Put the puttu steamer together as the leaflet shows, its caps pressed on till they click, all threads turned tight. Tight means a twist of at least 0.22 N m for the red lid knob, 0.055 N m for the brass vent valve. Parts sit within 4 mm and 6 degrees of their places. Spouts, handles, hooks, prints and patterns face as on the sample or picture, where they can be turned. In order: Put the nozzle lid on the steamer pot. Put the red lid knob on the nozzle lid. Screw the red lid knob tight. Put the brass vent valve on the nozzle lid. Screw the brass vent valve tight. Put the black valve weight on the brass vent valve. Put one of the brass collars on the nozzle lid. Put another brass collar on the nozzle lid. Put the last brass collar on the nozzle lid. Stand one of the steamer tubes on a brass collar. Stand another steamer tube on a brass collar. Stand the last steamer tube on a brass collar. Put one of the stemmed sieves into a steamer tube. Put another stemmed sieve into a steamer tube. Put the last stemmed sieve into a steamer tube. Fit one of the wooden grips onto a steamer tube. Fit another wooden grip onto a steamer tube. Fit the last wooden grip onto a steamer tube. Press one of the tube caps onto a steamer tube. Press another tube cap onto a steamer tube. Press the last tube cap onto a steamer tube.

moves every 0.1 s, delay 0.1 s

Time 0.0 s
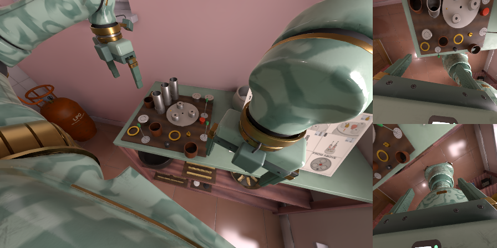C551 R525570276500600501584500445110e594515256 L446565349501600500584499446110e387532313 E533551

hold
R500503500 L500503500e500505502
R500510500e500500500 L501511500e502516505
R501518500e500504500 L502519500499500500500e503527505
R501522501e501511503 L502523501e502531505
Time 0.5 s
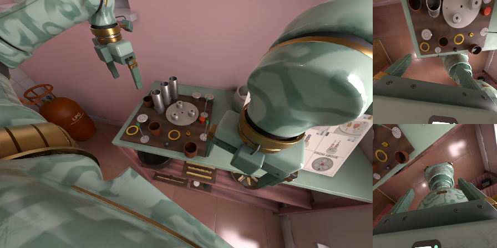C551 R524570275500600501584500445110e593512255 L445565348501600499584499446110e387534313 E533551

R500522500e501514505 L501523500e501530504
R499517499e500511504 L500518499e500524502
R499509498e500504501 L499509498e500515500
Re499498499 L499501498500501499500e499505499
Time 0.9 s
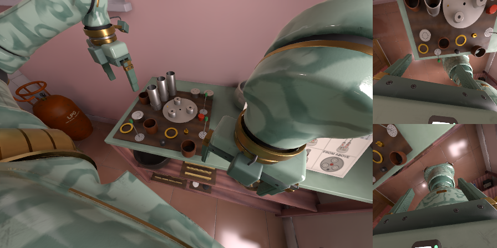C551 R522569272500600501584500445110e591507253 L443564344501600499584499446110e385536311 E533551

Le499501498
L500500499500500500500
hold
hold
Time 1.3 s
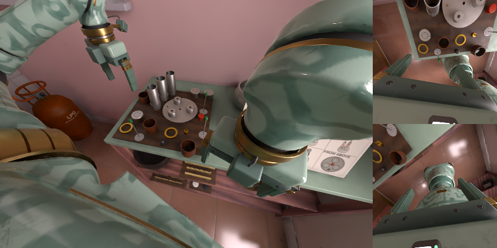C551 R522570272500600501584500445110e591507253 L443564344501600499584499446110e385536311 E533551

B501499500
B503497501
B507493503
B510489504
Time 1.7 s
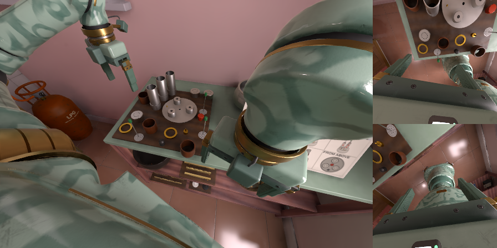C551 R522570272500600501584500445110e592507253 L444564344501600499584499446110e386536311 E533551

B513486505
B517483506
B520480508
R501500500 B522477509
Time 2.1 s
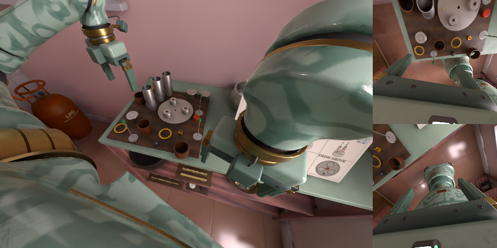C551 R522570272500600501584500445110e591507253 L443564344501600499584499446110e385536311 E533551

B524475509
B526473509
B527472510
B528471511
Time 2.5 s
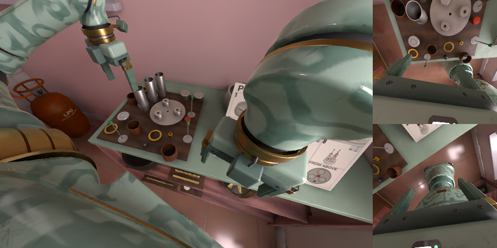C551 R522570272500600501584500445110e591507253 L443564344501600499584499446110e385536311 E533551

B528471511
B528471510
B527472510
B526473510
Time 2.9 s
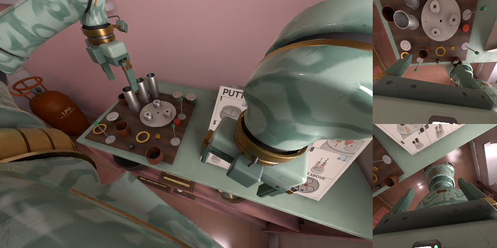C551 R522570272500600501584500445110e591507253 L443564344501600499584499446110e385536311 E533551

B525474510
B523476509
B521478508
B519480507
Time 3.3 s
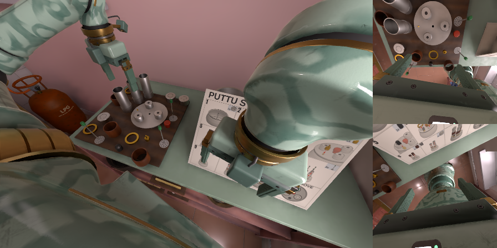C551 R522570272500600501584500445110e591507253 L443564344501600499584499446110e385536311 E533551

B516484506
B513487505
B509491503
B505494502
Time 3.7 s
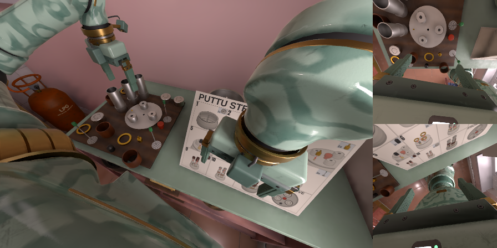C551 R522570272500600500584500445110e591507253 L443564344501600499584499446110e385536311 E533551

hold
hold
hold
hold
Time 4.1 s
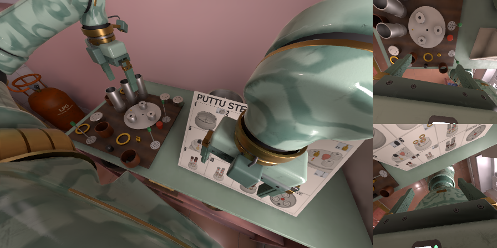C551 R522570272500600501584500445110e591507253 L443564344501600499584499446110e385536311 E533551

hold
hold
hold
E501498
E507482
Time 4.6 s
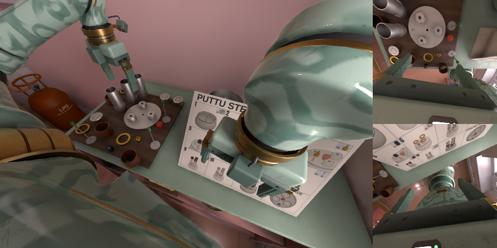C551 R522570272500600501584500445110e591507253 L444564344501600499584499446110e385536311 E533551

E516455
E524433
E525428
E519447
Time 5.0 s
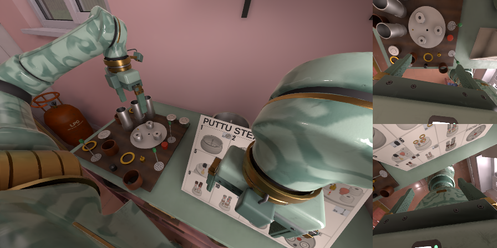C538 R525574267500600500579500438110e593512243 L453569346501600499579499439110e392540318 E538538

hold
hold
hold
hold
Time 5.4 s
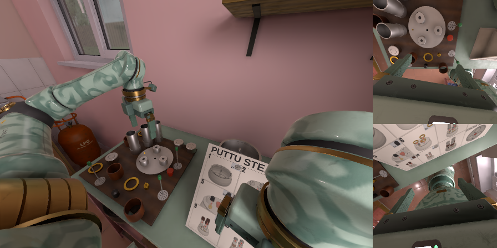C532 R527576266500600500576500436110e593514239 L457571347501600499577499436110e395542321 E540532

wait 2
L500507508500501500500
L500515517500503500500
L499523523499508501500
L499529525499512502500
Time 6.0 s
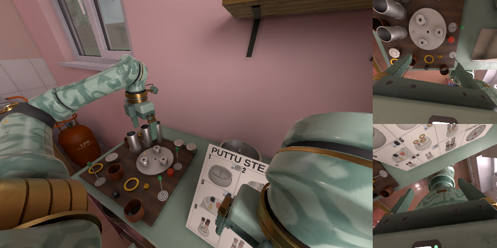C532 R527576266500600501576500436110e593514239 L457576352501600499575499433110e396543322 E540532

L499534527499514502500
L499537528500514502460
L499539529500513502460
L499539529500513502460
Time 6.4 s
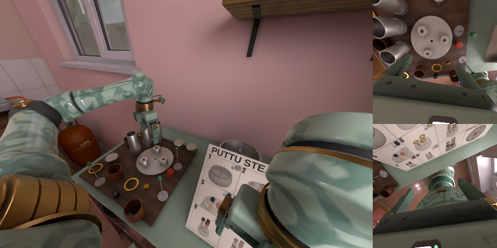C532 R527576266500600501576500436110e593514239 L457591364497600497560499420095e401542326 E540532

L500538527500514502473
L500537525500514502500
L500536522500510501500e517500512
L500533519500505500500
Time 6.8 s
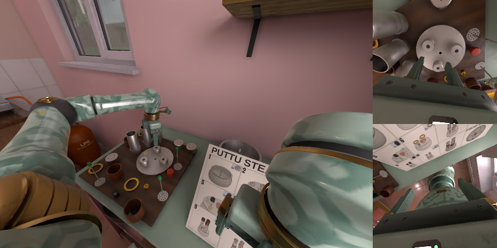C532 R527576266500600501576500436110e593514239 L456608376492600496543500410053e408543331 E540532

L500525513501503500500
L500517506501503500500
L500508502
hold
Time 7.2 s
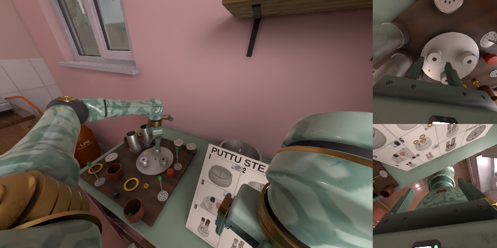C532 R527576266500600501576500436110e593514239 L456618381492600497538500408053e412544333 E540532

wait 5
L500499499
hold
hold
L498507499
L497514498
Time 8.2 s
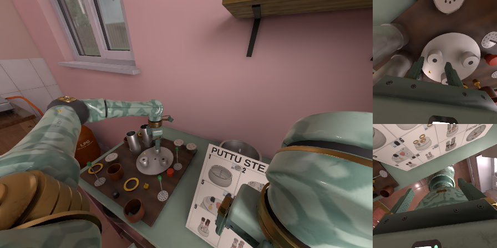C532 R527576266500600500576500436110e593514239 L456618381492600497538500408053e411544333 E540532

L498518498
L499518499
L500514500
L500509500
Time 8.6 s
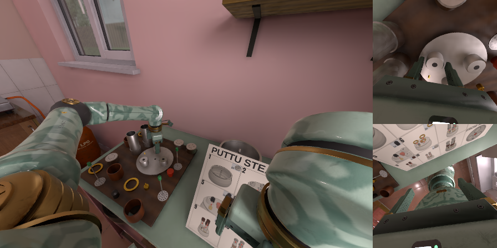C532 R527576266500600500576500436110e593514239 L455626380492600497538500408053e412546334 E540532

L500504499
hold
hold
L500499500500499500460
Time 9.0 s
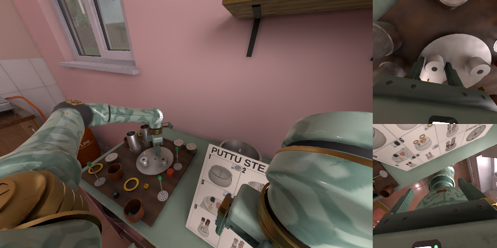C532 R527576266500600500576500436110e593514239 L455628380492600497538500408053e413547334 E540532

L500499500500499500460
L500499500500500500460
L500499499500500499490
L500497499500500499490
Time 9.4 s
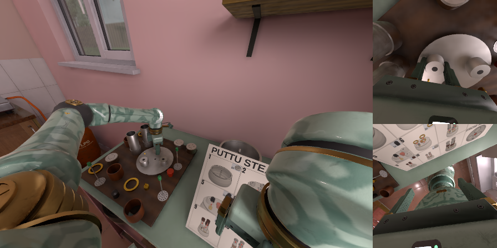C532 R527576266500600500576500436110e593514239 L455628380492600497539500408042e413547334 E540532

L500486499500498500490
L500471500499496500500
L501457499499493500500
L501446499499489500500
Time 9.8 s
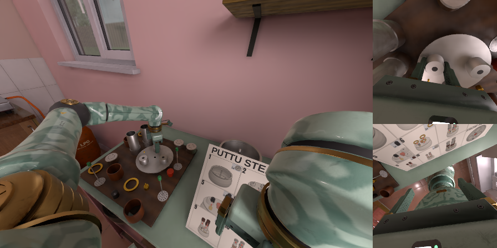C532 R527576266500600500576500436110e593514239 L455620380492600497543500410042e410544332 E540532

L500443499499487500500
L500444499499487500500e498484499
L500445500500487500500e500484499
L501445499500486500500e504484500
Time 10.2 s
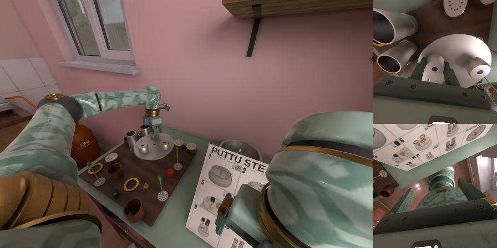C532 R527576266500600500576500436110e593513239 L455597380493600495559500419042e408538331 E540532

L504445498499486500500e507481501
L508446497499485500500e512477503
L517449495499484500500
L526455493500483500500
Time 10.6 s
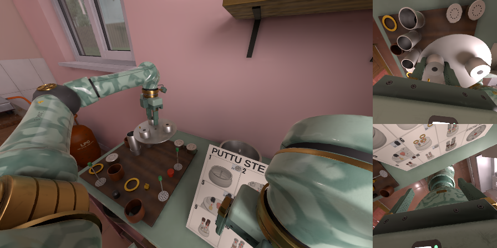C532 R527576266500600500576500436110e593514239 L458575379495600494576500435042e413530332 E540532

L534466491500482500500
L540478489499482500500
L545491488499484499500
L549500487499485499500
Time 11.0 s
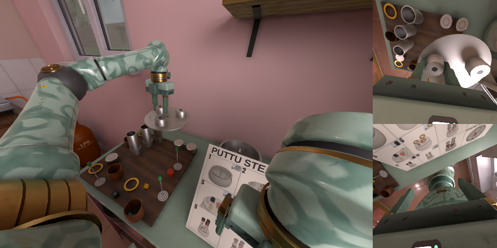C532 R527576266500600500576500436110e593514239 L473563376495600493591501458042e423520334 E540532

L550506486499486499500
L550508487499487499500
L551509487499488498500
L551510486499488498500e534502506
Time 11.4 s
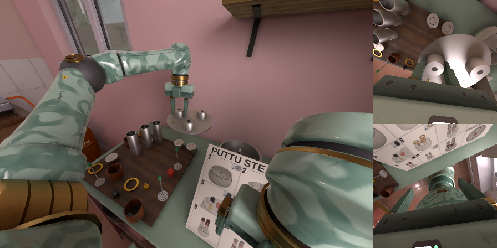C532 R527576266500600500576500436110e593514239 L495567371497600492598501479042e439517337 E540532

L550509486500488498500
L550510486500488498500
L549510487499487498500
L548511487499485498500e539509501
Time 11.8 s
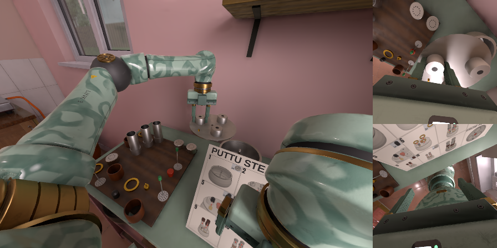C532 R527577266500600500576500436110e593514239 L517572366499600492600501498042e456518338 E540532

L543512489500483498500e534513501
L537514490500483498500e530510499
L535520491500487498500e529516499
L536526490500490498500
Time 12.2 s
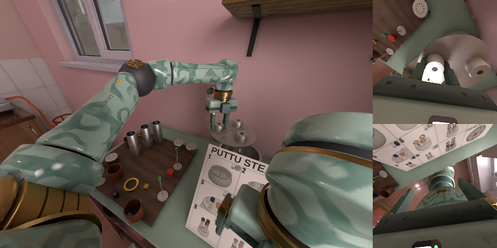C532 R527576266500600500576500436110e593514239 L535579362501600492597501524042e470523337 E540532

L529533492500491498500
L521534495500491498500
L510527497500493498500
L503518498500496498500
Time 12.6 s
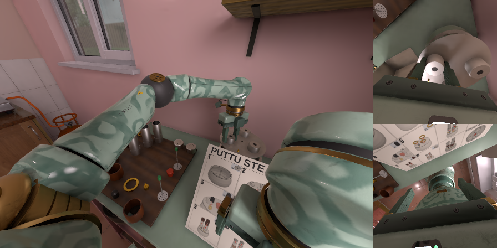C532 R527576266500600500576500436110e593514239 L546594359502600492593501537042e479531336 E540532

L500508499500498498500
L500500500
hold
hold
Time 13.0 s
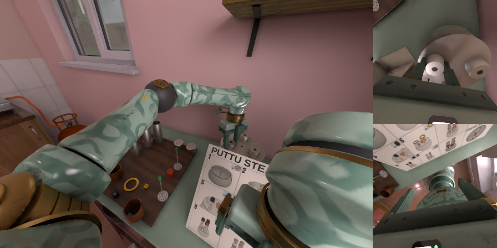C532 R527576266500600500576500436110e593514239 L547598359503600492592500540042e479532337 E540532

hold
L500497499500500498500
hold
hold
L499501502499500498500
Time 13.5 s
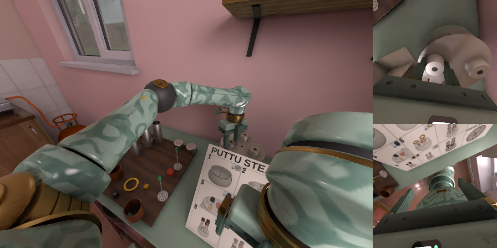C532 R527576266500600500576500436110e593514239 L547598359504600492592500540042e479532337 E540532

L499505504498500497500
L499507503
L500507500
L500507498
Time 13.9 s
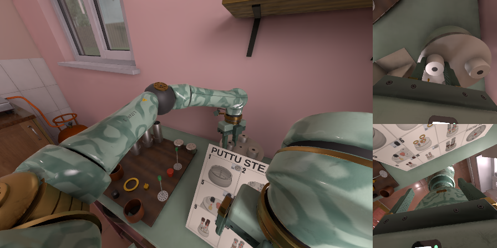C532 R527576266500600500576500436110e593514239 L546601360505599490592499540042e478535337 E540532

L500508498
L500508500
L500507500
L500503499
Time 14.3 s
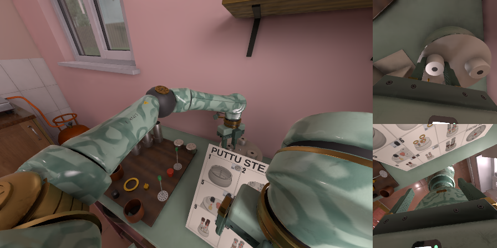C532 R527576266500600500576500436110e593514239 L546606360505599490592499540042e479538338 E540532

hold
hold
hold
L500500500500500500511
hold
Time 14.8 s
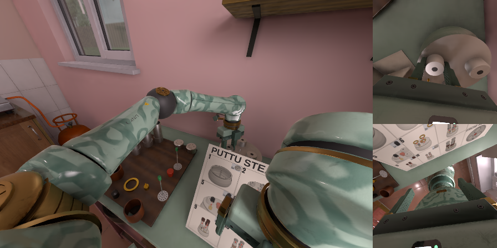C532 R527576266500600500576500436110e593514239 L547607360505599490592500540042e479538338 E540532

hold
hold
L500493499
L500482499
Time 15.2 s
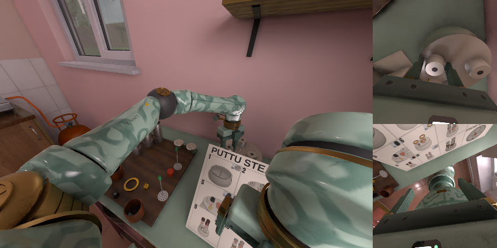C532 R527576266500600500576500436110e593514239 L547607360505599490592500540053e479538338 E540532

L494474498
L484471497501502500500
L471475494501503500500
L459483491501505500500e456480507
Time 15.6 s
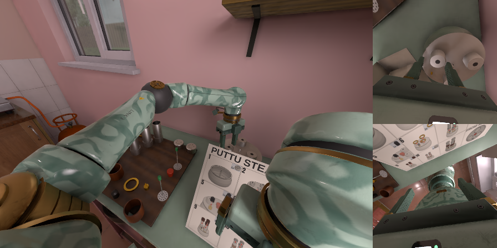C532 R527576266500600500576500436110e593514239 L542596359505599491592499538053e470531340 E540532

L451490489501506501486e449486506
L449495488502507501500e450492504
L449498488502507501500e449496502
L448499488501506501500e450501498
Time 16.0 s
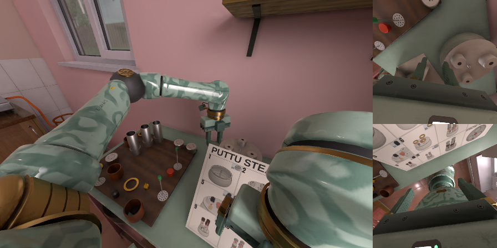C532 R527576266500600500576500436110e593514239 L522592354504600494596498529039e447526341 E540532

L448501488501505502500
L449504489501506502500
L450509489501507502500
L452515489502508501500
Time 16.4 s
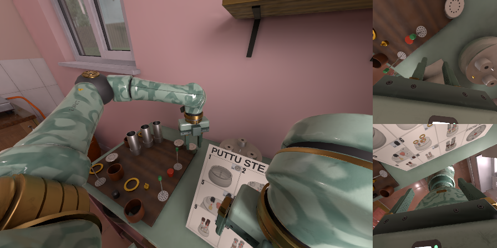C532 R527577266500600500576500436110e593514239 L500594349503600496598498521039e426530338 E540532

L456525490502508501500
L463534491501506501500
L474539494501505501500
L483541496501505501500
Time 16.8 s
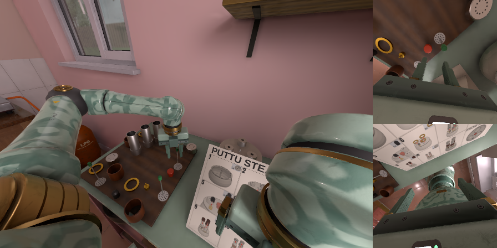C532 R527576266500600500576500436110e593514239 L483606345502600498599499511039e411539333 E540532

L491535498501504501500
L496525499501503501500
L499514499
hold
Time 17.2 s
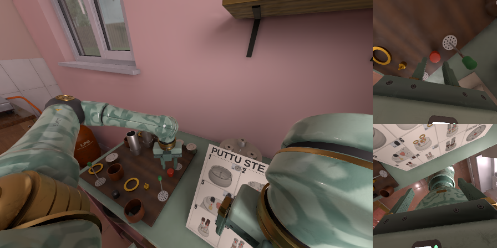C532 R527576266500600500576500436110e593514239 L479620344500600500600500505039e411543333 E540532

L500500500
hold
hold
hold
L500510500
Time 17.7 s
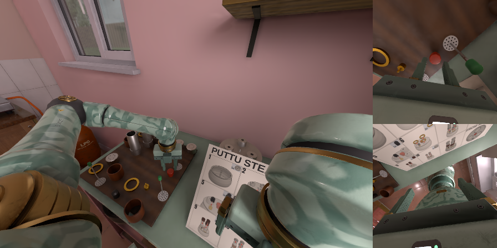C532 R527577266500600500576500436110e593514239 L479620345500600500600500505039e411543333 E540532

L500520501501500499500
L500520501
L500514500
L500507499
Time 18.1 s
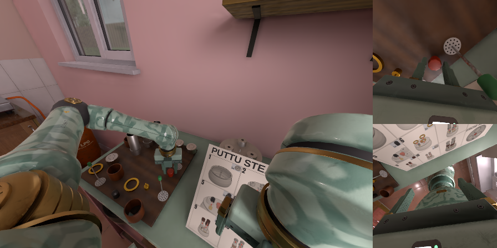C532 R527576266500600500576500436110e593514239 L479628345501600501600499505039e413545334 E540532

L500502499
hold
L500500499500500500461
L500499500
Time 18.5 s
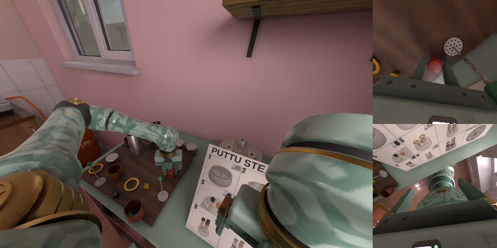C532 R527576266500600500576500436110e593514239 L479629345501600501600499505030e413546335 E540532

hold
hold
L500497499
L500487499
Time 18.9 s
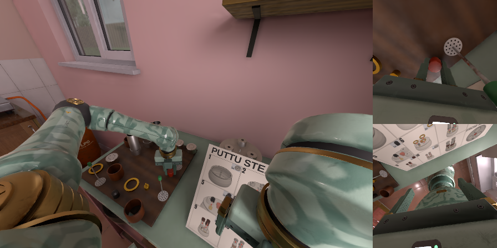C532 R527576266500600500576500436110e593514239 L479628345501600501600499505028e413546334 E540532

L501473500
L504460501e498487498
L509453502500500501500e504482501
L517454503
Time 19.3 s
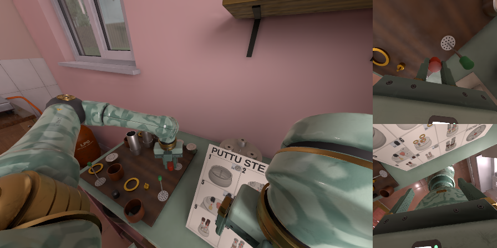C532 R527576266500600500576500436110e593514239 L481613345501600501600499505028e412540333 E540532

L525457504
L534463506
L541470508
L545479508
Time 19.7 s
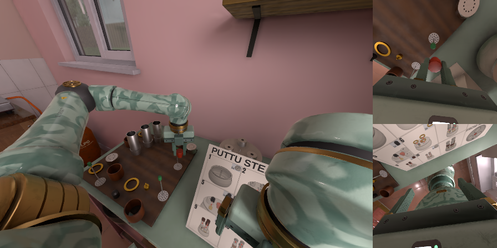C532 R527576266500600500576500436110e593514239 L495597348500600500600500505028e425531338 E540532

L548485508
L550491508
L551494509
L550495509
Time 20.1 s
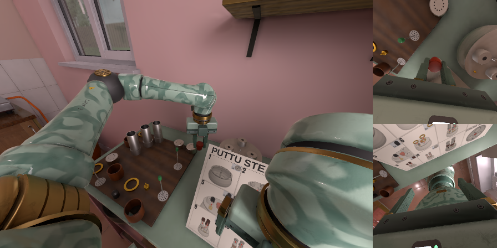C532 R527576266500600500576500436110e593514239 L517592352500600500600500505028e447526341 E540532

L550495509
L550496509
L551497510
L550500510
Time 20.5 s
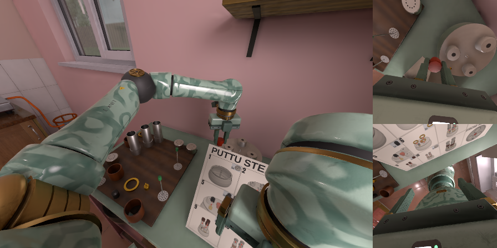C532 R527576266500600500576500436110e593514239 L539590357500600500600500505028e470527339 E540532

L549504509
L543511509501500499500
L536517507
L522519505501500499500
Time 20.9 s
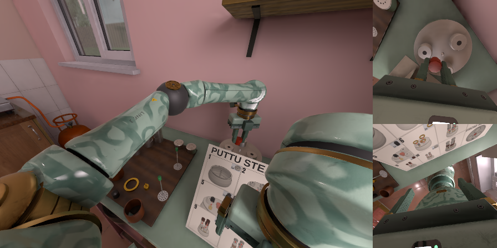C532 R527576266500600500576500436110e593514239 L558594360500600500600500505028e493535330 E540532

L509517503
L501510502
hold
hold
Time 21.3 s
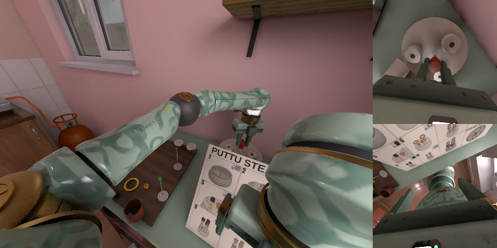C532 R527576266500600500576500436110e593514239 L561599361501600500600499505028e496539329 E540532

hold
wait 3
L500503500
L500508500
L500509499
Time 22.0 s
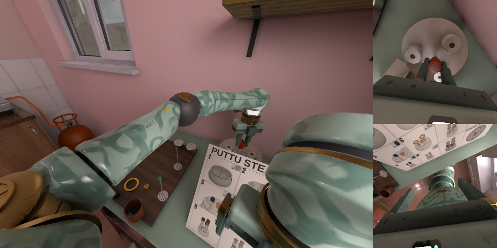C532 R527576266500600500576500436110e593514239 L561600361500600500600500505028e496540329 E540532

L500508500
L499507500
L500507499
L500504500
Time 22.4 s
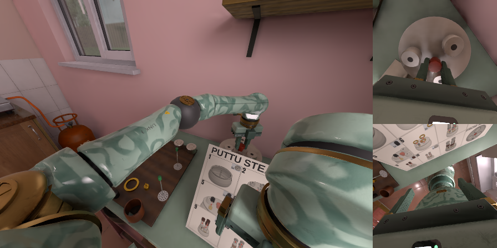C532 R527576266500600500576500436110e593514239 L561604361500600501600500505028e496542329 E540532

hold
hold
hold
hold
L500502500500522500500
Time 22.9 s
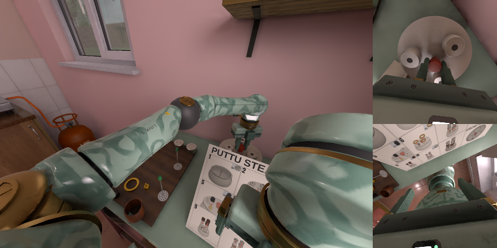C532 R527576266500600501576500436110e593514239 L561604361500600501600500505028e496542329 E540532

L500503500500545500500e501503500
L500503500500553500500
L500503500500554501500
L500503500500554501500
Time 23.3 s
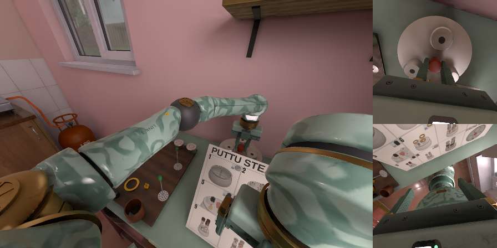C532 R527576266500600501576500436110e593514239 L561604361500600501578500437028e496543329 E540532

L500503500500554500500
L500503500500553500500
L500503500501553500500
L500503500501554500500e499503501
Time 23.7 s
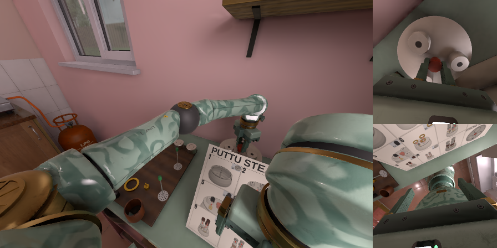C532 R527576266500600501576500436110e593514239 L561604361500600500509500400028e496546329 E540532

L500503500501554500500
L500503500501554500500
L500503500501554500500
L500503500501554500500
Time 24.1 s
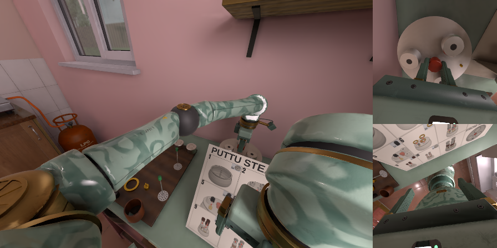C532 R527576266500600501576500436110e593514239 L561604361500600500434500425028e496548329 E540532

L500503500501554500500
L500503500501555500500e499504501
L500503500500554500500
L500503500500554500500
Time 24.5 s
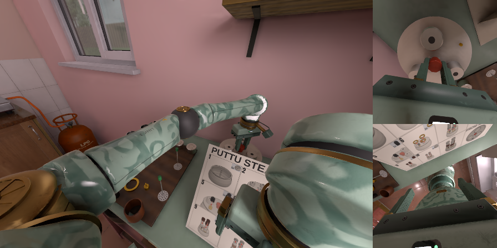C532 R527576266500600501576500436110e593514239 L561604361500600500400500496028e497550329 E540532

L500503500500554499500
L500503500500554499500
L500503500500554499500
L500503500500554499500e498503501
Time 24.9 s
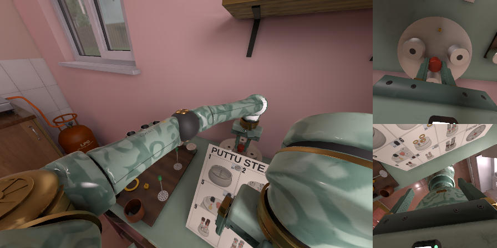C532 R527576266500600501576500436110e593514239 L561604361500600501428499570028e496552329 E540532

L500503500500552499500
L500503500500545499500
L500503500500535500500
L500503500500520500500
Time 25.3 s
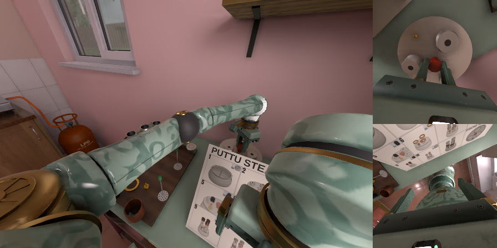C532 R527576266500600501576500436110e593514239 L561604361500600501486499599028e497553329 E540532

hold
hold
L500503500500500500511
hold
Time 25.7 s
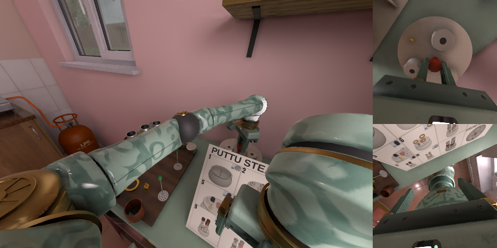C532 R527576266500600501576500436110e593514239 L561604361500600501492499600035e497553329 E540532

hold
hold
L499498499500496499500
L500498499500478499500
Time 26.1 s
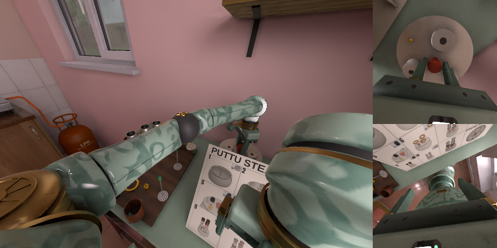C532 R527576266500600501576500436110e593514239 L561605361500600501490499599039e496554329 E540532

L500498500500458500500
L500497499500449500500
L500498499500447500500e499493502
L499499500500447500500
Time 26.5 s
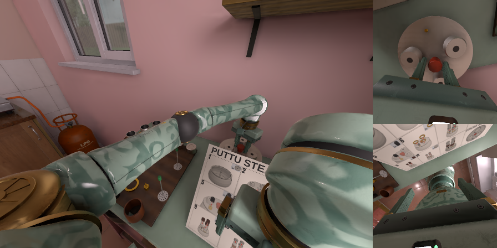C532 R527576266500600500576500436110e593514239 L561604361500600501428499569039e496551329 E540532

L499499500500447500500
L499499500500447500500
L500499499500447500500
L500500499500447500500
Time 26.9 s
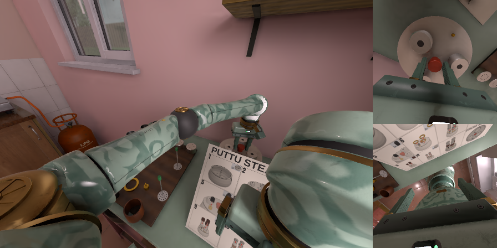C532 R527576266500600501576500436110e593513239 L561604361500600501400500496039e496550329 E540532

L500500500500447500500e500493499
L499499500500447500500
L499499499500447500500
L500499499500447500500
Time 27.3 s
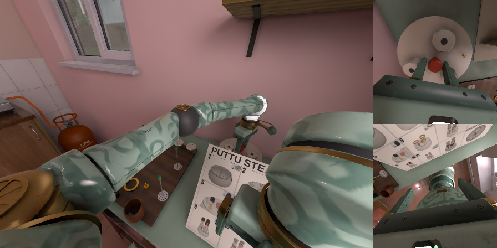C532 R527576266500600500576500436110e593514239 L561604361500600501434501424039e496548329 E540532

L500499500500448500500
L499500500500447500500
L499500499500448499500e499493501
L500499499500447499500
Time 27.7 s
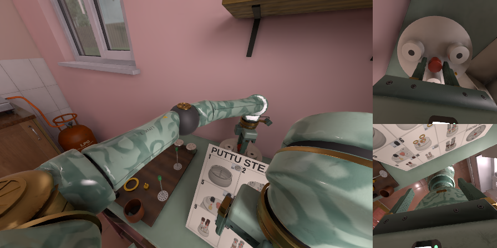C532 R527576266500600500576500436110e593514239 L561605361500600501508501400039e496546329 E540532

L500498500500446500500
L499500499499447500500
L500500499500448500500
L500499500500447500500e501493499
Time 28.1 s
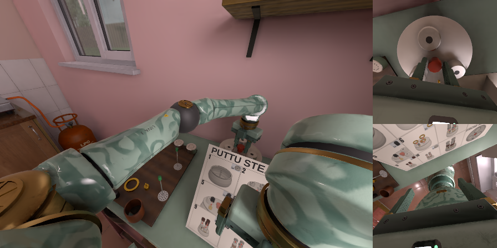C532 R527577266500600500577500436110e593514239 L561605361500600501578500437039e496544329 E540532

L500499500500447500500
L499499500500447500500
L499499500500448500500
L499500499500447500500
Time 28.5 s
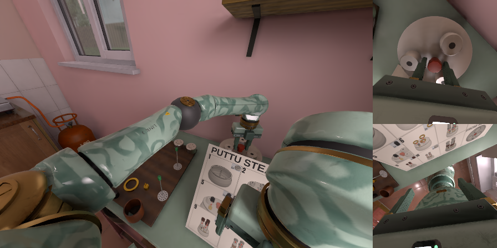C532 R527576266500600500576500436110e593514239 L561604361500600500599500512039e497541328 E540532

L500499499500449500500
L500499499500456499500
L500499500501466499500
L499499500500482500500
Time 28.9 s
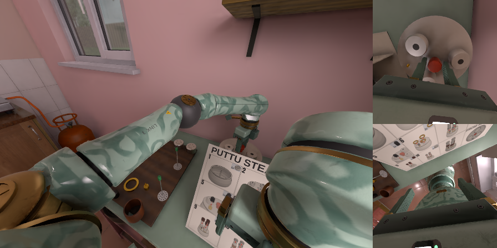C532 R527576266500600500576500436110e593514239 L561604361500600501571499571039e497540328 E540532

L500500499500494500500
L500500499500499500500
L499499500500500500461
hold
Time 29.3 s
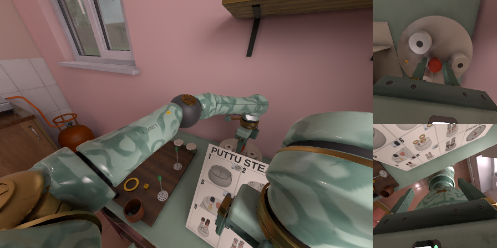C532 R527576266500600500576500436110e593514239 L561604361500600501566499575031e497540328 E540532

hold
hold
L500500500500504500500
L500500500500523500500
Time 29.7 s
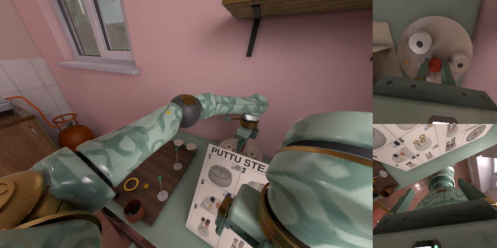C532 R527576266500600500576500436110e593514239 L561604361500600500568500573029e497540328 E540532

L500501500500544500500
L500501500500553500500
L500501500500554500500
L500501500500554500500e499504500
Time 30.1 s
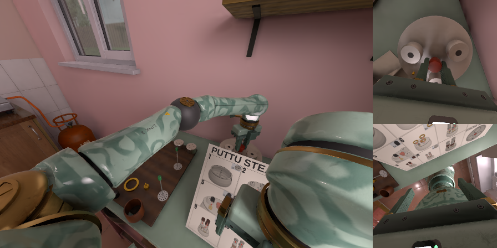C532 R527576266500600501576500436110e593514239 L561604361500600500600500509029e496543329 E540532

L500501500500555500500
L500501500500555500500
L500501500500555500500
L500501500500555500500
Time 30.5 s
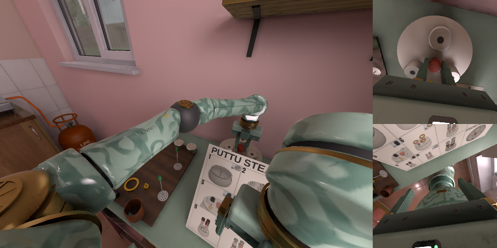C532 R527576266500600501576500436110e593514239 L561604361500600500574500433029e496545329 E540532

L500501500500555500500
L500501500500554500500e499502500
L500501500500554500500
L500501500500554500500
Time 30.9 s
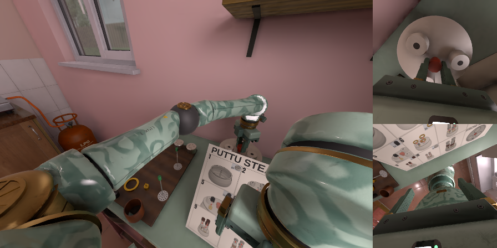C532 R527576266500600501576500436110e593514239 L561604361500600500500500400029e496547329 E540532

L500501500500554500500
L500501500500555500500
L500501500500554500500
L500501500500554500500
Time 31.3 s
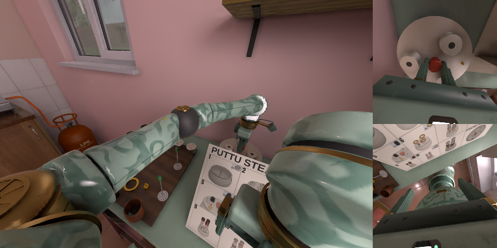C532 R527576266500600501576500436110e593514239 L561604361500600500427500432029e496549329 E540532

L500501500500555500500e499502499
L500501500500555500500
L500501500500555500500
L500500500500555500500
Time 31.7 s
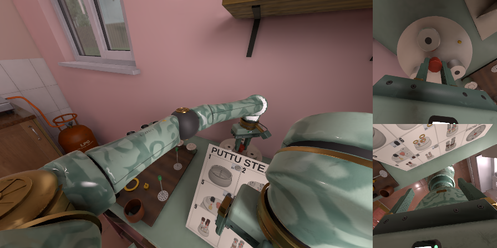C532 R527576266500600501576500436110e593514239 L561604361500600501400500508029e496551329 E540532

L500500500500555500500
L500500500500554500500
L500500500500554500500
L500500500500554500500e499501500
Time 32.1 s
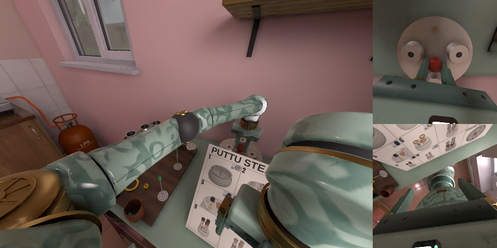C532 R527576266500600501576500436110e593514239 L561605361500600501438499578029e496553329 E540532

L500500500500553500500
L500500500500545500500
L500500500500534500500
L500500500500520500500
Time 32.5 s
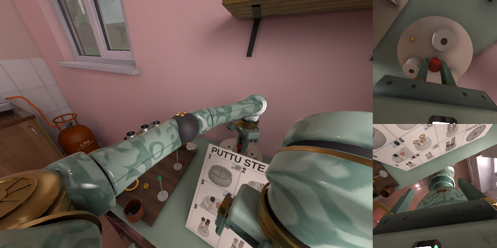C532 R527576266500600501576500436110e593514239 L561604361500600501501499600029e496554329 E540532

hold
hold
hold
L500500500500500500511
hold
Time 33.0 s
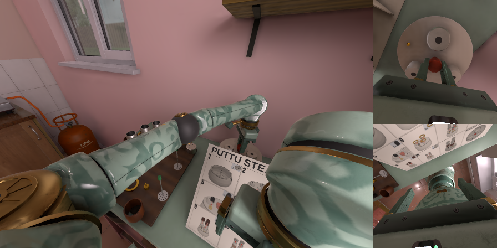C532 R527576266500600501576500436110e593514239 L561604361500600501507499600029e496554329 E540532

hold
L500500499
L500499499500487500500
L500499499500465500500
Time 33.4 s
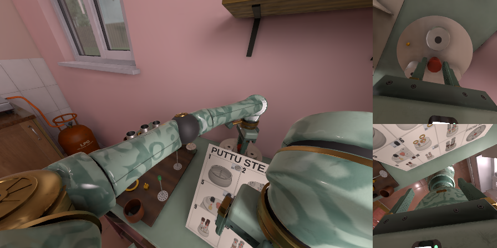C532 R527576266500600500576500436110e593514239 L561605361500600501505499600040e497554328 E540532

L500499499500450500500
L499499499500446500500e498494502
L499498500500446500500
L500498500500446500500
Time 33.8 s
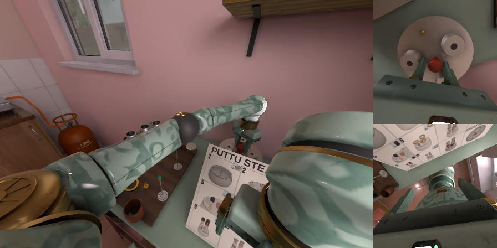C532 R527576266500600500576500436110e593514239 L561604361500600501437499578040e496552329 E540532

L500500499500446500500
L500500499500446500500
L499499500500446500500
L499499500500446500500e499493501
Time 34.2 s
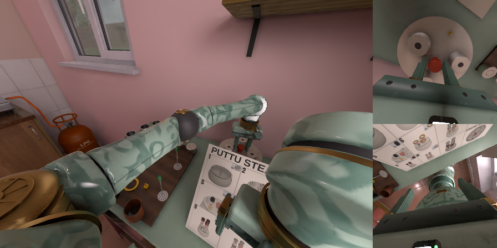C532 R527576266500600500576500436110e593514239 L561605361500600500400500507040e496551329 E540532

L500499499500446500500
L500499499500446500500
L500499500500445500500
L499499500500445500500
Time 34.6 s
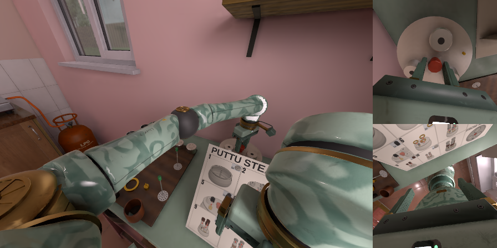C532 R527576266500600500576500436110e593514239 L561604361500600500427500431040e496549329 E540532

L499500499500446500500
L499500499500446500500e500493501
L500499500500445500500
L500499500500445500500
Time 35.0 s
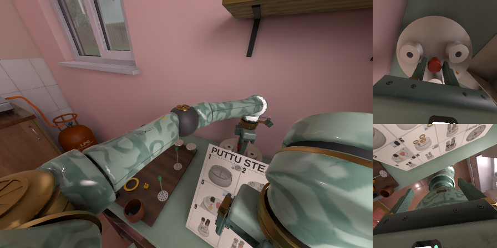C532 R527576266500600500576500436110e593514239 L561605361500600501501501400040e496546329 E540532

L499499499500446500500
L499499500500446500500
L500499500500446499500
L500500499500446500500e501492498
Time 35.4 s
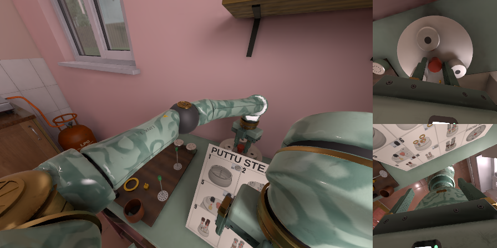C532 R527576266500600500576500436110e593514239 L561604361500600501574501433040e496545329 E540532

L499499499500445500500
L500498500500446500500
L500500500500446500500
L500500499500446499500
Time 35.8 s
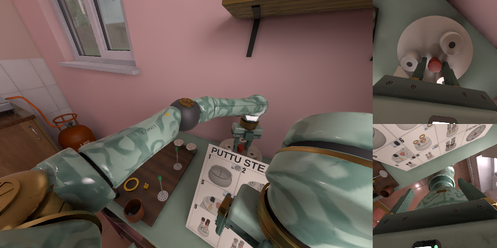C532 R527576266500600500576500436110e593514239 L561605361500600501600500510040e497543328 E540532

L499499499500451499500
L499499500500459500500
L500499500500473500500
L500499499500488500500
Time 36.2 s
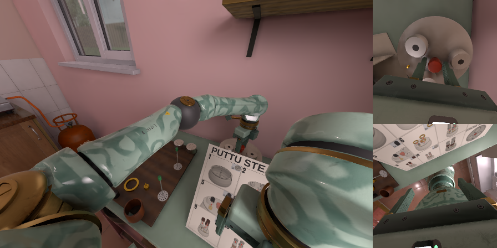C532 R527576266500600500576500436110e593514239 L561605361500600501571500570040e497541328 E540532

hold
hold
L500500500500501500461
L500500500
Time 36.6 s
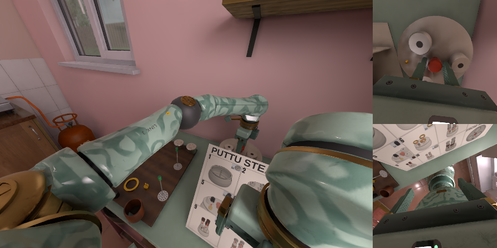C532 R527576266500600500576500436110e593514239 L561604361500600501567500574034e497541328 E540532

hold
L500500500500500500500
L500500500500511500500e500498499
L500501500500532500500
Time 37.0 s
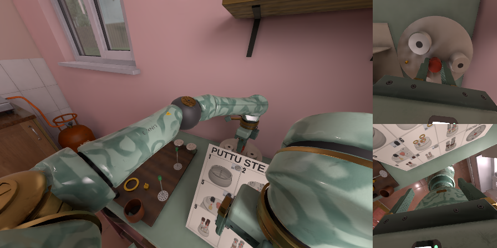C532 R527576266500600500576500436110e593514239 L561604361500600501572500569029e497541328 E540532

L500501500500547500500
L500501500500551500500
L500501500500551500500
L500501500500552500500
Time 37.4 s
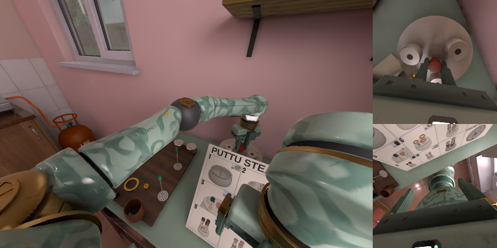C532 R527576266500600501576500436110e593514239 L561604361500600501600500502029e496543329 E540532

L500501500500552500500e499503500
L500501500500551500500
L500501500500551500500
L500501500500552500500
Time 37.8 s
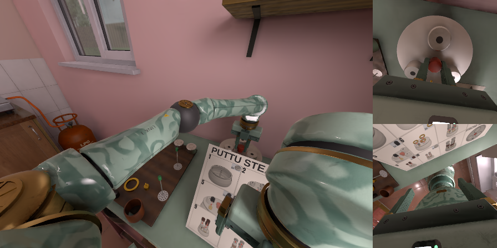C532 R527576266500600501576500436110e593514239 L561605361500600501573500431029e496545329 E540532

L500501500500552500500
L500501500500552500500
L500501500500551500500
L500501500500551500500e500502500
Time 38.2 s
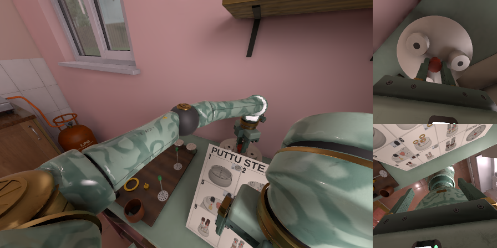C532 R527576266500600501576500436110e593514239 L561605361500600501503501400029e496548329 E540532

L500501500500551500500
L500501500500551500500
L500501500500551500500
L500501500500552500500
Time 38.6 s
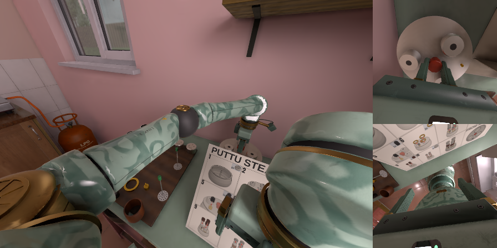C532 R527576266500600501576500436110e593514239 L561605361500600500432500427029e496549329 E540532

L500501500500552500500
L500501500500552500500
L500501500500551500500e499502499
L500501500500551500500
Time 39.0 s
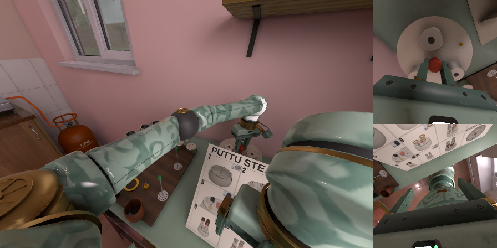C532 R527576266500600501576500436110e593514239 L561605361500600500400500496029e496551329 E540532

L500501500500547500500
L500501500500538500500
L500501500500526500500
hold
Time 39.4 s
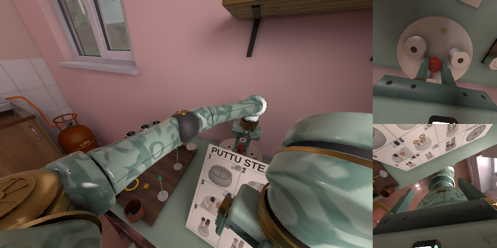C532 R527576266500600501576500436110e593514239 L561605361500600500414500551029e496552329 E540532

hold
L500501500500500500500
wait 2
L500501500500500500511
hold
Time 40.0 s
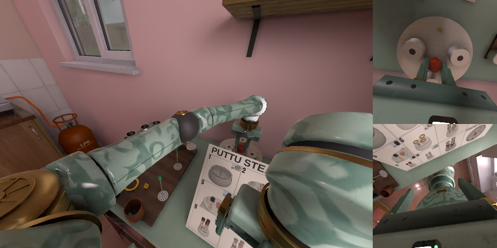C532 R527576266500600501576500436110e593514239 L561605361500600500416500554035e496552329 E540532

hold
L500499499
L500498499500487500500
L500498499500465500500
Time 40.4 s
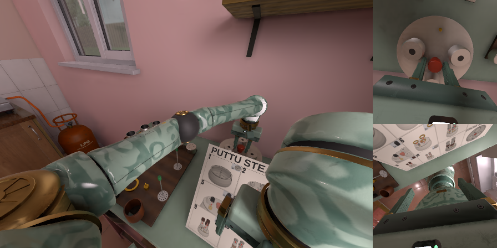C532 R527576266500600500576500436110e593514239 L561605361500600500412500547040e496552329 E540532

L499499499500450500500e497494502
L499499500500445500500
L500499500500445500500
L500499499500445500500
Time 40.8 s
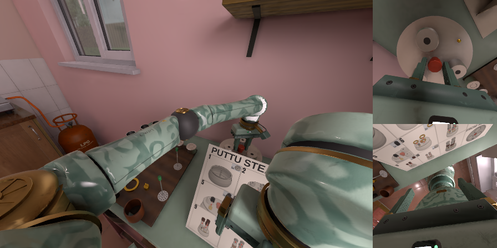C532 R527576266500600500576500436110e593514239 L561605361500600500405500470040e496550329 E540532

L500499499500446500500
L499499500500445500500
L499499500500445500500e500493501
L500499500500445500500
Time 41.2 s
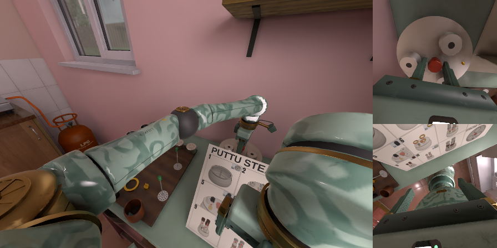C532 R527576266500600500576500436110e593514239 L561605361500600501458501409040e496549329 E540532

L500500500500445500500
L499499499500446500500
L499499499500451500500
L499499500500459500500
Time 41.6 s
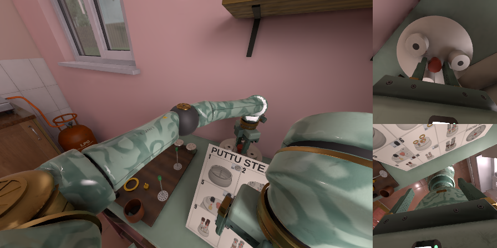C532 R527576266500600500576500436110e593514239 L561605361500600501536501407040e496547329 E540532

L500500500500472500500
L500500499500488500500
Le500496500
hold
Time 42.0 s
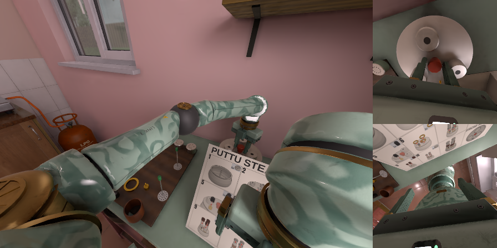C532 R527576266500600500576500436110e593514239 L561605361500600501559501419040e496546329 E540532

L500498500500501500461
hold
hold
hold
L500501500
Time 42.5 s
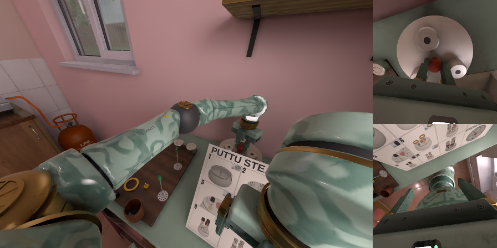C532 R527576266500600500576500436110e593514239 L561605361500600501558501418029e496545329 E540532

L500505500
L500507500500512500500
L500508500500533500500
L500509500500548500500
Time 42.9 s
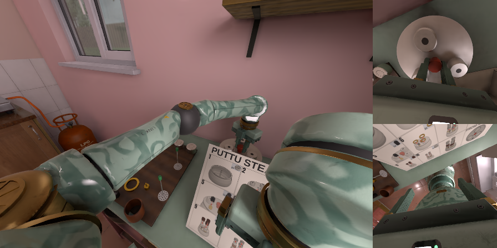C532 R527576266500600501576500436110e593514239 L561605362500600501538501407029e497547329 E540532

L500509500500552500500
L500509500500554500500
L500509500500554500500e498507501
L500509500500554500500e499506501
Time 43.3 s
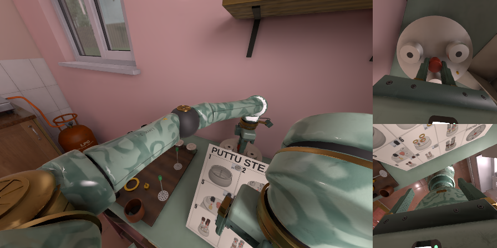C532 R527576266500600501576500436110e593514239 L561605362500600501460501408029e496549329 E540532

L500509500500554500500e499507500
L500509500500549500500e499508500
L500509500500541500500e499508500
L500509500500527500500e499507501
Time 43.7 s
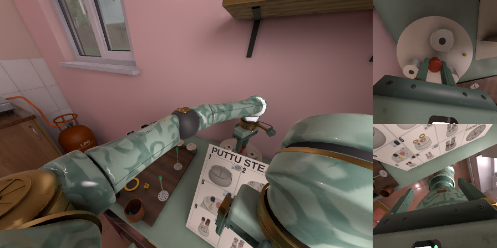C532 R527577266500600501576500436110e593514240 L561605362500600501410501456029e496550329 E540532

L500509500500513500500
hold
hold
L500509499500514500500
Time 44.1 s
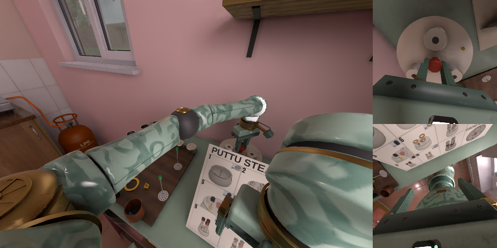C532 R527576266500600501576500436110e593514239 L561605362501600501406501465029e496550329 E540532

L500509499500525501500
L500509500500519501500
hold
L499509499
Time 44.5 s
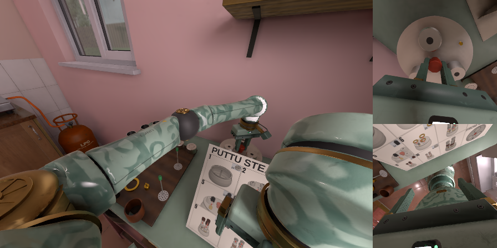C532 R527576266500600501576500436110e593514240 L561605362501600501401501486029e496551329 E540532

hold
L499509499499503500500
hold
hold
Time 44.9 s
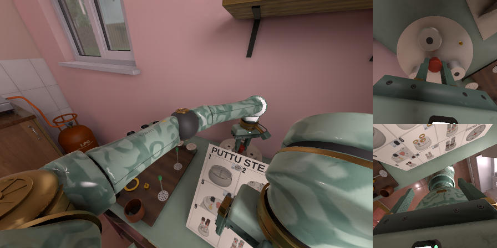C532 R527576266500600501576500436110e593514239 L561605362501600501401501487029e496551330 E540532

L499509499499512501500
L499509500500521501500
L499509499500518501500
hold
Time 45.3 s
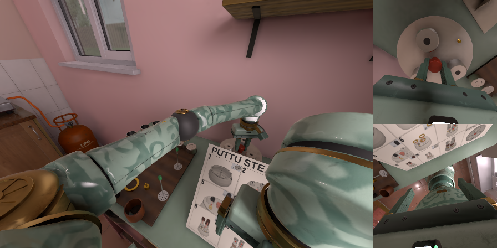C532 R527576266500600501576500436110e593514240 L561605362501600501400501505029e496552330 E540532

hold
L499509500500521501500
L499509500500538501500
L499509499500539501500
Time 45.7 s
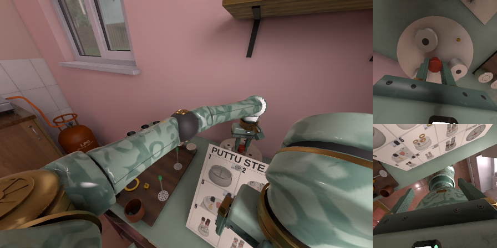C532 R527576266500600501576500436110e593514239 L561605362502600501405502531029e496553330 E540532

L498508499500530502500
L498508499500518503500
hold
hold
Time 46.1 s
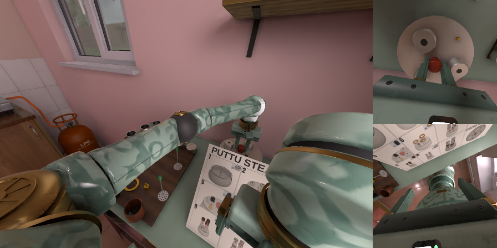C532 R527576266500600501576500436110e593514239 L561605362503600500416502554029e495553330 E540532

L498504499
L498501499500503503511
hold
L498500499
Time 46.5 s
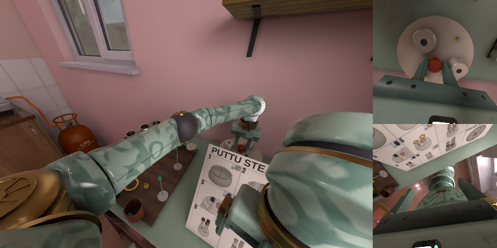C532 R527576266500600500576500436110e593514239 L561605361501600500417501556040e495553329 E540532

hold
L499497500
L499488500e500490501
L498477499
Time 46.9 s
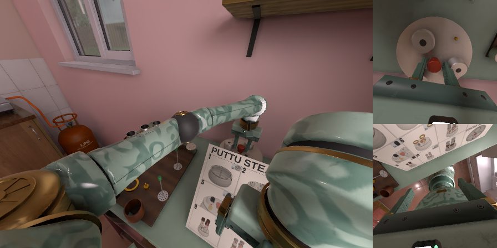C532 R527576266500600500576500436110e593514239 L561603361500600500417500556040e496551329 E540532

L487473495500497500500
L474477492499494500500
L465487491498491500500
L462498489498488500490
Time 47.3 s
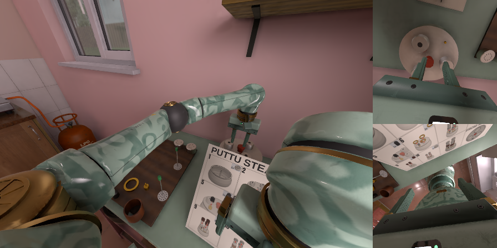C532 R527576266500600501576500436110e593514239 L551594358501600500413501549040e483547337 E540532

L462504487497485501500
L461506487496483501500
L456508486496483500500
L451510484496483500500
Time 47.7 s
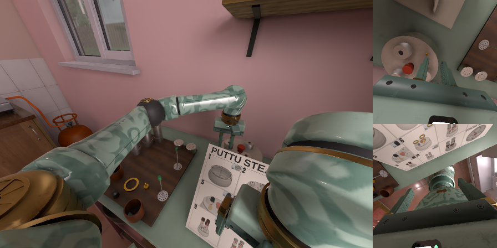C532 R527576266500600501576500436110e593514239 L534596353502600496404502528030e463548343 E540532

L449511484497484501500
L448511484497485501500
L448512484496485500500
L449512484496485500500
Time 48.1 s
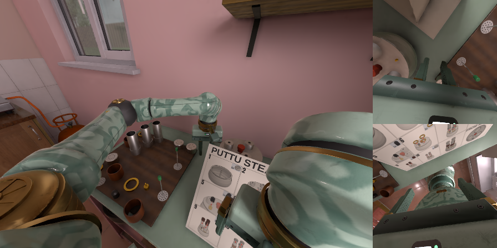C532 R527576266500600500576500436110e593514239 L512601346503600493400504504030e439550343 E540532

L449511484497485501500
L448511484497485501500
L449511484497486500500
L449511484497485500500
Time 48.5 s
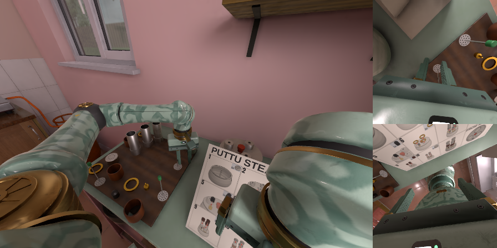C532 R527576266500600500576500436110e593514239 L490606339505599490402504482030e416550336 E540532

L452511485497484501500
L456510486496483501500
L463509488496482500500
L468509489497483500500
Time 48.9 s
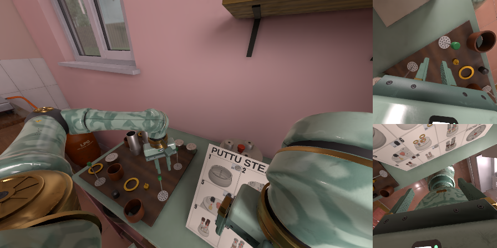C532 R527576266500600500576500436110e593514239 L471610333508599487410502457030e397548323 E540532

L466512489498489501500
L464515489499495501500
L472516492499497500500
L484513495500497500500e490500487
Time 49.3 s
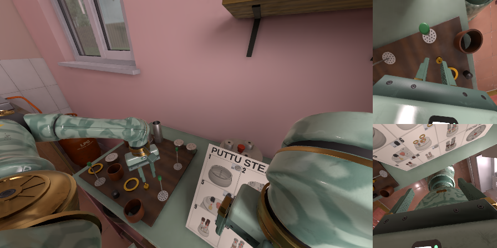C532 R527576266500600500576500436110e593514239 L458617329510599486415501447030e387544312 E540532

L493507498
L498502499
hold
hold
hold
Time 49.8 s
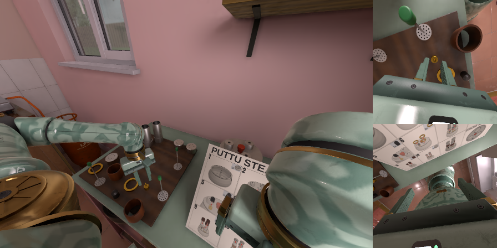C532 R527576266500600500576500436110e593514239 L456619328510599487416501446030e386545310 E540532

L500508500499500500500
L499517499
L499521499
L500522499
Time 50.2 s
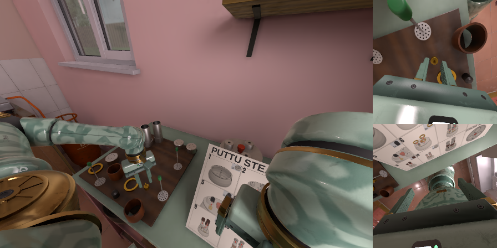C532 R527576266500600500576500436110e593514239 L455625328510598486416500446030e387546312 E540532

L500517499
L500511500
L500505500
hold
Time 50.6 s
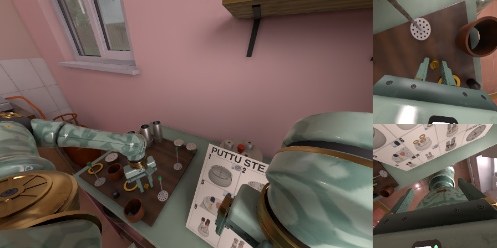C532 R527576266500600500576500436110e593514239 L455630328510598486416500446030e389547314 E540532

hold
L500500499500500500470
hold
hold
L500499500
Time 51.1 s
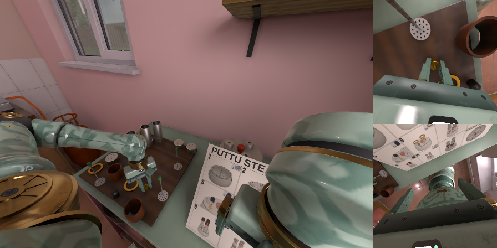C532 R527576266500600500576500436110e593514239 L455631328510598486416500446020e388547314 E540532

L501492501500499500500
L504481502500498500500
L513473505500497500500
L526470511500496500500
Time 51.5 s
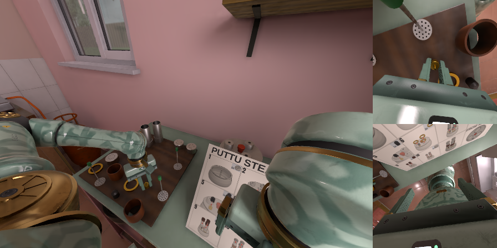C532 R527576266500600500576500436110e593514239 L457625328510598486417500444020e389546314 E540532

L536473516500492500500
L538478518500487500500
L539481518500484500500
L542483518500485500500
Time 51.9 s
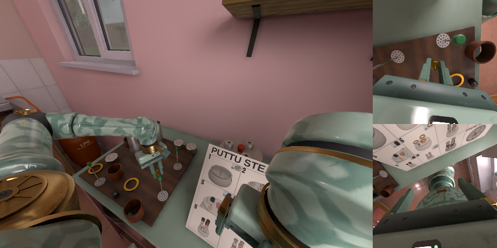C532 R527576266500600500576500436110e593514239 L472614336512598487427500432020e399549324 E540532

L545483520500487500500e538501528
L545483520501488500500
L545483520501488500500
L545483519500488499500
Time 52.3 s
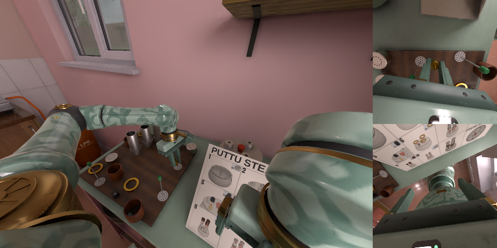C532 R527576266500600500576500436110e593513239 L492607345514599490442500419020e416549336 E540532

L545484519501487499500
L547485518501486500500
L548486515501486500500
L548487511501488499500
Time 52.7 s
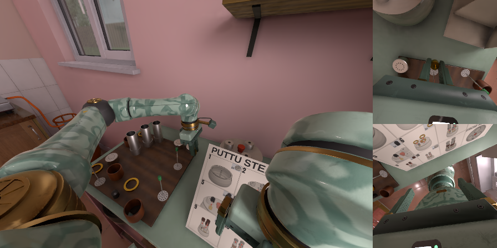C532 R527576266500600500576500436110e593513239 L512600353515599493459500409020e436547342 E540532

L549490506501489499500
L550494500500490500500
L547498495501489500500
L541504492501489499500
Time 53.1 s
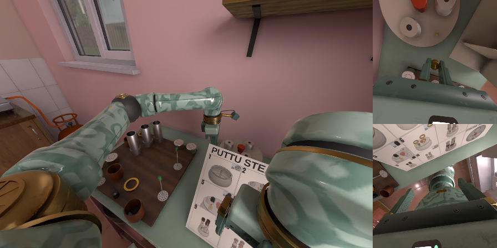C532 R527576266500600500576500436110e593513239 L534596355516599495475499403020e457544343 E540532

L530509492501491499500
L518513495500494499500
L508511497500496499500
hold
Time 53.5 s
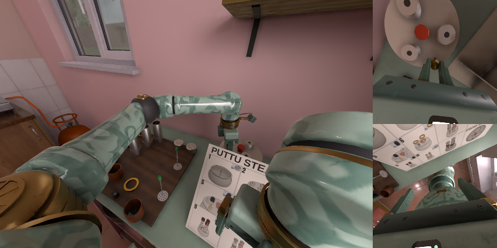C532 R527576266500600500576500436110e593514239 L545600353517598498487500401020e465546342 E540532

L499501499
hold
hold
hold
hold
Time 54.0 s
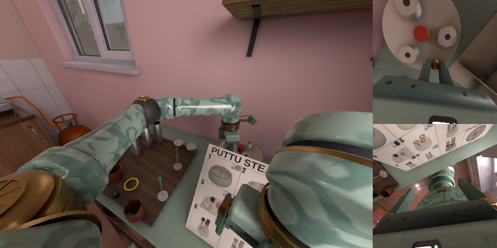C532 R527576266500600500576500436110e593514239 L546601353518598498488501401020e465546342 E540532

hold
L500503499
L501506499
L501507499
L500507499
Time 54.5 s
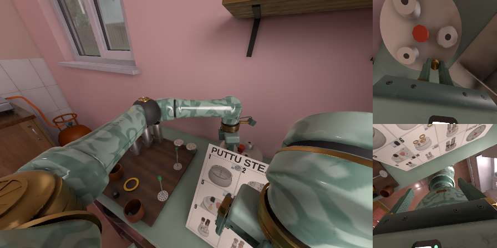C532 R527576266500600500576500436110e593514239 L546603352517598498488500401020e465548342 E540532

L500507499
L500506500
L500504500
hold
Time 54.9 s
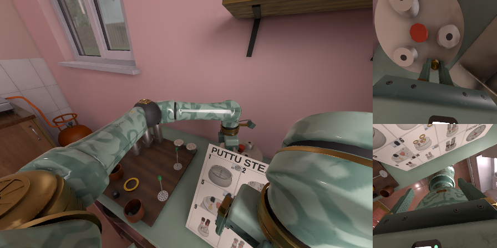C532 R527576266500600501576500436110e593514239 L546606352518598499488501401020e466549342 E540532

hold
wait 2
L499501500500500500510
hold
hold
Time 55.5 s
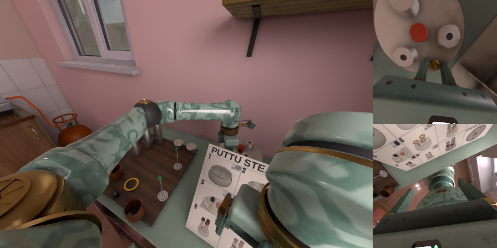C532 R527576266500600500576500436110e593514239 L546606352518598498488500401030e465549342 E540532

L500499499
L500499499500500502500
L500499500501500505500
L499499500501500508500
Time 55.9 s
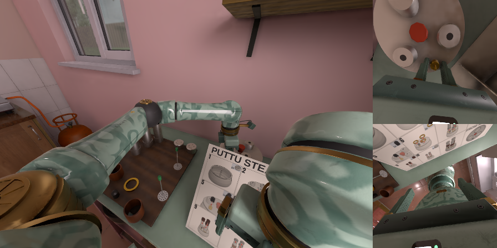C532 R527576266500600500576500436110e593514239 L546606352514599499488501401030e467549342 E540532

L499499499501500510500
L499498500502500509500
L499498500501500506500
L499499499501500504500
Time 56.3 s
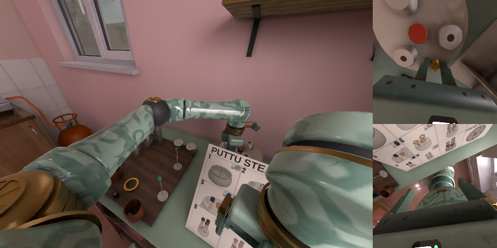C532 R527576266500600500576500436110e593514239 L545606352502600500488500401030e474546340 E540532

hold
hold
hold
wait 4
L499500500500477500500e501491499
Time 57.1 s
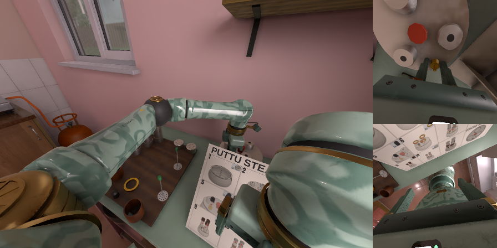C532 R527576266500600500576500436110e593514239 L546606352500600501488501401030e475546340 E540532

L499501500500454500500
L500500499500446500500
L500500500500446500500
L500499500500445500500
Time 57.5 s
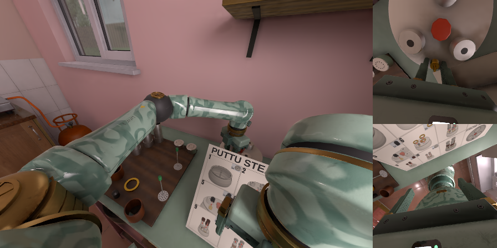C532 R527577266500600500576500436110e593514239 L546607353500600501559501419030e476541339 E540532

L499499500500444500500
L499499499500445499500
L500499499500446500500
L500499500500445500500e505484496
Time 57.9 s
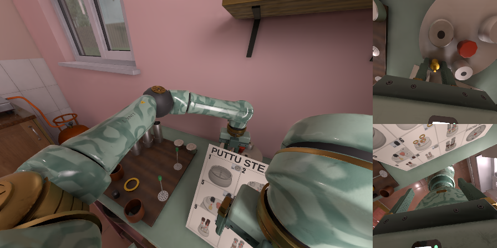C532 R527577266500600500576500436110e593514239 L546607352500600500600500490030e477536339 E540532

L500499500501447500500
L499499500500454500500
L499499499500465500500
L499500500500481500500
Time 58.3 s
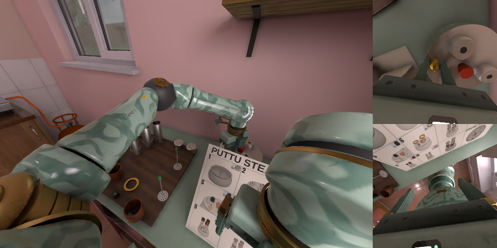C532 R527576266500600500576500436110e593514239 L545606352500600500583500556030e479531337 E540532

L500499500
hold
L500499499500500500488
hold
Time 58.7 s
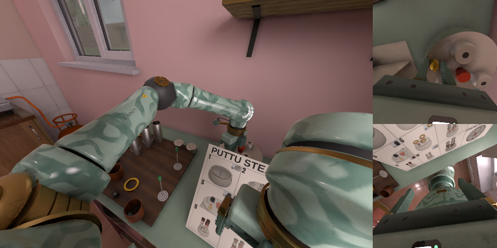C532 R527576266500600500576500436110e593514239 L546606352500600500580500560021e479530337 E540532

hold
hold
L500500500500504500500
L500500500500523500500
L500501500500543500500
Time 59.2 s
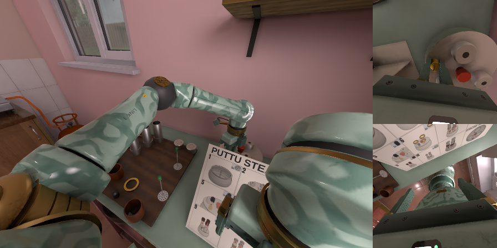C532 R527576266500600500576500436110e593514239 L546606352500600500584500554020e478531337 E540532

L500502500500553500500
L500502499500555500500
L500502499500554500500
L500502499499555500500e497511502
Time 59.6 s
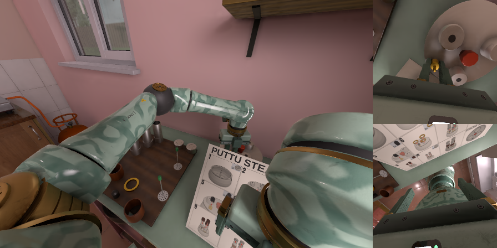C532 R527576266500600501576500436110e593514239 L546606353500600501598500479020e477537339 E540532

L500502499499555500500
L500502499500555500500
L500502499500554500500
L500502499499554500500
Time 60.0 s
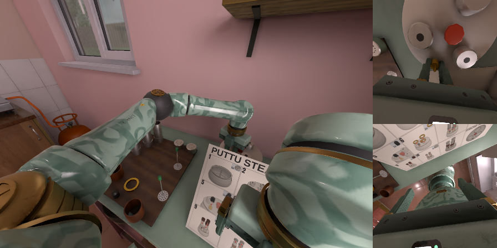C532 R527576266500600500576500436110e593514239 L546606353500600501551501414020e476542340 E540532

L500502500499555500500
L500502500500555500500
L500502500500554500500
L500502500500554500500e499510500
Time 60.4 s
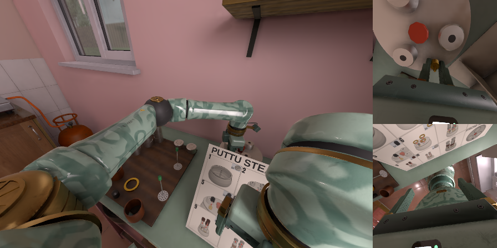C532 R527576266500600501576500436110e593514239 L546606353500600501471501404020e475548340 E540532

L500502500500555500500
L500502500500554500500
L500502500500555500500
L500502500500555500500
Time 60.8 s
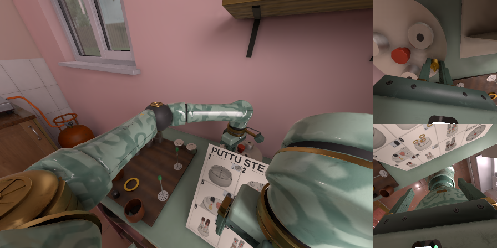C532 R527576266500600501576500436110e593514239 L546607352500600501410500456020e475552340 E540532

L500502500500555500500
L500502500500555500500
L500502500500554500500
L500502500500554500500
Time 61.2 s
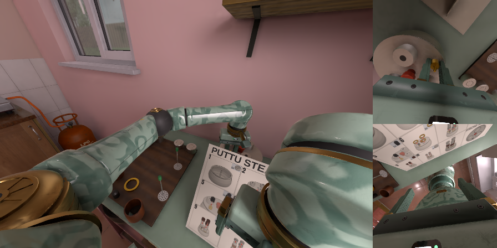C532 R527576266500600501576500436110e593514239 L545607353500600501407500536020e475557339 E540532

L501502500500555500500
L501502500500555500500
L501502500500555500500
L501502500500554500500e502508498
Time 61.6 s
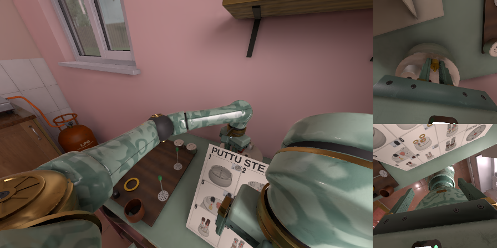C532 R527576266500600501576500436110e593514239 L545607353500600501464499593020e476562338 E540532

L501502500500545500500
L501502500500535500500
L501502500500520500500
L501502500500507500500
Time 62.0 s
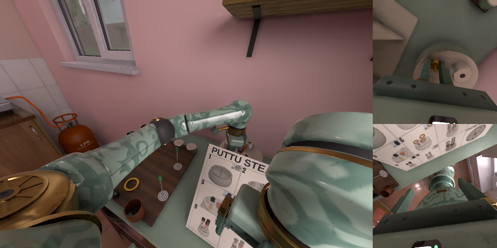C532 R527576266500600501576500436110e593514239 L545607353500600500524500597020e476564338 E540532

hold
hold
L501502500500500500510
hold
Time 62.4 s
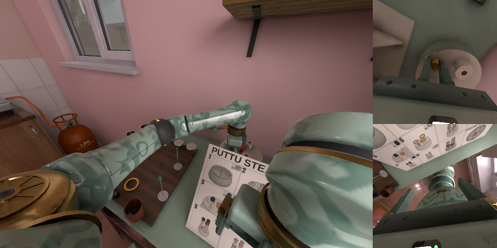C532 R527576266500600501576500436110e593514239 L545607353500600500527500596020e476564338 E540532

hold
hold
L499498498500487500500
L499498499500466500500
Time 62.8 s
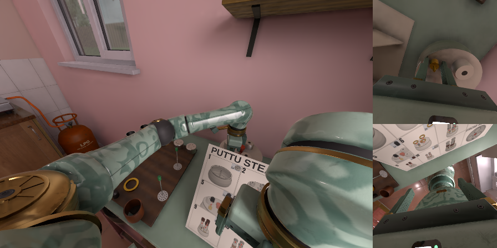C532 R527576266500600500576500436110e593514239 L546607353500600500524500597030e476564337 E540532

L500498500500453500500
L500498500500448500500
L500499499500447500500
L500499499500447500500
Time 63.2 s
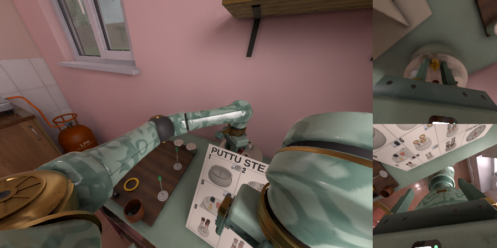C532 R527576266500600500576500436110e593514239 L545607353500600500455500589030e475559339 E540532

L500499500500448500500
L499499500500447500500
L499499500500447500500
L500499499500448500500
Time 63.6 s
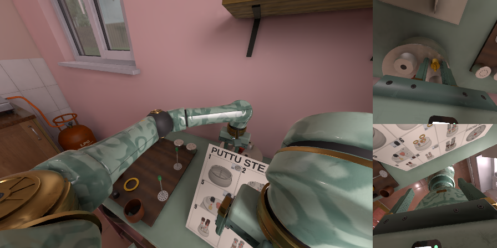C532 R527576266500600500576500436110e593514239 L545607353500600500404500530030e475555339 E540532

L500499499500448500500
L500500499500447500500
L500499500500447500500
L499499500500447500500
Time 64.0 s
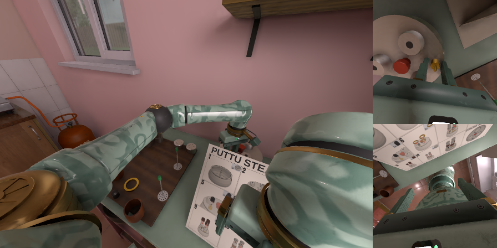C532 R527576266500600500576500436110e593514239 L546607352500600501412500452030e475551340 E540532

L499499499500447500500
L500499499500448500500
L500500499500448500500e502486499
L500500500500448500500
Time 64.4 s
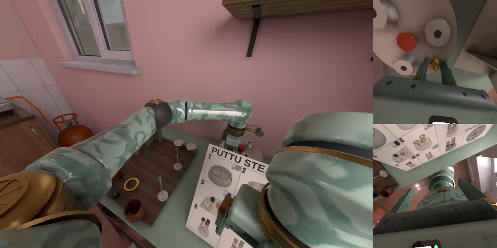C532 R527576266500600500576500436110e593514239 L546607352500600501473501404030e475546340 E540532

L500499500500447500500
L499499499499448500500
L499499500500447500500
L499500500500447500500
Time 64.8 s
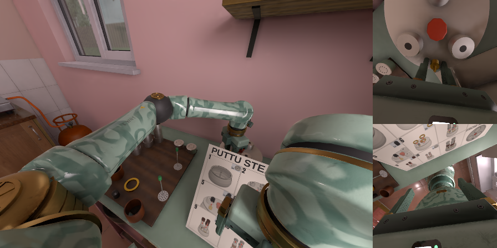C532 R527577266500600500576500436110e593514239 L545607353500600500551500414030e476541339 E540532

L500499499500447500500
L500499499500448500500
L500499500500448500500e504485497
L500499500500447500500
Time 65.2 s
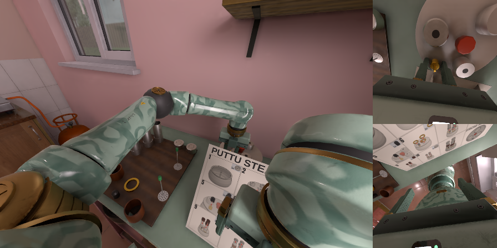C532 R527577266500600500576500436110e593514239 L546607352500600500597500476030e477536338 E540532

L499499500501451500500
L499499500501461500500
L499499499500475500500
L500499499500489500500
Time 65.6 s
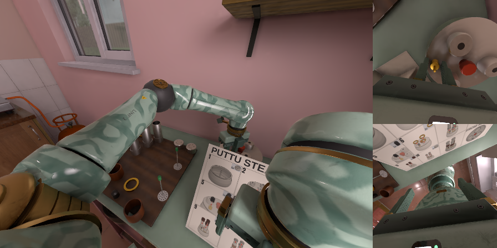C532 R527576266500600500576500436110e593514239 L545606353500600501591500541030e478531337 E540532

L500500500500497500500
hold
L500500499500501500488
hold
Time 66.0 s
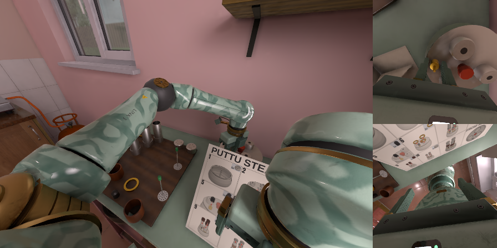C532 R527576266500600500576500436110e593514239 L546607353500600501589500546030e478531337 E540532

hold
hold
L500499500500512500500
L500500500500534500500
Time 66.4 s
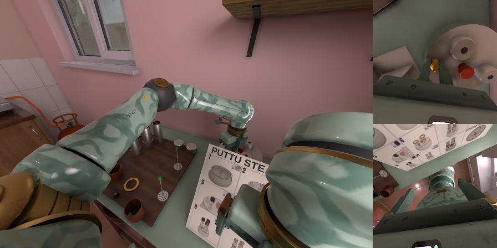C532 R527576266500600500576500436110e593514239 L546607352500600501590500544021e478532337 E540532

L500500500500549500500
L500500499499554500500
L500500499499555500500
L500500499500555500500e497510502
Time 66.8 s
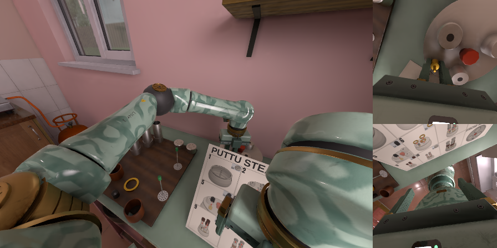C532 R527576266500600500576500436110e593514239 L546607352500600500596500473021e476538339 E540532

L500500499500554500500
L500500499499554500500
L500500499499555500500
L500500499500555500500
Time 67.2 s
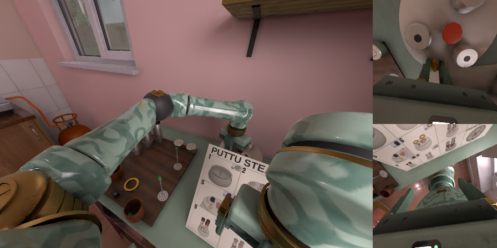C532 R527576266500600500576500436110e593514239 L546607352500600500545500411021e476543340 E540532

L500500500500554500500
L500500500500554500500
L500500500500554500500e498509500
L500500500500554500500
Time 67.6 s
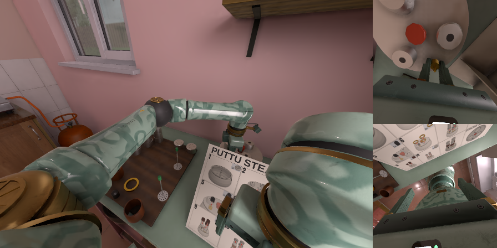C532 R527576266500600501576500436110e593514239 L546607352500600501465501406021e475548340 E540532

L500500500500554500500
L500500500499554500500
L500500500500554500500
L500500500500554500500
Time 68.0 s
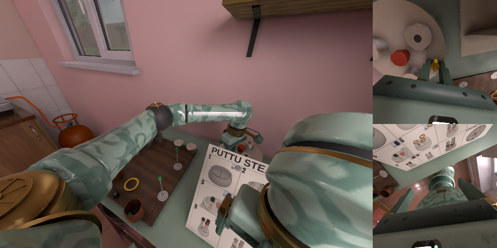C532 R527576266500600500576500436110e593514239 L545607353500600500407500463021e475553340 E540532

L500500500500554500500
L500500500500555500500
L500500499500554500500
L501500499500554499500e500508499
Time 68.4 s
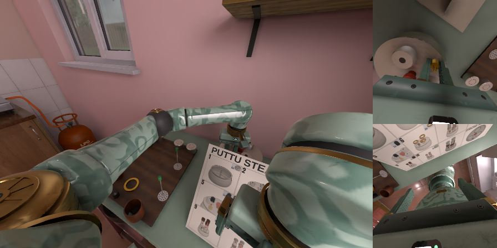C532 R527576266500600500576500436110e593514239 L545607353499600501410499543021e475558339 E540532

L501500499500555500500
L501500499500554500500
L501500499499554500500
L501500499500555499500
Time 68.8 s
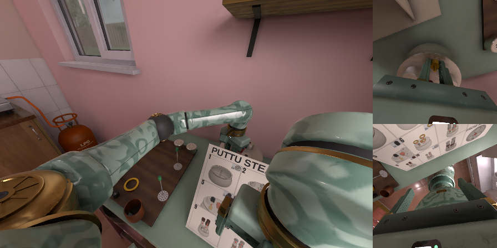C532 R527576266500600500576500436110e593514239 L545607353499600501469499595021e476561338 E540532

L501500499500550499500
L501500499500541500500
L501500499500527500500
L501500499499511500500
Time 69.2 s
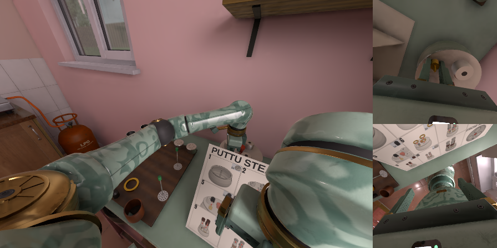C532 R527576266500600500576500436110e593514239 L545607353500600501537499593021e476565337 E540532

hold
L501500499500500499500
hold
hold
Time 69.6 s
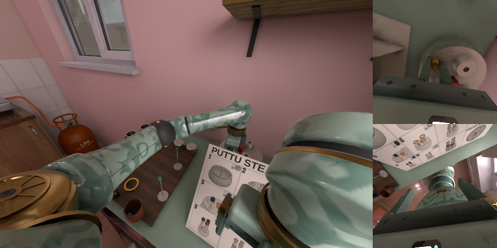C532 R527576266500600500576500436110e593514239 L545607353500600501542499591021e476565337 E540532

L501500499500500500510
hold
hold
hold
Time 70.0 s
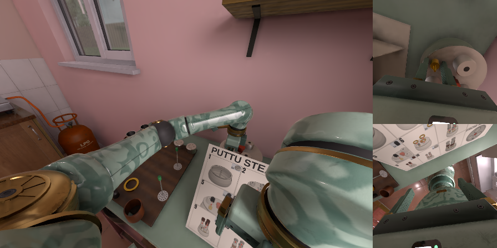C532 R527576266500600500576500436110e593514239 L545607353500600501542500591031e476565337 E540532

L499499499500487500500
L499499499500465500500
L500498500500451500500
L500499500500447500500
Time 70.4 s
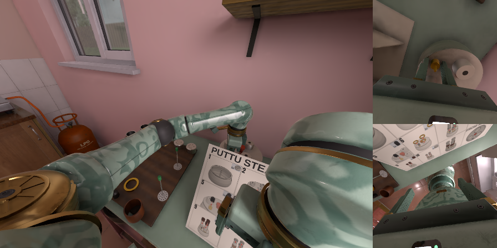C532 R527576266500600500576500436110e593514239 L545607352500600500509500600031e476563338 E540532

L500499500500446500500
L499499499500445500500
L499499499500446500500
L500499500500446500500
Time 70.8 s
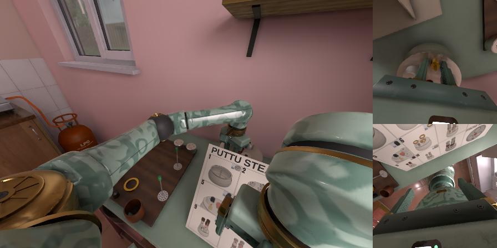C532 R527576266500600500576500436110e593514239 L545607352500600500433500574031e475558339 E540532

L500500500500446500500
L500499500500446500500
L499499499500445500500
L499499499500445500500
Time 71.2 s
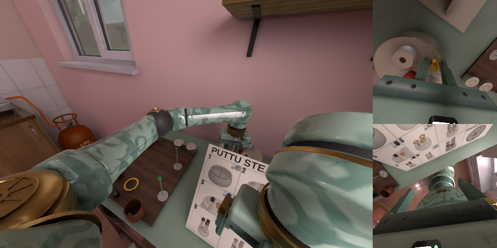C532 R527576266500600500576500436110e593514239 L546607353500600500400500501031e475554340 E540532

L500499500500446500500
L500499500500446500500
L500499499500446500500
L499500499500446500500e501486500
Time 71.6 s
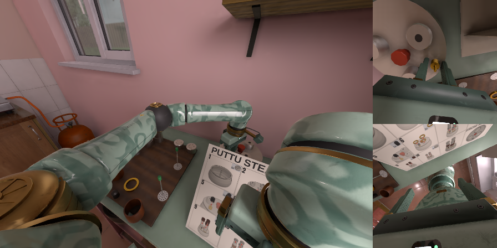C532 R527576266500600500576500436110e593514239 L545607353500600501431501427031e475549340 E540532

L500499499500447500500
L500499499500446500500
L500500500500446500500
L499499500500446500500
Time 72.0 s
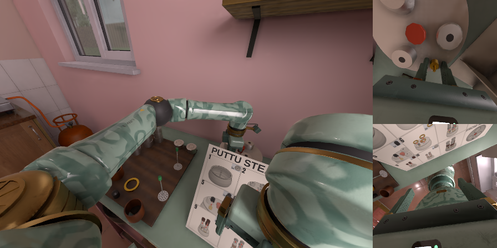C532 R527577266500600500576500436110e593514239 L546607353500600501507501400031e475544340 E540532

L499499500500446500500
L500499499500446500500
L500499500500446500500
L499499500500446500500e503486498
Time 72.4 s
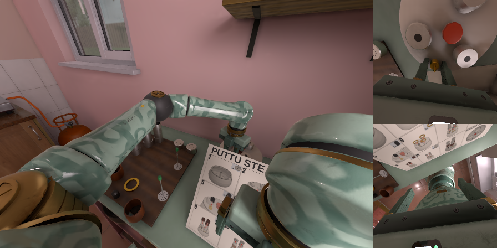C532 R527577266500600500576500436110e593514239 L546607353500600501578501437031e476540339 E540532

L499499499500446500500
L500499499500446500500
L500499500500451500500
L499500500500460500500
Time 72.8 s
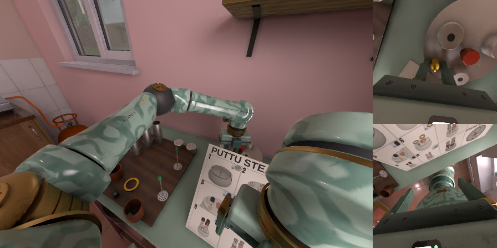C532 R527576266500600500576500436110e593514239 L545607352500600500599500514031e478534338 E540532

L500500500501473500500
L500499500501488500500
hold
hold
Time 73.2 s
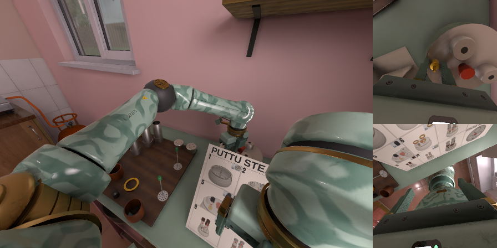C532 R527576266500600500576500436110e593514239 L546607353500600501589500546031e478532337 E540532

L499500499500501500488
hold
hold
hold
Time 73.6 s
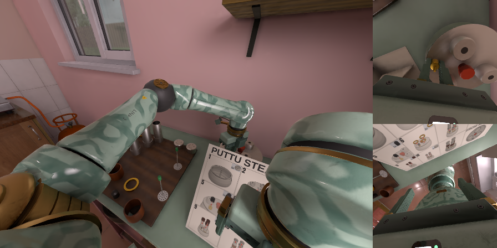C532 R527576266500600500576500436110e593514239 L545607352500600501589500545021e478532337 E540532

L500500499500512500500
L500500499499534500500e498507502
L500500499499549500500
L500500499500554500500
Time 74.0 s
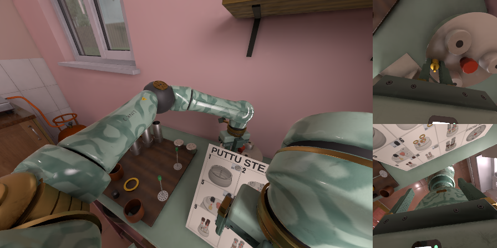C532 R527576266500600500576500436110e593514239 L545607352500600500600500502021e477535338 E540532

L500500499500554500500
L500500499499554500500
L500500499499554500500e498509501
L500500499500554500500
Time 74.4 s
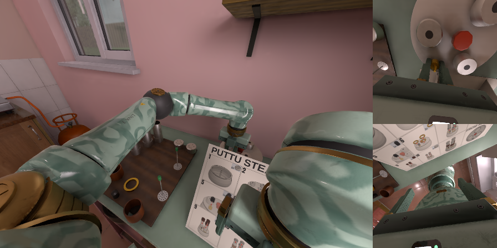C532 R527576266500600500576500436110e593514239 L545607352500600501570501428021e476540339 E540532

L500500499500555500500
L500500499499555500500
L500500499499554500500
L500500499500554500500
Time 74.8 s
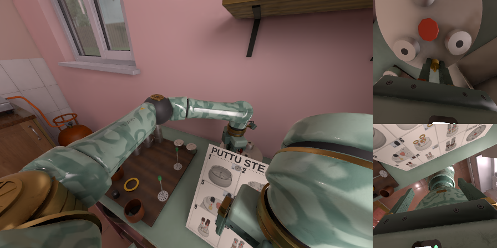C532 R527576266500600500576500436110e593514239 L546607353500600500494500400021e475546340 E540532

L500500499500554500500
L500500499499555500500
L500500499499555500500
L500500499500554499500
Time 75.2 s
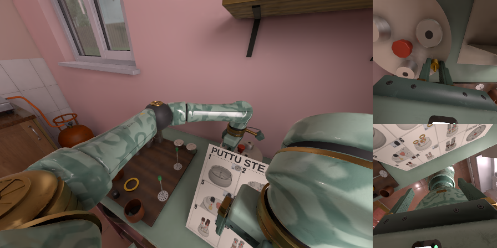C532 R527576266500600500576500436110e593514239 L545607353500600500423500437021e475551340 E540532

L500500499500554499500e500508500
L500500499500554500500
L500500499500555500500
L500500499500554500500
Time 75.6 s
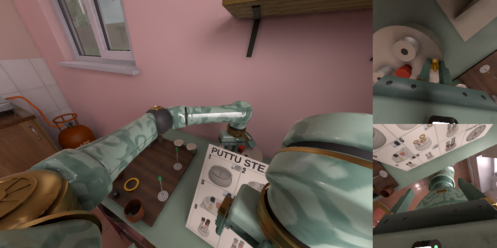C532 R527576266500600500576500436110e593514239 L545607353500600501401500514021e475555339 E540532

L500500499500554500500
L501500499500554500500
L501500499500555500500
L501500499500555500500
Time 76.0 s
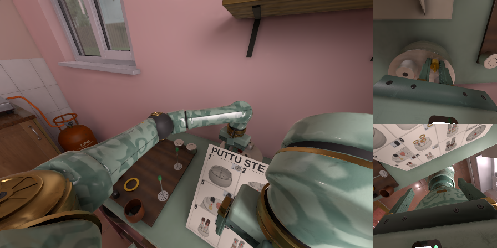C532 R527576266500600500576500436110e593514239 L546607353500600501443499582021e476560338 E540532

L500500499500554500500
L501500499500554500500
L501500499500549500500
L501500499500541500500
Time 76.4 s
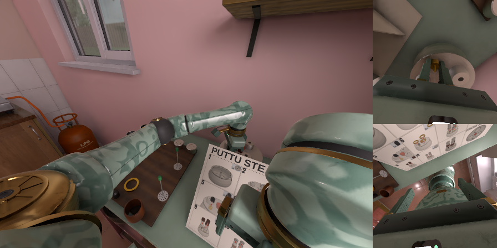C532 R527576266500600500576500436110e593514239 L545607353500600501519499598021e476564337 E540532

L501500499500527500500
L501500499499512500500
hold
hold
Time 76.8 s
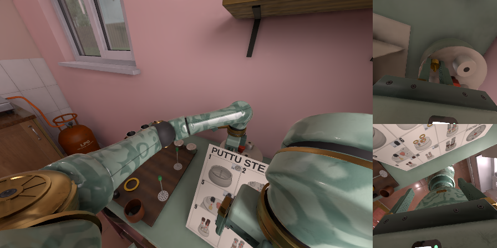C532 R527576266500600500576500436110e593514239 L545607353499600500543500590021e477566337 E540532

L501500499500500499510
hold
L500500500500499500500
hold
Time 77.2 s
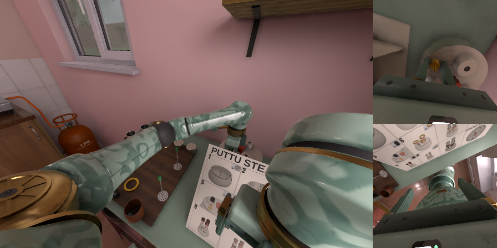C532 R527576266500600500576500436110e593514239 L546608353500600500543500590031e476566337 E540532

L499499499500496500500
L500499499500477500500
L500498500500456500500
L499498500500447500500
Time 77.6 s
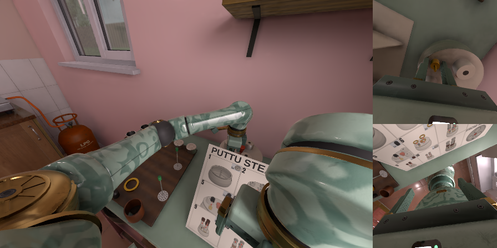C532 R527576266500600500576500436110e593514239 L546607352500600501510499600031e476564337 E540532

L499499500500446500500
L500499500500446500500
L500500499500445500500
L500500499500446500500
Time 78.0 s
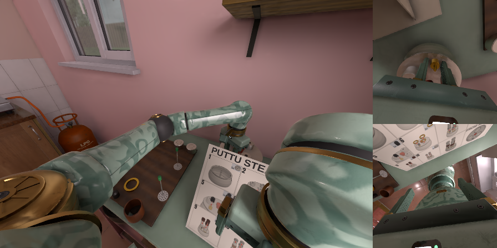C532 R527576266500600500576500436110e593514239 L546607353500600500434500575031e475559339 E540532

L499499500500446500500
L499499500500445500500
L500499499500445500500
L500499499500446500500e500486502
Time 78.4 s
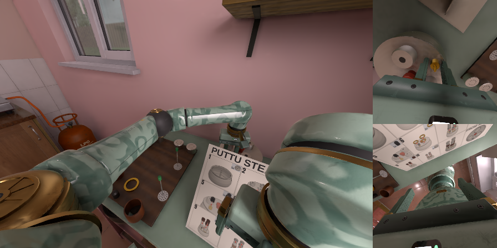C532 R527576266500600500576500436110e593514239 L546607352500600501400500502031e475555339 E540532

L499499500500446500500
L499499500500446500500
L500499499500446500500
L500500499500446500500
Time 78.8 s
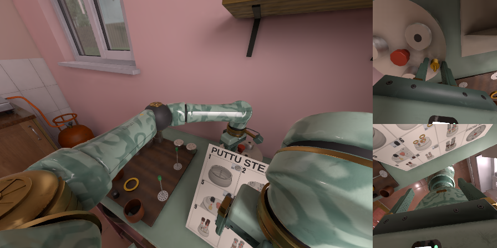C532 R527576266500600500576500436110e593514239 L545607352500600501431501427031e475549340 E540532

L500499500500446500500
L500499500500445500500
L500499499500446500500
L499500499500446500500
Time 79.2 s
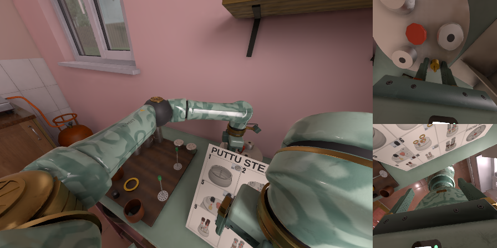C532 R527576266500600500576500436110e593514239 L546607352500600501506501400031e475545340 E540532

L499500499500446500500e502486499
L500499500500446500500
L500499500500445500500
L499499500500445500500
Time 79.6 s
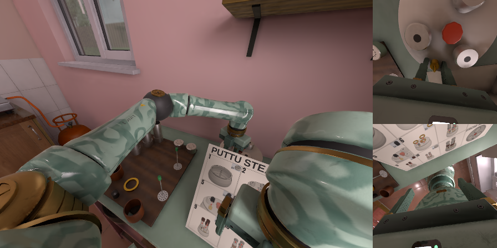C532 R527576266500600500576500436110e593513239 L546607352500600501577501437031e476539339 E540532

L499499500500445500500
L500499499500447500500
L500499499500448500500
L499499500501455500500
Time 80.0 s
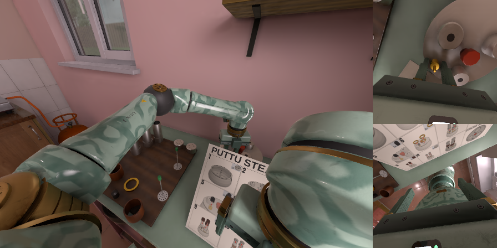C532 R527576266500600500576500436110e593514239 L545607352500600500599500514031e477534338 E540532

L499499500501466500500e502490497
L500500499500481499500
L500499499500493499500
L499500500
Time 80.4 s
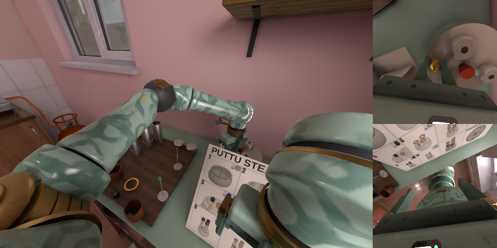C532 R527576266500600500576500436110e593514239 L546607352500600501589500546031e478532338 E540532

L500499500500501500488
hold
hold
L500499499500500500500
L500499499500503500500
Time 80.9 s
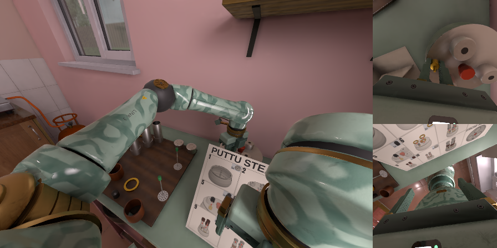C532 R527576266500600500576500436110e593514239 L546607353500600501589500545020e478532337 E540532

L500500499500521500500
L500501499500541500500
L500501499500549500500
L500501499500551500500e498509502
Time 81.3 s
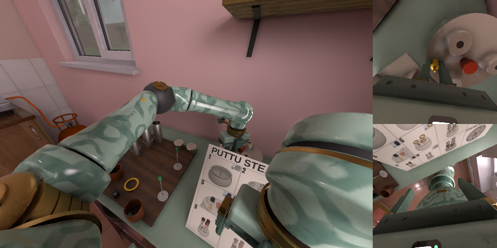C532 R527576266500600500576500436110e593514239 L546607353500600501600500506020e477536338 E540532

L500501499500551500500
L500501499500551500500
L500501499500551500500
L500501499500551501500
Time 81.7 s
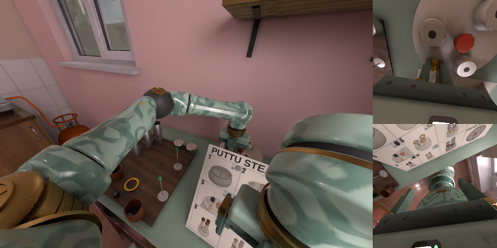C532 R527577266500600500576500436110e593514239 L546608353500600501576500434020e476541339 E540532

L499501499500551501500
L499501499500551500500
L500501499500551500500
L500501499500551500500
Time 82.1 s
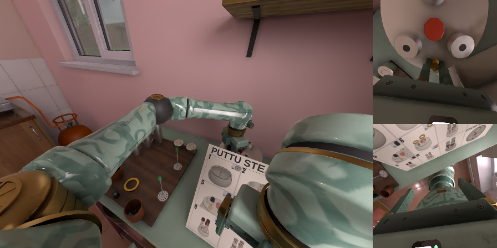C532 R527577266500600500576500436110e593514239 L546608353500600501508501400020e475546340 E540532

L500501499499550500500
L500501499500551500500
L500501500500551500500e500508500
L500501500500550500500
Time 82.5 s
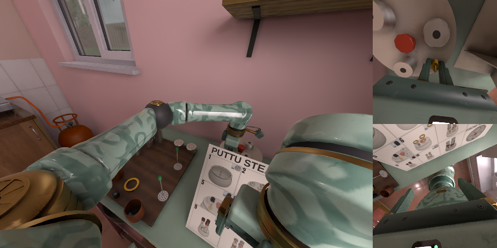C532 R527576266500600500576500436110e593514239 L546608353500600501436501423020e475550340 E540532

L500501500500551500500
L500501500500550500500
L500501500500542500497
L500501500500533500500
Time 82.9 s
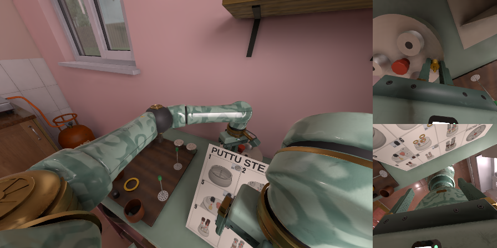C532 R527576266500600501576500436110e593514239 L546607353500600500401500486021e475554340 E540532

L500501500500519500500
L500501500500507500500
hold
hold
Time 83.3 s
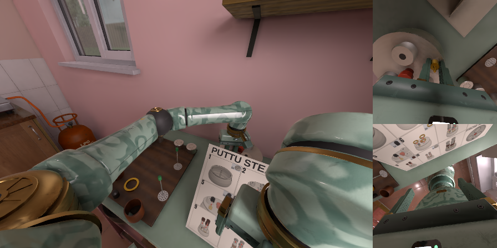C532 R527576266500600501576500436110e593514239 L545608353500600500400500509020e475555339 E540532

hold
hold
L500501500500501500510
hold
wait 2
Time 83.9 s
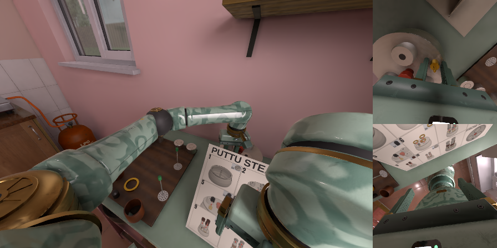C532 R527576266500600500576500436110e593514239 L545608353500600500401500510030e475555339 E540532

L500495499
L500484499
L497472499500499500500
L492465497499499500500
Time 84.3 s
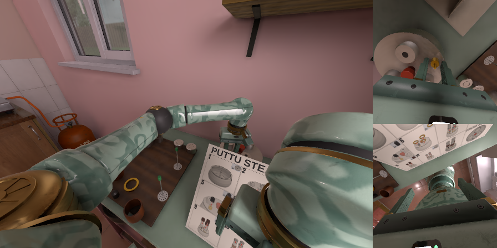C532 R527576266500600500576500436110e593514239 L545601352500600500400500510030e474551340 E540532

L480469494498499500500
L464480491497499500500
L454492488496498501504
L451502487494497501500
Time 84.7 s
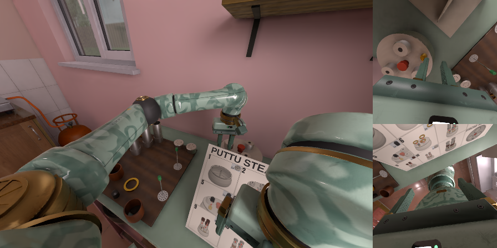C532 R527576266500600500576500436110e593514239 L532592349500600497400501508034e461546343 E540532

L451508486493498501500
L450511486494498501500
L450513486495498501500
L451514486495498501500
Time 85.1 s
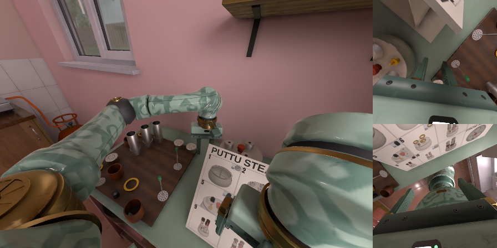C532 R527576266500600500576500436110e593514239 L510596343500599489400501504034e439549343 E540532

L452513487495499500500
L451513487495499500500
L451513486496498501500
L452513487496498501500
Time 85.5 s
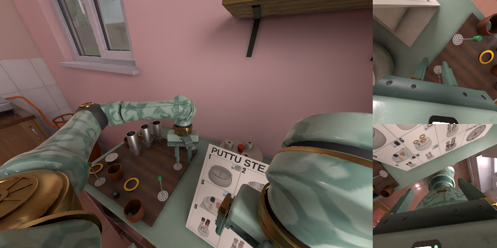C532 R527576266500600500576500436110e593514239 L490602337501599483400501502034e418551337 E540532

L451514487496499501500
L452514487496499501500
L452513487496498500500
L452512487496498500500
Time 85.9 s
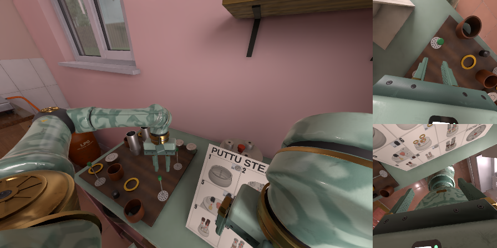C532 R527576266500600500576500436110e593514239 L469608331501597477400501500034e399549325 E540532

L452512487496499501500
L452513487496499501500
L452513487496498500500e472491462
L453512487496499500500
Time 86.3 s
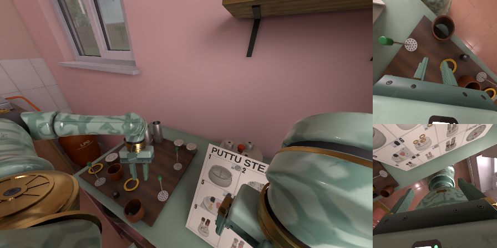C532 R527576266500600500576500436110e593514239 L447614325501596472400501498034e385543308 E540532

L455512488496499500500
L458511489497499501500
L466509491498499501500
L476506493498499501500
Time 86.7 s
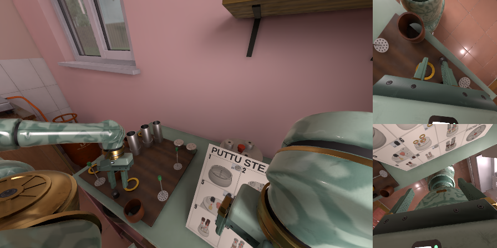C532 R527576266500600500576500436110e593514239 L430618320502594467400501496034e378539295 E540532

L486503496
hold
L499500500
hold
hold
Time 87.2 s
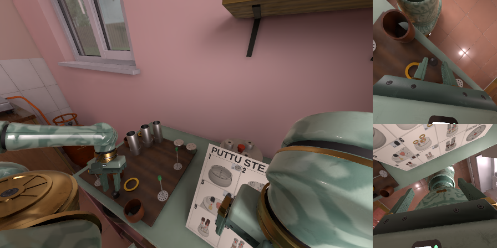C532 R527576266500600500576500436110e593514239 L426619319501594466400500496034e377538293 E540532

hold
L500507499
L500514498
L501518498e501508505
L501518499
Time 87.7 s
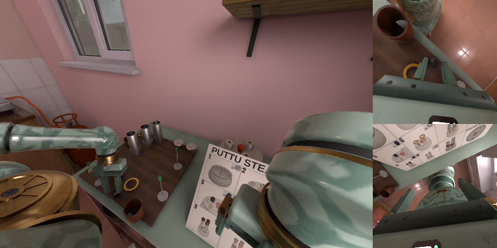C532 R527576266500600500576500436110e593514239 L426625319501594466400500496034e378540294 E540532

L500514500
L499509500
L500504499
hold
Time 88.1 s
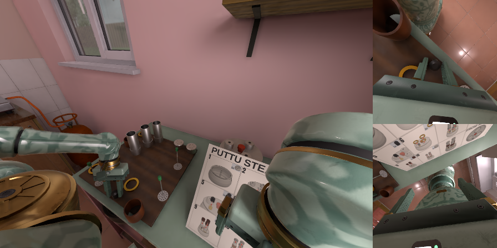C532 R527576266500600500576500436110e593514239 L426630319501594466400500496034e379542296 E540532

hold
L500499500500499500466
hold
L500500500500500500500
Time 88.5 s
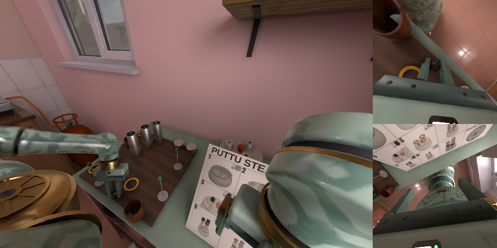C532 R527576266500600500576500436110e593514239 L426629319502594466400500495024e379542296 E540532

hold
L500498500
L503487500
L508476501500499500500
L522472505500498500500
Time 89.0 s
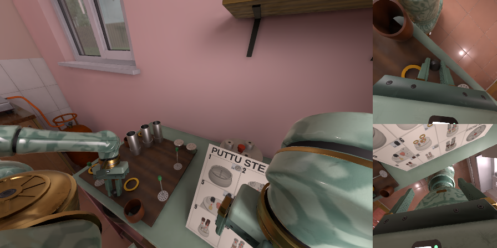C532 R527576266500600500576500436110e593514239 L428624319502594467400500495024e378540295 E540532

L536473509500497500500
L544478512499495500500
L548482512499492500500
L549485512500491500500
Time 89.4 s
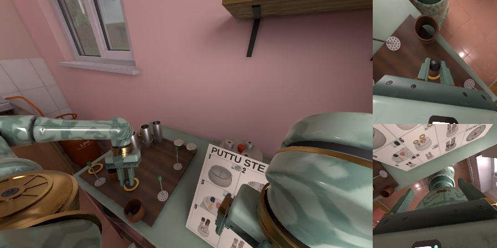C532 R527576266500600500576500436110e593514239 L446614324504594466401499487024e384542307 E540532

L549487512500492499500
L549487512500494499500
L549487512500494500500
L549487513501494500500
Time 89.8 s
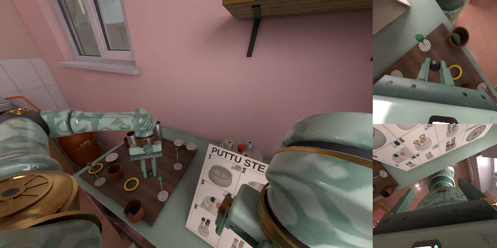C532 R527576266500600501576500436110e593514239 L467609330507594467403499476024e397548323 E540532

L549487513501494499500e537507529
L548487512500495499500
L548487512500495500500
L549487512500494500500
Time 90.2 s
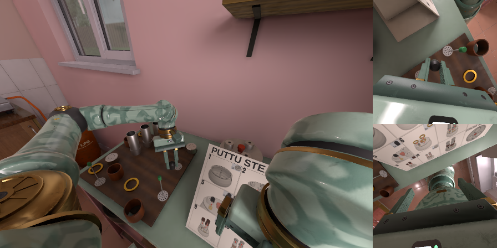C532 R527576266500600501576500436110e593514239 L489603336510594467405499468024e414551335 E540532

L549487512501494499500
L549487512501494499500
L549488513501494500500
L549488513501494500500
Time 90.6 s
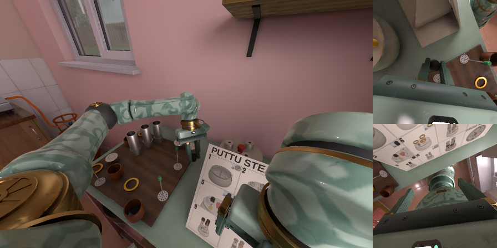C532 R527576266500600500576500436110e593514239 L511598342513594469408499460024e434551342 E540532

L549488513501493499500
L548489513500491499500
L549490513500490499500e544491500
L546493512501493499500
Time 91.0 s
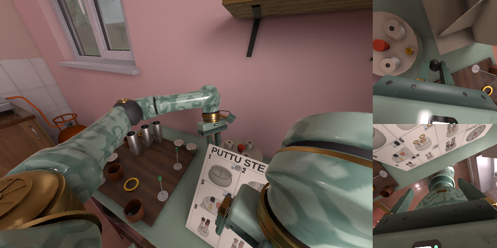C532 R527576266500600500576500436110e593514239 L532593348517594470414499449024e455548344 E540532

L541496511
L529502509501498500500
L517506506
L506506503
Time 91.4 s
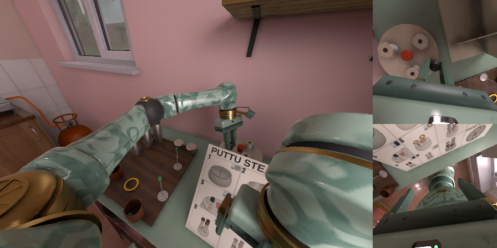C532 R527576266500600500576500436110e593514239 L546593351518594471416499446024e469547342 E540532

hold
hold
hold
hold
hold
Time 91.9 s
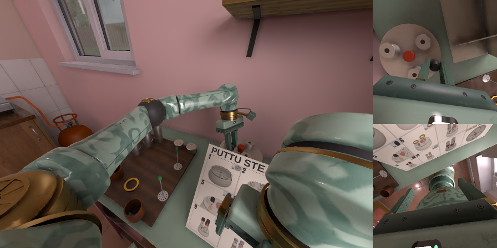C532 R527576266500600500576500436110e593514239 L546594352518594471416500446024e469548341 E540532

hold
L499504500
L499509500501500499500
L499511500
L499510500
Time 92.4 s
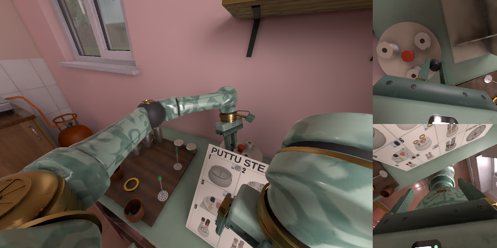C532 R527576266500600500576500436110e593514239 L546597352519594472416501446024e468550342 E540532

L500511499
L500511499
L500506500
hold
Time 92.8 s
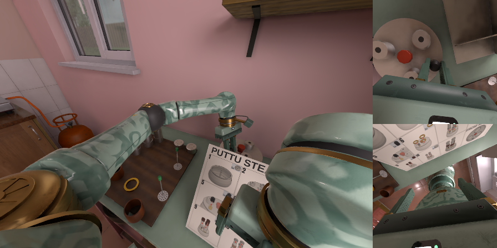C532 R527576266500600500576500436110e593514239 L546602352519594472416501446024e468552341 E540532

hold
L499500499500500500511
hold
hold
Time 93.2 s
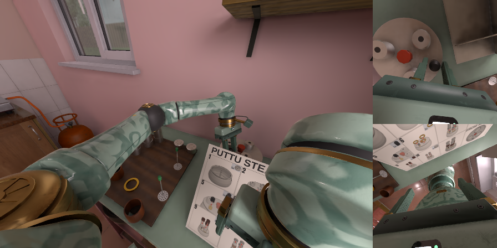C532 R527576266500600500576500436110e593514239 L546602352519594472416501446035e468552342 E540532

hold
L500497500
L500487500
L498477499
L486473497500499500500
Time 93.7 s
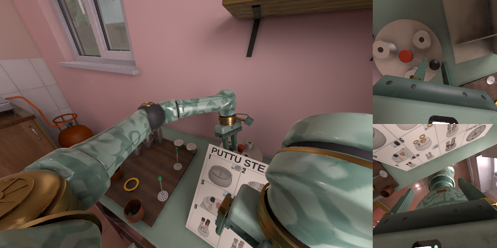C532 R527576266500600500576500436110e593514239 L546597352519594472416501446035e468550342 E540532

L472474495500497500500
L460486493500496500500
L452500491499495501536
L448507490499495501500
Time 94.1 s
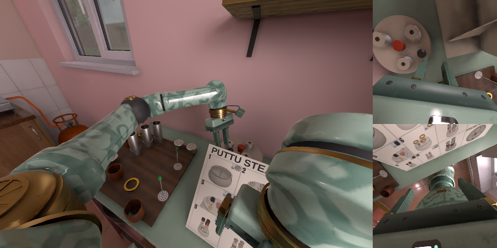C532 R527576266500600500576500436110e593514239 L530591349521594474419501441044e450547344 E540532

L447508490499496500500
L447508489499496500500
L447509490499496501500
L448509490499497501500
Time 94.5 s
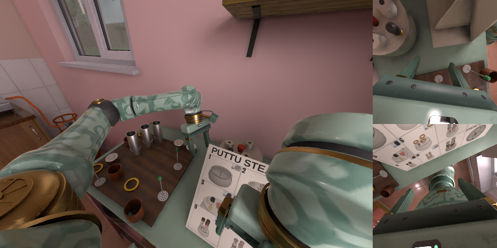C532 R527576266500600500576500436110e593514239 L507594344523594475423501436071e426549340 E540532

L447509490500497500500
L447509489500496500500
L447508489499496501500
L448508490499497501500
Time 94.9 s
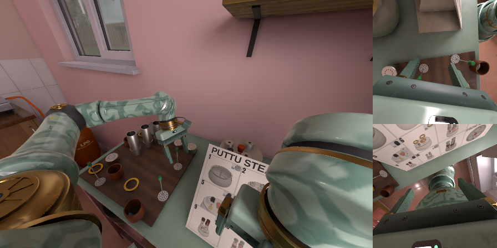C532 R527576266500600500576500436110e593514239 L485598340524594476427501431071e404548329 E540532

L447509490499497501500
L448509490500496500500
L448509490500496500500e464493457
L448509490499496501500e470495457
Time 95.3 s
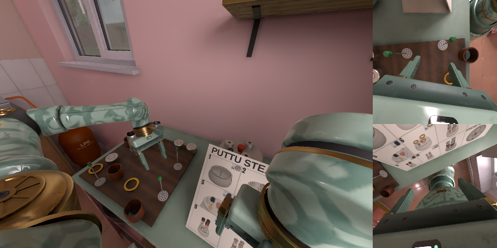C532 R527576266500600500576500436110e593514239 L462602335526594477431501427071e386544311 E540532

L450510491499496501500e475495458
L453517492500496501500e480496461
L459526492500496500500e485499467
L473536494500496500500e493503482
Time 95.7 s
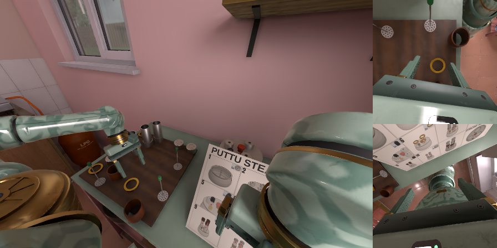C532 R527576266500600501576500436110e593514239 L441610332527594478436501423071e377543294 E540532

L488539498500496501500e499505498
L496532500
L499520500
L499511499501499500500
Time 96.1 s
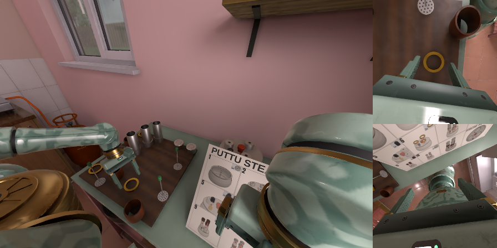C532 R527576266500600501576500436110e593514239 L438624331527594479439500421071e378545294 E540532

hold
hold
hold
hold
L501506500
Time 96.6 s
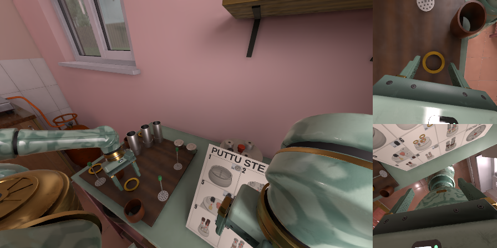C532 R527576266500600500576500436110e593514239 L438625331527594480440501420071e377545294 E540532

L502513500
L501513500
L500509500
L500504499
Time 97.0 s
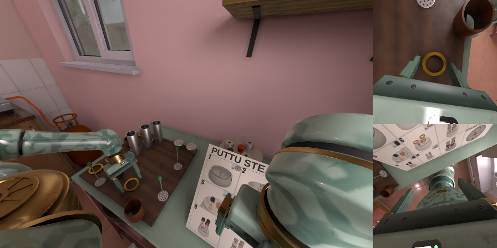C532 R527576266500600500576500436110e593514239 L439630331527594480440501420071e378546296 E540532

hold
hold
L500500500500500500460
L500500500500500500460
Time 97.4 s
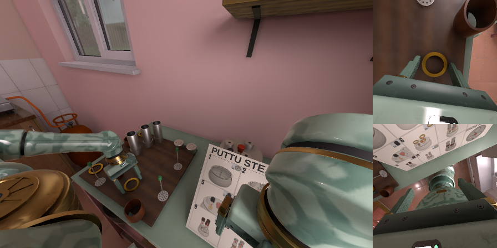C532 R527576266500600500576500436110e593514239 L439630331527594480440501420065e379546297 E540532

L500500500500500500490
L500500500500500500490
L500497500500500500490
L500487500
L501474500e496498490
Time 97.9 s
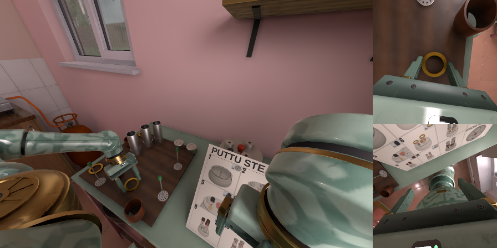C532 R527576266500600500576500436110e593514239 L439629331527594480440500420060e378545296 E540532

L505461500500499500500e497497491
L510453503e498494495
L517452505499498500500e502494505
L524456507499498500500e506497514
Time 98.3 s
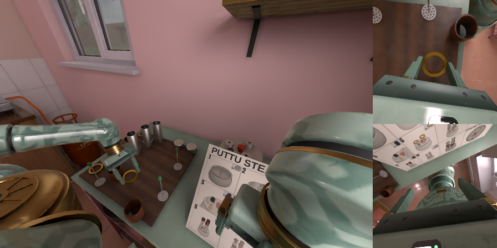C532 R527576266500600500576500436110e593514239 L442612332527594481441501419060e378543294 E540532

L533462511
L541470512500498500500
L546479514500497499500
L547486515500497499500
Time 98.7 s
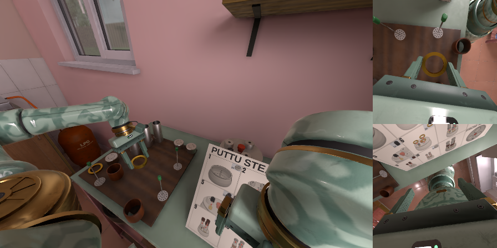C532 R527576266500600500576500436110e593513239 L456596337527594481444500417060e384543308 E540532

L549490515
L550493515500498500500
L549494515
L549494515501498499500e539504532
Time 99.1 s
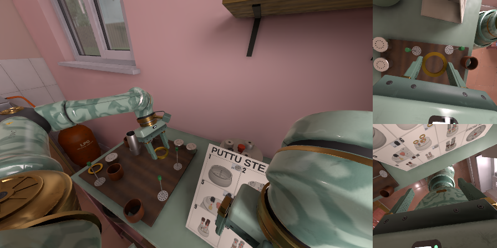C532 R527576266500600500576500436110e593513239 L478593344528594481446499416060e400547325 E540532

L549494515501498499500
L549494516501498499500
L549495516
L549495516501498500500
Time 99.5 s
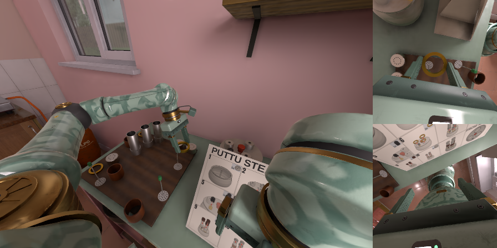C532 R527576266500600500576500436110e593514239 L500591351529594482448500415060e420549338 E540532

L549494516
L549494516501498499500
L549495516501497499500
L548496516
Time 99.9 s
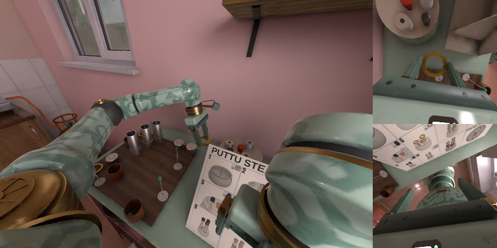C532 R527576266500600500576500436110e593514239 L521589359529594483450500413060e441549343 E540532

L549499516501498499500
L548503516501497499500
L543510514501497500500
L535516512
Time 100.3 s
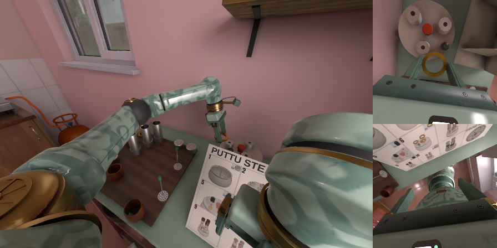C532 R527576266500600500576500436110e593514239 L542589365530594484454500411060e465549342 E540532

L521518508
L509516504501499499500
L502509502
hold
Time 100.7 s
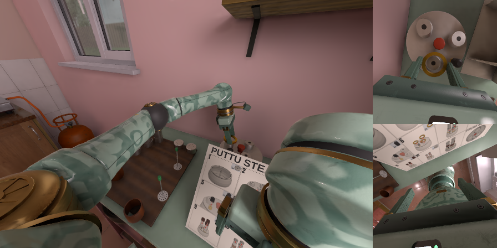C532 R527576266500600500576500436110e593514239 L551596368531594485455500411060e472552341 E540532

hold
hold
hold
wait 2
L499503500e498498501
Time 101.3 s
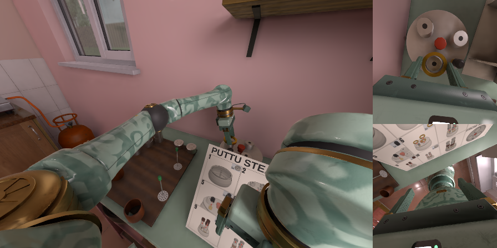C532 R527576266500600500576500436110e593514239 L551597368531594485455500411060e472552341 E540532

L498507500
L498509500
L499509499
L499511499
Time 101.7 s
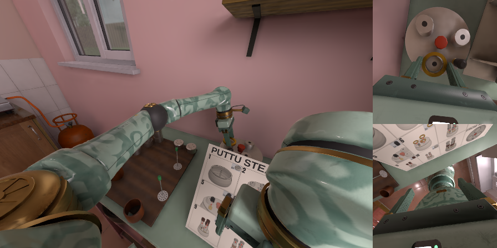C532 R527576266500600500576500436110e593513239 L550600368531594485455500411060e471553341 E540532

L500513500
L500513500
L500510499
L500504499
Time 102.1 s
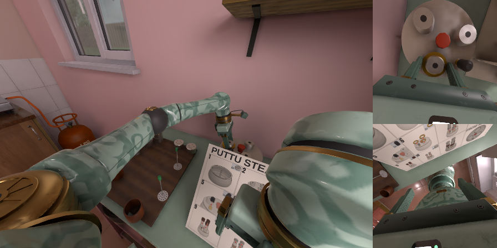C532 R527576266500600500576500436110e593513239 L550606368531594485455500411060e471556340 E540532

hold
hold
L499500499500500500511
hold
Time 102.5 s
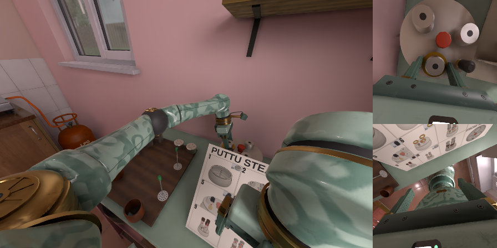C532 R527576266500600500576500436110e593514239 L550606368531594485455500411071e471556341 E540532

L500498500
L500488500
L499476500
L493467499501499501500
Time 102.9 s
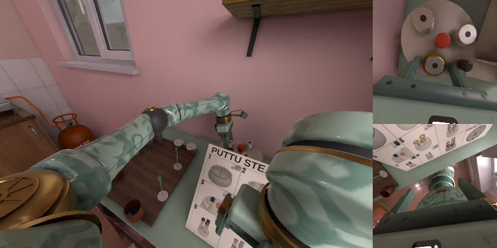C532 R527576266500600500576500436110e593514239 L550601368531594485455500411071e470553341 E540532

L485464498
L471470497500499501500
L457480496500498501500
L449491496500497502500
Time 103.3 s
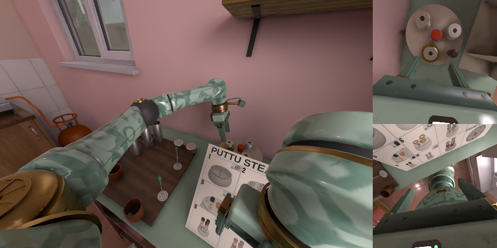C532 R527576266500600500576500436110e593514239 L538589367530595487457501410071e457548343 E540532

L448498495500496502500
L448503495500496502500
L447505495500497502500
L447506495500497502500e452498490
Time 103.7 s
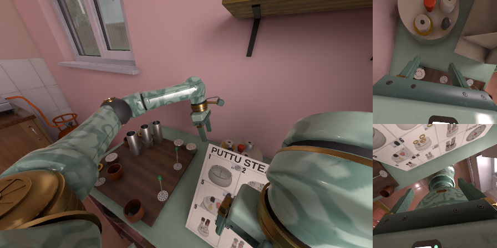C532 R527576266500600500576500436110e593514239 L515589365528595490463501407071e435548342 E540532

L448507495499497502500
L447507494499498502500
L447508494500498502500
L447507495500498502500
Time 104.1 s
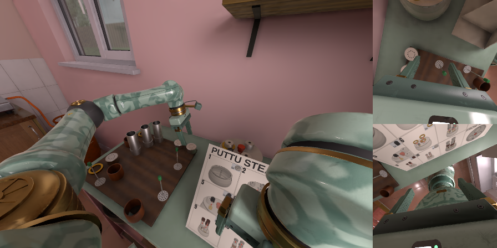C532 R527576266500600500576500436110e593514239 L493593363527596491466501406071e414548335 E540532

L448506495500498502500
L448506495500497501500
L447507495500497501500
L448507495500498502500
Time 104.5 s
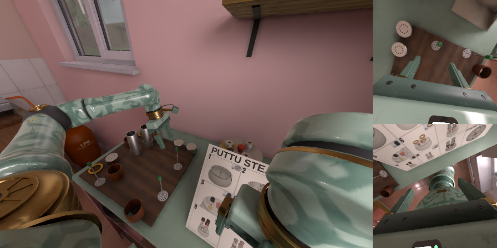C532 R527576266500600500576500436110e593514239 L470595360526596493470501404071e397546323 E540532

L448506495500498502500
L448506495500498502500
L449506495500497502500e477496469
L449506495500497502500e480498470
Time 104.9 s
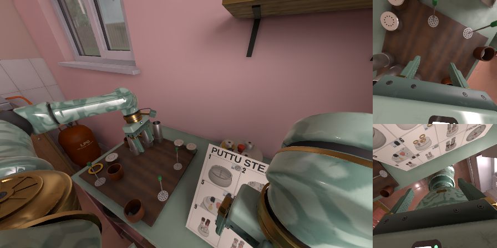C532 R527576266500600500576500436110e593514239 L447598358523597494474500403071e385543309 E540532

L449506495500498501500e483498471
L448506495500498501500e485497471
L448507495500497502500e487498472
L448506496501497502500e489499474
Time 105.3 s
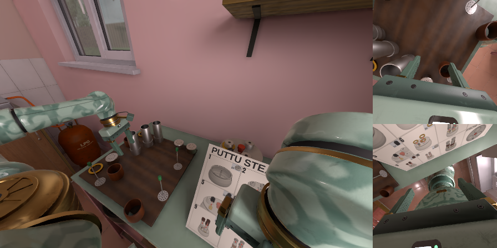C532 R527576266500600500576500436110e593514239 L424601356522597495478500403071e378543296 E540532

L448506496501497502500e491500476
L449509495501496503500e493501479
L450514495500495503500e494503481
L454520496500496502500
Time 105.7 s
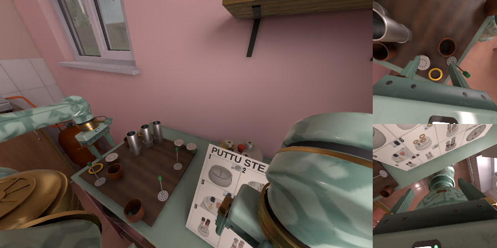C532 R527576266500600501576500436110e593514239 L402606354519598497483500401071e375544286 E540532

L458526496501498502500
L467532497501498502500
L478534499e500513499
L488528500500499501500e501512501
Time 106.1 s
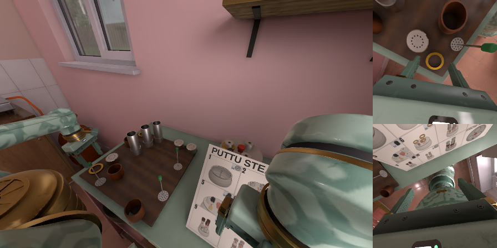C532 R527577266500600501576500436110e593514239 L387620352518598498486500401071e374548284 E540532

L495519500500499501500
L499509499
hold
hold
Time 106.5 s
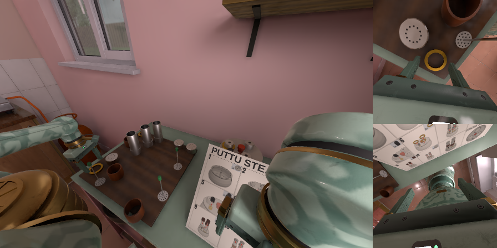C532 R527576266500600501576500436110e593514239 L386625352517598498487500401071e374550284 E540532

hold
hold
L501507498
L501514497501499500500
L501514498
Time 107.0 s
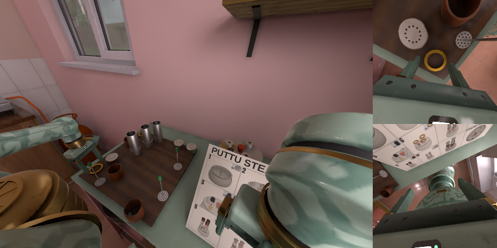C532 R527576266500600500576500436110e593514239 L386627351517599498487500401071e374551284 E540532

L501510499
L500505500
hold
hold
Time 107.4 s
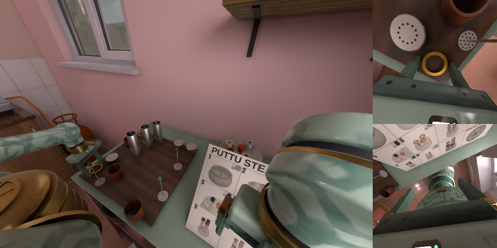C532 R527576266500600500576500436110e593514239 L386631351517599499488501401071e375551285 E540532

L500499499500500500460
L500499499500500500460
L500500499500500500460
L500500500500500500490
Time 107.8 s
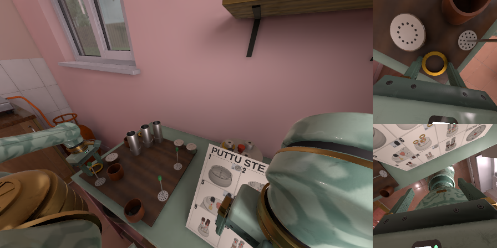C532 R527576266500600500576500436110e593514239 L386631351517599499488501401060e375551285 E540532

L500497500500501500490
L500486499500501500490
L500472499500501500500
L500458499500503500500e498489493
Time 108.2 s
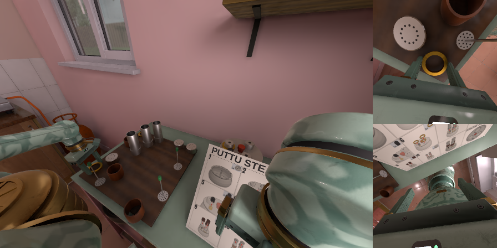C532 R527576266500600500576500436110e593514239 L386625351517599498487501401060e374549283 E540532

L502450499500505500500e498487492
L507448499500505500500e499484496
L515451499499505500500e501482501
L530463499499506499500e502486504
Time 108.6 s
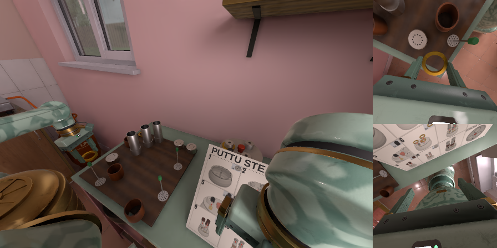C532 R527576266500600500576500436110e593514239 L389603351516599497480501402060e374542281 E540532

L544478498500507499500e502492507
L551488498500506500500e503495512
L553493498500505500500e505497518
L555496498499505499500
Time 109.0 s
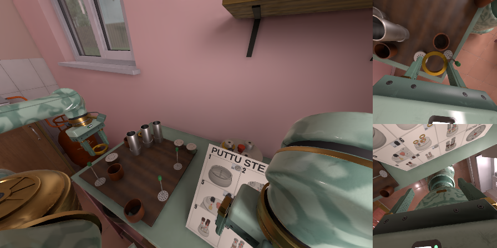C532 R527576266500600500576500436110e593514239 L410596351516599496471501404060e375539286 E540532

L554496498500505499500
L554496497500505499500
L554496497500505499500
L553496498500505500500
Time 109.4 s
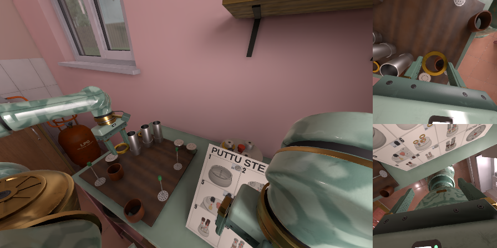C532 R527576266500600500576500436110e593514239 L434595350516599495464501407060e379539298 E540532

L553496498500505500500
L553495497500505499500
L553495497500505499500
L554495498500505500500
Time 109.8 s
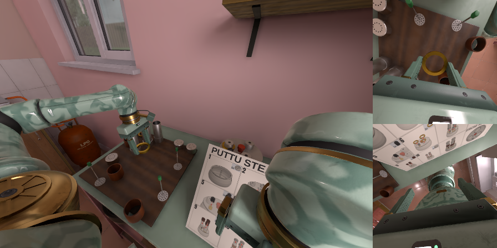C532 R527576266500600501576500436110e593514239 L457593349515599493457501410060e389543314 E540532

L554496498500505500500
L553496498500505499500
L552495498500505499500e542509532
L553495498501505500500e546506530
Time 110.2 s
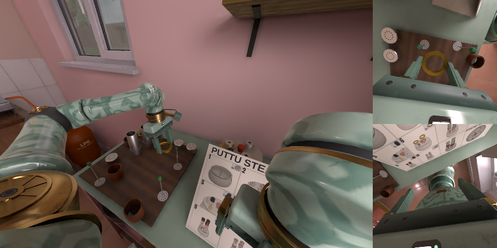C532 R527576266500600500576500436110e593514239 L481592349515599491450500413060e406549330 E540532

L553495498501505500500e547505526
L553496497500505499500
L553495498500505499500
L553496498501505499500
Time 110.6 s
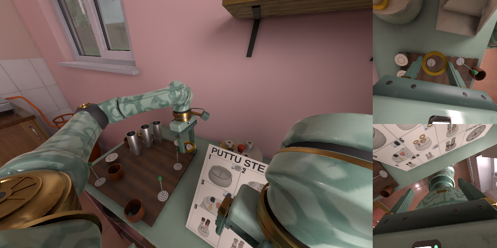C532 R527576266500600500576500436110e593514239 L505590348514599490443500418060e428551341 E540532

L553496498501505500500
L553496498500504500500
L552495498500504499500
L553496498501505499500
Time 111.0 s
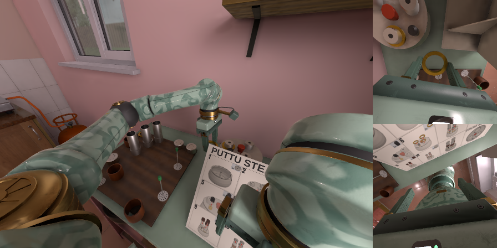C532 R527576266500600500576500436110e593514239 L528588348513599489438500422060e452551344 E540532

L553496498501505499500
L553497498501506499500
L552500499500507499500
L544510499500506499500
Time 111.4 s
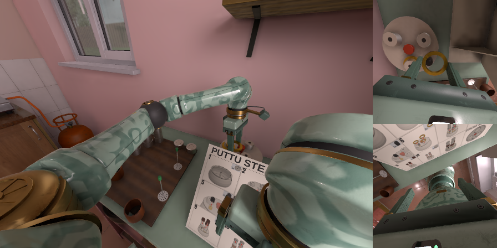C532 R527576266500600500576500436110e593514239 L552587347511599488431499428060e477549339 E540532

L534521499501504499500
L519524500501502499500
L506520501501502499500
L500511502
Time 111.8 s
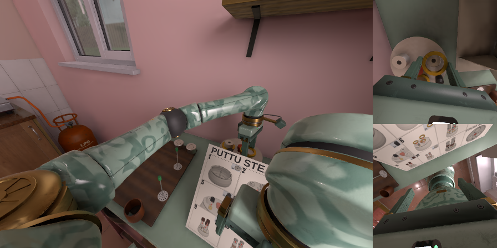C532 R527576266500600500576500436110e593514239 L562596347511599489427500432060e487554334 E540532

hold
hold
hold
hold
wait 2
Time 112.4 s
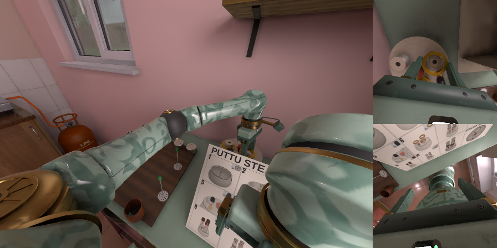C532 R527577266500600500576500436110e593514239 L562597347512599489427501432060e487554334 E540532

L499503499499500500500
L499507499
L499509500
L500509500
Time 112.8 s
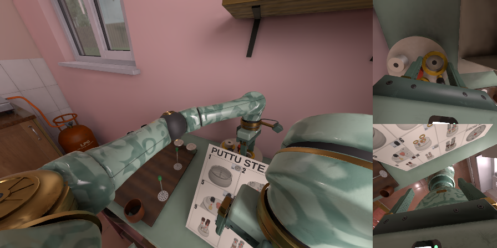C532 R527577266500600500576500436110e593514239 L561600347512599488427500432060e486556334 E540532

L500511499500500499500
L500514499
L499513500
L499509500
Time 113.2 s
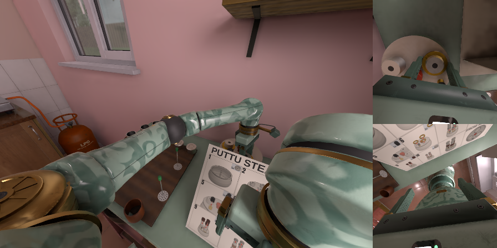C532 R527576266500600500576500436110e593514239 L561606347512598488427501432060e486560334 E540532

L500504500
L500501499
hold
hold
L500501499500500500511
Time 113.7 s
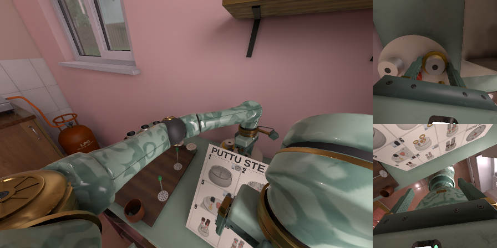C532 R527577266500600500576500436110e593514239 L561607347512598488427501432060e486560334 E540532

hold
hold
hold
L500498500
L500488500
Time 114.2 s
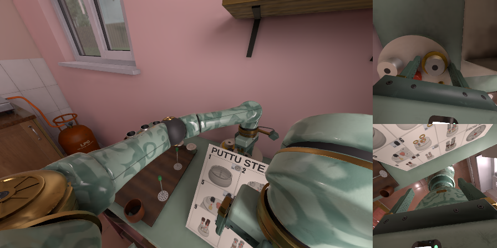C532 R527577266500600500576500436110e593514239 L561607347512598488427500432071e486560334 E540532

L499476500500499500500
L494466503500496499500
L488463506500493499500
L476468513500492499500
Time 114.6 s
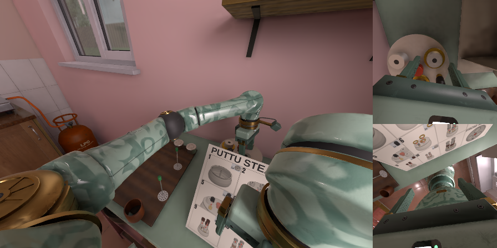C532 R527576266500600500576500436110e593514239 L559594349514598488431501428071e483554336 E540532

L466475519500492498500
L467485518500490497500
L472492516500486497500
L471496516500483497500
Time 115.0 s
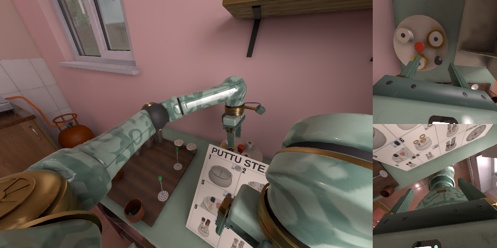C532 R527577266500600500576500436110e593514239 L546587356520598492444504417071e468551342 E540532

L467498519500483497500
L461499523500484497500
L457499524500486497500
L456500524501487498500
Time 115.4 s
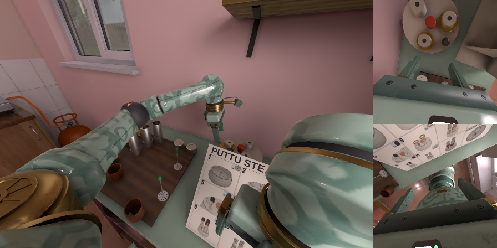C532 R527576266500600500576500436110e593514239 L529586366526597498466507406071e449552344 E540532

L455500525501487498500
L455500526500487497500
L455500525500487497500
L455500525500486497500
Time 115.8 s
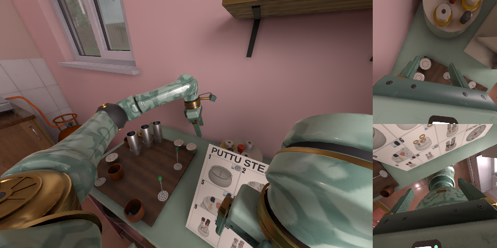C532 R527576266500600500576500436110e593514239 L509587377530595504486509401071e432552341 E540532

L455500525500486498500
L456500525501487498500
L455500526501487497500
L455500525500487497500
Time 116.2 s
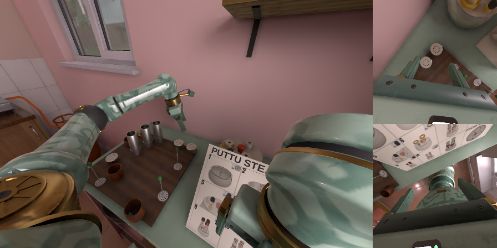C532 R527576266500600500576500436110e593514239 L489587388532594512507510401071e418552337 E540532

L455500525500486497500
L455499525501486497500
L455500526501486498500
L455500526500487498500
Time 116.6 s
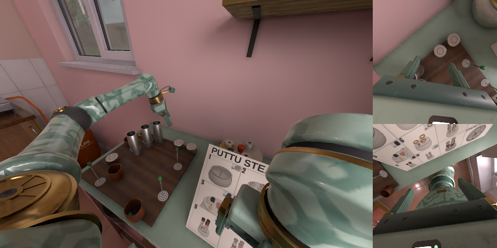C532 R527576266500600501576500436110e593514239 L469587399533592519528509405071e409550332 E540532

L455500525500487497500
L454500525501486497500
L455500525501485497500
L459503523501484497500
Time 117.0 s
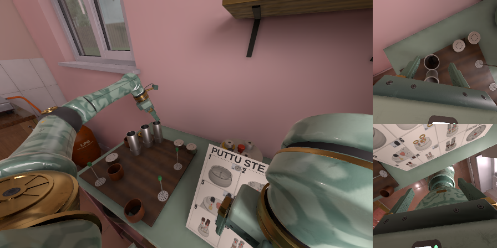C532 R527576266500600501576500436110e593514239 L449587410533591526548508413071e405550330 E540532

L464506521501483497500
L468509519501483497500
L471514517501484497500
L472524516501486497500
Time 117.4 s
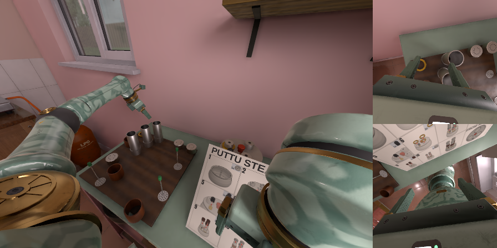C532 R527576266500600501576500436110e593514239 L434591419530589535568505427071e405550329 E540532

L472534515501487498500
L477542512501487498500
L485547508500487497500e504510502
L492547504500487497500
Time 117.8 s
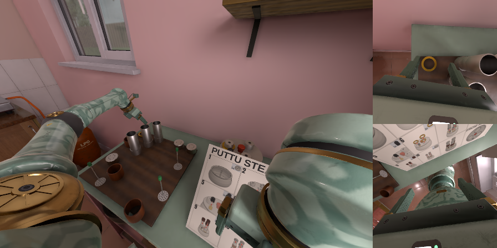C532 R527576266500600501576500436110e593514239 L424609424526587541582502442071e406554330 E540532

L496542502501488498500
L499532500501492499500
L500521499500495499500
L500509499500497499500
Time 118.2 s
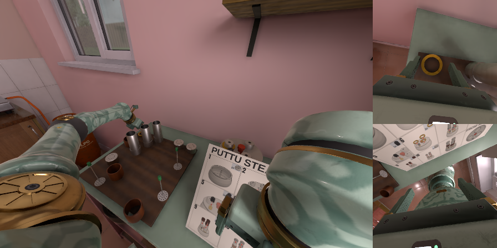C532 R527576266500600501576500436110e593513239 L423623425523586545589500454071e408559330 E540532

L500502500
hold
hold
hold
L499506500500500501500
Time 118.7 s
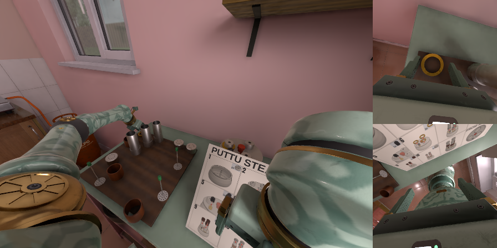C532 R527576266500600500576500436110e593513239 L423624425523586545589500455071e408559330 E540532

L497512501
L498512501
L499508500
hold
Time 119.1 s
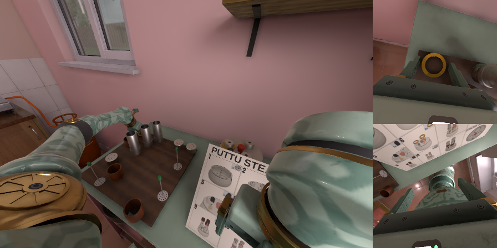C532 R527576266500600500576500436110e593513239 L422628425522587545589501455071e410561331 E540532

hold
L499500500500500500460
L500500500500500500460
L500500499500500501460
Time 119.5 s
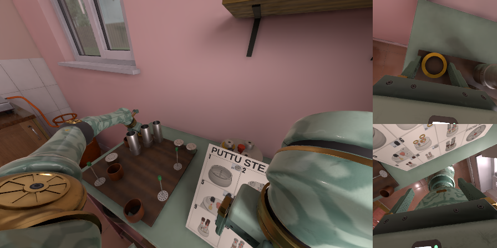C532 R527576266500600501576500436110e593513239 L422629425522586545589501455060e410562331 E540532

L500500499500500500490
L500498499500500500490
L500486500500501500490
L500471500500502500500
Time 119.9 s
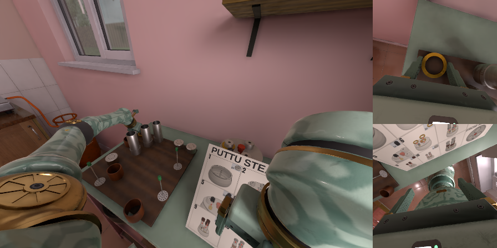C532 R527576266500600500576500436110e593513239 L422628425522587545589501455060e409561330 E540532

L501458499500503500500
L502450499500505500500
L507448497500505500500
L513449495500505500500
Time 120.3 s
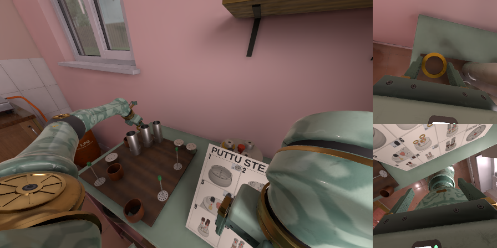C532 R527576266500600500576500436110e593513239 L423610425524587544586501450060e405553329 E540532

L522452492500505500500
L530460488500506500500
L540470485500507499500
L546480483500508499500
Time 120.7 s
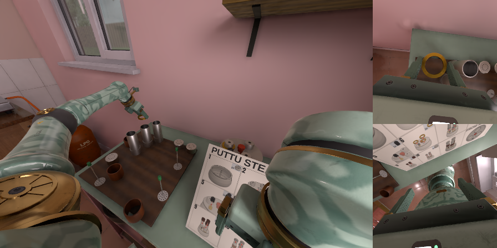C532 R527576266500600500576500436110e593513239 L433591421527587542582502443060e403549328 E540532

L549489481500508500500
L549496481499507500500
L551500481499507499500
L550501481500506499500e509501506
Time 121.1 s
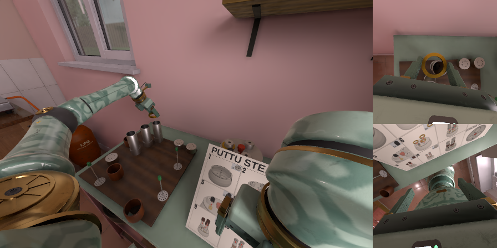C532 R527576266500600500576500436110e593513239 L455587413532587538575501434060e405550329 E540532

L550501480500505500500e511500507
L550500480500505500500
L550501480500506499500
L548501481499506499500
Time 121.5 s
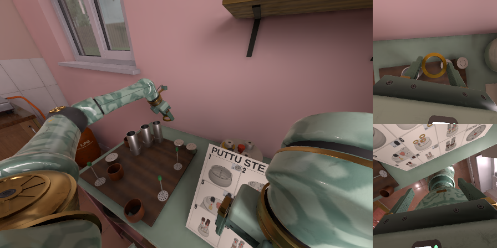C532 R527576266500600500576500436110e593514239 L477588405535587536570501428060e411551333 E540532

L549501480499505500500
L549501481500505500500
L549501481500505500500
L549500481500505499500
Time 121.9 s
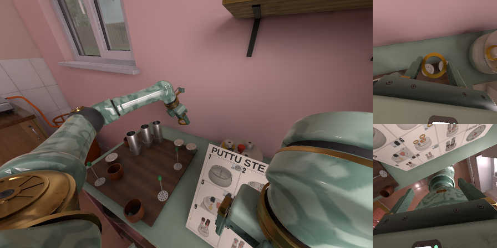C532 R527576266500600500576500436110e593514239 L499589397538587532564501423060e423554338 E540532

L549500480500505499500
L549501480500505500500
L549501480500505500500
L549500481500506499500
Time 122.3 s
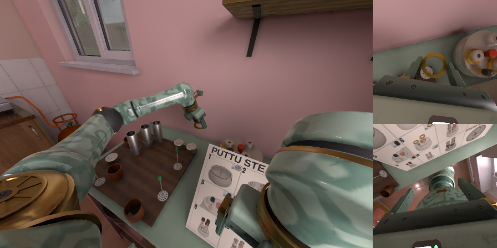C532 R527576266500600500576500436110e593513239 L521590389540587529558500418060e438556342 E540532

L549500481501506499500e537499504
L549500480501505500500
L549500480500505500500
L549501480500506499500
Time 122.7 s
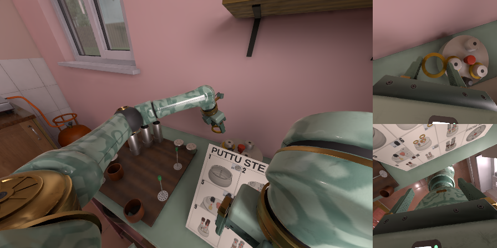C532 R527576266500600500576500436110e593513239 L543590381543587526551500414060e455555343 E540532

L549502480500508499500
L548503480500508499500
L545505482500506499500
L539507484
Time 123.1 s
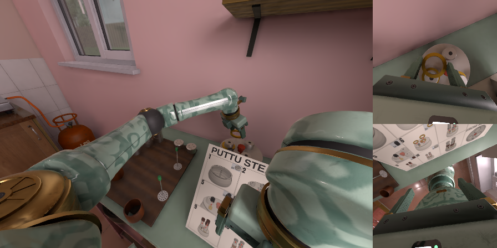C532 R527576266500600500576500436110e593513239 L565592373546587520541499409060e474556339 E540532

L527509489501501500500
L515510494
L505506498
hold
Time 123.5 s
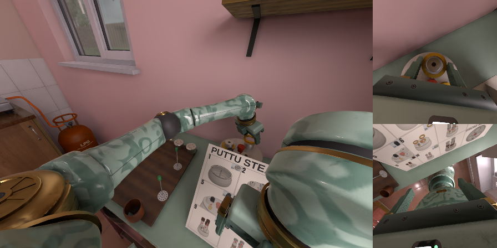C532 R527576266500600500576500436110e593513239 L575596369546587520539500408060e482558336 E540532

hold
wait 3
L500499500
hold
hold
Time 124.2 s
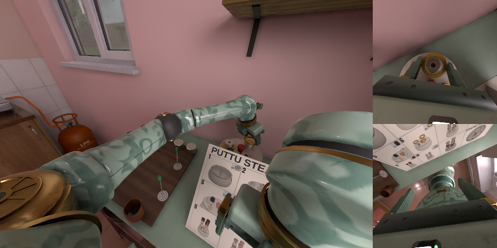C532 R527576266500600500576500436110e593513239 L575596369546587520539500408060e482558336 E540532

hold
L499503499
L498508500
L498510500
L499509500
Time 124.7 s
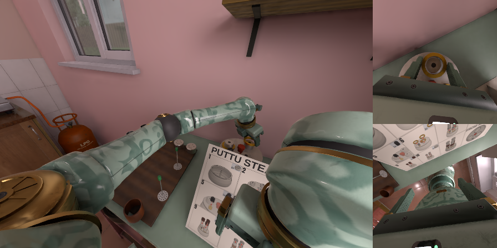C532 R527576266500600500576500436110e593514239 L575599369546587520539500408060e482559336 E540532

L500511499
L500514499
L500513500
L500509500
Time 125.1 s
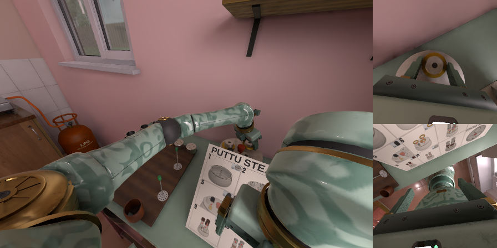C532 R527576266500600500576500436110e593513239 L575605369546587520539500408060e482562335 E540532

L499504499
hold
hold
hold
L500500500500500500511
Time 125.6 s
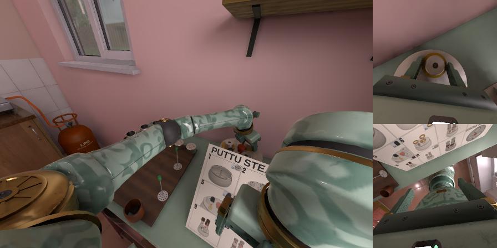C532 R527576266500600500576500436110e593514239 L575606369546587520539500408060e481563336 E540532

hold
hold
L500500499
L500494499
L500483499
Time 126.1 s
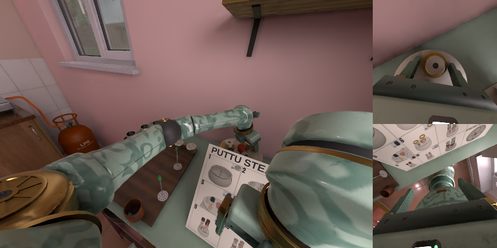C532 R527576266500600500576500436110e593514239 L575606369546587520539501408071e482563335 E540532

L495473501
L486469504
L474474509500499500500e476486511
L462482514
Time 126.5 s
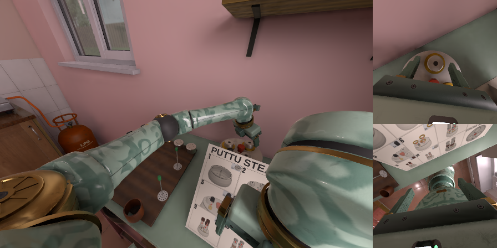C532 R527576266500600501576500436110e593513239 L571595370546586520540501408071e476557339 E540532

L454489516499498501490
L452494516499498502500
L452496516499498502500
L452497516499498501500
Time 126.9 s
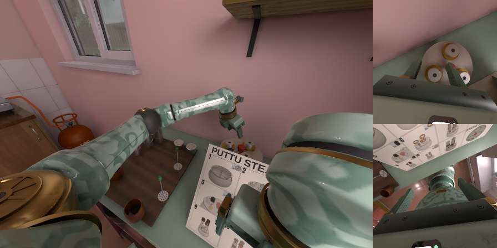C532 R527576266500600500576500436110e593514239 L551591377544587521542501409061e458556343 E540532

L451498517499498501500
L452499517499498502500
L452498517500498502500
L452499516500498501500
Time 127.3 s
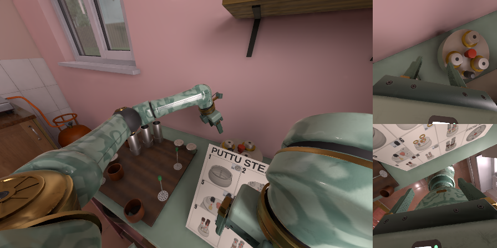C532 R527576266500600500576500436110e593514239 L530590384542588522545500411061e441556343 E540532

L452499516499498501500
L451498517499498501500
L452498517
L453498516500498501500
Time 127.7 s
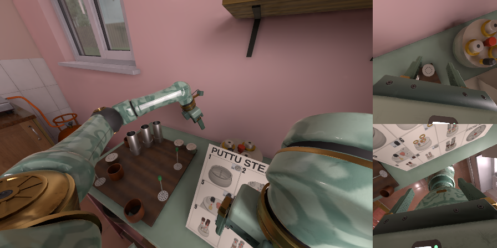C532 R527576266500600500576500436110e593514239 L508589391540589522548500412061e426555340 E540532

L453498516
L451498517499498502500
L452498517499498502500
L452499516500498501500
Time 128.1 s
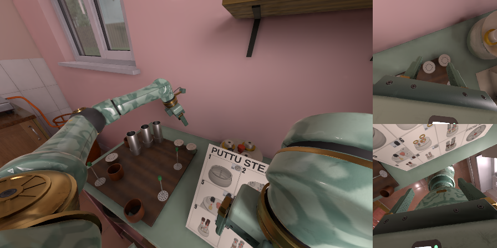C532 R527576266500600500576500436110e593514239 L487589399538590523550501413061e416553336 E540532

L452499516500497501500
L452500516499497502500
L454502516499498502500
L458504515500498501500
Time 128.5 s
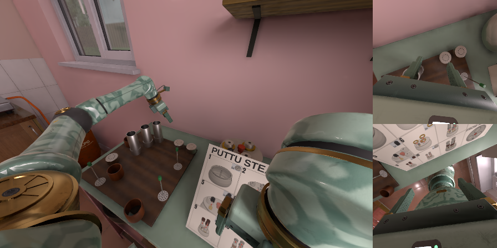C532 R527576266500600501576500436110e593514239 L466589406536591523553501415061e409551332 E540532

L467507511
L480509507
L490508503
hold
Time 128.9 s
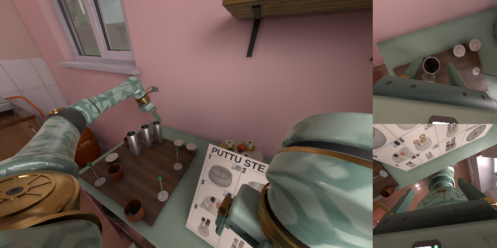C532 R527576266500600501576500436110e593514239 L454592410535591524554501416061e408552331 E540532

L499500500
hold
hold
hold
L500508499
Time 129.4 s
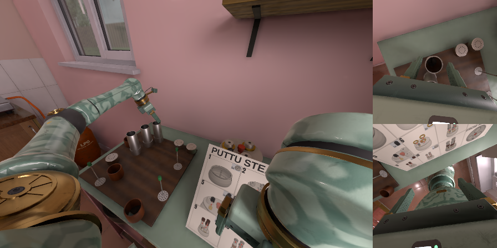C532 R527576266500600500576500436110e593514239 L453593410535591524554501416061e407552331 E540532

L500518499
L500524499
L500524499e498502498
L500519499500499499500
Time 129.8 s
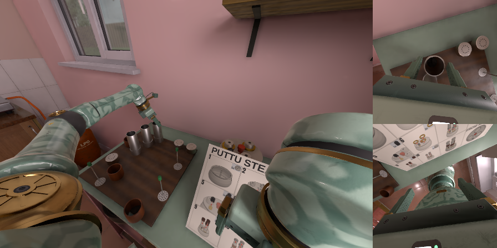C532 R527576266500600500576500436110e593514239 L454602410535591524554501416061e407553330 E540532

L500512500
hold
L500501499
hold
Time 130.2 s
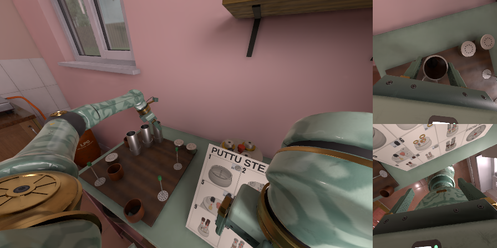C532 R527576266500600500576500436110e593514239 L454606410535590524555501416061e407554330 E540532

L499499500500500500460
L499499500500500500460
L500500499500500500460
L500500499500500500490
L502493499499500500490
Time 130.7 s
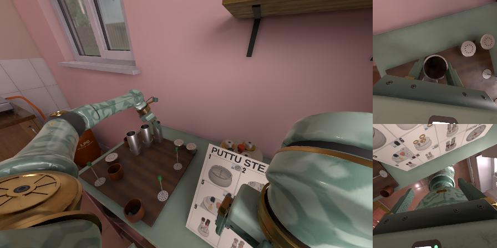C532 R527576266500600500576500436110e593514239 L453605410535590524555501416050e407554330 E540532

L504481498499500500490
L513472495
L527470490
L539474487
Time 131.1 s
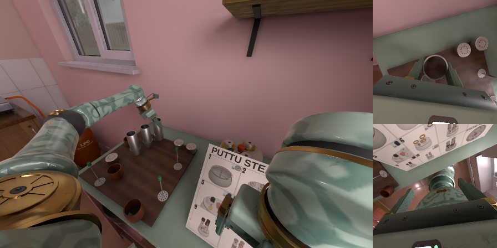C532 R527576266500600500576500436110e593514239 L458597408535591524555500417050e408552331 E540532

L545478485500501500500
L545482484
L545484483
L546485483
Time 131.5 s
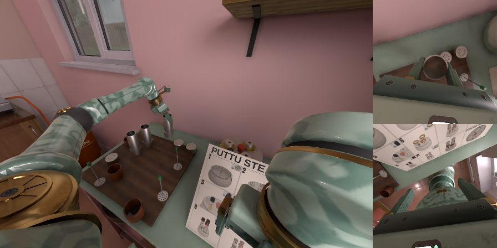C532 R527576266500600500576500436110e593514239 L477588402535591523555501416050e414552335 E540532

L546485484
L546486483
L546486483e528494511
L547486483
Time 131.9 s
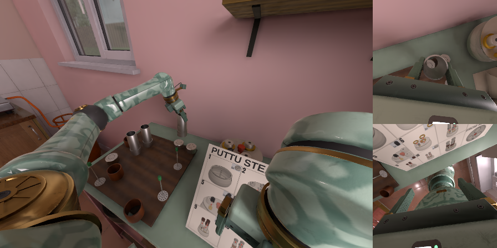C532 R527576266500600500576500436110e593514239 L497583395535591523555500416050e426551340 E540532

L547486483
L546486483
L545485484
L546485484
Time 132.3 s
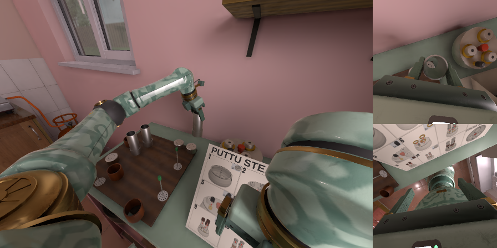C532 R527576266500600500576500436110e593514239 L518577388535591523554500416050e441548343 E540532

L546486483
L546486483
L546486483
L546486483
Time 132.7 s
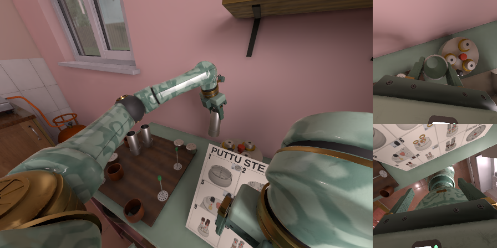C532 R527576266500600500576500436110e593514239 L539571382535591523554500416050e459544343 E540532

L546486483
L546488483
L547492483
L544498484501500499500
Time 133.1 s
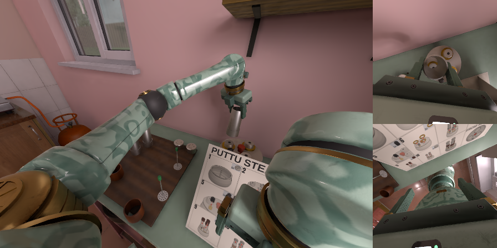C532 R527576266500600500576500436110e593514239 L559566375535591523554500416050e479539338 E540532

L539506486
L528512490
L515515494
L505512498
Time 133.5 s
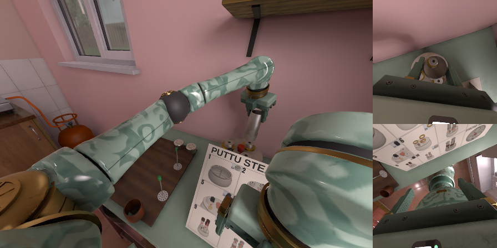C532 R527576266500600500576500436110e593514239 L575569370536590524554500416050e490540333 E540532

hold
L499500500
hold
hold
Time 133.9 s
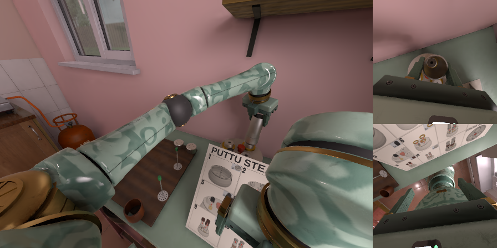C532 R527576266500600500576500436110e593514239 L575572370536590524554500416050e490541333 E540532

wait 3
L499504499
L498509499501500501500
L498511499
L499511499
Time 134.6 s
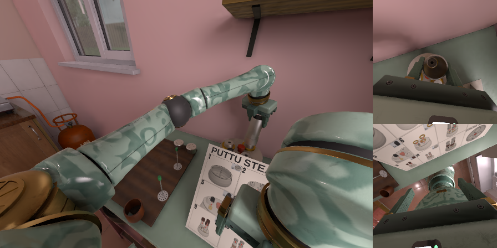C532 R527576266500600500576500436110e593514239 L575575369535590524554501416050e490543333 E540532

L500512499
L500511499
L499506499
L499501499
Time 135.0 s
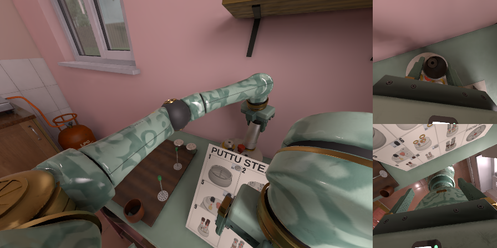C532 R527576266500600500576500436110e593514239 L575580369535590524554501416050e489546334 E540532

hold
L500500500500500500500
L500500500500500500511
hold
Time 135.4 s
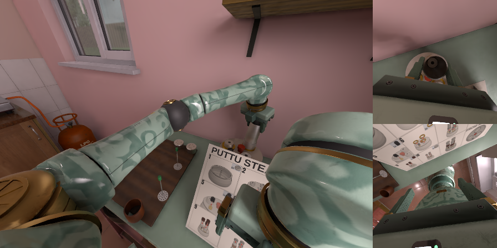C532 R527576266500600501576500436110e593514239 L575580369535590524554501416050e489546334 E540532

hold
hold
L499497499
L499488500
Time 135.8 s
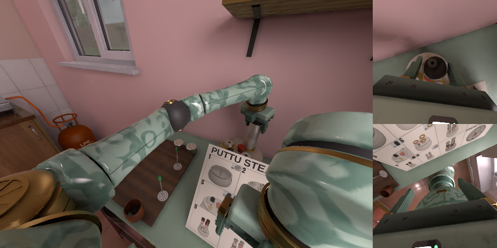C532 R527576266500600500576500436110e593514239 L575580369535590524554501416061e489546334 E540532

L499477500
L493471501
L484471503499500501500e490482504
L469481507499499502500
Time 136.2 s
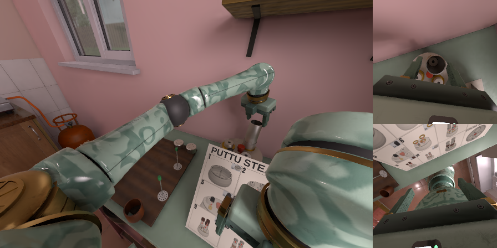C532 R527576266500600501576500436110e593514239 L572569370535591524554501416061e487540334 E540532

L456492510499499502500
L448501511497498503500
L448506511496497504500
L449508511496497505500
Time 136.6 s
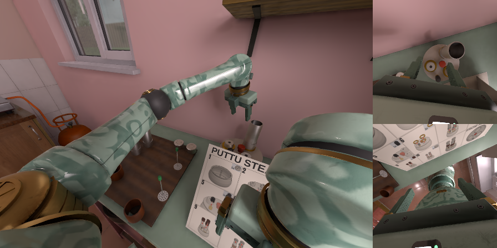C532 R527576266500600500576500436110e593514239 L551568375531593522557501418061e470540341 E540532

L449509511497498504500
L448510511497498504500
L448510512497498504500
L449510512497498503500
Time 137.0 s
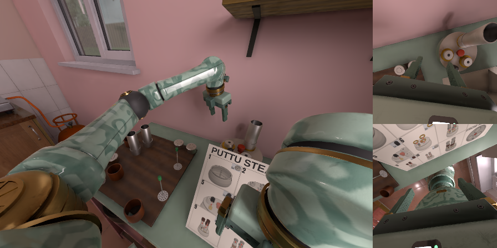C532 R527576266500600500576500436110e593514239 L529572380525595519560501420061e452543344 E540532

L449509511497498503500
L449509511498498503500
L450509511498498503500
L449509511497499503500
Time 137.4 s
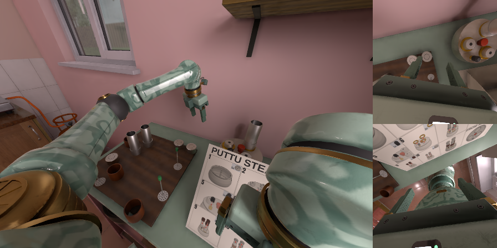C532 R527576266500600500576500436110e593514239 L506576384521596517562500422061e435545342 E540532

L449508511497499503500
L450509511498498503500
L450509511498498504500
L450508511498498504500
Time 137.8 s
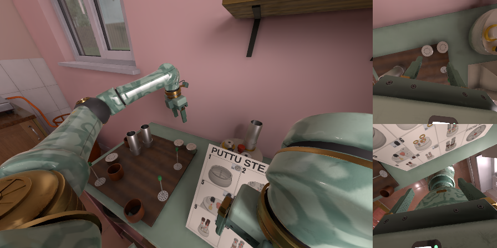C532 R527576266500600500576500436110e593514239 L484580389516598513564500423061e422546338 E540532

L450509511498498503500
L449509511498498503500
L449509511497498503500
L450510510497497504500
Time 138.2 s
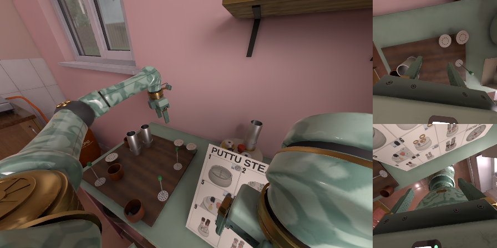C532 R527576266500600501576500436110e593514239 L462585394512599510566500425061e412547334 E540532

L452511510497497505500
L455513510498498504500
L461514509499499502500
L473513506
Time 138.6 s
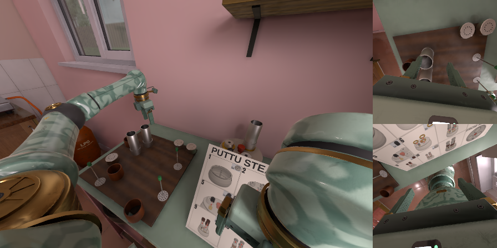C532 R527576266500600500576500436110e593514239 L442590398507600507568500427061e407548331 E540532

L485511503
L494507500
hold
hold
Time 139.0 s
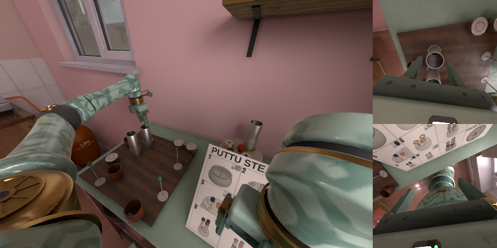C532 R527576266500600500576500436110e593514239 L438594399506600507568501427061e406548330 E540532

L500499500
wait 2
L501509499
L501519499
L500523499499500500500
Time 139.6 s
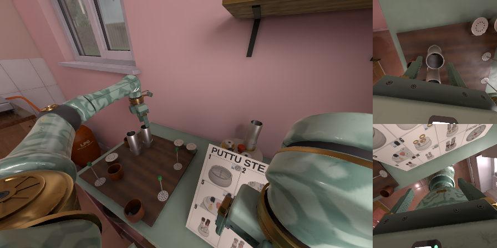C532 R527576266500600501576500436110e593514239 L438597399506600507568501427061e406549330 E540532

L499523499
L500519499
L500513499
L500506499
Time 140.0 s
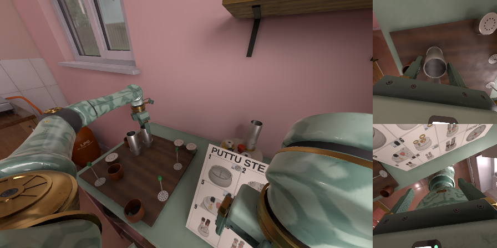C532 R527576266500600500576500436110e593514239 L438606399506600506568500427061e406551330 E540532

L500501500
hold
L500499500500500500460
L500499499500500500460
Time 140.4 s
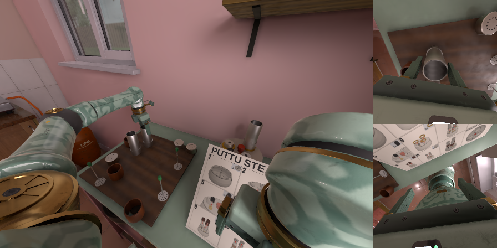C532 R527576266500600500576500436110e593514239 L438607399506600506568500427058e406551330 E540532

L500499499500500500460
L500499499500500500490
L500497500500500500490
L500486500500500500490
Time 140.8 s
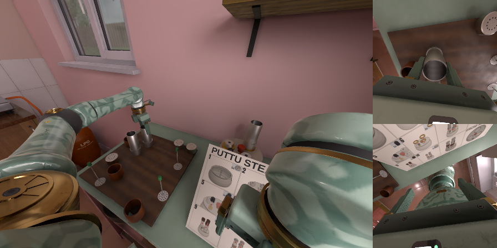C532 R527576266500600500576500436110e593514239 L438607399506600506568500427050e406551330 E540532

L502473499
L508461496
L516455492
L526459489
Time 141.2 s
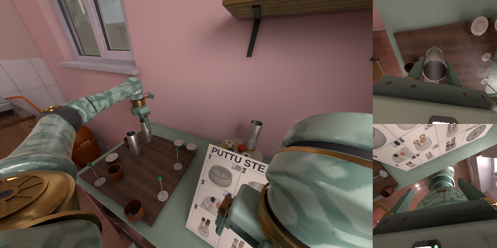C532 R527576266500600500576500436110e593514239 L442591397506600506568500427050e407548330 E540532

L534466486e509489506
L540473482500500500500e511490507
L544479480e514495508
L546485480500500500500
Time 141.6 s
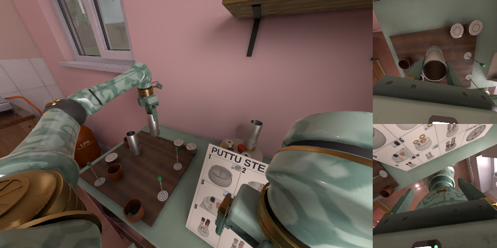C532 R527576266500600500576500436110e593513239 L458580390506600506568501427050e411545333 E540532

L547489480
L547491480
L547491479
L546491479
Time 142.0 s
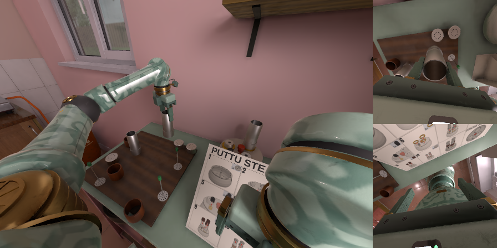C532 R527576266500600500576500436110e593514239 L479575382506600506568501427050e421543338 E540532

L545492479
L546491480
L546491480
L547491479
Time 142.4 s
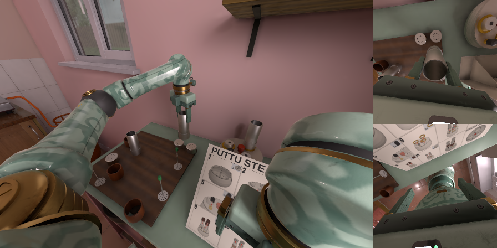C532 R527576266500600500576500436110e593514239 L500572373506600506568501427050e434540342 E540532

L546491479
L546491480
L546491480
L546492479
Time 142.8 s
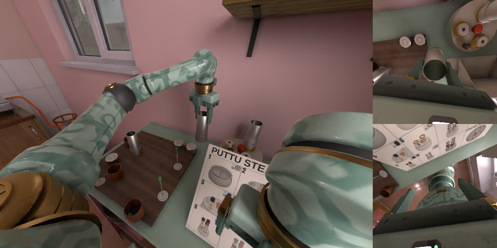C532 R527576266500600500576500436110e593514239 L520569365506600506568500427050e451535343 E540532

L546492479
L546492480
L546493479
L546495479
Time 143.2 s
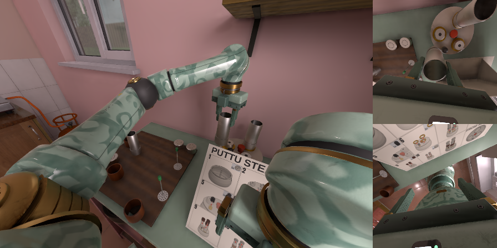C532 R527576266500600500576500436110e593514239 L541566356506600506568500427050e470531340 E540532

L546499480
L541507482
L534515485e532512487
L520517491
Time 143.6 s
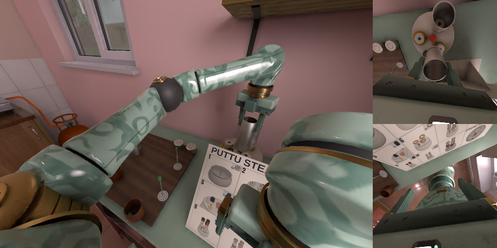C532 R527576266500600500576500436110e593514239 L559569349506600506568501427050e487532333 E540532

L508515496
L501508499
hold
hold
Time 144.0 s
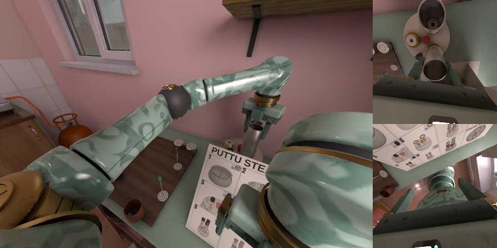C532 R527576266500600500576500436110e593514239 L561573348506600506568500427050e489535333 E540532

hold
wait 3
L500505499
L501510499
L500511500
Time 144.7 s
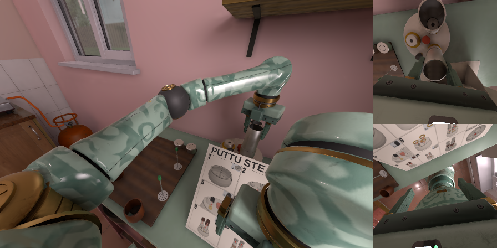C532 R527576266500600500576500436110e593514239 L561575348506600506568500427050e489536333 E540532

L500511500
L499511499
L499511499
L500507499
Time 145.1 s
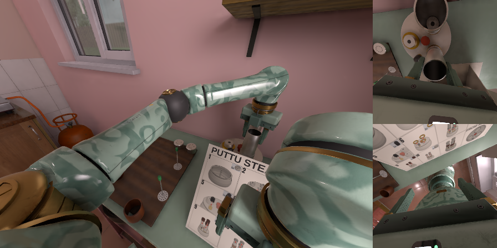C532 R527576266500600500576500436110e593514239 L561580348506600506568500427050e488539334 E540532

hold
hold
hold
L500501500500500500510
hold
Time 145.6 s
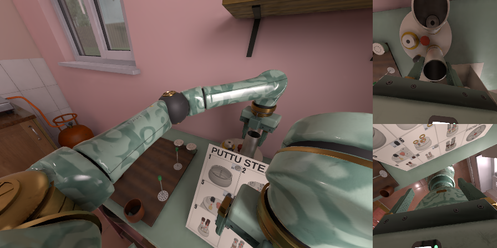C532 R527576266500600500576500436110e593514239 L562581348506600506568501427053e488540334 E540532

hold
hold
L499492499
L499481499
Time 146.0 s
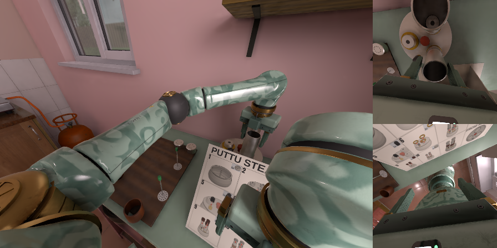C532 R527576266500600500576500436110e593514239 L562581348506600506568501427060e488539334 E540532

L495472501501500500500
L488469503501499500500
L475475506501498500500
L460486510501497500500
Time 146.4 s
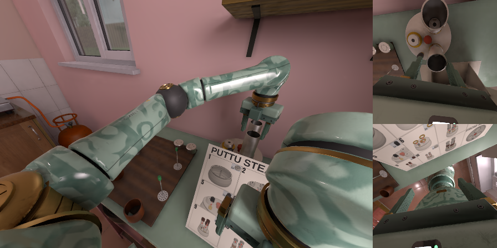C532 R527576266500600501576500436110e593514239 L558570349506600508569501428060e483532335 E540532

L451495513501495499500
L448501514501493499500
L447504514501492499500
L447505514501493499500
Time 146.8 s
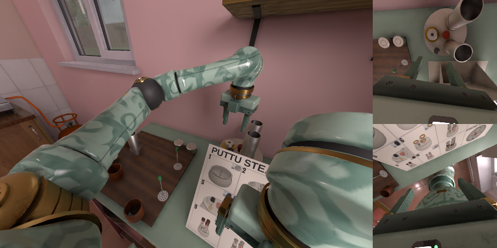C532 R527576266500600500576500436110e593514239 L537568354507599511575502434060e461532342 E540532

L448506513501494500500
L448507513501495500500
L448507514501495500500e452513498
L447506514501495499500e451513494
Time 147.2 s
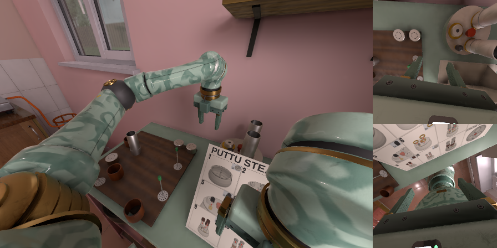C532 R527576266500600501576500436110e593514239 L514571360508599513580502440060e439536342 E540532

L448506514501495500500
L448506513501495500500
L449507513501495500500
L448507514502495499500
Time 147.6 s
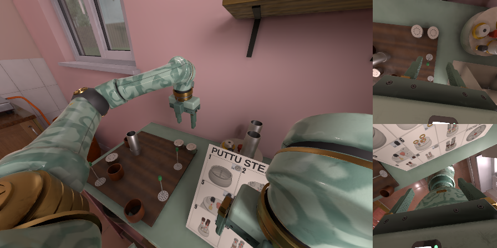C532 R527576266500600501576500436110e593514239 L492574366508598516585502447060e419540337 E540532

L448506514502495499500
L449506513501495500500
L449506513501494500500
L449506513501494499500
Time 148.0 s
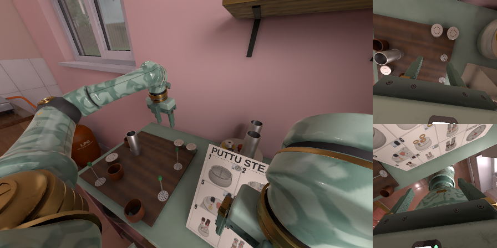C532 R527576266500600500576500436110e593514239 L469577372508598519588502453060e402543327 E540532

L448506513502495499500
L448506514502494499500
L450509514502493499500
L451512513502492499500
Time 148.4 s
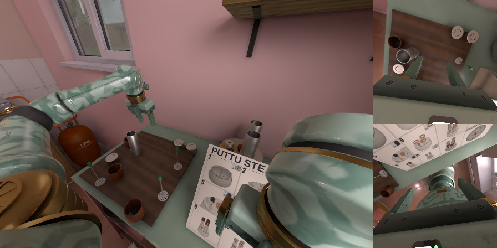C532 R527576266500600501576500436110e593514239 L446580378508597522592501462060e391545316 E540532

L454517512502494500500e483505480
L461522510501496500500e488506484
L473523507501497500500
L485520503501498500500
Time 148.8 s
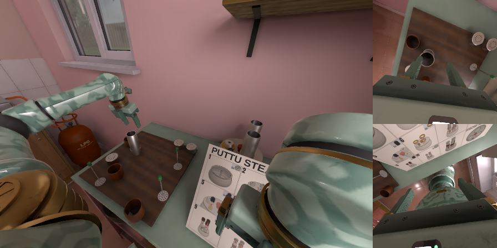C532 R527576266500600501576500436110e593514239 L427588382507597524595500469060e385546309 E540532

L494513501
L498505500500499500500
hold
hold
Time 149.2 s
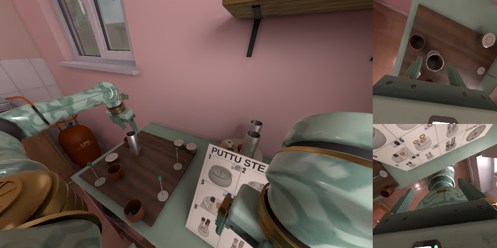C532 R527576266500600500576500436110e593514239 L425593383507597525596500471060e385546308 E540532

hold
hold
L502509499501500500500
L503519498
L501524498
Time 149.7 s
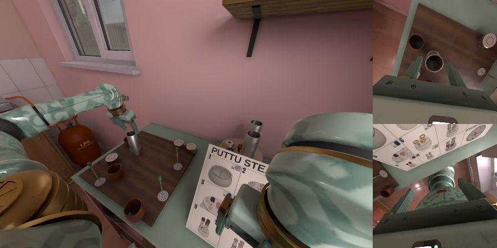C532 R527576266500600500576500436110e593514239 L425597383507596525596501471060e384547308 E540532

L500524499
L500519500
L500513500
L500506499
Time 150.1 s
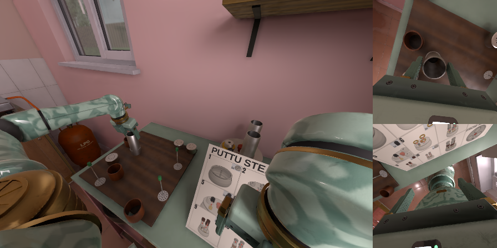C532 R527576266500600500576500436110e593514239 L425606383507596525596501471060e384547308 E540532

hold
hold
L499499500500500499460
L499499500500500499460
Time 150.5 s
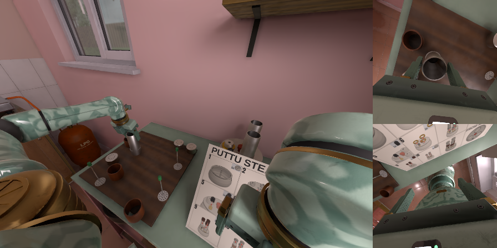C532 R527576266500600500576500436110e593514239 L425607383507596525596500471050e384547308 E540532

L500499500500500500460
L500499500501500500490
L501497500501500500490
L503487499500500500490
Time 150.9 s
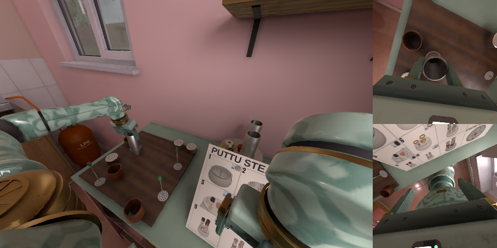C532 R527576266500600500576500436110e593514239 L425606383508596526596500471051e384547307 E540532

L509476498
L524471497
L538473495
L546478494
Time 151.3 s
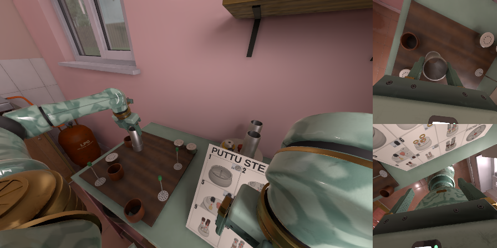C532 R527576266500600500576500436110e593514239 L435595382508596526596500471051e387546311 E540532

L549483494
L550486494
L551487494
L550487494
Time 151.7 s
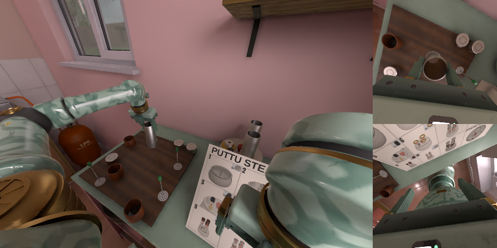C532 R527576266500600500576500436110e593514239 L457589380507596526596500471051e397545322 E540532

L550488494e531496526
L551488493e534493525
L550487493e536493523
L550487493e538493521
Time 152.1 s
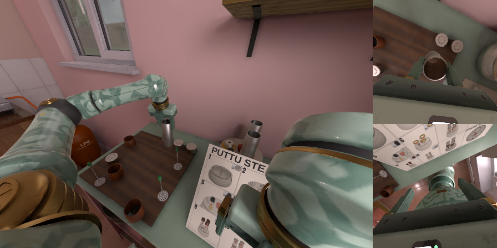C532 R527576266500600500576500436110e593513239 L479584377507596526596500471051e411543333 E540532

L550487494e541492519
L551487494e545489517
L551488493
L550488493
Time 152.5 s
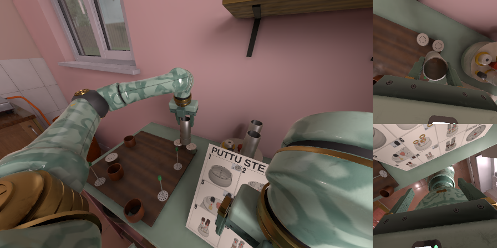C532 R527576266500600500576500436110e593513239 L502579375507596525596500471051e430539341 E540532

L550488493
L550487494
L550488494
L551489493
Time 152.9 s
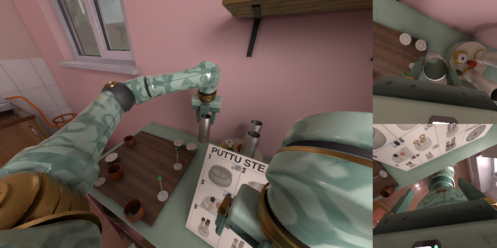C532 R527576266500600500576500436110e593513239 L524574373507596525596500471051e452534343 E540532

L550490493
L547493494
L542496495
L530502497
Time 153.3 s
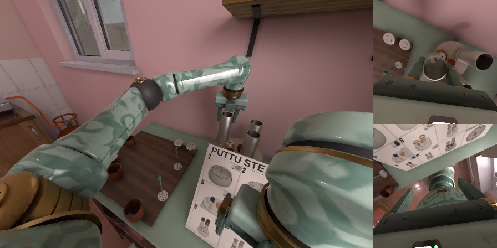C532 R527576266500600500576500436110e593513239 L545571370507596525596500471051e473532339 E540532

L517506498
L506504499
L501501500500500500500
hold
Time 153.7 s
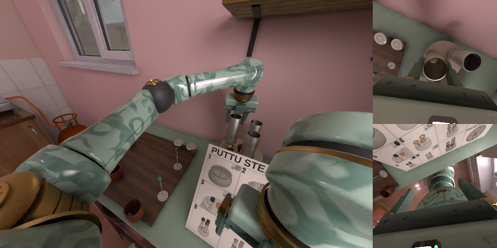C532 R527576266500600500576500436110e593514239 L550573370508596526596500471051e478533338 E540532

hold
hold
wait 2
L499503499
L498508499
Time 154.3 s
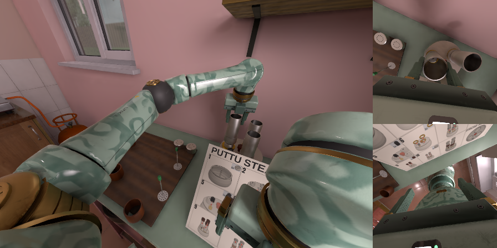C532 R527576266500600500576500436110e593514239 L550574370508596526596500471051e477533338 E540532

L498511499
L499511499
L499511499
L499510499
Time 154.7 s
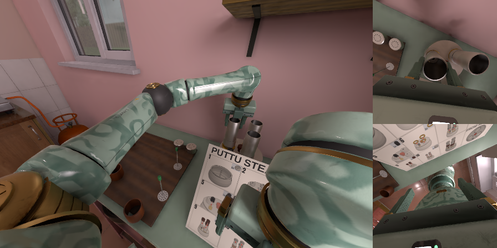C532 R527576266500600500576500436110e593514239 L549579370508596526596500471051e476536339 E540532

L500505500
hold
L500500499
hold
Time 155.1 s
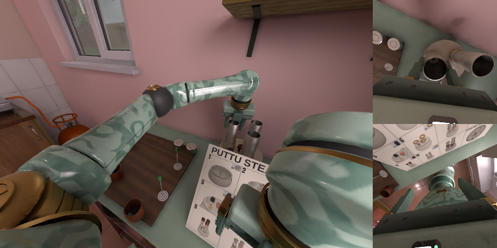C532 R527576266500600501576500436110e593514239 L550580370508596526596500471051e476537339 E540532

L499500499500500499510
hold
L500500500
hold
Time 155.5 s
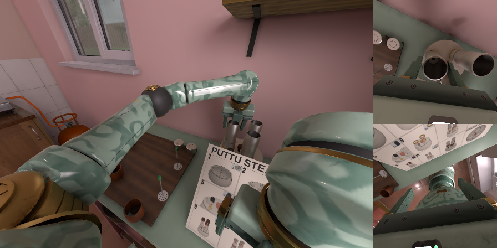C532 R527576266500600500576500436110e593514239 L549581370508596526596499471061e476537339 E540532

L500497499
L500487499
L498476499
L491470498
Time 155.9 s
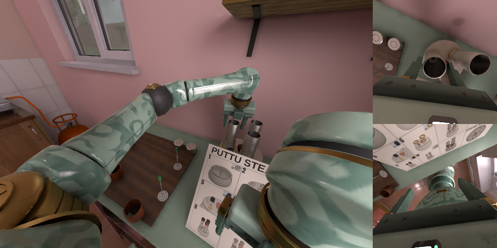C532 R527576266500600500576500436110e593514239 L549575370509596526596499471061e476534339 E540532

L482472496501499500500
L467482494502498500500
L453492491503497500461
L448501490504496500500
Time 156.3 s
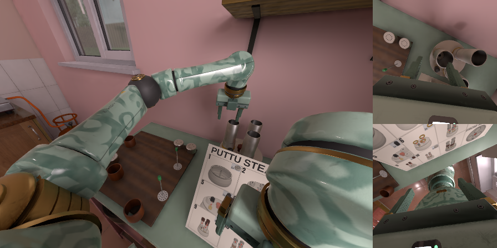C532 R527576266500600500576500436110e593514239 L536567367508595529596500474039e462529341 E540532

L447506489504496500500
L447508489503496500500
L447510490502496500500
L448513490503496500500
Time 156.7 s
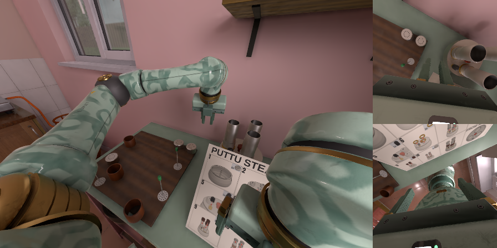C532 R527576266500600500576500436110e593514239 L513571362508593535598500479022e438531341 E540532

L449516490503496500500
L453522490503496500500
L457529491503496500500
L466534493502497500500
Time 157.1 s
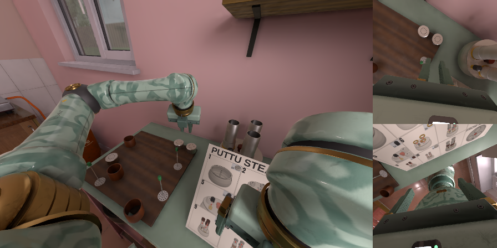C532 R527576266500600500576500436110e593514239 L493580358506591541599500485022e418538336 E540532

L476537495502498500500
L487530497501498500500
L495520499
L499510499
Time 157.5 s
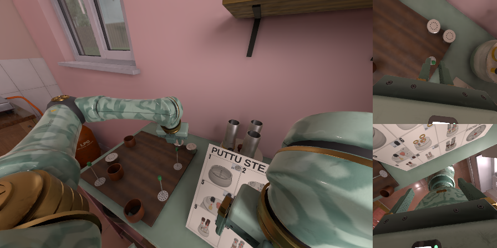C532 R527576266500600500576500436110e593514239 L486593357505590542599500487022e412543333 E540532

L500503499501500500500
hold
hold
hold
L500509501
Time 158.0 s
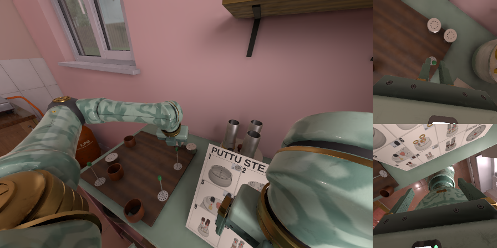C532 R527576266500600500576500436110e593514239 L486594357505590543599500487022e412544334 E540532

L501517502
L501517501
L500512500
L500506499
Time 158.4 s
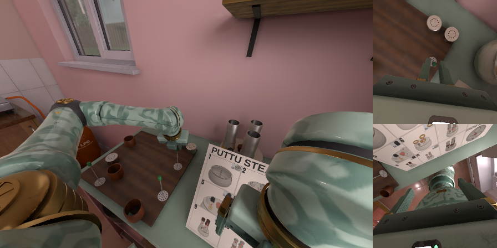C532 R527576266500600500576500436110e593514239 L487600357505590543599500487022e412546334 E540532

hold
hold
L499499500500500500478
hold
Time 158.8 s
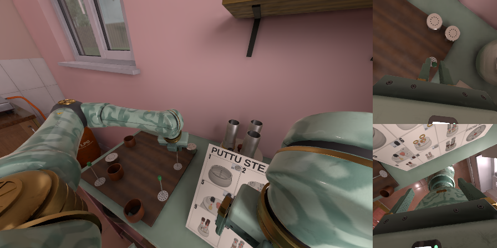C532 R527576266500600500576500436110e593514239 L487601357505590543599500487019e412546334 E540532

hold
hold
L500498499
L501487499
L502473500500501500500
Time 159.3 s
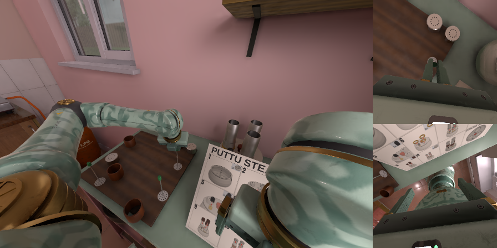C532 R527576266500600500576500436110e593514239 L487599357505590543599500487011e412545334 E540532

L506461499500502500500
L512454498500503500500
L520454497500503501500
L526455497500503501500
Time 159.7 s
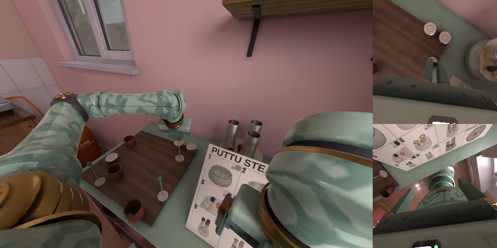C532 R527576266500600500576500436110e593514239 L492581357507590543599500483011e417539336 E540532

L531459496500505500500
L535463495500506500500
L539466494501506500500
L541469494501505499500
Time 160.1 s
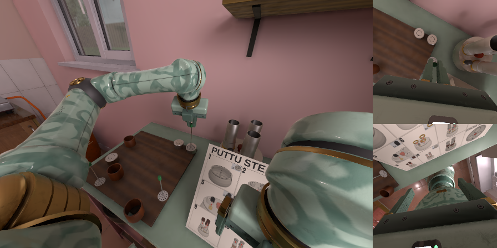C532 R527576266500600500576500436110e593514239 L507564355510590542597501476011e432529340 E540532

L542470494500505499500
L542471494500505500500
L542471494500504500500
L542472494500504499500
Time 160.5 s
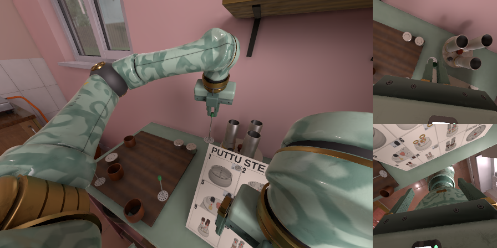C532 R527576266500600500576500436110e593514239 L526551353512591540595501469011e450520339 E540532

L542472494501505499500
L542472494501505499500
L544474494500506499500
L545478494501508500500
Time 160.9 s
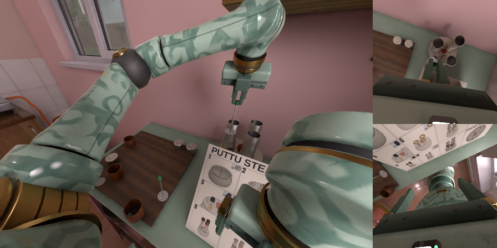C532 R527576266500600500576500436110e593514239 L545539350516591539592500462011e469513334 E540532

L542486494501506500500
L538496495501504499500
L525506497
L510512499500502499500
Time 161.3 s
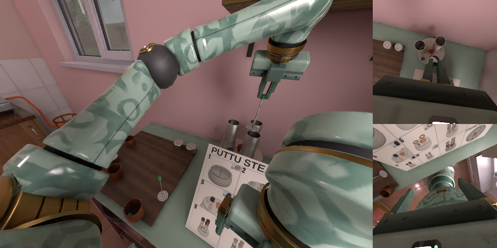C532 R527576266500600500576500436110e593514239 L561537348518591539590501456011e484513328 E540532

L502509500
hold
hold
hold
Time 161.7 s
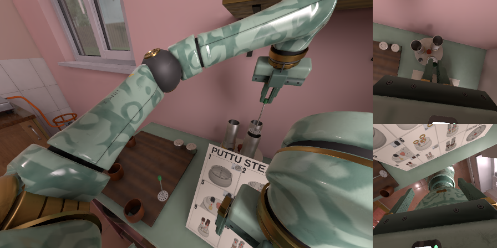C532 R527576266500600500576500436110e593514239 L562539348519591538589500454011e484515329 E540532

hold
hold
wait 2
L499504499501500500500
L499510498
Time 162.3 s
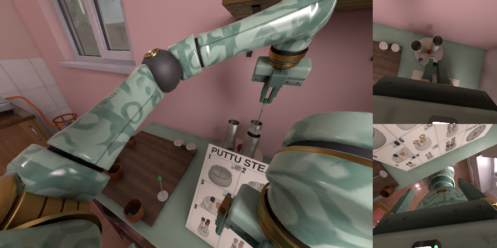C532 R527576266500600500576500436110e593514239 L562539348519590538589500455011e483515329 E540532

L499513499
L499515500
L500522500
L500530499
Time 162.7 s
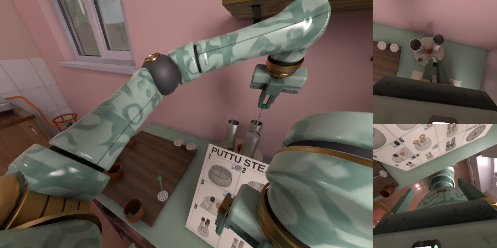C532 R527576266500600500576500436110e593514239 L561546348519590539589501455011e482519331 E540532

L499534499
L499535499
L499533499
L500531499
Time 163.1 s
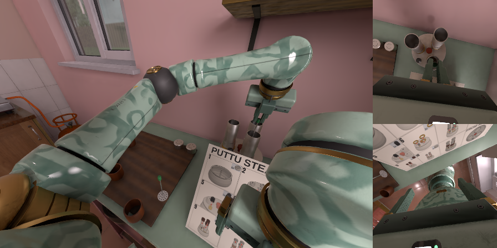C532 R527576266500600500576500436110e593514239 L561561348519590539589501455011e481527335 E540532

L500524500
L499516500
L499507499
hold
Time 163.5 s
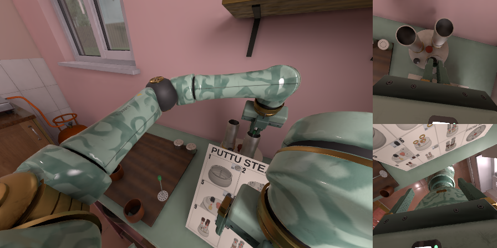C532 R527576266500600500576500436110e593514239 L561571348519590539589501455011e480531336 E540532

L500501499500500500500
hold
hold
L500501500500500500511
hold
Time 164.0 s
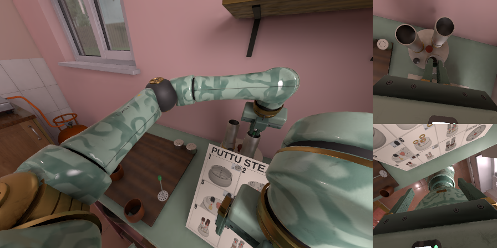C532 R527576266500600500576500436110e593514239 L561571348519590539589501455022e480531336 E540532

hold
hold
L499497499
L499488499500501500500e499499500
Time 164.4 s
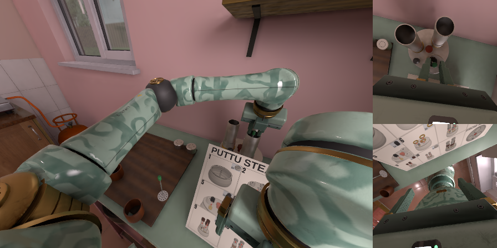C532 R527576266500600500576500436110e593514239 L561571348519590539589501455022e480531336 E540532

L496479499500503499500e497493500
L481481498500506499500e478494507
L466487497501509498500
L467497497501513498500
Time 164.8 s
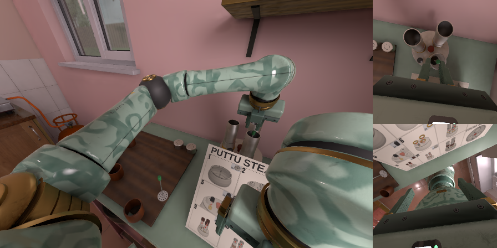C532 R527576266500600501576500436110e593514239 L554564347524589538585499447022e471530339 E540532

L476501497501516498500
L479504496501518498500
L477505496500518497500
L471508496500518497500
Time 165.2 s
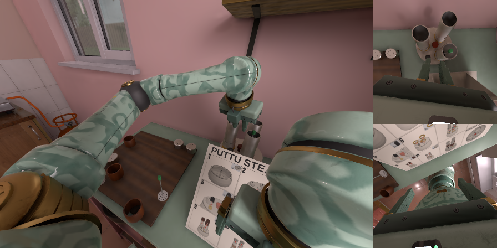C532 R527576266500600501576500436110e593514239 L543565346537587531568497427022e455536343 E540532

L467509496501518497500
L464511495501518497500
L461513495500517498500
L459513495500518498500
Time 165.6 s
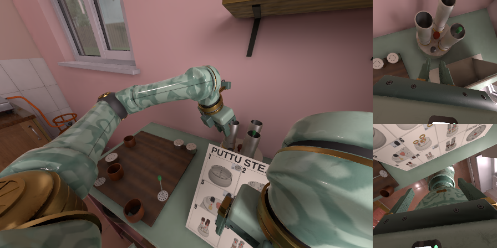C532 R527576266500600501576500436110e593514239 L528570344548585521546496411022e434545342 E540532

L459513494500518497500
L461512493500518497500
L463511493501518497500
L466511492501518497500
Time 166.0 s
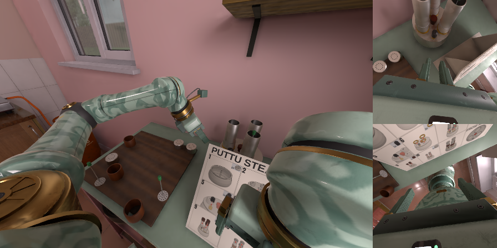C532 R527576266500600501576500436110e593514239 L511575341556583508520496402022e411549333 E540532

L468510491501518498500
L467510490500517498500
L465512487500516498500
L462514482501516497500
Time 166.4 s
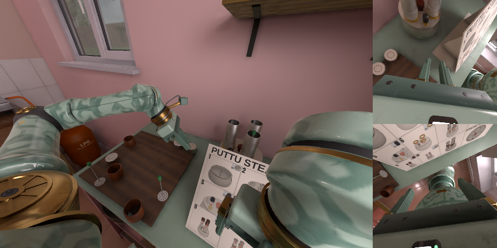C532 R527576266500600500576500436110e593514239 L496580336559580494494497400022e395545320 E540532

L460514477501516497500
L464513474501517498500
L471513474501518498500e483493474
L478514477501516498500e489498481
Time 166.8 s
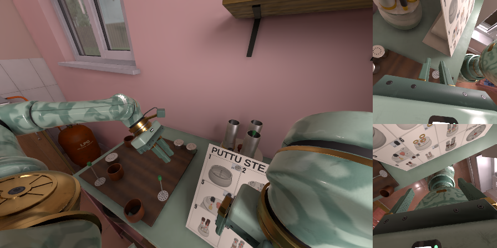C532 R527576266500600500576500436110e593514239 L481587326559578481470499405022e383539305 E540532

L482515481501513498500e492498485
L487515487500510499500
L493513493500507499500
L497508496500504500500
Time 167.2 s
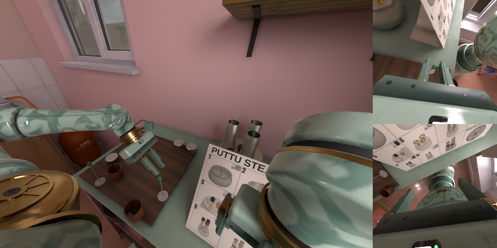C532 R527576266500600501576500436110e593514239 L475593320558577472456501410022e381538301 E540532

hold
L500500500
L500500500
hold
hold
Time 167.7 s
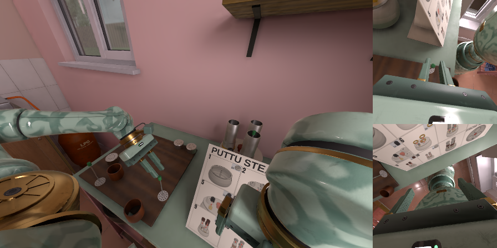C532 R527576266500600500576500436110e593514239 L475594319557577472454501411022e381538301 E540532

L501508499
L502517499
L501517500
L500512500
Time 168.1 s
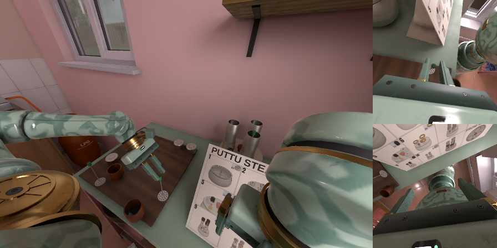C532 R527576266500600500576500436110e593514239 L475599319557577471454501411022e382539303 E540532

L500506499
L500502499
hold
L500500500500500500478
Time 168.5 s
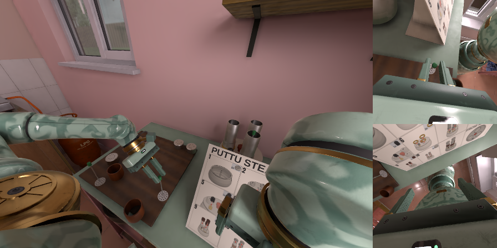C532 R527576266500600500576500436110e593514239 L475601319557577472454501411022e382539304 E540532

hold
hold
hold
L500497500
L502486501500498500500
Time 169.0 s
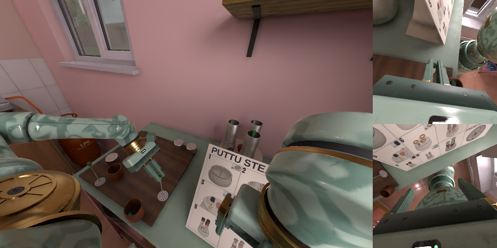C532 R527576266500600500576500436110e593514239 L475601319557577471454501411010e382539304 E540532

L505473504500496500500
L513464511500495500500
L520461518500494500500
L522466519500490499500
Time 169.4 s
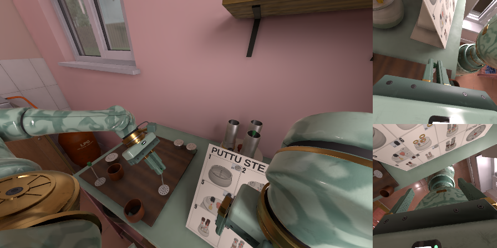C532 R527576266500600501576500436110e593514239 L479589323558577475460501408010e384539306 E540532

L520473518500485499500
L520475518500482499500
L522474520500481499500
L526471525500481500500
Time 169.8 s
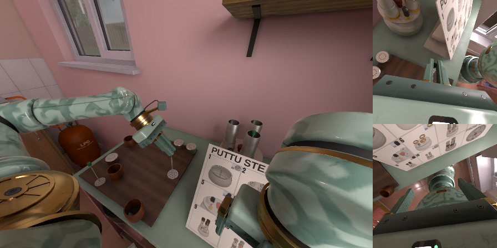C532 R527576266500600501576500436110e593514239 L488576332563577489482501402009e388541313 E540532

L530468528500482500500
L532466529500482499500
L531465529501483499500e538507534
L530465529501483500500
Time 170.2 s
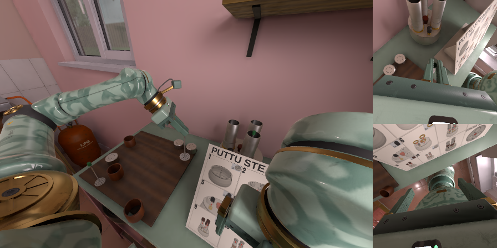C532 R527576266500600500576500436110e593513239 L501562344564577506509501400009e402546327 E540532

L531465528500482500500
L531467528500481500500
L530470526501481500500
L528473523501481500500
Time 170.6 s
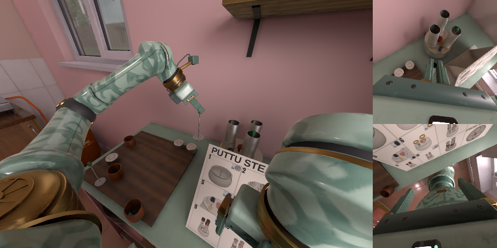C532 R527576266500600500576500436110e593514239 L514548357560577523535500406009e423542339 E540532

L527476520501482500500
L531477520501484499500
L538479519501486499500
L544485514500485500500
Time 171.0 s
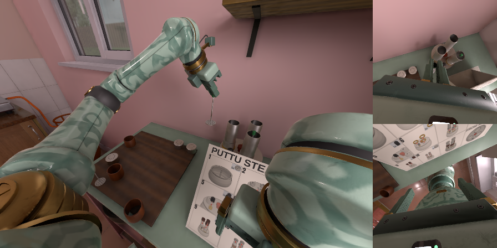C532 R527576266500600500576500436110e593514239 L528537366553576538558500418009e442534343 E540532

L545493508500484500500
L539500504501485500500
L531506502501487500500
L520511501501490500500
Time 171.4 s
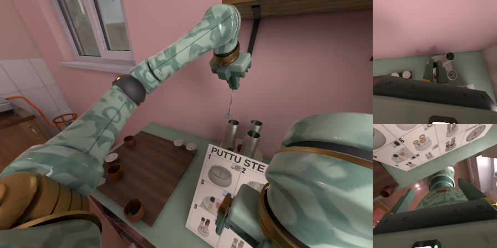C532 R527576266500600500576500436110e593514239 L546534370543576548575500433009e462528341 E540532

L511513501501493500500
L504509500
hold
hold
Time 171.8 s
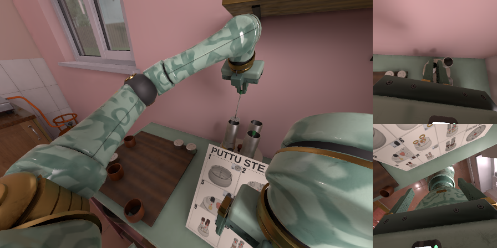C532 R527576266500600500576500436110e593514239 L551539370539576552580500440009e465529340 E540532

L499500500
hold
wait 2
L499504498
L499509498499500501500
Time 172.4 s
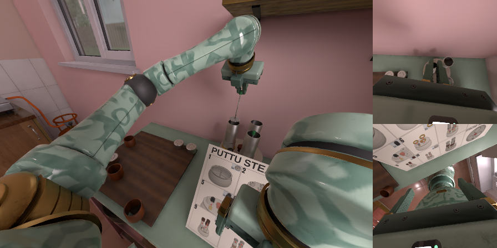C532 R527576266500600500576500436110e593514239 L550539370539576552580501440009e465530341 E540532

L500510499
L500510499
L499515499
L499521499
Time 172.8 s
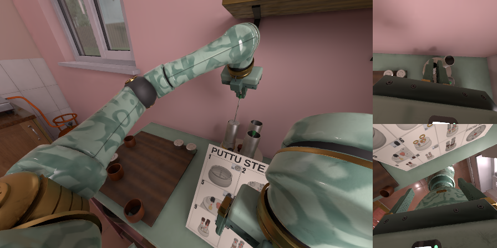C532 R527576266500600500576500436110e593514239 L550544370538577552580501440009e464532341 E540532

L500526500
L500529500
L500530499
L499530499
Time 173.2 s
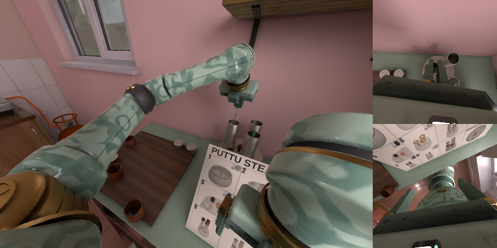C532 R527576266500600500576500436110e593514239 L550556370538577552580501440009e462539343 E540532

L499529499
L499527499
L500520499
L500512499
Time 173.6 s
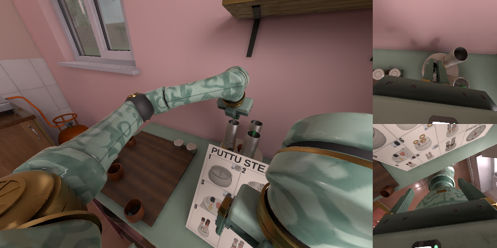C532 R527576266500600500576500436110e593514239 L550569370538577552580501440009e460546343 E540532

L500505499
hold
L500502500
hold
L500502500499500500513
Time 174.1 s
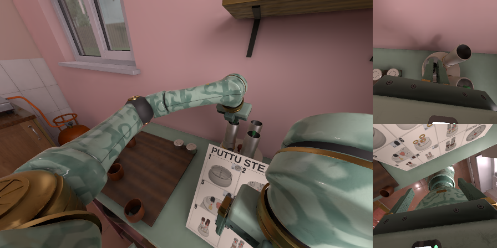C532 R527576266500600501576500436110e593514239 L550570370538576552580501440009e460546343 E540532

hold
hold
hold
L499497499
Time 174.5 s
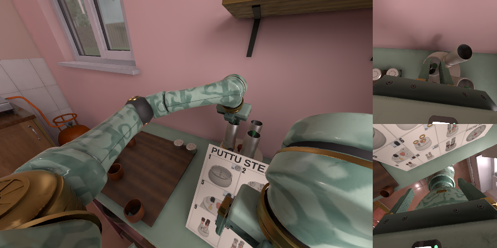C532 R527576266500600500576500436110e593514239 L550571370538577551580501440022e460547343 E540532

L500492499
L500488500
L500490499
hold
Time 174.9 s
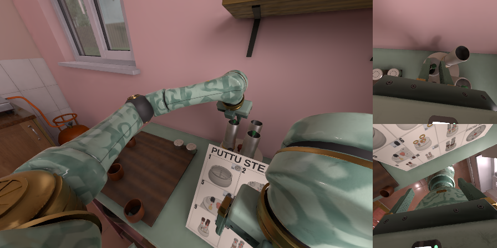C532 R527576266500600500576500436110e593514239 L550568370538577551580500440022e460545343 E540532

hold
hold
R500498499 L499497500
R499492499e498491497 L499491499e500495498
R499484499e496481494 L499483499501500500500e500488495
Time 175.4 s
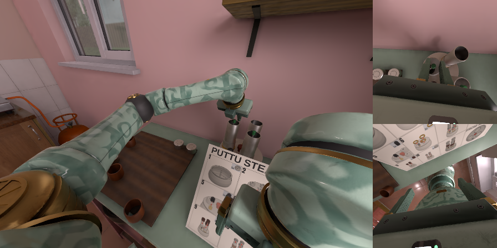C532 R527576266500600500576500436110e593512238 L550567370538577551580501440022e460544343 E540532

R499478498e495475492 L499476498e500482493
R499473498e495472490 L499471498e501479493
R500473499e495474491 L500473499e501480494
R500478500e496478493 L500478500e501482494
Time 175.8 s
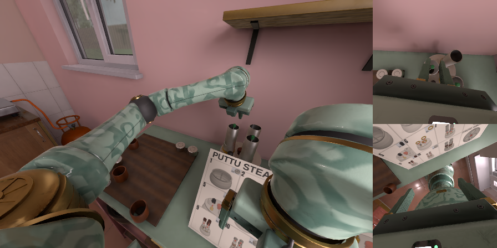C532 R529575269500600501576500436110e594510238 L553565373538576552580501440022e464544343 E540532

R500479500e496478494 L500480500e500482494
R500478500e496477494 L500479500e500481494
R500479500e496478494 L500479499e501482494
R500481500e496479495 L500481500e501484495
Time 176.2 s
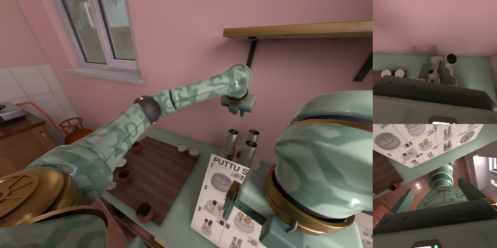C532 R532575272500600500576500436110e594510238 L555565376538576552580501440022e467546344 E540532

R500482500e497481495 L500482500e501485495
R500484500e498483496 L500485500e501488495
R500490500e498486498 L500491500e501492495
Le501499497
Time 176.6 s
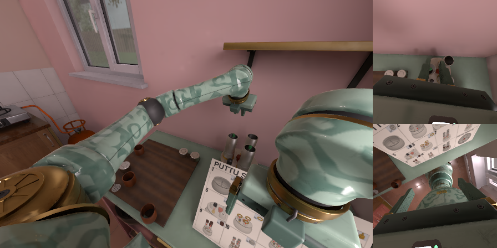C532 R534576274500600500577500436110e595510238 L557566378538576552580501440022e469549344 E540532

R500500500
hold
L500498500
hold
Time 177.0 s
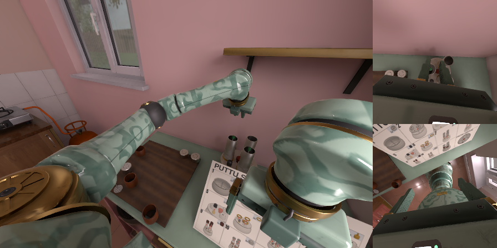C532 R534577275500600500577500436110e595512239 L558568379538577552580501440022e469551344 E540532

L497495499
L489487497500501499500
L477482495500503499500
L463486491500506499500
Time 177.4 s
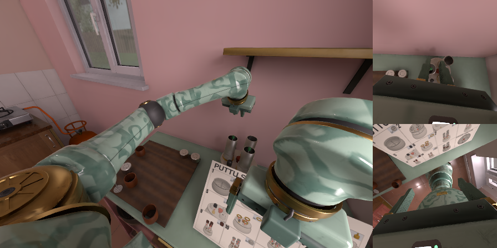C532 R534577275500600500576500436110e595512239 L554565378539576552579500439022e464549345 E540532

L452491489501507499500
L448496489501506499500
L449499489500506499500
L449501488500506499500
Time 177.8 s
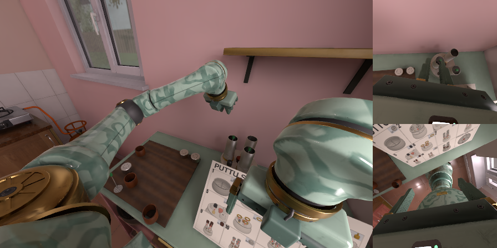C532 R534577275500600500577500436110e596512239 L534562374546574549573500432022e441551345 E540532

L449500488500506499500
L448500488500506499500
L448500488500505499500
L448500488500505499500
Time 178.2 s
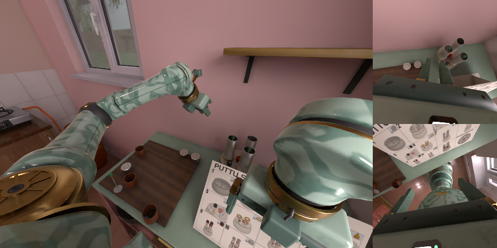C532 R534577275500600500577500436110e596512239 L512562368551573546567499426022e415549336 E540532

L448500488500506499500
L448500488500506499500
L449500488500506499500
L449500488501506499500e458481442
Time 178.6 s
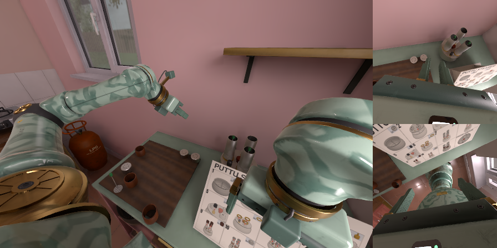C532 R534577275500600500577500436110e596512239 L490562363556571542561499420022e390541315 E540532

L449503489501506499500e465488441
L449506489500506499500e472496443
L451510489500507499500
L452514489501507499500
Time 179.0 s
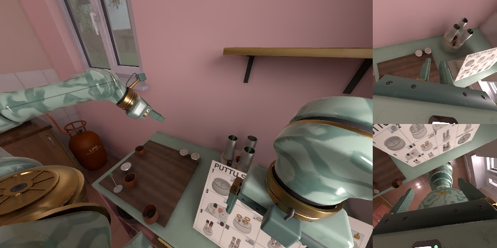C532 R534577275500600500577500436110e596512239 L467564358561570537553499415022e378538291 E540532

L452519489501507499500
L455523489501506499500e493518462
L458527490500506499500e495522467
L460531491500506499500e498521474
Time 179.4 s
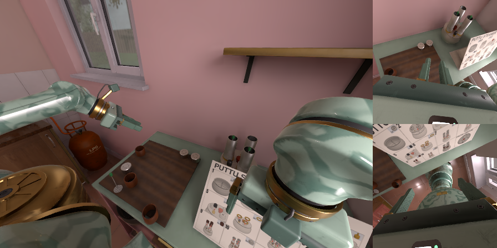C532 R534577275500600500576500436110e596512239 L447573353566568532544499410022e374546273 E540532

L462535492501506500500e500521479
L466538492501505500500
L468540492501505500500
L470542493501506500500
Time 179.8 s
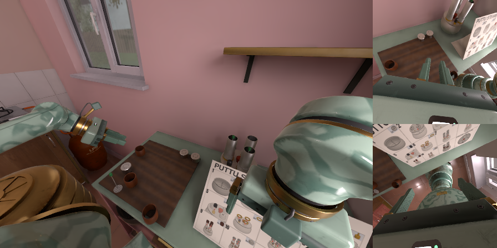C532 R534577275500600501577500436110e596511239 L431589349570566527537500407022e374555264 E540532

L472543494500506500500
Re500499500 L473544494500505500500e504522498
L474542493501505500500
L475539493501505499500
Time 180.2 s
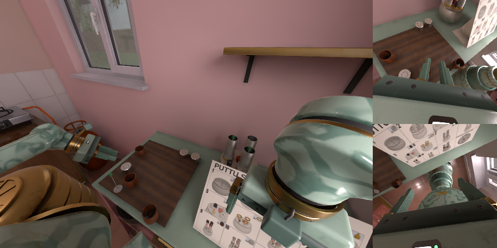C532 R534577275500600501576500436110e596512239 L419609346573565522528500404022e376565263 E540532

L478534495500504500500
L485524497500503501500
L491514498
L496506498
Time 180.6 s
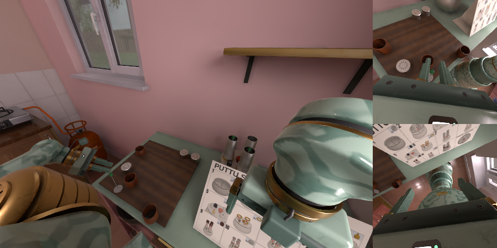C532 R534577275500600500577500436110e596512239 L411622344575564518523500403022e377569265 E540532

L499501499500500500500
hold
hold
hold
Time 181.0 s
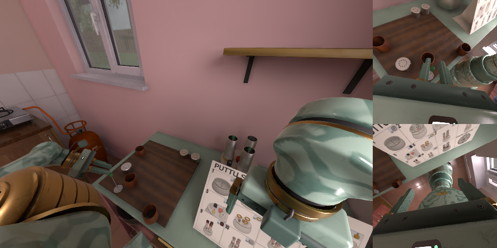C532 R534577275500600500576500436110e596512239 L410623344575564518522500403022e377570265 E540532

L500509500
L500517500
L501517500
L500512500
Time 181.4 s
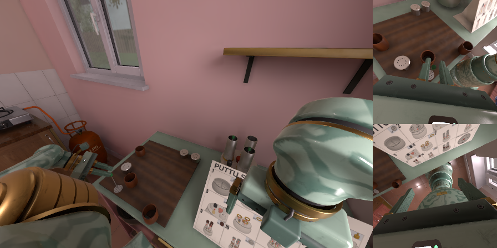C532 R534577275500600500577500436110e596512239 L411628344575564517522500403022e378572266 E540532

L500506500500500501500
hold
hold
L500499500500500500478
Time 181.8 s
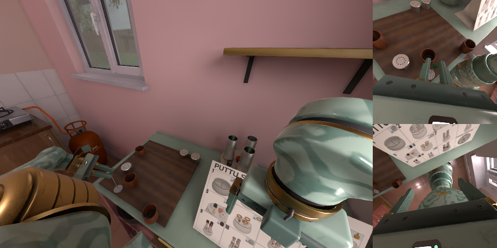C532 R534577275500600500577500436110e596512239 L411630344575564517522500403022e378573266 E540532

hold
hold
hold
L500498499
L500486500500499500500
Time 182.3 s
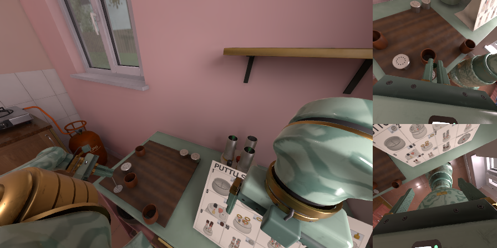C532 R534577275500600500576500436110e596512239 L411630344575564517522501403011e378573266 E540532

L502472501
L506460503500498500500e495484496
L511453506500497499500
L517453510500495499500
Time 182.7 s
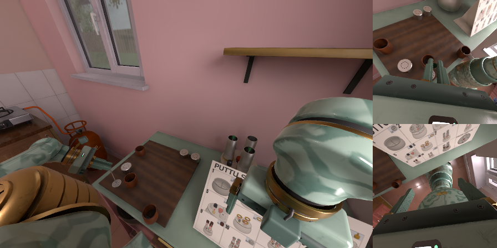C532 R534577275500600500576500436110e596512239 L413614346574564520526501403011e376565264 E540532

L523454514500494499500
L527456517500495499500
L530459519500495499500
L531461519500495500500
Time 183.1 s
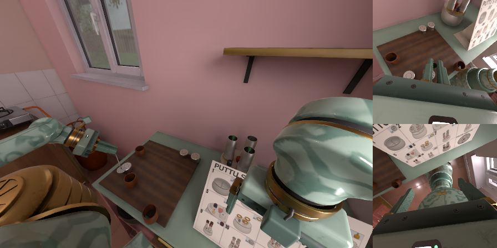C532 R534577275500600500576500436110e596512239 L424595353572564526534500406011e374557268 E540532

L531461519500495500500e499486519
L532463518500496499500e501490523
L534464518500496499500e502487526
L537467517501495499500
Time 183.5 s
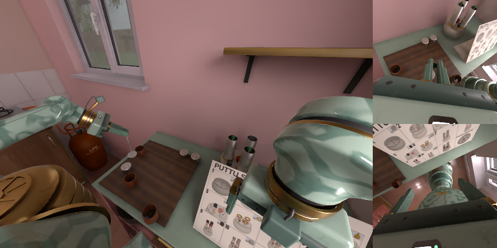C532 R534577275500600500577500436110e596511239 L438578361570565530540500408011e375550278 E540532

L541469515501495499500
L543474513500496500500
L545478512500496500500
L547481511500495499500
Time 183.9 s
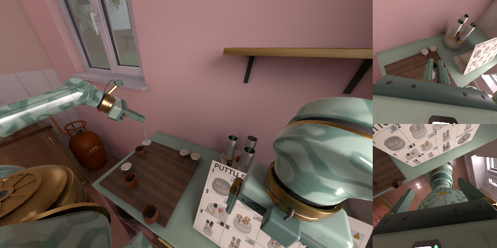C532 R534577275500600500576500436110e596512239 L457566368568565535546500411011e378543292 E540532

L548484509501494499500
L550488507501494500500
L551491506500494500500
L551494505500494500500
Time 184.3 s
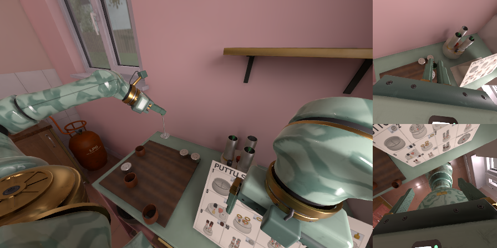C532 R534577275500600500576500436110e596511239 L479561372564565541554500416011e386541309 E540532

L552497504500494500500
L552498503500495499500
L552499503501495499500
L552500503501495500500e546508537
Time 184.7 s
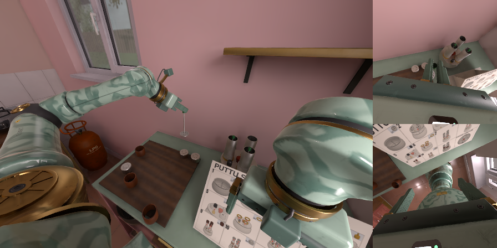C532 R534577275500600500577500436110e596511239 L502560374561564546560500420011e402546328 E540532

L552499502500495500500
L551499502500495500500
L550500502500495500500
L551500503501495500500
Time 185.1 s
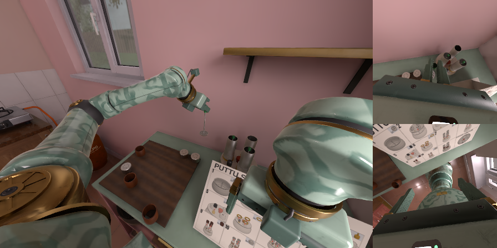C532 R534577275500600500577500436110e595511239 L525560375558564550566499425011e425548341 E540532

L551500503501495500500
L552500502500495500500
L551500502500495500500
L550500503501495500500
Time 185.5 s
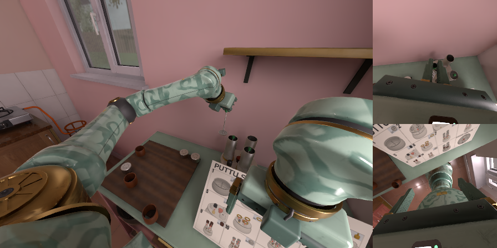C532 R534577275500600500576500436110e595511239 L548560377554564554571499430011e450548346 E540532

L551499503501495500500
L551500503500494500500
L550502503500494501500
L545508503501495501500e549495485
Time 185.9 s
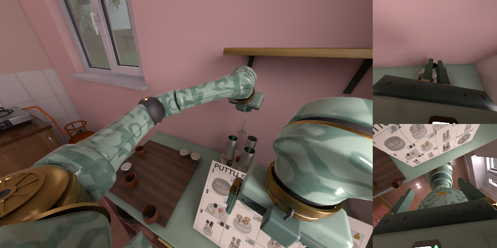C532 R534577275500600500576500436110e595511239 L571560378549565558577499436011e475547342 E540532

L538513503501496500500e539498485
L523515502
L510514502500498500500
L501509502500499500500
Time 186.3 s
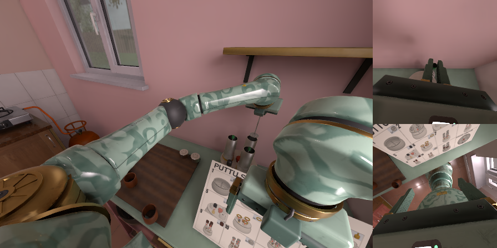C532 R534577275500600500577500436110e595511239 L582566379546564561580500439011e487547337 E540532

hold
L499500500
hold
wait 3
L498504499501500501500
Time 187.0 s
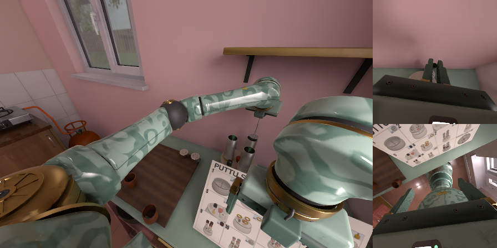C532 R534577275500600500577500436110e595511239 L583567379546564561580500439011e487547337 E540532

L497509499502500501500
L498512499
L499515499
L499523500
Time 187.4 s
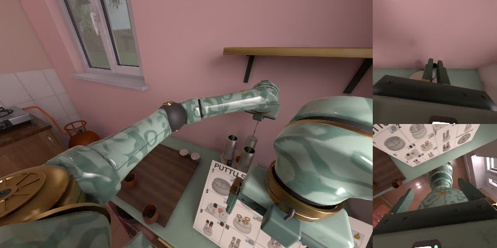C532 R534577275500600500577500436110e595511239 L582572379546564562580502439011e486550338 E540532

L500530500
L500535500
L499534500
L499533499e498513499
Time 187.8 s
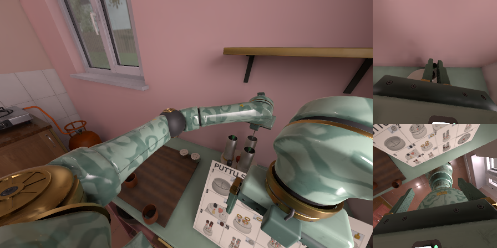C532 R534577275500600500576500436110e595511239 L582585379546564562580502439011e485558337 E540532

L500531499
L500525499
L500516499
L499507499
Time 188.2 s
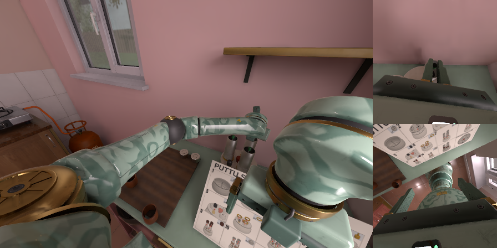C532 R534577275500600500576500436110e595511239 L582598379546564562580502439011e485563337 E540532

hold
hold
hold
L500502500499500500511
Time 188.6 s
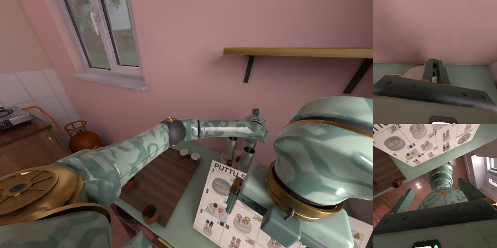C532 R534577275500600500577500436110e596511239 L582598379546563562579502439011e485563337 E540532

hold
hold
hold
L499496499
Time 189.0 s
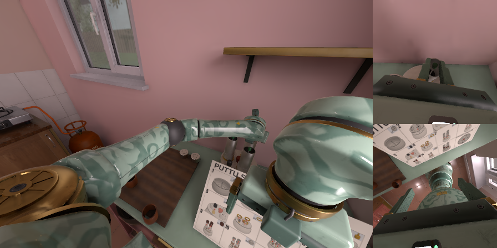C532 R534577275500600500577500436110e595511239 L582599379546564562579501439022e485563336 E540532

L499486499500500501500
L497477499498499501500
L485473494494498503500
L470477489491498505540
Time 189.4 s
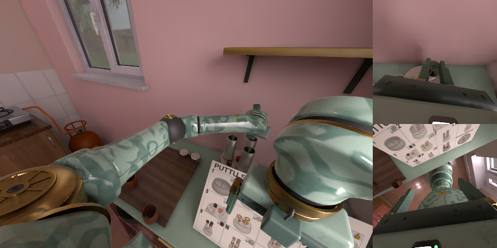C532 R534577275500600500576500436110e595511239 L579591378544567560580501441022e483559338 E540532

L465488486489498506540
L465502486488497507540e479493508
L465510486486497508516e479494507
L463513485484497508500e479496507
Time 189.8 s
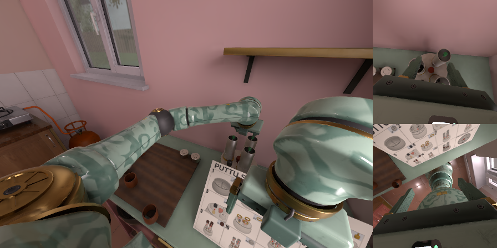C532 R534577275500600500576500436110e596512239 L564590372535581548583498444072e474556342 E540532

L458517483485497508500
L453521481486497508500
L452522481487497507500
L452522481487497507500
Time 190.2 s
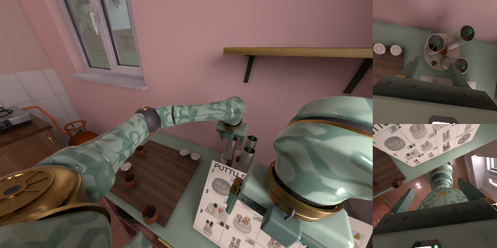C532 R534577275500600500577500436110e596511239 L545598364525592531585495448072e460557345 E540532

L452522480487497507500
L452522480487497507500
L452521480487497507500
L452522480487497507500
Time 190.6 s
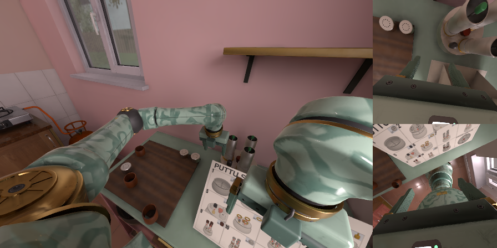C532 R534577275500600500577500436110e596511239 L525607356515598515588494453072e445558345 E540532

L452521480487497507500
L451521480487497507500
L452520480487497507500
L452520480487497508500
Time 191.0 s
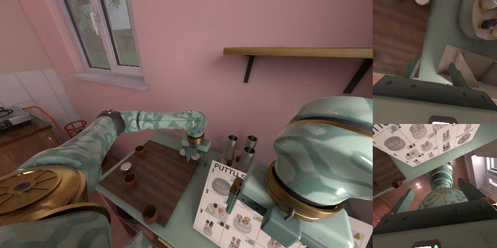C532 R534577275500600500577500436110e596511239 L504616347506600497590494458072e430559342 E540532

L454520479486497508500
L455520478485497508500
L457518477485497508500
L460517476486497507500
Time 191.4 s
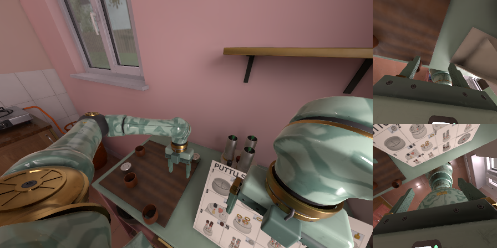C532 R534577275500600500577500436110e596511239 L485625338495597475593495463072e418559337 E540532

L461518474489498506500
L461519470491498505500
L464519466490498505500
L468519463489497506500
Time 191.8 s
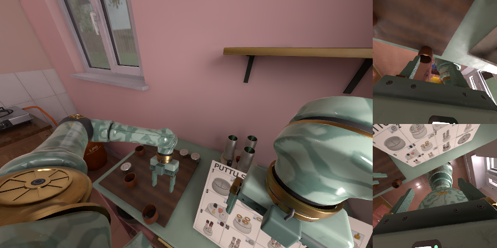C532 R534577275500600500577500436110e596511239 L469633325489591460594497467072e409558332 E540532

L475519465489497506500
L481518471490498505500
L488517482492499504500
L494514491495499502500
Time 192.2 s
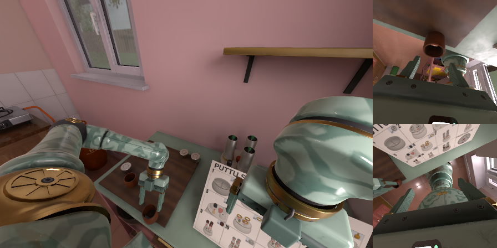C532 R534577275500600500576500436110e596511239 L460641312484583447595500470072e407561330 E540532

L498508496
hold
L500500500
hold
hold
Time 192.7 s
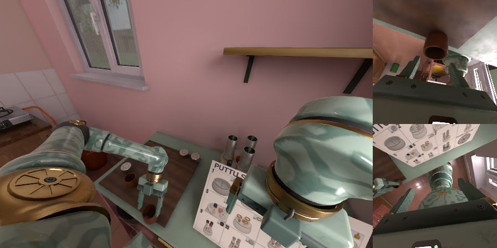C532 R534577275500600500577500436110e596511239 L459643311484582445596499471072e407562330 E540532

hold
L499508502500500501500
L498516504
L498516502
L499512500
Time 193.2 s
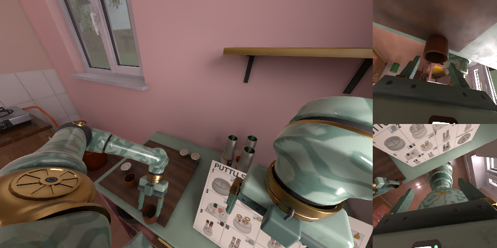C532 R534577275500600500577500436110e596511239 L459648313483582445596500471072e409564331 E540532

L500506500
hold
hold
L499500500500500500460
L499500500500500500460
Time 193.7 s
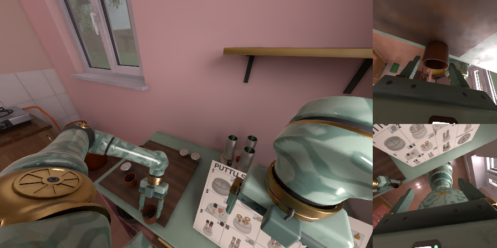C532 R534577275500600500577500436110e596511239 L459650313483582445596500471072e410565331 E540532

L500500499500500500460
L500500499500500500490
L501497499500500500490
L502487501500499500490
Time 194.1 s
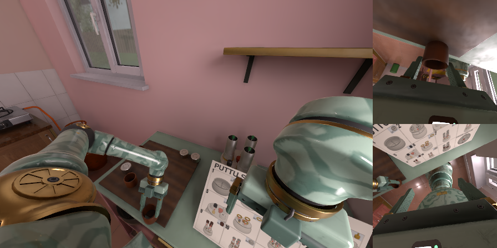C532 R534577275500600500577500436110e596511239 L459650312483582445596500471061e410565331 E540532

L506475504500497500500
L516466510500495500500
L526465516500494500500
L528470517500491500500
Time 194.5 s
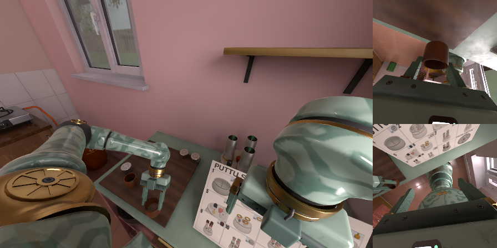C532 R534577275500600500576500436110e596511239 L465637317487582445597500477061e410561332 E540532

L527477515500487500500
L525481514500484500500
L526481516500482500500
L532478519500482500500
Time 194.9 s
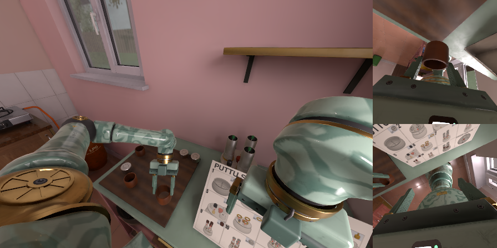C532 R534577275500600500577500436110e596511239 L477628324500582443600500500061e412559334 E540532

L537475522500483500500
L540473524500484500500
L540473525500484499500e521494511
L540473525500484499500
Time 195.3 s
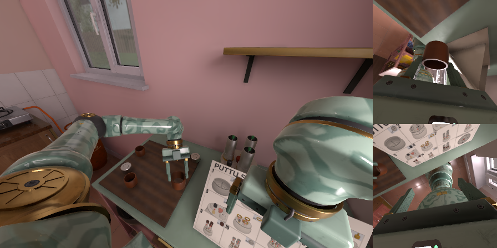C532 R534577275500600500577500436110e595511239 L493617334514582445597500525061e420558338 E540532

L540473525500484500500
L540473524501484500500
L540473525501484500500
L539473525501484500500
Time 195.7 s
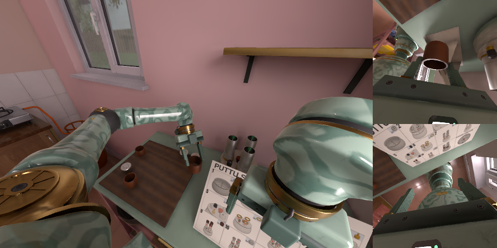C532 R534577275500600500577500436110e595511239 L511605346527582450588501548061e432555343 E540532

L540473525501484499500
L540474525501484499500
L540473526500484500500
L539474526501484500500
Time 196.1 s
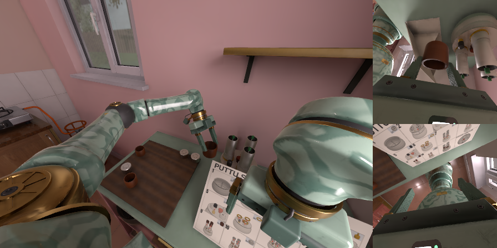C532 R534577275500600500577500436110e596511239 L529593357538582457574501568061e445551345 E540532

L538475525501484499500
L534479523501482499500
L529483520501481500500
L524486517501482500500
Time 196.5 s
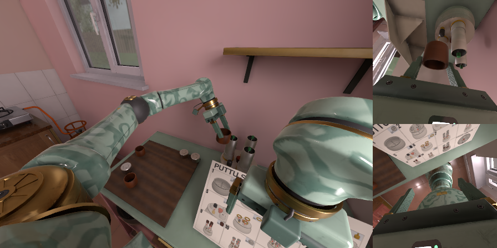C532 R534577275500600500577500436110e595511239 L544583367548582469554500584061e457546346 E540532

L522490516501484500500
L527495519501486500500
L531500521501489500500
L522508516501492500500
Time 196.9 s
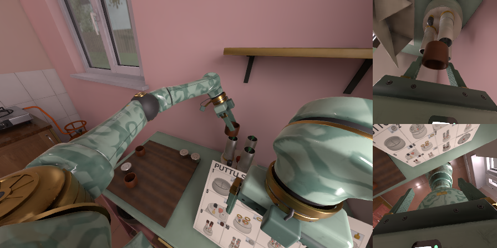C532 R534577275500600500577500436110e596511239 L555581376553582480535500594061e469544344 E540532

L510513507501494500500
L501510503
hold
hold
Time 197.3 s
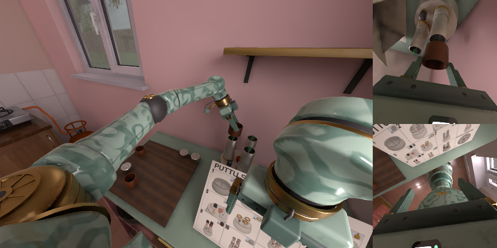C532 R534577275500600500577500436110e596511239 L558584378555582483530499595061e471545344 E540532

L500500499500500500500
L500500499
hold
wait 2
L499508498
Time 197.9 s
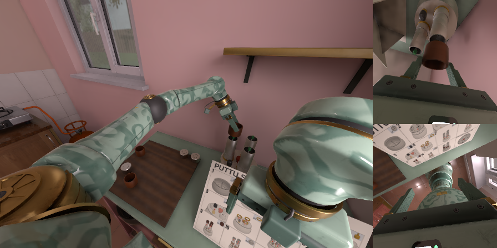C532 R534577275500600500577500436110e596512239 L558584378555582483530500595061e471546344 E540532

L498517497500500499500
L498518499
L498515500
L500517499
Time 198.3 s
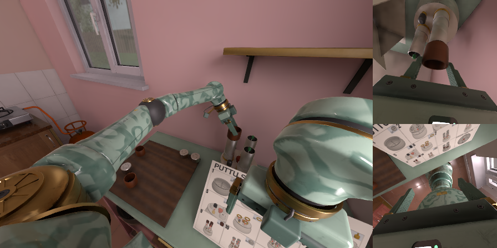C532 R534577275500600500577500436110e596511239 L557591378555582483530499595061e469550344 E540532

L500522499
L499534499
L500547500e502518497
L500553500
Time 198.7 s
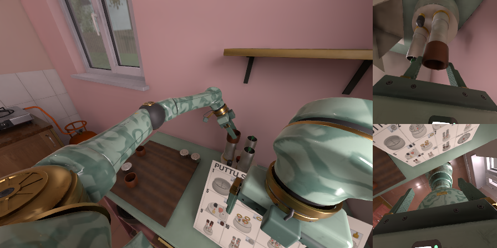C532 R534577275500600501576500436110e596512240 L558598379557580484529498596061e469554345 E540532

L500551499
L500542499
L499535499
L499532499
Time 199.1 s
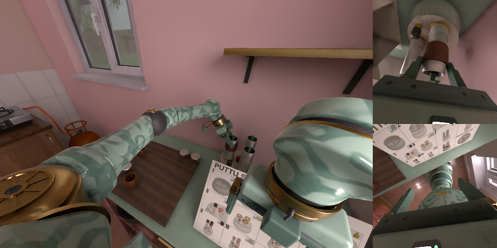C532 R534577275500600501577500436110e596512239 L558610378557580484529498596061e470560344 E540532

L500533499
L500532499
L499529499
L499525499500500503500
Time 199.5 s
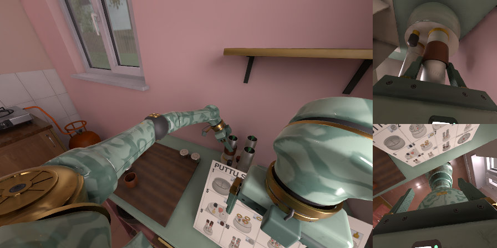C532 R534577275500600501577500436110e596512240 L558616379557580484529498596061e472562343 E540532

hold
hold
L499525499
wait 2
L499513499
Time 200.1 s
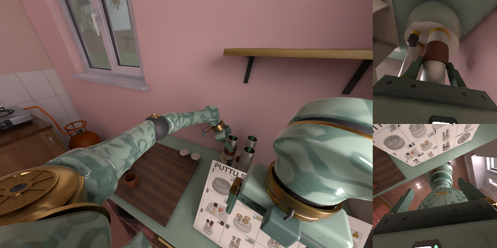C532 R534577275500600501577500436110e596512240 L558616379558580484529499596061e472563343 E540532

L499502499
L499498499
L499496499
L499496499
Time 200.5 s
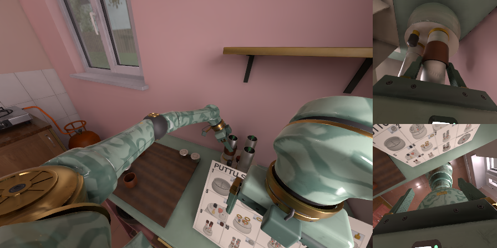C532 R534577274500600500577500436110e595511238 L557616377556581483530499596061e470561342 E540532

hold
hold
hold
hold
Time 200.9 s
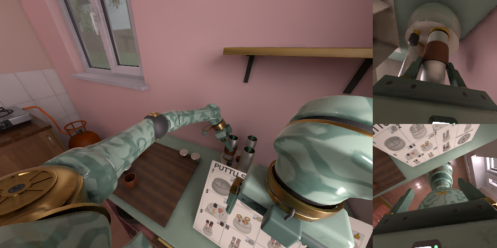C532 R534577275500600500576500436110e595511239 L557615378556581484529499596061e471561342 E540532

hold
hold
L499500500
L499502500500500501511
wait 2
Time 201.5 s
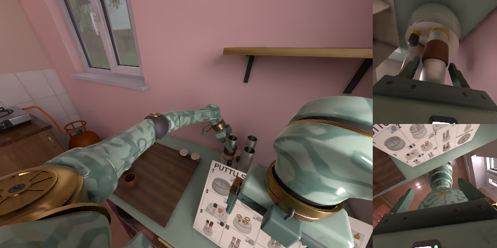C532 R534577275500600500576500436110e595511239 L557616378555582483529500596072e471561342 E540532

hold
L500498499
L500488499
L499476500
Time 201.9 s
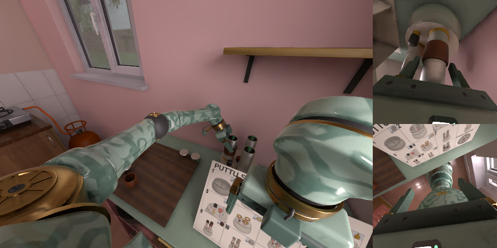C532 R534577275500600500577500436110e595511239 L557614378555582483529500596072e471560342 E540532

L499466500502501502500
L497459499503502505500
L489457498503503507500e496470503
L479461496504503508500e485470504
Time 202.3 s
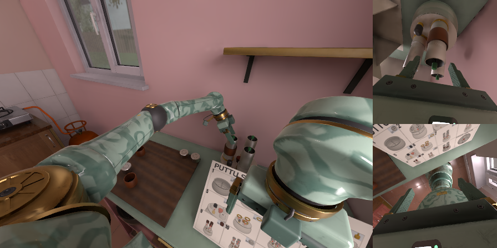C532 R534577275500600500576500436110e595511239 L555597377549586485532498595072e469550344 E540532

L465481494505504509500
L455502493505504511500
L450515492505504510500
L450519491504504509500
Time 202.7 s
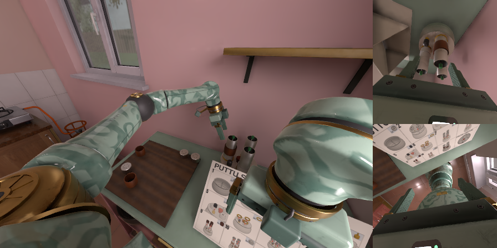C532 R534577275500600500577500436110e596512239 L538595374536593490537495593072e455545346 E540532

L449521490503503509500
L448521490503503508500
L448520491504503508500
L449520491504503508500
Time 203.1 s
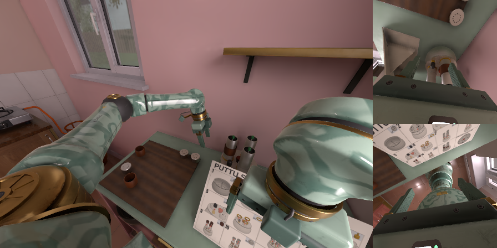C532 R534577275500600500577500436110e596512239 L516603370524597495542495591072e437546344 E540532

L449520491503503509500
L450520491503503509500
L449521490504503508500
L448520490504503508500
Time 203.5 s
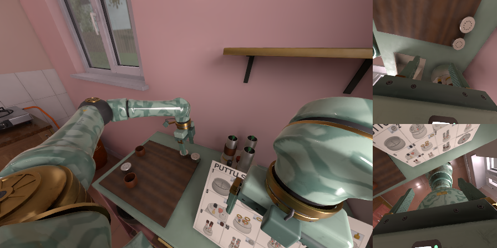C532 R534577275500600500576500436110e596512239 L494612366512599500546495589072e421548339 E540532

L449518491503503508500
L449519491503503509500
L450519492504503508500
L451519491504503508500
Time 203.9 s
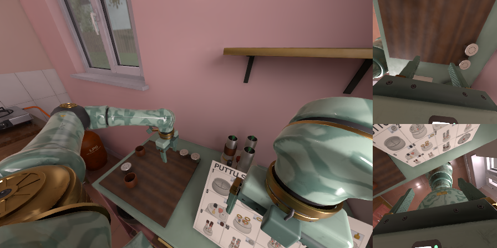C532 R534577275500600500576500436110e596512239 L471621362500600505551495586072e407549331 E540532

L450518491504503508500
L450518491504503508500
L450518491504503508500
L450518492504503508500
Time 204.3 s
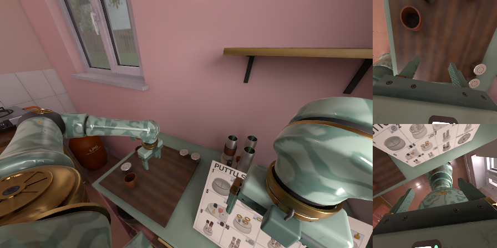C532 R534577275500600500577500436110e596512239 L449629358489599512555496583072e395549322 E540532

L451518492504503509500
L452518492504503509500e484498481
Re500500500 L458519493504502508500e487500483
L465520494504502507500
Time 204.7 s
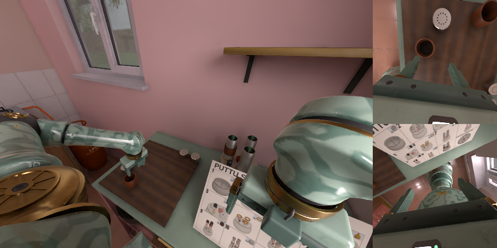C532 R534577275500600500577500436110e596511239 L428637354477596518559499581072e388548313 E540532

L478517496
L489515497501501503500
L496508499
L499503500
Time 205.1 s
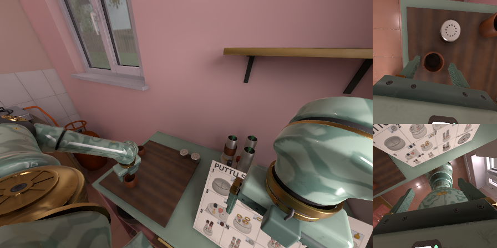C532 R534577275500600500576500436110e596511239 L422644353472594521561500580072e388548313 E540532

hold
hold
hold
L501508499
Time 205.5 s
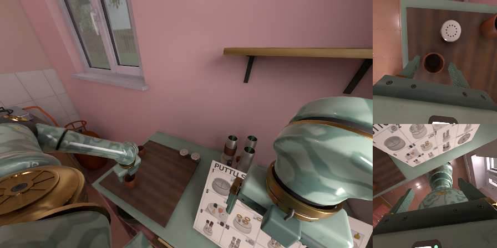C532 R534577275500600500577500436110e596511239 L422644354472594521561500580072e388548313 E540532

L501516498
L500516498
L500511499
L500506499
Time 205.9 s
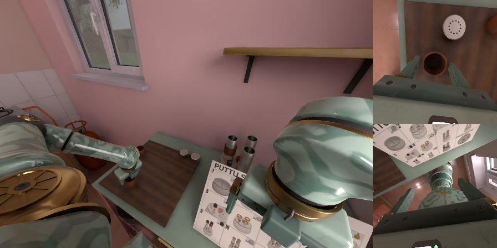C532 R534577275500600500577500436110e596511239 L422650353472594521561500580072e391550316 E540532

hold
hold
L500499500500500500460
L500499500500500500460
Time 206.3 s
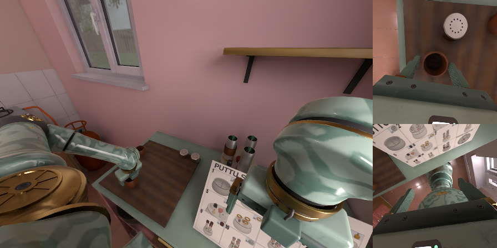C532 R534577275500600500577500436110e596511239 L422651353472594521561500580061e391550317 E540532

L500499500500500500460
L500499500500500500490
L500497500500500500490
L502487500500501500490
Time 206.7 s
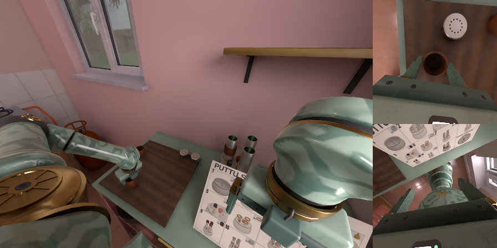C532 R534577275500600500576500436110e596511239 L422650353472594521561500580061e391550317 E540532

L508475500500502500500
L522468500500503500500
L534466500500504500500
L539471501500508500500
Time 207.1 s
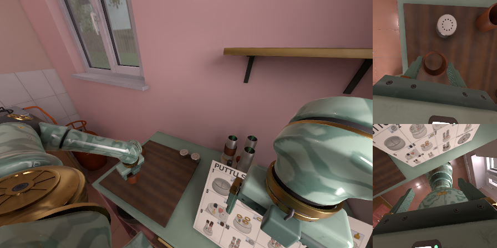C532 R534577275500600500576500436110e596512239 L431638353474594522564500577061e390548315 E540532

L540476501500513500500
L542478501500514500500
L545478501500514500500
L549477501500513500500
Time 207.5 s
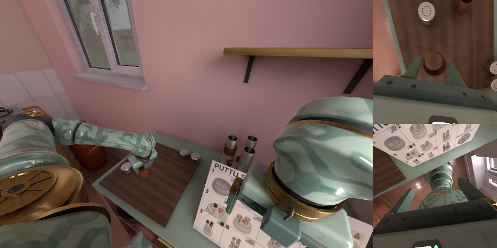C532 R534577275500600500577500436110e596511239 L450627354479594527578500562061e397550323 E540532

L549477501500511500500
L549477501500511500500
L549478501500511500500e535496525
L549478501500511500500e539492524
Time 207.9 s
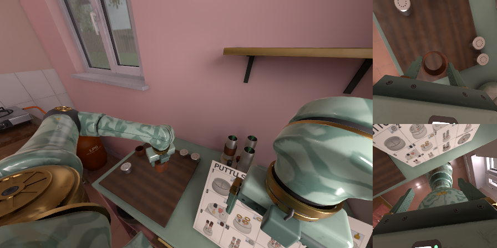C532 R534577275500600500577500436110e596511239 L471618355483594530588500548061e411550334 E540532

L549477501501511500500
L549477500500510500500
L549477500500510500500
L549477501500511500500
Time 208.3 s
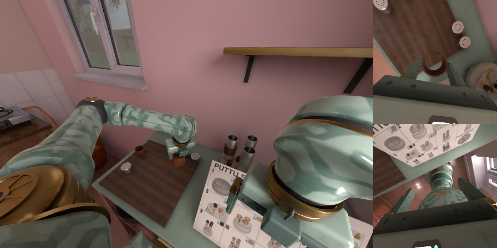C532 R534577275500600500577500436110e595511239 L493607355488594533594501534061e429546342 E540532

L549477500500511499500
L549477500500511499500
L549477501501511500500
L549478500501510500500
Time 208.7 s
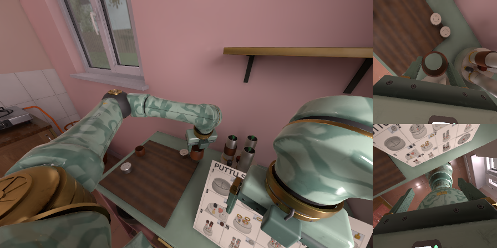C532 R534577275500600500577500436110e595511239 L515597356493594534598501517061e448541346 E540532

L549477500500510499500
L548477500500511499500
L548478500500511499500
L549478500500512500500
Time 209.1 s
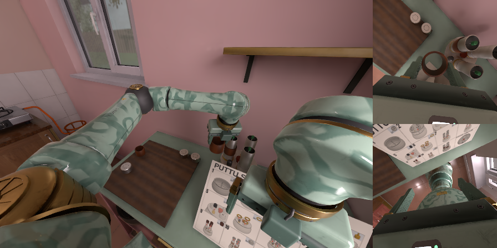C532 R534577275500600500577500436110e595511239 L536588356499594534600501502061e466537344 E540532

L549478501501514500500
L545482501501515499500
L539488500501515499500
L539495501501512499500
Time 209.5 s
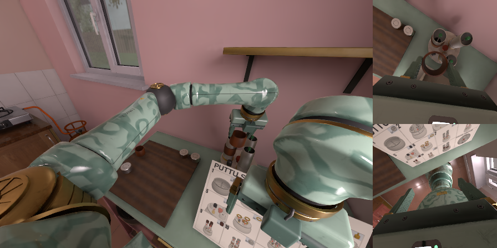C532 R534577275500600500576500436110e595511239 L556580357506594534598501480061e482536339 E540532

L540502501500508499500
L527510500500505499500
L512514500501504499500
L502510501
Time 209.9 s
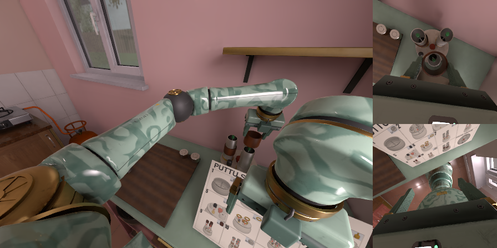C532 R534577275500600500576500436110e595511239 L568584357509594533596501471061e491540335 E540532

hold
hold
hold
hold
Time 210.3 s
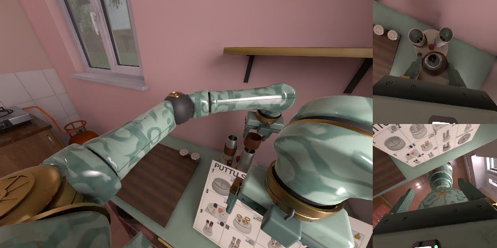C532 R534577275500600500577500436110e595511239 L568584357510594533595500470061e492541335 E540532

hold
hold
hold
L500509499
L500518499
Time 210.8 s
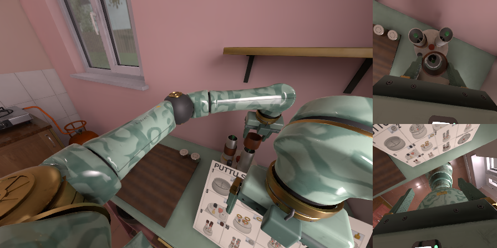C532 R534577275500600500576500436110e595511239 L568586357510594533596500470061e492542335 E540532

L500518499
L500515499499500499500
L499517499
L499522499
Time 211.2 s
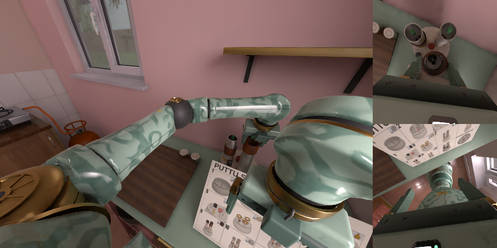C532 R534577275500600501577500436110e596511239 L569593357511594533596499471061e491546336 E540532

L499533500
L500543500
L500546500
L499543500
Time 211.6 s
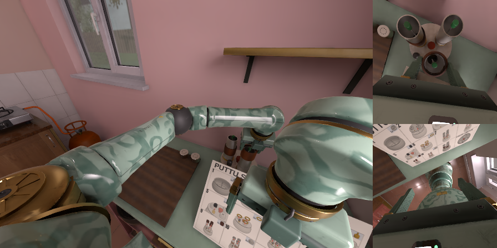C532 R534577275500600501576500436110e596511239 L569605357511594534596500470061e492553335 E540532

L499536499
L499529499
L499525499
L499524500
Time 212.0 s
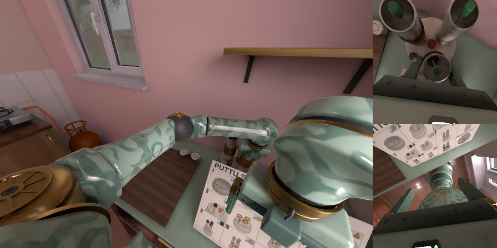C532 R534577275500600501577500436110e596511239 L569615357511593534596499470061e491558335 E540532

L499524499
L499523499
L499524499
hold
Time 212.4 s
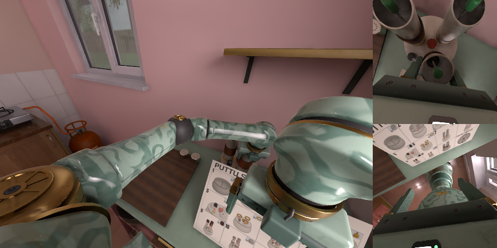C532 R534577275501600501576500436110e596512240 L569616358511593535596500470061e493559335 E540532

hold
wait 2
L499512499
L499502499
L499498499498500501500
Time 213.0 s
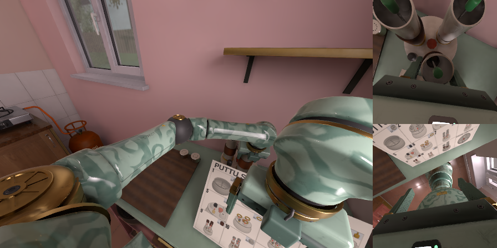C532 R534577274500600500577500436110e595511239 L569616357511593534596500470061e491559334 E540532

L499496499499500500500
hold
hold
hold
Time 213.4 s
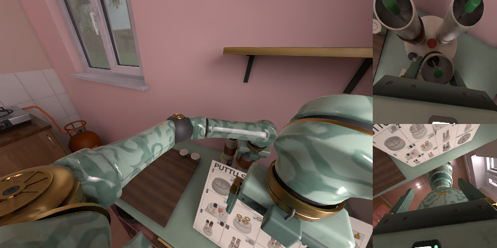C532 R534576275500600501576500436110e595511239 L569615357511594534596499470061e491558335 E540532

hold
L500498499
hold
hold
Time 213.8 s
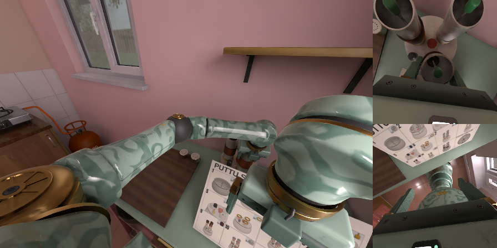C532 R534577275500600500576500436110e595511238 L569615357511594534596500471061e491558334 E540532

hold
L500501500
L500503501501500500511
hold
hold
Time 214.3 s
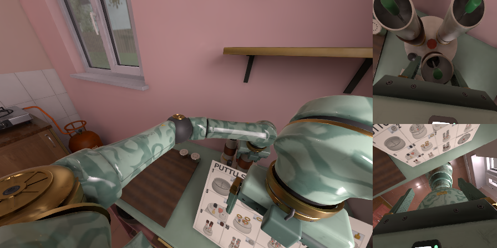C532 R534577275500600500577500436110e595511239 L569616357511593534596500470072e491559334 E540532

hold
L499498500
L499488500
L500475500
L499464499500497500500
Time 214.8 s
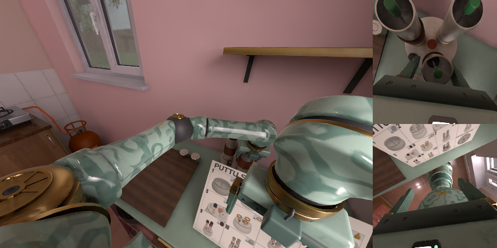C532 R534577275500600500577500436110e595511238 L569612357511593534596500471072e491556335 E540532

L497457500501494501500
L489455504502492501500
L479459508502490501500
L466478512502489501500
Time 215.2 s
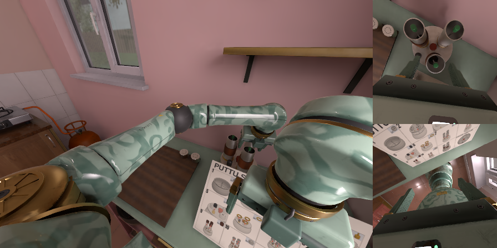C532 R534577275500600500577500436110e595511239 L565594359507593537598501480072e489545337 E540532

L458498515503488501500
L452510518502488501500
L450514518502489501500
L449516518502490502500
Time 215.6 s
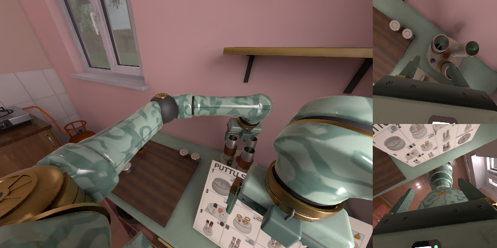C532 R534577275500600500577500436110e595511238 L547593365500591541600502497072e473544343 E540532

L449516518502490502500
L448516518501490501500
L449515517501490501500
L449514517502490501500
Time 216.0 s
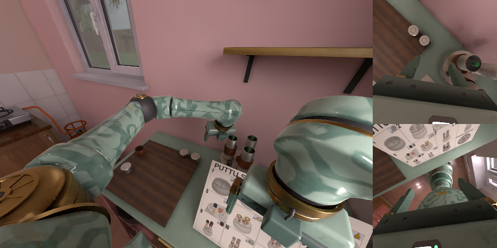C532 R534577275500600500577500436110e595511238 L525600373492590543599503512072e455547346 E540532

L449514517502490501500
L450514517502490501500
L450514518502490501500
L450515517502490501500
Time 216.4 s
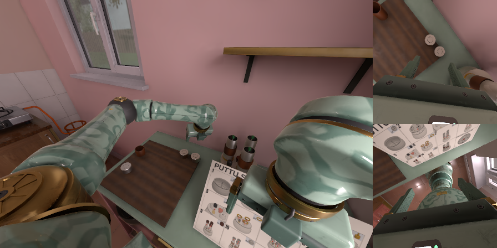C532 R534577275500600500577500436110e596511239 L502606380485589544596503527072e438549345 E540532

L450515516502490501500
L450514517502490501500
L450513517502490501500
L451514517502491501500
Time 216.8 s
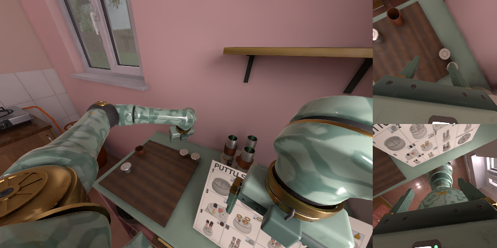C532 R534577275500600500577500436110e596511239 L480613388477587543591503541072e424552341 E540532

L451514517502491501500
L451514516502490501500
L451514516502490500500
L450514517502491500500
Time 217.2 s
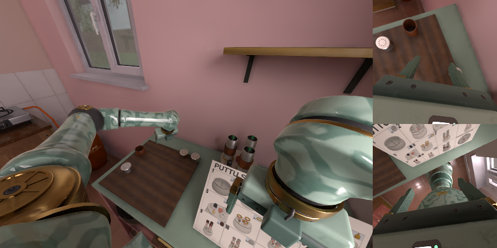C532 R534577275500600500577500436110e596511239 L458619395470586542584503554072e414553336 E540532

L449514517502491501500
L450513516502490501500
L452513516503490501500
L455514515503489501500e497500498
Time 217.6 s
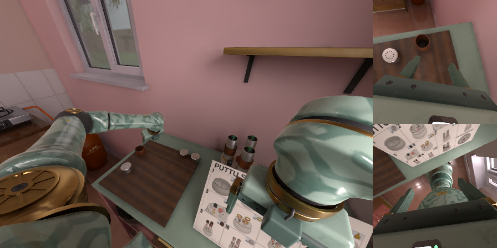C532 R534577275500600500576500436110e596511239 L436626402463584539575502566072e409554333 E540532

L459517513503488501500
L466524511503490501500
L474531508502493500500
L486527504501495500500
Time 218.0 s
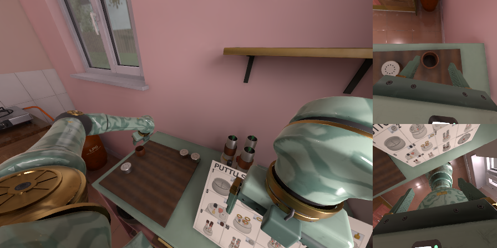C532 R534577275500600501577500436110e596511239 L419635408456582536564500577072e411557334 E540532

L495520501501497500500
L500511499
L501503499500500500500
hold
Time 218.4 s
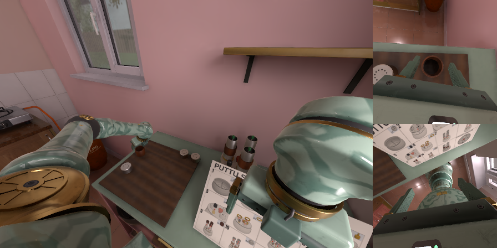C532 R534577275500600500577500436110e596511239 L416643409454582535561499580072e414559335 E540532

hold
hold
L500508498
L500516498500500501500
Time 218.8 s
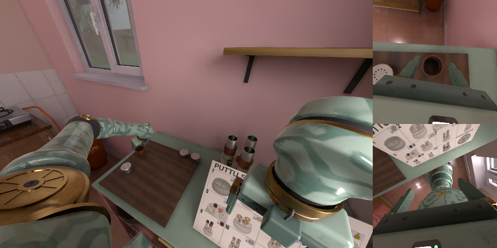C532 R534577275500600500576500436110e596511239 L416644408454582535561500580072e414560335 E540532

L500516498
L500512499
hold
hold
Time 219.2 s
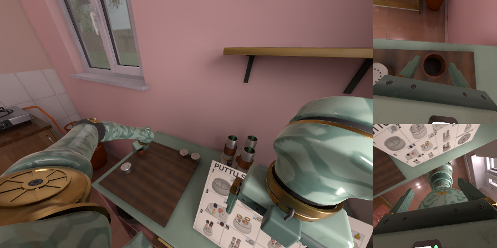C532 R534577275500600500577500436110e596511239 L416650408454581535561500580072e417563336 E540532

hold
L500500500500500500460
L500500500500500500460
L500499499500500500460
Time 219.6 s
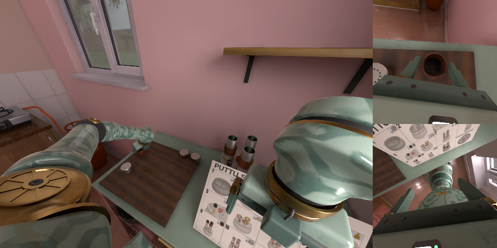C532 R534577275500600500577500436110e596511239 L416650408454581535561500580061e417563336 E540532

L500499499500500500490
L501492500500500500490
L503480500500502500490
L512468500500503500500
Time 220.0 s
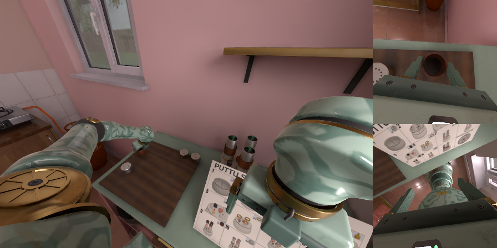C532 R534577275500600500577500436110e596511238 L417646408454581536562500579061e415561335 E540532

L524462500500503500500
L533462502500506500500
L536466502500511500500
L539468502500515500500e501489502
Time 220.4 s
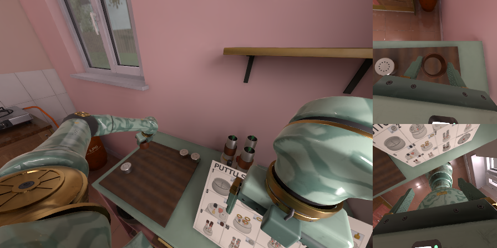C532 R534577275500600500576500436110e595511239 L430630409458582540570500572061e413556335 E540532

L541468502500515500500
L544468501500513500500
L545469501500512500500
L545469502500511500500
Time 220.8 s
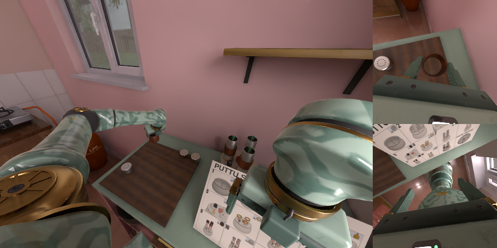C532 R534577275500600500576500436110e596512239 L449617410468582548583500556061e416553337 E540532

L544468502500510500500
L544468501500510500500
L544469500500511500500
L545469500500511500500e522489509
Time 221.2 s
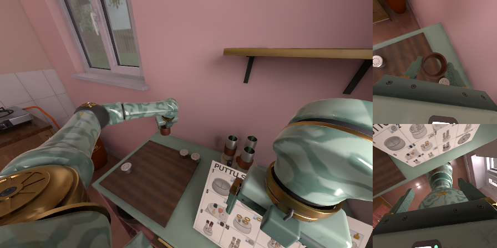C532 R534577275500600500577500436110e596512239 L468603411475582552591501542061e424550341 E540532

L545469501500511500500
L546469500500511500500
L547471497501511499500
L547475495501512500500
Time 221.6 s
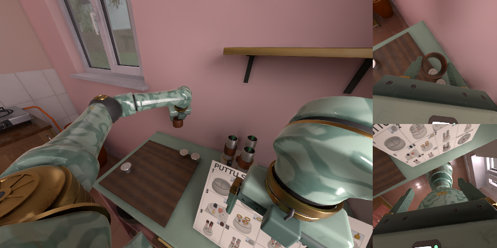C532 R534577275500600500577500436110e595511239 L489590411485582556597500526061e435545344 E540532

L549478493500512500500
L550481490500511500500
L551484487500511499500
L551488485500511499500
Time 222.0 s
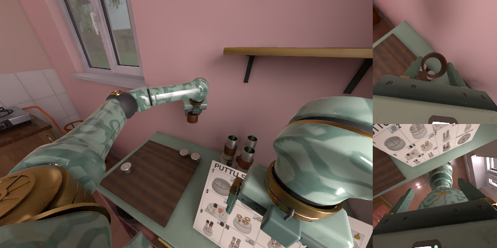C532 R534577275500600500576500436110e595511239 L511581407495582557600500509061e449542346 E540532

L550491483501511500500
L551494481501511500500e533496498
L551497479500511499500e531495496
L550499478500511500500
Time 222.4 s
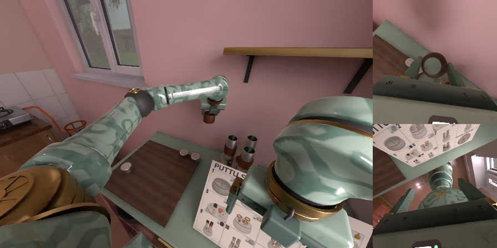C532 R534577275500600500576500436110e595511239 L533579399504582558600500492061e463541345 E540532

L550500478500511500500
L550500478500511499500
L550500478500512499500
L548500478501514500500
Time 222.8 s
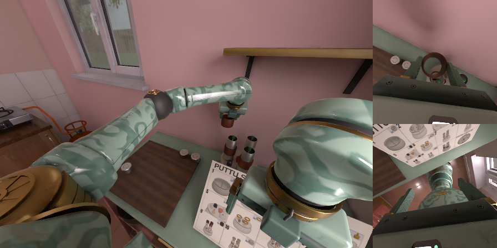C532 R534577275500600500576500436110e595512239 L556579390514582556597500475061e479542341 E540532

L546501478501516500500
L544503480500514499500
L542505481500509499500
L534508485500505499500
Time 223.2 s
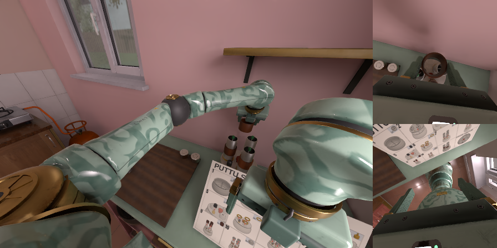C532 R534577275500600500577500436110e596512239 L576581381524582552590500457061e493544334 E540532

L522510490501503499500
L510508495501502500500
L502503499500501500500
hold
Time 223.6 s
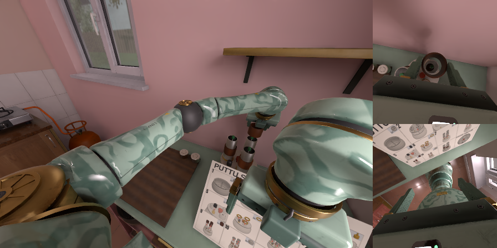C532 R534577275500600500577500436110e596512239 L582584379526581552589501454061e499545330 E540532

hold
hold
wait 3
L499508498
L497517498
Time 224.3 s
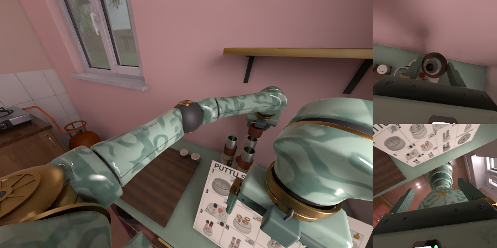C532 R534577275500600500576500436110e596512239 L582585379526581552589500454061e498546331 E540532

L498518499e497506503
L499514499
L499516499
L499522499
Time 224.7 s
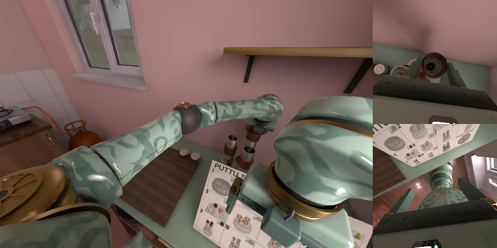C532 R534577275500600500577500436110e595511238 L581591378526581552589500454061e497548332 E540532

L500535500
L500547500
L500552500
L499551500
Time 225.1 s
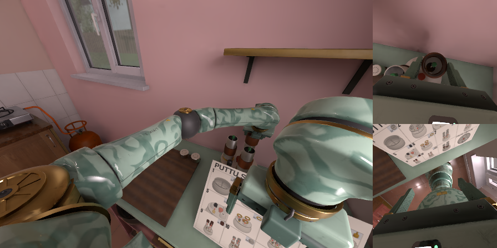C532 R534577275500600501576500436110e596512239 L582601379527580554589501454061e498555332 E540532

L499542500
L499534499
L499531499
L499532500
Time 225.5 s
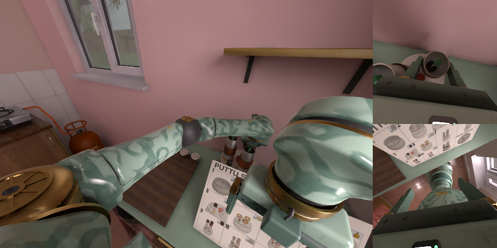C532 R534577275500600501577500436110e596512239 L582612379528580554589500454061e499560330 E540532

L499531500
L499529499
L499525499
hold
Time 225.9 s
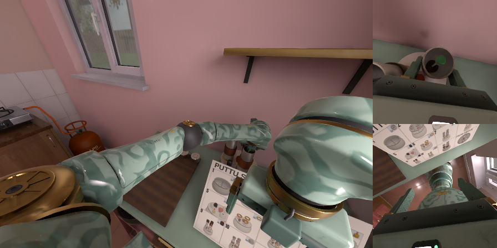C532 R534577275501600501576500436110e596512240 L582616380528579554589500454061e500562330 E540532

hold
hold
hold
L499513499e502500498
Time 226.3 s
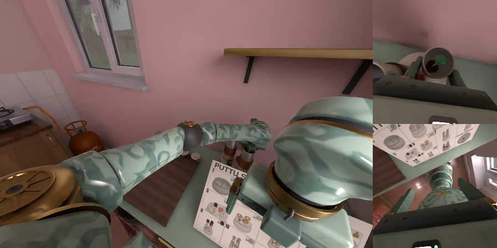C532 R534577275500600501577500436110e596512240 L582616380528579554589500454061e500561330 E540532

L499502499
L499498499
L499496499
L499495498
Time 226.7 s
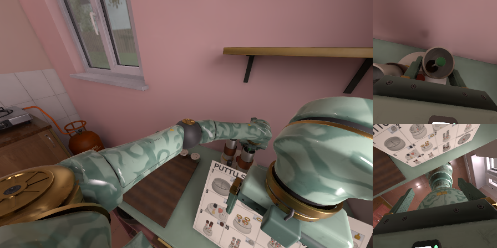C532 R534577275500600500577500436110e595511238 L581615379527581552589500454061e498560329 E540532

hold
hold
L499499499
hold
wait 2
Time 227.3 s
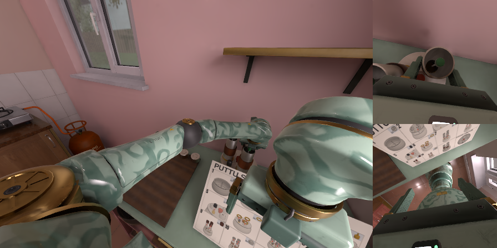C532 R534577275500600500576500436110e595511239 L581615379527581552589500454061e498560329 E540532

L499501499
L499503499500500501511
hold
hold
hold
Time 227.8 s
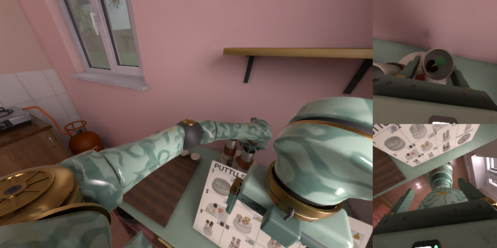C532 R534577275500600500576500436110e595511239 L581615379526581552589501454072e499560329 E540532

L500498499
L500489499
L500477500
L499467500499499500500
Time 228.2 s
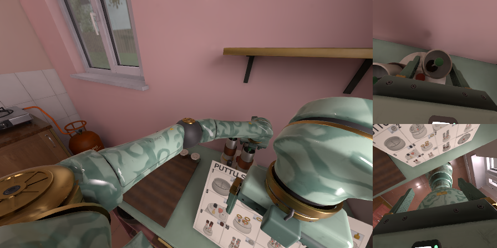C532 R534577275500600500577500436110e595511239 L581610379526581552589501454072e498558330 E540532

L499461500498499500500
L499455499498499501500
L498451500498498502497
L489454502497498502500e495473504
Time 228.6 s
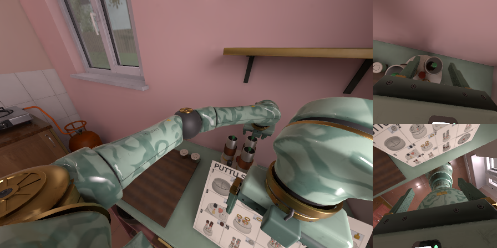C532 R534577275500600500577500436110e596512239 L581591379524583550590501456070e499548330 E540532

L477463505497498501500
L464482509497498501500
L455499512497498501500
L451509513497498502500
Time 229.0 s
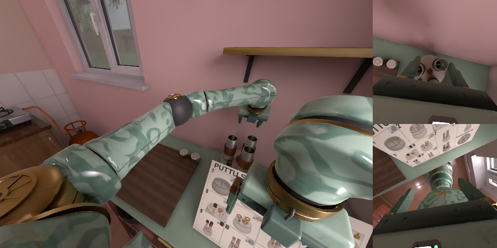C532 R534577275500600501577500436110e596511238 L567582382522586547591500458069e486543338 E540532

L450513513497498502500
L451514512497498501500
L451514513497498501500
L451514513497498502500
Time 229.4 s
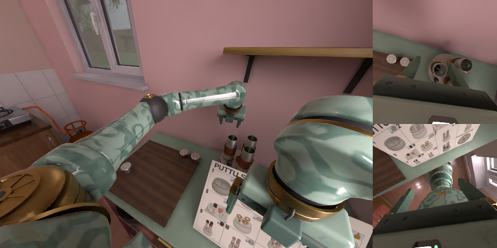C532 R534577275500600501577500436110e596511238 L546587387519588544592500461069e466546345 E540532

L451514512497498502500
L452513512497498501500
L452515512498498501500e460503500
L455520511498498501500
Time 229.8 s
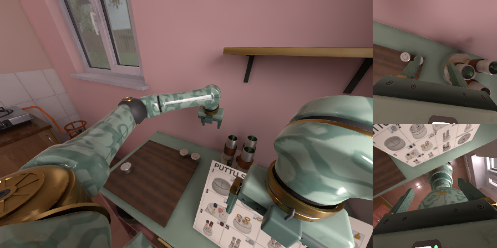C532 R534577275500600500577500436110e596511239 L524593393516589542593500464069e448549346 E540532

L462527509497498502500
L473538506496498502500
L486546503497498501500
L494550501498498501500
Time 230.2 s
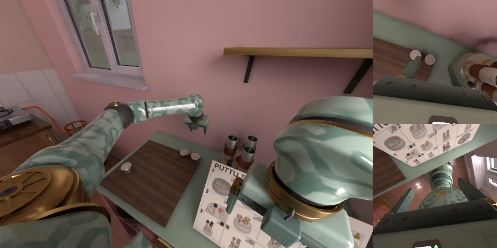C532 R534577275500600500576500436110e596511239 L512609395513592538594500466069e440555344 E540532

L498550499498498501500
L499551499498498501500
L500550499498498501500
L500547499498498501500
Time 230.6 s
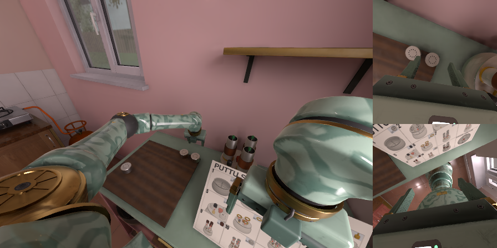C532 R534577275500600501576500436110e596511239 L512632395511593535595501469069e444564343 E540532

L500540499498499501500
L500530498e510511498
L500519499e506505499
L499509499500499500500e503503499
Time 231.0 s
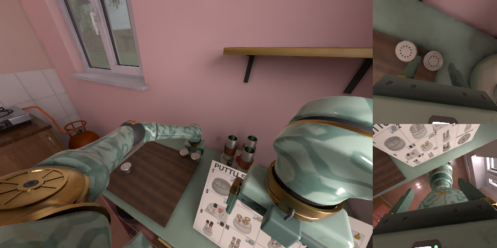C532 R534577275500600500577500436110e595511239 L512646395509594533595501470069e448569342 E540532

hold
hold
hold
hold
L500508502
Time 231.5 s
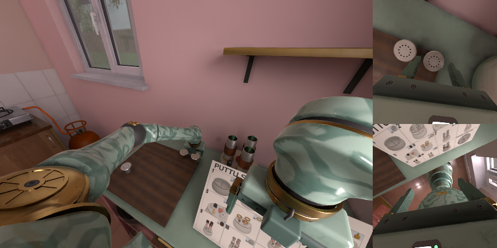C532 R534577275500600500577500436110e595511239 L511647395509594533596501471069e449570342 E540532

L500516504500500499500
L501519502
L500519501
L500516499
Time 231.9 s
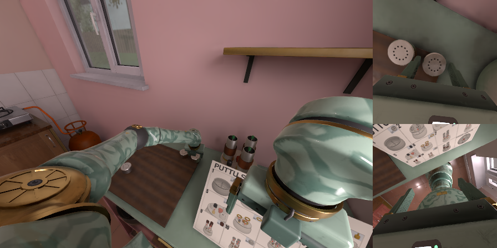C532 R534577275500600500577500436110e596511239 L512655396510594533596500471069e452574341 E540532

L500510500
L500505500
hold
hold
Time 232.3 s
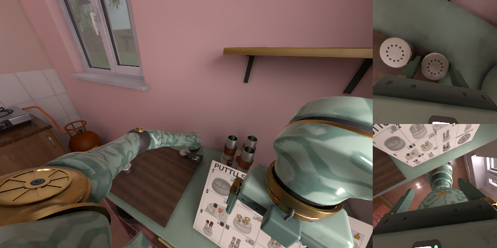C532 R534577275500600500577500436110e595511239 L512658396510594533596500471069e453576340 E540532

L500499500501500500460
L500499500501500500460
L500499499500500500460
L500499499500500500490
L500497499500500500490
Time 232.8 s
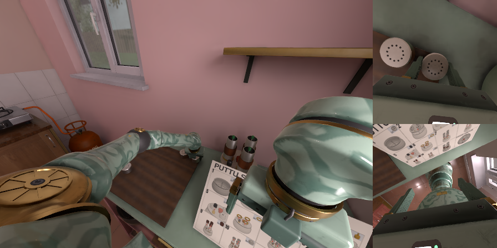C532 R534577275500600500577500436110e596511239 L512658396510594534596501471058e453576340 E540532

L500487500500500500490
L500474500
L500460500
L500452499
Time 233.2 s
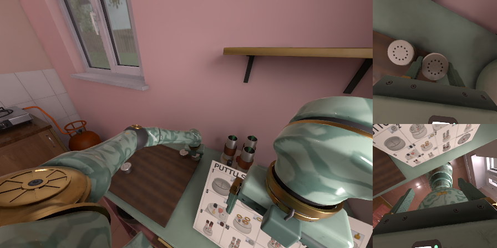C532 R534577275500600500577500436110e596511239 L512647396510594534596500471058e449571342 E540532

L503449498e491475507
L507449497
L511450496
L515452494
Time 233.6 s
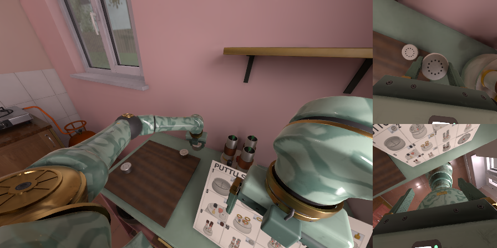C532 R534577275500600500576500436110e595511239 L514625395510594534596500471058e446561344 E540532

L520454491
L525456490
L529459489
L533462487
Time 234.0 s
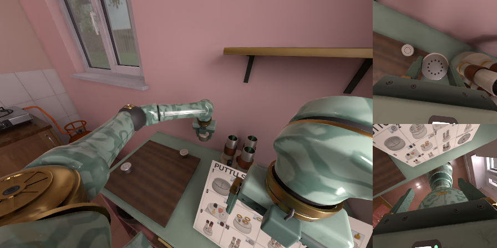C532 R534577275500600500576500436110e596511239 L525606391510594533596500471058e453553346 E540532

L535466486
L537470485
L539472484
L540475483
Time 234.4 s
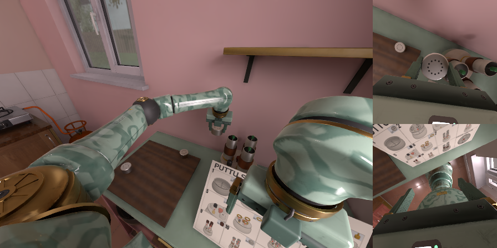C532 R534577275500600500577500436110e595511239 L542592385510594533596500471058e468547344 E540532

L539484484
L535494486500500501500e536492487
L522504491
L510510495
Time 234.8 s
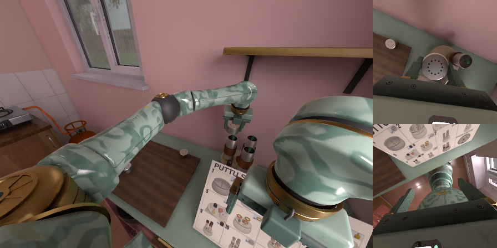C532 R534577275500600500577500436110e595511239 L556589380508594533596501471058e483543340 E540532

L502509499
hold
hold
hold
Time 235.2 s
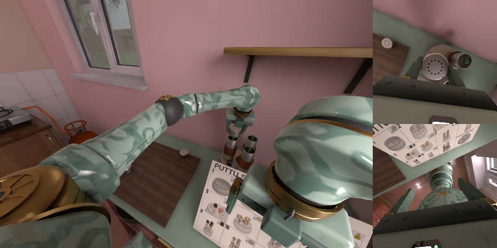C532 R534577275500600500577500436110e595511239 L557592379509594533596501471058e484545339 E540532

hold
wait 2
L500507498500500499500
L501515498501500498500
L500516499
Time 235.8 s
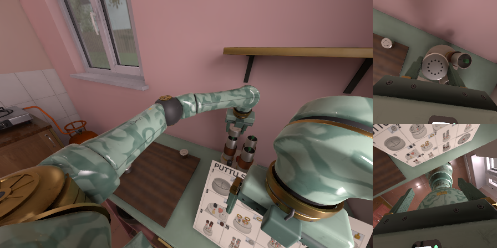C532 R534577275500600500577500436110e595511239 L557594379510594533596500471058e483547340 E540532

L500513499
L500510499
L500510499
L500513499
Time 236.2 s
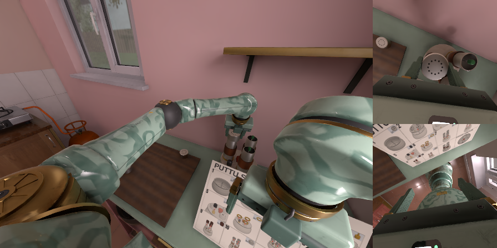C532 R534577275500600501576500436110e596511239 L557599379510593534596500471058e483549340 E540532

L500516500
L500520500
L500524500
L501525501
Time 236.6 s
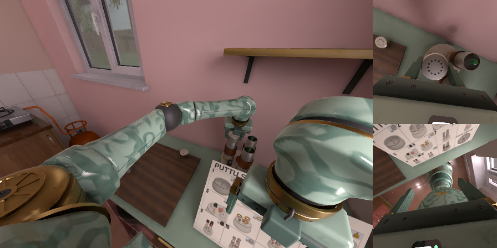C532 R534577275500600501576500436110e596512240 L557601380511593535596500471058e483550341 E540532

hold
hold
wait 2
L501513500
L501502500
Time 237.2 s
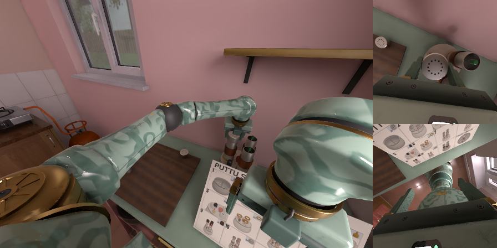C532 R534577275500600501577500436110e596512240 L557601380510593535596500471058e483550341 E540532

L501498501
L500495500
hold
hold
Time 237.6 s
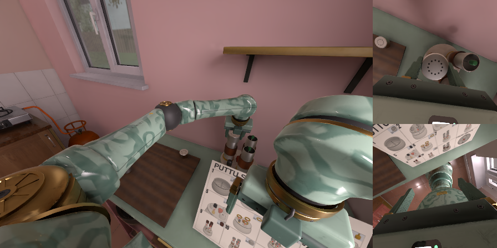C532 R534576274500600500577500436110e595511238 L557600379510594534596500471058e482549340 E540532

hold
hold
hold
L500498499
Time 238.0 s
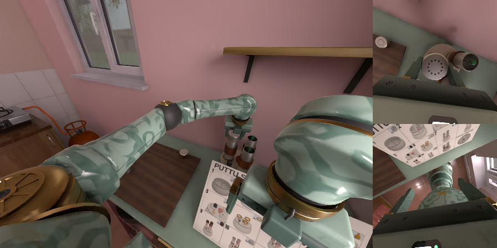C532 R534577275500600500576500436110e595511238 L557600379510594534596500471058e482549340 E540532

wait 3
L499501499
L499503500500500500511
hold
hold
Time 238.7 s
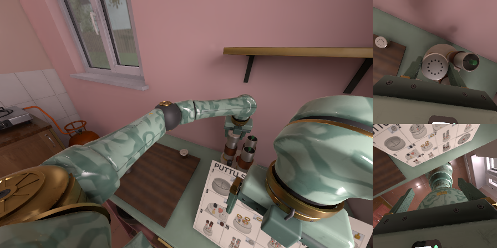C532 R534577275500600500577500436110e595511239 L557600379510594534596500471069e482550340 E540532

L500500499
L500498499
L500488499
L498477499
L489471499
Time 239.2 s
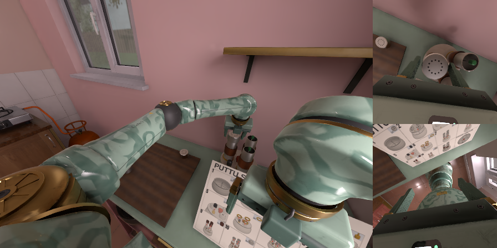C532 R534577275500600500577500436110e595511238 L557597379510594534596500471069e482547340 E540532

L477472500500499500500
L462480500499497500500
L451490499499496500500
L447497499499497501500e449494509
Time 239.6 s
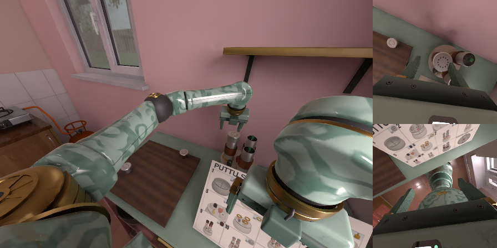C532 R534577275500600500577500436110e595511239 L545587379510594534596499474069e467543344 E540532

L447500499498497501500
L447500499498497501500
L446501499499497501500
L446501499499497501500
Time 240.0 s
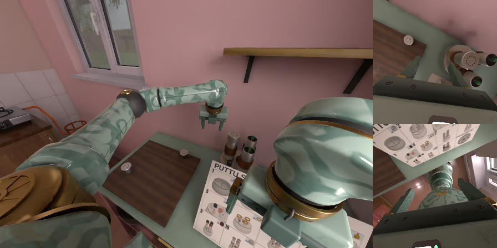C532 R534577275500600500577500436110e596512239 L522587378508594533598499478069e444542345 E540532

L446500498498497501500
L447500498498497500500
L446500499499497500500
L446500499499497501500
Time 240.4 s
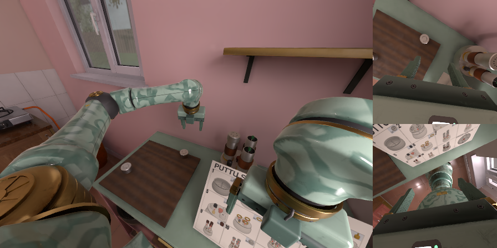C532 R534577275500600500577500436110e596512239 L499587378507594532598499482069e423543340 E540532

L446501499499497501500
L447502499499497501500
L447503498498497501500
L447506498498497500500
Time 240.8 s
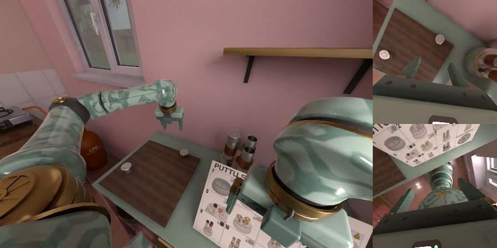C532 R534577275500600500576500436110e596512239 L475587377505595531599499486069e405545330 E540532

L448508499499497500500
L449511499499496501500
L449515499499496501500
L451519499499497501500
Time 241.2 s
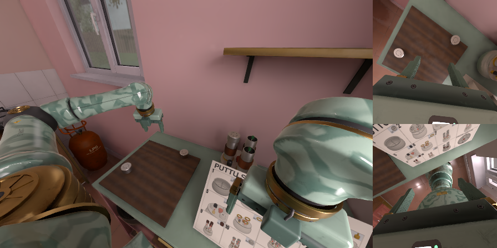C532 R534577275500600500577500436110e596512239 L452592376503595530600499491069e391546317 E540532

L454522499499498500500e480504473
L455527499499497500500e482506473
L458531499e487505478
L461534499500497501500e490504482
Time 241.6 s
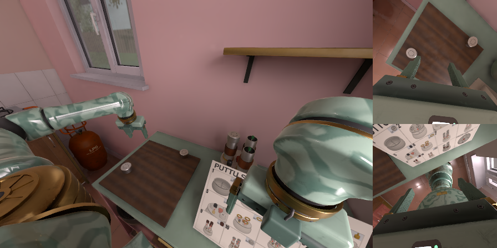C532 R534577275500600500577500436110e596511239 L432603376502596528600499495069e383548305 E540532

L465536499500497501500
L467539499499497500500
L468541499499497500500
L472543499500497500500e500505500
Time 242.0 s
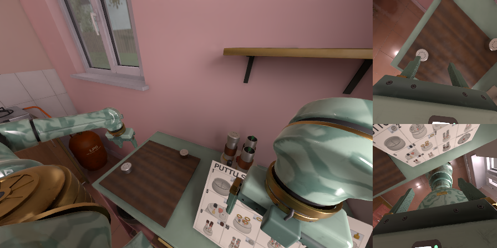C532 R534577275500600500577500436110e596512239 L417620376501596527600500499069e381549301 E540532

L477545499500497500500e502507505
L484544499500497500500e505505511
L491541499500498500500e507503516
L496531500500498500500
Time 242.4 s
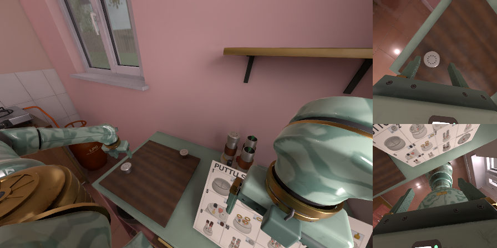C532 R534577275500600501577500436110e596512239 L408639375499596527600500503069e383550305 E540532

L498520500
L500509499
hold
hold
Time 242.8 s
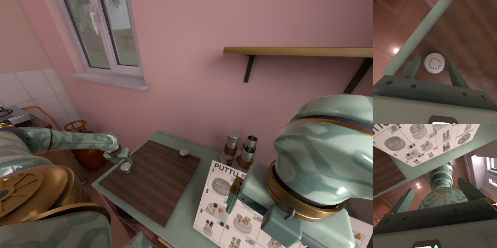C532 R534576275500600501576500436110e596511238 L407647375499596527600500505069e385550307 E540532

hold
L500500500
hold
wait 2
L501507498499500501500e504496508
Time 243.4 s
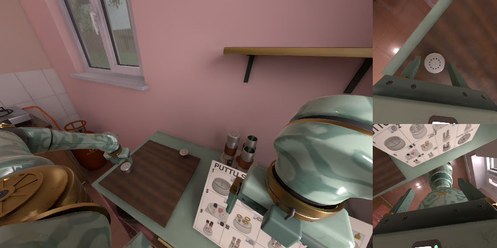C532 R534576275500600500576500436110e596511239 L407647375499596527600500505069e385550308 E540532

L502516497e509496514
L502520498e510498516
L501520499e511501515
L500517499e509502513
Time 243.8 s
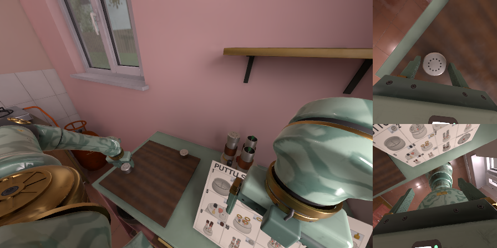C532 R534577275500600500577500436110e596512239 L408655374498597526600501505069e389550314 E540532

L501511499e506501508
L500505499
hold
hold
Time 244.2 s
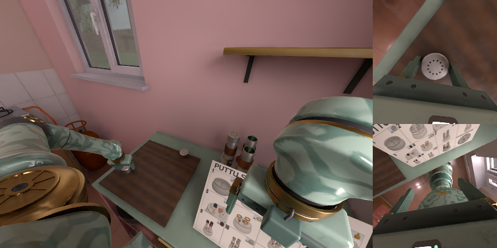C532 R534577275500600500577500436110e596511239 L408658374498597526600501505069e391550317 E540532

L500499500500500500460
L500499500500500500460
L500499500500500500460
L500499499500500500490
L501497499500500500490
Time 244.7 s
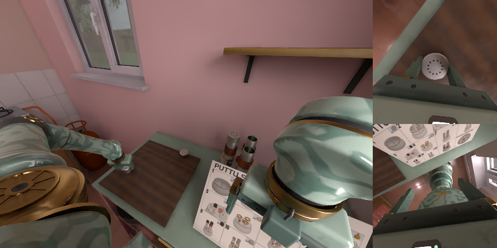C532 R534577275500600500577500436110e596511239 L408658374498597526600501505058e391550317 E540532

L503487499500500500490
L508475499500501500500
L521468497
L535468496500502499500
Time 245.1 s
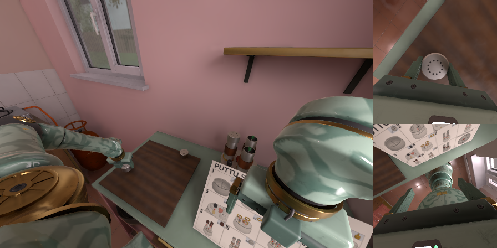C532 R534577275500600500576500436110e596511239 L410651374498597526600501504058e388548312 E540532

L544471495500504500500
L547474494500506500500
L548477495500506500500
L548479495500506500500
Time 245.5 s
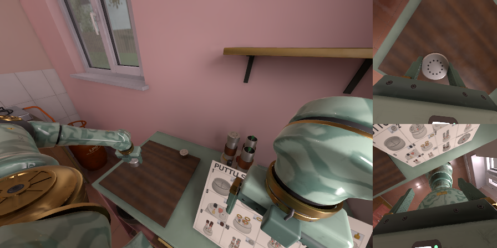C532 R534577275500600500576500436110e596511239 L429639372500596526600501497058e389548313 E540532

L549479494500505500500
L549479493500504499500
L549480493500504499500
L549480494500504500500
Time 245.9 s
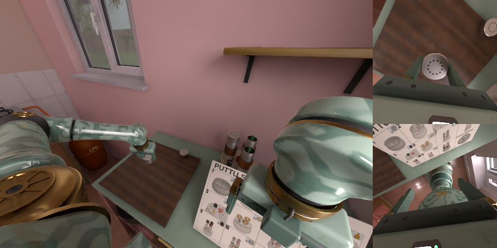C532 R534577275500600500577500436110e596511239 L451629370502596527600500490058e395549321 E540532

L548480494499504500500
L549479494499505500500
L550479494500505500500e530498524
L549479494500504500500e535495524
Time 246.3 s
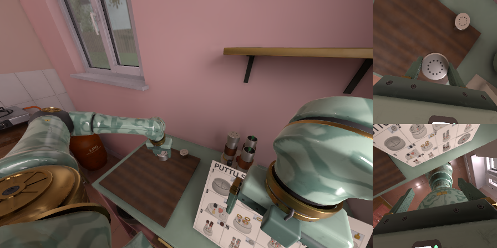C532 R534577275500600500577500436110e596511239 L473621367504597526599501484058e407549331 E540532

L548479494500504500500e536494522
L548479494500504500500
L548479494500504499500
L549479493500504499500
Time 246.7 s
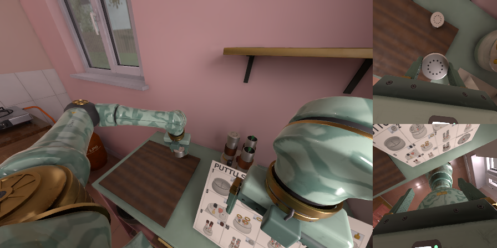C532 R534577275500600500577500436110e595511239 L494612365505597525598501478058e424547341 E540532

L549479494501504500500
L549479494501504500500
L548479494500504499500
L548479494500505499500
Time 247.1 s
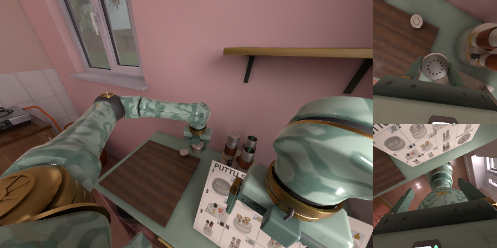C532 R534577275500600500576500436110e595511239 L516603363507597525596501472058e443543345 E540532

L548479494501505500500
L548480493501504500500
L549479493500504499500
L549480494500505499500
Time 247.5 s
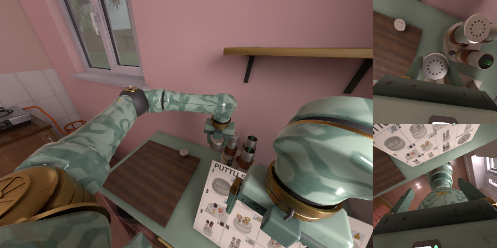C532 R534577275500600500576500436110e595511239 L538594361508597525594501466058e464538345 E540532

L549482494500506499500
L549485494501507499500
L546494494501506499500
L540503495
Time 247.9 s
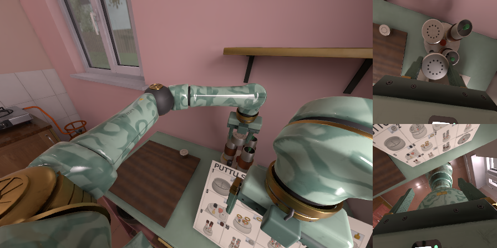C532 R534577275500600500576500436110e595511239 L559587358511597524590500457058e484537338 E540532

L526511497501502500500
L512514498
L502509500500501499500
hold
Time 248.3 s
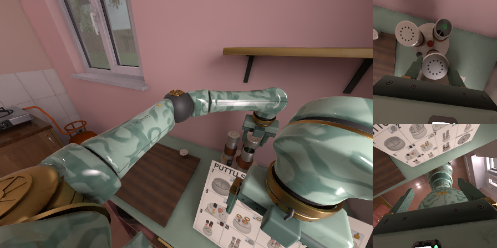C532 R534577275500600500577500436110e595511239 L569592357511596524589501455058e491540335 E540532

L499500500
hold
hold
hold
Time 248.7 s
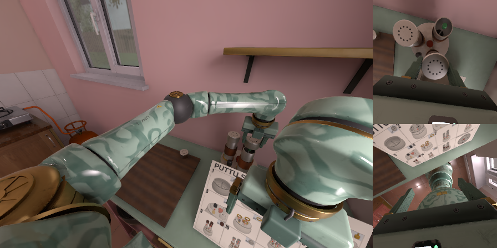C532 R534577275500600500577500436110e595511239 L569592357512596524589500455058e491540335 E540532

hold
L499507500
L499514500
L499516500
L499514499
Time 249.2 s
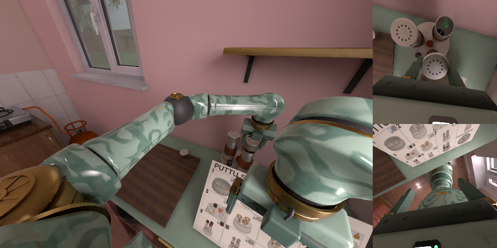C532 R534577275500600500576500436110e595511239 L569596357512596524589500455058e491543335 E540532

L500511499
L500510499
L500511499
L499513500
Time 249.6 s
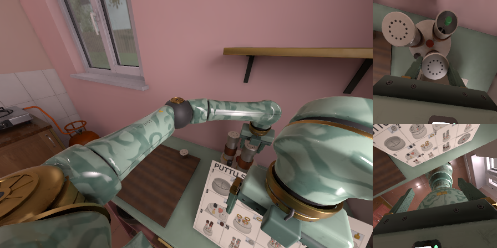C532 R534577275500600500576500436110e595511239 L569601357512596524589500455058e491546335 E540532

L500518500
L500523500
L500524500
hold
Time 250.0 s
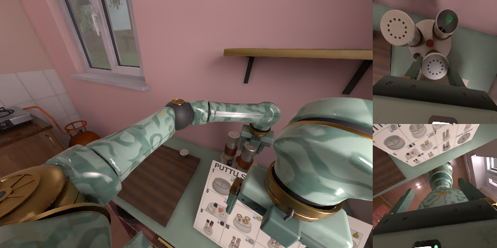C532 R534577275500600501576500436110e596512240 L570602358512596524589500455058e492546336 E540532

hold
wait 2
L500512501
L500502501
L500497501e500493500
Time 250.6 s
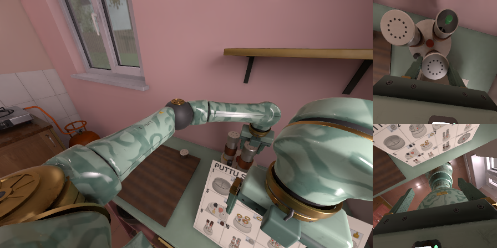C532 R534577275500600501577500436110e596512239 L569601357512596524589500455058e491546336 E540532

L500495500e499494500
Le500497500
L499497499
hold
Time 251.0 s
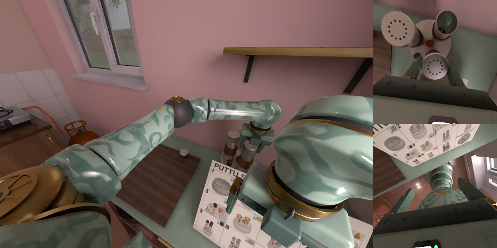C532 R534576275500600501577500436110e595511239 L569600357512596524589500455058e491544335 E540532

hold
hold
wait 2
L500501499
L500503498500500500510
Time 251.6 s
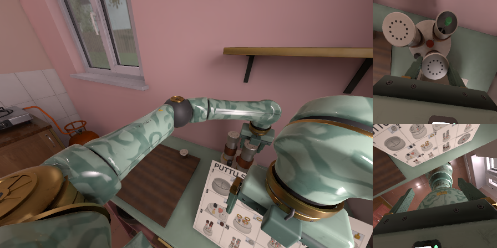C532 R534577275500600500576500436110e595511238 L569600357512596524589500455058e491544335 E540532

hold
hold
hold
L500498500
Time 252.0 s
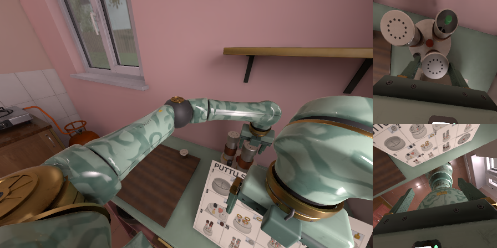C532 R534577275500600500577500436110e595511239 L569601357512596524589500455068e491544335 E540532

L500489500
L498478500
L491473505501500500500
L482474512501499500500
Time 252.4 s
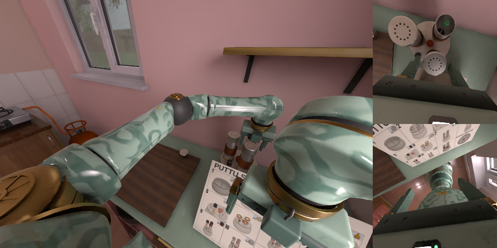C532 R534577275500600500577500436110e595511239 L567593358512596524589501455068e489540336 E540532

L470483519501499499500
L461493524502498499500
L458499527503498499500
L457503527504498499500
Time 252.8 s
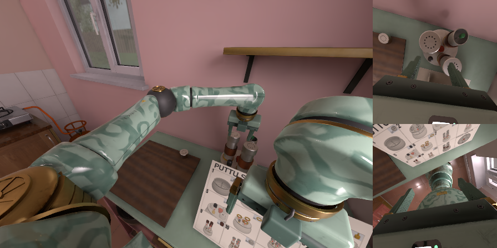C532 R534577275500600500577500436110e596511238 L552589368513595528590500457068e474538342 E540532

L457505527503498499500
L458505527502498499500
L458506527502498500500
L458506527502498500500
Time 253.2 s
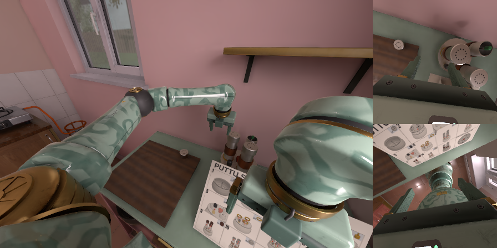C532 R534577275500600500577500436110e596511238 L533591380513594532591501459068e456541346 E540532

L458506526502498499500
L458506526503498499500
L458509526503498499500
L459513526503498499500e468505495
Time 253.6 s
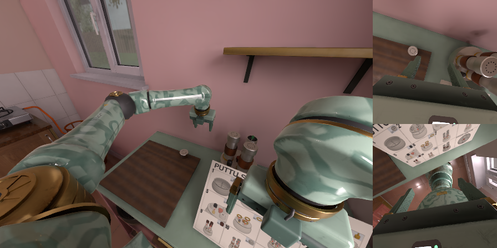C532 R534577275500600501577500436110e596511239 L514595391514592536593501462068e440545345 E540532

L462519524503498499500
L465525522503497499500
L471533519503497499500
L477539515503498499500
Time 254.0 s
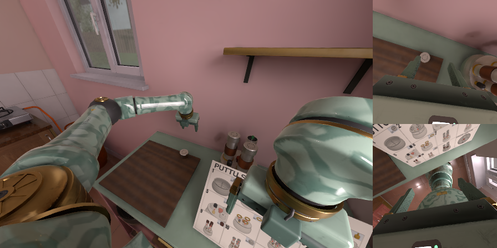C532 R534577275500600500577500436110e596511239 L499606401514590540594501466068e430549343 E540532

L484544510503498499500
L490547506503498498500
L495549503503498498500
L498550501503498499500
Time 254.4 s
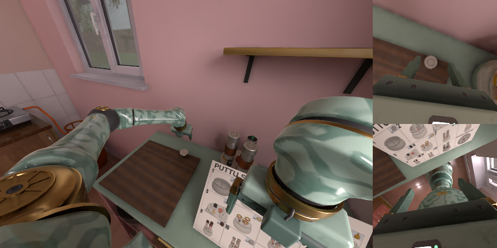C532 R534577275500600501576500436110e596511239 L494627405514588544595501468068e429557342 E540532

L500546499e511517500
L501541498502499499500e511515500
L501530499
L500520500501499499500
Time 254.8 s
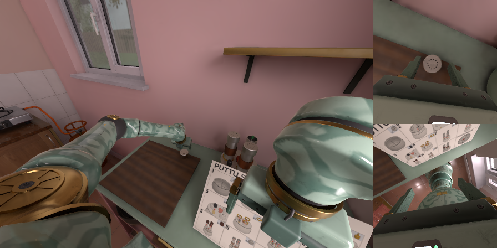C532 R534577275500600500577500436110e596511239 L493644405514587547595501470068e433564341 E540532

L501509499
L500502499
hold
hold
hold
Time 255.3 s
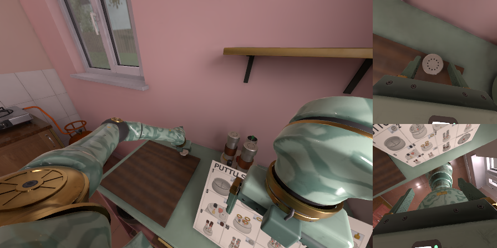C532 R534577275500600500577500436110e596511239 L493647405515587548595500470068e434566341 E540532

L499507501501500500500
L499514502
L499518501501500500500
L500519500
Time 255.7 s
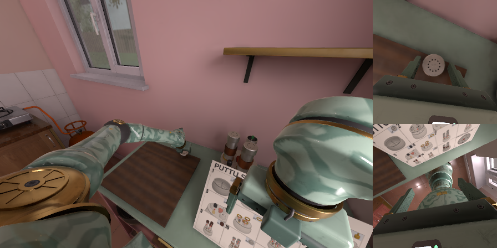C532 R534577275500600500577500436110e596511239 L493652405514586548595501470068e436568341 E540532

L500514500
L500509499
L500504500
hold
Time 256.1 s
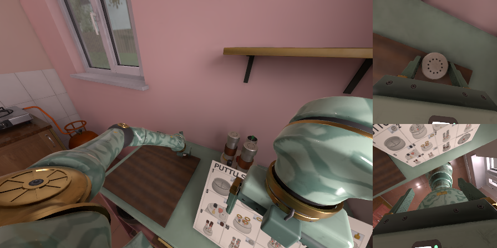C532 R534577275500600500577500436110e596511239 L493657406514586549595501470068e438571341 E540532

L500500499
L500499499500500500460
L499499499500500500460
L500499500500500500460
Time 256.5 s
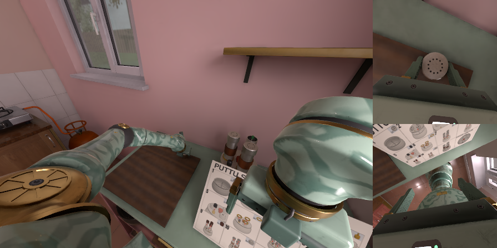C532 R534577275500600500577500436110e596511239 L493657405514586549595501470059e438571340 E540532

L500499500500500500490
L500497499500500500490
L501487499500501500490
L504474500
L512462501500502500500
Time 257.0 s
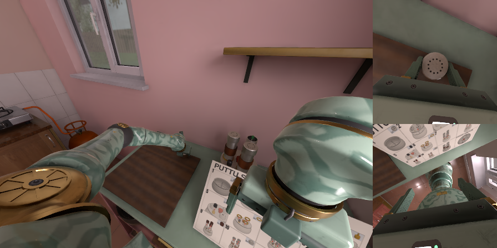C532 R534577275500600500577500436110e596511238 L493653405515586549595501470059e436568341 E540532

L521457501500503500500e503481506
L527456502500505500500e508481506
L530457501500507500500e511484506
L531458501500507500500
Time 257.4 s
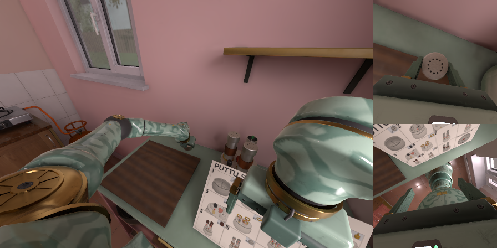C532 R534577275500600500576500436110e595512239 L503635406518586548593501464059e438561343 E540532

L532458501500507500500
L533459502500507500500
L533459502500506500500
L533459501500505500500
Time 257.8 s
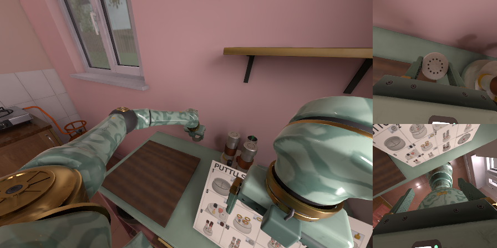C532 R534577275500600500577500436110e595511239 L517617407522586545589501454059e446555345 E540532

L534460500501505500500
L535462498501506500500
L537463496500507500500
L539466492500507500500e532484497
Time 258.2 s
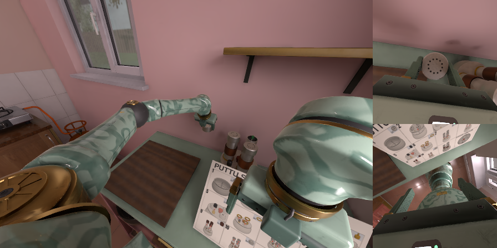C532 R534577275500600500577500436110e595511239 L533600407526586543585501447059e459549345 E540532

L540471487500506500500e532485495
L542476482501506500500e534488494
L543481478501506499500
L543487474500505499500
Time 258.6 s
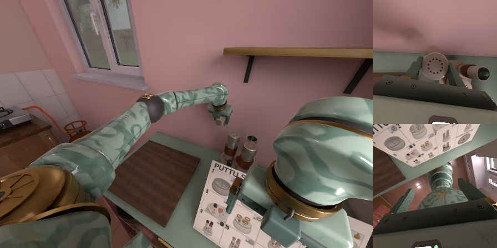C532 R534577275500600500576500436110e595511239 L551589401530586541579501439059e473544343 E540532

L542493470500505500500
L541498468500507500500
L540501468500508500500
L537505470500506500500
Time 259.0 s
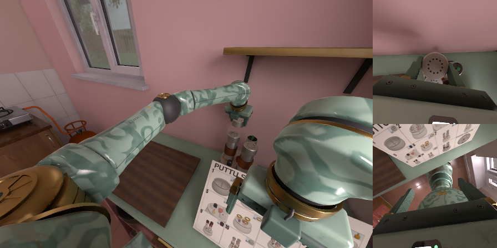C532 R534577275500600500576500436110e595511239 L570586388534586537573501432059e487544338 E540532

L532507474500504499500
L522509482500503499500
L512510489
L505506495500501500500
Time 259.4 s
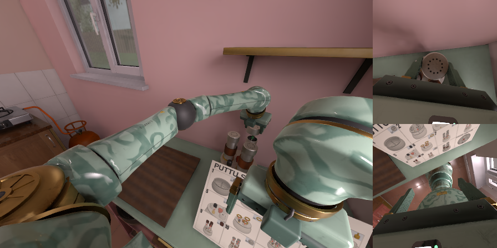C532 R534577275500600500577500436110e595511239 L582590379536586535569500427059e495546333 E540532

hold
hold
hold
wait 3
L498507499e498500502
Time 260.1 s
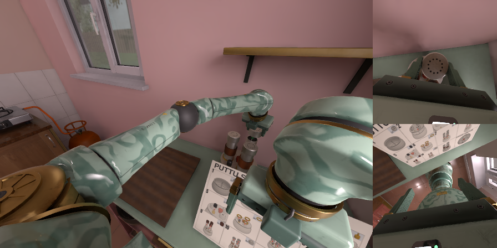C532 R534577275500600500577500436110e595511239 L583591378537586535568501427059e496546333 E540532

L496514499
L497515500
L499514500
L500511499
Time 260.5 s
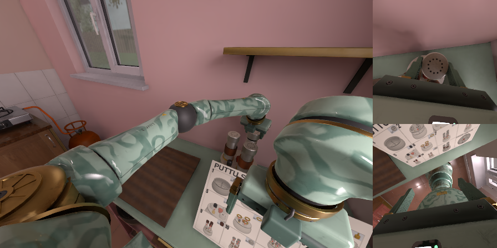C532 R534577275500600500577500436110e596511238 L582597378537586535568501427059e495549333 E540532

L500509499
L499511499
L499514500
L499521500
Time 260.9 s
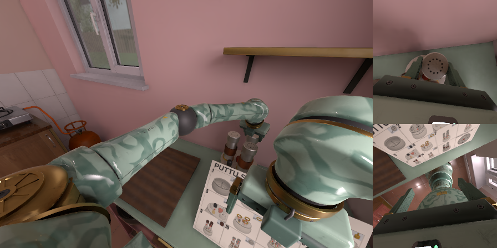C532 R534577275500600501576500436110e596511239 L582600379537586536568501427059e495550334 E540532

L499525500
L500526500
hold
hold
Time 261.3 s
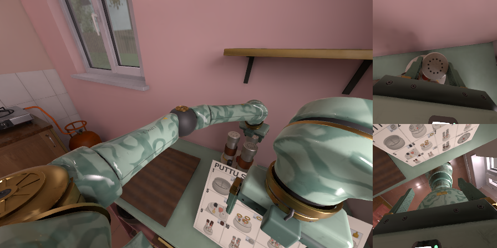C532 R534577275500600501577500436110e596512240 L583600379538585536568501427059e495551334 E540532

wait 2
L500514501
L500502501
L500498501499500501500
L499495500
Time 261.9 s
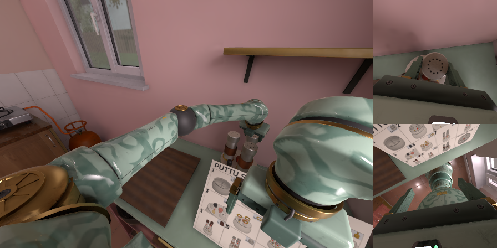C532 R534577274500600500577500436110e595511238 L582600378537586535568501427059e494550333 E540532

L499495499
hold
hold
hold
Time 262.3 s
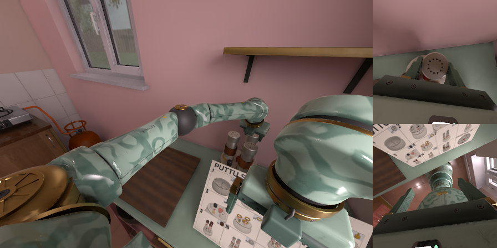C532 R534576275500600501576500436110e595511238 L582599378537586535568501427059e494550333 E540532

hold
hold
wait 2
L500501500
L501502500500500500510
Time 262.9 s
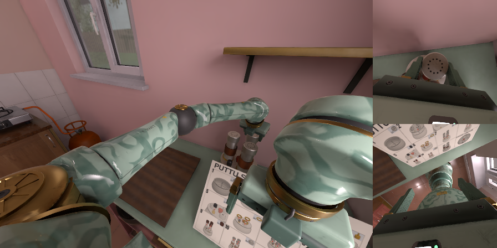C532 R534577275500600500577500436110e595511238 L582599378537586535568501427059e494550333 E540532

hold
hold
hold
L499499500
L500490500
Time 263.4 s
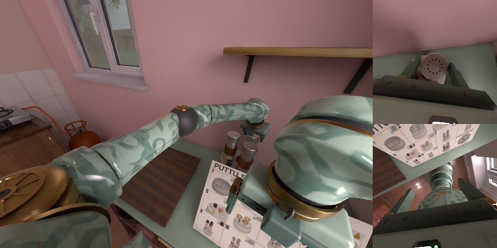C532 R534577275500600500577500436110e595511239 L582600379537586535568501427069e495550333 E540532

L499478499
L492471499e488483506
L482471499e478482512
L469476498e463485518
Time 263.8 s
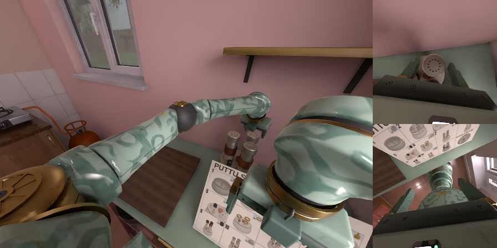C532 R534577275500600500577500436110e595511239 L580590378537586536568501427069e490544336 E540532

L458482497
L452487497
L451491497
L451493496
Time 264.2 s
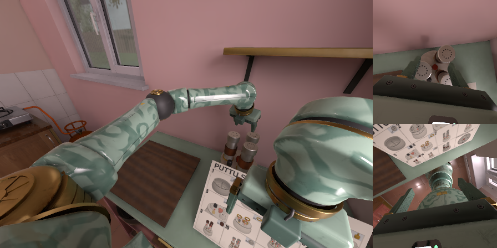C532 R534577275500600500577500436110e596512239 L562583377537586536568501427069e469540344 E540532

L450494496500500500540
L450495497499500501540
L450496497499500501532
L450497496
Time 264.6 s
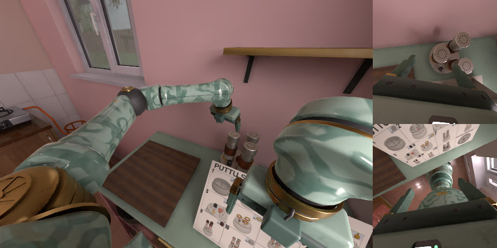C532 R534577275500600500577500436110e596512239 L540580375537586536568501427110e446540345 E540532

L451498496
L455500497
L461503498
L472507498
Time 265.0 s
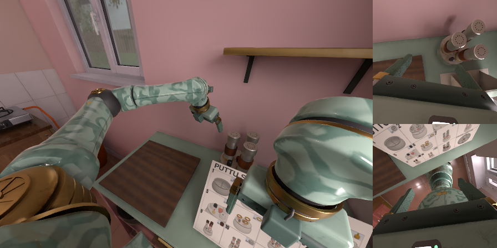C532 R534577275500600500577500436110e596512239 L520580374537586536568501427110e428541342 E540532

L485508499
L494506499
L498502500
hold
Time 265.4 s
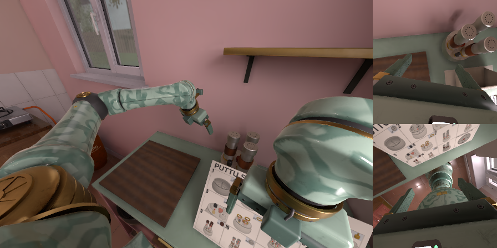C532 R534577275500600500576500436110e596511239 L514583373537586536568501427110e424543340 E540532

hold
hold
hold
hold
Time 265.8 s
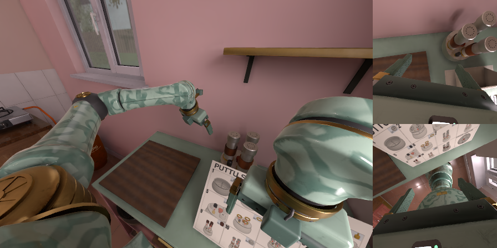C532 R534577275500600500576500436110e596511239 L514583374537586535568501427110e424543340 E540532

hold
hold
hold
hold
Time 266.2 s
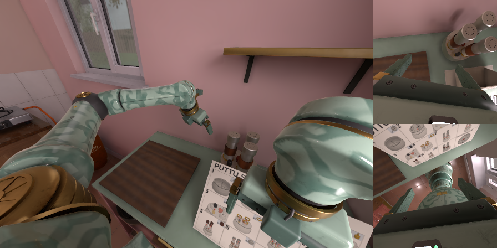C532 R534577275500600500577500436110e596511239 L514583374537586535568501427110e424543340 E540532

done
